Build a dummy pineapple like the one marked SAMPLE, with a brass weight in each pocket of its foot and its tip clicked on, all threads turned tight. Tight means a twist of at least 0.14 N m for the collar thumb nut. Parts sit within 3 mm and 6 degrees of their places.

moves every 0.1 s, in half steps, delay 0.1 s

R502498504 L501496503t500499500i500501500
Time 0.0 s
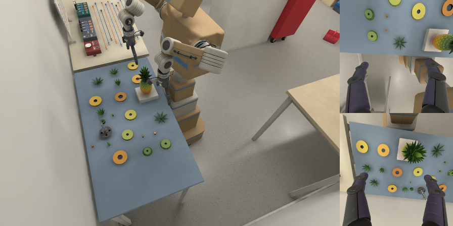C557 R449706487500600500544500410126t500426646i500574647e454629543 L497715421500600500456500590126t500575646i500426647e546632398

L499490504500498500500t500488500i500512500
L497478505501494498500
L481464507502484497500t500490500i500511500
L460452507503474495500t500493500i500511500
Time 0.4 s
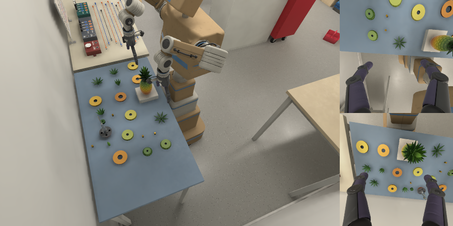C557 R449707487500600500544500410126t500426646i500574647e454629543 L496712421501600501454500589110t500563646i500437647e546631398

L437458505504462493500t500494500i500511500
L422476502505454492500t500495500i500511500
L418496497507450490500t500494500i500511500
L419508493508446491500t500493500i500511500
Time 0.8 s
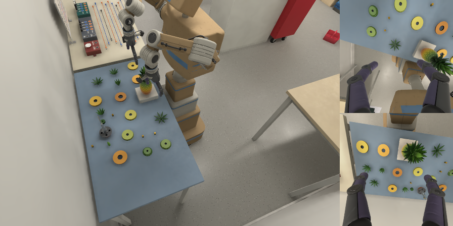C557 R449707487500600500544500410126t500426646i500574647e454629543 L483705421506600505430500572089t500556647i500450647e535628405

L427514491510444495500t500492500i500511500
L430518490510440495500t500492500i500511500
L435522486512440496500t500492500i500512500
L435524486512440496500t500492500i500510500
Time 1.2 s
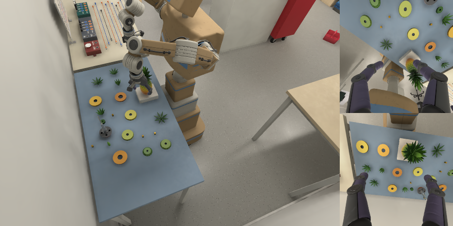C557 R449706487500600500544500410126t500426646i500574647e454629543 L467709419507598516407501538066t500546647i500463647e520633409

L438524486513440499500t500493500i500505500
L442524486512440500500t500489500i500504500
L445524486512440503500t500495499i500502499
L446524484514440504500t500493499i500513497
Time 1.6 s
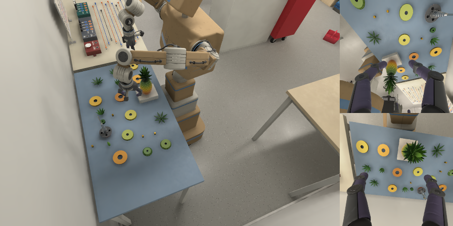C557 R449707487500600500544500410126t500426646i500574647e454629543 L454714416500596527400501495047t500535647i500471647e510642410

L445526481513440506500t500495500i500501500
L445526481513440506500t500492499i500509498
L444528483512440508500t500498500i500495501
L445528481511440509500i500495501
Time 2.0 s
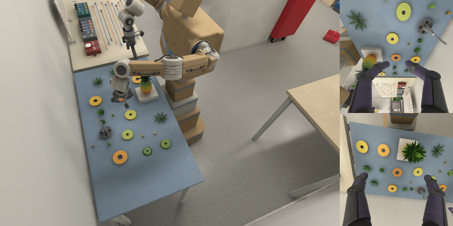C557 R449706487500600500544500410126t500426646i500574647e454629543 L443719413486593533409501459035t500528646i500477646e507651406

L445528481510440511500
L445528478508440513500
L443532477507440514500
L442532476506444513500
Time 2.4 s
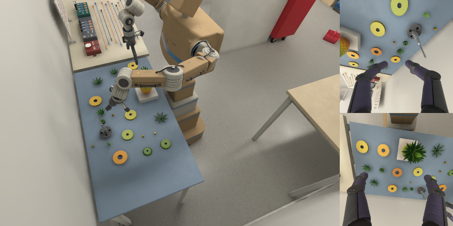C557 R449706487500600500544500410126t500426646i500574647e454629543 L429727407464589529438501421040t500528646i500472647e508661401

L438536474506444513500
L436538473503446514500
L439544472501450513500
L445546474501458513500
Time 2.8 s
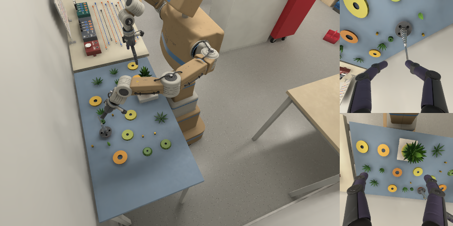C557 R449706487500600500544500410126t500426646i500574647e454629543 L417734402450585517470501405040t500528646i500472647e506671400

L458544480498470511500
L476534489497480508500
L492518497
L501506503
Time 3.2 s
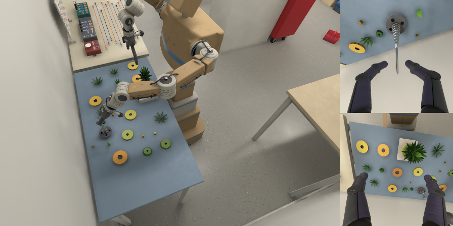C557 R449707487500600500544500410126t500426646i500574647e454629543 L407744396442581504493501400040t500528646i500472647e502678403

hold
hold
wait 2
L503496507
L505494508
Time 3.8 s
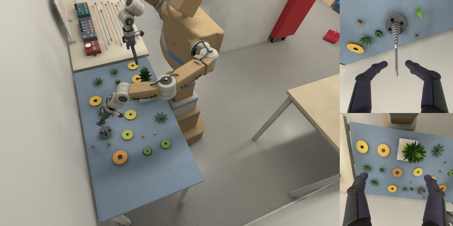C557 R449707487500600500544500410126t500426646i500574647e454629543 L407745396441581504493500400040t500528646i500472647e502679403

hold
L504494505
hold
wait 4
L505508503500498500500t500496500i500505500
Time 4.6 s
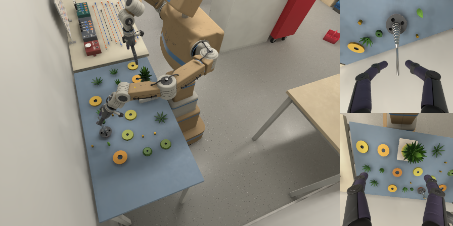C557 R449707487500600500544500410126t500426646i500574647e454629543 L407744397441581504493500400040t500528646i500472647e502679403

L504522501
L504544498t500496500i500505500
L504560498t500496500i500505500
L504560501t500496500i500505500
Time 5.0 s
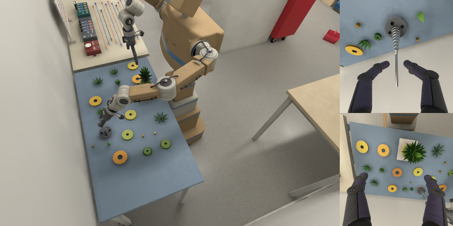C557 R449706487500600500544500410126t500426646i500574647e454629543 L407749396442581504494500400032t500525646i500477647e502682403

L503550502t500496500
L502532504t500495498i500509497
L504522505t500498500i500501500
L502510504t500496499i500508498
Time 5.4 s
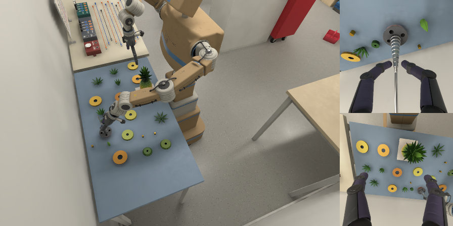C557 R449707487500600500544500410126t500426646i500574647e454629543 L407761396441581504494500400018t500518645i500484645e501689406

Lt500501501i500497501
hold
Li500495501
Li500498501
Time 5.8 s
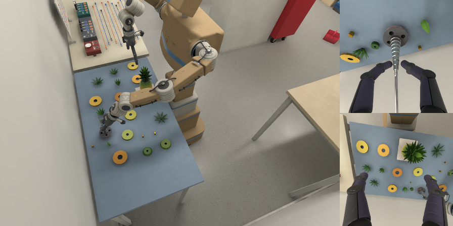C557 R449706487500600500544500410126t500426646i500574647e454629543 L407762396441581504494500400020t500519646i500482646e501690406

hold
Lt500496500i500505500
hold
Lt500496501i500506500
Lt500496500i500502500
Lt500495500i500500499
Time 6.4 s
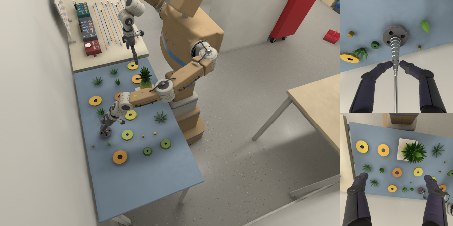C557 R449707487500600500544500410126t500426646i500574647e454629543 L407762396441581504494500400014t500515646i500485647e501690406

Lt500495500
Lt500496498i500509497
Lt500489494i500522491
Lt500482490i500532484
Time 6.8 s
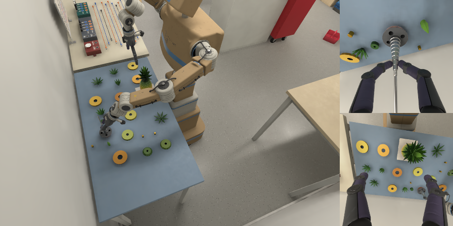C557 R449707487500600500544500410126t500426646i500574647e454629543 L407762396441581504494500400010t500512646i500485646e501690406

Lt500480489i500532483
Li500530484
hold
Lt500481490
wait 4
L505494503
hold
hold
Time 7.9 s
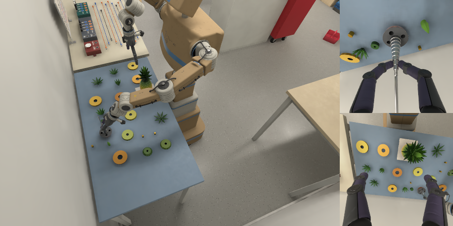C557 R449707487500600500544500410126t500426646i500574647e454629543 L407762396441581504494500400007t500511645i500488646e501690406

hold
L505488503
L507480504
L508466505
L513456509
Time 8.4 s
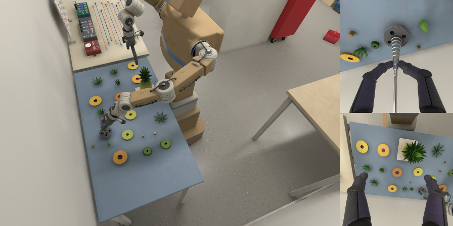C557 R449707487500600500544500410126t500426646i500574647e454629543 L408761395442581503494500400007t500511645i500487646e501689405

L528456511
L542464516e540480461
L559476519e548486455
L574484522e559490453
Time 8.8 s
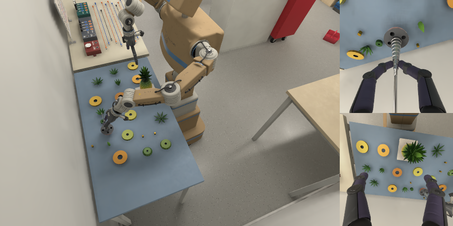C557 R449706487500600500544500410126t500426646i500574647e454629543 L414754397441581503494499400007t500511645i500488646e508685398

L583492523
L588494526
L591496528
L594496528
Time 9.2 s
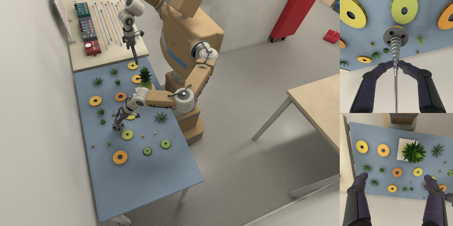C557 R449706487500600500544500410126t500426646i500574647e454629544 L431753402441581503494499400007t500511645i500488646e523684388

L591496526
L591498526
L586500525
L577502524
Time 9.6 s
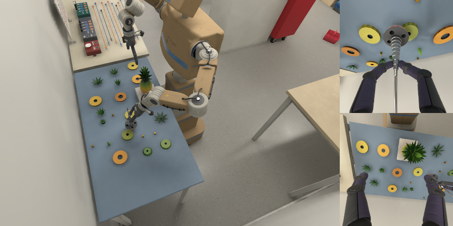C557 R449706487500600500544500410126t500426646i500574647e454629544 L447753405441581503494499400007t500511645i500488646e538685382

L563508520
L556514517
L540518512e530506498
L527522510e517504499
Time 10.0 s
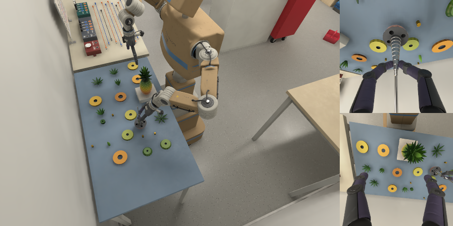C557 R449707487500600500544500410126t500426646i500574647e454629544 L463756409441581503494500400007t500511645i500488646e549686380

L514520507
L507516504
L503510502
L502504504
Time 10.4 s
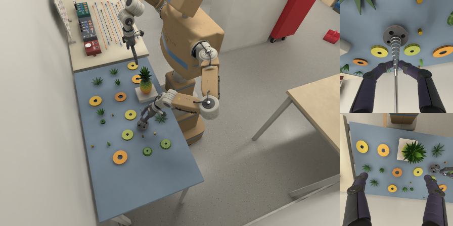C557 R449707487500600500544500410126t500426646i500574647e454629543 L465761410441581503494500400007t500511645i500488646e552687380

hold
L501496503
hold
hold
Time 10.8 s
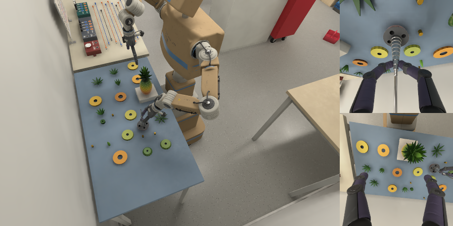C557 R449707487500600500544500410126t500426646i500574647e454629543 L465762410441581503494500400007t500511645i500488646e552688380

hold
hold
L501494503
hold
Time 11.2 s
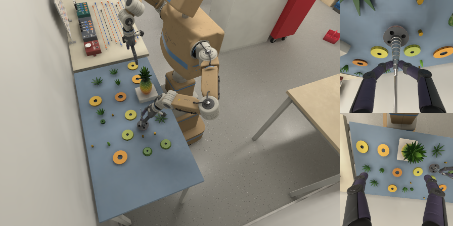C557 R449707487500600500544500410126t500426646i500574647e454629543 L465762410441581504494500400007t500511645i500488646e552688380

L499494502
hold
hold
L502494504
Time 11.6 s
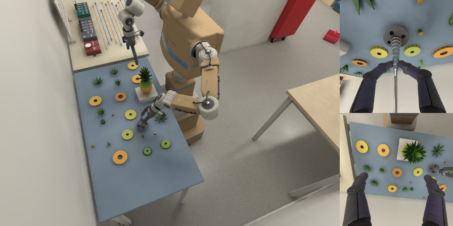C557 R449707487500600500544500410126t500426646i500574647e454629543 L464762410441581504494500400007t500511645i500488646e551688380

L502496504
L502498504
L501500503
hold
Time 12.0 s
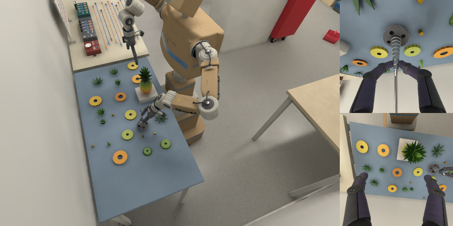C557 R449707487500600500544500410126t500426646i500574647e454629543 L464762410441581503494500400007t500511645i500488646e551688380

hold
L501494503
hold
hold
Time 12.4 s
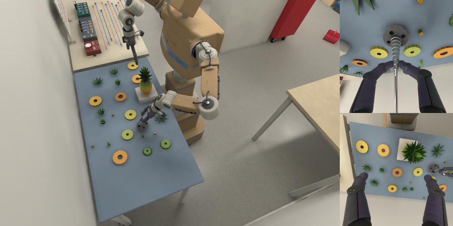C557 R449707487500600500544500410126t500426646i500574647e454629543 L464762410441581504494500400007t500511645i500488646e551688380

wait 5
Li500528485
L501496503t500491496i500514494
Lt500501500i500500501
Lt500502500i500498500
Lt500504500i500496500
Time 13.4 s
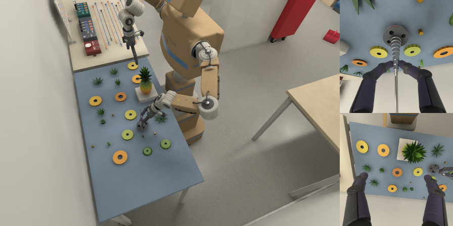C557 R449706487500600500544500410126t500426646i500574647e454629543 L464762410441581504494500400009t500513646i500487647e551688380

Lt500511500i500488500
Lt500513500i500489500
Lt500508500
hold
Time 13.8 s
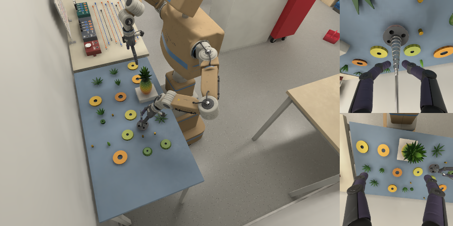C557 R449707487500600500544500410126t500426646i500574647e454629543 L464762410441581504494500400029t500523646i500478647e551688380

hold
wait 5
L502490504
L502480504
L514470493500508500500
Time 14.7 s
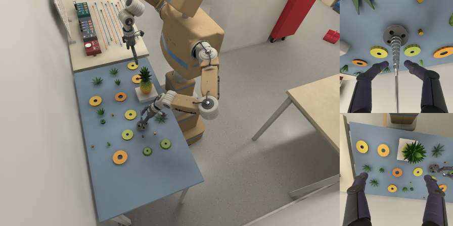C557 R449707487500600500544500410126t500426646i500574647e454629543 L464762410441581504494500400035t500526646i500475647e551688380

L532468473500520500500
L537488455500534500500
L524516442500544500500
L509540439500552500500
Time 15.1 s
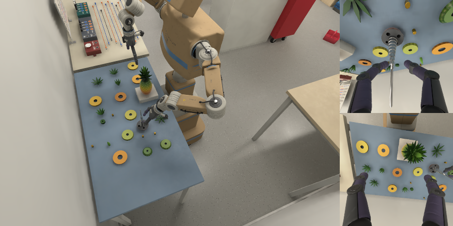C557 R449706487500600500544500410126t500426646i500574647e454629543 L469758405442581511481500402035t500526646i500474647e560685380

L494554446500554500500
L487562458500550500500
L485562469499542502500
L486550477499530502500
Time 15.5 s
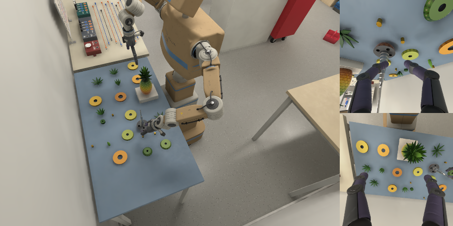C557 R449707487500600500544500410126t500426646i500574647e453629543 L469769394450581532447501415035t500526646i500474647e554688380

L490536486497518501500
L496520495498508499500
hold
L501498503
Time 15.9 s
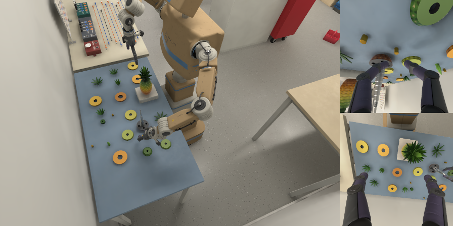C557 R449706487500600500544500410126t500426646i500574647e454629544 L466777390456581539434500425035t500526646i500474647e544692382

hold
hold
hold
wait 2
L501506503t500496500i500505500
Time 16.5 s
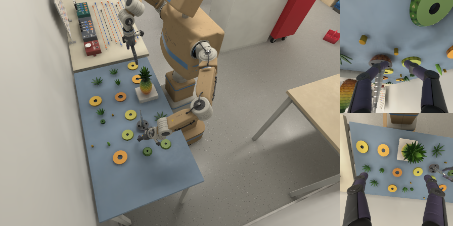C557 R449707487500600500544500410126t500426646i500574647e454629543 L466778390456581539434500425035t500526646i500474647e544692382

L501516503
L501524503t500496500i500505500
L501526503499500502500t500496500i500505500
L501522503t500496500i500505500
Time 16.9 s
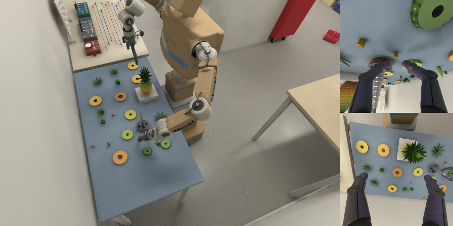C557 R449707487500600500544500410126t500426646i500574647e454629543 L466781390456581539434500425027t500522646i500479647e542694383

L501516503t500496500i500505500
L501506503t500496500i500505500
L503500502t500496500i500505500
Lt500496500i500505500
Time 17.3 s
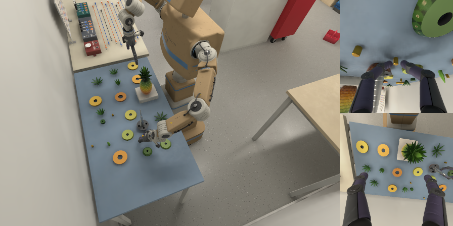C557 R449707487500600500544500410126t500426646i500574647e454629543 L466785390455581539434500425016t500517646i500485647e541696383

Lt500496500i500505500
L501496503t500496500i500503500
Lt500497499i500506498
Lt500494497i500512494
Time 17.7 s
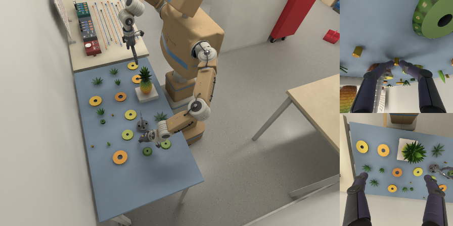C557 R449706487500600500544500410126t500426646i500574647e454629543 L466785390455581539434500425009t500513646i500488647e541696383

Lt500490495i500517491
Li500516492
hold
L501494503t500490496
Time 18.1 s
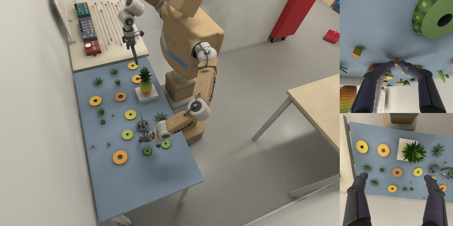C557 R449707487500600500544500410126t500426646i500574647e454629543 L466785390455581539434500425007t500513646i500490646e541696383

L501482503
L503470507500504500500
L502462523500518500500
L501460539500532500500
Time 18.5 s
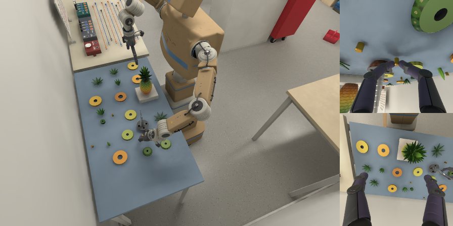C557 R449707487500600500544500410126t500426646i500574647e454629543 L466782390456581539433500426007t500513646i500490646e542695383

L499468552500542500500
L499480552500542500500
L500486543501532498500
L503492533501520498500
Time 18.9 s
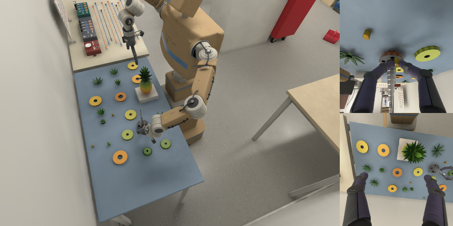C557 R449707487500600500544500410126t500426646i500574647e454629543 L467777400469581550415499447007t500513646i500490646e536691383

L504496519
L502496508500504500500
hold
hold
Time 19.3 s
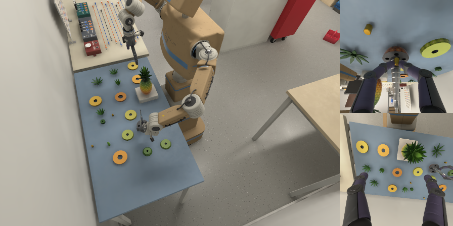C557 R449706487500600500544500410126t500426646i500574647e454629543 L467776403472581552412500453007t500513646i500490646e533690384

hold
hold
L502496504
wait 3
L502502504499500502500
L501508506498500503500
L501510506
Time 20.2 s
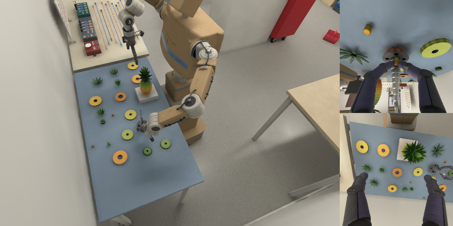C557 R449707487500600500544500410126t500426646i500574647e454629543 L467777403472581552412500453007t500513646i500490646e533690384

L502510504498500503500
L502510504
L502508504
hold
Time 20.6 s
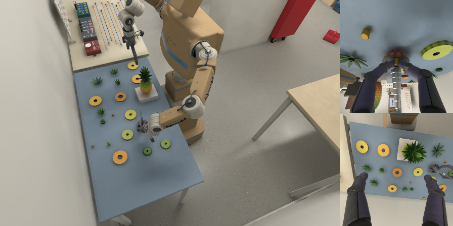C557 R449707487500600500544500410126t500426646i500574647e454629543 L467779403470581551412497453007t500513646i500490646e534692384

hold
L501498503
Lt500489495i500515494
hold
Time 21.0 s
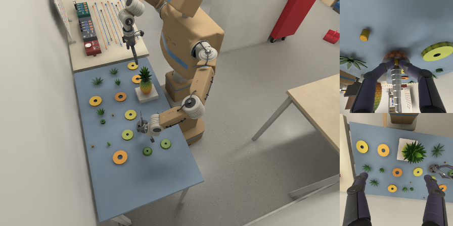C557 R449706487500600500544500410126t500426646i500574647e454629543 L467780404470581551412497453007t500513646i500490646e534692384

Lt500492497i500511496
Lt500498499i500504498
Lt500501500i500499499
Lt500503500i500497500
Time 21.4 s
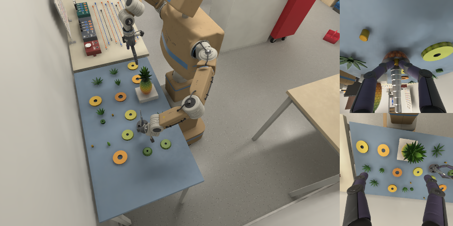C557 R449706487500600500544500410126t500426646i500574647e454629543 L467780404470581551412497453008t500513646i500489646e534693385

Lt500505500i500496500
Lt500514500i500486500
Lt500510500i500487500
hold
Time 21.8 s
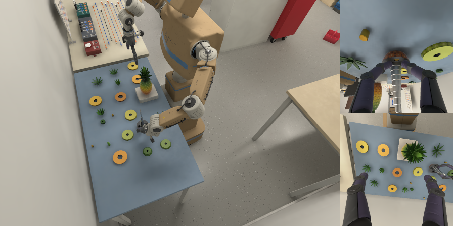C557 R449707487500600500544500410126t500426646i500574647e454629543 L467780404470581551412497453027t500523646i500480646e534693384

Li500494500
hold
L502494504i500497501
L503480502498498499500e498484496
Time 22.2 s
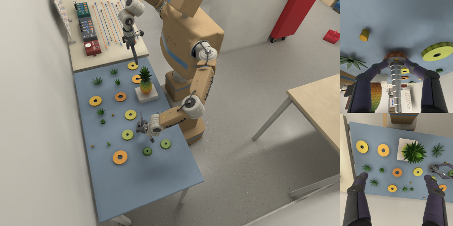C557 R449707487500600500544500410126t500426646i500574647e454629543 L467780404470581551412497453036t500526646i500473646e534693384

L509466501497494498500i500501500
L532460495494482494500i500503500
L558464485489468491500
L575484477487458487500
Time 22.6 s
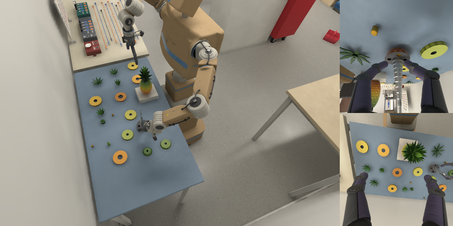C557 R449707487500600500544500410126t500426646i500574647e453629543 L469776403469582548415498448037t500526646i500473647e539688382

L571506475488458485500
L554516480493470488500
L536514485495482492500
L517506492
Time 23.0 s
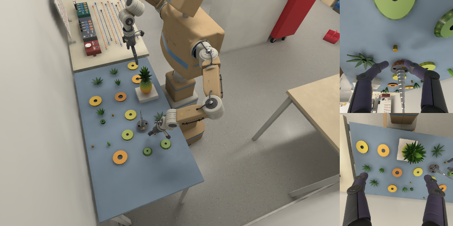C557 R449706487500600500544500410126t500426646i500574647e453629543 L484776396466589531433500426035t500526646i500474647e555686380

hold
L503498502500500500500
hold
L501496503
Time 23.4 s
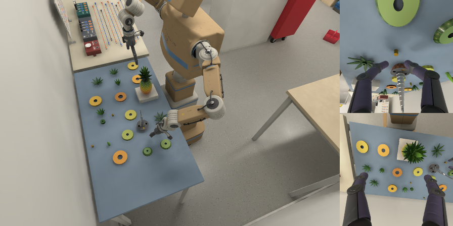C557 R449707487500600500544500410126t500426646i500574647e453629543 L485777395466589530434500425035t500526646i500474647e557686380

hold
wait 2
L501506503t500496501i500505500
L499518504
L499526504t500495500i500505500
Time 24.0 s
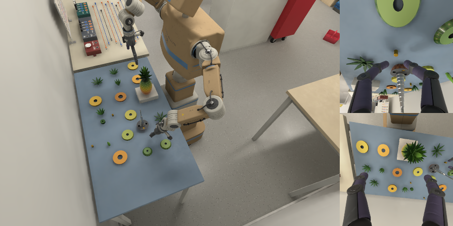C557 R449706487500600500544500410126t500426646i500574647e453629543 L485778395466589530434500425033t500525646i500475647e557687380

L499528502t500494500i500505500
L501524503t500494500i500505500
L501516503t500495500i500505500
L502506504t500494500i500506500
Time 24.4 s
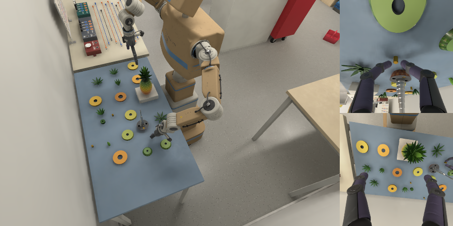C557 R449707487500600500544500410126t500426646i500574647e453629543 L485784396466589530434500425018t500517646i500483647e555689381

Lt500494500i500506500
L502498501t500494500i500506500
Lt500498499i500502499
Lt500495497i500508496
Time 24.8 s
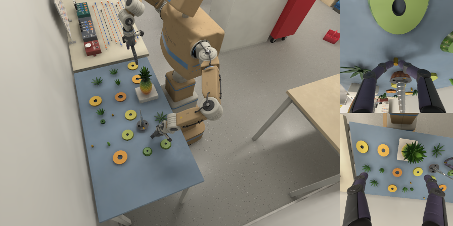C557 R449706487500600500544500410126t500426646i500574647e453629543 L485785395466589530434500425009t500512647i500486648e554690381

Lt500491495i500515493
Lt500489495i500517492
Li500516493
hold
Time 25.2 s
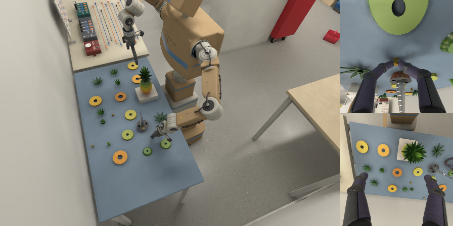C557 R449707487500600500544500410126t500426646i500574647e453629543 L485785395466589530434500425007t500511646i500488646e554690381

hold
L501484503
L499472504499498502500
L495466511499486502500
L491466518500472500500
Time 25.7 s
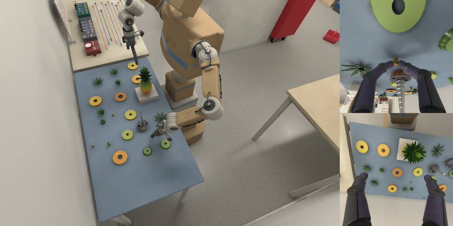C557 R449707487500600500544500410126t500426646i500574647e453629543 L485783395466589530434500425007t500511646i500488646e555689380

L484470528501458498500
L480474535500448500500
L477482540500440500500
L475488539502438501500e474504500
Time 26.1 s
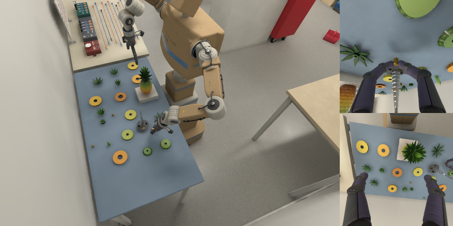C557 R449706487500600500544500410126t500426646i500574647e453629543 L482777400459589519458500409007t500511646i500488646e559688380

L473492537500438500500
L472494536500440500500
L470496535500444500500
L472500532500454500500
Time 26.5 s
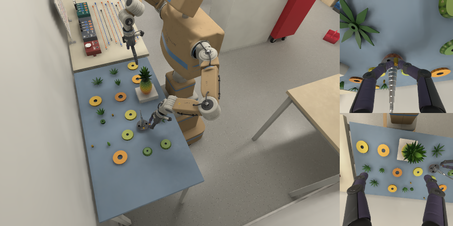C557 R449706487500600500544500410126t500426646i500574647e454629543 L476776407455589499501500400007t500511646i500488646e550690381

L477500528500466500500
L482498520500480500500
hold
L498496503498498499500
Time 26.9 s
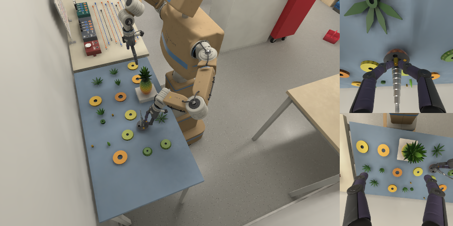C557 R449707487500600500544500410126t500426646i500574647e454629543 L471776412456589489526501404007t500511646i500488646e537692383

hold
hold
R499498504
hold
hold
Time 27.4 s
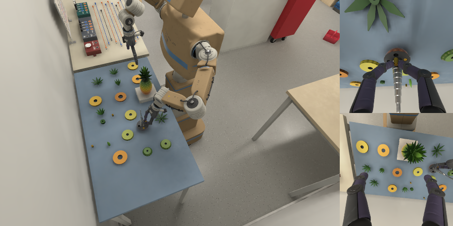C557 R449706487500600500544500410126t500426646i500574647e454629543 L470776412456589488527500404007t500511646i500488646e536692384

hold
L502502504502498501500
L501508503
L502510501502500501500
L502510501
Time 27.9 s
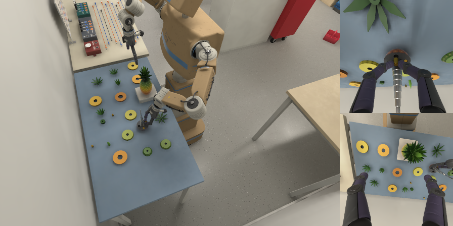C557 R449706487500600500544500410126t500426646i500574647e454629543 L470777412456589488528501404007t500511646i500488646e536693384

L501510503
L501508503
L502504504
hold
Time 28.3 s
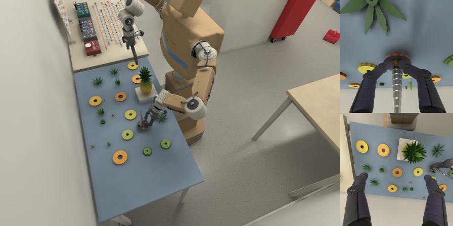C557 R449706487500600500544500410126t500426646i500574647e454629543 L470780412456589489528501404007t500511646i500488646e537694384

hold
L501496503
Lt500493497i500512495
Lt500497499i500504499
Lt500501500i500499500
Lt500503500i500497500
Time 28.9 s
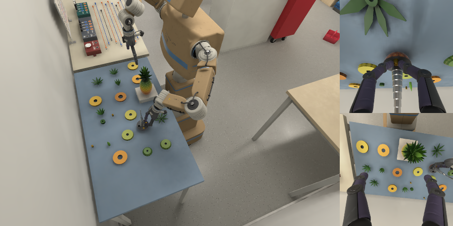C557 R449706487500600500544500410126t500426646i500574647e454629543 L470780412456589489528501404008t500512646i500487647e537695384

Lt500505500i500495500
Lt500509500i500493500
Lt500506500i500495500
hold
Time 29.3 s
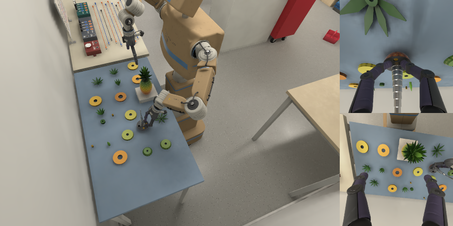C557 R449706487500600500544500410126t500426646i500574647e454629543 L470780412456589489528501404019t500517646i500482647e537695384

L501496503
L501484503
L502472508
L505456529
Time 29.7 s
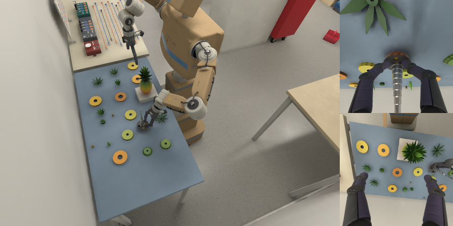C557 R449707487500600500544500410126t500426646i500574647e454629543 L470778412456589489527501404024t500520646i500480647e537694384

L503446554
L491458573498500499500
L476478577497500498500e396486542
L471490562
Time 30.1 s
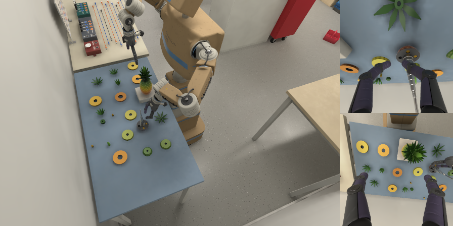C557 R449706487500600500544500410126t500426646i500574647e454629543 L469770423456589489527501404024t500520646i500480647e529691386

L479494539
L492498519
L499498509
hold
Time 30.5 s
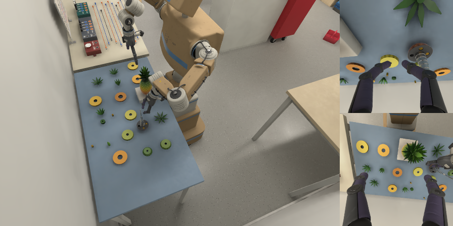C557 R449707487500600500544500410126t500426646i500574647e454629543 L466770430456589488527500404024t500520646i500480647e516690393

L501496503
hold
R502488504e492502495 L501486503e504506501
R502472504e483496489 L501472503e510504499
R502456504e482486488 L501456503e513496502
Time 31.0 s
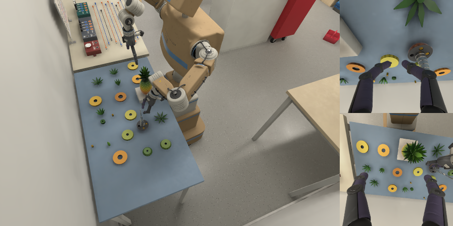C557 R449706487500600500544500410126t500426646i500574647e453629543 L466769430456589488527500404024t500520646i500480647e516690393

R502448504e489478488 L502446504e509486504
R502446504e497470491 L502444504e505480503
R502452504e500464493 L502450504e505478503
R499456504e502462494 L501454503e505478503
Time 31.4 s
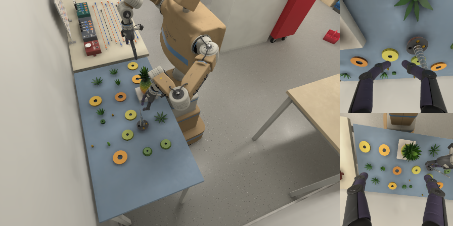C557 R449696487500600500544500410126t500426646i500574647e451624542 L466759430456589488527500404024t500520646i500480647e518687393

R501458503e501460496 L501456503e505474503
R502464504e498462496 L501462503e505472503
R502476504e495474497 L501474503e503478502
L502490504
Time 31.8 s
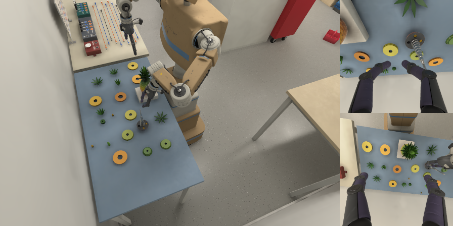C557 R449687487500600500544500410126t500426646i500574647e451616541 L466751430456589488527500404024t500520646i500480647e519682394

hold
hold
hold
hold
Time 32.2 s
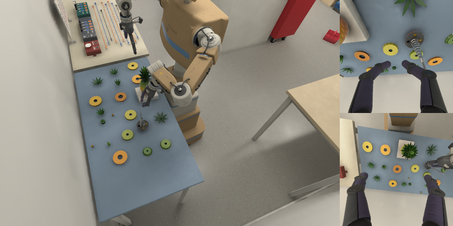C557 R449686487500600500544500410126t500426646i500574647e450614541 L466750430456589488527500404024t500520646i500480647e520681394

B501504503
B503514512
B506528525
B508541536
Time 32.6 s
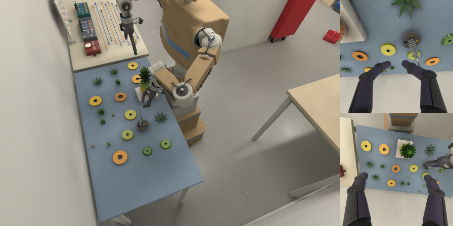C557 R450686483500600500546500411126t500426646i500574647e450614537 L468749426457589486530500404024t500520646i500480647e522681391

B510552545
B511558550
B511557550
B510552546
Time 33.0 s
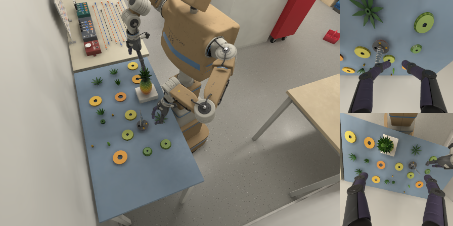C557 R463687449500600501558501418126t500426646i500574647e455614507 L488750395459589482542501409024t500520646i500480647e544681371

B509544539
B506531527
B503516513
B504511509
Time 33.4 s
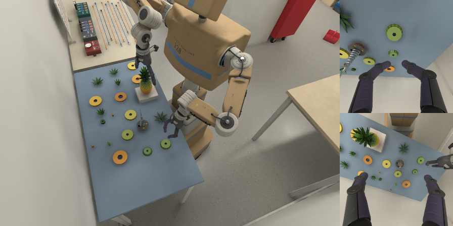C557 R474686427500600501565501424126t500426646i500574647e461614483 L505750376460589478550501414024t500520646i500480647e564680356

B509517516
B515529529
B520541540
B524549547
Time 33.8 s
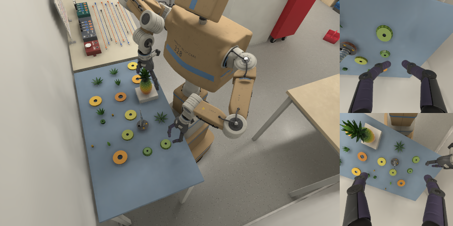C557 R479686416501600500570499429126t500426646i500574647e464614469 L513749366463589474556499417024t500520646i500480647e574681349

B525552550
B525552550
B523547545
B518538536
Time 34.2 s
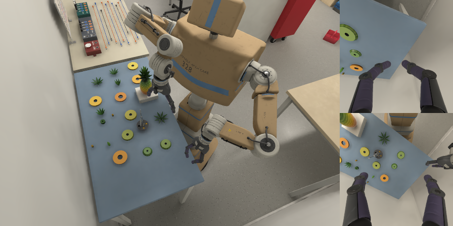C557 R497686382500600501579501439126t500426646i500574647e473614435 L537750338466589470567501426024t500520646i500480647e599681332

B513526525
B506512511
hold
hold
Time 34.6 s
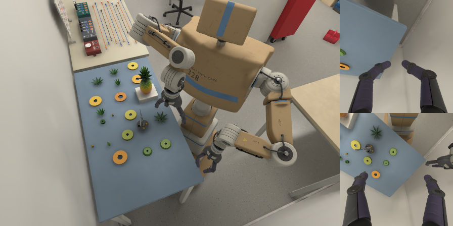C557 R505686370500600500583501444126t500426646i500574647e478614418 L548750329468589468571501430024t500520646i500480647e612680324

hold
hold
hold
hold
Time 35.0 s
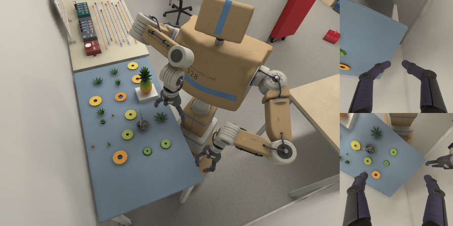C557 R505686370500600500583500444126t500426646i500574647e480614418 L548750329468589468571500430024t500520646i500480647e613681324

hold
hold
hold
hold
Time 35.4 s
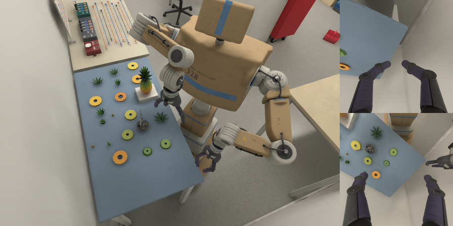C557 R505686371500600500583500444126t500426646i500574647e479614418 L548750329468589468571500430024t500520646i500480647e613681324

hold
hold
hold
R487506506t500505500i500494500
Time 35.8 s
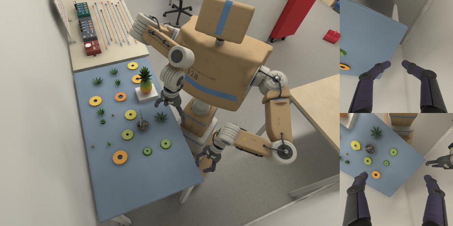C557 R505686370500600500583500444126t500426646i500574647e479614418 L548750329468589468571500430024t500520646i500480647e613681324

R473516504t500512500i500488500e484498506
R448534502t500511500i500489500e471496515
R427548502t500509499i500490499e459500519
R407562504497500501500t500507500i500489500e442518515
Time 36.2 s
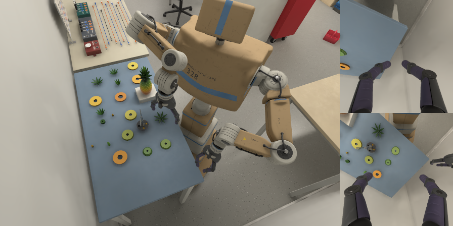C557 R498692370500600501583501444108t500437646i500562647e476614420 L548750329468589468571500430024t500520646i500480647e613680324

R399568505493502503500t500506500i500489500e434530514
R396572506488502507500t500506500i500488500
R395572503487502508500t500506500i500489500
R398570503486504510500t500507500i500489500
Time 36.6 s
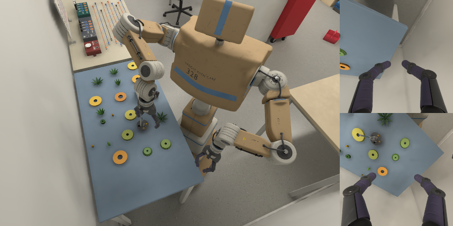C557 R479705371498600497582500443089t500445646i500550647e463619423 L548750329468589468571500430024t500520646i500480647e613681324

R397570504483504511500t500508500i500488500
R400568504482504512500t500508500i500488500
R400568504481504514500t500508500i500488500
R400568504481504514500t500508500i500490500
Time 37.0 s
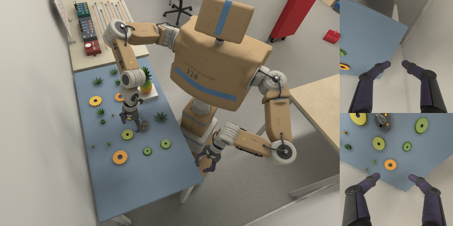C557 R455722371490598486581500441062t500455646i500534647e450628428 L548750329468589468571500430024t500520646i500480647e613681324

R402568503480504513500t500511500i500494500e444572531
R401570502479504515500t500512500i500496500e443586537
R399570505480506516500t500511500e453586536
R403572506480506516500t500505498i500489497e465574535
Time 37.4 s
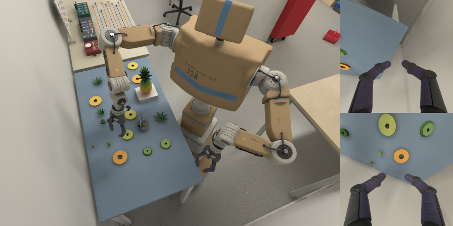C557 R434737371480594474579500439041t500469646i500526647e439642435 L548750329468589468571500430024t500520646i500480647e613680324

R405578507480504516500t500504500i500499500e472574532
R410578506481504514500i500502500e478580534
R409582508484504513500e486586529
R410582506484504513500
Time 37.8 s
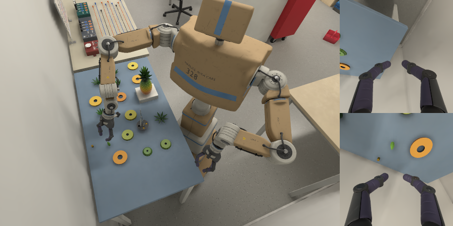C557 R414754372470588464577500436033t500474646i500524646e433657442 L548750329468589468571500430024t500520646i500480647e613680324

R411582504485504512500
R420578505486502510500
R430568505490502508500
R450548503493500507500
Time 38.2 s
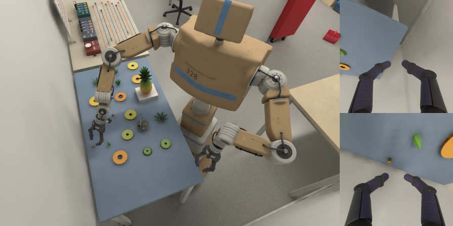C557 R396772374464583458575500434035t500474646i500525646e433673444 L547750329468589468571500430024t500520646i500480647e613680324

R472528499
R489512498496500502500
hold
hold
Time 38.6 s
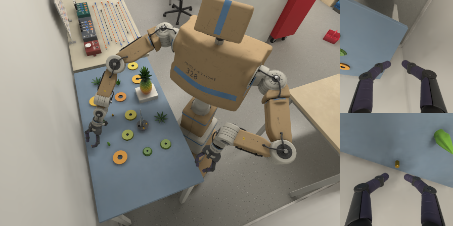C557 R390778374462581456575500434035t500474646i500525646e437682442 L547750329468589468571500430024t500520646i500480647e613680324

R503496502
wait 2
R503494502
R505492503
hold
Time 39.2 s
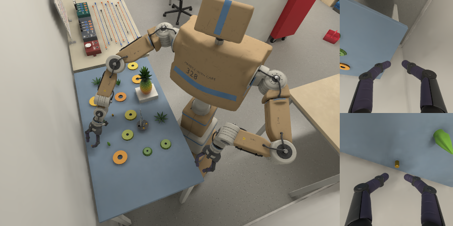C557 R390777374462581456575500434035t500474646i500525646e437682442 L547750329468589468571500430024t500520646i500480647e613680324

hold
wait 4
R504506501t500505500i500496500
R504516501
R504526501t500506500i500496500
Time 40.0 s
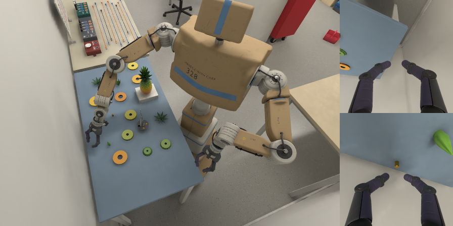C557 R390779374462581456575500434030t500477646i500524646e437682442 L548750329468589468571500430024t500520646i500480647e613680324

R504528501t500505500i500496500
R503524502t500505500i500496500
R503516502t500505500i500496500
Rt500505500i500496500
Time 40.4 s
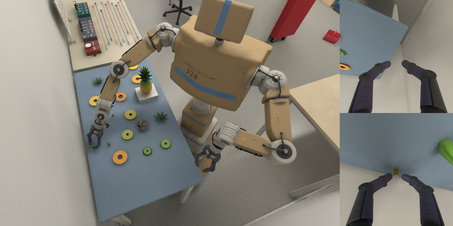C557 R390784373462581456575500434019t500484646i500519646e441689440 L548750329468589468571500430024t500520646i500480647e613680324

R503500502t500505500i500496500
Rt500505500i500496500
Rt500505500i500496500
Rt500501500i500499500
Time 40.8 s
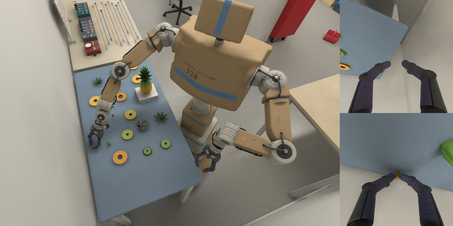C557 R390785373462581456575500434010t500489647i500515647e442690439 L548750329468589468571500430024t500520646i500480647e613680324

Rt500504497i500493497
Rt500508495i500487494
Rt500511495i500484493
hold
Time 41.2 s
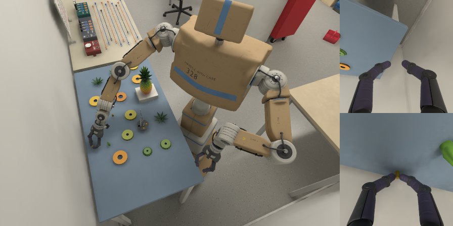C557 R390785373462581456575500434007t500490645i500514646e442690439 L548750329468589468571500430024t500520646i500480647e613680324

hold
hold
hold
R502480504
R505466503500496500500
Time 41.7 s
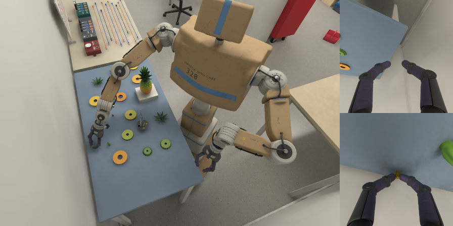C557 R390785373462581456575500434007t500491646i500514646e442690439 L548750329468589468571500430024t500520646i500480647e613680324

R513448506500484500500
R524440511500468500500e456450545
R535438516500454500500e458448556
R545444522500444500500e465460561
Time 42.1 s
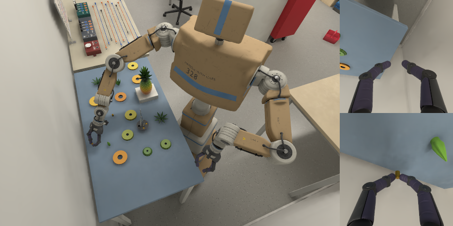C557 R393777374466581452582500443007t500491646i500514646e435681446 L548750329468589468571500430024t500520646i500480647e613680324

R552452527500436500500e473468559
R551462528498432499500e483472544
R549470527499432497500e490482527
R550476530501432498500e494490517
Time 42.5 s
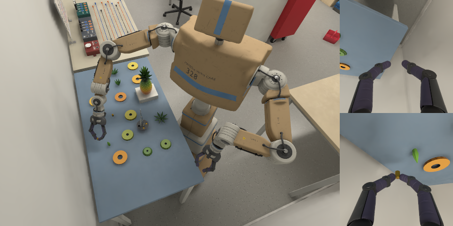C557 R403768378489581442598500482007t500491646i500514646e429673458 L547750329468589468571500430024t500520646i500480647e613680324

R549484527500432500500
R549486527498430499500
R548490529501430498500
R546494528501432498500e509506465
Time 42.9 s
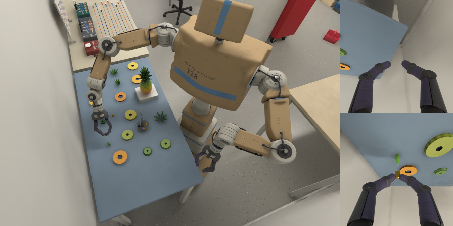C557 R413764384517581444595500530007t500491646i500514646e428671461 L547750329468589468571500430024t500520646i500480647e613680324

R547496526500432500500e512512460
R550498526500432500500e515514448
R550500526500432500500e520510439
R552504527500432500500e525512433
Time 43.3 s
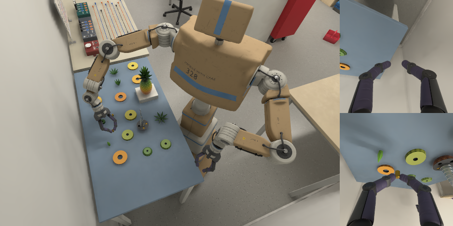C557 R423764390541581458571500571007t500491646i500514646e429671454 L547750329468589468571500430024t500520646i500480647e613680324

R555506526500432500500e530514429
R555508526501434498500e534516429
R556510527502434501500e539516432
R561514530502436501500e539516437
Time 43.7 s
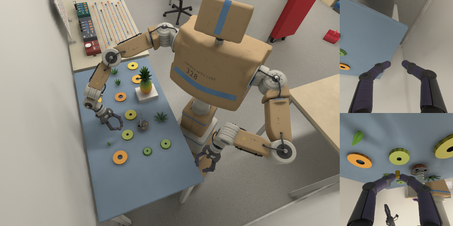C557 R434766395556581482530501595007t500491646i500514646e434673442 L547750329468589468571500430024t500520646i500480647e613680324

R566518531500440500500e535514446
R569522533500444500500e532514454
R569524533502456501500e524512470
R563526532502472501500e513514487
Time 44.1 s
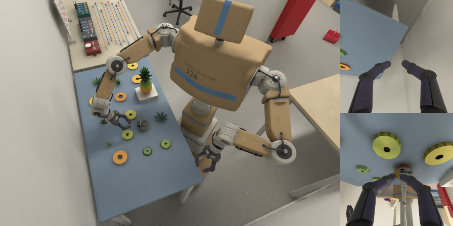C557 R447771402558581507486501599007t500491646i500514646e440675432 L548750329468589468571500430024t500520646i500480647e613680324

R552522527500486500500e503518499
R538516518500494500500e502518504
R520508510
hold
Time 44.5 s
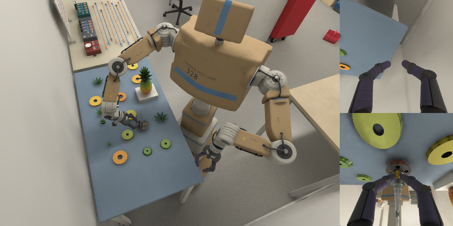C557 R457776407557581516473500596007t500491646i500514646e441678433 L548750329468589468571500430024t500520646i500480647e613680324

hold
hold
R502496504
hold
hold
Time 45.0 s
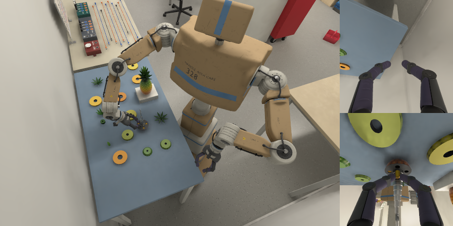C557 R458776407557581516473500596007t500491646i500514646e441678433 L548750329468589468571500430024t500520646i500480647e613680324

hold
R502502501502500497500
R499506502504500493500
R499508502506502494500
R498506499506500494500
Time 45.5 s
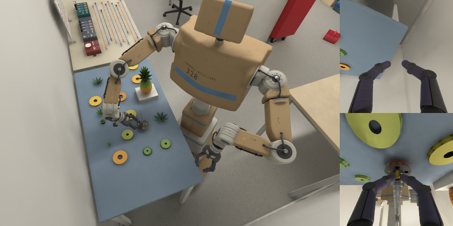C557 R458777407559579517473499596007t500491646i500514646e443680431 L548750329468589468571500430024t500520646i500480647e613680324

R500508500504500493500
R500508500
R502510504501500498500
R503508502
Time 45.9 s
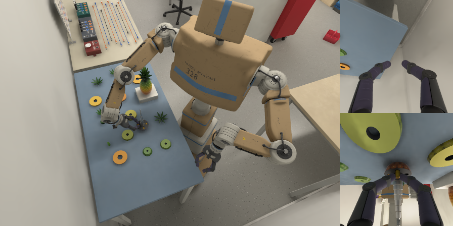C557 R457779407562576519473497596007t500491646i500514646e449686427 L548750329468589468571500430024t500520646i500480647e613680324

R502506504
hold
hold
R502496504500500500500
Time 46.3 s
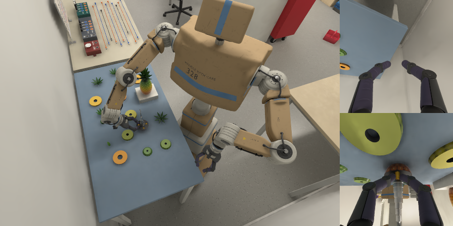C557 R457780407562576520473497596006t500491645i500514646e450688426 L548750329468589468571500430024t500520646i500480647e613680324

hold
hold
hold
R502496504
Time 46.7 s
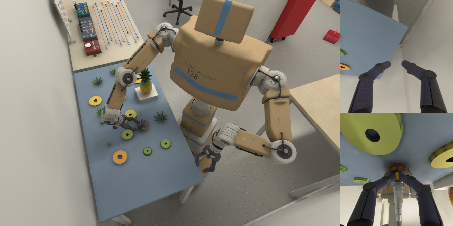C557 R457780407562576520473497596006t500491645i500514646e450687426 L548750329468589468571500430024t500520646i500480647e613680324

hold
hold
hold
Rt500508496i500486495
Rt500504498i500494498
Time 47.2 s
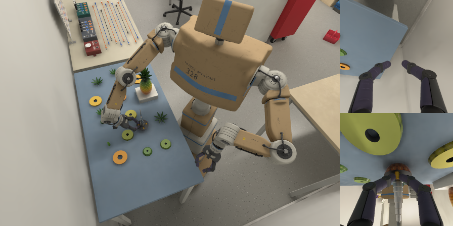C557 R457780407562576520473497596006t500491645i500513645e450687426 L548750329468589468571500430024t500520646i500480647e613680324

Rt500499500i500501500
Rt500498500i500503500
Rt500496500i500504500
Rt500485500i500512500
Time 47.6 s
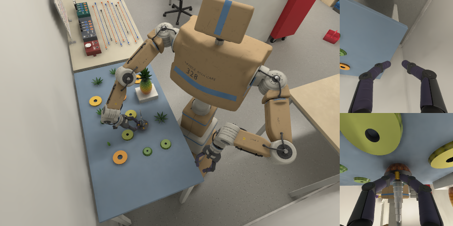C557 R457780407562576520473497596010t500489646i500515646e450687426 L548750329468589468571500430024t500520646i500480647e613680324

Rt500485500i500512501
Rt500490500i500506501
hold
R502488504
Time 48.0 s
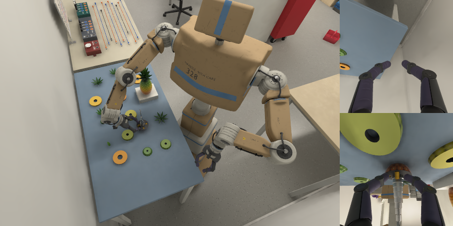C557 R457780407562576520473497596035t500474646i500526647e450687426 L548750329468589468571500430024t500520646i500480647e613680324

R501476503499502502500
R485460512498508506500
R464444526496518509500
R439446539495528516500
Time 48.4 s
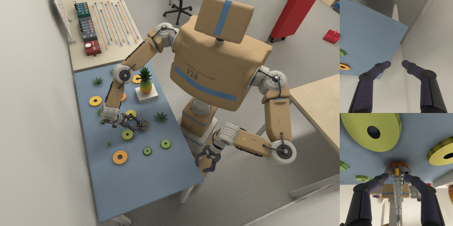C557 R456777407561577518475497597035t500474646i500525647e445682428 L548750329468589468571500430024t500520646i500480647e613680324

R422464547496538521500
R413486549498544525500
R416500545498544525500
R417508544500544526500
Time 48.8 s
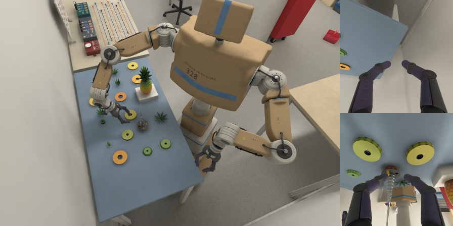C557 R443770414554584504496498600035t500474646i500525647e431672449 L547750329468589468571500430024t500520646i500480647e613680324

R417516544502546525500
R417520544505542525500
R421524544506534520500
R437522538503524517500
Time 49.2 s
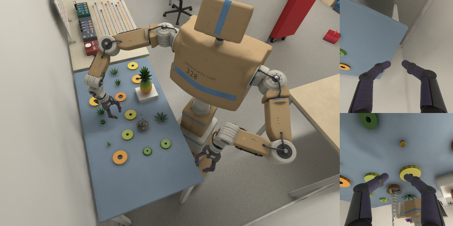C557 R422773424534593489532499595035t500474646i500525647e428671464 L547750329468589468571500430024t500520646i500480647e613680324

R456516527502516511500
R479506515501508506500
R494500506
hold
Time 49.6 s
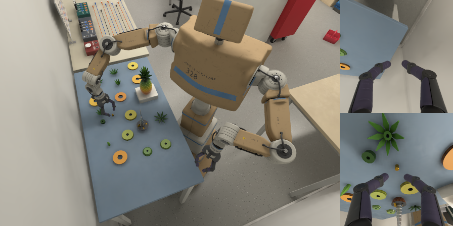C557 R411778430525596488544500590035t500474646i500525647e428674467 L547750329468589468571500430024t500520646i500480647e613680324

hold
hold
Rt500497501i500504501
Rt500484504i500516503
Rt500471504i500533503
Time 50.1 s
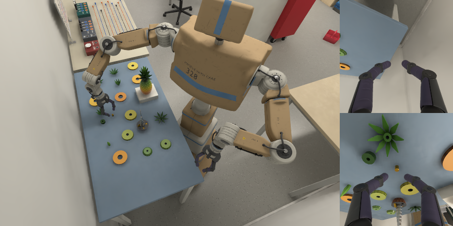C557 R411778430525596488544500590039t500472647i500527647e428674467 L547750329468589468571500430024t500520646i500480647e613680324

Rt500461500i500537500
R503496502t500469496i500533496
Rt500482496
Rt500492498
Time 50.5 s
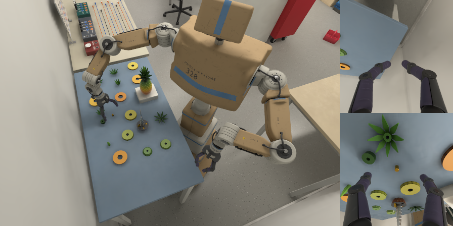C557 R411778430525596488544500590122t500430647i500568648e428674467 L547750329468589468571500430024t500520646i500480647e613680324

hold
hold
Rt500501500i500499500
R506488499t500513500i500488500
R508478495500496500500i500488500
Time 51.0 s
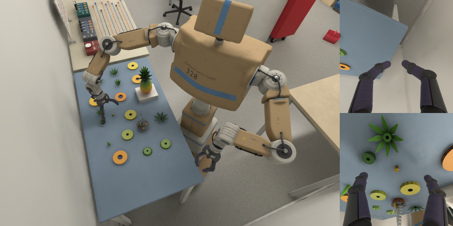C557 R411778430525596488544500590126t500425646i500573646e428674467 L547750329468589468571500430024t500520646i500480647e613680324

R518464490500490500500t500510499i500489500
R530454484502484501500t500507499i500489500
R548454474500476500500t500506500i500488500
R561464468500470500500t500506500i500489500
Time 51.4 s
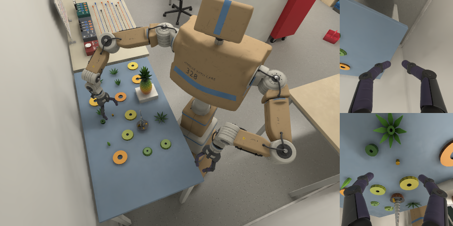C557 R413773429526596489540500592105t500439646i500560647e427669468 L547750329468589468571500430024t500520646i500480647e613680324

R571476465500464500500t500506500i500489498
R572488466500462500500t500507500i500488493
R574500467501460498500t500508500i500488488
R571506468501460498500t500508498i500488486
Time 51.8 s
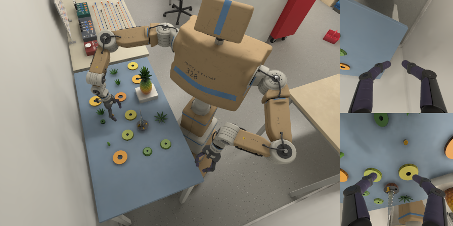C557 R427767421527596496514500599078t500448646i500543644e427666465 L547750329468589468571500430024t500520646i500480647e613680324

R571510468500458500500t500508495i500489490
R572514470500460500500t500508492i500491495
R573520472498462499500t500509489i500497499
R573524472498466499500t500512489i500497500e523514436
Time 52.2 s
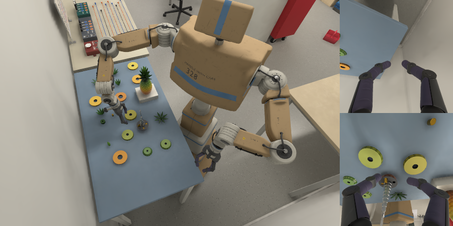C557 R441770414527596504485500599052t500459641i500528631e429668454 L547750329468589468571500430024t500520646i500480647e613680324

R568522473500472500500t500510492
R556518477500480500500t500507496
R540514486500488500500t500501502i500498500
R526508493i500490496
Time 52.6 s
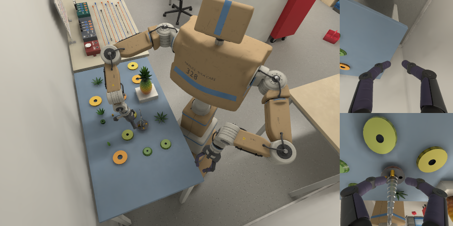C557 R455775408526596510465500594037t500472630i500525631e433671442 L548750329468589468571500430024t500520646i500480647e613680324

R513502499498498499500t500502499i500500501
R504500501i500502501
Ri500505502
hold
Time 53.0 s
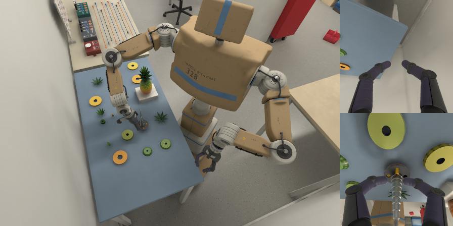C557 R458776407526596510462500593033t500474630i500523630e435672441 L548750329468589468571500430024t500520646i500480647e613680324

hold
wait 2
R499498502
hold
hold
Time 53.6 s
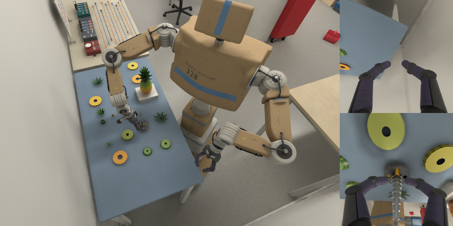C557 R458776407526596510462501593034t500474630i500525631e435672441 L548750329468589468571500430024t500520646i500480647e613680324

R503496502
hold
hold
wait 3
R502506504
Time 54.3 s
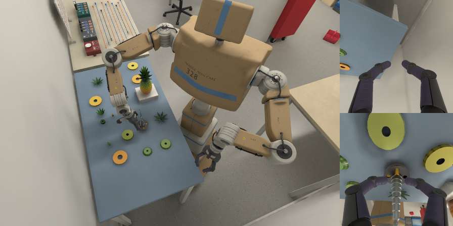C557 R458776407526596510462501593034t500474630i500525631e435672441 L548750329468589468571500430024t500520646i500480647e613680324

R504516505
R507524504
R505526503499500502500
R503524502
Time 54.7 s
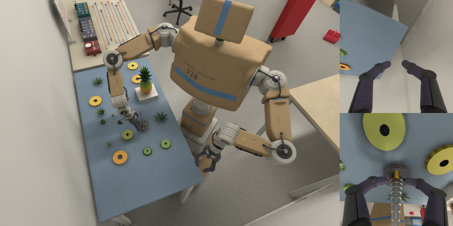C557 R458781407526596510462500593034t500474630i500525631e435674440 L548750329468589468571500430024t500520646i500480647e613680324

R502520501
R502512501
hold
hold
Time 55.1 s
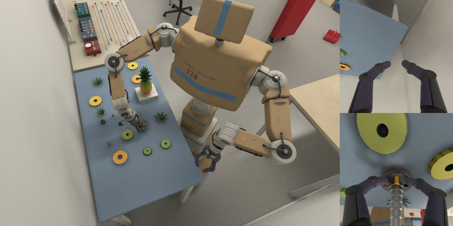C557 R459784407526596510462500593034t500474630i500525631e437677439 L548750329468589468571500430024t500520646i500480647e613680324

hold
Rt500506500i500495500
hold
Ri500495500
Rt500502500i500495500
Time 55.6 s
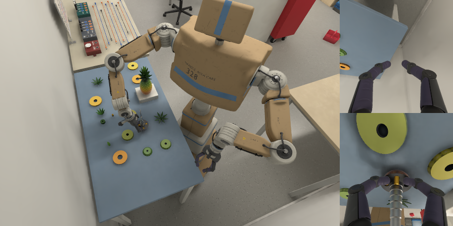C557 R459784407526596510462501593026t500479630i500522631e437677439 L548750329468589468571500430024t500520646i500480647e613680324

Ri500495500
Rt500502500i500495500
Rt500503500i500495500
Rt500504500i500495500
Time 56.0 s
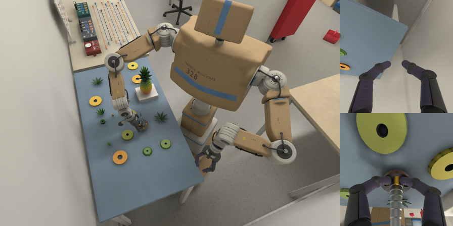C557 R459785407526596510462501593017t500481630i500515631e437677439 L548750329468589468571500430024t500520646i500480647e613680324

Rt500504500i500495500
Rt500504500i500495500
Rt500504500i500501500
Rt500499500i500499499
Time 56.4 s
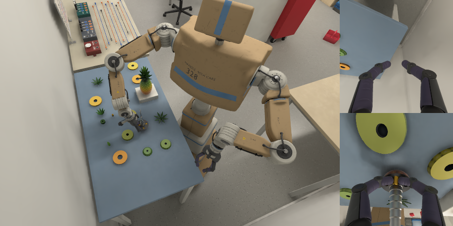C557 R459784408526596510462501593009t500486630i500511631e437677439 L548750329468589468571500430024t500520646i500480647e613680324

Rt500500498i500495497
Rt500502498i500491496
Rt500504498i500491496
hold
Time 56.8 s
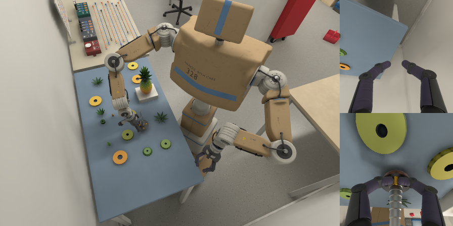C557 R458785408526596510462500593007t500486629i500510630e437677439 L548750329468589468571500430024t500520646i500480647e613680324

Rt500504498i500492496
hold
hold
hold
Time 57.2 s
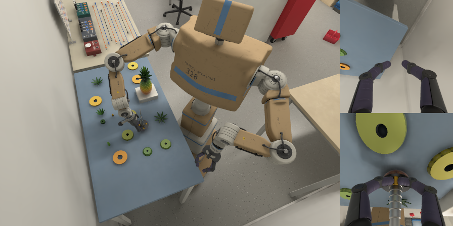C557 R458785408526596510462501593007t500487629i500510630e437677439 L548750329468589468571500430024t500520646i500480647e613680324

hold
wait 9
Rt500504499i500491495
hold
hold
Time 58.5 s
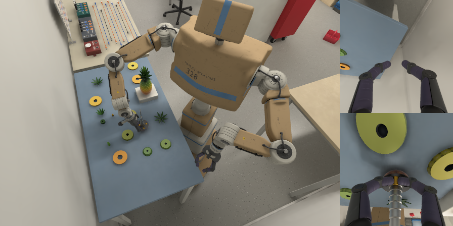C557 R458785408526596510462501593007t500487629i500510631e437677439 L548750329468589468571500430024t500520646i500480647e613680324

R503496502
R504496505
hold
R504498505
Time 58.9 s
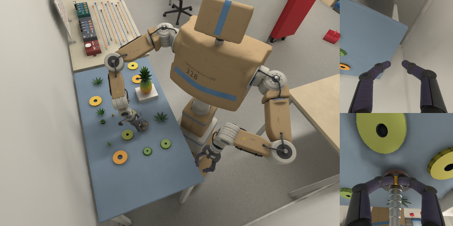C557 R459784408526596510462501593006t500487630i500510631e436677439 L548750329468589468571500430024t500520646i500480647e613680324

hold
hold
hold
Rt500502499i500495497
Rt500501500i500499500
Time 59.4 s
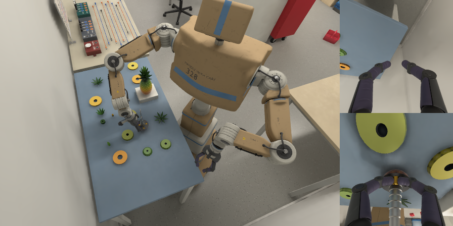C557 R459784408526596510462501593006t500487630i500510631e436677440 L548750329468589468571500430024t500520646i500480647e613680324

Rt500498500i500502500
Rt500497500i500503500
hold
hold
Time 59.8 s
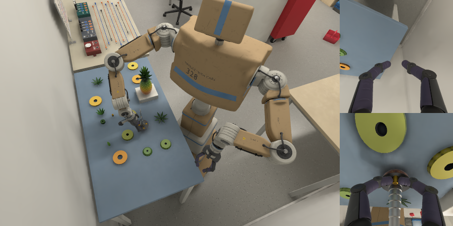C557 R459784408526596510462501593011t500484630i500512631e436677440 L548750329468589468571500430024t500520646i500480647e613680324

R502498501t500501500i500502500
Ri500502500
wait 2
Rt500494500i500507500
R501498503
hold
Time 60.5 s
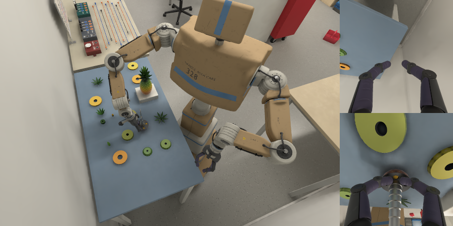C557 R459785408526596510462501593016t500483630i500515631e436677440 L548750329468589468571500430024t500520646i500480647e613680324

hold
Ri500502500
hold
R501490503
R502476501
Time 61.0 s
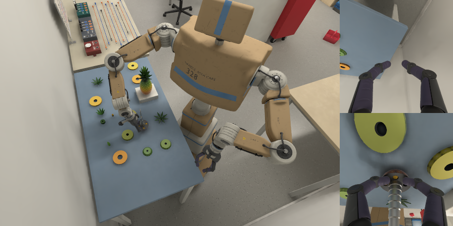C557 R459785408526596510462501593025t500479630i500521630e436677440 L548750329468589468571500430024t500520646i500480647e613680324

R502464501
R502462501
R501470503
R502482504
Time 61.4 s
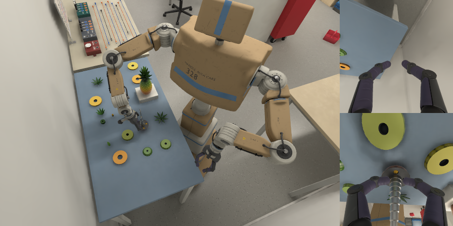C557 R459779408526596510462501593026t500479630i500521630e435674441 L548750329468589468571500430024t500520646i500480647e613680324

hold
hold
hold
Rt500498503i500502503
Rt500487511i500513511
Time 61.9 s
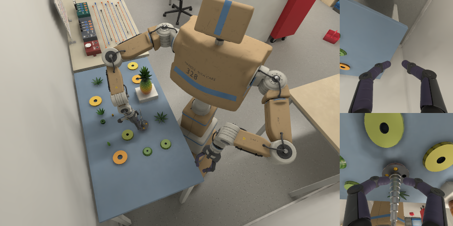C557 R459777408526596510462501593026t500479630i500521630e434673442 L548750329468589468571500430024t500520646i500480647e613680324

Rt500470517i500532517
Rt500460513i500540513
Rt500462504i500534505
Ri500522499
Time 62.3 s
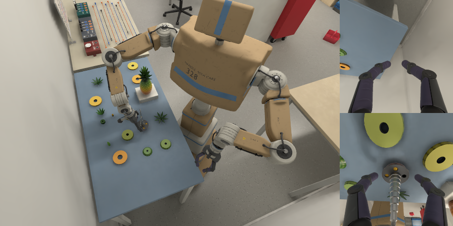C557 R459777408526596510462501593085t500449647i500551648e434673442 L548750329468589468571500430024t500520646i500480647e613680324

Rt500489498i500512498
Ri500506499
hold
hold
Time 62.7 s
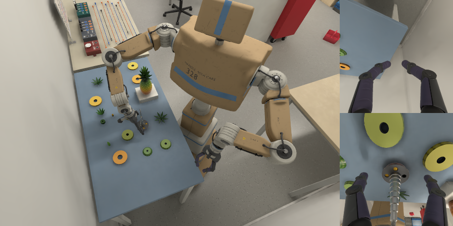C557 R459777408526596510462501593126t500425646i500574646e434673442 L548750329468589468571500430024t500520646i500480647e613680324

R499488502t500513500i500488500
R495478504500502500500
R483466511500508500500t500511500i500489500
R469460518500516500500t500507500i500489500
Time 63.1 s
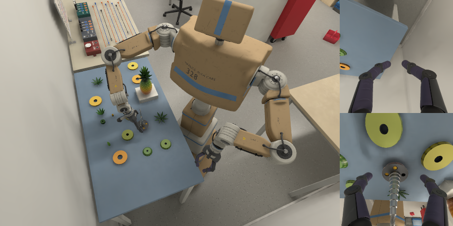C557 R458775408526596510463501593112t500436646i500564647e434671442 L548750329468589468571500430024t500520646i500480647e613680324

R452462526500524500500t500505500i500489500
R439468532501530498500t500505500i500489500
R430480533501536498500t500506500i500489500
R430490533500540500500t500507500i500489500
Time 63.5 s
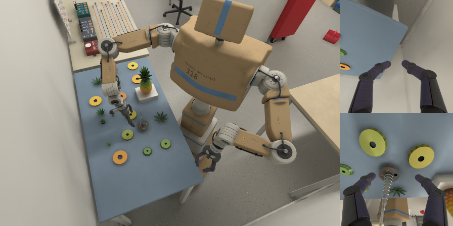C557 R447768414528596505481501598090t500444646i500550647e429667453 L548750329468589468571500430024t500520646i500480647e613680324

R432500532502540501500t500508500i500489500
R434506531502540501500t500508500i500488500
R432510532500540500500t500508500i500488500
R434514531499540502500t500508500i500488500
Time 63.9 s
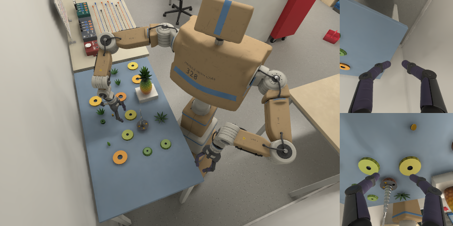C557 R432768420528596497510500599066t500454646i500537647e427667463 L547750329468589468571500430024t500520646i500480647e613680324

R433520533499538502500t500507500i500495500
R434524531502536501500t500511500i500494500
R441524528500528500500t500512500
R451522523499522502500t500501499i500497499
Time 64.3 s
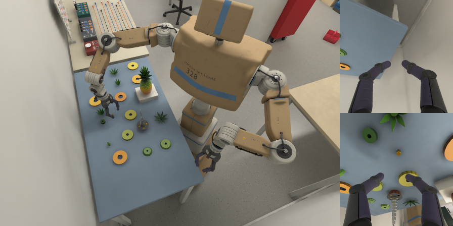C557 R418773427527596490536500593045t500466647i500528647e427670468 L547750329468589468571500430024t500520646i500480647e613680324

R466518516501512503500t500507498i500488497
R479510510501506503500t500505500i500499500
R492502505t500508499i500491498
Rt500501501i500505501
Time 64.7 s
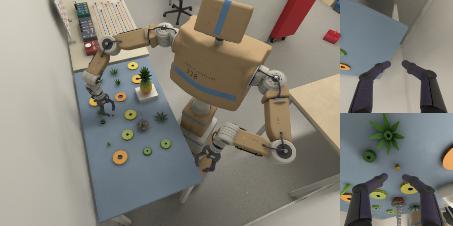C557 R411777430525596488543500590032t500473645i500521645e428674467 L547750329468589468571500430024t500520646i500480647e613680324

hold
hold
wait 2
R506496499500502500500
hold
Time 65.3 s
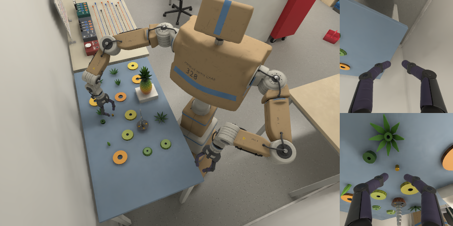C557 R411777430525596488544500590035t500474646i500525646e428674467 L547750329468589468571500430024t500520646i500480647e613680324

R504496501500500500500
hold
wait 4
R503506502t500506500i500495500
R503518502
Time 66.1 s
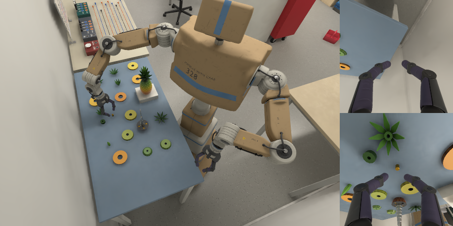C557 R411777430525596488544500590035t500474646i500525646e428674467 L547750329468589468571500430024t500520646i500480647e613680324

R503526502t500506500
R502528501t500506500i500495500
R503524502t500506500i500495500
R504516501t500506500i500495500
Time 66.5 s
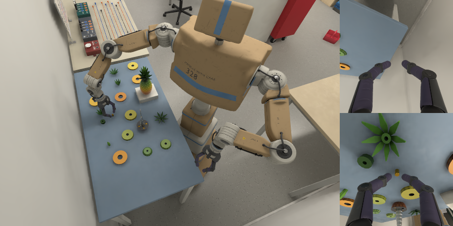C557 R411783430525596488544500590020t500482646i500519646e429678464 L547750329468589468571500430024t500520646i500480647e613680324

Rt500506500i500495500
Rt500506500i500495500
Rt500506500i500495500
Rt500503499i500497499
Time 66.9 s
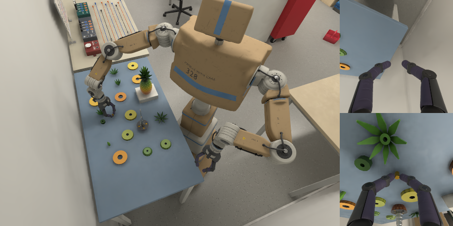C557 R411785430525596488544500590009t500489647i500515647e430680463 L547750329468589468571500430024t500520646i500480647e613680324

Rt500506497i500490496
R503498502t500509495i500484493
Rt500510495i500483493
Rt500511495i500483493
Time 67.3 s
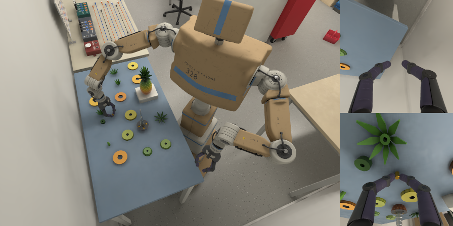C557 R411785430525596488544500590007t500490646i500513646e430680463 L547750329468589468571500430024t500520646i500480647e613680324

R503494499
R503482499
R507468500500502500500
R527450499500508500500
R553438492500516500500e485450552
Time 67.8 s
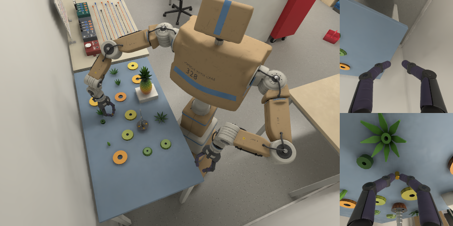C557 R411783430525596488545500590007t500490646i500513646e429677465 L547750329468589468571500430024t500520646i500480647e613680324

R579442485500526500500e491458561
R599458481501534498500
R604476480501538498500
R606490476499540497500
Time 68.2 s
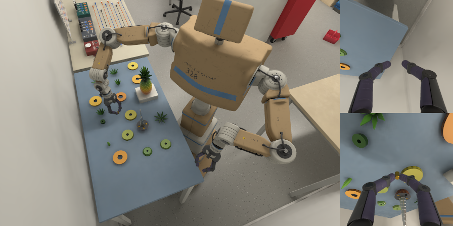C557 R426772426522596484559500580007t500490646i500513646e427669478 L548750329468589468571500430024t500520646i500480647e613680324

R608502473498542499500
R604508472498538499500
R597514472498532499500
R587516473499526497500
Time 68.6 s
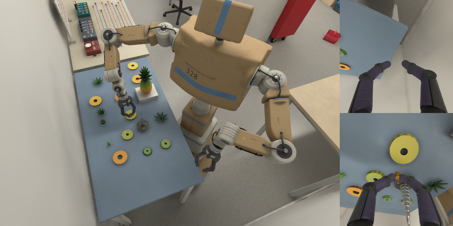C557 R447772420516596478580500560007t500490646i500513646e428672480 L547750329468589468571500430024t500520646i500480647e613680324

R566514479499516497500
R542508487500508500500e503512466
R520502494
hold
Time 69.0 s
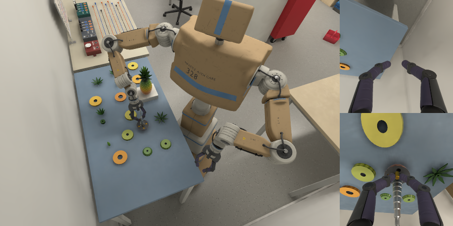C557 R460776416514596476587500549007t500490646i500513646e428678473 L547750329468589468571500430024t500520646i500480647e613680324

R502498501498500499500
hold
hold
hold
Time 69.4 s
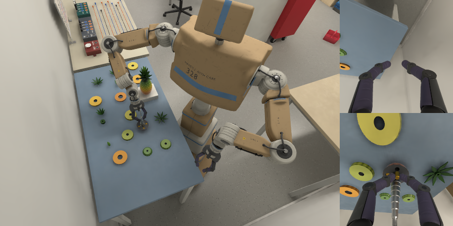C557 R461776415514596475587500549007t500490646i500513646e428678472 L547750329468589468571500430024t500520646i500480647e613680324

hold
R501498503
hold
hold
hold
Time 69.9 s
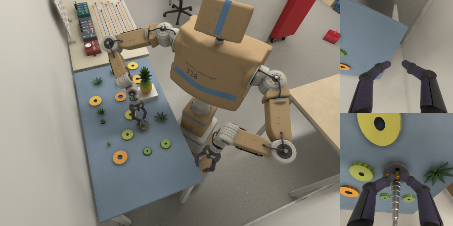C557 R461776415514596475587500549007t500490646i500513646e428678473 L547750329468589468571500430024t500520646i500480647e613680324

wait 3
R502502501503500499500
R502508501
R502512501
R502512501501500498500
R502510501
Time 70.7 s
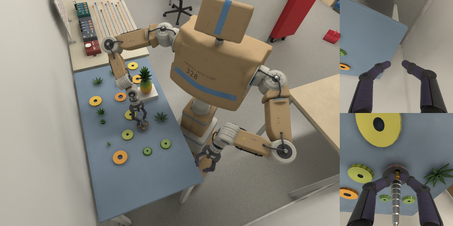C557 R461778415514596477587499549007t500490646i500513646e429678471 L547750329468589468571500430024t500520646i500480647e613680324

R503508502
R502504501
R502500501
hold
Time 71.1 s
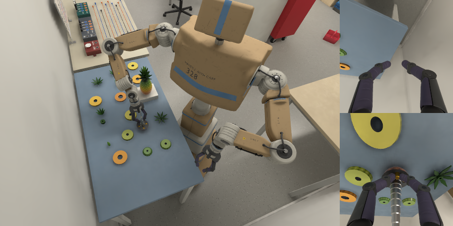C557 R461780416515596477587498549007t500490646i500513646e429680471 L547750329468589468571500430024t500520646i500480647e613680324

hold
Rt500505498i500491497
Rt500501500i500499500
Rt500498500i500502500
Rt500496500i500504500
Rt500487500i500509499
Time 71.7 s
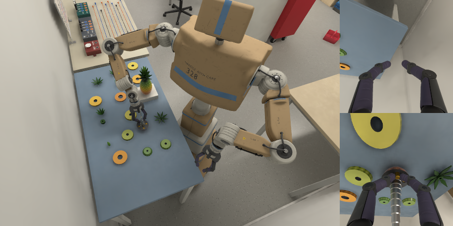C557 R461780416515596477587498549009t500489646i500515647e429680471 L548750329468589468571500430024t500520646i500480647e613680324

Rt500477499i500522499
Rt500460498i500530500
Rt500458496i500530500
Rt500479500i500519500
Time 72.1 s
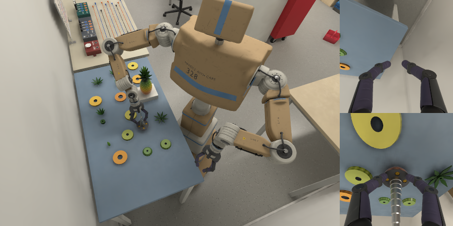C557 R461780416515596477587498549054t500464646i500535647e429680471 L548750329468589468571500430024t500520646i500480647e613680324

Rt500497501
Rt500505502
hold
R502492501
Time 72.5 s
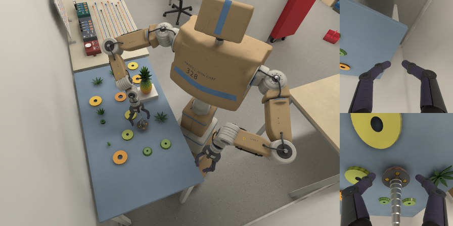C557 R461780416515596477587498549092t500445646i500553647e429680471 L547750329468589468571500430024t500520646i500480647e613680324

R502484501
R498470503
R491456511500496500500
R475452524498490499500
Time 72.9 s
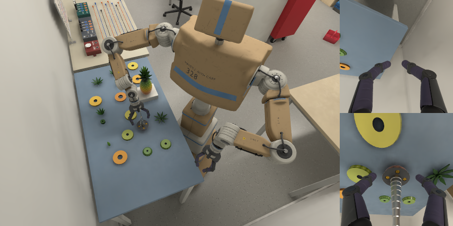C557 R461777416515596477587498549091t500446646i500553647e429678472 L547750329468589468571500430024t500520646i500480647e613680324

R453458546497484498500
R438472558495480497500
R431484565493478496500
R431492565492476495500
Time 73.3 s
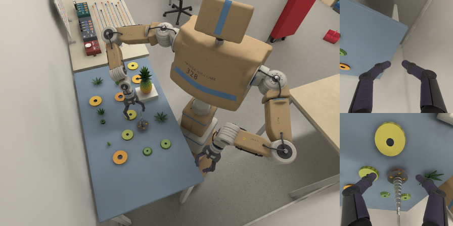C557 R452769424518595476582499558091t500446646i500553647e428671485 L548750329468589468571500430024t500520646i500480647e613680324

R435498567492474495500
R439502568494472494500
R441506572494472494500
R445510574494472494500
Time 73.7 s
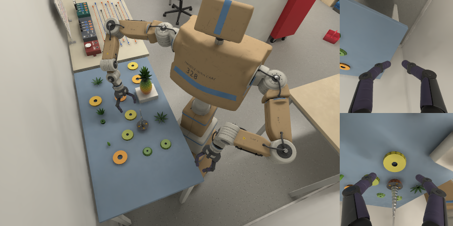C557 R438769438527593475570499572091t500446646i500553647e431668496 L547750329468589468571500430024t500520646i500480647e613680324

R448514576494472494500
R451518578496474495500
R455524580496478495500
R461526575495482497500
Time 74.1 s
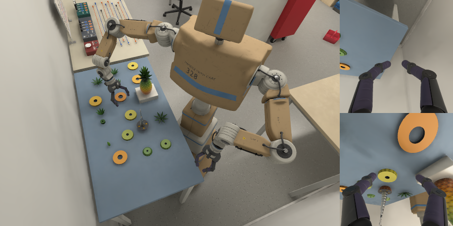C557 R427772453536591477555499584091t500446646i500553647e431668497 L547750329468589468571500430024t500520646i500480647e613680324

R468522563497486498500
R477518550500490500500
R485512533500494500500
R494506520
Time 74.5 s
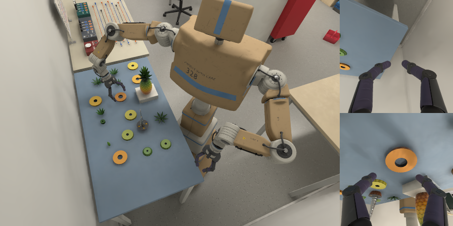C557 R420778467541589479545500589091t500446646i500553647e430672493 L547750329468589468571500430024t500520646i500480647e613680324

hold
hold
hold
hold
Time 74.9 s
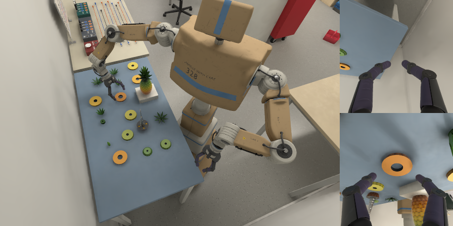C557 R419779470541589479544500590091t500446646i500553647e430674492 L547750329468589468571500430024t500520646i500480647e613680324

hold
hold
R506498499
hold
R503496499
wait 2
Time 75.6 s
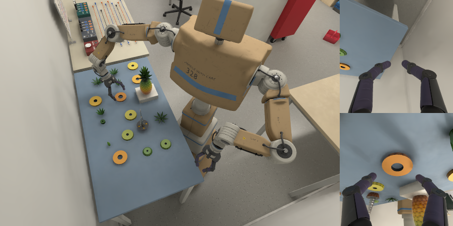C557 R419779469541589479545500590091t500446646i500553647e430674492 L547750329468589468571500430024t500520646i500480647e613680324

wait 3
R503506502
R503516502502498501500
R503524502
R502528501
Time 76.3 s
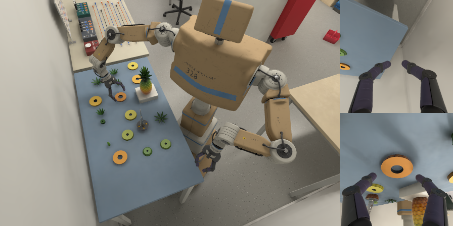C557 R419781469541589480544500590091t500446646i500553647e430675491 L547750329468589468571500430024t500520646i500480647e613680324

R503524499
R504516501
hold
hold
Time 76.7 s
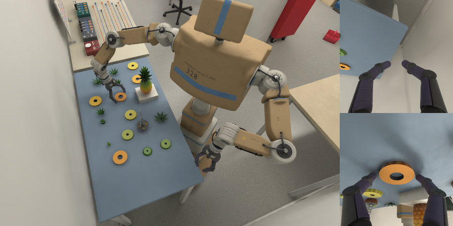C557 R419786469541589480544500590091t500446646i500553647e431679488 L547750329468589468571500430024t500520646i500480647e613680324

hold
R502498501t500505500i500496500
hold
Ri500496500
Rt500502500i500495500
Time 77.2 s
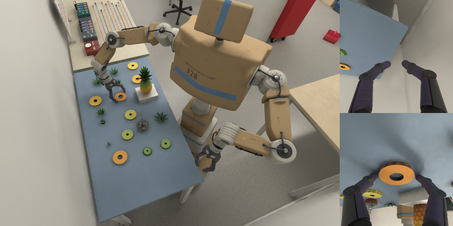C557 R419787470541589481544500590087t500449646i500552647e431680488 L547750329468589468571500430024t500520646i500480647e613680324

Ri500495500
Rt500497500i500495500
Ri500495500
Ri500495500
Ri500495500
Ri500494500
hold
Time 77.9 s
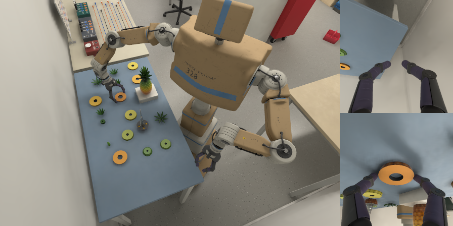C557 R419787470541589481544500590082t500448646i500547646e431680488 L547750329468589468571500430024t500520646i500480647e613680324

Ri500494500
hold
Ri500495500
Ri500495500
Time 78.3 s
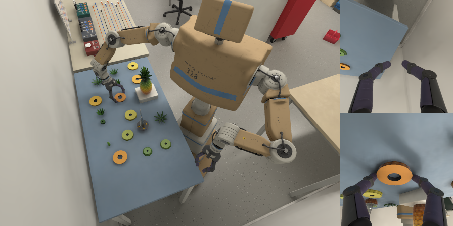C557 R419787470541589481544500590078t500447646i500542646e431680488 L547750329468589468571500430024t500520646i500480647e613680324

hold
Rt500506500
Rt500510500i500492499
Rt500513500i500486499
Rt500511500i500485498
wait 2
R503482499
R505464496i500485499
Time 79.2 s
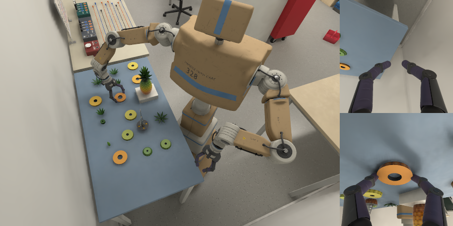C557 R419787470541589481544500590074t500451646i500541646e431680488 L547750329468589468571500430024t500520646i500480647e613680324

R511438479i500484499
R521416457
R531404434
R537398417e497456515
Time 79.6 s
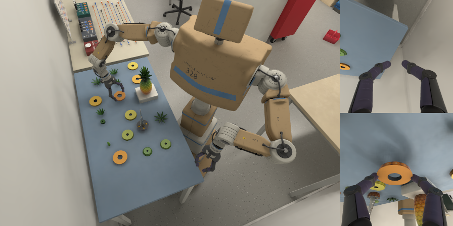C557 R421776465540589480544500590074t500450646i500541647e430671494 L547750329468589468571500430024t500520646i500480647e613680324

R542400410e494464501
R543404411e492474490
R549406410e497478483
R553408411499502497500e492478476
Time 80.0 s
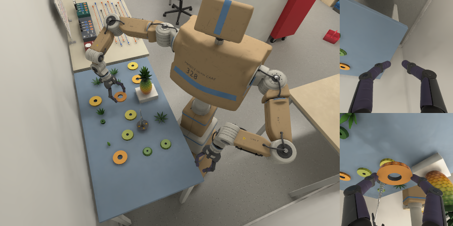C557 R427758450540590480544500590074t500450646i500541647e430663497 L547750329468589468571500430024t500520646i500480647e613680324

R558412414
R566414414
R582424415
R591440419
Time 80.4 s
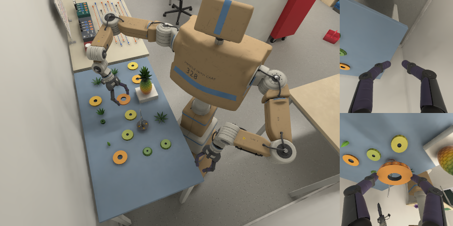C557 R439738429540590480545500589074t500450646i500541647e429659492 L547750329468589468571500430024t500520646i500480647e613680324

R595466431
R592490443
R573504462
R546508480
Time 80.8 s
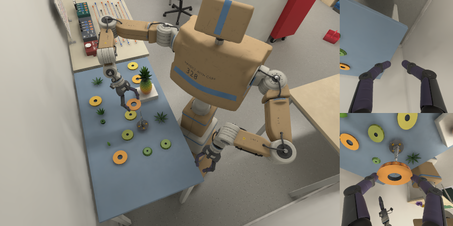C557 R455730415540590480545500589074t500450646i500541647e427657480 L547750329468589468571500430024t500520646i500480647e613680324

R523504491
hold
R502498501
hold
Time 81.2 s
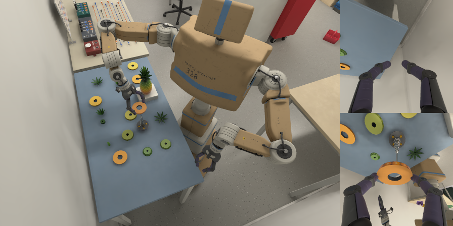C557 R463732410541589480545500589074t500450646i500541647e426658477 L547750329468589468571500430024t500520646i500480647e613680324

hold
hold
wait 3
R503510502
R503526502
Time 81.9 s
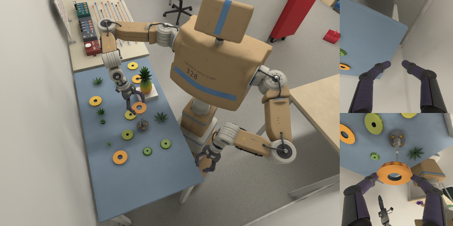C557 R463732410541589480545500589074t500450646i500541647e426658477 L547750329468589468571500430024t500520646i500480647e613680324

R507554504e499514487
R506574506e498526484
R506590506
R504600505
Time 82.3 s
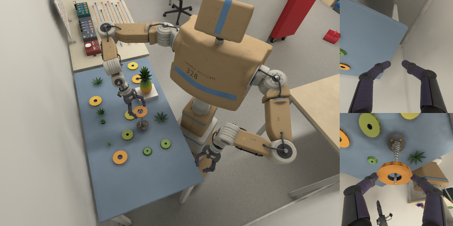C557 R464745411541589480544499590074t500450646i500541647e426661475 L548750329468589468571500430024t500520646i500480647e613680324

R503598502
R502596501
R502584501
R503570502
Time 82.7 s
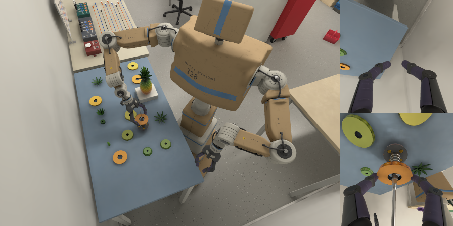C557 R464766411541589481544499590074t500450646i500541647e427672471 L547750329468589468571500430024t500520646i500480647e613680324

R502554501
R502540501
R502528501
R502518501
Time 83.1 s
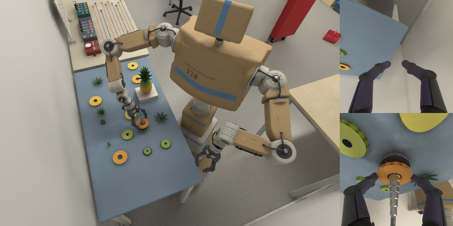C557 R464777411541589480544499590074t500450646i500541647e429678467 L547750329468589468571500430024t500520646i500480647e613680324

R502512501
R503508502
R503504502
hold
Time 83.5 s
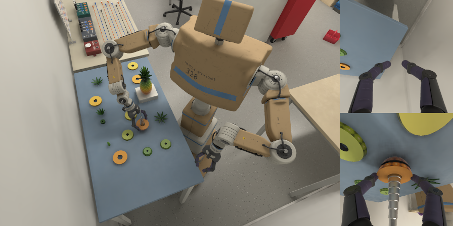C557 R464780411541589480545500590074t500450646i500541647e429681467 L547750329468589468571500430024t500520646i500480647e613680324

hold
R502498501t500508500i500488499
R503500499t500503500i500496500
Rt500499500i500501500
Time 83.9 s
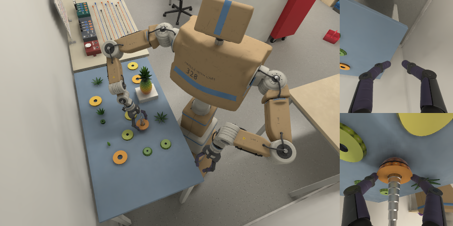C557 R464780411541589480545500589074t500450646i500541647e430681467 L547750329468589468571500430024t500520646i500480647e613680324

R502496501t500497500i500503500
R502482501t500495500i500505500
R499466502t500489500i500514500
R481448500500504500500t500494500i500512500
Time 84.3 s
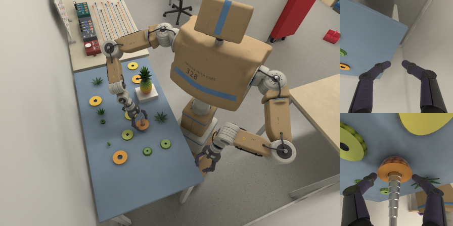C557 R464779411541589480545500589081t500447646i500544647e429680467 L547750329468589468571500430024t500520646i500480647e613680324

R456440495501510498500t500501500i500507500e490460512
R432446480499520497500t500504500
R418462461496530495500
R423480443497538493500
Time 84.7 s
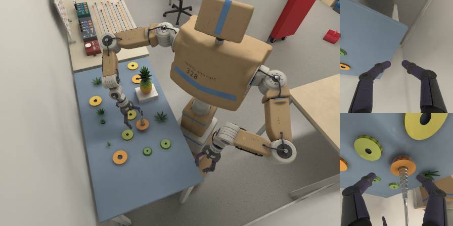C557 R453768408539588475554500584095t500444646i500555647e428673470 L547750329468589468571500430024t500520646i500480647e613680324

R434490429494542494500
R451500421493544496500
R462506416493546496500
R476512413493546496500
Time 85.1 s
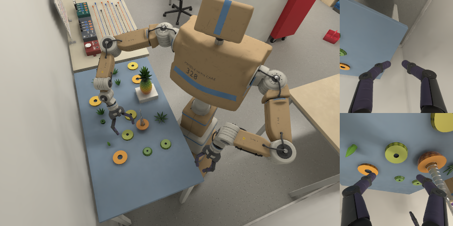C557 R439767393534585461576499565094t500444646i500555647e428675467 L547750329468589468571500430024t500520646i500480647e613680324

R484518408492546497500
R488524404493544500500
R494528403493542500500
R500532409493536500500
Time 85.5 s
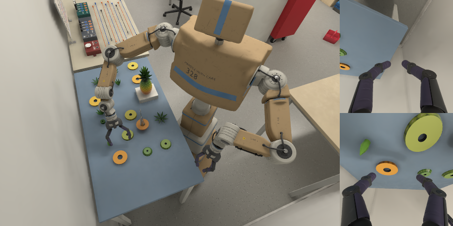C557 R435772373522583448593499538094t500444646i500555647e432682457 L547750329468589468571500430024t500520646i500480647e613680324

R500532419494530501500
R502524442496520502500
R503516462497510501500
R504506483
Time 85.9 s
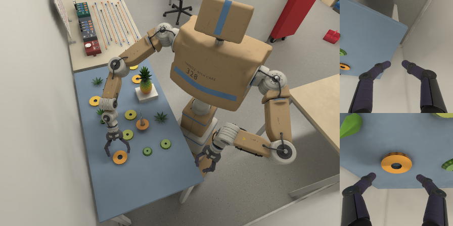C557 R434778358513581443598499521094t500444646i500555647e439690444 L548750329468589468571500430024t500520646i500480647e613680324

R503500495499502502500
R503498502
hold
hold
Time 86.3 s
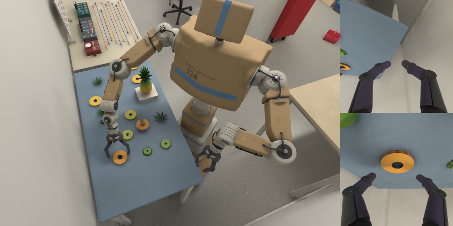C557 R434779356512581442598500520094t500444646i500555647e441691442 L548750329468589468571500430024t500520646i500480647e613680324

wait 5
R502496504
hold
hold
R501496503
hold
R501498503
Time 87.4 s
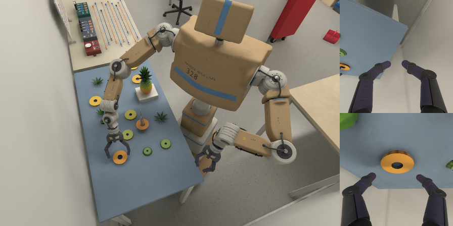C557 R434779356512581442598500520094t500444646i500555647e441691442 L548750329468589468571500430024t500520646i500480647e613680324

R502506504
R505516503
R505526503
R502530501
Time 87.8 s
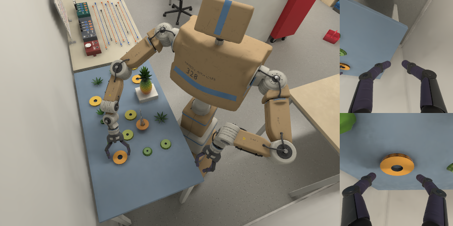C557 R434781357512581442598499520094t500444646i500555647e442692442 L548750329468589468571500430024t500520646i500480647e613680324

R501524503
R502516504
hold
hold
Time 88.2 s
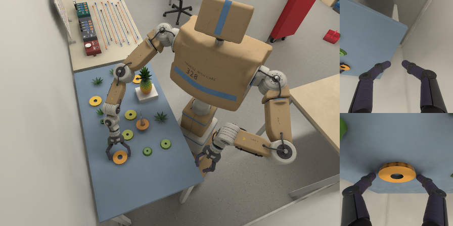C557 R434787357512581442598499520094t500444646i500555647e446695439 L548750329468589468571500430024t500520646i500480647e613680324

hold
Rt500504500i500496499
hold
Rt500504500i500496500
Ri500494500
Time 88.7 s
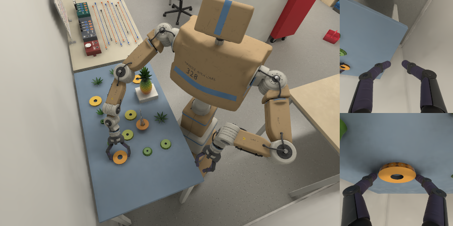C557 R434787357512581442598500520087t500448646i500551646e446696438 L548750329468589468571500430024t500520646i500480647e613680324

Rt500502500
Rt500502500i500495500
R503498502t500499500i500498500
Rt500503500i500493500
Rt500507501i500488500
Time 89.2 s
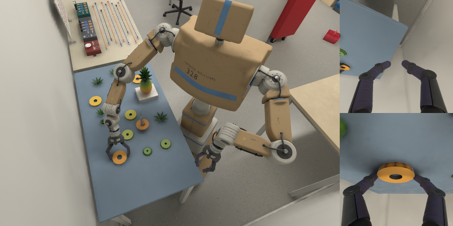C557 R434787357512581442598500520083t500449646i500548646e446696438 L548750329468589468571500430024t500520646i500480647e613680324

R502496504t500510500i500486499
hold
Rt500511500i500485499
hold
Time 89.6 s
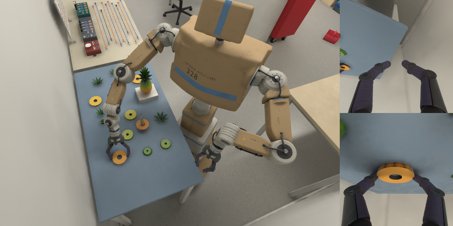C557 R434787357512581442598500520079t500450646i500546646e446696438 L548750329468589468571500430024t500520646i500480647e613680324

hold
R503482502
R504462505499498502500
R505432518499492502500
R510410533500486500500e444442545
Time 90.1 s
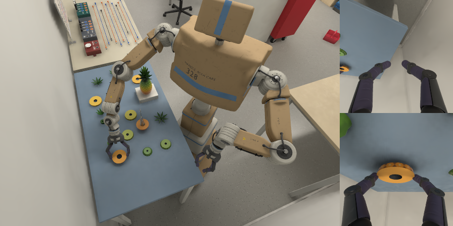C557 R434784357512581442598500520079t500450646i500546646e443694441 L548750329468589468571500430024t500520646i500480647e613680324

R517394544501478498500
R523394553501470498500
R527396558501466498500
R531400563499464497500
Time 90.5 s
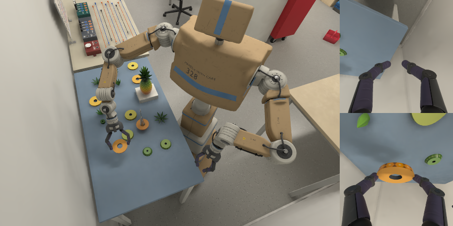C557 R438761366521581445593501536079t500450646i500546646e432681453 L548750329468589468571500430024t500520646i500480647e613680324

R534402565499460497500
R538408570501458498500
R540416574501460498500
R546422580501460498500
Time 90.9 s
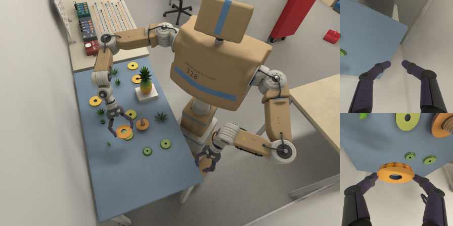C557 R445743380534581452580501559079t500450646i500546646e427669465 L547750329468589468571500430024t500520646i500480647e613680324

R552432589501462498500
R557448592501466498500
R558472595501470498500
R553492587501476498500e503490550
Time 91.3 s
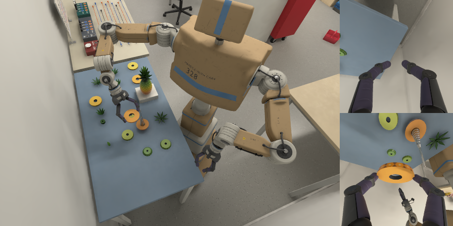C557 R456731398545581462564501577079t500450646i500546646e426662478 L547750329468589468571500430024t500520646i500480647e613680324

R540506567502484497500
R526508541501490498500
R516508520
hold
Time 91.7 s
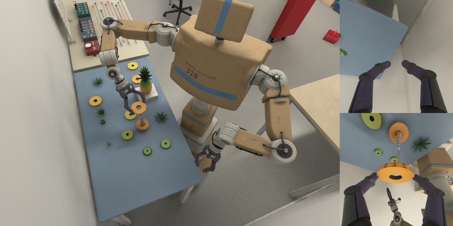C557 R463732410549581466556501583079t500450646i500546646e428661487 L547750329468589468571500430024t500520646i500480647e613680324

hold
hold
hold
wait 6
R504512501
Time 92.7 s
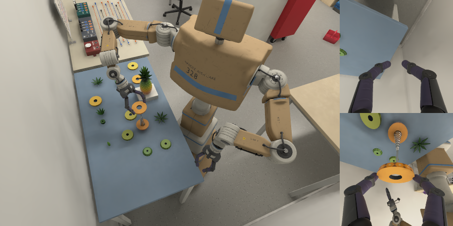C557 R463732410549581467555500583079t500450646i500546646e428661487 L547750329468589468571500430024t500520646i500480647e613680324

R504532501
R506562502502500501500
R506588502
R506602502
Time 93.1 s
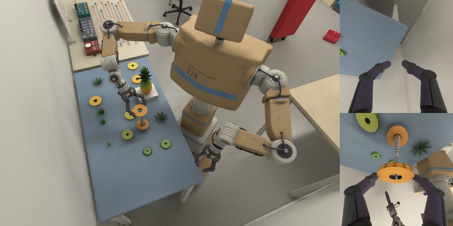C557 R464742410549581468555500583079t500450646i500546646e427664485 L547750329468589468571500430024t500520646i500480647e613680324

R504608501
R503604502
R502592504e505540467
R502574504
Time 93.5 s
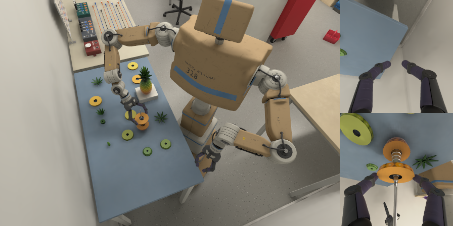C557 R464762410550581468555499584079t500450646i500546646e428674479 L547750329468589468571500430024t500520646i500480647e613680324

R502552501
R502534501
R502524501
R502516501
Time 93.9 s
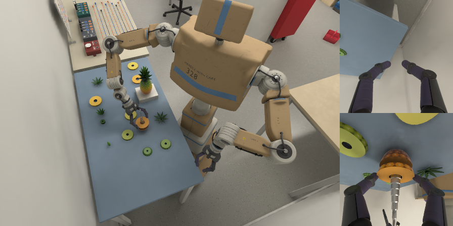C557 R464775410549581468555500583079t500450646i500546646e429679475 L547750329468589468571500430024t500520646i500480647e613680324

R503512499
hold
hold
hold
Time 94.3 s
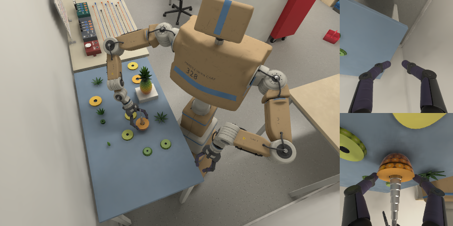C557 R464778410549581468555500583079t500450646i500546646e430681474 L547750329468589468571500430024t500520646i500480647e613680324

R502498501t500505500i500492500
R502500501t500499500i500499500
Rt500498500i500502500
R504496501t500496500i500504500
R504482501t500493500i500510500
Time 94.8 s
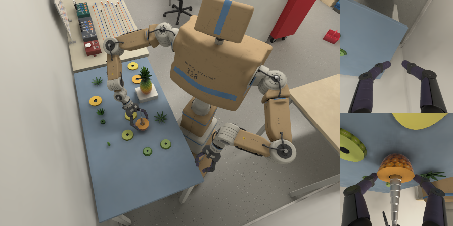C557 R464778410549581468555500583082t500448646i500547646e430681474 L547750329468589468571500430024t500520646i500480647e613680324

R499466504
R483454515500502500500t500498500i500505500
R465454532500504500500t500501500
R441472554499508497500
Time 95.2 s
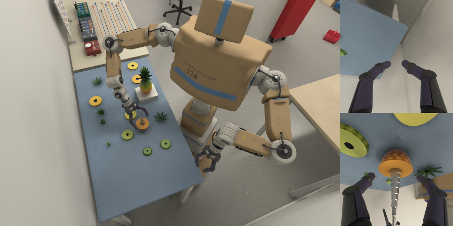C557 R462772412548581467556500583097t500442646i500556646e429678477 L547750329468589468571500430024t500520646i500480647e613680324

R421494577498510496500
R410514590498512496500
R414524595498514496500
R418526600496516495500
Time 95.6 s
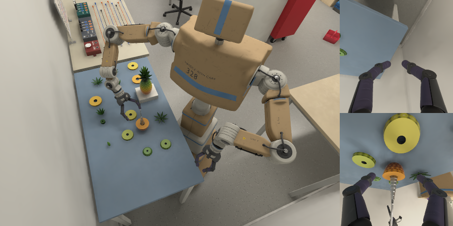C557 R447770426547580463561500579096t500443646i500556646e430673489 L547750329468589468571500430024t500520646i500480647e613680324

R427524601496516495500
R437522607496518495500
R445520614497520498500
R456514619497520498500
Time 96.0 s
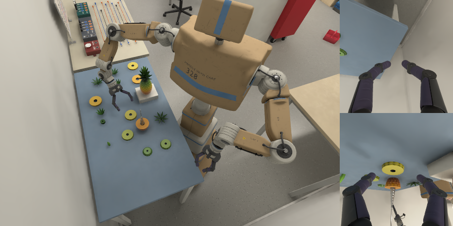C557 R431776447546577455571499571096t500443646i500556646e432674497 L547750329468589468571500430024t500520646i500480647e613680324

R468508622497518498500
R486500613497516498500
R501494601497516498500
R510490595496514499500
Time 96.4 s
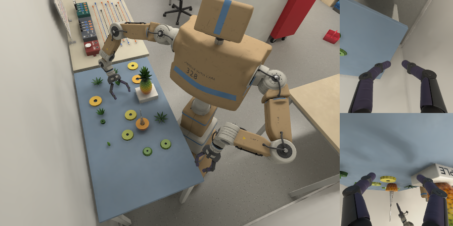C557 R424778471541575448579499561096t500443646i500556646e436676504 L547750329468589468571500430024t500520646i500480647e613680324

R521486588496512499500
R531484585497512498500e534530539
R541482587495514497500e547540545
R560480591495514497500e558538557
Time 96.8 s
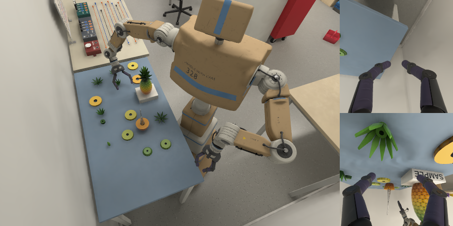C557 R427776490537573443584500554096t500443646i500556646e441679512 L547750329468589468571500430024t500520646i500480647e613680324

R573484597496514499500
R576498588496512499500
R568514568496508499500
R547528538497506498500
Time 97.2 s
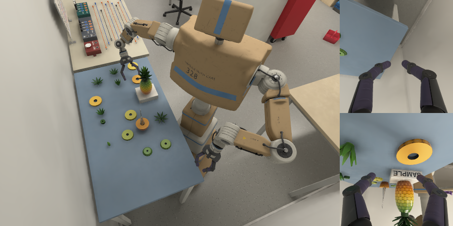C557 R440774509533572439588500547096t500443646i500556646e454685524 L548750330468589468571500430024t500520646i500480647e613680324

R523528513
R507516500
hold
hold
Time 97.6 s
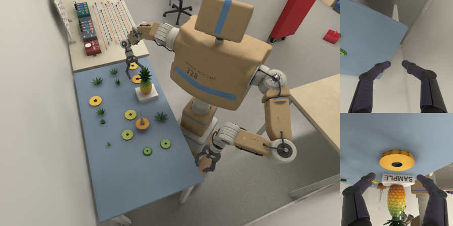C557 R446779514532570436590500544096t500443646i500556646e461692526 L547750329468589468571500430024t500520646i500480647e613680324

hold
hold
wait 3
R502508501
R500518500
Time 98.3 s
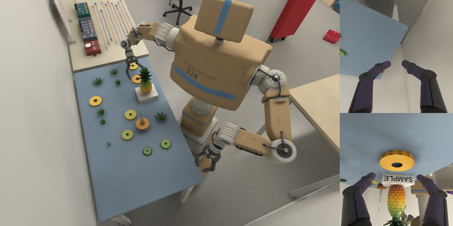C557 R446779514532570437590500545096t500443646i500556646e461692526 L547750329468589468571500430024t500520646i500480647e613680324

R501526498501500503500
R502528501
R502524501
R503516499
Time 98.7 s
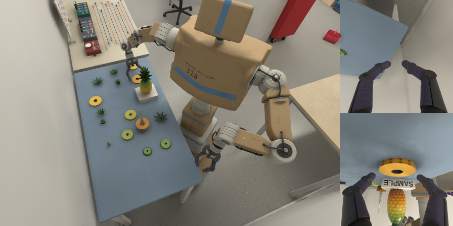C557 R446783514531571437590500545096t500443646i500556646e463698523 L547750329468589468571500430024t500520646i500480647e613680324

R502508501
hold
R502498501
hold
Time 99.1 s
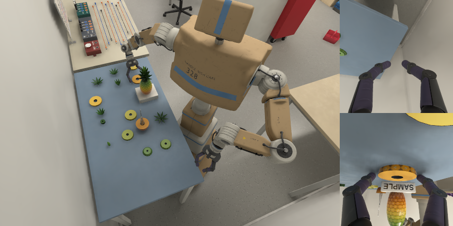C557 R446787514531571437590500545096t500443646i500556646e464701521 L547750329468589468571500430024t500520646i500480647e613680324

Rt500505500i500495500
hold
Ri500494500
Rt500502500i500494501
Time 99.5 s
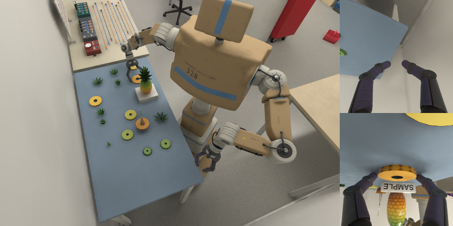C557 R446787514531571437590500545088t500448646i500553646e464701521 L547750329468589468571500430024t500520646i500480647e613680324

Ri500494501
Rt500502500i500494500
Rt500503500i500495500
Rt500503500i500495500
Rt500499500i500499500
Rt500502500i500493500
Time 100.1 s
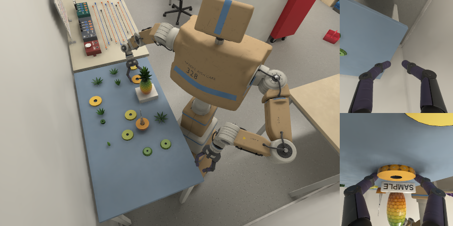C557 R446787514531571437590500545083t500450646i500549646e464700521 L547750329468589468571500430024t500520646i500480647e613680324

Rt500506500i500488500
Rt500509500i500484500
hold
Rt500509500i500484499
Rt500510500
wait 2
R502484501
R501468498
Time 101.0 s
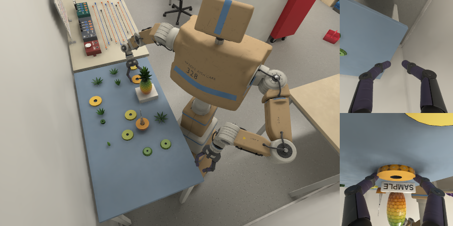C557 R446787514531571437590500545079t500451646i500547647e464700521 L547750329468589468571500430024t500520646i500480647e613680324

R494446487
R484432466
R465440432
R448458404
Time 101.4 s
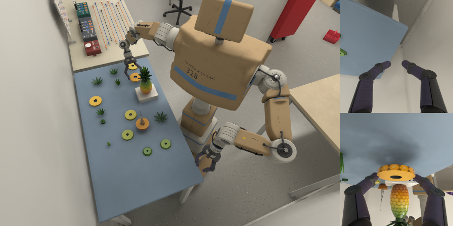C557 R443776509531572438589500545079t500451646i500547647e458689524 L547750330468589468571500430024t500520646i500480647e613680324

R436476389
R435490388
R434496385
R437496387500496500500
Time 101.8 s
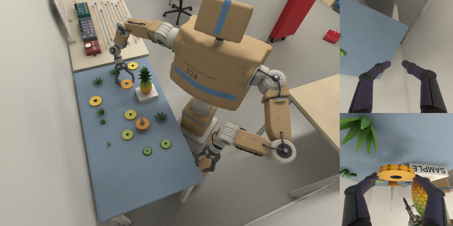C557 R429773486531571437590500544079t500451646i500547647e442677515 L547750329468589468571500430024t500520646i500480647e613680324

R444492387500494500500
R451488385502492501500
R462476379502490501500
R474464375502488501500
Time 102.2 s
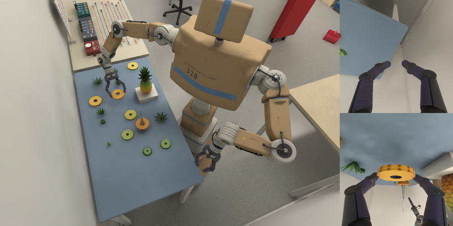C557 R417772462534570438587500548079t500451646i500547647e437675507 L547750329468589468571500430024t500520646i500480647e613680324

R495448380503488499500
R515436386503488499500
R538426401502488501500
R556418410500486500500
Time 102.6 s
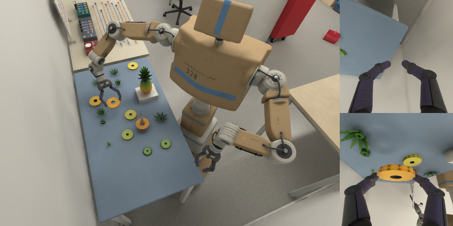C557 R415764441539571441584500555079t500451646i500547647e432673498 L547750329468589468571500430024t500520646i500480647e613680324

R571414424500488500500
R583414432500488500500
R591418445498490499500
R597422451499490497500
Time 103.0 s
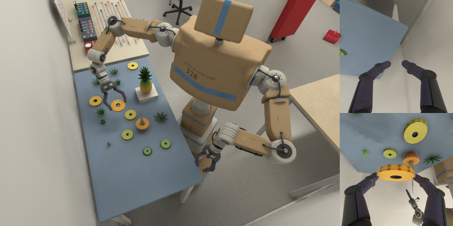C557 R431745422543572445578500563079t500451646i500547647e432666500 L547750329468589468571500430024t500520646i500480647e613680324

R605426456
R612432461498496499500
R606450469498498499500
R592472476
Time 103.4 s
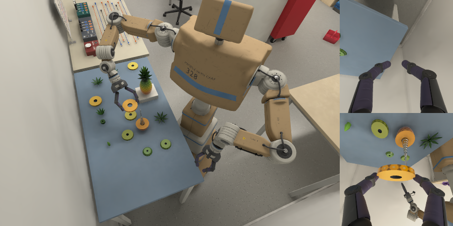C557 R450733414546571447576500565079t500451646i500547647e433663503 L547750329468589468571500430024t500520646i500480647e613680324

R563498484499498497500
R536516492
R513514499
hold
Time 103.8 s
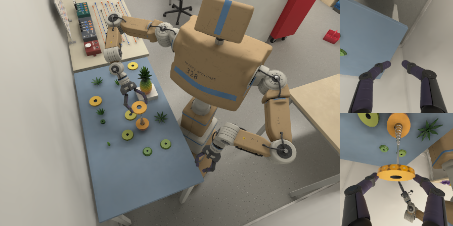C557 R463732410547571447575500566079t500451646i500547647e432664501 L547750329468589468571500430024t500520646i500480647e613680324

hold
hold
hold
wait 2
R504512501
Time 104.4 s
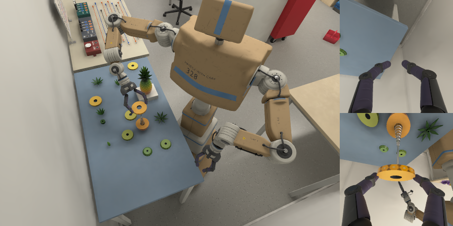C557 R463732410547571447575500566079t500451646i500547647e432664501 L547750329468589468571500430024t500520646i500480647e613680324

R506530502
R508558503e493514478
R506582502501500503500
R503598502
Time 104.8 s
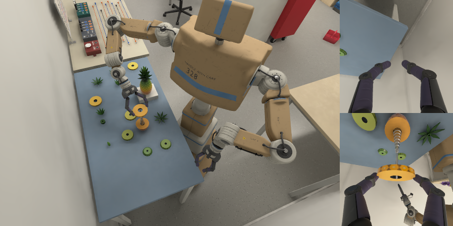C557 R464739410547571447575499566079t500451646i500547647e431666499 L547750329468589468571500430024t500520646i500480647e613680324

R505606503
R503598502
R503584502
R503564502
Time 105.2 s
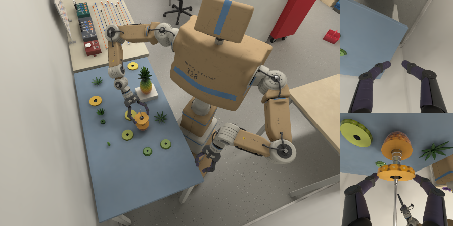C557 R464763410547571448575500567079t500451646i500547647e430675491 L547750329468589468571500430024t500520646i500480647e613680324

R503548502
R503534502
R502522501
R502514501
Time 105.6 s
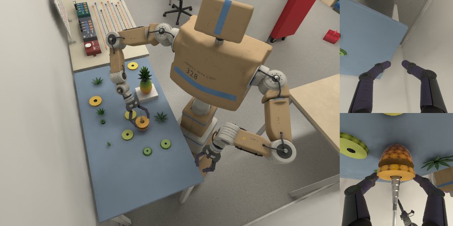C557 R464773410547571448575500566079t500451646i500547647e431681487 L547750329468589468571500430024t500520646i500480647e613680324

R502510501
hold
hold
hold
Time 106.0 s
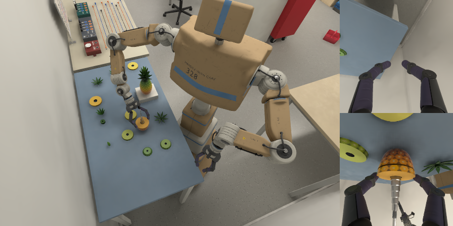C557 R464775410546571447575500566079t500451646i500547646e431683486 L547750329468589468571500430024t500520646i500480647e613680324

R503498499t500505500i500492500
R503500499t500501500i500500501
Rt500498500i500502500
R503494499t500496500i500504500
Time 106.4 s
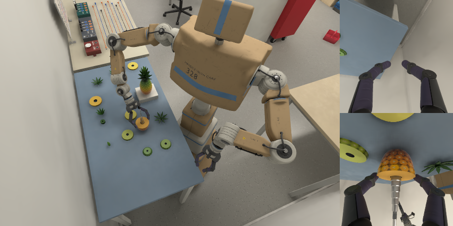C557 R464775410546571447575500566081t500451646i500548647e431683486 L547750329468589468571500430024t500520646i500480647e613680324

R503482499t500492500i500508500
R499466502500502500500t500495500i500507500
R480450506502506501500i500504500
R453442510503512502500
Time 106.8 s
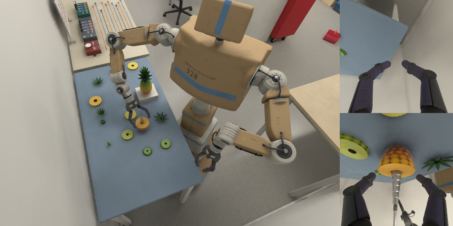C557 R463771410546572447576500565095t500444646i500555647e431681487 L547750329468589468571500430024t500520646i500480647e613680324

R423456516505520503500
R398474522507526504500
R392492527507530504500
R392500530507534504500
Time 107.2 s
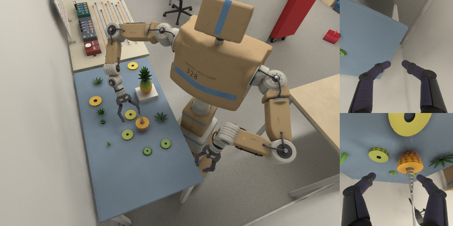C557 R448764414537574444584500555095t500444646i500555647e431674495 L547750329468589468571500430024t500520646i500480647e613680324

R394504534508536505500
R398506536511538505500
R399508542511540505500
R402510544512540503500
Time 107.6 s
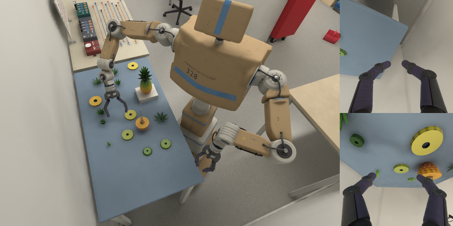C557 R422765421518579442596500529095t500444646i500555647e432671499 L547750329468589468571500430024t500520646i500480647e613680324

R403510546512540503500
R408510550511538502500
R410514558511538502500
R411518564512538500500
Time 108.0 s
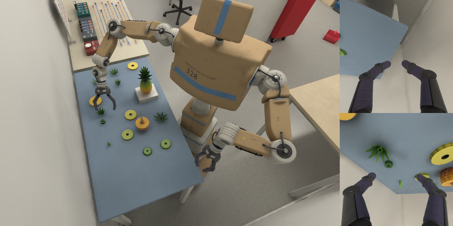C557 R402768432501584446600499501095t500444646i500555647e432671499 L547750329468589468571500430024t500520646i500480647e613680324

R415520571512536500500
R421524577512534500500e496514481
R433526581509528501500
R448526576506520502500
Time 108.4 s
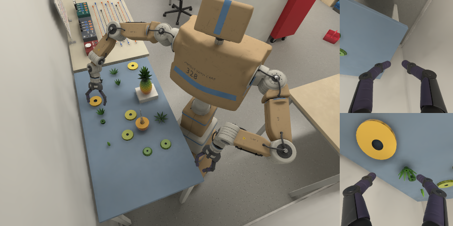C557 R383774448490588454597499476095t500444646i500555647e432673497 L547750329468589468571500430024t500520646i500480647e613680324

R470522561504514501500
R484514542
R497506519
R501500506
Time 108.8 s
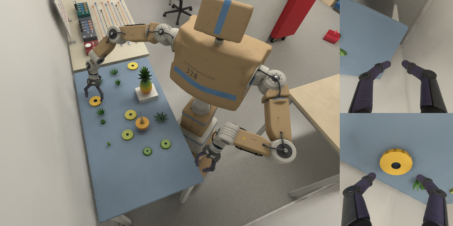C557 R377779459486589457595499469095t500444646i500555647e432678495 L547750329468589468571500430024t500520646i500480647e613680324

hold
hold
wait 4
R504496501500502500500
hold
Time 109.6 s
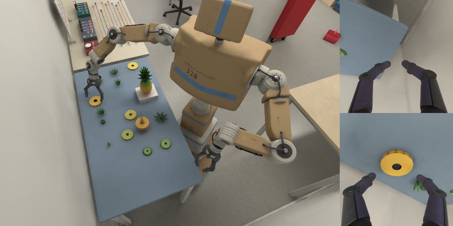C557 R377779459486589457595500468095t500444646i500555647e432678495 L547750329468589468571500430024t500520646i500480647e613680324

hold
hold
R503506502
R503516502
R504524501
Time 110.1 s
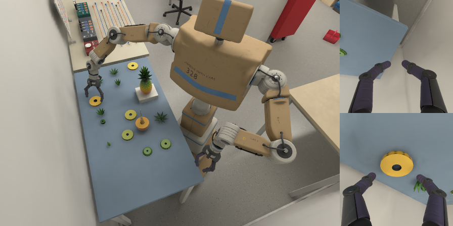C557 R377780459486589457595500468095t500444646i500555647e433679495 L547750329468589468571500430024t500520646i500480647e613680324

R503526502501500503500
R504522501
R504516501
R502506501
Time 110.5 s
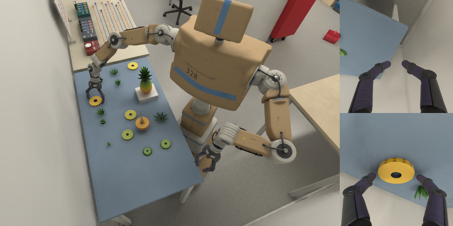C557 R377786459485589457595500468095t500444646i500555647e433684492 L547750329468589468571500430024t500520646i500480647e613680324

hold
hold
Rt500507500i500496500
hold
Ri500495500
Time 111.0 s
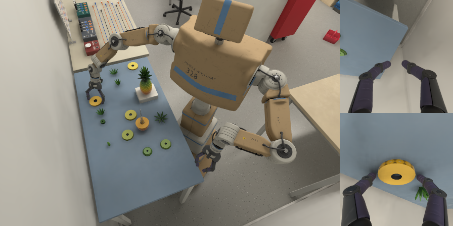C557 R377786459485589457595500468094t500446646i500556647e434686491 L547750329468589468571500430024t500520646i500480647e613680324

Rt500501500i500495500
Ri500495500
Ri500495500
Rt500502499i500494500
Rt500503500
Rt500503500i500494501
Rt500499500i500496500
Rt500503500i500491500
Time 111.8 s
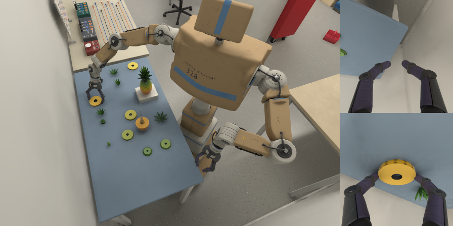C557 R377787460485589457595500468081t500452646i500550646e434686491 L547750329468589468571500430024t500520646i500480647e613680324

Rt500507500i500486500
Rt500509500i500486500
Rt500510500i500485500
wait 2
R503482499i500485499
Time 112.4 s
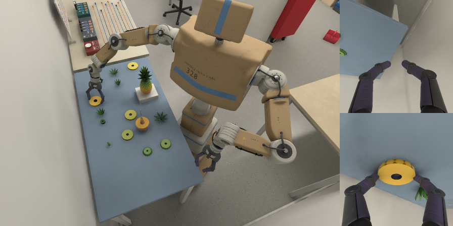C557 R377786460485589457595500468079t500452646i500547646e434686491 L547750329468589468571500430024t500520646i500480647e613680324

R505464496500498500500
R517442478500492500500
R533426457500484500500
R548422438500476500500
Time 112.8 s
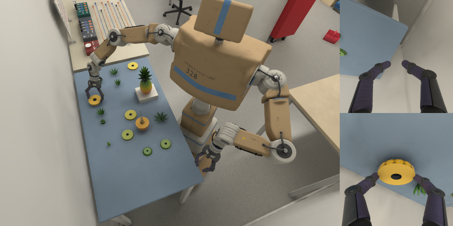C557 R378782459486589457595500469078t500452646i500547646e433679495 L547750329468589468571500430024t500520646i500480647e613680324

R557424427500470500500
R565426423498464499500
R565432426499462497500
R568434429499458497500
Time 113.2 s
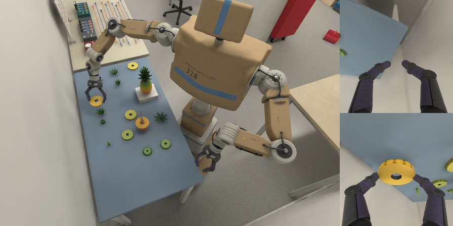C557 R389765443494589455599501489078t500452646i500547646e432668500 L547750329468589468571500430024t500520646i500480647e613680324

R570436433499458497500
R573436440498456499500
R576438442500456500500
R579438449501456498500
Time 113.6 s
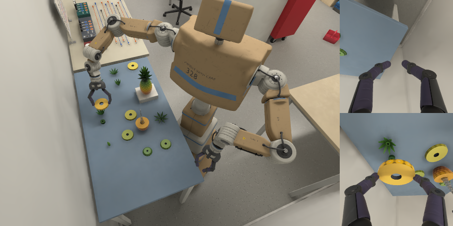C557 R403753429508589455598501519078t500452646i500547646e431665498 L547750329468589468571500430024t500520646i500480647e613680324

R582438451499454497500
R586440456499454497500e487482465
R591442459501456498500e489484462
R598446466501458498500e488486464
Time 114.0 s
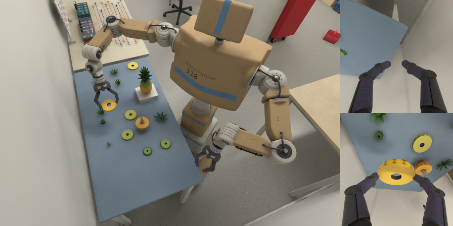C557 R419741419522589460587501548078t500452646i500547646e429663494 L547750329468589468571500430024t500520646i500480647e613680324

R607452472501460498500
R612460475498462499500
R617470478498464499500
R612484485501470498500
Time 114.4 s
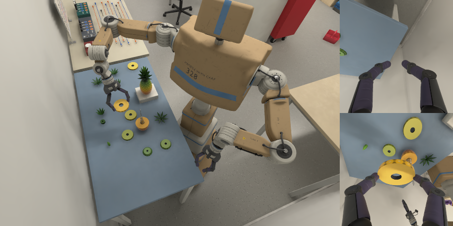C557 R440732413532589468570501571078t500452646i500547646e428660488 L547750329468589468571500430024t500520646i500480647e613680324

R606496488501476498500
R579506492499484497500
R549506494499492497500
R523504498
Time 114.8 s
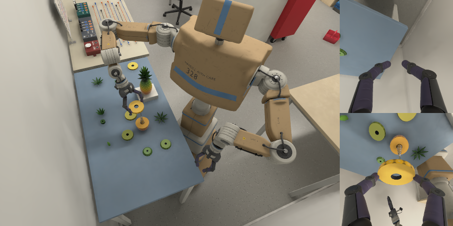C557 R461731410537589474557500582078t500452646i500547646e427661481 L548750329468589468571500430024t500520646i500480647e613680324

hold
hold
hold
hold
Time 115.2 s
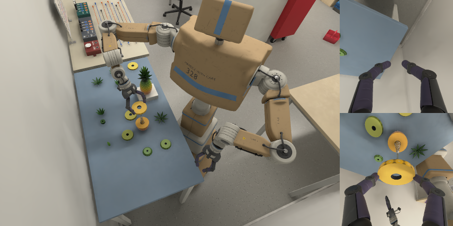C557 R463732410538589475556500583078t500452646i500547646e426662480 L547750329468589468571500430024t500520646i500480647e613680324

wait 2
R504510501
R506528502
R508556503501498503500
R508578503
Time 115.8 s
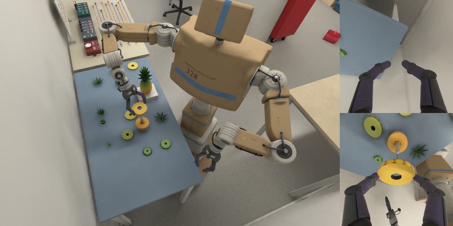C557 R463735410538589475556500583078t500452646i500547646e427663480 L548750329468589468571500430024t500520646i500480647e613680324

R505596503
R503600502499502502500
R503590502
R502578504e506532483
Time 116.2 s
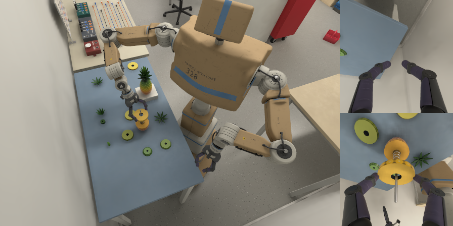C557 R464754410538589475555500583078t500452646i500547646e427671477 L547750329468589468571500430024t500520646i500480647e613680324

R502558501
R502542501
R502530501
R502520501
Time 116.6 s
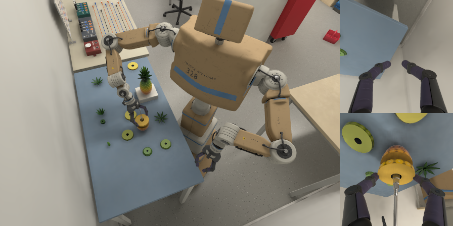C557 R464767410537589475555500583078t500452646i500547646e428677474 L547750329468589468571500430024t500520646i500480647e613680324

R502514501
R502510501
hold
hold
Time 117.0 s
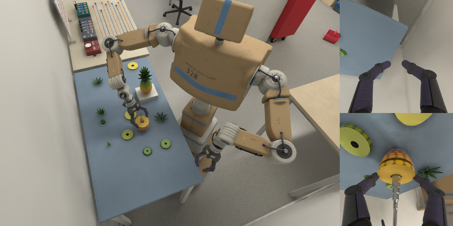C557 R464772410537589475556501583078t500452646i500547646e429679473 L547750329468589468571500430024t500520646i500480647e613680324

hold
R504498501t500505500i500493500
R504500501t500501500i500500501
Rt500498500i500502500
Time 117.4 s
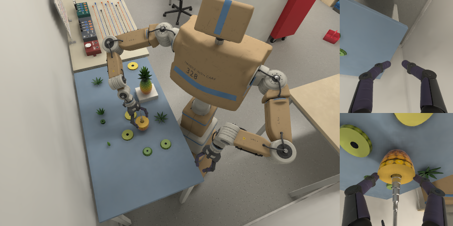C557 R464772410537589475556501583079t500452646i500547646e429679473 L547750329468589468571500430024t500520646i500480647e613680324

R502496501t500496500i500504500
R502482501t500493500i500507500
R498464503
R482450510500506500500t500497500
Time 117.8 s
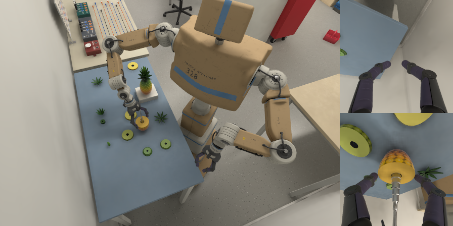C557 R464772410537589475556501583085t500449646i500550647e429679474 L547750329468589468571500430024t500520646i500480647e613680324

R460444521500510500500i500501500
R428460537499516497500
R401482550499522497500
R390502555499526497500
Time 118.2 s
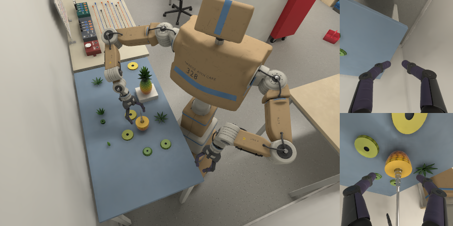C557 R456762414535589472561501579094t500444646i500555647e428673482 L548750329468589468571500430024t500520646i500480647e613680324

R390510559498530499500
R394514560498532499500
R395516563498536499500
R402518563498536499500
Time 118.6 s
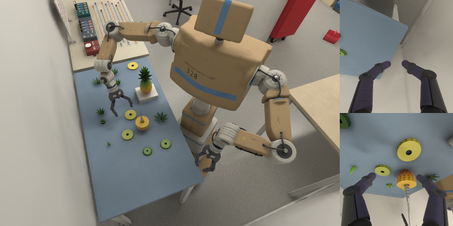C557 R432764426530588464576500565094t500444646i500555647e430670493 L547750329468589468571500430024t500520646i500480647e613680324

R405518565498538499500
R409516567497540501500
R409516570497540501500
R414514573497540501500
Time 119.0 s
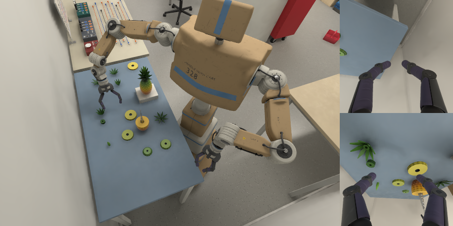C557 R411768439521587456591500542094t500444646i500555647e432670499 L547750329468589468571500430024t500520646i500480647e613680324

R419514576497542501500
R423512581497544501500
R429512583497544501500
R439510589496542502500
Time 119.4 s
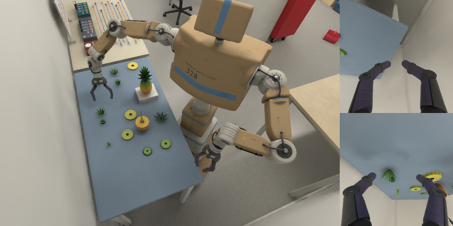C557 R393771455507586450599499513094t500444646i500555647e433672501 L547750329468589468571500430024t500520646i500480647e613680324

R446508598496544502500
R458504604496544502500
R474504605496544502500
R491500613498544503500
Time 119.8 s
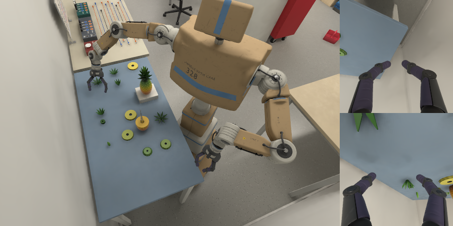C557 R381774475492585448599499483094t500444646i500555647e436676505 L547750329468589468571500430024t500520646i500480647e613680324

R508498613496542502500
R528496611496542502500
R544496608496542502500
R557494604496540502500
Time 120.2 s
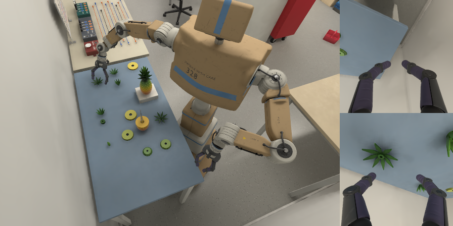C557 R382774499475584452589500454094t500444646i500555647e442678513 L547750329468589468571500430024t500520646i500480647e613680324

R570494598496538502500
R580494593496538502500e515492524
R589496591498538503500
R595498586498534503500
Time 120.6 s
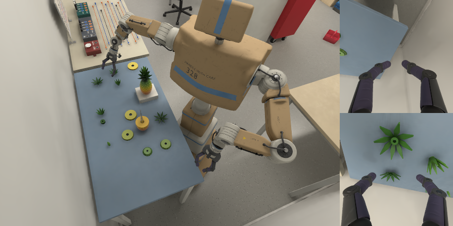C557 R394773519462583459573500431094t500444646i500555647e446674520 L547750329468589468571500430024t500520646i500480647e613680324

R601500583498532503500
R606504579498530503500
R610508577498526503500
R607516567499520502500
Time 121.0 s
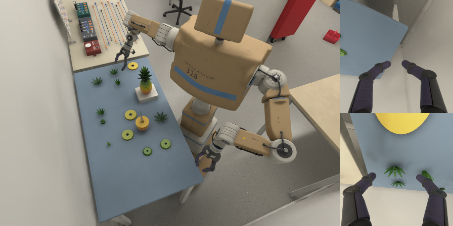C557 R414773537452582468555500416094t500444646i500555647e451675525 L547750329468589468571500430024t500520646i500480647e613680324

R597520556499516502500
R569522538499510502500
R542522520
R519514508
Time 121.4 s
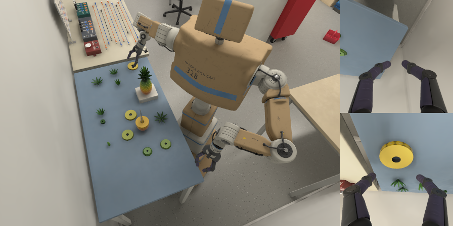C557 R433777548448581473545499410094t500444646i500555647e464681532 L548750330468589468571500430024t500520646i500480647e613680324

hold
hold
hold
hold
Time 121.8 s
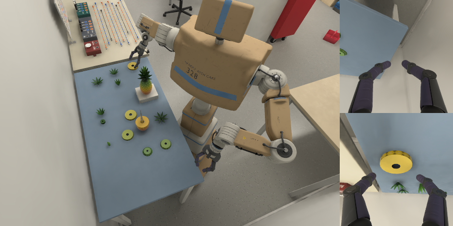C557 R435779549447581474544499410094t500444646i500555647e467684533 L547750329468589468571500430024t500520646i500480647e613680324

hold
hold
R502508501
R500518500502500501500
R500526500
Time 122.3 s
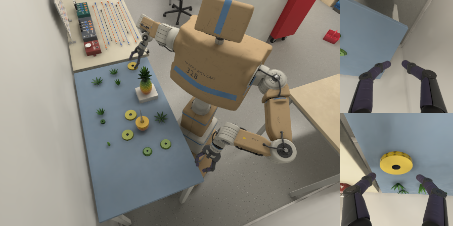C557 R435780549447581474544500410094t500444646i500555647e467684533 L547750329468589468571500430024t500520646i500480647e613680324

R502526501
R502522501
R503516502
R502508501
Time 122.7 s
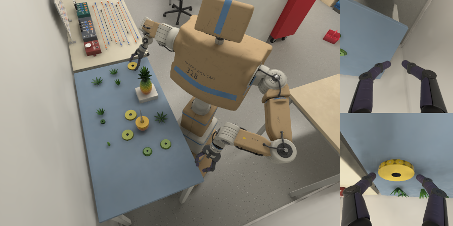C557 R434786549447581474544500410094t500444646i500555647e471689533 L547750329468589468571500430024t500520646i500480647e613680324

hold
hold
Rt500506500i500495500
hold
hold
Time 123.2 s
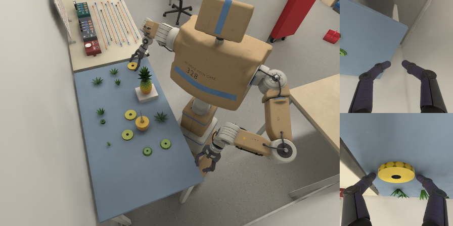C557 R435787549447581474544500410092t500446646i500555647e473690533 L547750329468589468571500430024t500520646i500480647e613680324

Ri500495500
Ri500495500
Ri500495500
Rt500502500i500495500
Rt500503499i500495500
Rt500503499i500495500
Rt500499500i500497500
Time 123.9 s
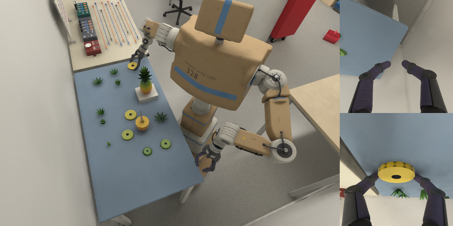C557 R434787549447581474544500410080t500452646i500548646e473690533 L547750329468589468571500430024t500520646i500480647e613680324

Rt500503500i500491500
Rt500507501i500486500
Rt500509500i500486500
Rt500511500i500485499
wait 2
R503484499
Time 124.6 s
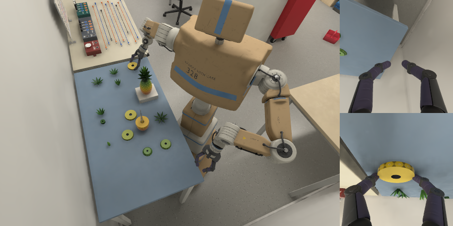C557 R434787549447581474544500410077t500452646i500545646e473690533 L547750329468589468571500430024t500520646i500480647e613680324

R501466498500498500500
R487442494500494500500
R469426482500490500500
R439434462500484500500
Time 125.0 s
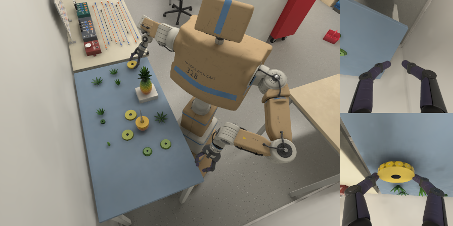C557 R433781549448581474546500411077t500452646i500545646e467685533 L547750330468589468571500430024t500520646i500480647e613680324

R415452444498480499500
R406474432498476499500
R407488423499472502500
R410496418499470502500
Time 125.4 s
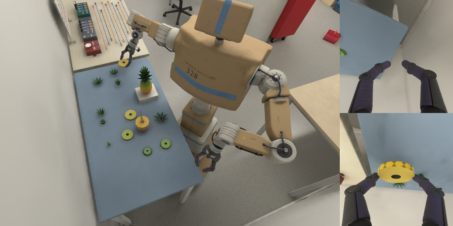C557 R418771539452581467557500418077t500452646i500545646e453675527 L547750329468589468571500430024t500520646i500480647e613680324

R417500415500470500500
R422502411500468500500
R430504409500468500500
R438502405500466500500
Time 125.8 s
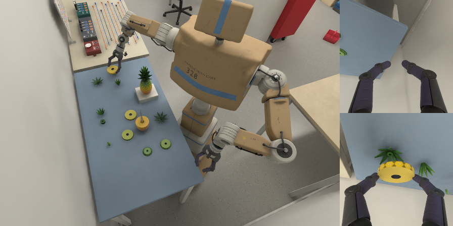C557 R399772521460581456574500433077t500452646i500545646e447675521 L547750329468589468571500430024t500520646i500480647e613680324

R444500399500464500500
R452498397502464501500
R462496394502464501500
R474490390500462500500
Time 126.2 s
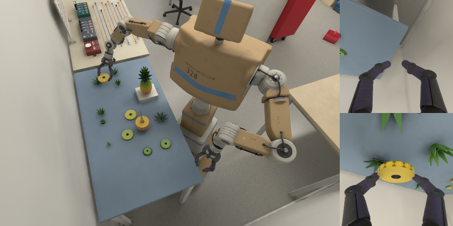C557 R388773503471581449587500450077t500452646i500545646e443677515 L547750329468589468571500430024t500520646i500480647e613680324

R484486389501462498500
R495480387501462498500
R506476392500464500500
R519470393500464500500
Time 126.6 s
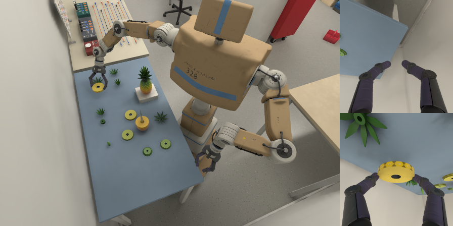C557 R382772476488581442598500479077t500452646i500545646e438676508 L547750329468589468571500430024t500520646i500480647e613680324

R530466395502464501500
R540460402502464501500
R551456407500464500500
R562452412501464498500
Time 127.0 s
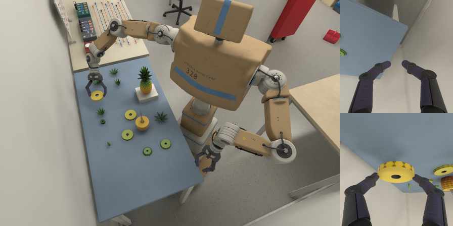C557 R387765454502581441600500504077t500452646i500545646e434672503 L547750329468589468571500430024t500520646i500480647e613680324

R570448414501466498500
R576446420500466500500
R580446428500468500500
R589444434500470500500e495482492
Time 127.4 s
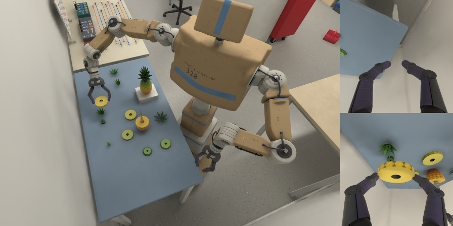C557 R401756436517581444596500529077t500452646i500545646e432668501 L547750329468589468571500430024t500520646i500480647e613680324

R596442436501472498500
R602440442499476497500
R605442449499478497500
R610442455498482499500
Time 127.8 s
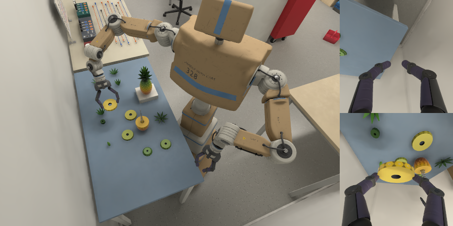C557 R420744422527581448588500547077t500452646i500545646e432665500 L547750329468589468571500430024t500520646i500480647e613680324

R614440460500486500500
R619444468
R623450473499498497500
R617468478
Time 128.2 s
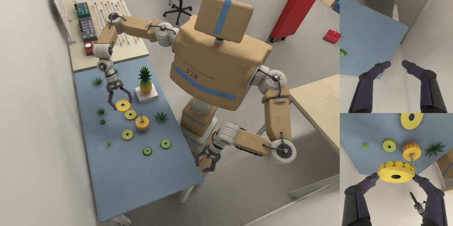C557 R443733414532582451583501556077t500452646i500545646e432663501 L547750329468589468571500430024t500520646i500480647e613680324

R600486486
R568504492
R533516497
R514512500
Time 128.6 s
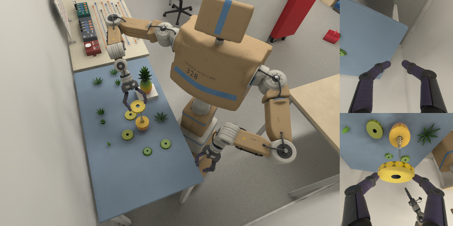C557 R462730410532581451583500555077t500452646i500545646e431664498 L548750329468589468571500430024t500520646i500480647e613680324

R506504502
hold
hold
hold
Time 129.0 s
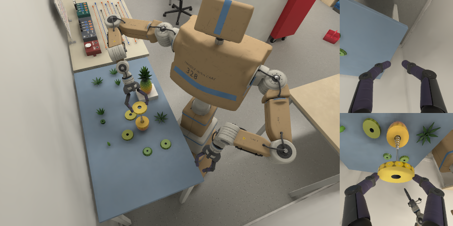C557 R464732410533581451583500556077t500452646i500545646e431665497 L547750329468589468571500430024t500520646i500480647e613680324

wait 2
R504508501
R504526501
R504552501501500503500e496512488
R506574502
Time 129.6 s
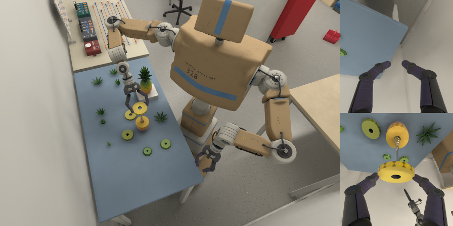C557 R464735410533581451583500556077t500452646i500545646e431666497 L547750329468589468571500430024t500520646i500480647e613680324

R504588501
R503594502
R502584504
R503570502
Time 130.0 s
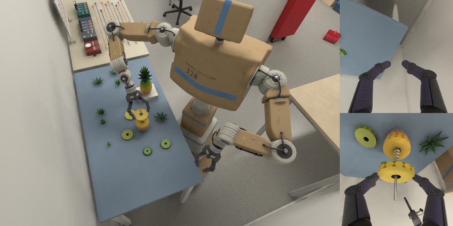C557 R464753410533581452583500556077t500452646i500545646e430672493 L547750329468589468571500430024t500520646i500480647e613680324

R503554502
R502540501
R502526501
R502518501
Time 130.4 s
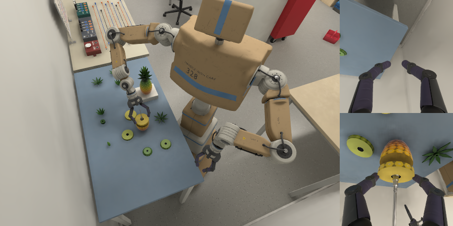C557 R464765410532581452583500556077t500452646i500545646e431678490 L547750329468589468571500430024t500520646i500480647e613680324

R503512502
R503510502
hold
hold
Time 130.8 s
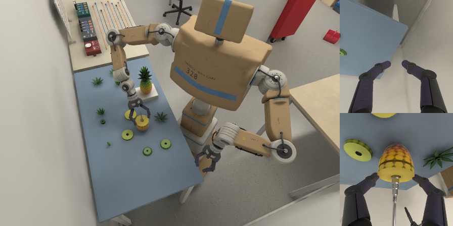C557 R464769410532581451583500556076t500452646i500545646e431680489 L547750329468589468571500430024t500520646i500480647e613680324

hold
R503498499t500505500i500493500
R503500499t500499500i500499500
Rt500498500i500502500
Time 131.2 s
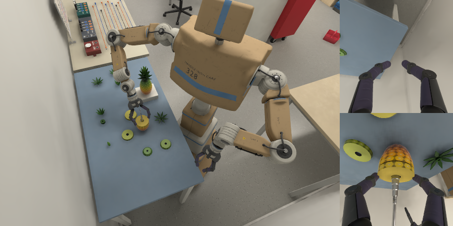C557 R464769410532581451583501556077t500452646i500545646e431680489 L547750329468589468571500430024t500520646i500480647e613680324

R502496501t500496500i500504500
R502480501t500494500i500508500
R496464507502498501500t500495500
R469460525503488502500t500498500
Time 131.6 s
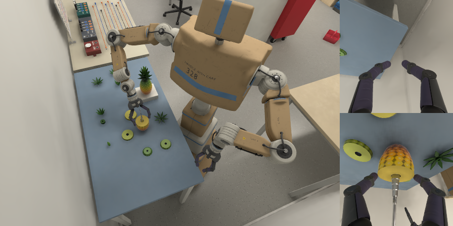C557 R464769410532581451583500556083t500448646i500548647e431680489 L547750329468589468571500430024t500520646i500480647e613680324

R441470547507478504500
R425500561509468508500t500501500
R425532563511462509500
R433556559511462509500
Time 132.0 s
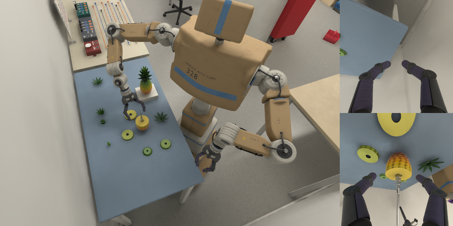C557 R454764419535584459575501567092t500445646i500554646e431673493 L548750329468589468571500430024t500520646i500480647e613680324

R446564553511466509500
R465554539507478507500
R481536526504488505500
R494516513
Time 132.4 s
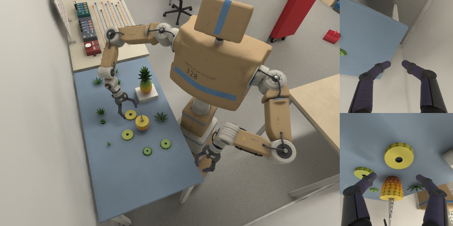C557 R442776430539588473557500582092t500446646i500554646e430677488 L547750329468589468571500430024t500520646i500480647e613680324

R499502504
R502498501501500503500
hold
hold
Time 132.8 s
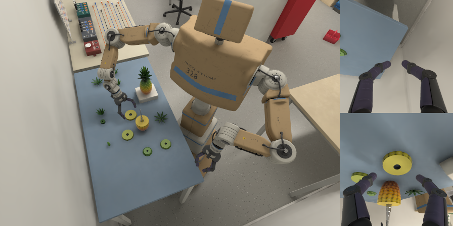C557 R441779432538589475555500583092t500446646i500554646e430678487 L547750329468589468571500430024t500520646i500480647e613680324

hold
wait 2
R502506501
R502516501
R503526499
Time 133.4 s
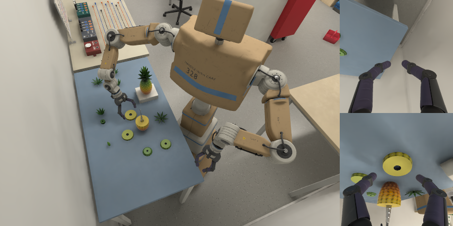C557 R441780432538589475555500583092t500446646i500554646e430678487 L547750329468589468571500430024t500520646i500480647e613680324

R503530499
R503524502
R503516502
hold
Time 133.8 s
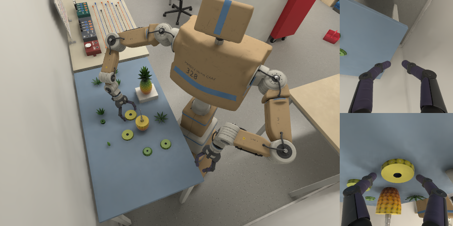C557 R441786432538589475555500583092t500446646i500554646e431682484 L547750329468589468571500430024t500520646i500480647e613680324

R503500499
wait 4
Rt500505500i500494500
hold
hold
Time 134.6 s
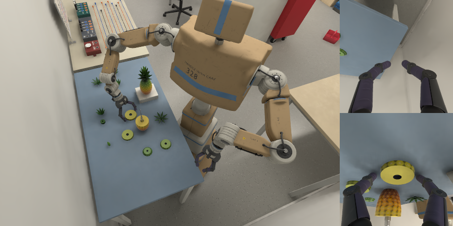C557 R441787431538589475555500583090t500447646i500553646e431683484 L547750329468589468571500430024t500520646i500480647e613680324

Ri500494500
Rt500501500i500494500
Rt500501500
Rt500503500i500495501
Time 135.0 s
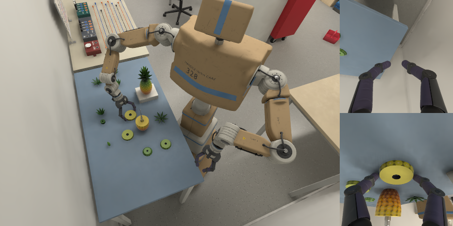C557 R441787431538589475555500583078t500451646i500546646e431683484 L547750329468589468571500430024t500520646i500480647e613680324

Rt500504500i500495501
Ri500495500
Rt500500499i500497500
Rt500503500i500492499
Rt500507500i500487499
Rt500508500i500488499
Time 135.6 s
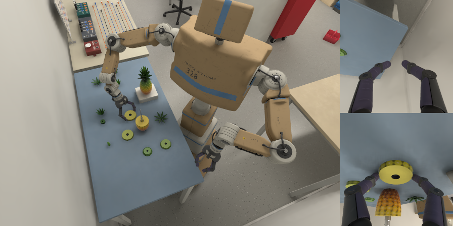C557 R441786431538589475555500583073t500453646i500543647e431683484 L547750329468589468571500430024t500520646i500480647e613680324

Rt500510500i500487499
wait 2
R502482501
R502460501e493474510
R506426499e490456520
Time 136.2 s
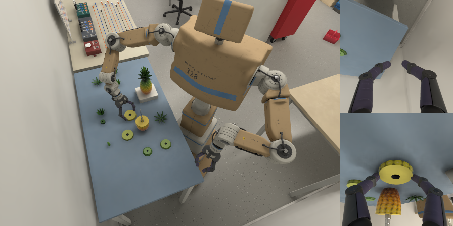C557 R441784431538589475556500583072t500454646i500542647e431682484 L547750329468589468571500430024t500520646i500480647e613680324

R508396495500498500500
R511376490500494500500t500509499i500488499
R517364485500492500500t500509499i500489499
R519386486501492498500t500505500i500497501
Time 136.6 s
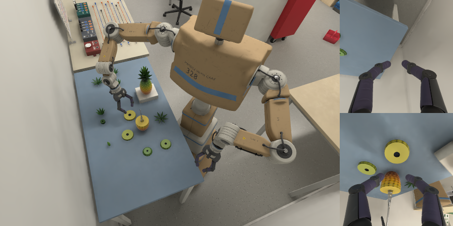C557 R442763430537589475554501584044t500466646i500527645e430671491 L547750329468589468571500430024t500520646i500480647e613680324

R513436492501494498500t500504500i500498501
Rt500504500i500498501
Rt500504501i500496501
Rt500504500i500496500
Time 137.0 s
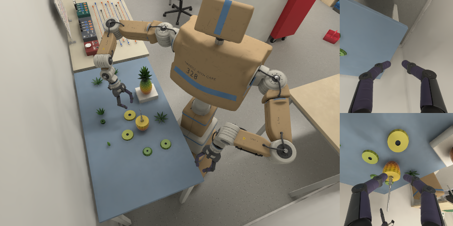C557 R444752428538589477551500586034t500472645i500523646e430667493 L547750329468589468571500430024t500520646i500480647e613680324

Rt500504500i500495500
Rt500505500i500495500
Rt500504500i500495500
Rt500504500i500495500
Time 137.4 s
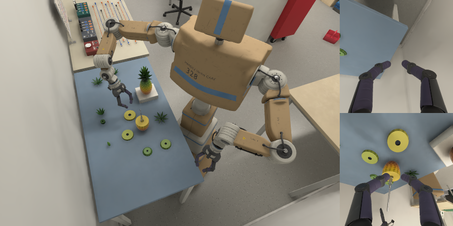C557 R444752428539589477551500586025t500477646i500518647e429667493 L547750329468589468571500430024t500520646i500480647e613680324

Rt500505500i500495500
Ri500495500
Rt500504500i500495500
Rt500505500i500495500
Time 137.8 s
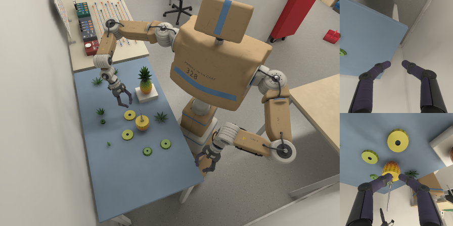C557 R444752428539589477551500586012t500483646i500512647e429667493 L547750329468589468571500430024t500520646i500480647e613680324

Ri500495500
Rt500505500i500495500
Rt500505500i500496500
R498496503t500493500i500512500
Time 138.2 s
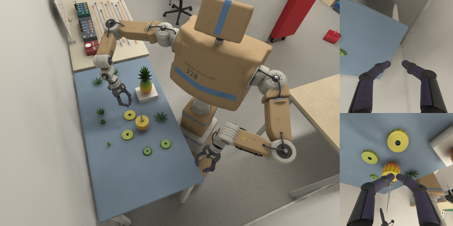C557 R444752428539589477551500586001t500489646i500506647e429667493 L547750329468589468571500430024t500520646i500480647e613680324

R486492510t500480500i500525500
R475504517t500471500i500535500
R465544520500496500500t500468500i500535500
R467584517500492500500
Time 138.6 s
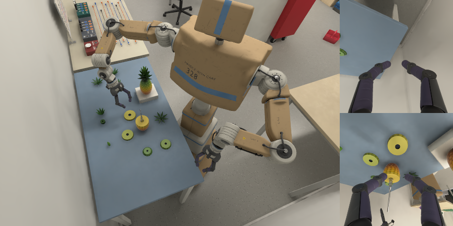C557 R441752430539589477551500586040t500470646i500527647e430666494 L547750329468589468571500430024t500520646i500480647e613680324

R493606507500490500500i500513499
R516604494499490502500
R523578491
R518546495501498503500t500499500
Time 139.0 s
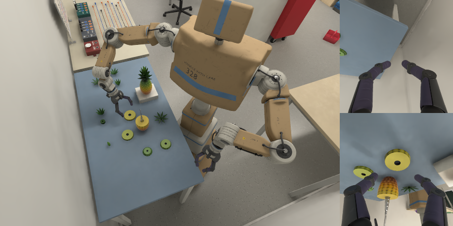C557 R438774431542589480545500590085t500449646i500551647e429675485 L547750329468589468571500430024t500520646i500480647e613680324

R510518499
hold
R503498499
hold
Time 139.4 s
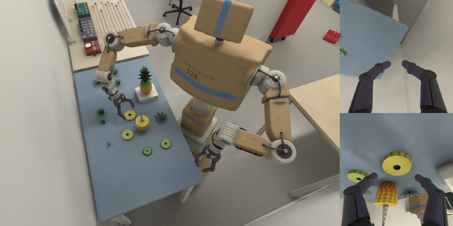C557 R440779431541589480544500590086t500448646i500551647e430679482 L547750329468589468571500430024t500520646i500480647e613680324

hold
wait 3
R503506502
R503516502
R502526501
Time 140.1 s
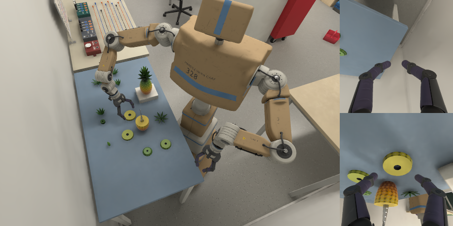C557 R440779431541589480545500590086t500448646i500551647e430679482 L547750329468589468571500430024t500520646i500480647e613680324

R502528501
R503524499
R504516501
R503508502
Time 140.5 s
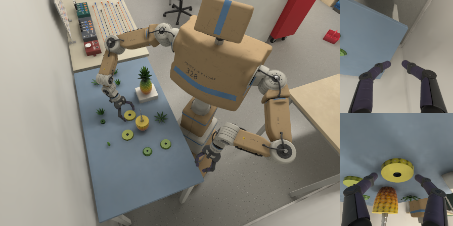C557 R440785431541589480544500590086t500448646i500551647e430683479 L547750329468589468571500430024t500520646i500480647e613680324

hold
hold
Rt500506500i500495500
hold
Ri500495500
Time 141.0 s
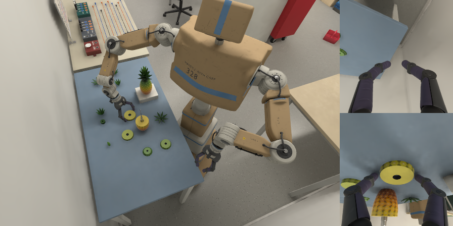C557 R440787431541589480545500590083t500451646i500550646e431683479 L547750329468589468571500430024t500520646i500480647e613680324

Ri500494500
hold
Rt500502500i500494500
Rt500497500
Ri500494500
hold
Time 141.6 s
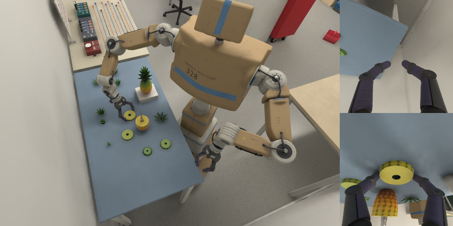C557 R440787431541589480545500590075t500453646i500545646e431683479 L547750329468589468571500430024t500520646i500480647e613680324

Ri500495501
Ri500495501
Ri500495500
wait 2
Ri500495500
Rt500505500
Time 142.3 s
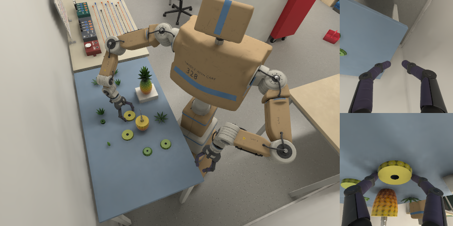C557 R440787431541589480545499590073t500452646i500541646e431683479 L547750329468589468571500430024t500520646i500480647e613680324

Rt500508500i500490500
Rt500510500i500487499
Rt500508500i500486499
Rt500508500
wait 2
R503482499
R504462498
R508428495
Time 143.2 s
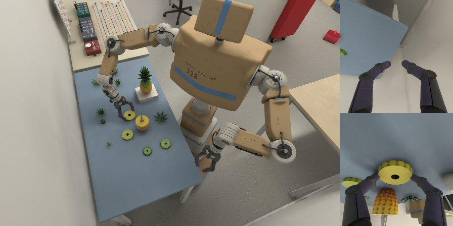C557 R440784431541589480544500590071t500453646i500540647e430683479 L547750329468589468571500430024t500520646i500480647e613680324

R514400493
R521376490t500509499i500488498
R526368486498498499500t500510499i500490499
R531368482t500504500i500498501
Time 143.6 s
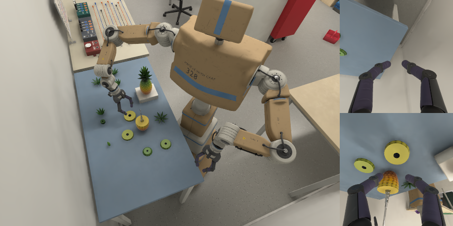C557 R442764429540589479545501589048t500463646i500527645e429673487 L547750329468589468571500430024t500520646i500480647e613680324

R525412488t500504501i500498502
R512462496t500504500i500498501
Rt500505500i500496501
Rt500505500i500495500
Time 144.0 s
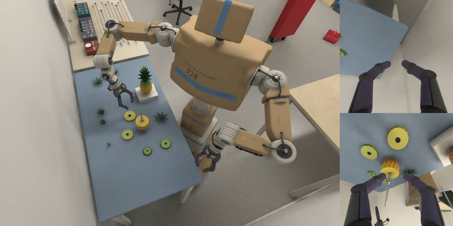C557 R446749427540589479544501590038t500469646i500523646e429667491 L548750329468589468571500430024t500520646i500480647e613680324

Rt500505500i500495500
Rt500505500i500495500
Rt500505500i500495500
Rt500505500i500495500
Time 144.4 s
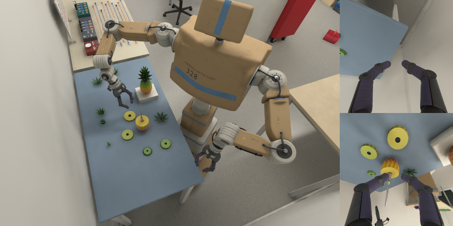C557 R446749427541589479544501590026t500475646i500518647e429667491 L547750329468589468571500430024t500520646i500480647e613680324

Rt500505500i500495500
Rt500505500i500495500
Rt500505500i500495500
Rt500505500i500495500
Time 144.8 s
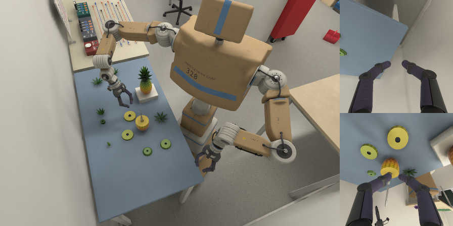C557 R446749427541589479544501590014t500482646i500512647e429667491 L547750329468589468571500430024t500520646i500480647e613680324

Rt500505500i500495500
Rt500505500i500495500
Rt500501500i500501500
R497492505t500487500i500518500
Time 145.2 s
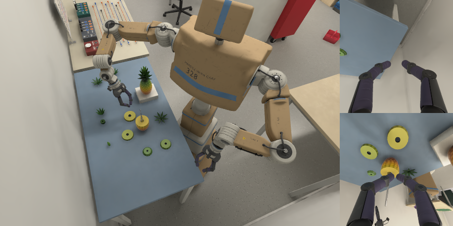C557 R446749427541589479544501590002t500488646i500506647e429667491 L547750329468589468571500430024t500520646i500480647e613680324

R489484510t500475500i500531500
R471498519t500470501i500538500
R453526529t500473499i500530499
R460566524t500484499
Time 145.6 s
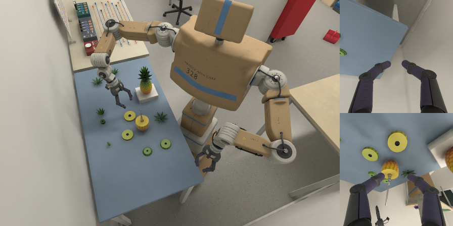C557 R441749430541589479544501590063t500460647i500539648e429666492 L548750329468589468571500430024t500520646i500480647e613680324

R483598508
R506608494i500503500
R520600487
R522574488501502503500
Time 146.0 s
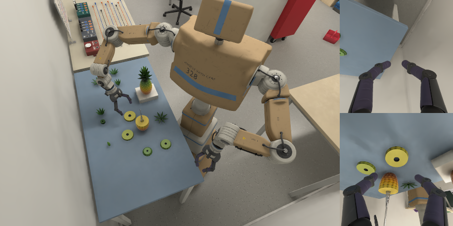C557 R438769431542589480544500590086t500449646i500551647e429674486 L547750329468589468571500430024t500520646i500480647e613680324

R517548492
R509522497
hold
hold
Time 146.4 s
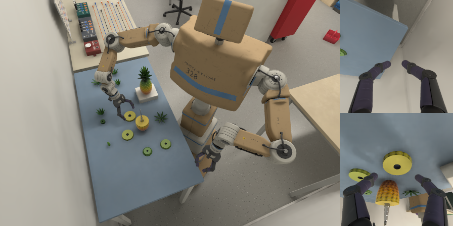C557 R440778429541589480544500590086t500449646i500551647e430680482 L547750329468589468571500430024t500520646i500480647e613680324

hold
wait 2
R502508501
R502518501
R503528499
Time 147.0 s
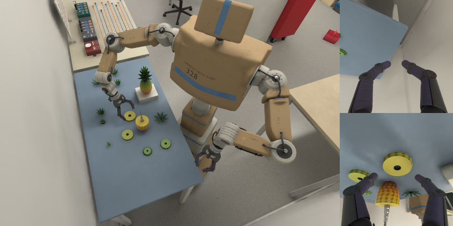C557 R440779429541589480544500590086t500449646i500551647e430680482 L547750329468589468571500430024t500520646i500480647e613680324

R503530499502500501500
R503524499
R502516501
R503508502
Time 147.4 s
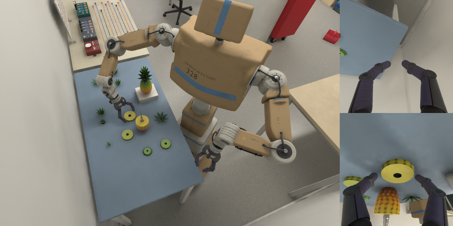C557 R440786429541589480544500590086t500449646i500551647e431684478 L547750329468589468571500430024t500520646i500480647e613680324

R503500502
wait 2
Rt500507500i500495500
hold
Rt500505500
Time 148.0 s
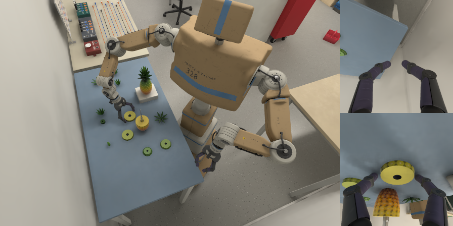C557 R440787429541589481544499590084t500450646i500551647e431685478 L547750329468589468571500430024t500520646i500480647e613680324

Rt500501500i500495500
Ri500495500
Rt500496500i500495500
Ri500495500
Ri500495500
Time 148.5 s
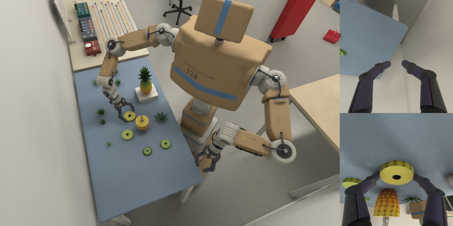C557 R440787429541589481544499590076t500454646i500546646e431685478 L547750329468589468571500430024t500520646i500480647e613680324

Ri500495500
Ri500495500
Ri500495500
Ri500499500
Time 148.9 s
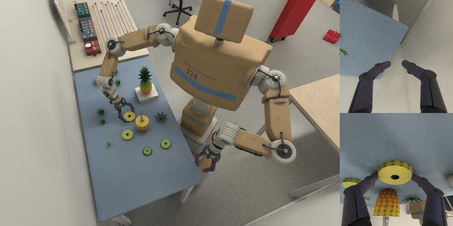C557 R440787429541589481544499590075t500451646i500542646e431685478 L547750329468589468571500430024t500520646i500480647e613680324

Rt500509500i500489499
Rt500518499i500477497
Rt500523497i500468493
hold
Rt500523497i500468492
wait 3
R502496501
hold
R503494499
hold
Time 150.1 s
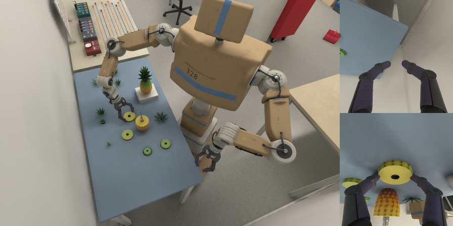C557 R440786429540589480544500590069t500454646i500540646e431685478 L547750329468589468571500430024t500520646i500480647e613680324

hold
hold
R503486502
R503474502
R504452501
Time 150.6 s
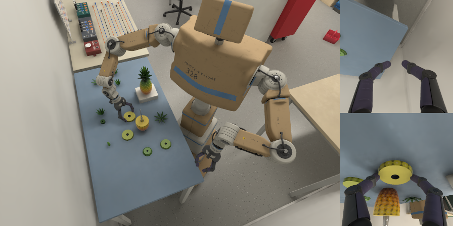C557 R440785429540589480544500590069t500454646i500540646e431684479 L547750329468589468571500430024t500520646i500480647e613680324

R506430499
R510404495
R518384495
R523374494
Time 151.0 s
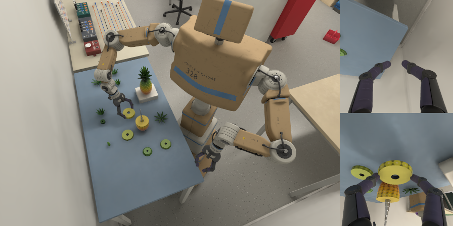C557 R441772429540590480545500590069t500454646i500540646e429677484 L547750329468589468571500430024t500520646i500480647e613680324

R528368490499498497500
R537370484
R547374476
R563398462e491474473
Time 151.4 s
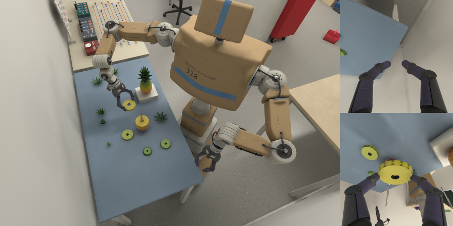C557 R446746426540589479544501590069t500454646i500540646e429667491 L547750329468589468571500430024t500520646i500480647e613680324

R574424448e490480453
R572460444e488496437
R560490448
R544506462
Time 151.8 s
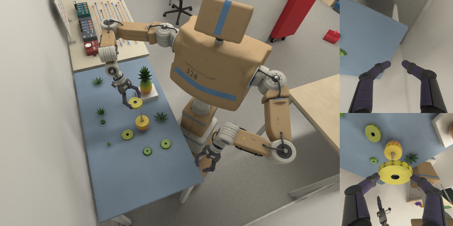C557 R458730417540589480544500590069t500454646i500540646e427663484 L548750329468589468571500430024t500520646i500480647e613681324

R527506477
R513502492
hold
hold
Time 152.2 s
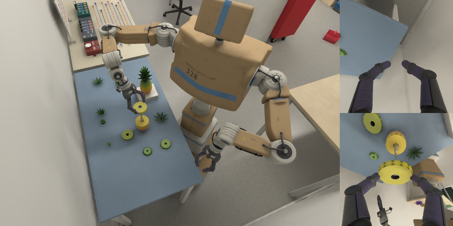C557 R464732411541589480544500590069t500454646i500540646e426665477 L547750329468589468571500430024t500520646i500480647e613680324

hold
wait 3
R502506501
R502518501
R503538499501500503500
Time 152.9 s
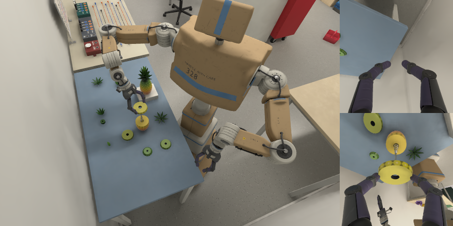C557 R464732411541589480544500590069t500454646i500540646e426665477 L547750329468589468571500430024t500520646i500480647e613680324

R501554498
R501574498
R502586501
R503586502
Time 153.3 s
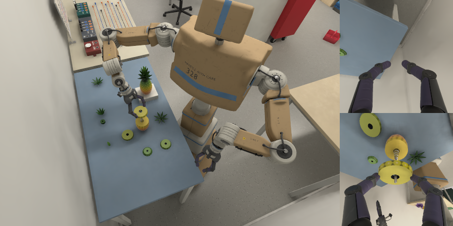C557 R464742410540589481544500590069t500454646i500540646e427670475 L548750329468589468571500430024t500520646i500480647e613680324

R502572501
R502556501
R501540503
R503528502
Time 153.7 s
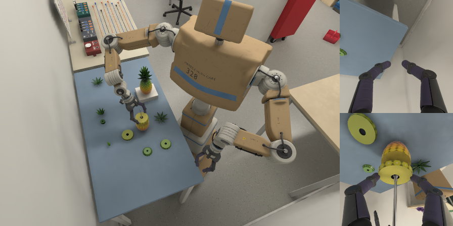C557 R464760410540589481544499590069t500454646i500540646e428678474 L547750329468589468571500430024t500520646i500480647e613680324

R503520502
R502514501
R502510501
hold
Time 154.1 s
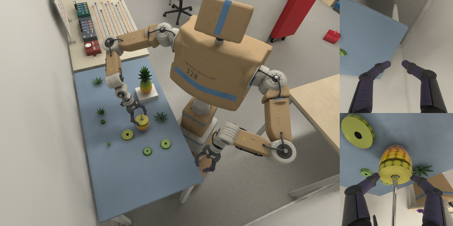C557 R464766410540589481544500590069t500454646i500540646e429680473 L547750329468589468571500430024t500520646i500480647e613680324

hold
hold
R503498499502500501500t500511500i500483498
R503500499t500499500i500499500
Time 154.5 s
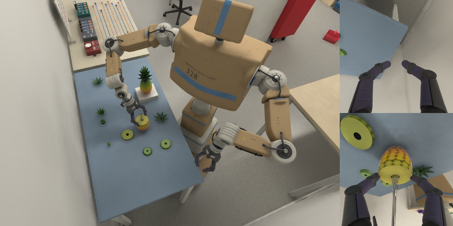C557 R464766410540590481544500590069t500454646i500540646e429681473 L547750329468589468571500430024t500520646i500480647e613680324

R503500499500500500500t500498500i500502500
R502496501t500496500i500504500
R502484501t500494500i500509500
R498470499i500509500
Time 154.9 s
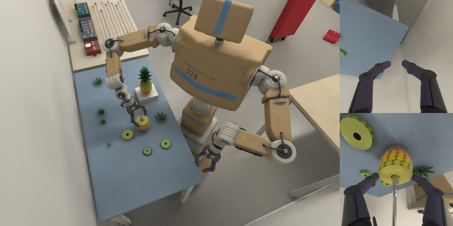C557 R464767410540590481544500590075t500451646i500543646e429681472 L547750329468589468571500430024t500520646i500480647e613680324

R480454494t500499500i500505500
R455448485t500502500
R427464469
R410492455e499484442
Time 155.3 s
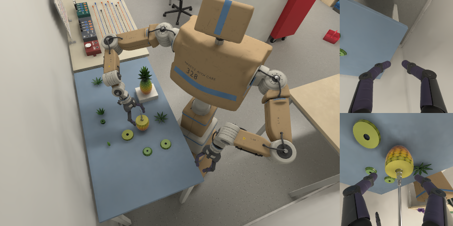C557 R459759409540590481544500590086t500448646i500550646e428677473 L548750329468589468571500430024t500520646i500480647e613680324

R414532449
R431564448500500500500
R462582456
R486580467499502502500
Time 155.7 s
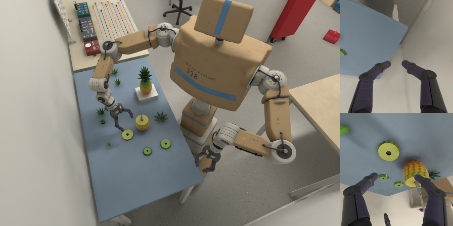C557 R442764399542589481544499590085t500449646i500550646e430677458 L547750329468589468571500430024t500520646i500480647e613680324

R502562482
R508540491
R507518497
hold
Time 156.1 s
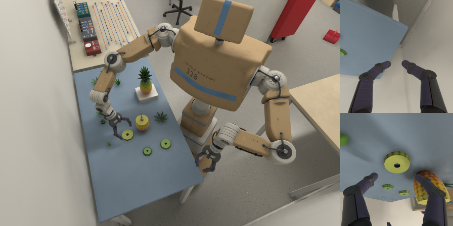C557 R440777393542589480544499590085t500449646i500550646e435684447 L548750329468589468571500430024t500520646i500480647e613680324

hold
R503498502
hold
hold
hold
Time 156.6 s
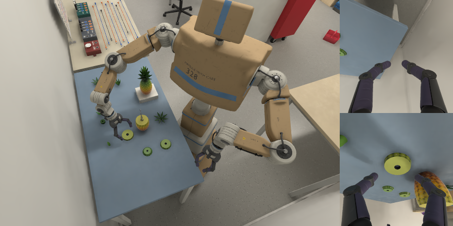C557 R440778393541589480544499590085t500449646i500550646e436685447 L547750329468589468571500430024t500520646i500480647e613680324

hold
R503506502
R503518502499500502500
R505526503
R502530504
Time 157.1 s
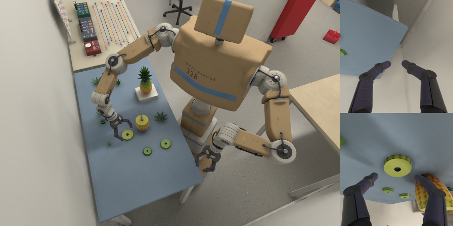C557 R440781393540589480544500590085t500449646i500550646e436686446 L548750329468589468571500430024t500520646i500480647e613680324

R503524502
R503516502
hold
R503500502
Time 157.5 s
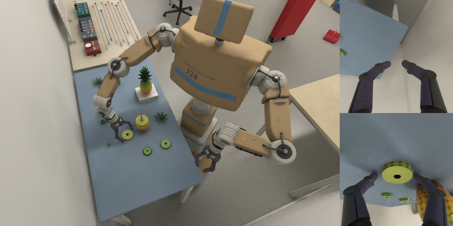C557 R440787394540589480544500590085t500449646i500550646e439689443 L548750329468589468571500430024t500520646i500480647e613680324

hold
hold
Rt500505500i500494500
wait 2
Rt500502500i500494500
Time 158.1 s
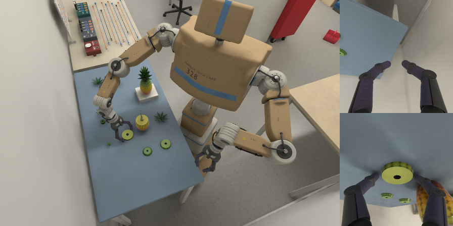C557 R440787393540589480544500590079t500453646i500548646e439689443 L548750329468589468571500430024t500520646i500480647e613680324

Ri500494500
Rt500501500
Rt500503500i500494500
Rt500503500
Rt500505500i500495500
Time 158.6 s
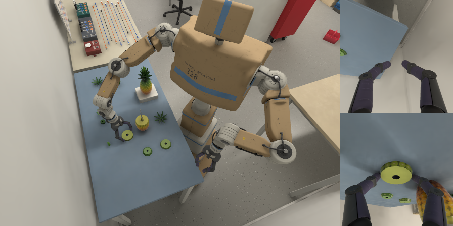C557 R440787393540589480544500590071t500455646i500543646e439689443 L548750329468589468571500430024t500520646i500480647e613680324

Ri500493500
Rt500512499i500481498
Rt500519497i500470494
Rt500520496i500468493
Rt500522496i500468492
Rt500522496i500468492
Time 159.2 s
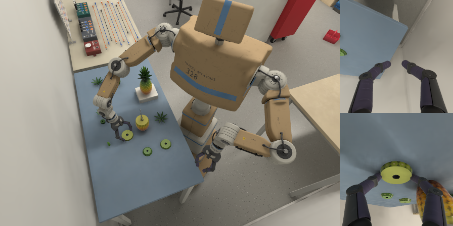C557 R440786393540589480544500590065t500458646i500540646e439689443 L548750329468589468571500430024t500520646i500480647e613680324

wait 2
R503488502
R502474504
R501448503
R502426504
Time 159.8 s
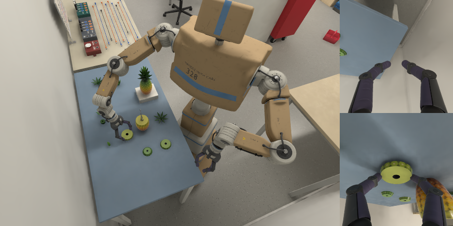C557 R440784394540589480544500590065t500459646i500540646e438688445 L547750329468589468571500430024t500520646i500480647e613680324

R504400505
R506382509
R511368512
R518366516499498497500
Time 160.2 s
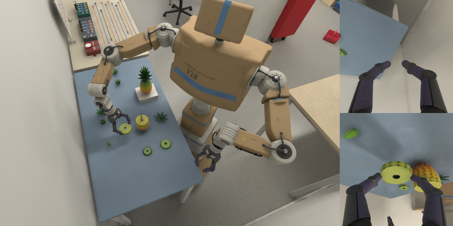C557 R440763394539590479545501589065t500459646i500540646e431678454 L547750329468589468571500430024t500520646i500480647e613680324

R528368523e481434540
R541376532e484426542
R563396543e488444547
R578422553e493470551
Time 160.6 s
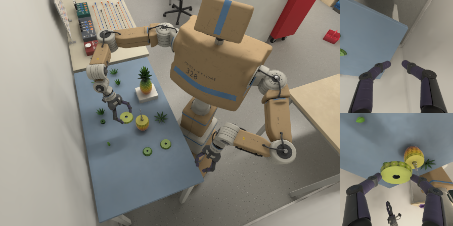C557 R446737399539589479544502590065t500459646i500540646e427665465 L547750329468589468571500430024t500520646i500480647e613680324

R580460552e496490543
R571490544
R551506528
R532508516
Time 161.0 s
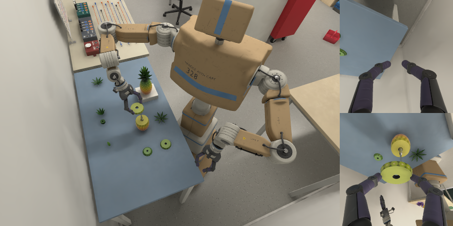C557 R461731409539589479544501590065t500459646i500540646e426661476 L548750329468589468571500430024t500520646i500480647e613680324

R516504508
R507500504
hold
hold
hold
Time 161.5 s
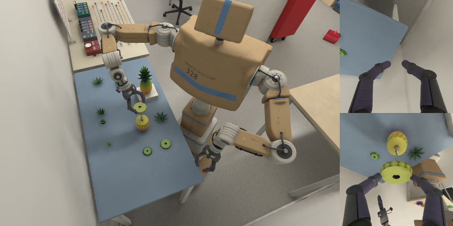C557 R464732410541589480544500590065t500459646i500540646e426662477 L547750329468589468571500430024t500520646i500480647e613680324

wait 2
R503504499502500501500
R504510498503500502500
R503512499
R502514501
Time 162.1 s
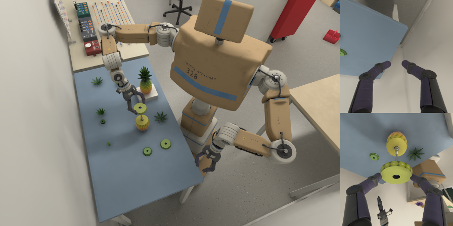C557 R464734410540590481544499590065t500459646i500540646e426663476 L547750329468589468571500430024t500520646i500480647e613680324

R502518501
R503526502
R504542501
R503562499
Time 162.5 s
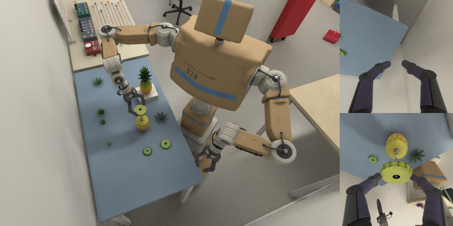C557 R464739410540590481544499590065t500459646i500540646e426665475 L547750329468589468571500430024t500520646i500480647e613680324

R502576501
R501578503
R502564501
R503548502
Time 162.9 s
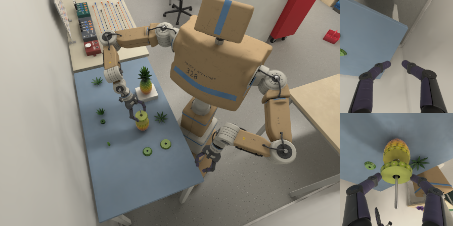C557 R464755410541590482544499590065t500459646i500540646e427672473 L547750329468589468571500430024t500520646i500480647e613680324

R502534501
R503524502
R502518501
R502512501
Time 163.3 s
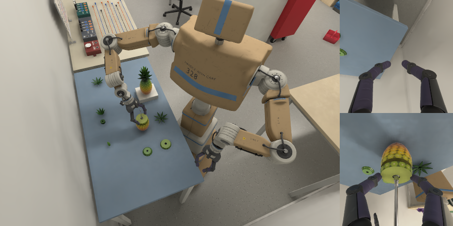C557 R464762410540590481544499590065t500459646i500540646e428676472 L547750329468589468571500430024t500520646i500480647e613680324

hold
hold
hold
Rt500517498i500471495
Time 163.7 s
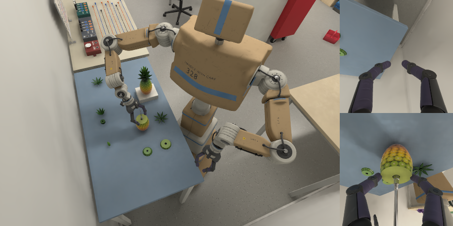C557 R464764410540590481544499590065t500459646i500540646e428677471 L547750329468589468571500430024t500520646i500480647e613680324

Rt500507502i500485501
Rt500487504i500504504
Rt500473501i500524502
R503498499t500471498i500530499
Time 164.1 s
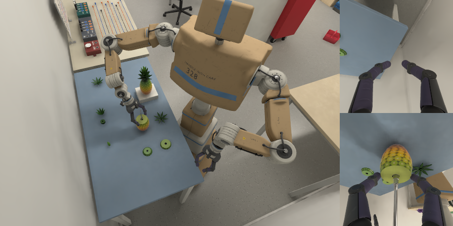C557 R464764410540590481544499590075t500451649i500542649e428677471 L547750329468589468571500430024t500520646i500480647e613680324

hold
Rt500492498i500514497
Rt500498499i500507498
Rt500498500
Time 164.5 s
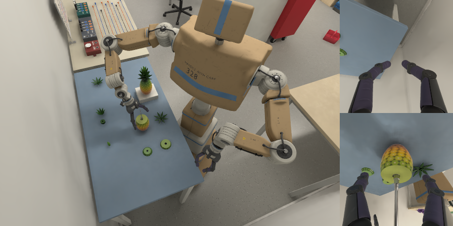C557 R464764410540590481544499590126t500426646i500571647e428677471 L547750329468589468571500430024t500520646i500480647e613680324

hold
R503488502t500512500i500489500
R503474502
R515452491501500506500i500490499e494474487
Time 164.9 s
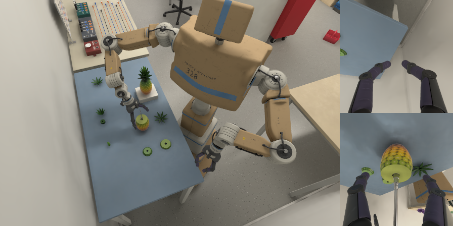C557 R464763410540590481544499590126t500428647i500571647e428676472 L547750329468589468571500430024t500520646i500480647e613680324

R536430474505500510500t500507499i500490499
R562432452510500518500t500506500i500489500
R583460435512500525500t500506500i500488500
R595498424515500529500t500506500i500488499
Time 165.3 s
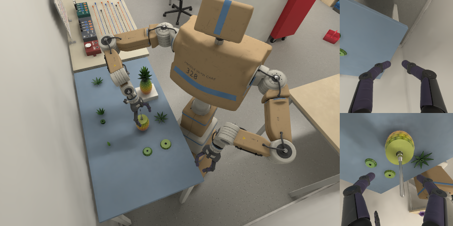C557 R472751403531594485544500590095t500443646i500554647e428671463 L547750329468589468571500430024t500520646i500480647e613680324

R598532423514500530500t500507500i500488495e585498314
R591558430514498530500t500507500i500489492e609504330
R581578441512498529500t500508499i500494493e624512357
R567590453510500525500t500508496e623530396
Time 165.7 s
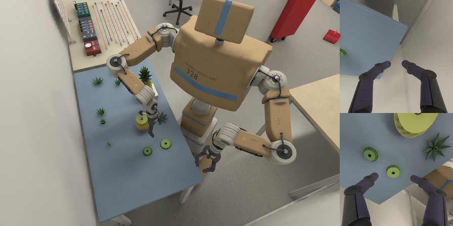C557 R490759387511599496544499590071t500451646i500538641e443671427 L548750329468589468571500430024t500520646i500480647e613680324

R552598460505500518500t500508493e612548430
R532586476502500511500t500504498i500497499
R515564491499500504500t500506503i500488497
R504536501t500502497i500501500
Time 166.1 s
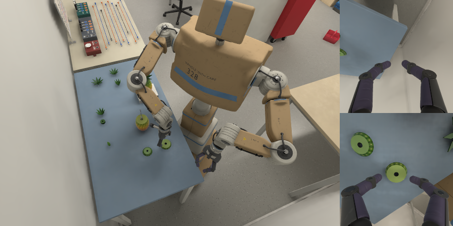C557 R500778380500600501544499590060t500460642i500536638e465680411 L548750329468589468571500430024t500520646i500480647e613680324

R499516502t500503498i500498500
Rt500507496i500493498
Rt500499497i500504500
R501496503
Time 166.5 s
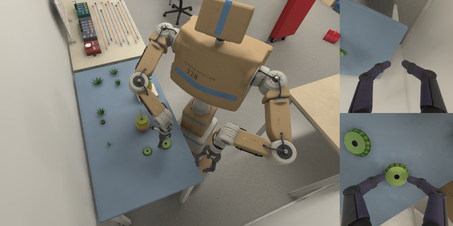C557 R500782379500600500544500590046t500466640i500529636e468683411 L548750329468589468571500430024t500520646i500480647e613680324

Ri500508502
hold
hold
hold
hold
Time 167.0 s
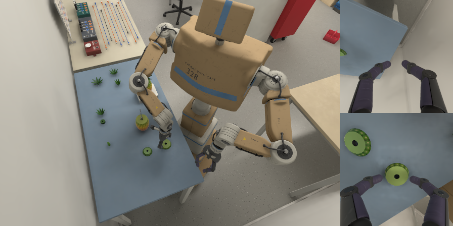C557 R500781379500600500544500590059t500462637i500537638e468683411 L548750329468589468571500430024t500520646i500480647e613680324

hold
R497498505
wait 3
R498508503500504500500
R497518505500506500500
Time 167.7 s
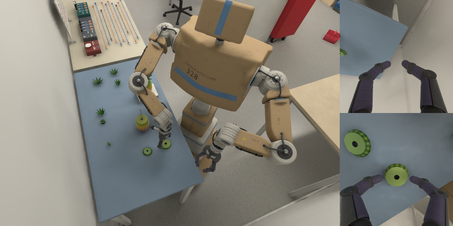C557 R500782380500600500544500590059t500462637i500537638e467683411 L548750329468589468571500430024t500520646i500480647e613680324

R497524505500506500500
R499522504
R501520503
R501518503
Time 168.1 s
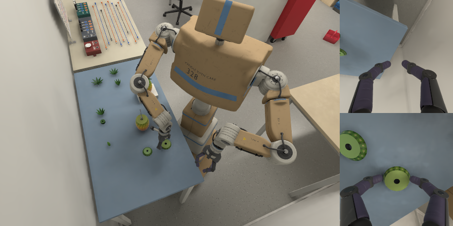C557 R499786380500600500547500588059t500462637i500537638e468686412 L548750329468589468571500430024t500520646i500480647e613680324

R499516504
R501512503
R499512504t500501500
hold
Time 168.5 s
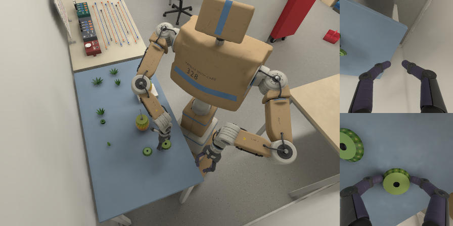C557 R499789380500600500547500588059t500462636i500538637e470688412 L548750329468589468571500430024t500520646i500480647e613680324

hold
R499512504t500504497i500494494
R499514504t500505494
R501514506i500493495
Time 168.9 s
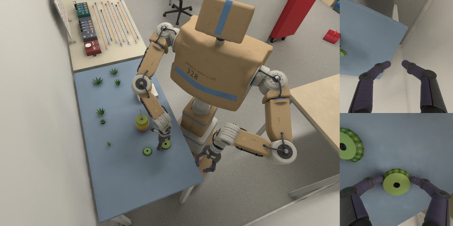C557 R499790379500600500547501588055t500464634i500535634e470688412 L548750329468589468571500430024t500520646i500480647e613680324

R502512508t500503501i500497501
Rt500503505i500494502
Ri500494502
Rt500505501i500492498
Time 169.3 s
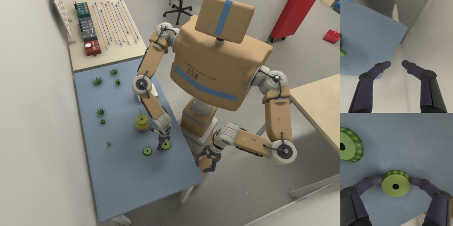C557 R499790379499600499547501588054t500464632i500534632e470688412 L548750329468589468571500430024t500520646i500480647e613680324

hold
hold
hold
R500504507
R498500506
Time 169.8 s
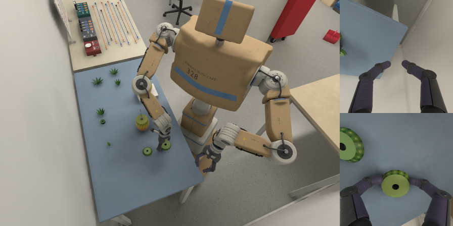C557 R499790379499600499547501588053t500464632i500533631e470688412 L548750329468589468571500430024t500520646i500480647e613680324

R497498505
R497494505
R497492505
R498490503
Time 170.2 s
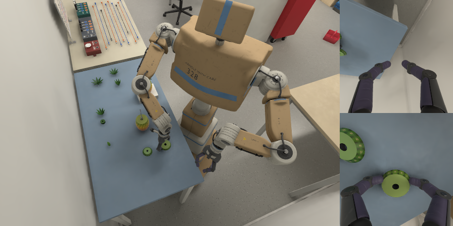C557 R498790379500600500547500588052t500465633i500533631e470688412 L548750329468589468571500430024t500520646i500480647e613680324

hold
hold
hold
R501486503
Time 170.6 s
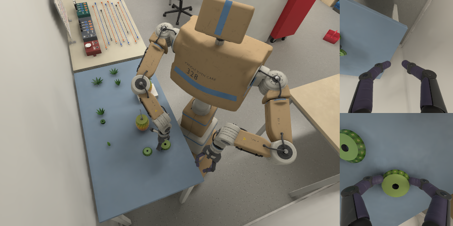C557 R498789379500600500547500588052t500465634i500533631e469688412 L548750329468589468571500430024t500520646i500480647e613680324

R499472504
R495450504
R488428507
R477402509
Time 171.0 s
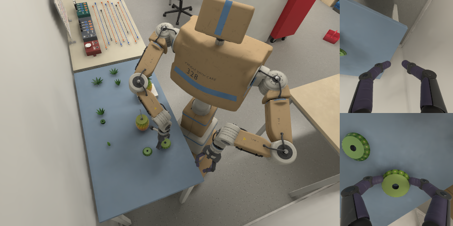C557 R498782379500600500547500588052t500464634i500533631e467685412 L548750329468589468571500430024t500520646i500480647e613680324

R465386513e452420504
R457380518500498500500e451402509
R451376523t500505498e451382516
R445380529503498499500e453376532
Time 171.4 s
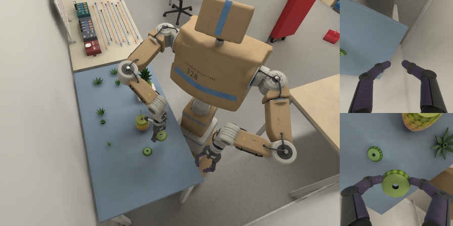C557 R491759382500600498546502589052t500464634i500533631e457669414 L548750329468589468571500430024t500520646i500480647e613680324

R441384536e456386545
R437386542503498499500e455398561
R433390552e458404575
R428408563503498499500e455428588
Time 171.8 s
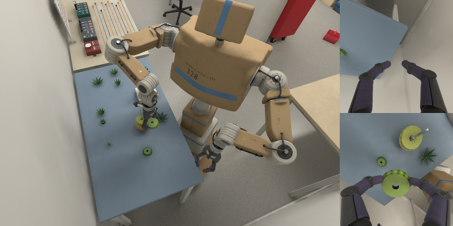C557 R478735389500600499545501589052t500465633i500533631e447644423 L548750329468589468571500430024t500520646i500480647e613680324

R426426573503498499500e454448596
R431466579503498499500
R444506578
R464540562
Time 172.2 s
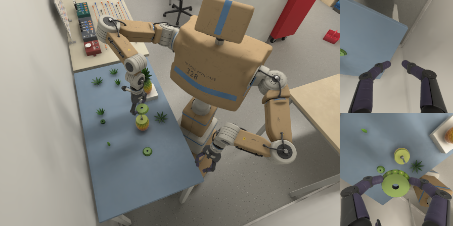C557 R464724404500600499544501590052t500465633i500533631e437633443 L548750329468589468571500430024t500520646i500480647e613680324

R483558541
R497550522
R503532509
R506514506
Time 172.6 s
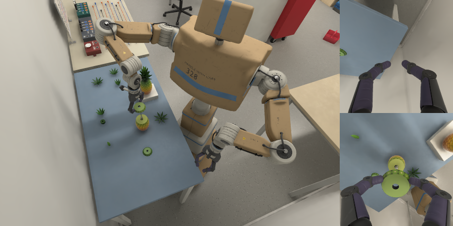C557 R461734411500600500544500590052t500465633i500533631e432641450 L547750329468589468571500430024t500520646i500480647e613681324

hold
hold
hold
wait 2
R503498499
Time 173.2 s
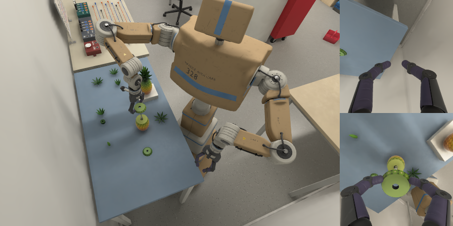C557 R461736412500600500544500590052t500465633i500533631e432642449 L548750329468589468571500430024t500520646i500480647e613681324

R504498498
hold
R502496501
hold
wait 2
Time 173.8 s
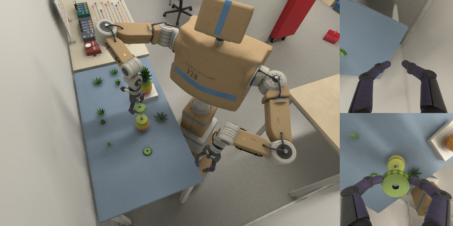C557 R461736411500600500544500590052t500465633i500533631e432642449 L548750329468589468571500430024t500520646i500480647e613681324

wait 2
R503502502499500502500
R503508502497500505500
R503510502498500506500
R503510502498500506500
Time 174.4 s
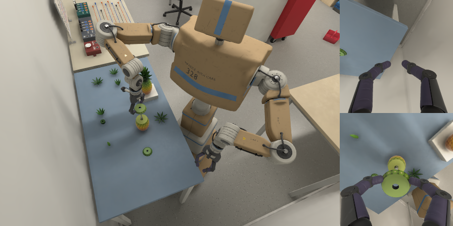C557 R461737411498600499544502590052t500465633i500533631e432643448 L548750329468589468571500430024t500520646i500480647e613681324

R502512501
R501518503
R501530503497500498500
R501546503495500492500
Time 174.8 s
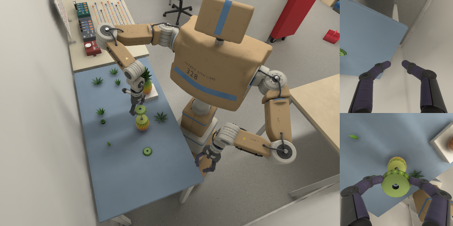C557 R461741411496600498544503590052t500465633i500533631e432645446 L548750329468589468571500430024t500520646i500480647e613681324

R501564503492500483500e482552531
R498574503488500475500e479560551
R498570503489500481500
R498550503
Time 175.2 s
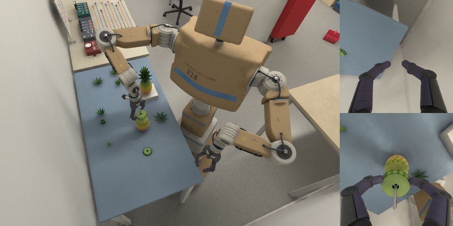C557 R461755411509599493545503589052t500465633i500533631e429655452 L548750329468589468571500430024t500520646i500480647e613681324

R502536501497500498500
R504524501
R504516501
R502512501
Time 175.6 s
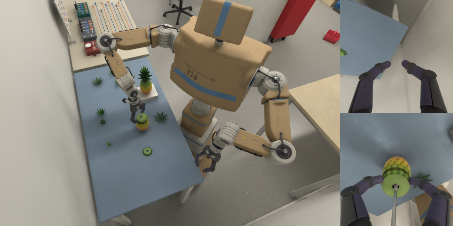C557 R461763411511599491544503590052t500465633i500533631e428661454 L548750329468589468571500430024t500520646i500480647e612681324

hold
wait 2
Rt500503499i500497499
R502498501t500501500i500499500
Rt500498503i500502503
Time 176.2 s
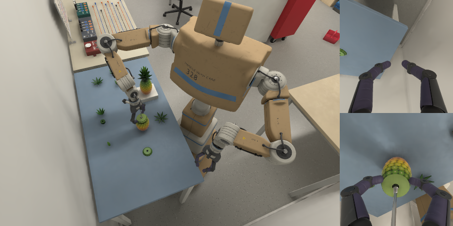C557 R461764411511599491545504589053t500465633i500534631e429663454 L548750329468589468571500430024t500520646i500480647e612681324

Rt500496505i500503505
Rt500497504
Rt500500501i500502503
hold
Rt500501499i500500501
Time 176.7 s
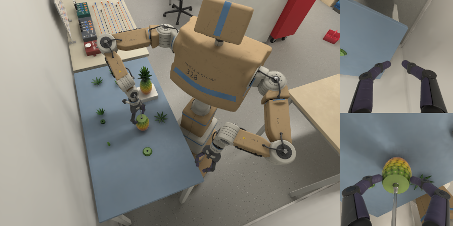C557 R461764411511599491545504589060t500461638i500537637e429663454 L548750329468589468571500430024t500520646i500480647e612681324

R502490501
R503478502
R513458494
R534440481502502501500
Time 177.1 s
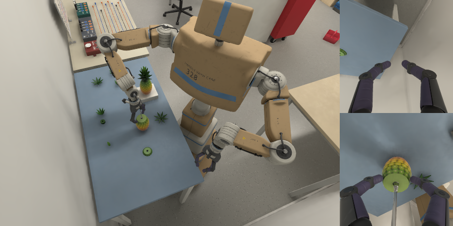C557 R461763411511599491545504589059t500462637i500538637e428662454 L548750329468589468571500430024t500520646i500480647e612681324

R550448456504504505500
R557474423506506506500
R548512400507508507500
R533544395507508507500
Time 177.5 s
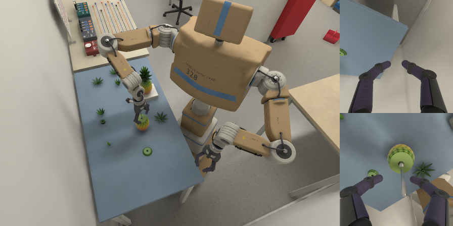C557 R469754402508599492547503588059t500462637i500538637e433656442 L548750329468589468571500430024t500520646i500480647e612681324

R516566398506510506500e576542402
R503580404505510508500
R498582415503508507500
R498584427503506507500
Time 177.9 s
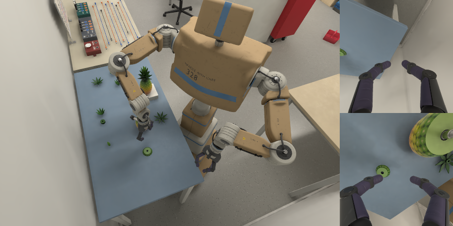C557 R473766380503600498553500585059t500462637i500538637e448664420 L548750329468589468571500430024t500520646i500480647e612681324

R496568445
R497546465498502503500
R497526483
R495510497
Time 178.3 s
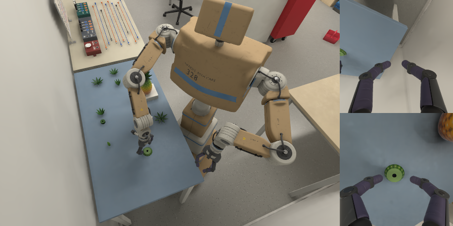C557 R473781368501600501555499583059t500462637i500538637e464677410 L548750329468589468571500430024t500520646i500480647e612681324

hold
R498498503499500502500
hold
hold
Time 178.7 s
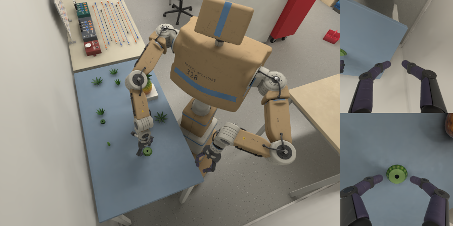C557 R472782367500600500555500583059t500462637i500538637e465678410 L548750329468589468571500430024t500520646i500480647e612681324

hold
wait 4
R498498506
R497498508
hold
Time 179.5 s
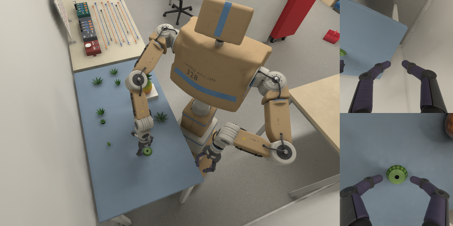C557 R472782367500600500555500583059t500462637i500538637e465678410 L548750329468589468571500430024t500520646i500480647e612681324

hold
hold
R499508504t500502499i500498500
R497518505t500504499i500493499
R498522506t500501498i500498497
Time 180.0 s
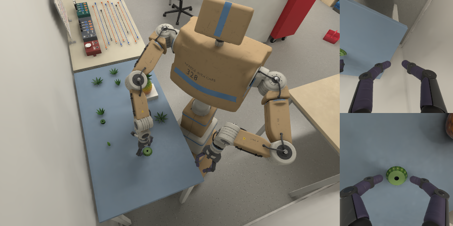C557 R472783367500600500555500583058t500463637i500537637e465679410 L548750329468589468571500430024t500520646i500480647e612681324

R499520504t500501500i500497499
R499520504t500505499i500492498
R501516503t500500501i500500499
R501514503t500502499i500496498
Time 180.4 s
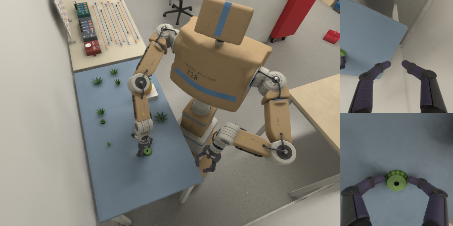C557 R471789368500600500555500583046t500467635i500530635e468683410 L548750329468589468571500430024t500520646i500480647e612681324

R501512503t500497499i500505500
R501510506t500495500
Ri500506501
Rt500495500i500507502
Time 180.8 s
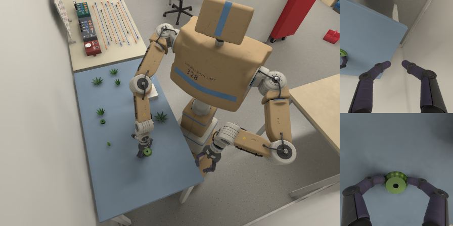C557 R471790367500600500556501583046t500467632i500530633e469684410 L548750329468589468571500430024t500520646i500480647e612681324

Rt500495501i500508503
Rt500502499i500500499
R502506508t500506498i500498498
R502508508
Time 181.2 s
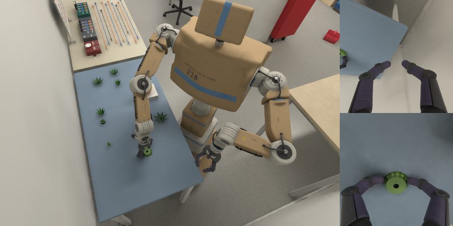C557 R471790367500600500555500583048t500466631i500531632e469685410 L548750329468589468571500430024t500520646i500480647e612681324

R501506506i500495500
R501506506t500498501i500498500
Rt500500501i500494499
Rt500501501
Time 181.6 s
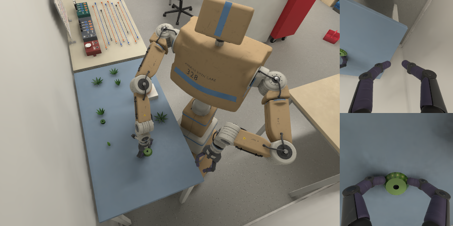C557 R471791367500600500555500583044t500469629i500530629e470685410 L548750329468589468571500430024t500520646i500480647e612681324

Rt500503500i500494500
Ri500494500
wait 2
R498502506
R498496506
R498486506
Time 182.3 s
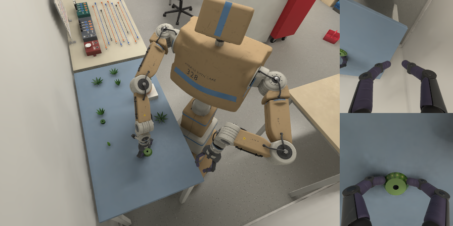C557 R471791367500600500555500583043t500469629i500529629e470685410 L548750329468589468571500430024t500520646i500480647e612681324

R498470506
R501442513
R502416518
R504392534501500498500
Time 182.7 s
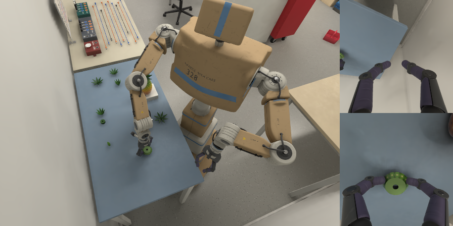C557 R471783369499600499555501583042t500469630i500528630e465680411 L548750329468589468571500430024t500520646i500480647e612681324

R507378548
R507372559
R505372570
R500374581
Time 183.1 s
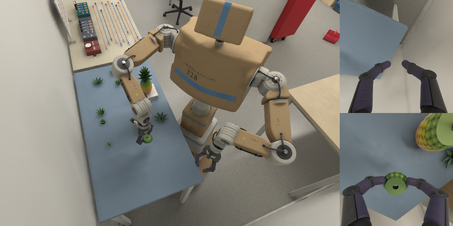C557 R473759378500600499555501583042t500469630i500528630e451663417 L548750329468589468571500430024t500520646i500480647e612681324

R494382589e455408561
R480400599e455414576
R468422608e454438589
R458462597e456476586
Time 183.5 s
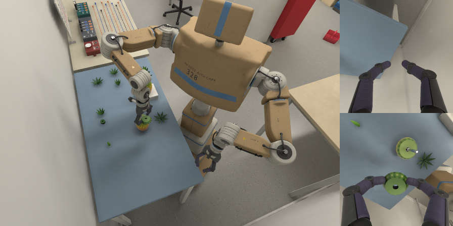C557 R471738394500600498555501583042t500469630i500528630e440645432 L548750329468589468571500430024t500520646i500480647e612681324

R453492579t500505499i500494499
R461510553
R476514530
R490510512
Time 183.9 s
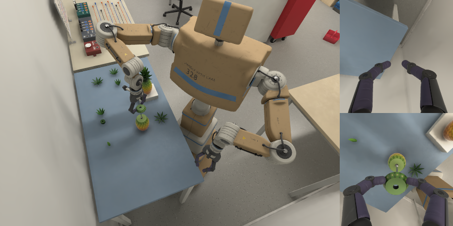C557 R462735411501600500555500583042t500470630i500528631e432643448 L547750329468589468571500430024t500520646i500480647e612681324

R499500504502500501500i500493497
R503496502t500503499i500494498
hold
hold
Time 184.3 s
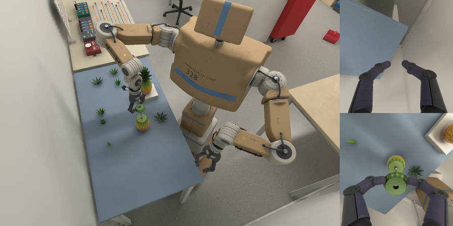C557 R461736412500600500555499583042t500470630i500528631e432644449 L548750329468589468571500430024t500520646i500480647e612681324

hold
R503498499
hold
hold
hold
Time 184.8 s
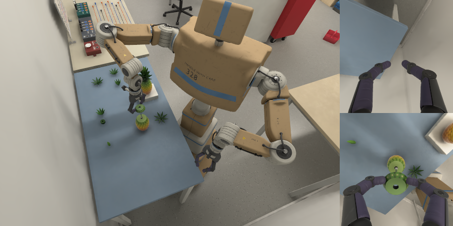C557 R461736411500600501555499583042t500470630i500528631e432644449 L548750329468589468571500430024t500520646i500480647e612681324

hold
hold
hold
R503502502502500501500
R503506502503500502500
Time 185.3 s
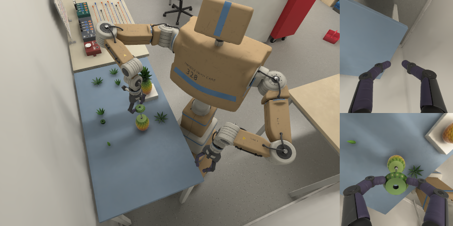C557 R461736411500600501555499583042t500470630i500528631e432644449 L548750329468589468571500430024t500520646i500480647e612681324

R503510502502500504500
R503512502502500504500
R503512502
R501516503
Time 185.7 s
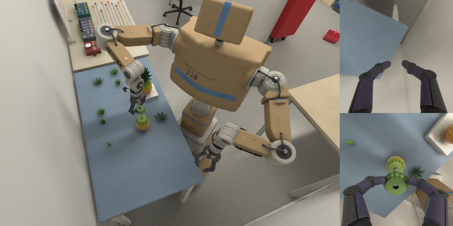C557 R462739411498600503555499583042t500470630i500528631e433645446 L548750329468589468571500430024t500520646i500480647e612681324

R501526503
R501538503
R502552501
R502560501
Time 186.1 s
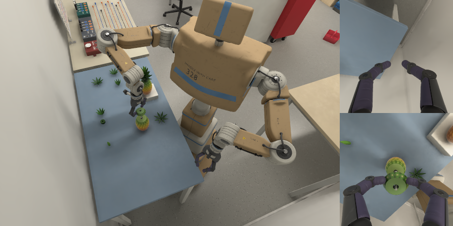C557 R462744411498600503555498583042t500470630i500528631e432649444 L548750329468589468571500430024t500520646i500480647e612681324

R502554501t500504499i500493498
R501544503
R501530503e503514492
R502522504i500493497e503508492
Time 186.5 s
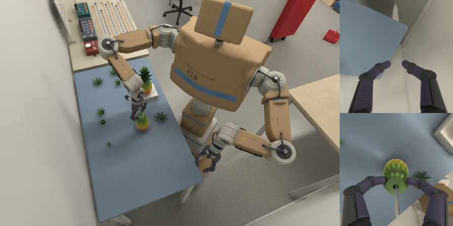C557 R462756411498600503555498583042t500470631i500528631e433658442 L548750329468589468571500430024t500520646i500480647e612681324

R503512499e502512494
R502510501t500503499i500494498e502512497
R502504501
hold
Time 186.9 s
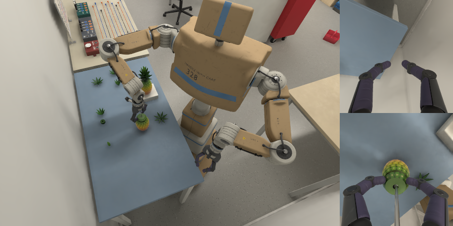C557 R462760411498600503555499583042t500469631i500528631e433660441 L548750329468589468571500430024t500520646i500480647e612681324

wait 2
Ri500495499
Rt500499504i500500504
Rt500485513i500516514
Rt500469516i500535516
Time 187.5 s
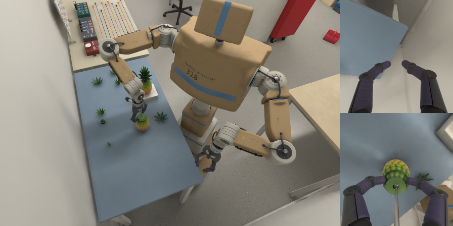C557 R462760411498600503555499583042t500469632i500528632e433660441 L548750329468589468571500430024t500520646i500480647e612681324

Rt500462510i500540510
Ri500526503
Rt500487499
Rt500495499i500505499
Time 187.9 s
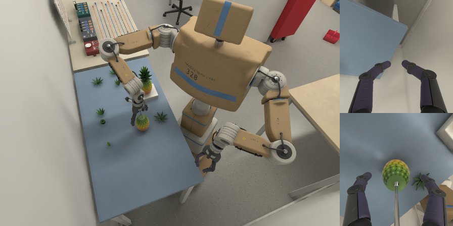C557 R462760411498600503555499583122t500430647i500569647e433660441 L548750329468589468571500430024t500520646i500480647e612681324

hold
Rt500505499i500495499
R501488503t500512500i500488500
R499476502t500512500i500488500
R487460501t500510500i500489500
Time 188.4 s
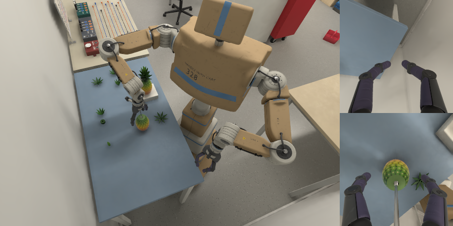C557 R462759411498600503555499583112t500434646i500563647e433659441 L548750329468589468571500430024t500520646i500480647e612681324

R468450501t500507500i500489500
R435458501t500505500i500489500
R409480500t500505500i500489500
R395504503t500506500i500489500
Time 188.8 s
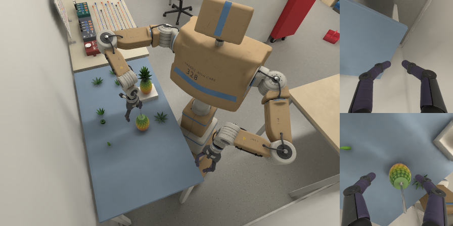C557 R452751411498600503555499583090t500444646i500550647e431654447 L548750329468589468571500430024t500520646i500480647e612680324

R394522505t500508500i500489500
R395536508497500501500t500508500i500489500
R399542508t500508500i500495500
R404548509497500501500t500508500i500495500
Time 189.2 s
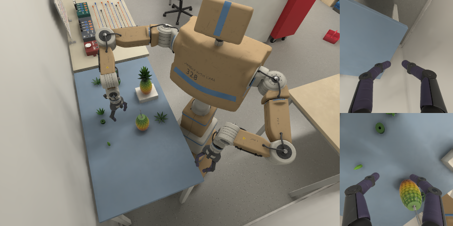C557 R430757412499600502555498583068t500453646i500537647e428656455 L547750329468589468571500430024t500520646i500480647e612681324

R404554509t500508500
R410556510497500501500t500500499i500499500
R411556511t500506499i500488498e512558474
R423552512t500505500i500499500e517562470
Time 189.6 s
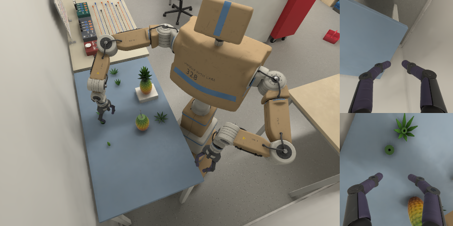C557 R410768415501600501555498583058t500460646i500535647e428663454 L547750329468589468571500430024t500520646i500480647e612680324

R443546511t500508499i500490498
R461532508t500502500i500505500
R478518505
R493508503i500506501
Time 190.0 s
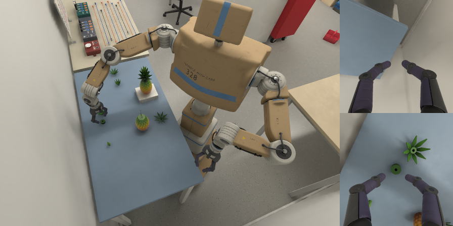C557 R398777417501600501555499583047t500466646i500530646e432674448 L547750329468589468571500430024t500520646i500480647e612681324

hold
R503498502499500502500
hold
hold
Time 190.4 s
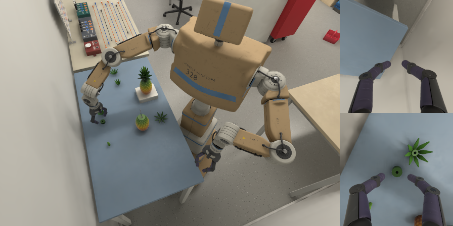C557 R397778417500600500555500583051t500466646i500534647e432676447 L547750329468589468571500430024t500520646i500480647e612681324

hold
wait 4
R505494503
hold
R506494502
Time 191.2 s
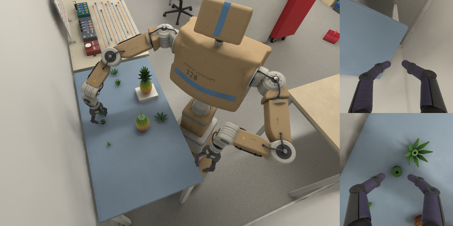C557 R397778417500600500555500583051t500466646i500534647e432676447 L547750329468589468571500430024t500520646i500480647e612681324

hold
hold
R504506501t500505500i500495500
R506516502
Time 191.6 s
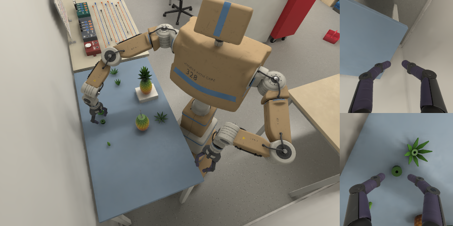C557 R397778417500600500555500583051t500466646i500534647e432675448 L547750329468589468571500430024t500520646i500480647e612681324

R506526502498500499500t500505500i500495500
R504526501t500505500i500495500
R503522502t500505500i500495500
R503516502t500504500i500495500
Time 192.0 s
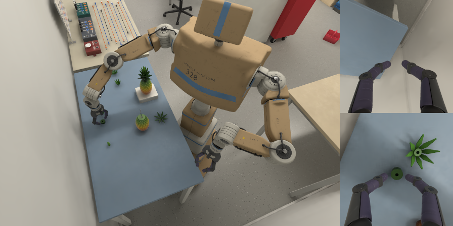C557 R398783417500600500555500583040t500472646i500528647e434680445 L547750329468589468571500430024t500520646i500480647e612681324

Rt500504500i500495500
Rt500504500i500495500
Rt500504500i500495500
Rt500504500i500495500
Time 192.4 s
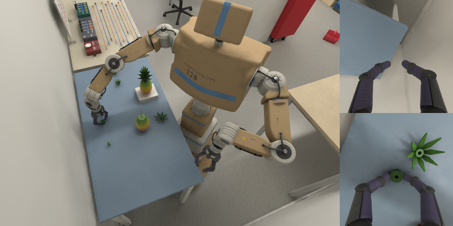C557 R398786417500600500555500583028t500478646i500522647e435683444 L547750329468589468571500430024t500520646i500480647e612681324

Rt500504499i500493498
Rt500512495i500481492
Rt500519492i500471486
Rt500521491i500470485
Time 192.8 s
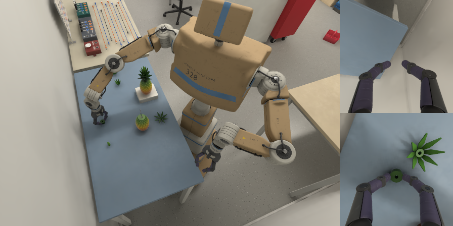C557 R398786417500600500555500583024t500480646i500520646e435683444 L547750329468589468571500430024t500520646i500480647e612681324

Rt500521491i500470486
hold
R505494503
R505482503
R506466502
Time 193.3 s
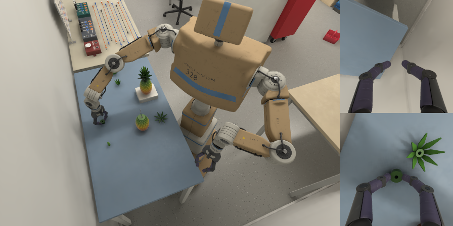C557 R398786417500600500555500583023t500480645i500519646e435682444 L547750329468589468571500430024t500520646i500480647e612681324

R519444500500492500500
R537424498500484500500
R557412497500474500500
R571410494501468498500
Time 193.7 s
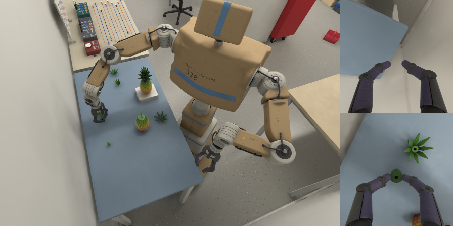C557 R401776416500600499551501586023t500480645i500519646e430672451 L547750329468589468571500430024t500520646i500480647e612681324

R576416493501462498500
R578422491501460498500
R578424491501458498500
R578426491503456499500
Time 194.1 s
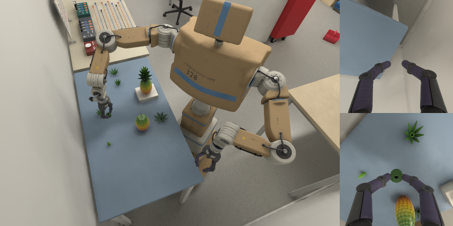C557 R415759414499600499527501596023t500480645i500519646e427660460 L547750329468589468571500430024t500520646i500480647e612681324

R578430491503456499500
R579432492502456497500
R582434491502456497500e509456482
R586438492503458499500
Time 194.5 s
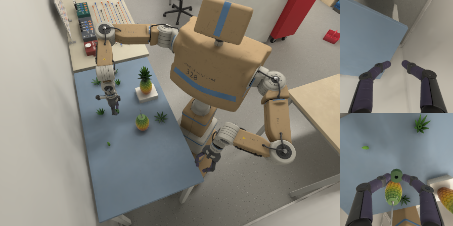C557 R431744412500600499496501600023t500480645i500519646e428652461 L547750329468589468571500430024t500520646i500480647e612681324

R595444493503460499500
R601452495501462498500e522452459
R599468498501470498500e523458453
R594484502501476498500e523474450
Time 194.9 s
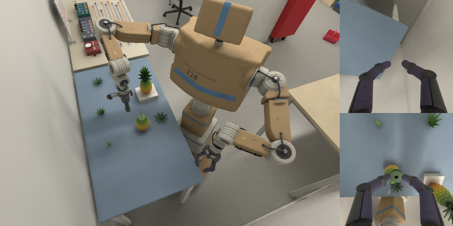C557 R449733409499600499468501595023t500480645i500519646e430642455 L548750329468589468571500430024t500520646i500480647e612681324

R573498505502484497500
R544504505502492497500
R522502503501496498500
hold
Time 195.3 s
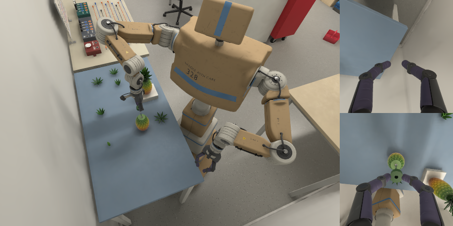C557 R464732409500600500456500590023t500480645i500519646e434639447 L548750329468589468571500430024t500520646i500480647e612680324

hold
hold
hold
R501498503
R499500502
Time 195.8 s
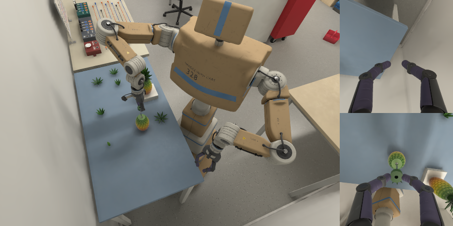C557 R465732409500600500455500590023t500480645i500519646e434639446 L548750329468589468571500430024t500520646i500480647e612680324

hold
hold
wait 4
R502502504
R504508505
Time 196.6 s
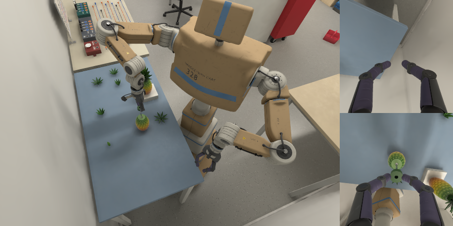C557 R465732409500600500455500590023t500480645i500519646e434639447 L548750329468589468571500430024t500520646i500480647e612680324

R502512504
R502514501
R502520501
R503528502
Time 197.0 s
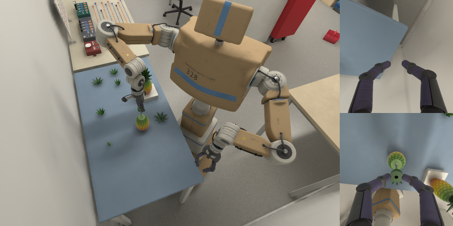C557 R465735410500600500455500590023t500480645i500519646e434641446 L548750329468589468571500430024t500520646i500480647e612680324

R502544504
R501558503
R501558503499500502500
R502548501
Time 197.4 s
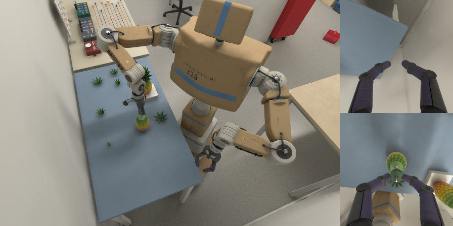C557 R465745410500600500455500589023t500480645i500519646e433648443 L548750329468589468571500430024t500520646i500480647e612680324

R502534501
R502522501
R502510504
R502502504
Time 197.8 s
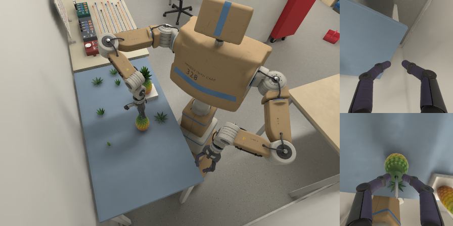C557 R465753410500600500455500589023t500480645i500519646e433654441 L548750329468589468571500430024t500520646i500480647e612680324

hold
R502498501
R502498501500506500500
R502498501500526500500i500472487
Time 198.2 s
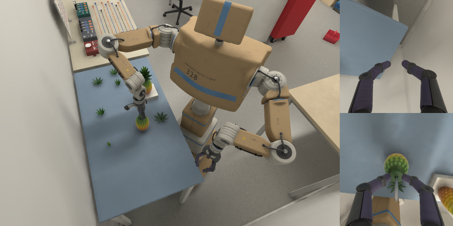C557 R465754410500600500455500589023t500480645i500519646e433654441 L548750329468589468571500430024t500520646i500480647e612680324

R501500503500552500500
R501500503500578500500
R502500501500598500500t500520492i500473489
R503500502500606500500
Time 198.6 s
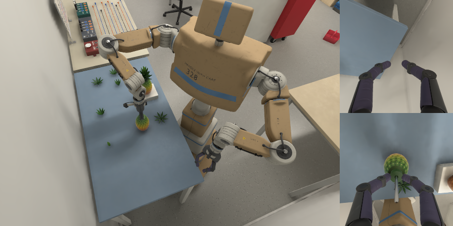C557 R465754410500600500488500599023t500480645i500519646e433656442 L548750329468589468571500430024t500520646i500480647e612680324

R502502504500608500500
R502502504500608500500
R502500504500608500500
R502500504500610500500
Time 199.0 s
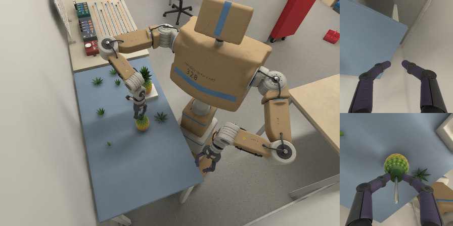C557 R465754409500600500560500580023t500480645i500519646e432658443 L548750329468589468571500430024t500520646i500480647e612680324

R502500504500608500500
R502500504500608500500
R504502505500606500500
R505500503501606498500
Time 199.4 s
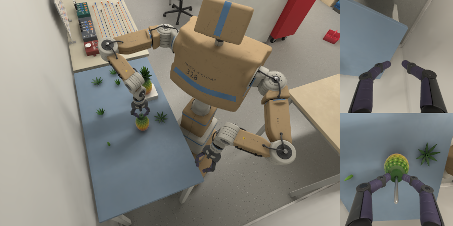C557 R464754409499600500597501524023t500480645i500519646e432661444 L548750329468589468571500430024t500520646i500480647e612680324

R502500504501608498500
R502502504500608500500
R503500502500608500500
R505500503498608499500
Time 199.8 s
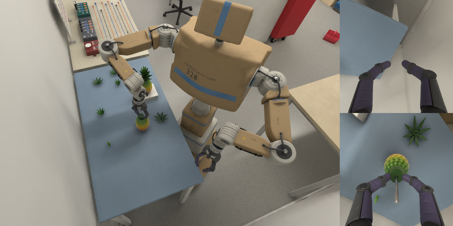C557 R464754410500600500581500441023t500480645i500519646e432664444 L548750329468589468571500430024t500520646i500480647e612680324

R505500503498606499500
R503500502500610500500
R503502502500606500500
R503500502500594500500
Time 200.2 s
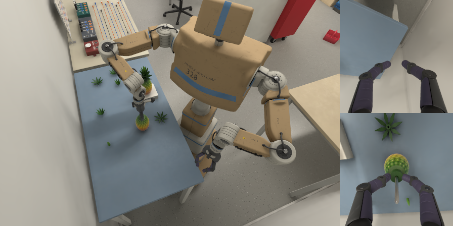C557 R464754410500600500516500401023t500480645i500520646e432666445 L548750329468589468571500430024t500520646i500480647e612680324

R503500502500576500500
R506500502498546499500
hold
R504500501500502500500
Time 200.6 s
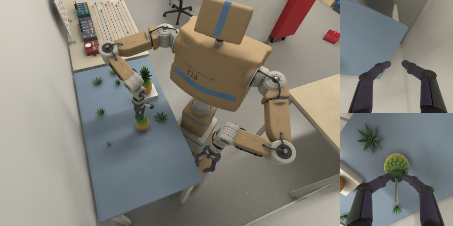C557 R464754410500600500462500407023t500481645i500520646e432668446 L548750329468589468571500430024t500520646i500480647e612680324

hold
hold
R504498501t500514495i500479492e501492496
R504498501500494500500t500505498i500492498e502486494
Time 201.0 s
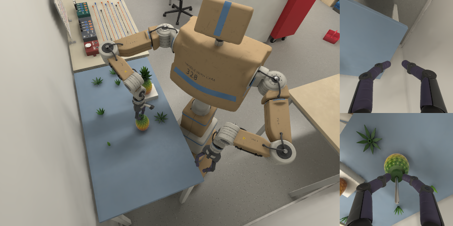C557 R464754410499600500461500408023t500481645i500520646e432668446 L548750329468589468571500430024t500520646i500480647e612680324

R504498501501472498500t500499500i500501500e502472489
R504498501501446498500t500497500i500503500e505456482
R503498499500420500500t500496500i500505500e506462483
R503496499500402500500t500493500i500506500
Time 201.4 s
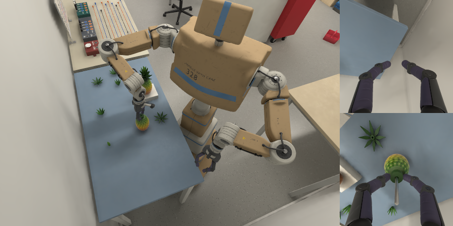C557 R465754410500600501479501402028t500478645i500523647e432662443 L548750329468589468571500430024t500520646i500480647e612681324

R500498500500394500500t500493500i500504500e502486494
R501498503500392500500t500496500
R500496500498394499500t500500501
R502498501500392500500
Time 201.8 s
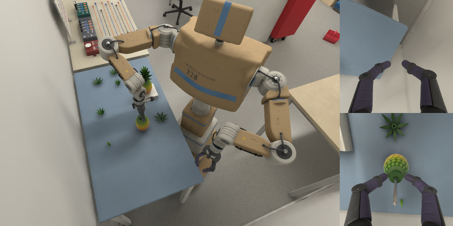C557 R465754409500600500549500413040t500471646i500527647e433658442 L548750329468589468571500430024t500520646i500480647e612680324

R502498501500392500500t500501500
R502498501500390500500
R502498501500390500500
R501498503499390502500
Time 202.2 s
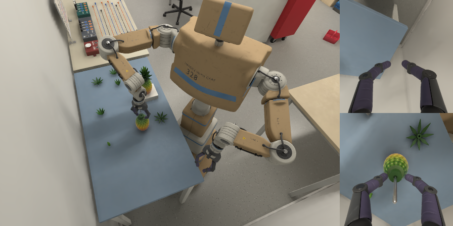C557 R465754409500600500593500463039t500472646i500527647e433657442 L548750329468589468571500430024t500520646i500480647e612680324

R501496503499392502500
R502496501500394500500e505486492
R502498501500394500500
R503498502500392500500
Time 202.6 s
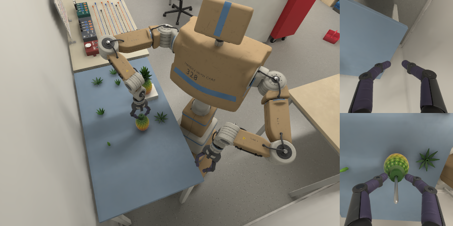C557 R465754409500600500587500548039t500472646i500527647e433656441 L548750329468589468571500430024t500520646i500480647e612680324

R502498504500390500500
R501496503500392500500
R502496501500392500500e504488493
R502498501499392502500
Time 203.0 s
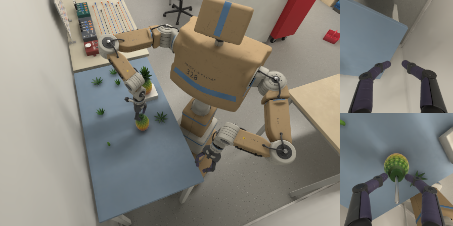C557 R465754409500600500538500593039t500472646i500527647e434654441 L548750329468589468571500430024t500520646i500480647e612680324

R501498503499392502500
R502498501500390500500
R501498503500392500500e499506502
R501498503500390500500
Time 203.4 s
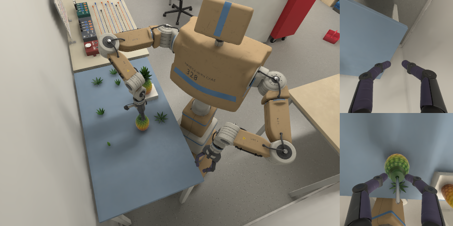C557 R465754409500600500453500588039t500472646i500527647e434652440 L548750329468589468571500430024t500520646i500480647e612680324

R501498503500392500500
R502496501500392500500
R502496501500394500500
R502498501500394500500e500508500
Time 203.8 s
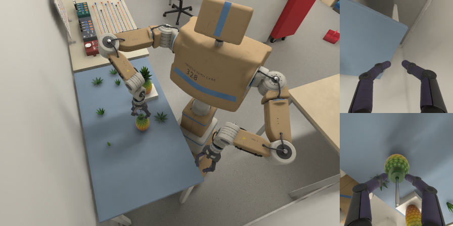C557 R465754409500600500404500529039t500472646i500527647e434652440 L548750329468589468571500430024t500520646i500480647e612680324

R502498501500406500500
R501498503500422500500
R501496503500452500500
hold
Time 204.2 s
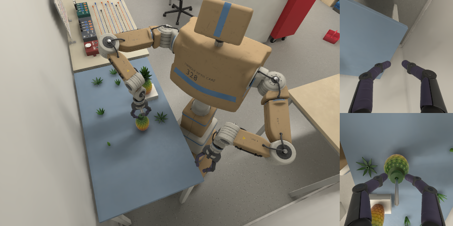C557 R465754409500600500407500463039t500472646i500527647e434653440 L548750329468589468571500430024t500520646i500480647e612680323

hold
R502498501
Rt500505500i500495500
R501498503
Rt500505500i500495500
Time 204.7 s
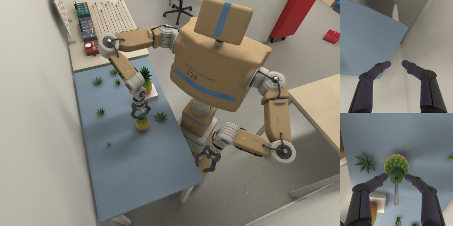C557 R465754409500600500410500456037t500473646i500527647e434653440 L548750329468589468571500430024t500520646i500480647e612680323

R499498502t500505500i500495500
Rt500505500i500495500
R501498503t500499500i500495500
R501498503499504502500t500504499i500495498
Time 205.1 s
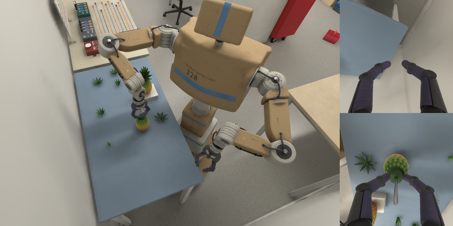C557 R464754409500600500410500456026t500478646i500521647e434653440 L548750329468589468571500430024t500520646i500480647e612680323

R501498503500524500500t500512496i500484494
R502498501500552500500t500519493i500475489
R502498501500580500500t500520491i500472487
R502498501499598502500t500520492i500472487
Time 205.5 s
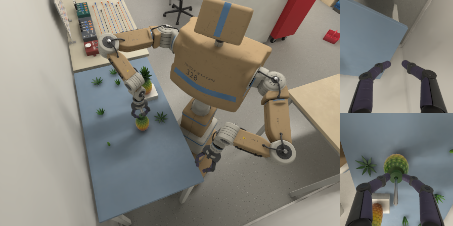C557 R464754409500600500404500472023t500479646i500519646e434653440 L548750329468589468571500430024t500520646i500480647e612680323

R502498501498604499500e498506503
R502498501498610499500
R502498501500610500500
R502496501500606500500
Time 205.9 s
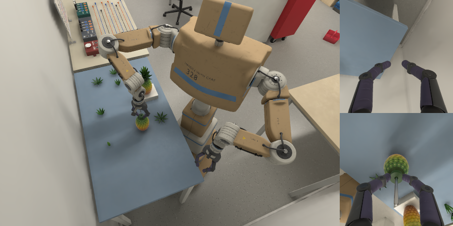C557 R464755409500600500406500535023t500480646i500519646e433655441 L548750329468589468571500430024t500520646i500480647e612680324

R502496501500610500500
R503498502500610500500
R502498501500608500500e500504500
R502498501500608500500
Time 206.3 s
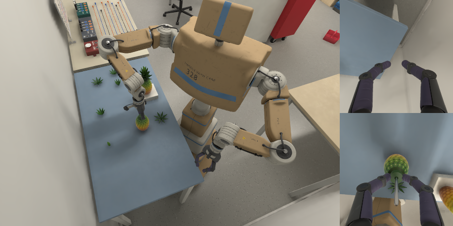C557 R464755409500600500458500591023t500480646i500519646e433658442 L548750329468589468571500430024t500520646i500480647e612680324

R503496499500610500500
R503498499500610500500
R502498501499610502500
R502498501499608502500e499506497
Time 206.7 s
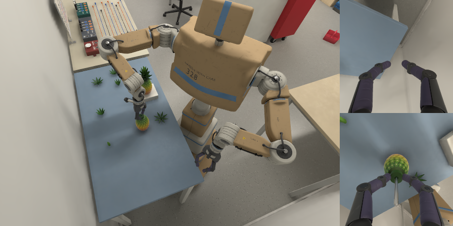C557 R464755409500600500543500590023t500480646i500519646e432659443 L548750329468589468571500430024t500520646i500480647e612680324

R502498501500608500500
R503496499500608500500
R502498501500610500500
R502498501500608500500
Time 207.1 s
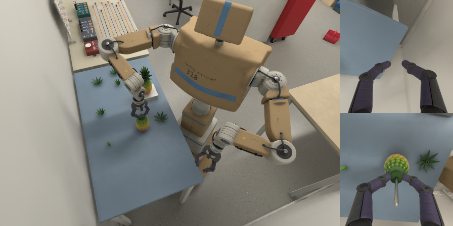C557 R464755409500600500594500534023t500480646i500519646e432661443 L548750329468589468571500430024t500520646i500480647e612680324

R502498501500606500500e499494497
R502498501500608500500e502484494
R503498499500608500500
R502498501500608500500
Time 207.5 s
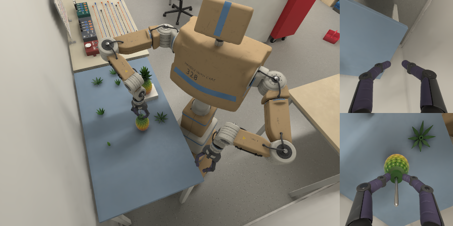C557 R464755410500600500591500458023t500480646i500519646e432660443 L548750329468589468571500430024t500520646i500480647e612680324

R500498500500608500500
R500498500500608500500e499506502
R500498500499608502500e501494496
R502498501499604502500e502486494
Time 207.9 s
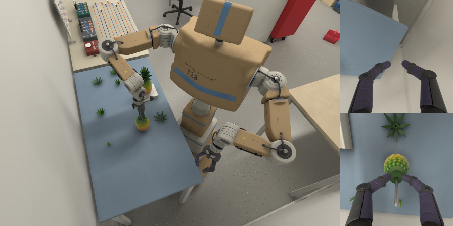C557 R464755409500600500544500410023t500480646i500519646e432662444 L548750329468589468571500430024t500520646i500480647e612680324

R502498501500594500500
R501498503500578500500
R501498503500548500500
R501498503
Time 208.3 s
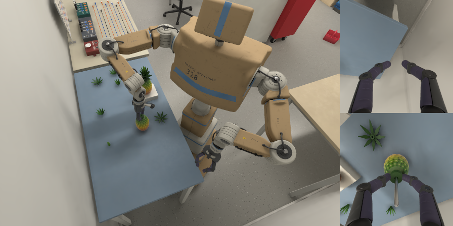C557 R464755409500600500469500405023t500480646i500519646e432661443 L548750329468589468571500430024t500520646i500480647e612680323

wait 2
Rt500510497i500485495
Rt500501500i500499500
Rt500498500i500502500
Rt500496500i500504500
Rt500494500i500507500
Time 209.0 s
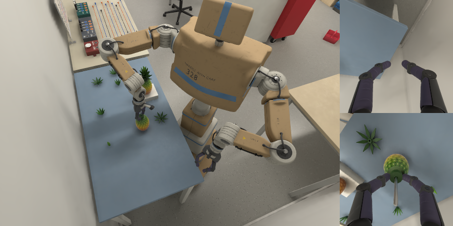C557 R464755409500600500462500407026t500478646i500521647e432661443 L548750329468589468571500430024t500520646i500480647e612680323

Rt500494500
Rt500497500
hold
R502496501498486499500
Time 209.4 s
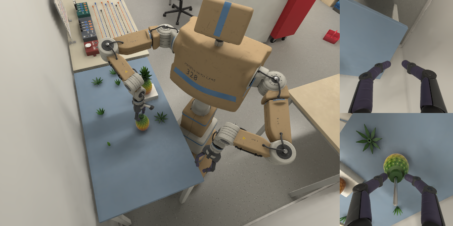C557 R464755409500600500462500407039t500472646i500527647e432661443 L548750329468589468571500430024t500520646i500480647e612680323

R502496501498462499500
R501496503499434502500e504490498
R501498503499410502500
R502498501500396500500
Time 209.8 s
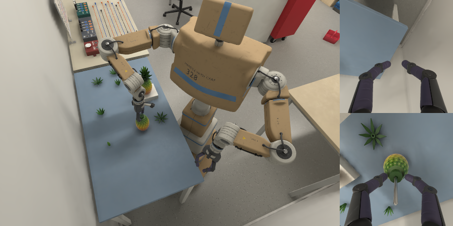C557 R464755409500600500486500401039t500472646i500527647e432660444 L548750329468589468571500430024t500520646i500480647e612680323

R500498500502392501500
R500496500502392501500e504490491
R502496501500394500500
R502496501500390500500e501486496
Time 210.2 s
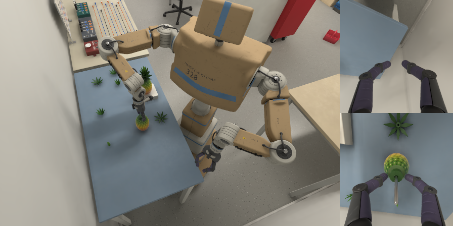C557 R464755409500600500558500419039t500472646i500528647e432659443 L548750329468589468571500430024t500520646i500480647e612680324

R501498503500394500500
R501498503500390500500
R502498504500392500500
R502496501499390502500e505488492
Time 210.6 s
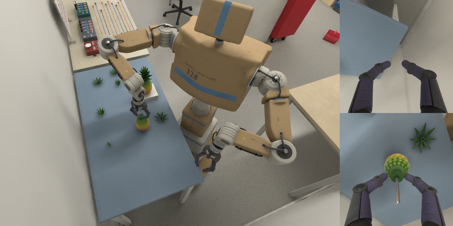C557 R464755409500600500599500483039t500472646i500528647e433657442 L548750329468589468571500430024t500520646i500480647e612680324

R502498501499392502500
R502498501500392500500
R501496503500394500500e503486495
R501496503500392500500
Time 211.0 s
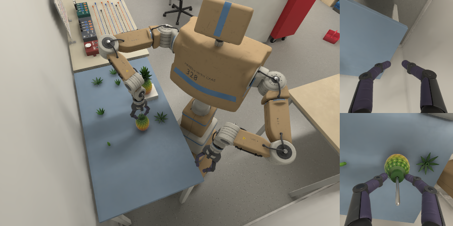C557 R464755409500600500582500558039t500472646i500528647e433655441 L548750329468589468571500430024t500520646i500480647e612680324

R503498502500390500500
R502498501500390500500
R502498501500392500500
R502496501499392502500e501506498
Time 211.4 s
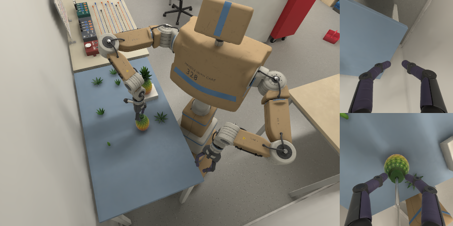C557 R464755409500600500527500596039t500472646i500528647e434653440 L548750329468589468571500430024t500520646i500480647e612680324

R502496501499392502500
R501498503500392500500
R501498503500390500500
R502498501500392500500
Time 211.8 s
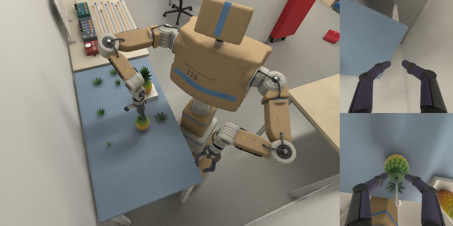C557 R464755409500600500443500582039t500472646i500528647e434653440 L548750329468589468571500430024t500520646i500480647e612680324

R502498501500394500500e500508500
R501498503500392500500
R502498504500390500500
R502496501500400500500
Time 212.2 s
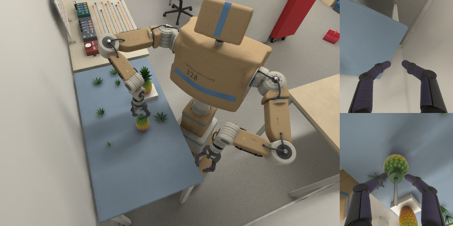C557 R464755409500600500402500518039t500472646i500528647e434654441 L548750329468589468571500430024t500520646i500480647e612680323

R502496501500412500500
R501498503500436500500
R501498503500468500500
hold
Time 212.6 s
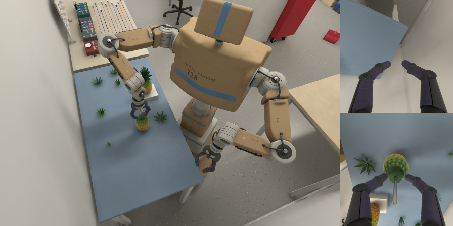C557 R464754409500600500408500461039t500472646i500528647e434652440 L548750329468589468571500430024t500520646i500480647e612680323

hold
hold
R503498502t500506500i500495500
R504498501
Rt500506500i500495500
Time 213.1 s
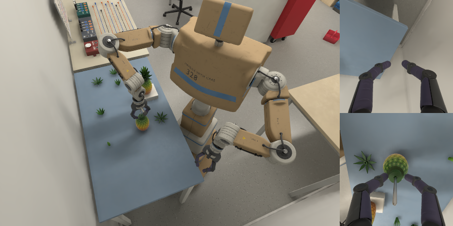C557 R464755409500600500411500454034t500475646i500525647e434652440 L548750329468589468571500430024t500520646i500480647e612680323

Rt500506500i500495500
Rt500501500i500495500
R502496501500504500500t500500499i500495500
R502498501500526500500t500506498i500494498
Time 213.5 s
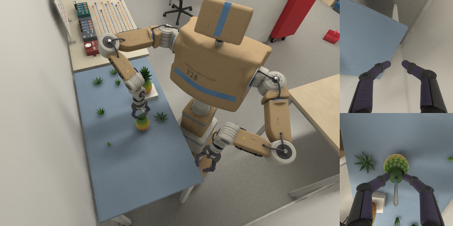C557 R464755409500600500411500455027t500477647i500521647e434652440 L548750329468589468571500430024t500520646i500480647e612680323

R501498503500552500500t500515495i500484494e502498497
R501498503500580500500t500521492i500474488
R501496503499598502500t500522491i500472487
R501496503499608502500
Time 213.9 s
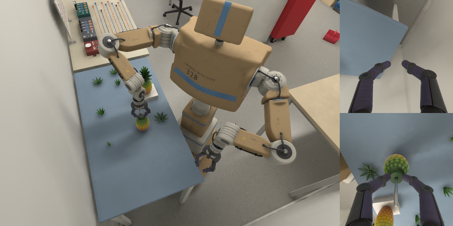C557 R464755409500600500400500497023t500480646i500519646e434652440 L548750329468589468571500430024t500520646i500480647e612680324

R501498503500608500500i500472487
R502498501500608500500
R503496502500608500500
R503496502500606500500e500506500
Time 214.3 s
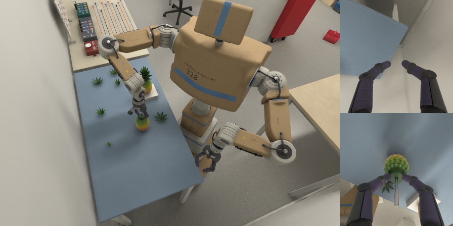C557 R464755409500600500420500561023t500481646i500520646e433655441 L548750329468589468571500430024t500520646i500480647e612680324

R503496502500608500500
R503496502500608500500
R502496501500610500500
R502496501499608502500e500504500
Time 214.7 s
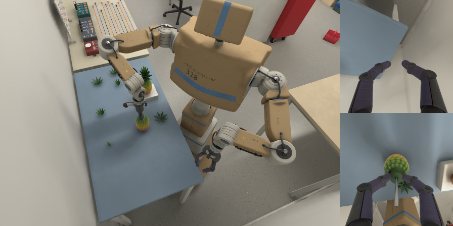C557 R464755409500600500495500600022t500481646i500520647e433657442 L548750329468589468571500430024t500520646i500480647e612680324

R502498501499608502500
R503496499500610500500
R503496499500610500500
R503498499500610500500
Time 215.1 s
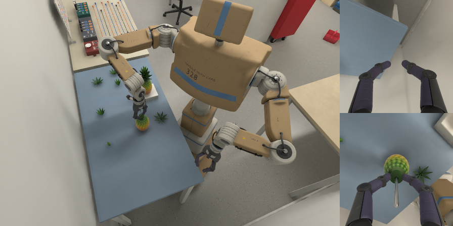C557 R464755409500600500567500575022t500481646i500520647e432659443 L548750329468589468571500430024t500520646i500480647e612680324

R502498501500610500500e499506502
R502498501500610500500
R503498499499608502500
R502498501500610500500
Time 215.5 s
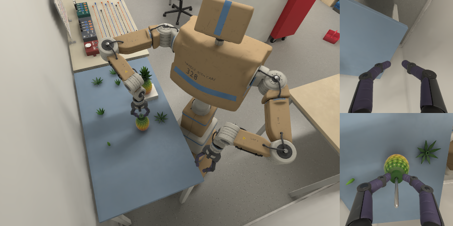C557 R464755409500600500600500506022t500481646i500520646e432660443 L548750329468589468571500430024t500520646i500480647e612680324

R502498501500610500500e498506503
R502498501500608500500e501492496
R502498501499610502500e502486494
R500496500500610500500
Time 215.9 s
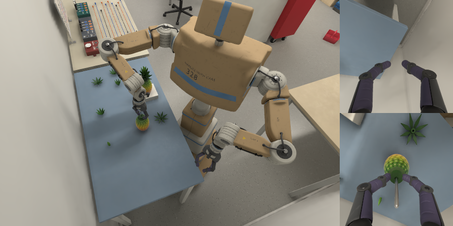C557 R465755409500600500574500433022t500481646i500520646e432661443 L548750329468589468571500430024t500520646i500480647e612680324

R500496500500608500500
R502498501500608500500
R501498503500606500500e499504502
R502498501497598501500
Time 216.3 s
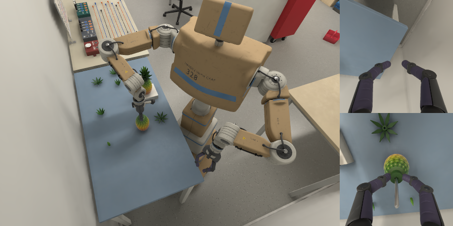C557 R465755409500600500516500401022t500481646i500520646e432662443 L548750329468589468571500430024t500520646i500480647e612680324

R500498500499578502500
R501498503500548500500
R501498503500518500500
hold
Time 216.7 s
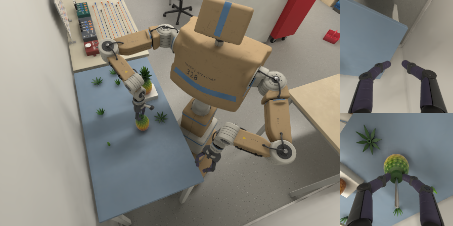C557 R465755409500600500460500408022t500481646i500520646e432663444 L548750329468589468571500430024t500520646i500480647e612680323

hold
Rt500515494i500478490
Rt500505499i500492498
R499496502t500499500i500501500
Rt500497500i500503500
Rt500496500i500505500
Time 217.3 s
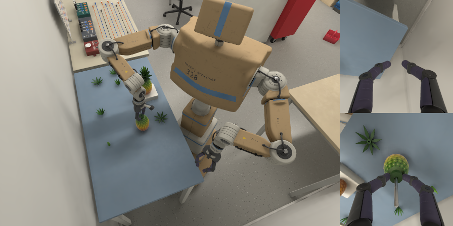C557 R465755409500600500460500408025t500479646i500520647e432663444 L548750329468589468571500430024t500520646i500480647e612680323

Rt500494500i500507500
Rt500494499i500505500
Rt500497500
R503498502500496500500
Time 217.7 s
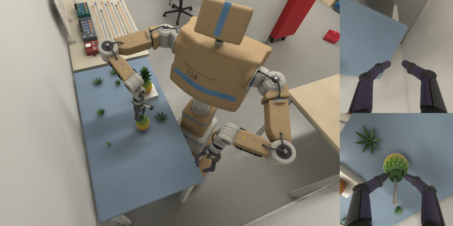C557 R464755409500600500460500408039t500471646i500527647e432663444 L548750329468589468571500430024t500520646i500480647e612680323

R502498501500474500500t500501500
R502498501500448500500
R501498503500420500500
R501498503500402500500e501488498
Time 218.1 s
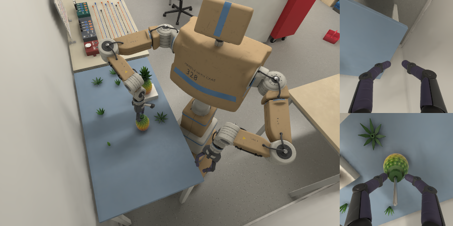C557 R464755409500600500485500401039t500472646i500527647e432663444 L548750329468589468571500430024t500520646i500480647e612680323

R499496502500394500500
R500496500500392500500
R502498501500392500500
R502498501500394500500e500490493
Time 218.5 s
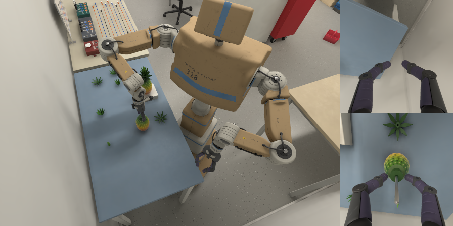C557 R464755409500600500557500417039t500472646i500527647e432661443 L548750329468589468571500430024t500520646i500480647e612680324

R502496501500390500500
R501496503499392502500
R503498502499394502500
R502498501500394500500e505492492
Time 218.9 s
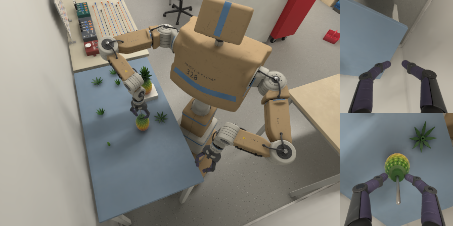C557 R464755409500600500598500481039t500472646i500527647e432659443 L548750329468589468571500430024t500520646i500480647e612680324

R502498501500392500500
R501496503500390500500
R502498504500392500500e504490493
R501498503500390500500
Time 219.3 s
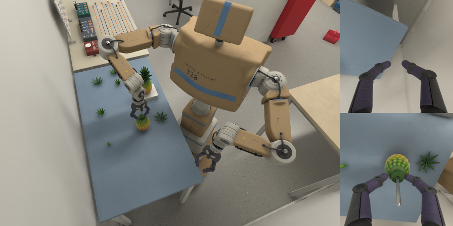C557 R464755409500600500588500547039t500472646i500527647e433657442 L548750329468589468571500430024t500520646i500480647e612680324

R502496501499392502500
R502496501499392502500
R502498501500392500500e507488490
R501498503500392500500
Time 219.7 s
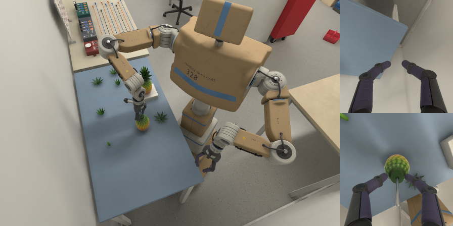C557 R464755409500600500529500596039t500472646i500527647e433655441 L548750329468589468571500430024t500520646i500480647e612680323

R502496501500392500500
R502498504500392500500
R502498501500392500500
R502498501499390502500e501504498
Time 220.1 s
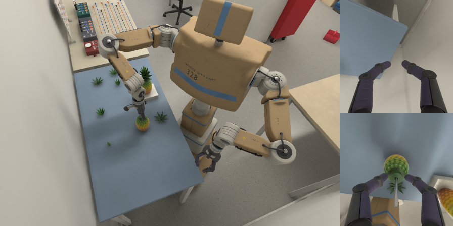C557 R464755409500600500446500584039t500472646i500527647e434653440 L548750329468589468571500430024t500520646i500480647e612680324

R502496501499390502500
R501496503500392500500
R501496503500392500500
R501498503500394500500
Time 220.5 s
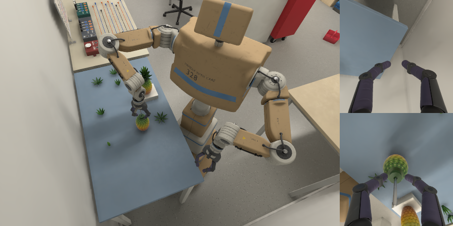C557 R464755409500600500402500522039t500472646i500527647e434653440 L548750329468589468571500430024t500520646i500480647e612680323

R502498501500404500500
R502498501500420500500
R502498501500454500500
hold
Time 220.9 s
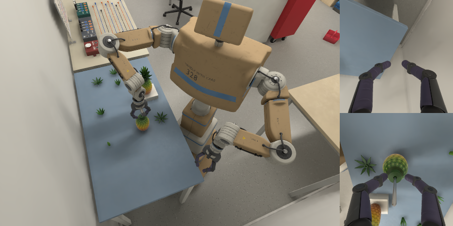C557 R464755409500600500408500460039t500472646i500527647e434652440 L548750329468589468571500430024t500520646i500480647e612680323

hold
hold
R503498502t500505500i500495500
R505498503
Rt500505500i500495500
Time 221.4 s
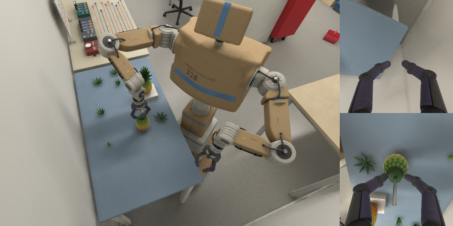C557 R464755409500600500410500457034t500475646i500525647e434652440 L548750329468589468571500430024t500520646i500480647e612680323

Rt500505500i500495500
Rt500505500i500495500
R502498501500504500500t500499500i500495500
R502498501500526500500t500504498i500494498
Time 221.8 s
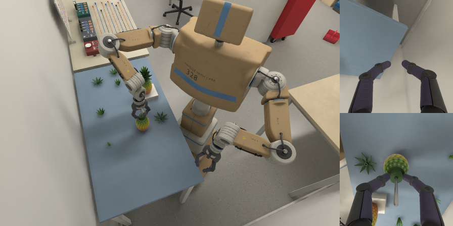C557 R465755409500600500409500458026t500478647i500521647e434652440 L548750329468589468571500430024t500520646i500480647e612680323

R502498501500552500500t500512495i500483493e498500499
R501498503500578500500t500520492i500474488
R503496502500598500500t500521492i500473487
R503496502500606500500
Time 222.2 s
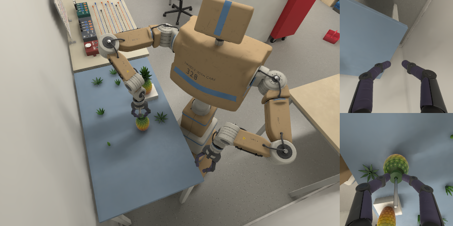C557 R464755409500600500400500500023t500480645i500519646e434653439 L547750329468589468571500430024t500520646i500480647e612680324

R502496501500606500500t500519492i500473487
R502496501500606500500e499504502
R502496501499608502500i500472487
R503496502499606502500
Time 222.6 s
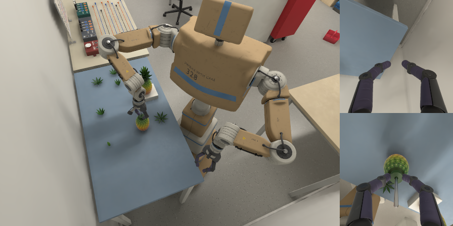C557 R464755409500600500422500562023t500480645i500519646e434655441 L548750329468589468571500430024t500520646i500480647e612680324

R503496502500606500500
R502496501500610500500
R502496501500608500500e499506502
R502496501500606500500
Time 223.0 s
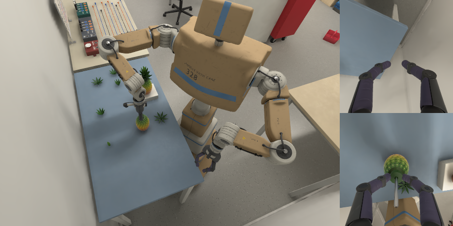C557 R464755409500600500488500599023t500480645i500519646e433657441 L547750329468589468571500430024t500520646i500480647e612680324

R503496499500608500500
R503496499500610500500
R502496501500610500500e499506502 Le500502500
R502498501499610502500
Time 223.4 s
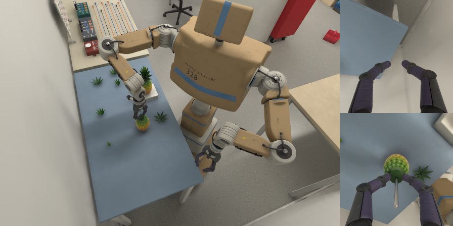C557 R465755409500600500568500573023t500480645i500519646e433659442 L548750329468589468571500430024t500520646i500480647e612680324

R502496501499606502500
R502496501500608500500
R502498501500608500500e499506502
R502496501500608500500
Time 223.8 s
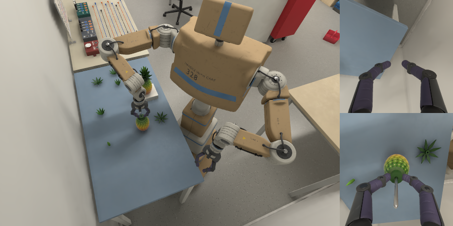C557 R465755409500600500600500504022t500480645i500519646e432661443 L548750329468589468571500430024t500520646i500480647e612680324

R502496501500606500500
R502496501500608500500
R502496501500608500500e501492496
R502498501499606502500e502486494
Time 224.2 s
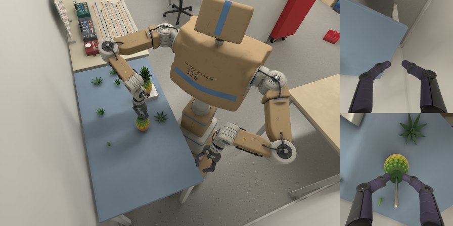C557 R465755409500600500574500433022t500480645i500519646e432663443 L548750329468589468571500430024t500520646i500480647e613680324

R502496501499608502500
R502496501500608500500e498504503
R499498502500608500500
R499496502500594500500
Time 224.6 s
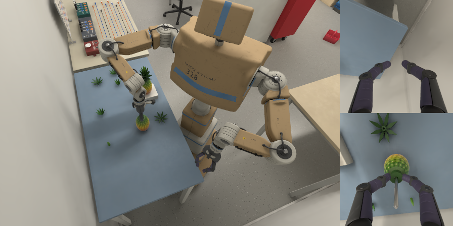C557 R465755409500600500506500400023t500480645i500519646e432662443 L548750329468589468571500430024t500520646i500480647e612680324

R501496503498578499500e500500500
R501498503500546500500
R501496503500518500500
R501496503
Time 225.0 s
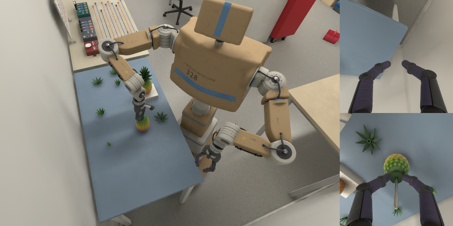C557 R465755409500600500461500408022t500480645i500519646e432662443 L548750329468589468571500430024t500520646i500480647e612681323

hold
Rt500514495i500478491
Rt500505499i500492498
Rt500499500i500501500
Rt500497500i500503500
Rt500495500i500504500
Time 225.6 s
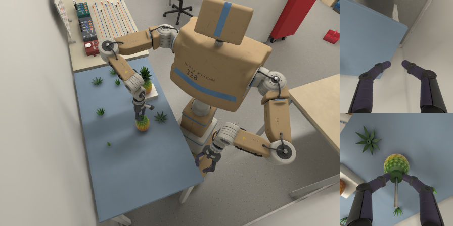C557 R465755409500600500461500408025t500479646i500521647e432662443 L548750329468589468571500430024t500520646i500480647e612680323

Rt500493500i500506500
Rt500496500
Rt500498500
R502498501500496500500i500501500
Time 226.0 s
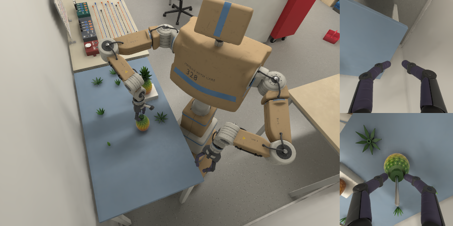C557 R464755409500600500461500408038t500472646i500526647e432662443 L548750329468589468571500430024t500520646i500480647e612680323

R502498501500474500500
R502498501500448500500
R501496503500422500500
R501496503500404500500
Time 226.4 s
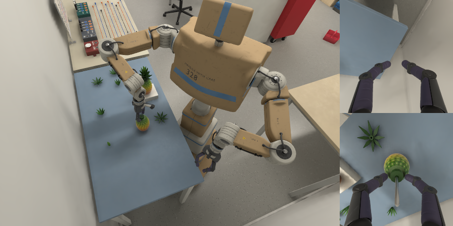C557 R465755409500600500473500404039t500472646i500527647e432662443 L548750329468589468571500430024t500520646i500480647e612680323

R501498503500394500500
R502498501499394502500e504492493
R502498501499392502500
R503498502500392500500
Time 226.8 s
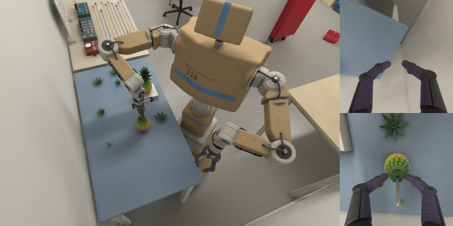C557 R464755409500600500549500413039t500472646i500527647e432661443 L548750329468589468571500430024t500520646i500480647e612680324

R501498503500392500500e503490495
R501496503500392500500
R502496501500392500500
R502498501500394500500
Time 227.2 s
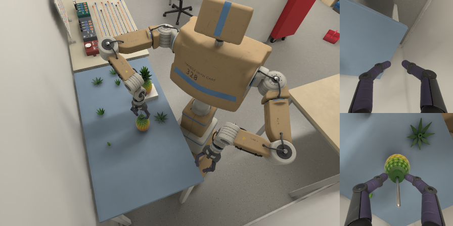C557 R464755409500600500596500472039t500472646i500527647e432659442 L548750329468589468571500430024t500520646i500480647e612680324

R502498501499394502500e505490492
R501496503499392502500
R502496504500390500500
R502496501500392500500
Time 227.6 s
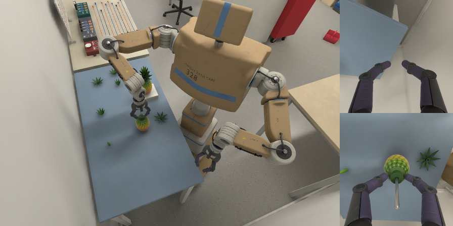C557 R464755409500600500588500547039t500472646i500527647e433657442 L548750329468589468571500430024t500520646i500480647e612681323

R502498501500394500500e508488488
R502498501500392500500
R501498503499392502500
R502498504499392502500
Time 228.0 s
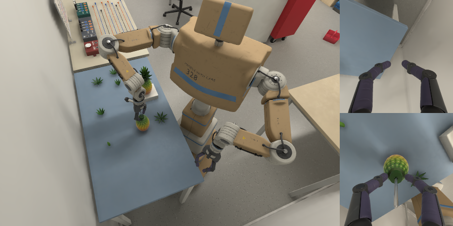C557 R464755409500600500540500592039t500472646i500527647e434654441 L548750329468589468571500430024t500520646i500480647e612680323

R502496504500394500500
R502498501500394500500e504488493
R502498501500392500500e502504497
R502496501500394500500
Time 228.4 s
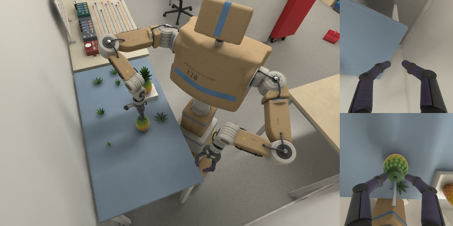C557 R465755409500600500464500593039t500472646i500527647e434653440 L548750329468589468571500430024t500520646i500480647e612680323

R501498503500392500500
R501498503500392500500
R502498501500392500500
R502496501500394500500
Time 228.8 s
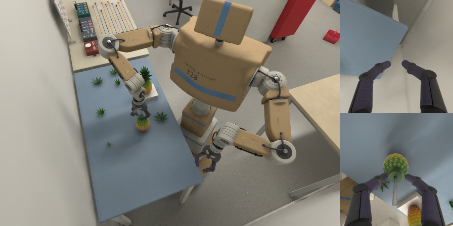C557 R464755409500600500406500533039t500472646i500527647e434653440 L548750329468589468571500430024t500520646i500480647e612680324

R502496501499406502500
R501498503500422500500e503490495
R501498503500454500500
hold
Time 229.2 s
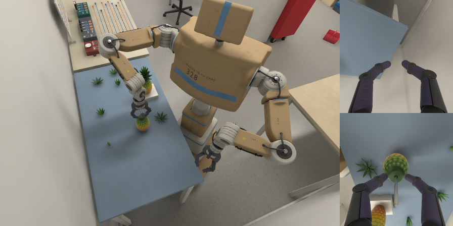C557 R465755409500600500406500467039t500472646i500527647e435652439 L548750329468589468571500430024t500520646i500480647e612680324

hold
R502498501500500500500
hold
Rt500505500i500494500
R503498499
R504498498t500505500i500494500
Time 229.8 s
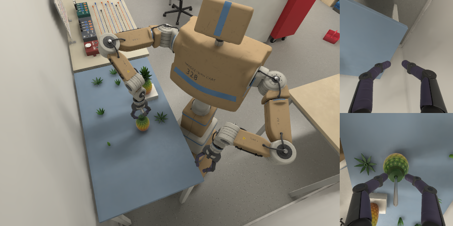C557 R464755409500600500409500459037t500473646i500526647e435651439 L548750329468589468571500430024t500520646i500480647e612680324

Rt500505500i500494500
Rt500505500i500494500
Rt500501500i500498500
R502498501500504500500t500507497i500488495
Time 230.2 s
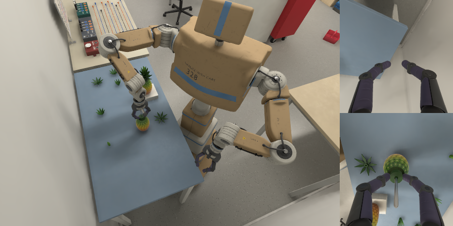C557 R465755409500600500409500459026t500478647i500521648e435651438 L548750329468589468571500430024t500520646i500480647e612680324

R502498501500526500500t500515494i500478490
R502498501498554499500t500520491i500471486
R502496501498582499500t500519492i500472487
R502496501500598500500t500519492
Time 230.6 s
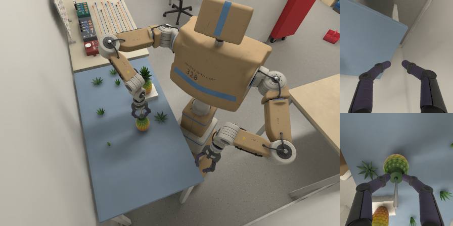C557 R465755409500600500401500485023t500480645i500519646e435652439 L548750329468589468571500430024t500520646i500480647e612680324

R502496501500608500500i500472487e500506500
R502496501500610500500
R502496501500612500500
R503496499500610500500
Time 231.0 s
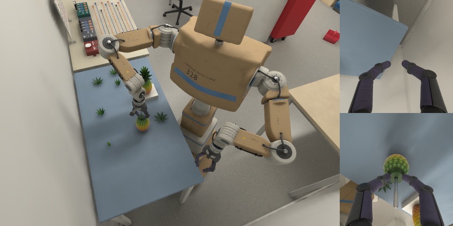C557 R465755409500600500419500558023t500480645i500519646e434654440 L548750329468589468571500430024t500520646i500480647e612680324

R503496499500610500500
R503496499500610500500e500506500
R502496501500610500500
R502496501499608502500
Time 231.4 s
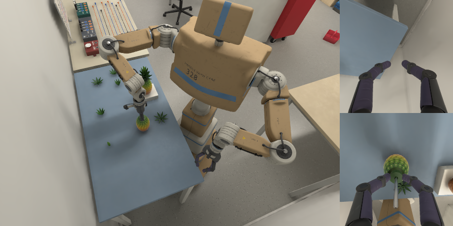C557 R465755408500600500485500599023t500480645i500519646e433656441 L548750329468589468571500430024t500520646i500480647e612680323

R501498503500610500500
R499496504500612500500
R502496504500608500500e499504502
R502496504500608500500
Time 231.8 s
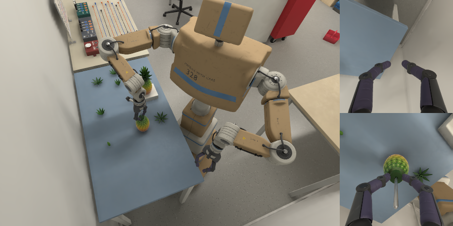C557 R465755408500600500559500580023t500480645i500519646e433659442 L548750329468589468571500430024t500520646i500480647e612680323

R502496504500612500500
R503498502500610500500
R502496501500610500500
R502496501500612500500e500506500
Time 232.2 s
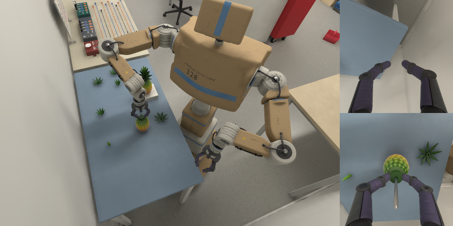C557 R465756408500600500599500513023t500480645i500519646e433661442 L548750329468589468571500430024t500520646i500480647e612680324

R503496502500610500500
R503496502500608500500
R502496501500596500500
R502496501500582500500e500504500
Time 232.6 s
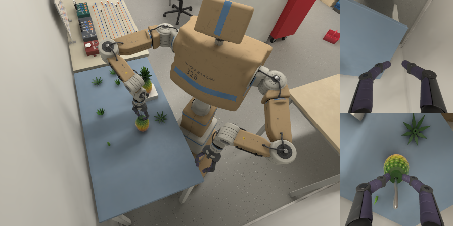C557 R465756408500600500580500440023t500480645i500519646e432662443 L548750329468589468571500430024t500520646i500480647e612680324

R503496502500548500500
hold
R502496504500502500500
hold
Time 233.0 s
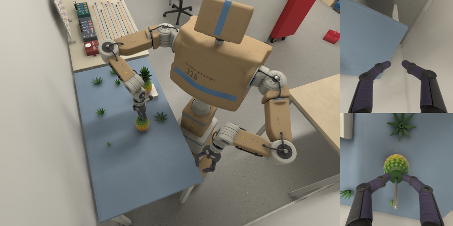C557 R465756408500600500560500420023t500480645i500519646e432663443 L548750329468589468571500430024t500520646i500480647e613680324

hold
Rt500522491i500468484
R502500501t500524489i500465481
R502504501t500525489i500464481
R503508502
R503508502500502500500
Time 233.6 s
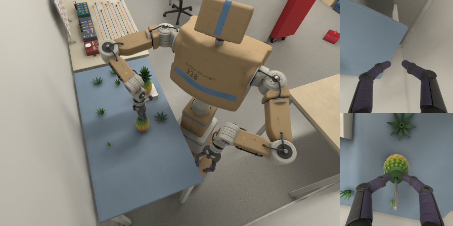C557 R465756408500600500560500420022t500480645i500519646e432663443 L548750329468589468571500430024t500520646i500480647e613680324

R502508504500512500500
R502508504500522500500
R502506504500526500500
R502506504500528500500
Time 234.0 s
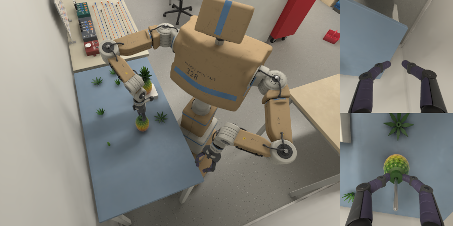C557 R465756408499600500553500415022t500480645i500518646e432664443 L548750329468589468571500430024t500520646i500480647e613680324

R502508504498530499500
R502508504498528499500
R502506504501528498500
R503506502501528498500
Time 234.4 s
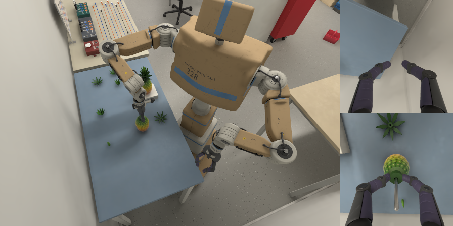C557 R465756408500600499533500406022t500480645i500519646e432665444 L548750329468589468571500430024t500520646i500480647e613680324

R503506502500528500500
R502508504500528500500
R502508504500528500500
R502506504500530500500
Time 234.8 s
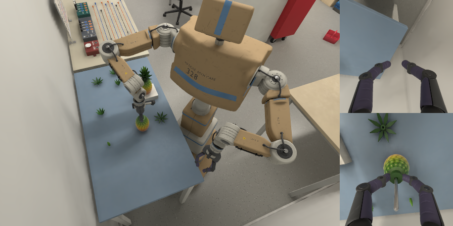C557 R465756408500600500514500401022t500480645i500519646e432665443 L548750329468589468571500430024t500520646i500480647e613680324

R502506504500528500500
R502506504500528500500
R502508504500530500500
R502508504500528500500
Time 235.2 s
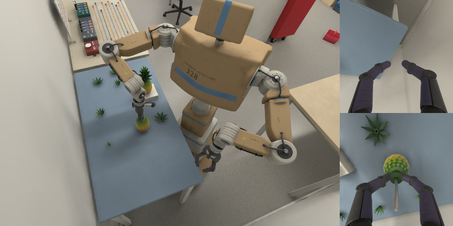C557 R465756408500600500494500400022t500480645i500519646e432666444 L548750329468589468571500430024t500520646i500480647e613680324

R502506504500528500500
R502506504500528500500
R502506504500530500500
R502508504500528500500
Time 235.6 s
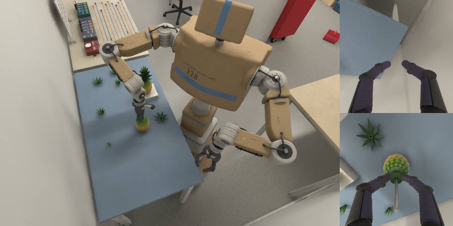C557 R465756408500600500474500403022t500480645i500519646e432667444 L548750329468589468571500430024t500520646i500480647e613680324

R502508504500518500500
hold
hold
hold
R502508504500508500500
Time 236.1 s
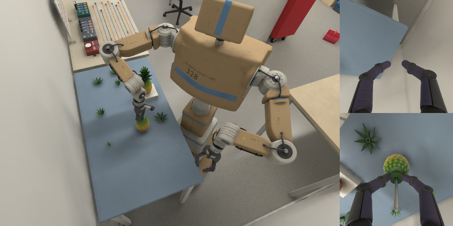C557 R465756408499600500465500406022t500480645i500519646e432667444 L548750329468589468571500430024t500520646i500480647e613680324

R502508504500514500500
R502508504501516498500
R502506504501516498500
R502508504500512500500
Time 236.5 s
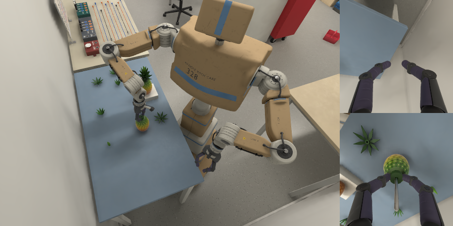C557 R465756408500600500459500409022t500480645i500519646e432667444 L548750329468589468571500430024t500520646i500480647e613680324

hold
hold
R502502504t500519492i500472487
R502498504t500507498i500490497
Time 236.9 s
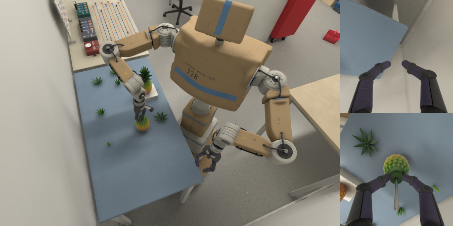C557 R465756408500600500455500411022t500480645i500519646e432668444 L548750329468589468571500430024t500520646i500480647e613680324

R502498504t500499500i500501500
R502496501t500497500i500502500e499494497
R502486501t500495500i500504500e501484496
R505474503t500482500i500517500e500468493
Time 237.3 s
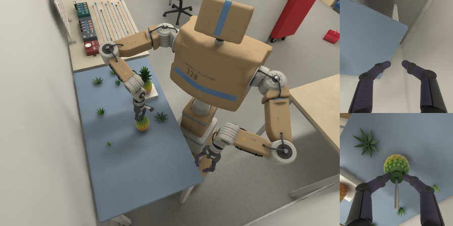C557 R465756408500600500454500411026t500479645i500521646e432667444 L548750329468589468571500430024t500520646i500480647e612680324

R524460506500494500500t500485501i500517500e506454480
R549462513500486500500t500491500i500511500e516448468
R568484523500474500500t500498500e525468454
R573520538500464500500e526504453
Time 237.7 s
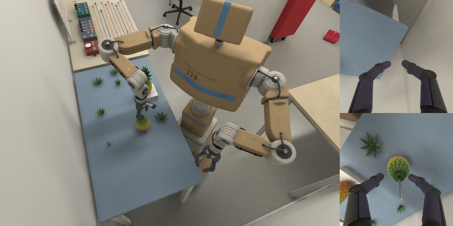C557 R470749409500600499458499409057t500463646i500537646e433658441 L547750329468589468571500430024t500520646i500480647e612680323

R565544543501458498500
R558560543501456498500
R549570542500456500500
R543572540500458500500
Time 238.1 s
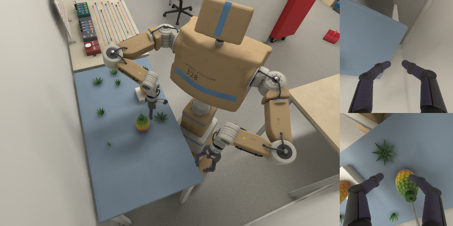C557 R483758417500600500485500401058t500463646i500537646e439664431 L548750329468589468571500430024t500520646i500480647e612680323

R540570538500464500500
R536566533498472499500
R525546524498482499500
R515530517500490500500
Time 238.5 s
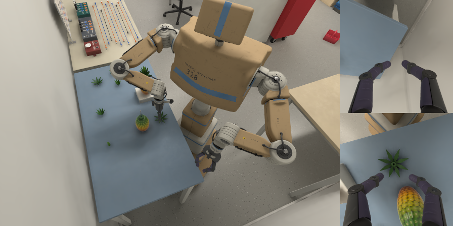C557 R492773424500600500512500401058t500463646i500537646e444679428 L548750329468589468571500430024t500520646i500480647e612680323

hold
R503502502
R502498501
hold
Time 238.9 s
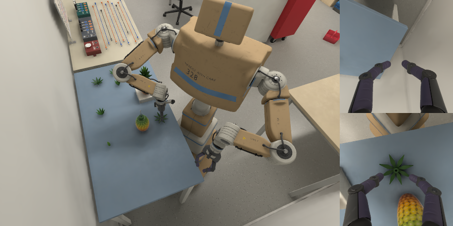C557 R493777426500600500516500401058t500463646i500537646e446683428 L548750329468589468571500430024t500520646i500480647e612680323

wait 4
R501508503t500505500i500495500
R499518502
R499528502498498499500t500505500i500495500
R499530502t500505500i500495500
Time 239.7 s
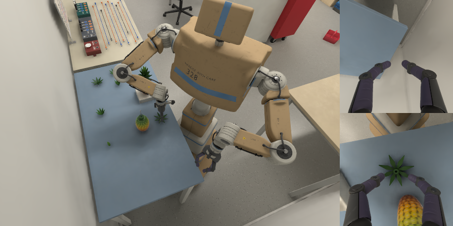C557 R494779426500600500516500401051t500466646i500534647e446685429 L548750329468589468571500430024t500520646i500480647e612680323

R501526503t500505500i500495500
R501516503t500505500i500495500
R501508503t500505500i500495500
Rt500505500i500495500
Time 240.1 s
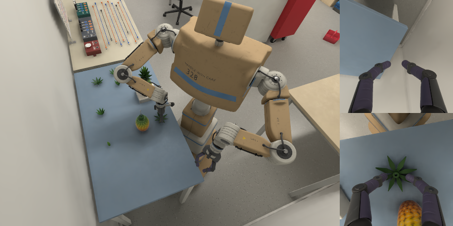C557 R493784426500600500517500401040t500472646i500529647e446689431 L548750329468589468571500430024t500520646i500480647e612680323

Rt500505500i500495500
Rt500499500i500495500
Rt500501500i500498500
Rt500505499i500493498
Rt500509498i500489497
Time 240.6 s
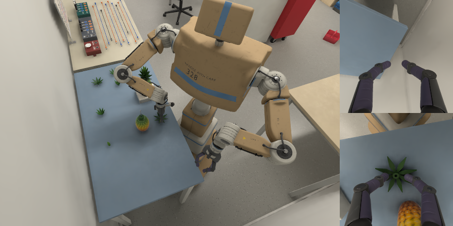C557 R493785426500600500517500401036t500474646i500526647e446689431 L548750329468589468571500430024t500520646i500480647e612680324

Rt500511497i500486496
R502498501
R502488501
R502472501
R501446496
R498420489
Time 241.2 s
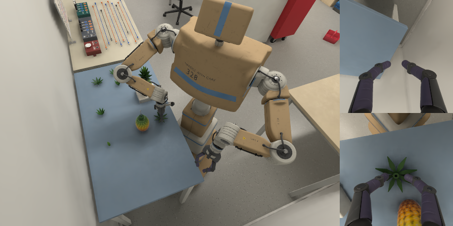C557 R493782426500600499517499401035t500474646i500526647e446688431 L548750329468589468571500430024t500520646i500480647e612680323

R496396481e497408465
R492382476e500376464
R485376471502498501500e499358480
R481374471e494350506
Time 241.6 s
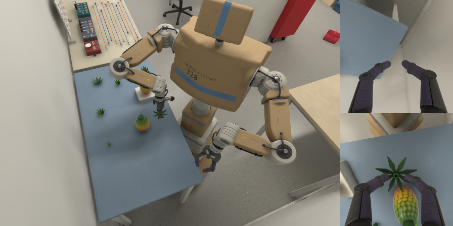C557 R492762422501600499517499401035t500474646i500526647e445670424 L548750329468589468571500430024t500520646i500480647e612680324

R471374471502498501500
R461378472502496501500
R439402472
R420430472503498499500
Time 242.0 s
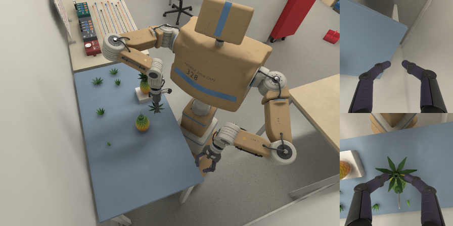C557 R486737415500600499519499402035t500475646i500526647e442642430 L548750329468589468571500430024t500520646i500480647e612680324

R414468475
R420500476
R440514482
R464512489
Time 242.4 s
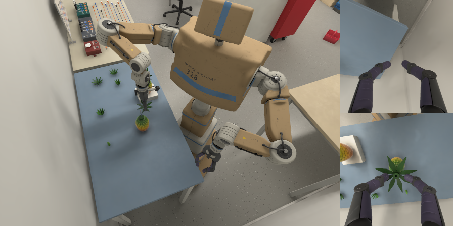C557 R471729410501600500520500402035t500475646i500526647e435638445 L548750329468589468571500430024t500520646i500480647e612680324

R486504496
hold
hold
hold
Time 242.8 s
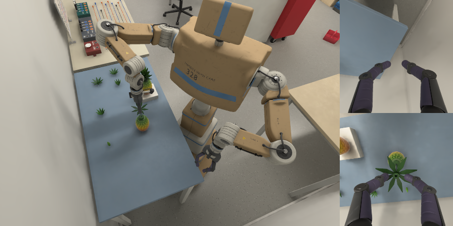C557 R464731408500600500520500402035t500475646i500526647e434640446 L548750329468589468571500430024t500520646i500480647e612680324

hold
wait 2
R503502502498500499500
R503506502498500496500
R502510504496500495500
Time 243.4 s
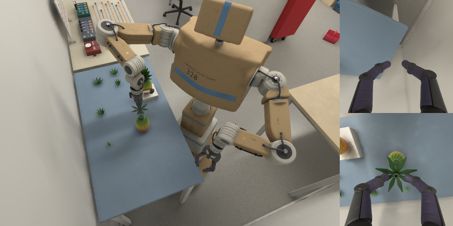C557 R464732408500600500520500402035t500475646i500526647e434640446 L548750329468589468571500430024t500520646i500480647e612680324

R501510503e496504507
R501514503
R502518501498500499500
R502534501
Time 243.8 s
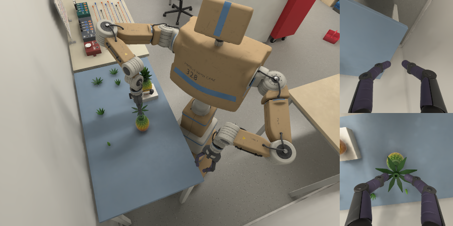C557 R464734408503600498520498402035t500475646i500526647e433642448 L548750329468589468571500430024t500520646i500480647e612680324

R502548501
R502552501
R501548503
R502538504
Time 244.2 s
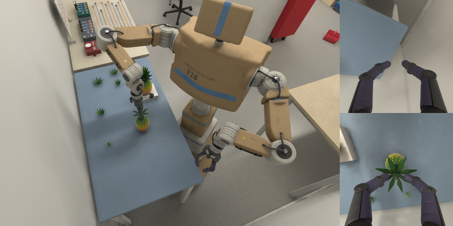C557 R464744408503600498519497402035t500475646i500526647e432649446 L548750329468589468571500430024t500520646i500480647e612680323

R503526502
R502512501
hold
hold
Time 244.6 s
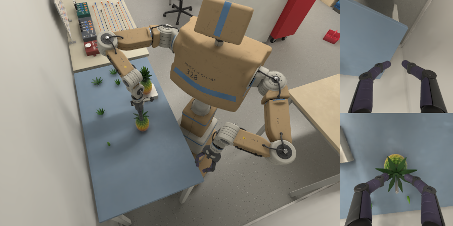C557 R464750408503600498520497402035t500475646i500526647e432653445 L548750329468589468571500430024t500520646i500480647e612680323

hold
R502498501t500508497i500488496
R502500501t500500499i500497498
Rt500492500i500506500
R503496502t500489500i500510500
R502486504t500489501i500512501
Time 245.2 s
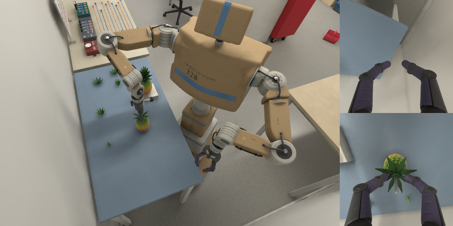C557 R464750408503600498519497402036t500473646i500526646e432653445 L548750329468589468571500430024t500520646i500480647e612680323

R501470503
R497444498502500501500t500499500i500503500
R492424495e507446507
R485412490504500501500i500499500
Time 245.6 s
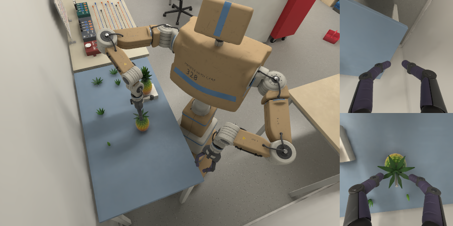C557 R464745408503600498520497402057t500463646i500537647e432650446 L548750329468589468571500430024t500520646i500480647e612680323

R482414488506500499500
R488436490
R492460495
R497480498
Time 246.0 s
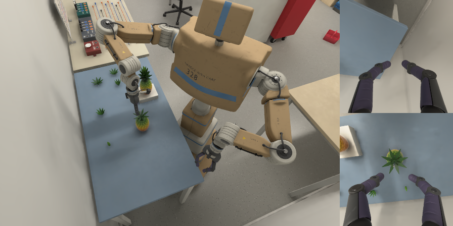C557 R461729406503600500519499402056t500463646i500536647e433639449 L548750329468589468571500430024t500520646i500480647e612680324

hold
R502496501
hold
hold
R502490504e498506496 L501488503e500490500
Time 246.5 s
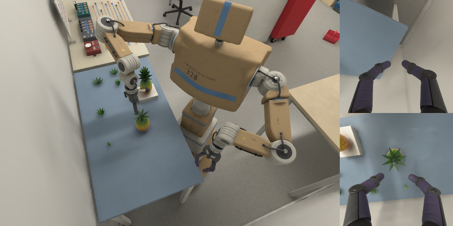C557 R460726405503600501519500402056t500463646i500536647e434638449 L548750329468589468571500430024t500520646i500480647e612680324

R502476501e493508496 L501474503e500476500
R502460501e492502495 L501458503e500460500
R502448501e493492496 L503446502e500452500
R502442504e496478495 L503440502e497446498
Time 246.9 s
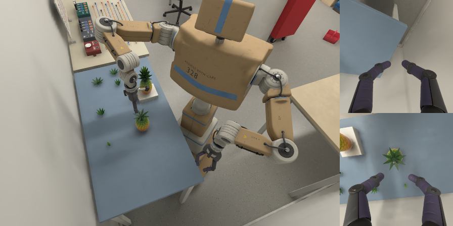C557 R460722405503600500519500402056t500463646i500536647e432638449 L547745329468589468571500430024t500520646i500480647e612676323

R502446504e501466496 L501446503e498450499
R503450502e502458494 L501452503e500454500
R502452501e502456494 L502454504e500456500
R502454501e502456494 L503454502e500458500
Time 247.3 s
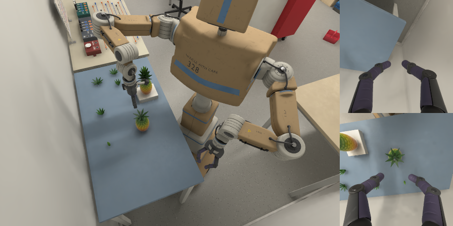C557 R460711405503600501519500402056t500463646i500536647e432631449 L547734329468589468571500430024t500520646i500480647e612665323

R503454502e502456497 L502454501e502460501
R503462502e501460496 L502462501e503464502
R502476504e502474494 L502476504e503476502
hold
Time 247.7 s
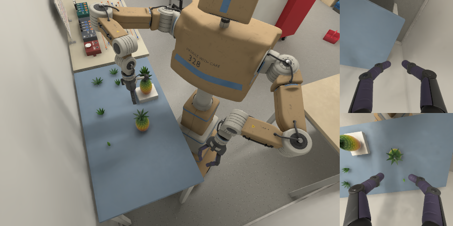C557 R460703405503600500519500402056t500463646i500536647e432622449 L548726329468589468571500430024t500520646i500480647e612656323

hold
R502498501
R502496501
hold
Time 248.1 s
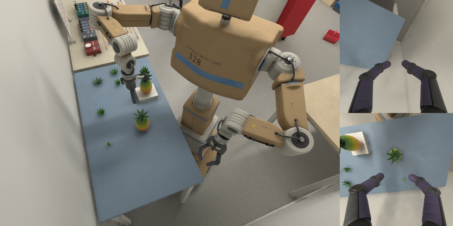C557 R460701405503600501519500402056t500463646i500536647e432621449 L548725329468589468571500430024t500520646i500480647e612655324

B498499503
B491494514
B481488528
L502494508 B472481543
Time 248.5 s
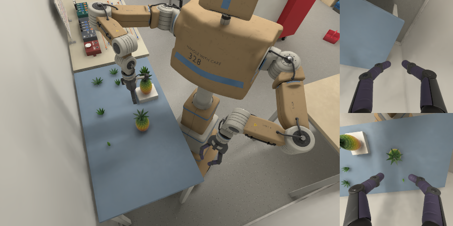C557 R461701405503600501522500402056t500463646i500536647e431621449 L551725331469589467573501432024t500520646i500480647e614655326

B464475555
B457470566
B454467572
B452466575
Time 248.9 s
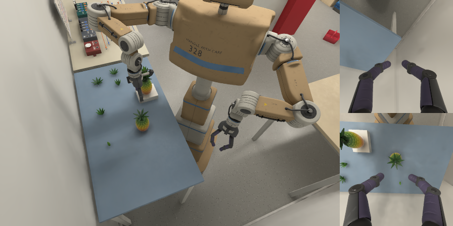C557 R467701409503600501538500407056t500463646i500536647e430621447 L568725351475589462583500445024t500520646i500480647e630655353

B452465576
B455467571
B459471564
B465476554
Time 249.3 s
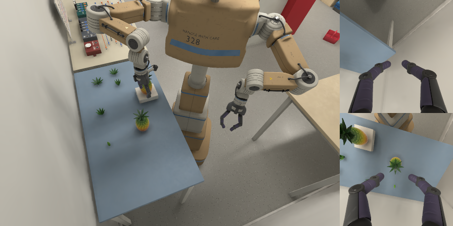C557 R473701413503600502557500418056t500463646i500536647e430621442 L584725378483589458593500464024t500520646i500480647e644655393

B474482540
B483488526
hold
hold
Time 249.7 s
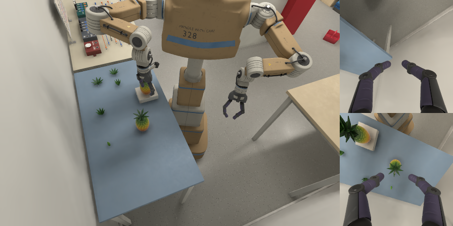C557 R476701416503600502565500424056t500463646i500536647e430621440 L589724393488589456596500474024t500520646i500480647e649655418

hold
hold
hold
hold
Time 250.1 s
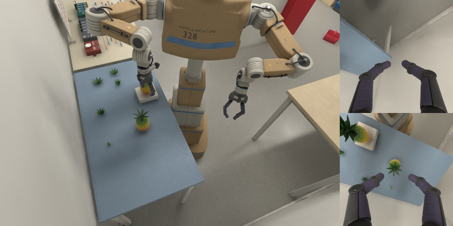C557 R476701415503600502565500424056t500463646i500536647e430621440 L590725392488589457596500473024t500520646i500480647e649655419

hold
hold
hold
hold
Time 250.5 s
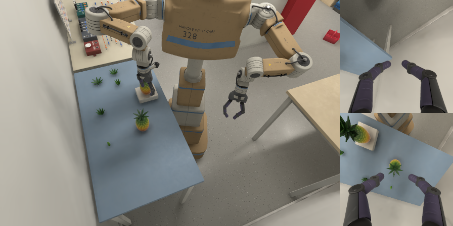C557 R476701416503600502565500424056t500463646i500536647e430621440 L589725392488589456596500473024t500520646i500480647e649655419

hold
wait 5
L502498504
hold
hold
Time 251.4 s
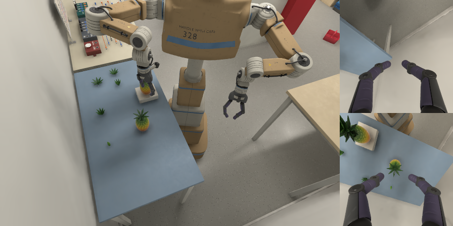C557 R476701416503600502565500424056t500463646i500536647e430621440 L590725392488589456596500473024t500520646i500480647e649655419

hold
R490508508e494498506
R479520515e487496513
R461538523e475498524
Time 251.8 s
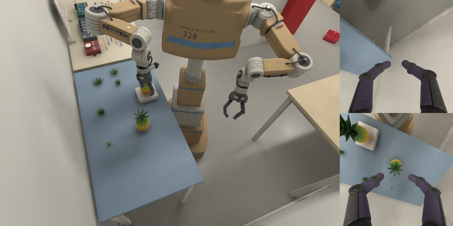C557 R475703417502600502565500424056t500463646i500536647e429621441 L590725392488589456596500473024t500520646i500480647e649655419

R442558531e463504535
R423574541e453526546
R416582545e445544555
R413586546e445558562
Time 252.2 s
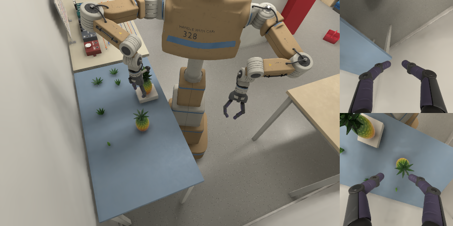C557 R464714422503600502565500424056t500463646i500536647e422623448 L590725392488589456596500473024t500520646i500480647e649655419

R413586546e449558567
R413582546
R413580546499498502500
R411580545e473544566
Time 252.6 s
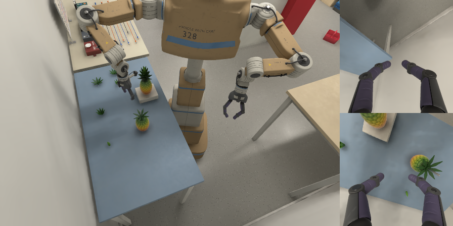C557 R446732431503600503565500424056t500463646i500536647e412634462 L589725392488589456596500473024t500520646i500480647e649655419

R411578545496498502500
R407576547496498502500
R406572546
R403564546498498503500
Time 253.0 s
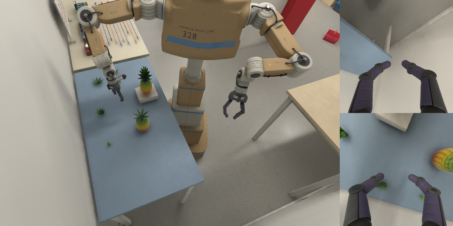C557 R424752442502600502566500425056t500463646i500536647e407642475 L589725392488589456596500473024t500520646i500480647e649655419

R399558549498496503500
R397548555
R396540561497498501500
R399532570496498502500e499520528
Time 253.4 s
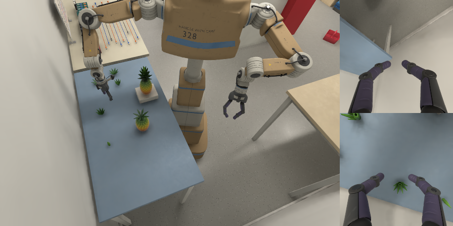C557 R402764453501600502567500426056t500463646i500536647e406646481 L589725392488589456596500473024t500520646i500480647e649655419

R404526581
R413520594499498502500
R424518601
R437518614499498502500
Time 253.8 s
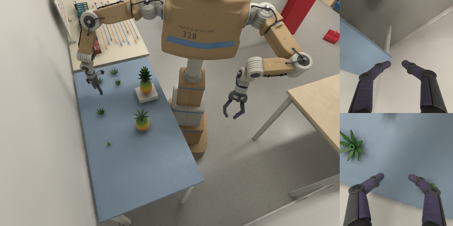C557 R382770471501600501569500427056t500463646i500536647e406650486 L589725392488589456596500473024t500520646i500480647e649655419

R451520619
R468518611
R483518599
R494512575
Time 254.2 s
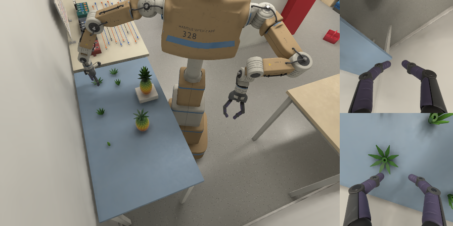C557 R374774492501600501569500428056t500463646i500536647e408657491 L589725392488589456596500473024t500520646i500480647e649655419

R502506549
R502502523
hold
hold
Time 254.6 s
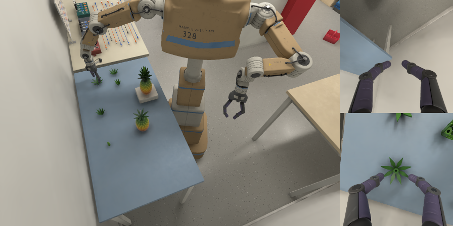C557 R373777503500600500569500428056t500463646i500536647e409661496 L589725392488589456596500473024t500520646i500480647e649655419

R503496502
hold
hold
hold
hold
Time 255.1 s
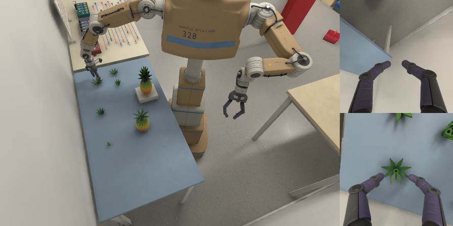C557 R373777503500600500569500428056t500463646i500536647e409661496 L589725392488589456596500473024t500520646i500480647e649655419

hold
R503496499
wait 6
R501504503499498502500t500505500i500495500
R501514503
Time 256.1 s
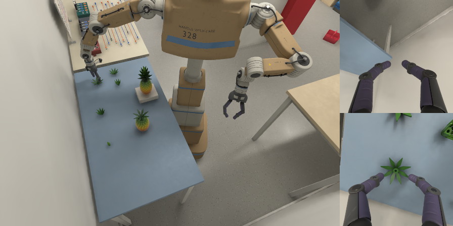C557 R373777503500600500569500428056t500463646i500536647e409661496 L589725392488589456596500473024t500520646i500480647e649655419

R501524503498496499500t500505500i500495500
R499526502t500505500i500495500
R502522501t500505500i500495500
R503514502t500505500i500495500
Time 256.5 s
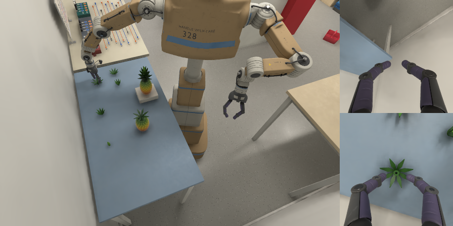C557 R372781503501600500571499429044t500469646i500530647e413669498 L589725392488589456596500473024t500520646i500480647e649655419

R503506502t500505500i500495500
Rt500505500i500495500
Rt500505500i500494500
Rt500506500i500499500
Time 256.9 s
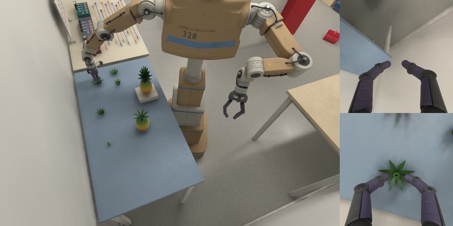C557 R372784503501600500571499429035t500475646i500526647e415673499 L589725392488589456596500473024t500520646i500480647e649655419

Rt500503499i500496499
Rt500505498i500491497
Rt500508497i500485496
Rt500509497i500484495
R503496499
R503486499
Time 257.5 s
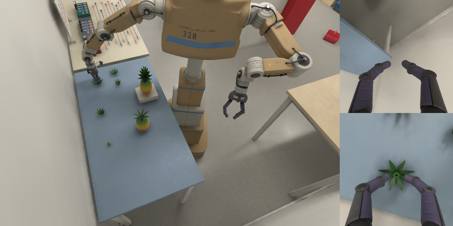C557 R372784503500600500571499429032t500477646i500525647e415673499 L589725392488589456596500473024t500520646i500480647e649655419

R502470494
R504450472499500502500
R510440444499502502500
R521442413500504500500
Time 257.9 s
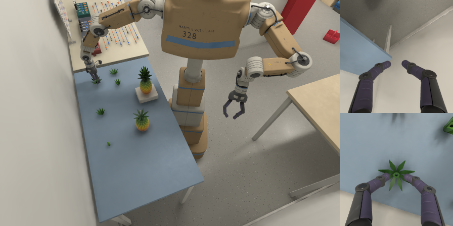C557 R372777499499600499571500429032t500477646i500525647e410664495 L589725392488589456596500473024t500520646i500480647e649655419

R531452387501504498500
R540458373502504497500
R545460372
R556458377501504498500
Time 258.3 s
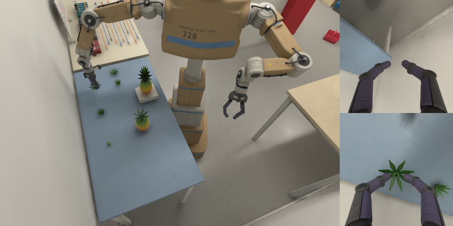C557 R378768475500600499568500427032t500477646i500525647e406649490 L589725392488589456596500473024t500520646i500480647e649655419

R564454387501506498500
R577448397501506498500
R587442404501506498500
R594440418500506500500
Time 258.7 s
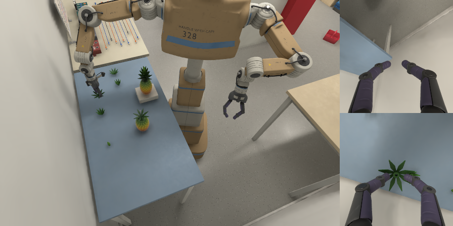C557 R392759452500600500566500425032t500477646i500525647e406646486 L589725392488589456596500473024t500520646i500480647e649655419

R600438424500508500500
R607438431501508498500
R607440438501506498500
R613440440501506498500
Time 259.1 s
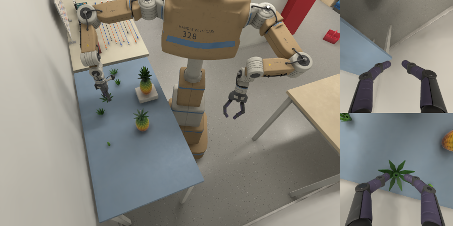C557 R412746436500600500562500421032t500477646i500525647e406643480 L589725392488589456596500473024t500520646i500480647e649655419

R615442444501506498500
R617444445501506498500e529494419
R619446446501506498500e540488406
R623452444501506498500e553470394
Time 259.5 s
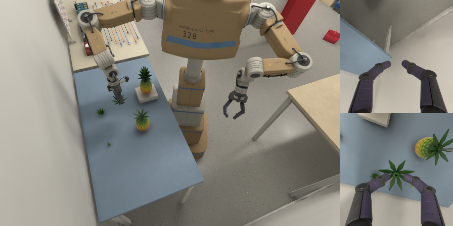C557 R435734423500600499559499419032t500477646i500525647e410643467 L589725392488589456596500473024t500520646i500480647e649655419

R620458444e565460390
R608470448500504500500e569468402
R589486458e565482426
R564504472500502500500e553492444
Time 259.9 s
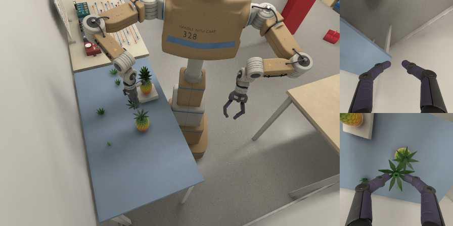C557 R458728412500600500556500417032t500477646i500525647e421636447 L590725392488589456596500473024t500520646i500480647e649655419

R533512486e534500470
R511510498
hold
R501498503
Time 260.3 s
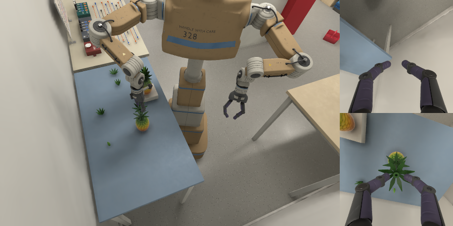C557 R465730408500600500556500417032t500477646i500525647e429635439 L590725392488589456596500473024t500520646i500480647e649655419

hold
hold
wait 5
R499498504
hold
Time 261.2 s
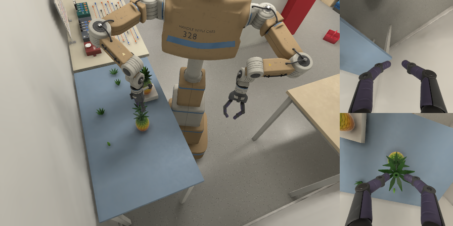C557 R465730408500600500556500417032t500477646i500525647e429635439 L590725392488589456596500473024t500520646i500480647e649655419

hold
hold
R499500504499500497500
R498506503498500496500
R498508503496500495500
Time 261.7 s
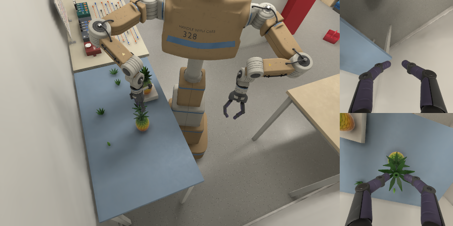C557 R464730409501600500556499417032t500477646i500525647e428636440 L590725392488589456596500473024t500520646i500480647e649655419

R499510502498500496500
R501510503499500497500
R501514503
R501524503
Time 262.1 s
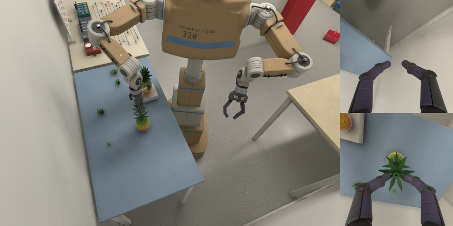C557 R464733409504600498556497417032t500477646i500525647e427637441 L590725392488589456596500473024t500520646i500480647e649655419

R501536503
R501544503
R501544503498500499500
R501534503
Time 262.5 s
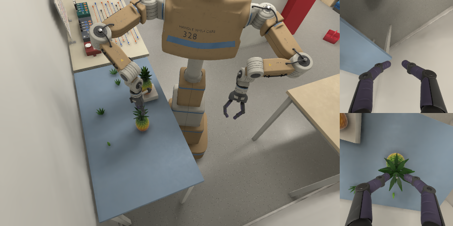C557 R464740409504600499556497417032t500477646i500525647e428642441 L590725392488589456596500473024t500520646i500480647e649655419

R501522503
R501512503
hold
hold
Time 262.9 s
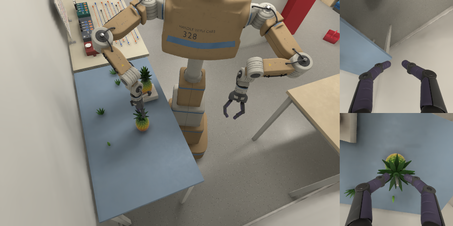C557 R464746409504600498556496417032t500477646i500525647e428646440 L590725392488589456596500473024t500520646i500480647e649655419

hold
Rt500507497i500487496
R501498503t500499499i500497498
Rt500490500i500507500
R501496503t500487501i500511500
R501482503t500486500i500512500
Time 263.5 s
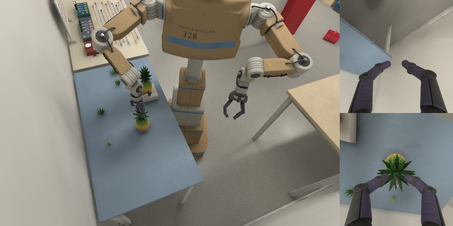C557 R464746409504600498556496417039t500472646i500527647e428646441 L590725392488589456596500473024t500520646i500480647e649655419

R498464503t500494500i500507500
R486450507t500499500e485464509
R469446515
R437466531i500499500
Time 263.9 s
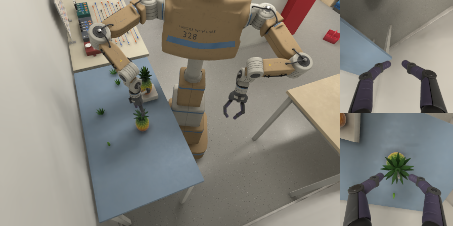C557 R462739409504600498556496417057t500463646i500536647e426642442 L590725392488589456596500473024t500520646i500480647e649655419

R407494544502498501500
R391522550502496501500
R386538554502492501500
R386546557500490500500
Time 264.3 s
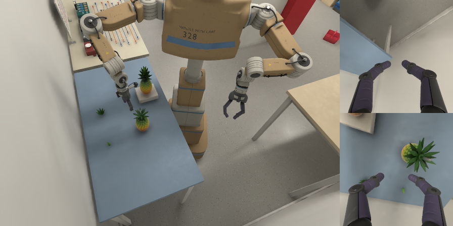C557 R442740418504600499557496418056t500463646i500536647e416639455 L590725392488589456596500473024t500520646i500480647e649655419

R392548559499488502500e471512562
R392550563501486503500e478508555
R396548564501484503500e484514550
R400550569499484502500
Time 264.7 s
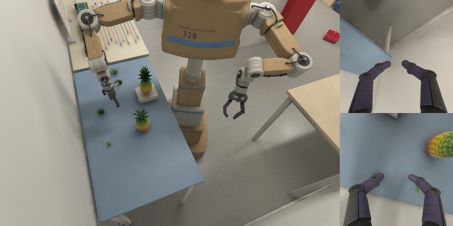C557 R419751431504600500565497424056t500463646i500536647e409642469 L589725392488589456596500473024t500520646i500480647e649655419

R403550573499484502500
R405550579499484504500
R411546585499484504500
R419544595498484503500
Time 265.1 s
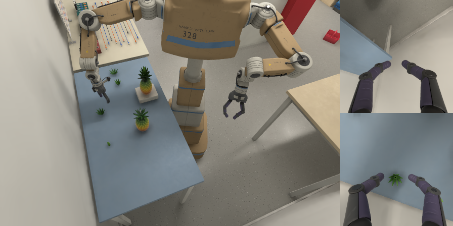C557 R399762446503600500573498432056t500463646i500536647e407646477 L589725392488589456596500473024t500520646i500480647e649655419

R428542599499484502500
R440538611499484502500e499526535
R451532619498486503500
R469524628498488503500
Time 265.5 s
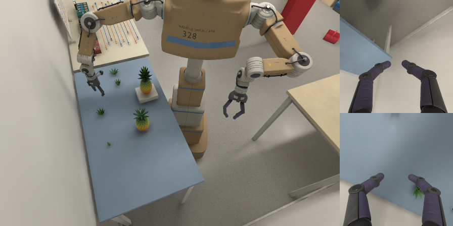C557 R385771468502600500581498441056t500463646i500536647e407651484 L589725392488589456596500473024t500520646i500480647e649655419

R486518634501488503500
R507510636499490502500
R524506632499492502500
R539498631
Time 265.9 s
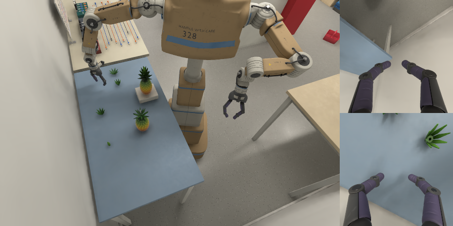C557 R383775495501600500585499448056t500463646i500536647e407653493 L589725392488589456596500473024t500520646i500480647e649655419

R551494627
R557492611
R558494598e505512532
R546496568
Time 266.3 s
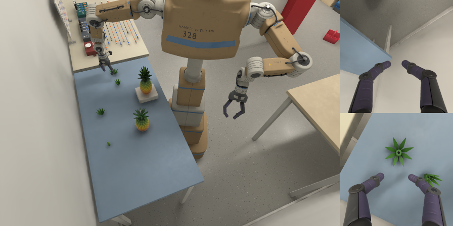C557 R394775520500600500586500449056t500463646i500536647e407653500 L589725392488589456596500473024t500520646i500480647e649655419

R532498547
R517498521
R507498507
hold
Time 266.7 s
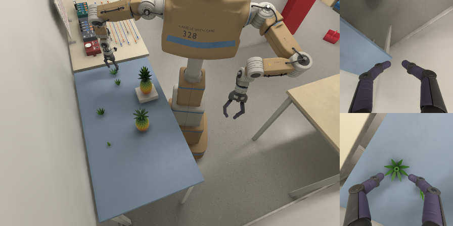C557 R399775528501600500586500449056t500463646i500536647e408655503 L589725392488589456596500473024t500520646i500480647e649655419

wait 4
R504498501
hold
hold
hold
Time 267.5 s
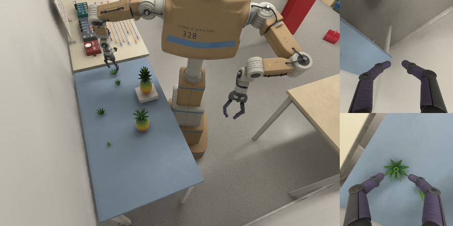C557 R399775528501600500586500449056t500463646i500536647e408655503 L589725392488589456596500473024t500520646i500480647e649655419

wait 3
R501506503499498502500t500505500i500495500
R501516503499496502500
R502526504t500505500i500495500
R503528502500498500500t500505500i500495500
R502524501t500505500i500495500
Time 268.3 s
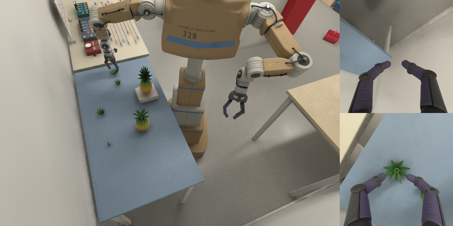C557 R399778528500600500587500450047t500468646i500531647e409659504 L589725392488589456596500473024t500520646i500480647e649655419

R502516501t500505500i500495500
Rt500506500i500495500
R502500501t500505500i500495500
Rt500506500i500495500
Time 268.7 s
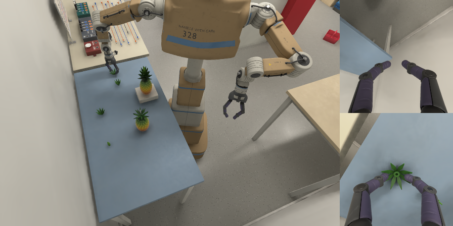C557 R399782528500600500587500451035t500474646i500526647e411663504 L589725392488589456596500473024t500520646i500480647e649655419

Rt500506500i500500499
Rt500506500i500501500
Rt500503499i500495499
R503500502t500505497i500488497
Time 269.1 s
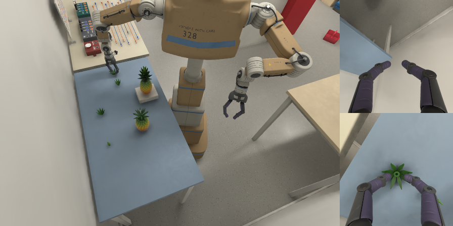C557 R399782528500600500587500451029t500480647i500526647e411663504 L589725392488589456596500473024t500520646i500480647e649655419

Rt500508496i500483495
hold
hold
R502484501
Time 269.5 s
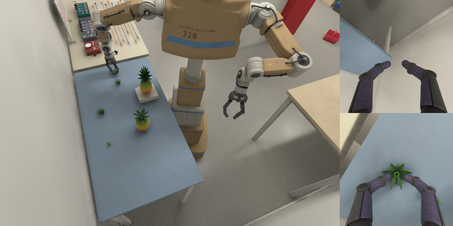C557 R399782528500600500587500451029t500479646i500525647e411663504 L589725392488589456596500473024t500520646i500480647e649655419

R498472496
R481466474
R465470444
R452482409
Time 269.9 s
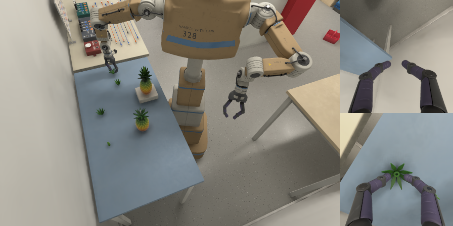C557 R399779527500600500587500451029t500479646i500525647e409658503 L589725392488589456596500473024t500520646i500480647e649655419

R448492385
R459494373
R471490369500502500500
R489482366
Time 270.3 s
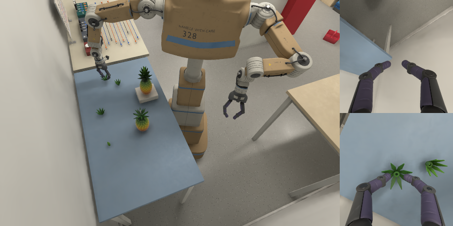C557 R387776503500600500587500451029t500479646i500524647e407653498 L589725392488589456596500473024t500520646i500480647e649655419

R505472365
R522462371502502501500
R538454376
R552446388t500504500i500493499
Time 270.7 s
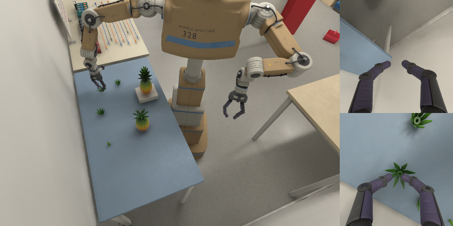C557 R387771475500600499586500449012t500486644i500514644e406650492 L589725392488589456596500473024t500520646i500480647e649655419

R560440393500502500500t500498503i500504504
R543458435t500498503i500503504
Rt500501502i500501503
R503498502t500504501i500497501
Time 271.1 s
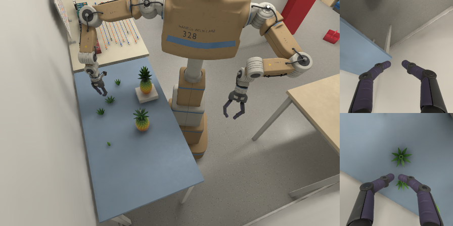C557 R396761454499600500586500448009t500487645i500513646e406647488 L590725392488589456596500473024t500520646i500480647e649655419

Rt500505500i500496500
Rt500505500i500495500
R503496502t500501500i500501500
R508494503t500483500i500515500
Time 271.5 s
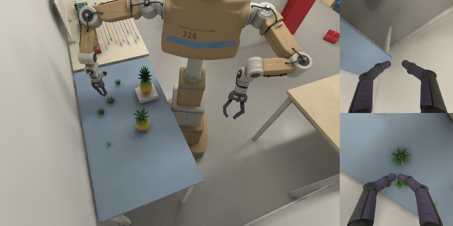C557 R396761454500600500586500448000t500492646i500509646e406647488 L589725392488589456596500473024t500520646i500480647e649655419

R514494507t500471500i500527500
R523508513
R531530518500502500500
R531546518
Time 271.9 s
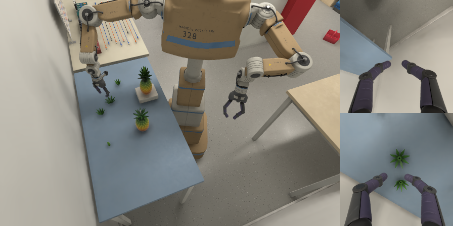C557 R399762455500600500585500448046t500467646i500530647e406647488 L589725392488589456596500473024t500520646i500480647e649655419

R521554519500502500500
R513544513
R507528507
R504512505
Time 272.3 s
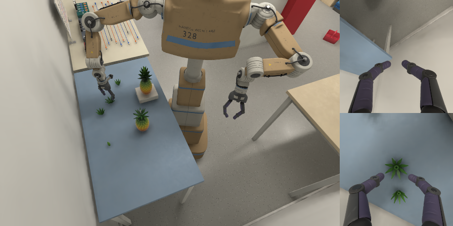C557 R403772458500600500585500447055t500464646i500536647e407654485 L589725392488589456596500473024t500520646i500480647e649655419

R502504504
hold
hold
hold
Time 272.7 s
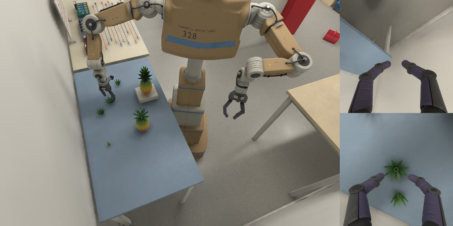C557 R403775458500600500585500447055t500464646i500536647e408655485 L589725392488589456596500473024t500520646i500480647e649655419

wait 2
R502506501t500505500i500495500
R502516501500502500500
R502524501t500505500i500495500
R501528503t500505500i500495500
R502524501t500505500i500495500
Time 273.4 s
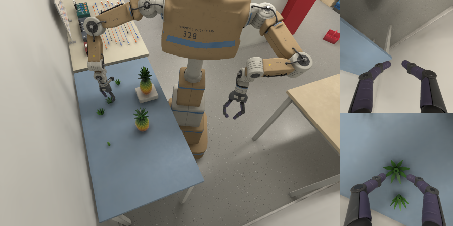C557 R403777458500600500584500446048t500468646i500532647e409658483 L589725392488589456596500473024t500520646i500480647e649655419

R502516501499500502500t500505500i500495500
R503506502t500506500i500495500
Rt500505500i500495500
Rt500506500i500495500
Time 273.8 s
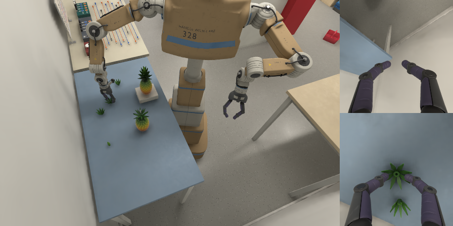C557 R403782458500600500584500446035t500475646i500526647e410661482 L589725392488589456596500473024t500520646i500480647e649655419

Rt500506500i500495500
Rt500501499i500498499
R502498501t500504498i500493498
Rt500508497i500488496
Rt500510497i500486496
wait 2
R502494501
R502492501
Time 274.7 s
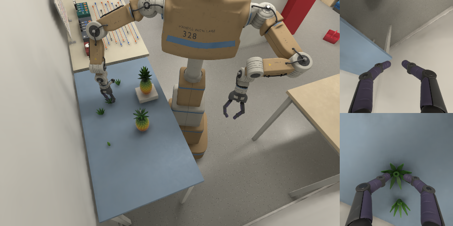C557 R403782458500600500584500446029t500478646i500524647e410661482 L589725392488589456596500473024t500520646i500480647e649655419

R502488501
R501486503
hold
hold
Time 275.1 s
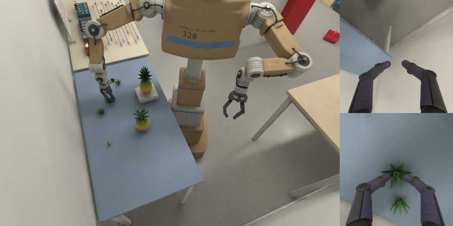C557 R403781458500600500584500446029t500478646i500524647e410660483 L589725392488589456596500473024t500520646i500480647e649655419

R503496502
hold
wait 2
R502486501
R504470501
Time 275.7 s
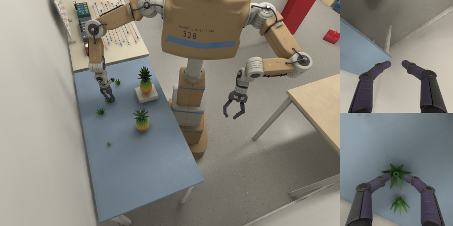C557 R403780458500600500584500446029t500478646i500524647e410660483 L589725392488589456596500473024t500520646i500480647e649655419

R513448492
R525428480
R543414464
R559408453
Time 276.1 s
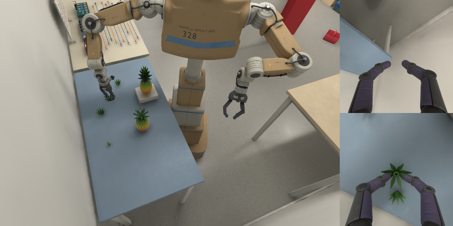C557 R406771456500600500584500446029t500478646i500524647e407653486 L589725392488589456596500473024t500520646i500480647e649655419

R571402446
R574406445503502499500
R579408444
R582414444
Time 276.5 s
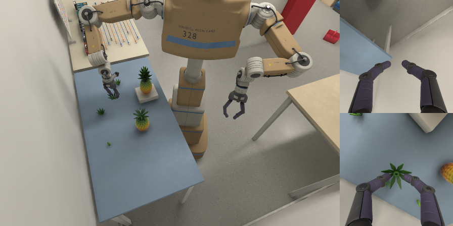C557 R419752445499600500584500446029t500478646i500524647e406647485 L589725392488589456596500473024t500520646i500480647e649655419

R586416441e514500435
R590420439e521494416
R593426439e530482403
R596434436e542468391
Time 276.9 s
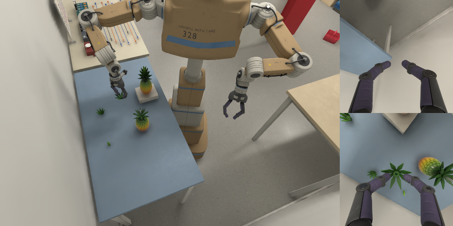C557 R433737434500600500584500446028t500479646i500523647e408646473 L589725392488589456596500473024t500520646i500480647e649655419

R600448431500502500500e557456384
R599464429e568448384
R582492436e568460406
R563512443e564478424
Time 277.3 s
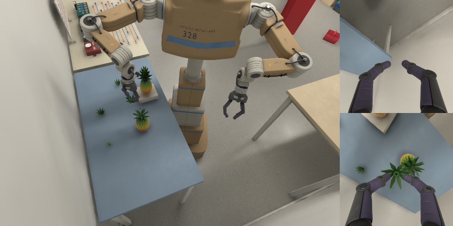C557 R455725418500600500583500445028t500479646i500523647e418638451 L590725392488589456596500473024t500520646i500480647e649655419

R540520461e547496454
R520518480
R506510494
hold
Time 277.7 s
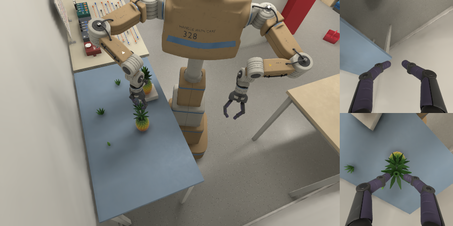C557 R464728408499600500583501445028t500479646i500523647e428635440 L590725392488589456596500473024t500520646i500480647e649655419

R501498503
hold
hold
hold
hold
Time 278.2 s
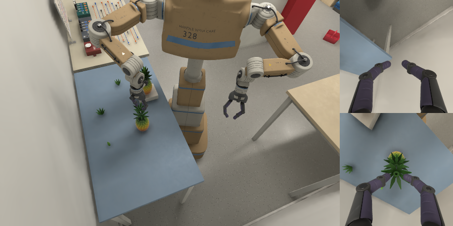C557 R464729408500600500583500445028t500479646i500523647e428636440 L590725392488589456596500473024t500520646i500480647e649655419

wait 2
R502500504501500503500
R503502502498500506500
R503506502498500506500
R502510504
R502516504501500503500
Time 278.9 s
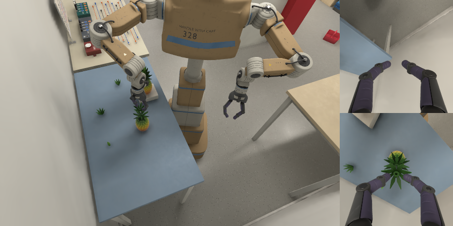C557 R465730408497600499583502445028t500479646i500523647e430636438 L590725392488589456596500473024t500520646i500480647e649655419

R502522504
R501532503
R501538503
R501534503
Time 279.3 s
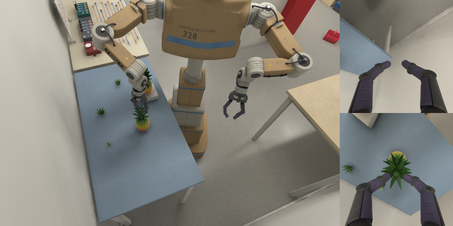C557 R465735408496600500583504445028t500479646i500523647e431639437 L590725392488589456596500473024t500520646i500480647e649655419

R501524503
R501510503
R501502503
R501498503498500499500
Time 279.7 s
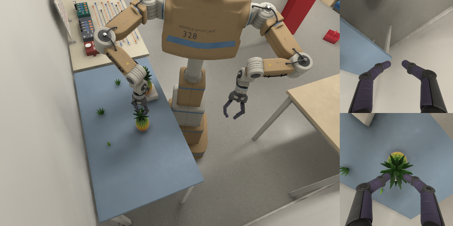C557 R465741408496600500583504445028t500479646i500523647e432643437 L590725392488589456596500473024t500520646i500480647e649655419

hold
hold
R501498503
Rt500503498i500493497
Rt500492500i500505499
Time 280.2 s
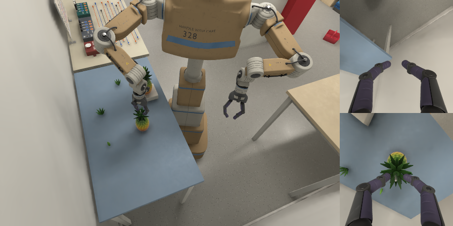C557 R465741408496600499583503445029t500478646i500523647e432643437 L590725392488589456596500473024t500520646i500480647e649655419

R501496503t500484500i500514500
R501484503t500484500i500516500
R498466503i500511500
R478450512t500497500
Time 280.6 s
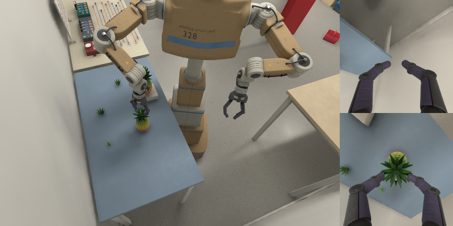C557 R465739408496600499583503445056t500463646i500536646e432643437 L590725392488589456596500473024t500520646i500480647e649655419

R453446522
R417470532500504500500
R392506537501508498500e439496568
R384536539501510498500e447506566
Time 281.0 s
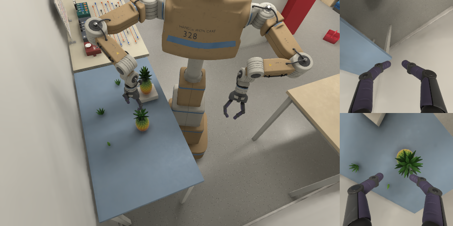C557 R452732413497600499582502443060t500462646i500538646e423638445 L590725392488589456596500473024t500520646i500480647e649655419

R388550537501510498500
R391562536501512498500
R393566535500512500500
R397570533498512499500
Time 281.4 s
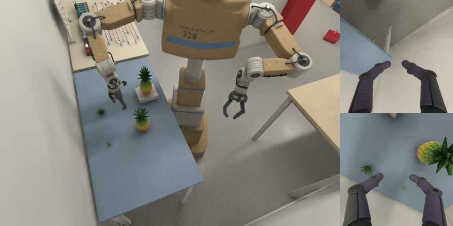C557 R429744421498600501578502437060t500462646i500538646e413641459 L589725392488589456596500473024t500520646i500480647e649655419

R402572534498512499500
R402574534498512499500
R404576533498510499500
R410572532497508501500
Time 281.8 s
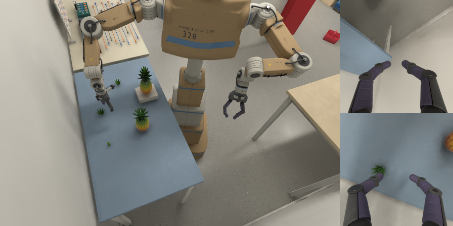C557 R407760428500600501572501430060t500462646i500538646e412648465 L589725392488589456596500473024t500520646i500480647e649655419

R425560527497506501500
R448542521499504502500
R470526514499502502500
R488510507
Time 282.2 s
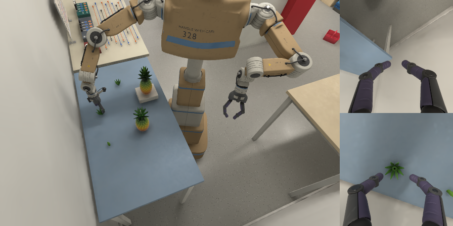C557 R393772433500600501569500428060t500462646i500538646e415658463 L589725392488589456596500473024t500520646i500480647e649655419

R499502504
hold
hold
hold
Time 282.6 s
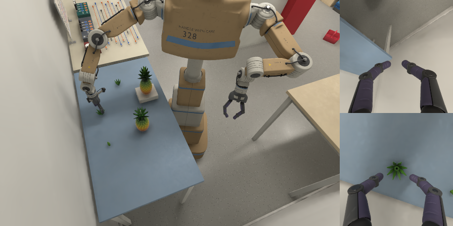C557 R392773433500600500569500428060t500462646i500538646e416660463 L589725392488589456596500473024t500520646i500480647e649655419

hold
hold
hold
R503494502
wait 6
R503508502t500505500i500495500
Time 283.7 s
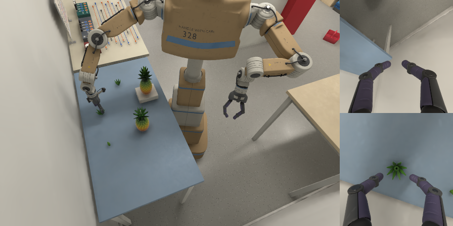C557 R392773433500600500569500428060t500462646i500538646e416660463 L589725392488589456596500473024t500520646i500480647e649655419

R504522501
R504534501500498500500t500505500
R502536501t500505500i500495500
R502530501t500505500i500495500
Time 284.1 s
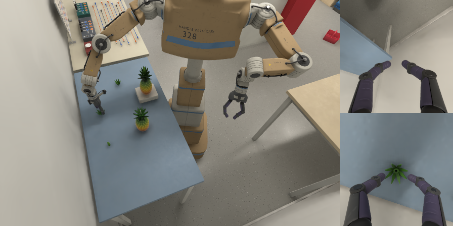C557 R392777433500600500570500428051t500466646i500534646e419665461 L589725392488589456596500473024t500520646i500480647e649655419

R503520502t500505500
R504508505t500505500i500496500
R502500504t500505500i500495500
Rt500505500
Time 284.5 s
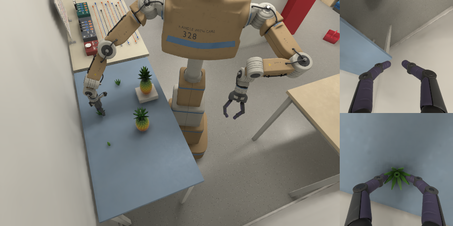C557 R392783433500600500570500428039t500473646i500529646e424672459 L589725392488589456596500473024t500520646i500480647e649655419

Rt500502500i500498500
Rt500505498i500493498
Rt500508497i500487496
hold
Rt500508498i500487497
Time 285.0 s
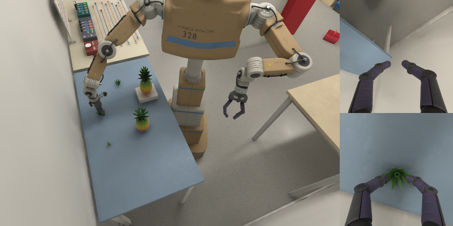C557 R392783433500600500570500428036t500475646i500528646e424672459 L589725392488589456596500473024t500520646i500480647e649655419

R503492502
R503482502
R506466502
R520440494
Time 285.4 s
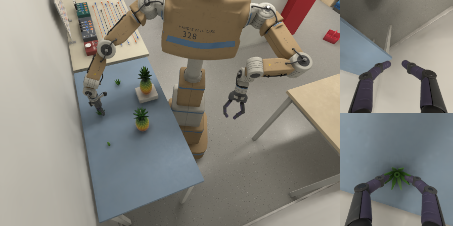C557 R392782433500600500570500428034t500476646i500526646e423670460 L589725392488589456596500473024t500520646i500480647e649655419

R539416485e453410510
R560402474500502500500
R578396468501506498500
R592396462501508498500
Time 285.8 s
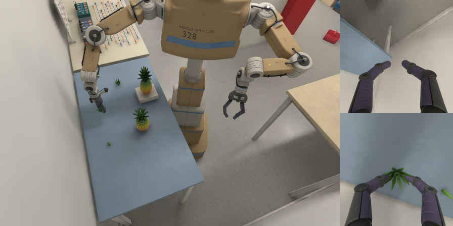C557 R397770430499600500570500428034t500476646i500526646e414654463 L589725392488589456596500473024t500520646i500480647e649655419

R598400464503508499500
R602404464503510499500
R604410465501510498500
R610414467501510498500e520466455
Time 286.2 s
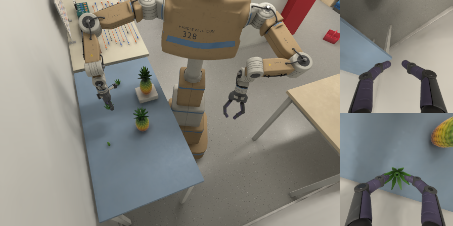C557 R418747421499600499565500424034t500476646i500526646e411643464 L589725392488589456596500473024t500520646i500480647e649655419

R616422468503512499500
R622434470503510499500
R628448472503510499500
R621472476
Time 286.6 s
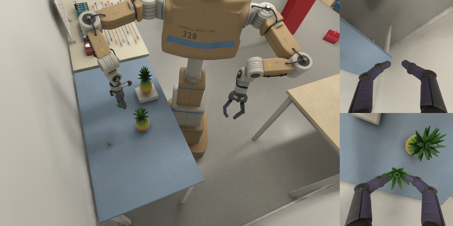C557 R441731414499600499559500419034t500476646i500526646e416637454 L589725392488589456596500473024t500520646i500480647e649655419

R606490481501504498500e560486429
R577502488e548490448
R547506495e534494467
R520504499e517502485
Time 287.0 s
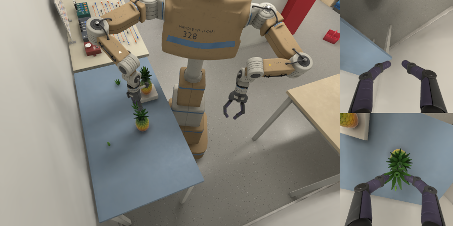C557 R462728409500600500556500417034t500476646i500526646e427635441 L590725392488589456596500473024t500520646i500480647e649655419

R507500500e507504493
hold
hold
hold
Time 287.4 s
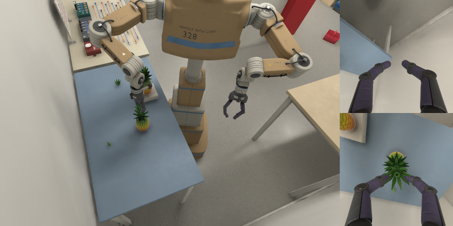C557 R464729408500600500556500417034t500476646i500526646e429635439 L590725392488589456596500473024t500520646i500480647e649655419

R501496503
R498496503
hold
hold
hold
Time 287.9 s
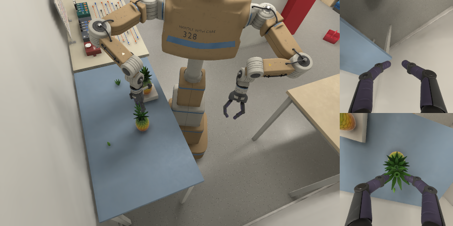C557 R464729408500600500556500417034t500476646i500526646e428635440 L590725392488589456596500473024t500520646i500480647e649655419

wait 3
R501502506497500501500
R503506507496500502500
R503510507496500502500
R503514507
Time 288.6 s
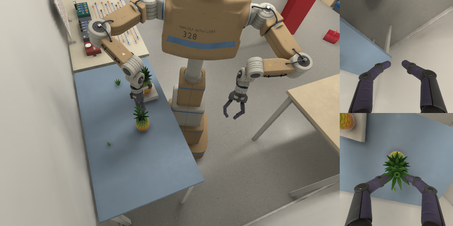C557 R464730409499600499557499418034t500476646i500526646e428636440 L590725392488589456596500473024t500520646i500480647e649655419

R501522506499500502500
R501528503
R501530503
R501526503
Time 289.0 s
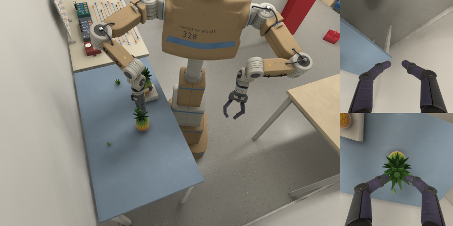C557 R464736409498600498556499417034t500476646i500526646e429639439 L590725392488589456596500473024t500520646i500480647e649655419

R501514503
hold
R501498503
hold
Rt500506498i500491498
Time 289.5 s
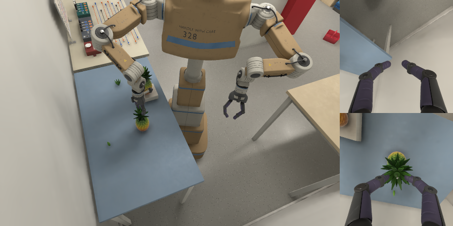C557 R464739409498600498557499418034t500476646i500526646e429641439 L590725392488589456596500473024t500520646i500480647e649655419

Rt500502499i500497499
R502500501t500499500i500501500
Rt500497500i500503500
Rt500495500i500504500
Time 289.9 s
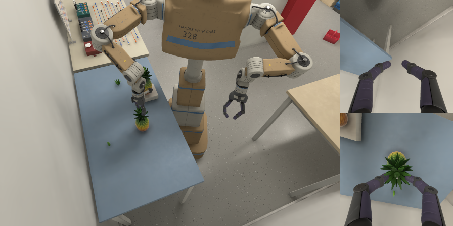C557 R464739409498600498557499418037t500475646i500528646e429641439 L590725392488589456596500473024t500520646i500480647e649655419

Rt500483500i500515500
R501494503i500513500
R499480504
R498464506500502500500
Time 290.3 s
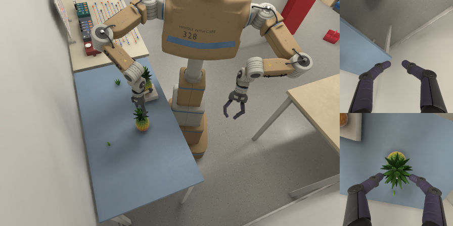C557 R464739409498600498557499418063t500459646i500539646e430641439 L590725392488589456596500473024t500520646i500480647e649655419

R491442513499504502500t500500501i500501500
R478432526498510503500t500501500
R455448554497516505500e460456539 Le500498500
R433476581497524508500e447470559
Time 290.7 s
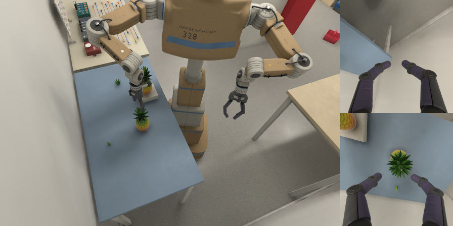C557 R461727412497600496552498415067t500458646i500542646e426636442 L590725392488589456596500473024t500520646i500480647e649655419

R424502591496530509500i500499500e447490566
R424520594497534512500e454514563
R428532592497536515500e463524557
R433536588497538515500e469528554
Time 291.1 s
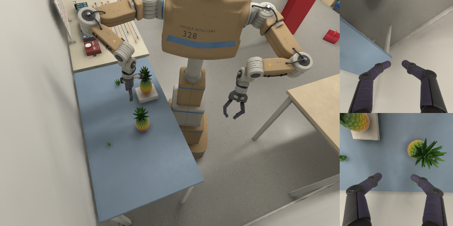C557 R446729431489599495533499406067t500458646i500541646e415633456 L589725392488589456596500473024t500520646i500480647e649655419

R439540587497540515500
R443544587497542515500
R446546587499542516500
R449548586501542517500
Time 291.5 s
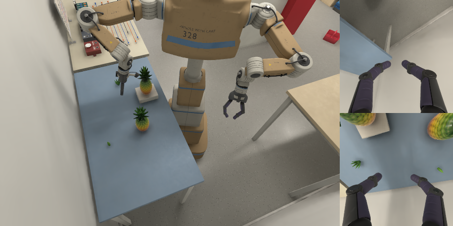C557 R433738449478597498504499400066t500458646i500541646e409639468 L589725392488589456596500473024t500520646i500480647e649655419

R450552587502542516500
R455552588502540516500e495534530
R457554589503538514500e499538535
R460558591505536515500e498538529
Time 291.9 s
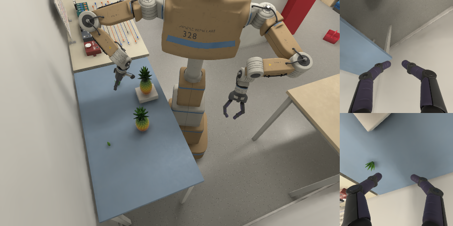C557 R422750467467594509474500403066t500458646i500541646e408646474 L589725392488589456596500473024t500520646i500480647e649655419

R464560591504534512500e501536527
R468562596505534510500e504536524
R473560592505528508500
R480556585503522507500
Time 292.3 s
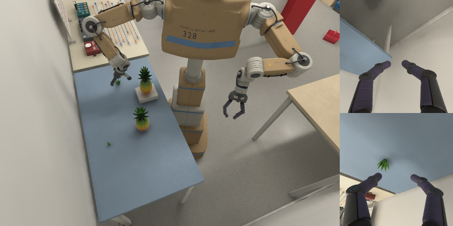C557 R414763487463590521451500413066t500458646i500541646e408654480 L589725392488589456596500473024t500520646i500480647e649655419

R489542564502514504500e505526518
R496526543501508503500e503518514
R500510522
hold
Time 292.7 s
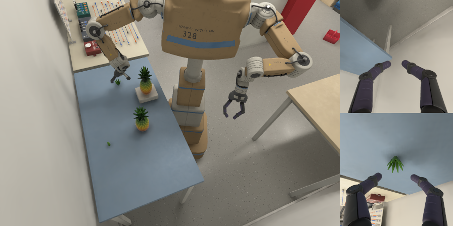C557 R412771499462589526443500418066t500458646i500541646e409660483 L589725392488589456596500473024t500520646i500480647e649655419

R502496501
hold
hold
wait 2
R504498501
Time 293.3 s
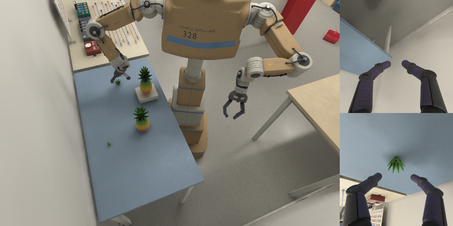C557 R412771499462589526443500418066t500458646i500541646e409660483 L589725392488589456596500473024t500520646i500480647e649655419

hold
hold
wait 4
R501508503500498500500t500505500i500495500
R499520504
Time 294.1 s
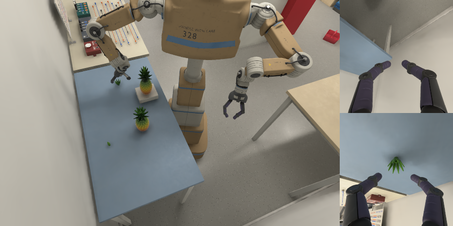C557 R412772499462589526443500418066t500458646i500541646e410660483 L589725392488589456596500473024t500520646i500480647e649655419

R499530504499498497500t500505500i500495500
R501532503t500505500i500495500
R502528501t500505500i500495500
R503520502t500505500i500495500
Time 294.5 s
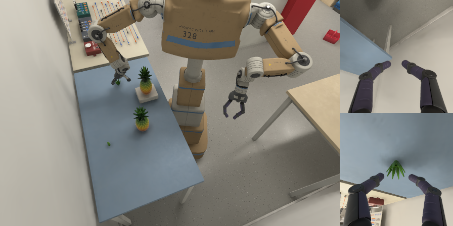C557 R412778499463589525445500417055t500464646i500536646e411664482 L589725392488589456596500473024t500520646i500480647e649655419

Rt500505500i500495500
Rt500505500i500495500
Rt500505500i500496500
R502498501t500505500i500496500
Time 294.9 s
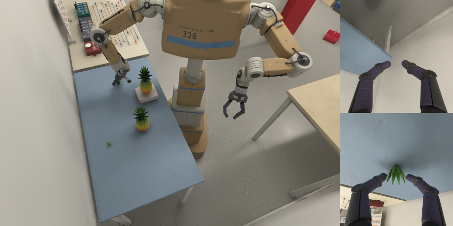C557 R412781499463589525445501417042t500471646i500530646e412666481 L589725392488589456596500473024t500520646i500480647e649655419

Rt500505500i500496500
Rt500505500i500496500
Rt500505500i500496500
Rt500502499
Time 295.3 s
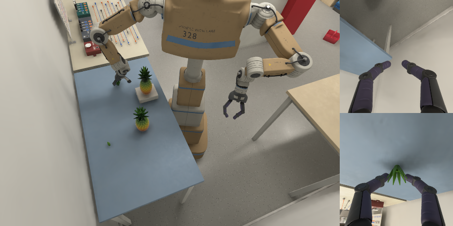C557 R412781499463589525445500417032t500477646i500526647e413666481 L589725392488589456596500473024t500520646i500480647e649655419

Rt500504498i500492498
Rt500507497i500487496
Ri500487496
Rt500508498
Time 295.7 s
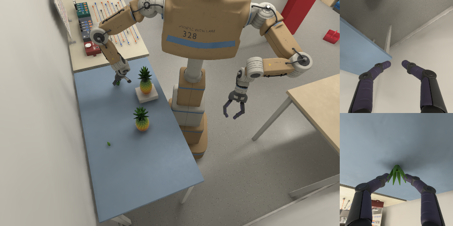C557 R412781499463589525445500417029t500478645i500524646e413666481 L589725392488589456596500473024t500520646i500480647e649655419

R502494501
R502484501t500508498
R501470498
R499448483
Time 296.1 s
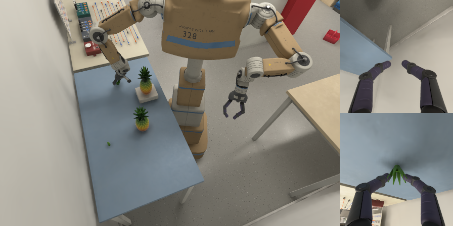C557 R412779499463589525445500417028t500479646i500523646e412665481 L589725392488589456596500473024t500520646i500480647e649655419

R497432460499496502500
R498430434502484501500
R496436414502472501500
R497444405502462501500
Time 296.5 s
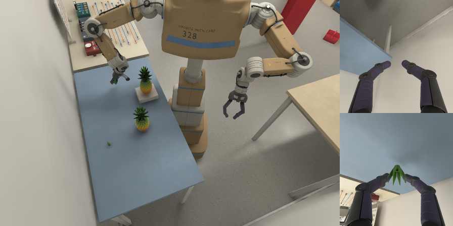C557 R411766489461590522451500413028t500479646i500523646e409657483 L589725392488589456596500473024t500520646i500480647e649655419

R501452407500458500500
R504456410499452502500
R508460414499450502500
R512460419501446503500
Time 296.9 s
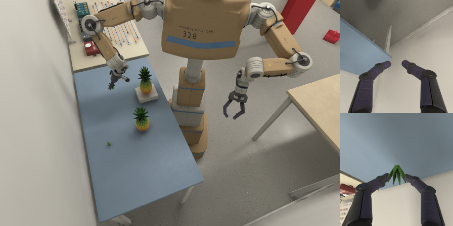C557 R411757469457590509480500402028t500479646i500523646e408653480 L589725392488589456596500473024t500520646i500480647e649655419

R516460424501446503500
R518458428500446500500
R523458432500446500500
R527458436499444502500e497480498
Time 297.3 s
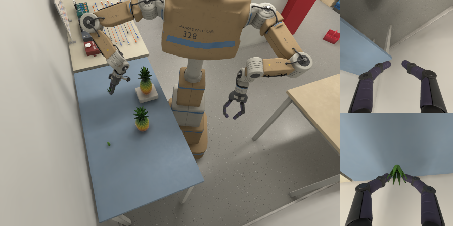C557 R413748452456590492519501402028t500479646i500523646e408650478 L589725392488589456596500473024t500520646i500480647e649655419

R532458440499444502500e494480501
R535454442500442500500e493478510
R540454445498442499500
R546454449498442499500
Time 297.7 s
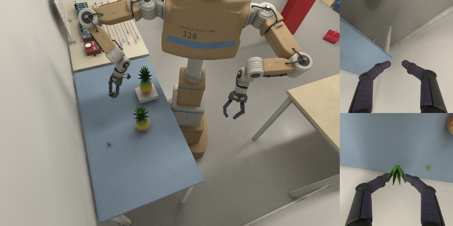C557 R420740439463590475557501418028t500479646i500523646e407646479 L589725392488589456596500473024t500520646i500480647e649655419

R551456452500444500500
R554454454500444500500
R557454456500444500500
R562456457498444499500
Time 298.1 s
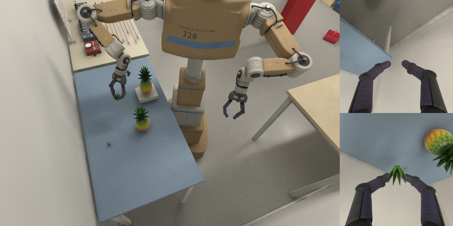C557 R430731428476590463585501447028t500479646i500523646e406643481 L589725392488589456596500473024t500520646i500480647e649655419

R565458459498446499500
R572458459500446500500
R577460459500448500500
R584466459500452500500
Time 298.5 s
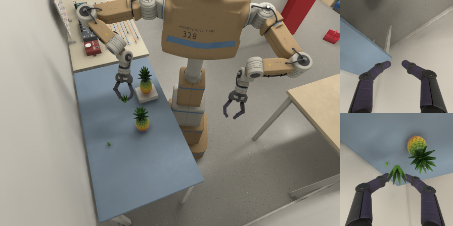C557 R444723418493590456599500484028t500479646i500523646e406642478 L589725392488589456596500473024t500520646i500480647e649655419

R586478460500456500500e522496433
R578502468500464500500
R560524477498474499500
R538532489499482497500
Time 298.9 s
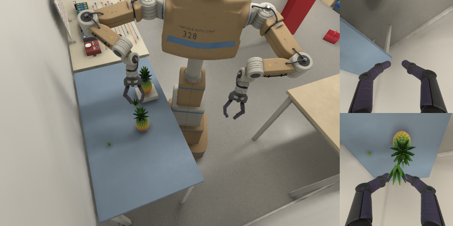C557 R459720410504590456599501511028t500479646i500523646e410642466 L590725392488589456596500473024t500520646i500480647e649655419

R516526498500490500500
R503514502500496500500
hold
hold
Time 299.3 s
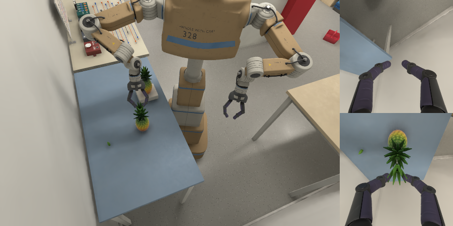C557 R464726409508590457598500520028t500479646i500523646e412645463 L590725392488589456596500473024t500520646i500480647e649655419

hold
hold
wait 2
R501502506497500498500
R502508508494500498500
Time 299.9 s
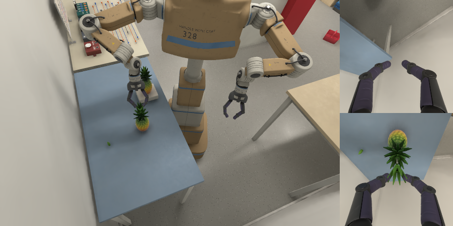C557 R464726408509589456598500520028t500479646i500523646e412645463 L590725392488589456596500473024t500520646i500480647e649655419

R501510510494500498500
R499510509494500498500
R501512506
R501516503
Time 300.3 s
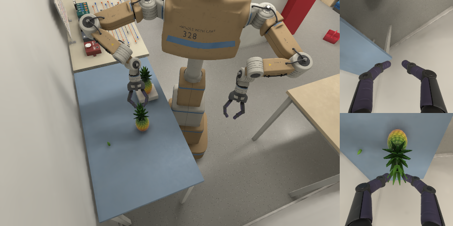C557 R464729410510588453598500520028t500479646i500523646e411647467 L590725392488589456596500473024t500520646i500480647e649655419

R502518501
R503520502
R502512504
hold
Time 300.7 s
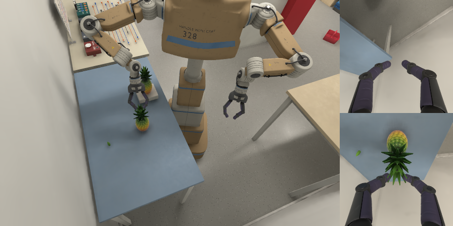C557 R464733410510587453598500520028t500479646i500523646e411649468 L590725392488589456596500473024t500520646i500480647e649655419

hold
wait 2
R501500503t500506499i500491498
Rt500502499i500497499
Rt500499500i500501500
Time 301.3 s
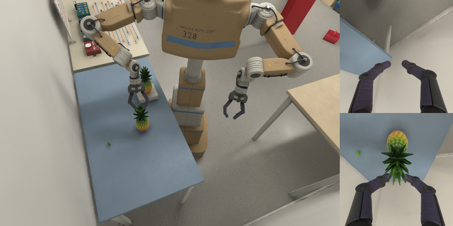C557 R464734410510587452598500520028t500478646i500523646e411650468 L590725392488589456596500473024t500520646i500480647e649655419

Rt500497500i500503500
Rt500495500i500504500
R503494502t500483500i500515500
R503480502t500485500
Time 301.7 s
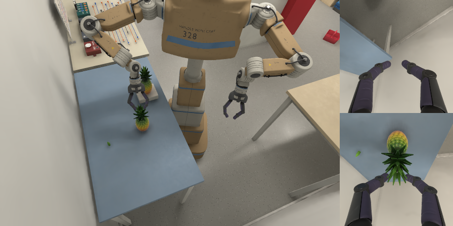C557 R464734410510587452598500520038t500473646i500528646e411650468 L590725392488589456596500473024t500520646i500480647e649655419

R497464501t500491500i500509500
R472448489i500502500
R440442478
R406460460
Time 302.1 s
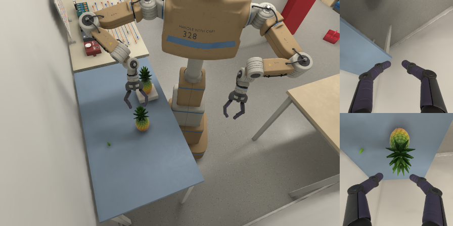C557 R460726408510587452598500520061t500461646i500539646e409646469 L590725392488589456596500473024t500520646i500480647e649655419

R385482449
R384504443
R399514446
R428514460
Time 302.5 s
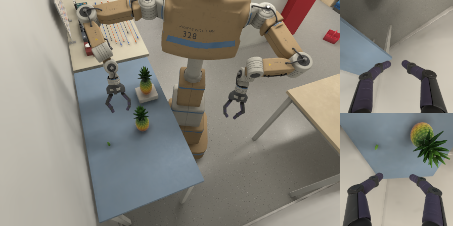C557 R440724399511588453598499520061t500461646i500538646e407642477 L589725392488589456596500473024t500520646i500480647e649655419

R457510474
R483502489
R496498499
hold
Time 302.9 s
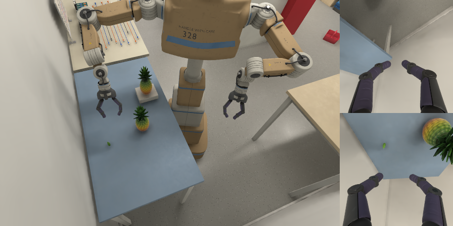C557 R428726393511587453598499520061t500461646i500538646e407643475 L589725392488589456596500473024t500520646i500480647e649655419

hold
R503498502
R503506502e502512494 L501506503e500510500
R503522502e502534497 L502522504e500526500
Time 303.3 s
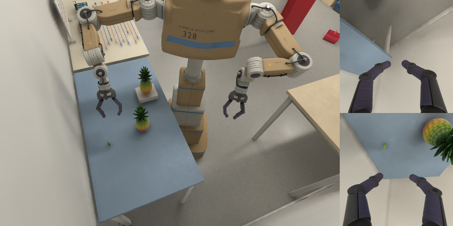C557 R428726393510587452598499520061t500461646i500538646e407643475 L589725392488589456596500473024t500520646i500480647e649655419

R502538504e502556501 L502538504e500540500
R503548502e503566499 L503548502e501550503
R502548501e503564499 L502550501e501550503
R503546502e503562499 L503548502e502548501
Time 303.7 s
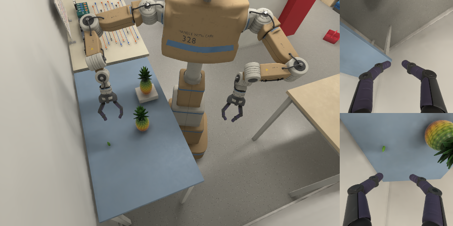C557 R428736393510587453598499520061t500461646i500538646e407652476 L589734392488589456596500474024t500520646i500480647e649662419

R503542502e503560499 L502544504e500546500
R503542502e503560499 L502542504e500546500
R502542504e503562499 L501542503e500546500
R502528501e502554501 L502530501e499536497
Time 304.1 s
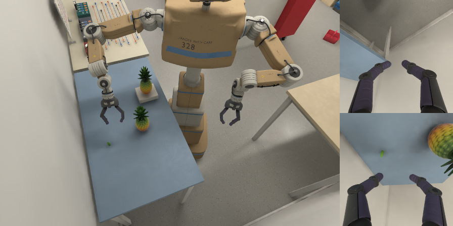C557 R428746393510587453598499520061t500461646i500538646e408665477 L590744392488589456596500473024t500520646i500480647e649673419

R503516502e503542499 L502518501e498524496
Re502522497
hold
R501496503
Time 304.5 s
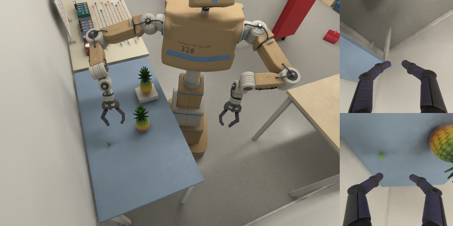C557 R429749393510587452598499520061t500461646i500538646e408673478 L589747392488589456596500473024t500520646i500480647e649678419

R501498503 L502498504
hold
R503504502e504518498 L501504503
R503516502e506538499 L502518501e500520500
R502528504e506552499 L503530502e500532500
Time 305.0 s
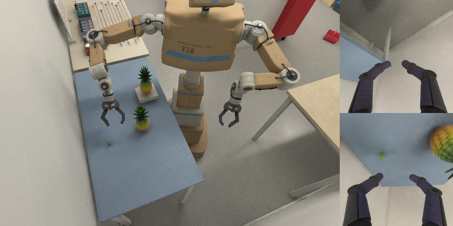C557 R428750393510587452598499520061t500461646i500538646e408674478 L589748392488589456596500473024t500520646i500480647e649678419

R502528501e506554499 L502530504e500532500
R502516501e506540499 L502516504e498520499
Re504520498
hold
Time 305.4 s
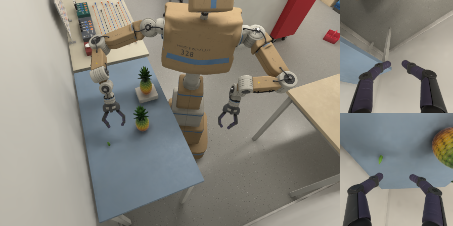C557 R428755393510587452598499520061t500461646i500538646e409683478 L590753392488589456596500473024t500520646i500480647e649684419

hold
hold
Rt500501500i500499500
R498488496502504501500t500512500i500488500
R489482483503508502500t500509500i500492500
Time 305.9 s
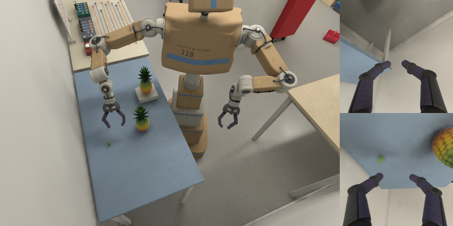C557 R428755393510587453598499520059t500462646i500538646e409684478 L590753392488589456596500473024t500520646i500480647e649684419

R476488463508520503500t500507499i500489499 L502498501
R463502447513532502500t500504500i500496500
R459524442519544500500t500508499i500489498
R462546449522548500500t500518495i500477492
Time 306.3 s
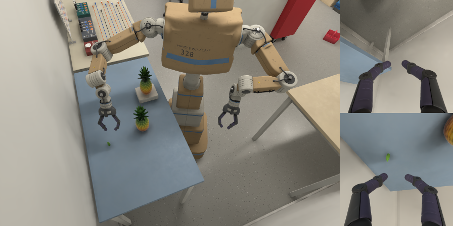C557 R423754386503590456600499506039t500472646i500527646e412686469 L590753392488589456596500473024t500520646i500480647e649684419

R469562460522548500500t500504499i500494499
R479564474516540501500t500494502i500508503
R489554488511528502500
R494536498506516502500
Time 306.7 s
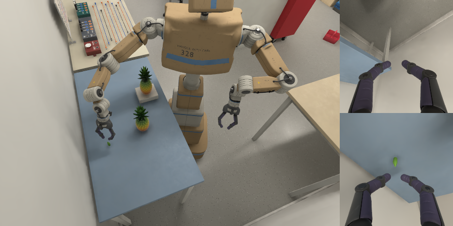C557 R415768377493596472596499472027t500477645i500521645e424690451 L590754392488589456596500473024t500520646i500480647e649684419

R497516501t500498500
hold
hold
hold
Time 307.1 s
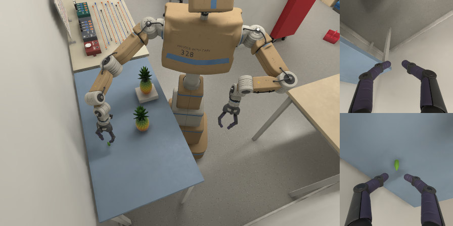C557 R414771376492596474595500468035t500474646i500525647e428691447 L590753392488589456596500473024t500520646i500480647e649684419

hold
hold
R504496505
hold
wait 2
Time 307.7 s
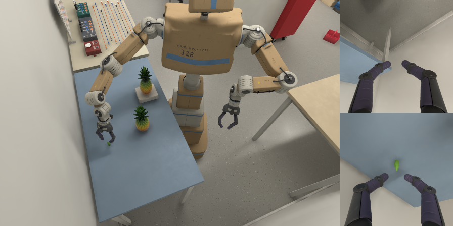C557 R414772377491596474595500468035t500474646i500526647e428691447 L590753392488589456596500473024t500520646i500480647e649684419

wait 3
R502508504t500505500i500495500
R502522504
R502532504t500505500i500495500
R503534502t500505500i500495500
R503530502t500505500i500495500
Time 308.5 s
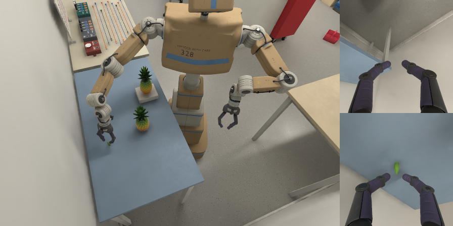C557 R414776377492596474595500468026t500479646i500521647e429693446 L590753392488589456596500473024t500520646i500480647e649684419

R502520504t500505500i500495500
R502508504t500505500i500494500
Rt500505500i500495500
Rt500505500i500494500
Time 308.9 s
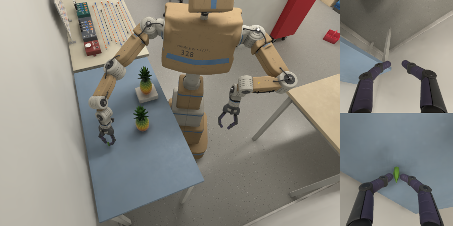C557 R414781376492596474595500468016t500484646i500516647e432694445 L590753392488589456596500473024t500520646i500480647e649684419

Rt500505500i500494500
Rt500501499i500497498
Rt500504498i500492496
Rt500507496i500488494
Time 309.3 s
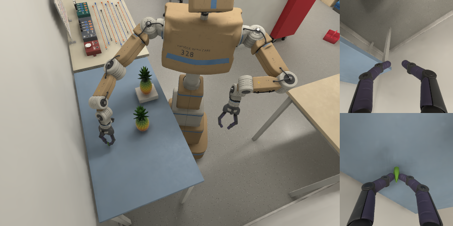C557 R414781376491596474595500468008t500488646i500512647e432694445 L590753392488589456596500473024t500520646i500480647e649684419

Rt500509496i500488494
Ri500488495
hold
R502494504
R502482504
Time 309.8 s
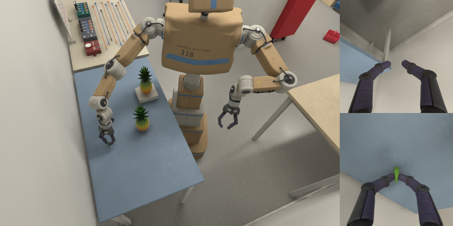C557 R414781376491596474595500468006t500489645i500511646e432694445 L590753392488589456596500473024t500520646i500480647e649684419

R504464505
R506438513500498500500
R509414523500494500500
R515394531500486500500
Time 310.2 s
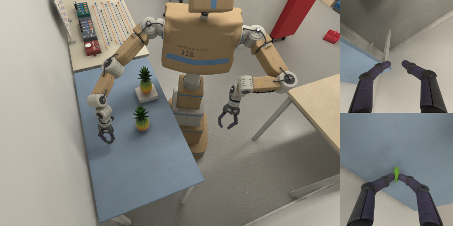C557 R415775377491596474595500469006t500489645i500511646e428693448 L590754392488589456596500473024t500520646i500480647e649684419

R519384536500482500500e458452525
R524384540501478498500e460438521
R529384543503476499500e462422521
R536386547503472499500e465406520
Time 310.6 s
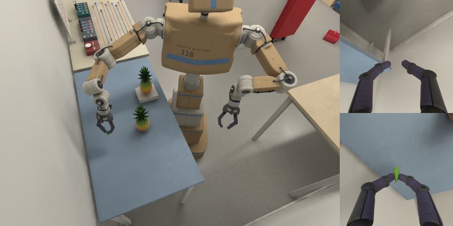C557 R418753383494596472598500480006t500489645i500511646e418684455 L589753392488589456596500473024t500520646i500480647e649684419

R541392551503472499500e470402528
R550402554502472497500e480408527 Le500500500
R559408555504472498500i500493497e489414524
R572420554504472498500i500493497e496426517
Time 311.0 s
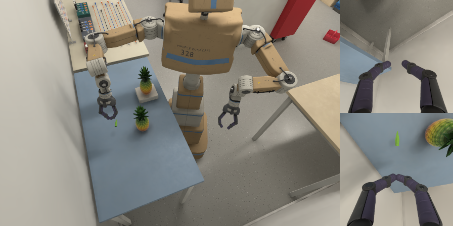C557 R426731393499596471600501499000t500493644i500505644e411665462 L590753392488589456596500473024t500520646i500480647e649684419

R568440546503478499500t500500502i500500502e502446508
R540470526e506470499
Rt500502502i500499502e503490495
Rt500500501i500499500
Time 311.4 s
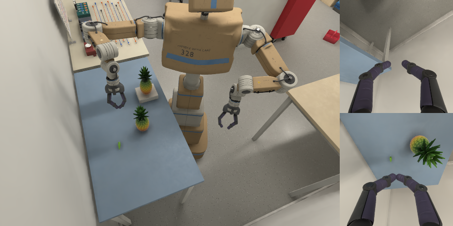C557 R438720401503596472599501513000t500492646i500507646e411654466 L590753392488589456596500473024t500520646i500480647e649684419

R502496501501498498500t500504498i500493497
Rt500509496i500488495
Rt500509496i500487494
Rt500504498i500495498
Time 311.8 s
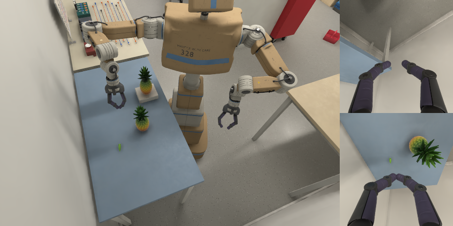C557 R438720401504596473599500514000t500493646i500505646e411654466 L589753392488589456596500473024t500520646i500480647e649684419

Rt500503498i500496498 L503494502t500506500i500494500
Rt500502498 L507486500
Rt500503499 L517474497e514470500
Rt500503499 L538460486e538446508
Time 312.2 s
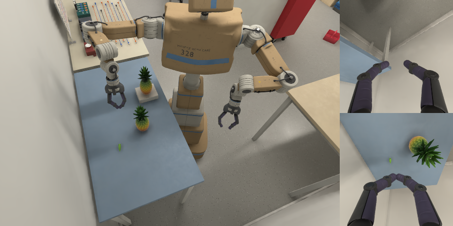C557 R438720401504596473599500514000t500493646i500506646e411654466 L590753392488589456596500473033t500525646i500476647e649683419

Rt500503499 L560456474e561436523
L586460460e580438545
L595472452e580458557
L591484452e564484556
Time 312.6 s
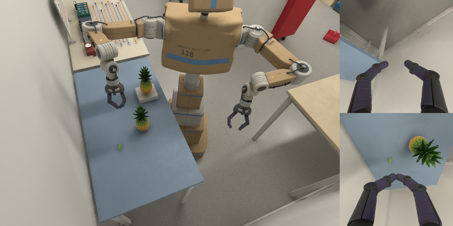C557 R438720401504596473599500514000t500493646i500506646e411653466 L604744385488589456596500474036t500526646i500474647e661671423

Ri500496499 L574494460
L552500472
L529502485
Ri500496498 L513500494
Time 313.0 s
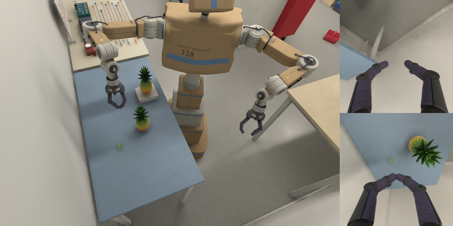C557 R438720401504596473599500514000t500493646i500506647e411654466 L617744377488589457596500473036t500526646i500474647e671669432

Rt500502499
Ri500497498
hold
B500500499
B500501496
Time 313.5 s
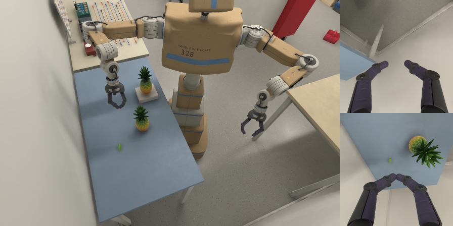C557 R438720401504596473599500514000t500492646i500506646e411654466 L618744376488589456596500473036t500526646i500474647e672669433

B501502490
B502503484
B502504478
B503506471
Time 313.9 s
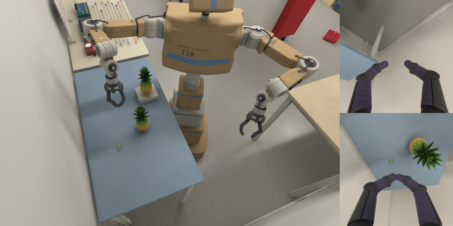C557 R436720404503596473599500511000t500492646i500506646e411654469 L615744374486589457595500470036t500526646i500474647e671669430

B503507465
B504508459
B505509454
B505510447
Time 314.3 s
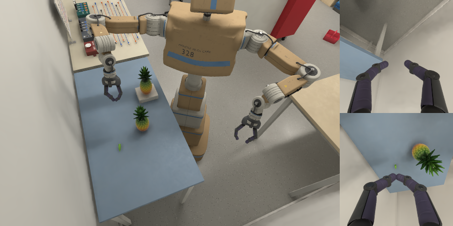C557 R430720415500596473600500500000t500492646i500506646e412654480 L605744365482589459592500460036t500526646i500474647e667669417

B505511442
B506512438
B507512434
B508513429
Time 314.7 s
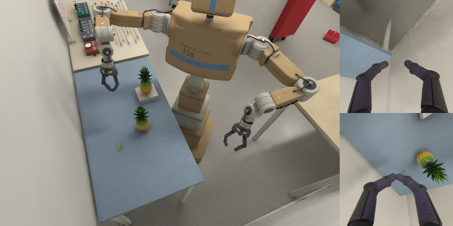C557 R423720433495596473599500483000t500492646i500506646e416654500 L587744355475589462584500445036t500526646i500474647e657669395

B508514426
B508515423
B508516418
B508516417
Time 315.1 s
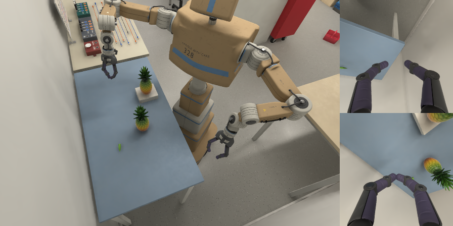C557 R418720457490596475593500462000t500492646i500506646e426654524 L561744345468589469570500428036t500526646i500474647e639669370

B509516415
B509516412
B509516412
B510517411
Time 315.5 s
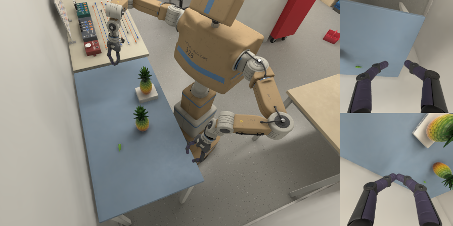C557 R420720486484596478580500440000t500492646i500506646e443654549 L530744342461589478550500413036t500526646i500474647e613669347

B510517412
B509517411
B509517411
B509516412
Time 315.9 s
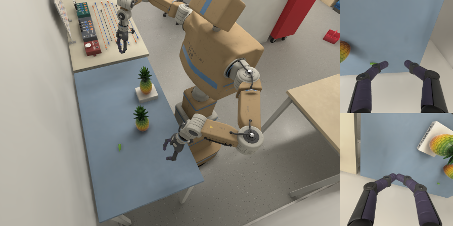C557 R427720510479596482565500424000t500492646i500506646e467654569 L503744346457589487529500404036t500526646i500474647e580669331

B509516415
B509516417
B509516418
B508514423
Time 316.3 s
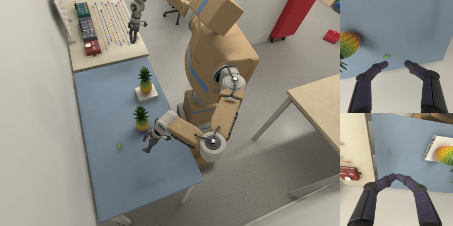C557 R444720538475596489541500409000t500492646i500506646e495654582 L471744359455589500501500400036t500526646i500474647e544669323

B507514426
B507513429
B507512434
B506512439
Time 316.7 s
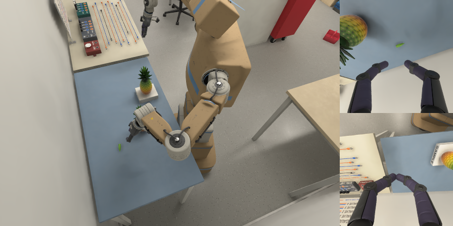C557 R462719555473596494521500402000t500492646i500506646e521654587 L449744374456589509480500402036t500526646i500474647e513669324

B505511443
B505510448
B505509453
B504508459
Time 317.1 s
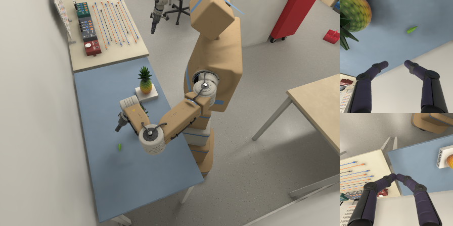C557 R475720565473596498507500400000t500492646i500506646e542654587 L437744387458589515466500406036t500526646i500474647e490669329

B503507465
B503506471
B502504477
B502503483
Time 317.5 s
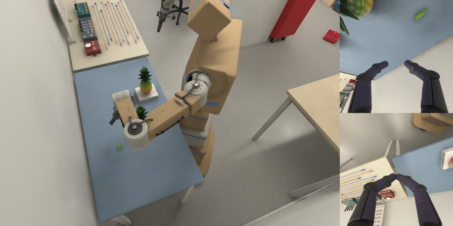C557 R487720570473596501495500400000t500492646i500506646e555654585 L429744399460589520456500410036t500526646i500474647e475669334

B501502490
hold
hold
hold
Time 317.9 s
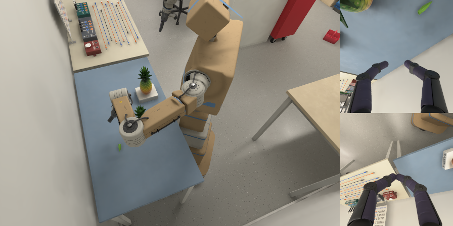C557 R489720572473596502493500400000t500492646i500506646e559654585 L427744401460589521453500412036t500526646i500474647e471669337

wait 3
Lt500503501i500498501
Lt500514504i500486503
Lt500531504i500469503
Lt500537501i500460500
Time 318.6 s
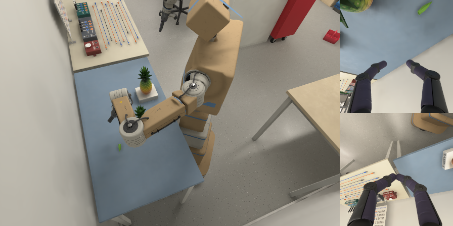C557 R489720572473596502493500400000t500492646i500506646e558654585 L427744401460589521453500411054t500536649i500466649e471669336

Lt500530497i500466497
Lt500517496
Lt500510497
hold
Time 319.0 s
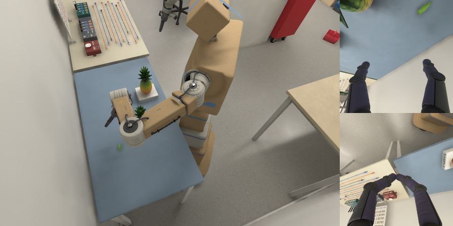C557 R489720572473596502493500400000t500492646i500506646e558654585 L427744401460589521453500411126t500571648i500428648e471669336

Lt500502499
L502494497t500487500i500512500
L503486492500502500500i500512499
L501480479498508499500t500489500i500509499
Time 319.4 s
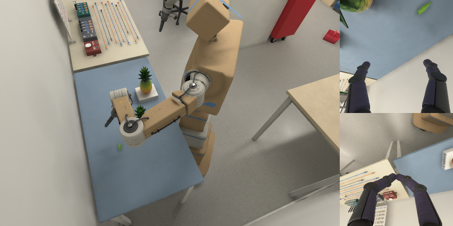C557 R489720572473596502493500400000t500492646i500506646e558654585 L427743401460589521453500412118t500568647i500433648e471669336

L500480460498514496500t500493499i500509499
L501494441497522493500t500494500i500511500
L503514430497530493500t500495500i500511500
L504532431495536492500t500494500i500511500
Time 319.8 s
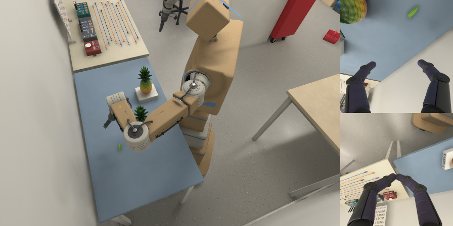C557 R489720572473596502493500400000t500492646i500506646e558654585 L427742392466591524443500418095t500557646i500446647e476667331

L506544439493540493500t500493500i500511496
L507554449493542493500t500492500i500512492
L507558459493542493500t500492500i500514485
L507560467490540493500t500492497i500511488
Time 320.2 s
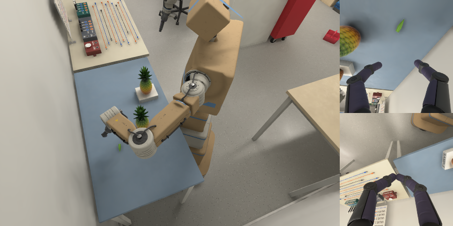C557 R489720571473596502493500400000t500492646i500506646e558654585 L428752380479594528422501438070t500548646i500462641e481669326

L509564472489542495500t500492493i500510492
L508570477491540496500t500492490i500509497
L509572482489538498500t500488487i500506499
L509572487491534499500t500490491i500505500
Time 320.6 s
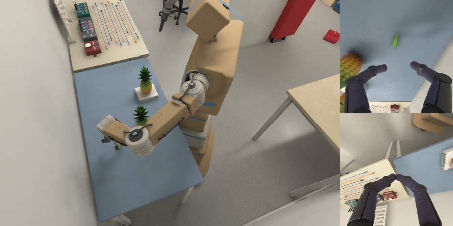C557 R489720571473596502493500400000t500492646i500506646e558654585 L429767375491596526407501463046t500537638i500475631e478674329

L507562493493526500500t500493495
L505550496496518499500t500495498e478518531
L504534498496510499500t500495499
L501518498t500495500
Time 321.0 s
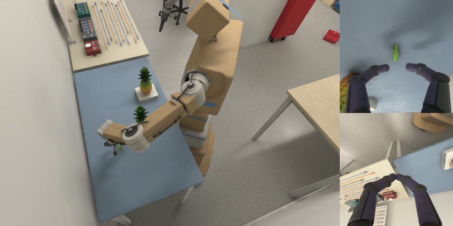C557 R489720571473596502493500400000t500492646i500506646e558654585 L430780373496597523402501480032t500527630i500478631e474679335

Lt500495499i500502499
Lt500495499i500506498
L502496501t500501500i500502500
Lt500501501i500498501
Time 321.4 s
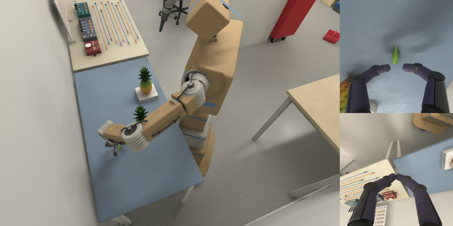C557 R489719571473596502493500400000t500492646i500506646e558654585 L430781373496597522402501480023t500521629i500481630e473680337

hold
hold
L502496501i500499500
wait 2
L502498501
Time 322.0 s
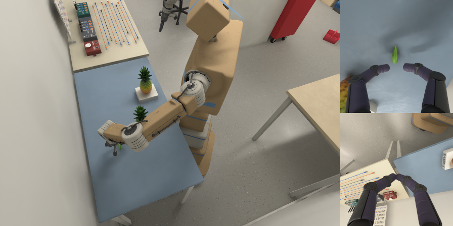C557 R489720571473596502493500400000t500492646i500506646e558654585 L430781373496597522402500480027t500522630i500479631e473680337

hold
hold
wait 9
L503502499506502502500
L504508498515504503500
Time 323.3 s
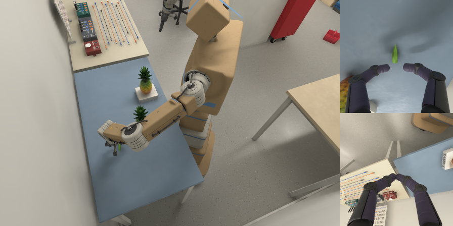C557 R489720571473596502493500400000t500492646i500506646e558654585 L430781373496597522402500480027t500522630i500478631e472680337

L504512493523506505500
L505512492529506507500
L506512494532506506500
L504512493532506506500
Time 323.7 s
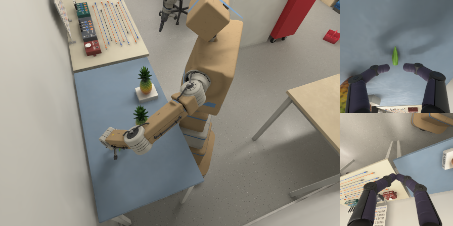C557 R489720572473596502493500400000t500492646i500506646e558654585 L430783373495594533401500483027t500522630i500478631e476682334

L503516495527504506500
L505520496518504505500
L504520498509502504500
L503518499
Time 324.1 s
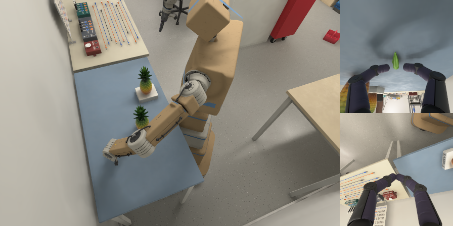C557 R489719571473596502493500400000t500492646i500506646e558654585 L431787373494585553401500488027t500522630i500478631e478688334

hold
L503502502
L504500501500500500500
hold
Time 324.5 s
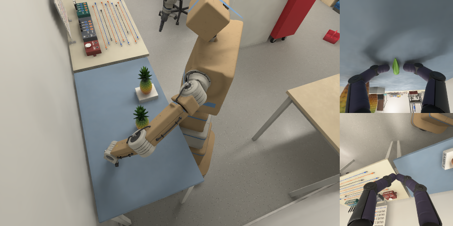C557 R489720571473596502493500400000t500492646i500506646e558654585 L431790373493584554401499488027t500522630i500479631e478690335

L503498499
Lt500495500i500505500
hold
L502500501
Lt500497500i500505500
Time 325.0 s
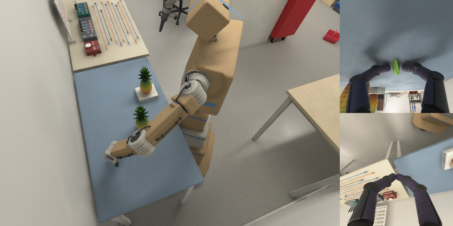C557 R489720571473596502493500400000t500492646i500506646e558654585 L431790372493584554401499488020t500518630i500482630e478690335

hold
Lt500498501i500504501
Lt500497501i500504501
Li500505500
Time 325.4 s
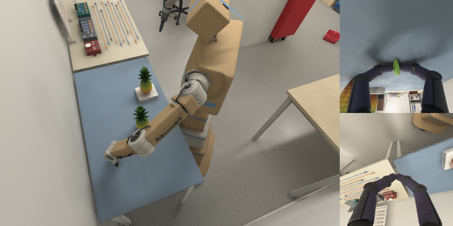C557 R489720571473596502493500400000t500492646i500506646e558654585 L431790373493584554401499488013t500515630i500486630e478690335

Lt500501500i500502499
L504500501t500499498i500505497
Lt500496497i500508495
L503498499
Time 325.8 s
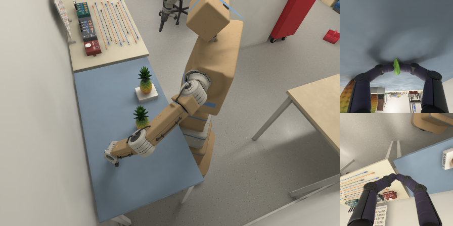C557 R489720572473596502493500400000t500492646i500506646e558654585 L431790373493584554401499488010t500515629i500488630e478690335

Lt500496499i500505498
Lt500498500i500503499
L502498501
hold
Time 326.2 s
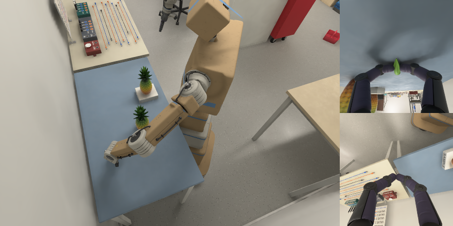C557 R489720571473596502493500400000t500492646i500506646e558654585 L431790373493584554401499488009t500514629i500489630e478690335

L502500501i500504498
Lt500497499i500505498
Li500506497
Lt500496499i500507497
Lt500495498i500508496
hold
hold
Lt500495498i500509496
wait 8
L502498501
L502494501
L503482502
L503468499t500496499i500506497
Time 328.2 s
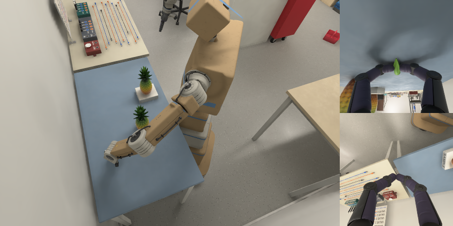C557 R489720571473596502493500400000t500492646i500506646e558654585 L431790373493584554401500488009t500514629i500489630e478690335

L503450499500498500500t500498499i500504498
L502442501498496499500
L503448502492484497500
L503462502484468495500
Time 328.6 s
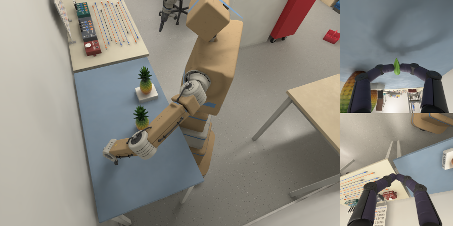C557 R489719571473596502493500400000t500492646i500506646e558654585 L431782373492584553401499486009t500515630i500489630e480684330

L505468503477452492500
L504468505473442490500t500497498
L504470505472438484500t500496498i500506497
L503472507473436480500
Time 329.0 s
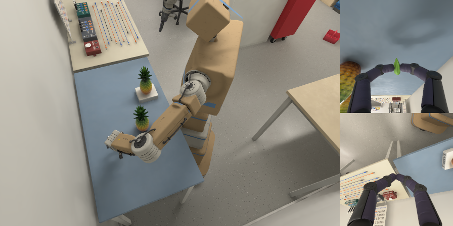C557 R489719571473596502493500400000t500492646i500506646e558654585 L431775373482592536410500456009t500515630i500489630e483678325

L502474508475434476500t500495498i500508496
L501476506476436475500t500495497i500508495
L501476506480436472500i500509495e440494566
L503476507483434467500t500494497e440490573
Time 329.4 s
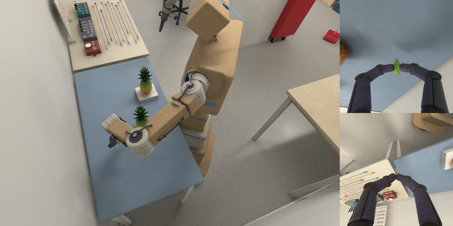C557 R489720571473596502493500400000t500492646i500506646e558654585 L431770373486598511439500421009t500514630i500489630e476678332

L503478507487434465500e445484577
L506480506490434465500e449478579
L504480505494434465500e453474579
L504482505499434466500t500495498i500508496e459480578
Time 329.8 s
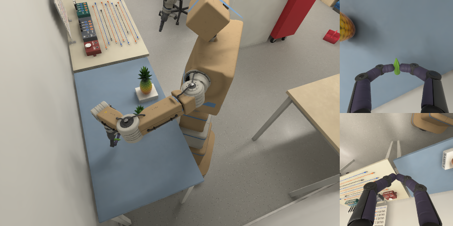C557 R489720572473596502493500400000t500492646i500506646e558654585 L432766374507600499482501402008t500514630i500489630e466674345

L506484506503434466500i500509495e468490575
L507486507506434466500t500496498i500506497e475502579
L507494507511436469500t500497499i500505498e481518573
L506502506514436471500i500504498e491534561
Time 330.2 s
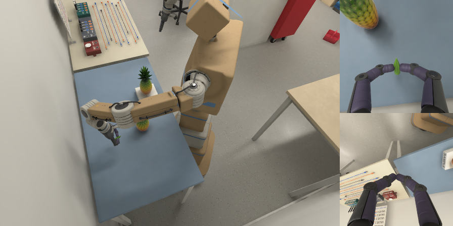C557 R489720572473596502493500400000t500492646i500506646e558654585 L434763375530595509530500405009t500514630i500489630e460671359

L505512503519434474500i500505498e501554539
L503516499523436476500t500496498i500506497e511562509
L503516495526436479500i500507496
L505518492528436480500t500495497i500508496
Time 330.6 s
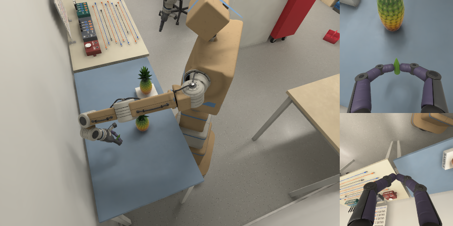C557 R489720572473596502493500400000t500492646i500506646e559653585 L433765377537585536570500429009t500514630i500489631e460681367

L505518489530434484500i500509495
L503520488532434487500t500494497i500510495
L503520488534432491500e539546447
L502520489534432496500e543540442
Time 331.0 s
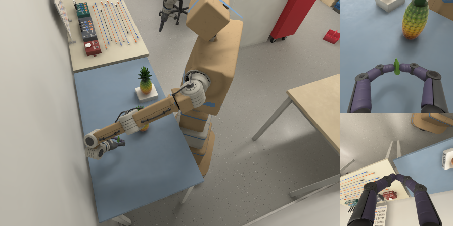C557 R489720571473596502493500400000t500492646i500506646e559654585 L433768377527573563592499462009t500514630i500489631e465692359

L500520488535434501500e547540447
L500522488533436505500e548548462
L500524488531438508500e546550480
L502524489526444508500e539548495
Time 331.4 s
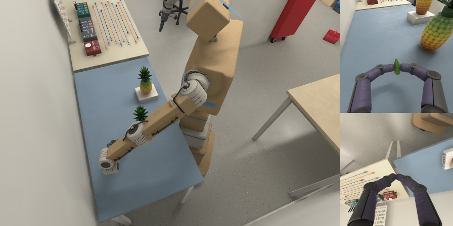C557 R489719571473596502493500400000t500492646i500506646e558654585 L432773375494554584600499508008t500514630i500489631e474701349

L503518492519460508500e528534501
L504512498511476505500t500495497i500508496e517522504
L503504499505488503500t500497498i500505497
Li500504498
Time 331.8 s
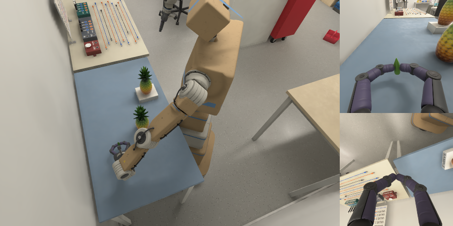C557 R489719571473596502493500400000t500492646i500506646e558654585 L431778374461538584591499542008t500514630i500489631e481708349

hold
hold
hold
hold
hold
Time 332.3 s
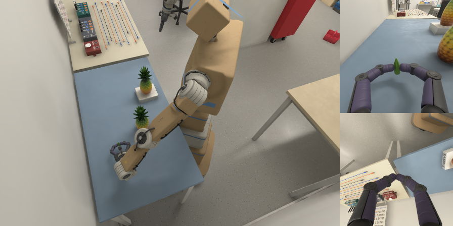C557 R489720571473596502493500400000t500492646i500506646e558654585 L431778374459538583590500544009t500514630i500489631e481709349

L508506505
L515512514e504508505
L520516520497500501500e505510508
L522514521e501508510
L519516519e505508508
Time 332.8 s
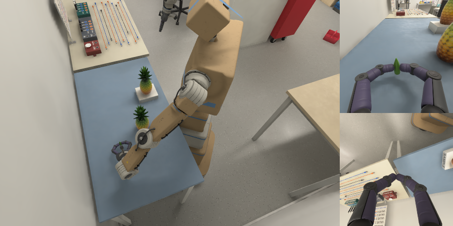C557 R489720571473596502493500400000t500492646i500506646e558654585 L433781376459538583590500544009t500514630i500489631e481710350

L511514512e508508503
L507506504e506504499
Le501502498
hold
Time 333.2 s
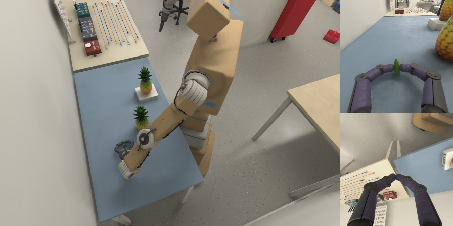C557 R489720571473596502493500400000t500492646i500506646e558653585 L435784379459539583590500544009t500514630i500489631e483712351

hold
L501498498499500502500
L501500498497500501500
L501504498e506502494
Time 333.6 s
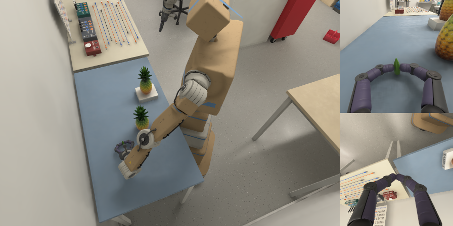C557 R489720571473596502493500400000t500492646i500506646e558654585 L435785379459539583590501544009t500514630i500489631e483712351

L502506501e512504489
L503508499e515506488
L503508499e514506490
L503496499i500505497e496498502
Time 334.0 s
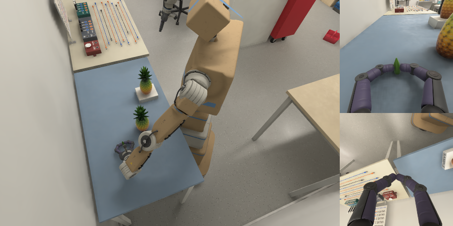C557 R489719571473596502493500400000t500492646i500506646e558654585 L435786379459539583590501544009t500514630i500489631e485712349

Li500506497
hold
hold
hold
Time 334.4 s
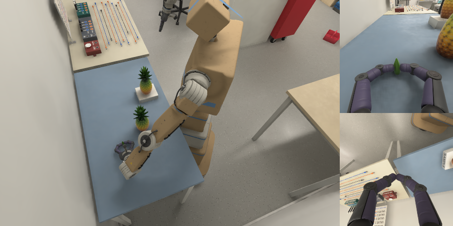C557 R489720571473596502493500400000t500492646i500506646e558654585 L435786379459540582590501544009t500514630i500489630e484712349

hold
Lt500497499i500505498
hold
hold
hold
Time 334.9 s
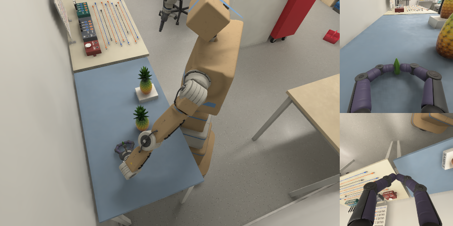C557 R489720571473596502493500400000t500492646i500506646e558654585 L435786379459540582590501544009t500514630i500489631e484712349

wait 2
Lt500499499i500502499
Lt500500499i500501500
Lt500502500i500498500
Lt500504500i500496500
Lt500510500i500488499
Lt500510501i500488500
Lt500506501
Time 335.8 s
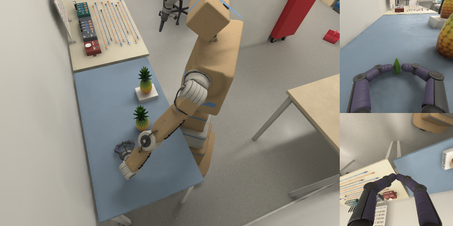C557 R489720571473596502493500400000t500492646i500506646e558654585 L435786378459540582590501544020t500520630i500484631e484712349

Lt500501500i500496500
Li500499500
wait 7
L503496499
hold
hold
Le506500494
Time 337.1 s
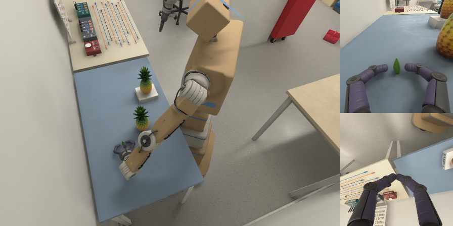C557 R489720571473596502493500400000t500492646i500506646e558654585 L435786378459540582590501544033t500525630i500475631e484712349

Le518504480
Le529506471
Le536510471
Le540510471
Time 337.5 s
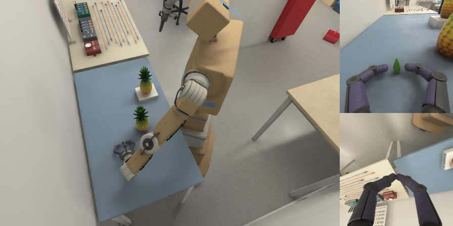C557 R489720571473596502493500400000t500492646i500506646e558654585 L435786379459540582590501544033t500525630i500475631e488713346

Le542510472
Le539506473
L503494502e534504477
L505484503
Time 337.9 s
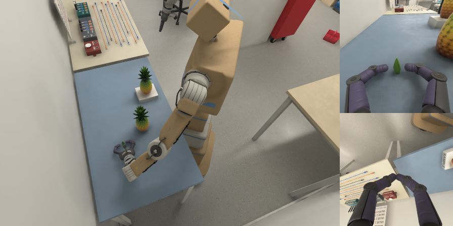C557 R489719571473596502493500400000t500492646i500506646e558654585 L435786378460540582590501544033t500525630i500475631e496715339

L508470503
L511456505
L512450503
L511456502
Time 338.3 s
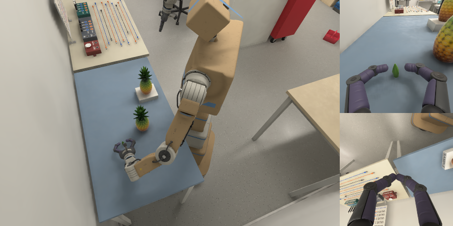C557 R489720571473596502493500400000t500492646i500506646e558654585 L436781379459540582590501544033t500525630i500475631e505716335

L508468503
L505484503
hold
hold
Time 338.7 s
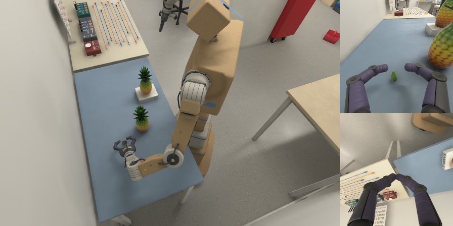C557 R489720571473596502493500400000t500492646i500506646e558654585 L438775379459540582590501544033t500525630i500475631e511716332

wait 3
Lt500502502i500498502
Lt500511509i500488510
Lt500527516i500470516
Lt500541513i500463513
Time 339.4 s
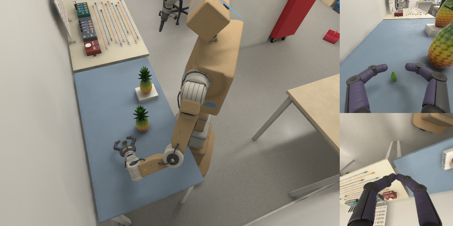C557 R489720571473596502493500400000t500492646i500506646e558654585 L438775379459540582590501544041t500529634i500472634e511716332

Lt500535506i500469506
Li500481501
Lt500508499i500489499
Lt500503499
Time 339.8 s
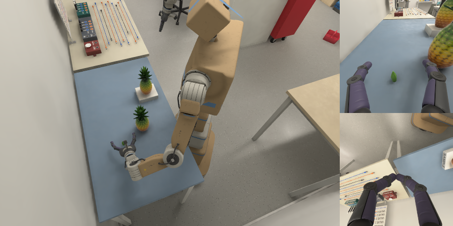C557 R489720571473596502493500400000t500492646i500506646e558654585 L438775379459540582590501544120t500570647i500434648e511716332

hold
L502496501498502499500t500488500i500511500
L500494500494508498500
L500492500487516494500t500489499i500511499
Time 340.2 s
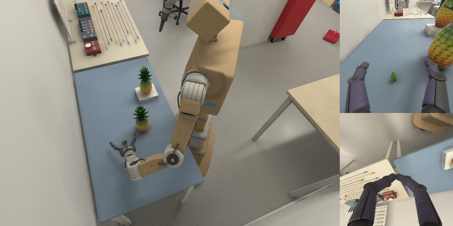C557 R489720571473596502493500400000t500492646i500506646e558654585 L438775380460540582590501544125t500571647i500429647e511716332

L498490499478526490500t500493499i500510499
L496488502469536489500t500495500i500511500
Ri500496499 L496488502462544489500t500495500i500512500e410436499
L499488502456548490500t500494500i500512500e405426503
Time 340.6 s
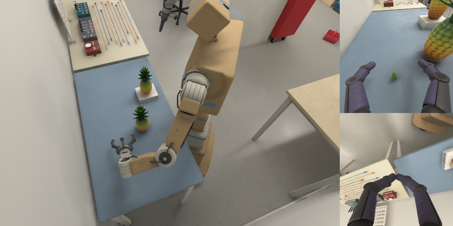C557 R489719571473596502493500400000t500492646i500506646e558654585 L437774380476553581596501527096t500558646i500445647e501710331

L500488500454548494500t500493500i500512500e412428514
L500488500453548498500t500492500i500512500e420438527
L502488501455548504500t500492500i500512500e430446531
L501488503455550507500t500492500i500512500e439450534
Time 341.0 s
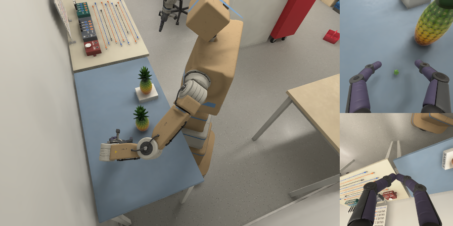C557 R489720571473596502493500400000t500492646i500506646e558653585 L437773380503577563600501493074t500550646i500459647e484696333

L502490504455550511500t500492500i500511500e447456534
L502490504455550514500t500492500i500505500e455458533
L504492505457548518500t500488500i500504500e463460528
L502494504460548521500t500488500e473466523
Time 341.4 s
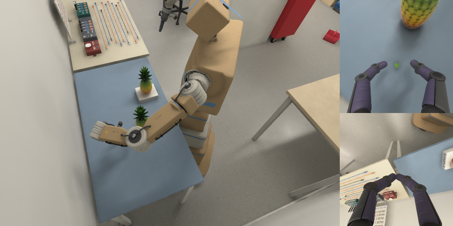C557 R489719571473596502493500400000t500492646i500506646e558653585 L437771379514593533591501458051t500539646i500472647e474686339

L503494502462548525500t500498499i500506499e477472521
L506494502465548528500t500491497i500517495
Ri500497498 L507496500468548531500t500495499i500505499
L507498497472546532500t500489498i500510497
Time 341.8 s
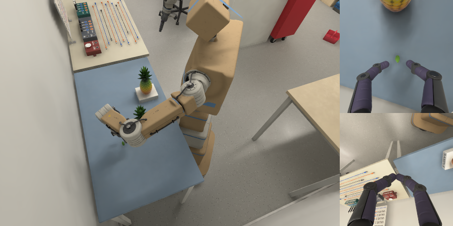C557 R489720572473596502493500400000t500492646i500506646e558654585 L437771379502600503571501430034t500529645i500479645e470681342

L505500496476540530500t500501502i500491503
L503502495482530524500
L503502495489520517500
L503500495496512509500
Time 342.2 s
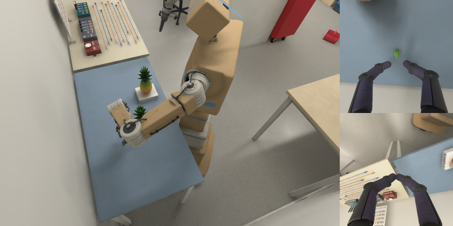C557 R489720572473596502493500400000t500492646i500506646e558654585 L437771378482598490550500413026t500524645i500481645e470681341

Lt500501500i500498500
hold
hold
hold
hold
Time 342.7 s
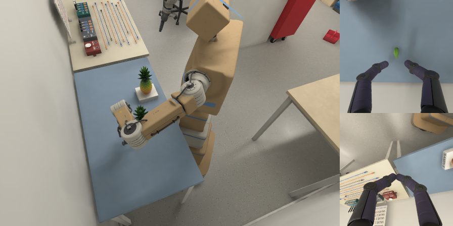C557 R489720572473596502493500400000t500492646i500506646e558654585 L437771378475596488543500410036t500527646i500474647e471682340

hold
L501500498
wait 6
L502510497t500495500i500506500
L502522497
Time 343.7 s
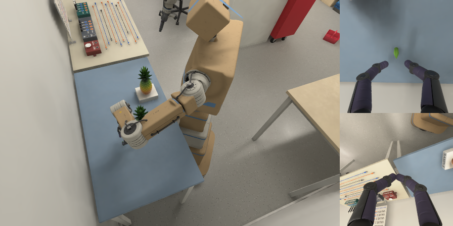C557 R489720572473596502493500400000t500492646i500506646e558654585 L437772377475596488543500410036t500527646i500474647e471682340

L501534498t500495500
L501538498t500495500i500506500e496512514
L503532499t500495500i500506500e496512514
L503520499499500502500t500495500i500506500
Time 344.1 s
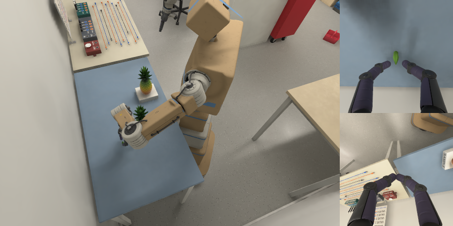C557 R489720572473596502493500400000t500492646i500506646e558654585 L437778377475596488543500410024t500520646i500480647e471685342

L503510499t500495500i500506500
Lt500495500i500506500
Lt500495500i500506500
Lt500499499i500502499
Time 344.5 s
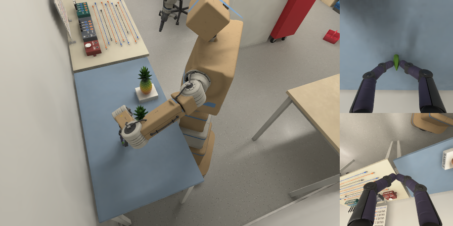C557 R489720572473596502493500400000t500492646i500506646e558654585 L437782377475596487543500410010t500514646i500487647e471686342

Lt500496498i500506497
Lt500493497i500511495
hold
hold
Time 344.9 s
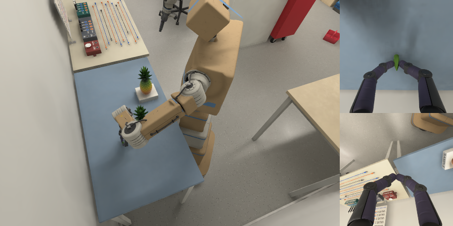C557 R489720572473596502493500400000t500492646i500506646e558654585 L437782377475596488543500410008t500513646i500489647e471686342

L503494499
L503490499
L501484498
L501480498
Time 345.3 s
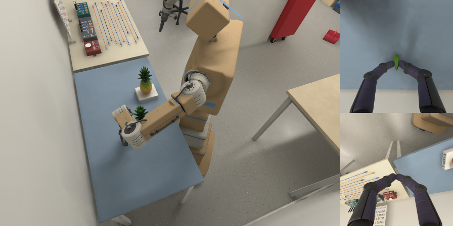C557 R489720572473596502493500400000t500492646i500506646e558654585 L437781377475596488543500410007t500513646i500489647e471686342

L500484500
hold
hold
hold
hold
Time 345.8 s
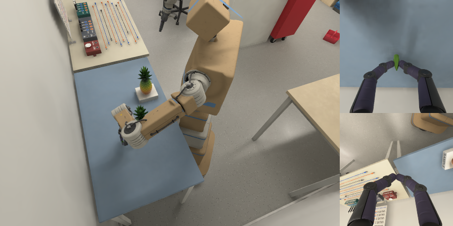C557 R489720572473596502493500400000t500492646i500506646e558654585 L436778377475596488543500410007t500513646i500489647e471685342

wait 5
L503486499
L503472499500502500500
L506454499500512500500
L507440500500526500500
L511428502500540500500
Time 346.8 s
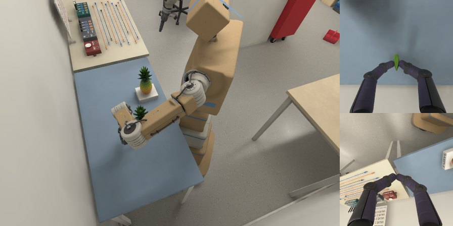C557 R489720572473596502493500400000t500492646i500506646e558654585 L437774377474596489540500408007t500513646i500489647e471682340

L514426504500550500500
L516428505500556500500
L516430505500560500500
L514434504498562499500
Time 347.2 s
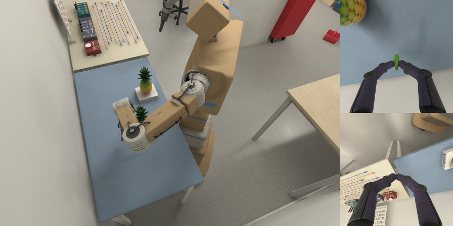C557 R489720572473596502493500400000t500492646i500506646e558654585 L439759378471596498507500400007t500513646i500489647e475675333

L513438506499564497500
L513440509501564498500
L515444510501564498500
L514444512500564500500
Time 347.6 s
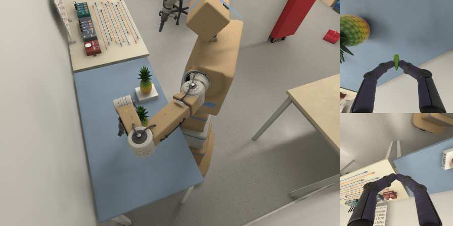C557 R489720572473596502493500400000t500492646i500506646e558654585 L442746380474596510463500407007t500513646i500489647e481669326

L514446512500564500500
L516446513500564500500e507476493
L516448515501564498500e502472501
L519448519501564498500e496466507
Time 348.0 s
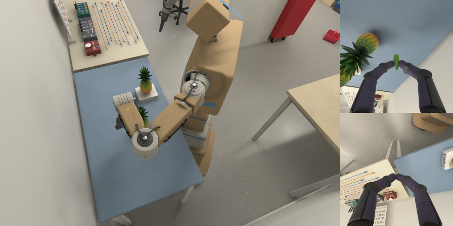C557 R489720571473596502493500400000t500492646i500506646e558654585 L444736383480596520429499429007t500513646i500489647e484664323

Ri500496499 L521450523500564500500e490464512
L522452529500564500500e484460518
L526456534500564500500e480456523
L529462540501562498500e479448529
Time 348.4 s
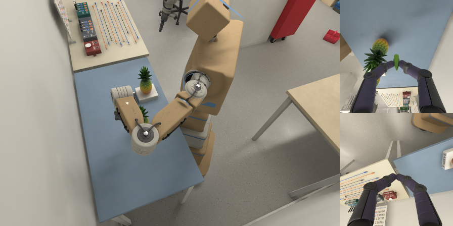C557 R489719571473596502493500400000t500492646i500506646e558654585 L449725388492596527403499474007t500513646i500489647e483657324

L534470546501562498500e476446537
L537482553500560500500e470456542
L539494557500556500500e465470546
L538506556501548498500
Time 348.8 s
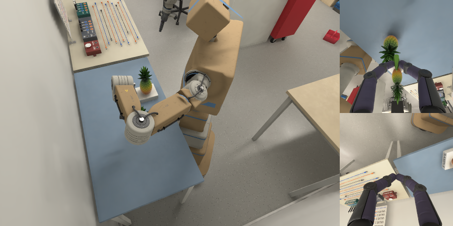C557 R489719572473596502493500400000t500492646i500506646e558654585 L456719397505596527402499519007t500513646i500489647e478647331

L537512550501538498500
L529512536500526500500
L519508522500514500500
L511504509
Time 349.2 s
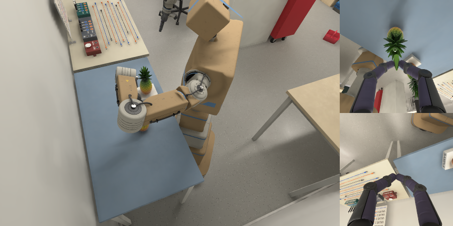C557 R489720572473596502493500400000t500492646i500506646e558654585 L463721408513596524411500546007t500513646i500489647e472644340

L503500502503502499500
hold
hold
Ri500497498
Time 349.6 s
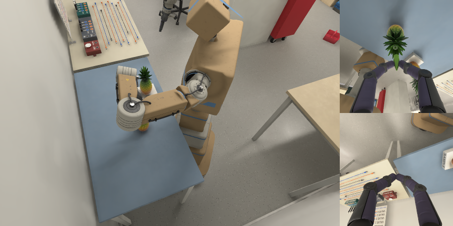C557 R489720572473596502493500400000t500492646i500506646e558654585 L464722409514596525413500549007t500513646i500489647e471645341

hold
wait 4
L503506492502500501500
L503514488503500499500
L503520488503500499500
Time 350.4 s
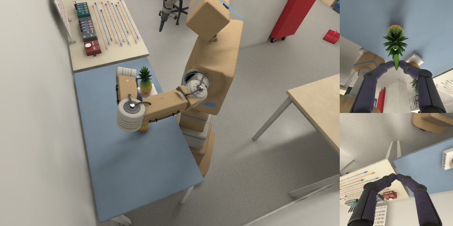C557 R489720572473596502493500400000t500492646i500506646e558654585 L464723409514596525412500548007t500513646i500489647e471645340

L502522494
L502522497
L503520499
L503514499502500501500
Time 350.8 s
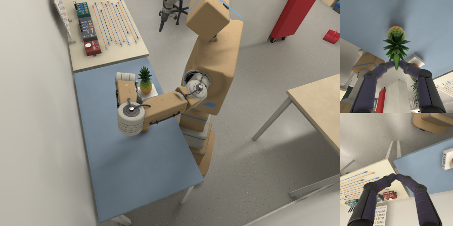C557 R489720572473596502493500400000t500492646i500506646e558654585 L464728407514596526412500548007t500513646i500489647e471648339

L503512499
L502506497
hold
hold
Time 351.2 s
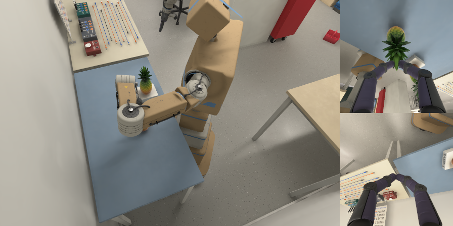C557 R489720572473596502493500400000t500492646i500506646e558654585 L464731407514595527412499548007t500513646i500489647e471650339

hold
L503502499t500490496i500514494
L503506499t500489495i500515493
L503508499i500516493
L501508498
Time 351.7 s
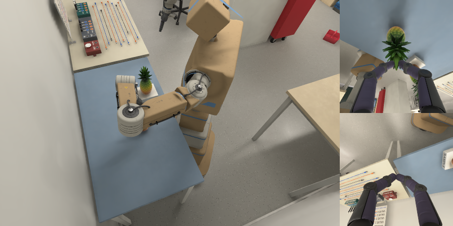C557 R489720572473596502493500400000t500492646i500506646e558654585 L464731408514595527412499548007t500512646i500489646e471651339

L501508498
L501508498
L502508497
L502506497
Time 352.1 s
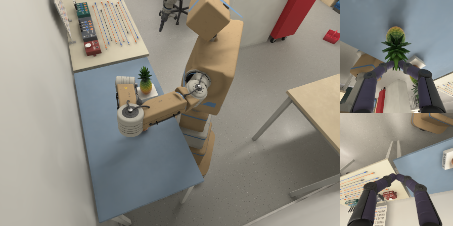C557 R490720572473596502493500400000t500492646i500506646e558654585 L464733408514595527413499548006t500512645i500489646e470651339

hold
hold
L501498498
L503492499498500499500
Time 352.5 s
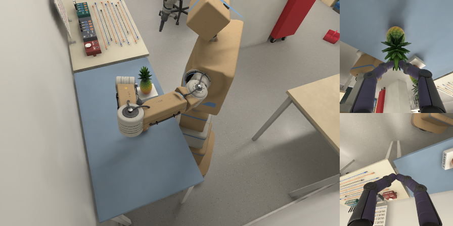C557 R490720572473596502493500400000t500492646i500506646e558654585 L464733408514595527413499548006t500512645i500489646e470651339

L503492499
hold
hold
hold
hold
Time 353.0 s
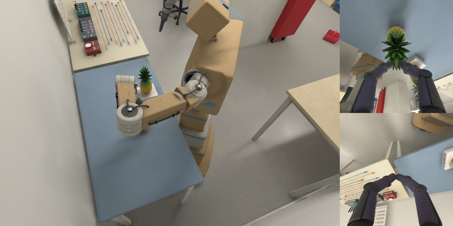C557 R489720572473596502493500400000t500492646i500506646e558654585 L464732408514595526413500548006t500512646i500489646e470651340

hold
L503498499
hold
hold
Ri500496499
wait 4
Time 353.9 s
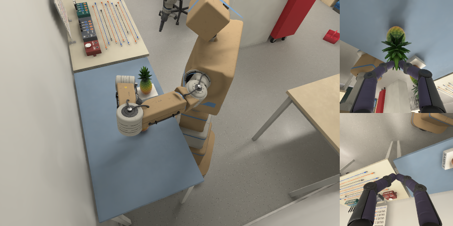C557 R489720572473596502493500400000t500492646i500506646e558654585 L464732408514595526413500548006t500512646i500489646e470651340

Lt500492497i500511495
Lt500498499i500503499
Lt500501500i500499500
Lt500503500i500497500
Lt500505500i500493500
Lt500519500i500479500
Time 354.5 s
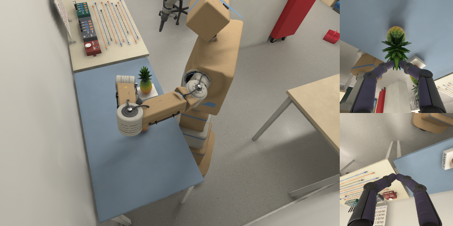C557 R489720572473596502493500400000t500492646i500506646e558654585 L464732408514595526413500549009t500514646i500488646e470651340

Lt500526500i500472500
Lt500528500i500468500
Lt500521500i500479501
Lt500511500i500498501
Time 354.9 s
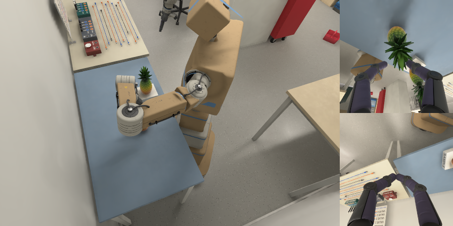C557 R490720572473596502493500400000t500492646i500506646e558654585 L464732408514595526413500549053t500535645i500466646e470651339

Lt500505500i500506501
Lt500501501i500507501
Lt500499501
Lt500497501
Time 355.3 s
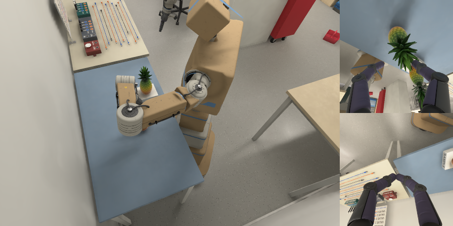C557 R489720572473596502493500400000t500492646i500506646e558654585 L464732408514595526413500549062t500544645i500465647e470651340

Lt500496501i500501500
Lt500495501
Lt500496501
Lt500497500
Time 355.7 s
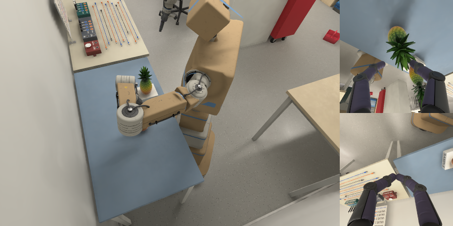C557 R489720572473596502493500400000t500492646i500506646e558654585 L464732408514595526413499548054t500537646i500466647e470651339

L501496498
L501484498
Ri500497499 L502464501
L509440508t500499500
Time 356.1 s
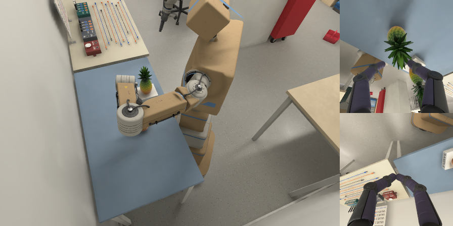C557 R489720572473596502493500400000t500492646i500506646e558654585 L464731408514595526413499548051t500534646i500466647e470650339

L520424525t500499500
Ri500497498 L539424557
L552432584
L557448592e475452582
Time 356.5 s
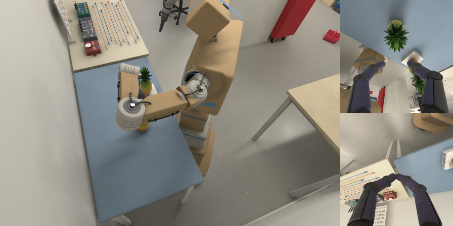C557 R489719571473596502493500400000t500492646i500506646e558654585 L468717414513596526412499548050t500533646i500467647e470643343

L554462583e481458576
L539476557
L524486532501500498500
L510492511
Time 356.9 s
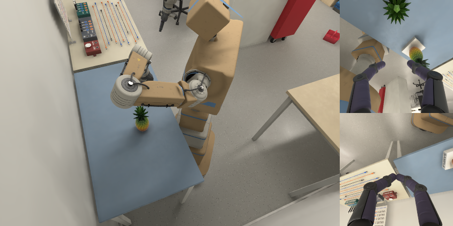C557 R489720572473596502493500400000t500492646i500506646e558654585 L478709431514596526412499548050t500533646i500467647e467634358

L504496501
hold
hold
hold
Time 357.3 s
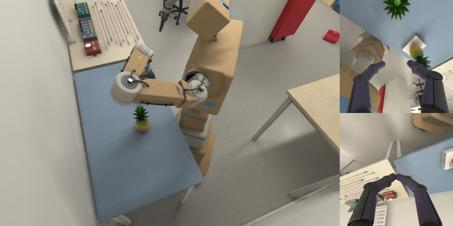C557 R489720572473596502493500400000t500492646i500506646e558654585 L479708432514596526412500548050t500533646i500467647e466634360

hold
hold
hold
hold
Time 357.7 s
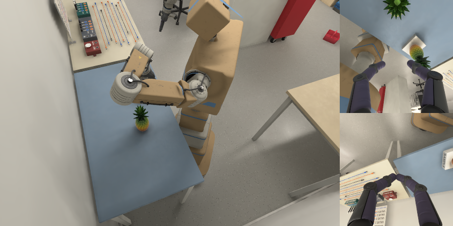C557 R489720572473596502493500400000t500492646i500506646e558654585 L479708432514596526412500548050t500533646i500467647e466634360

hold
hold
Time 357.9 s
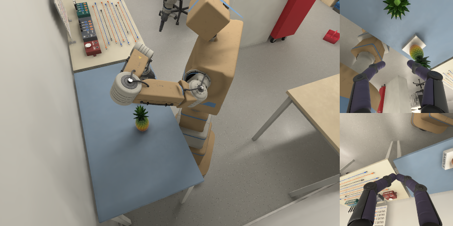C557 R489720572473596502493500400000t500492646i500506646e558654585 L479708432514596526412500548050t500533646i500467647e466634360

Ri500496499
done
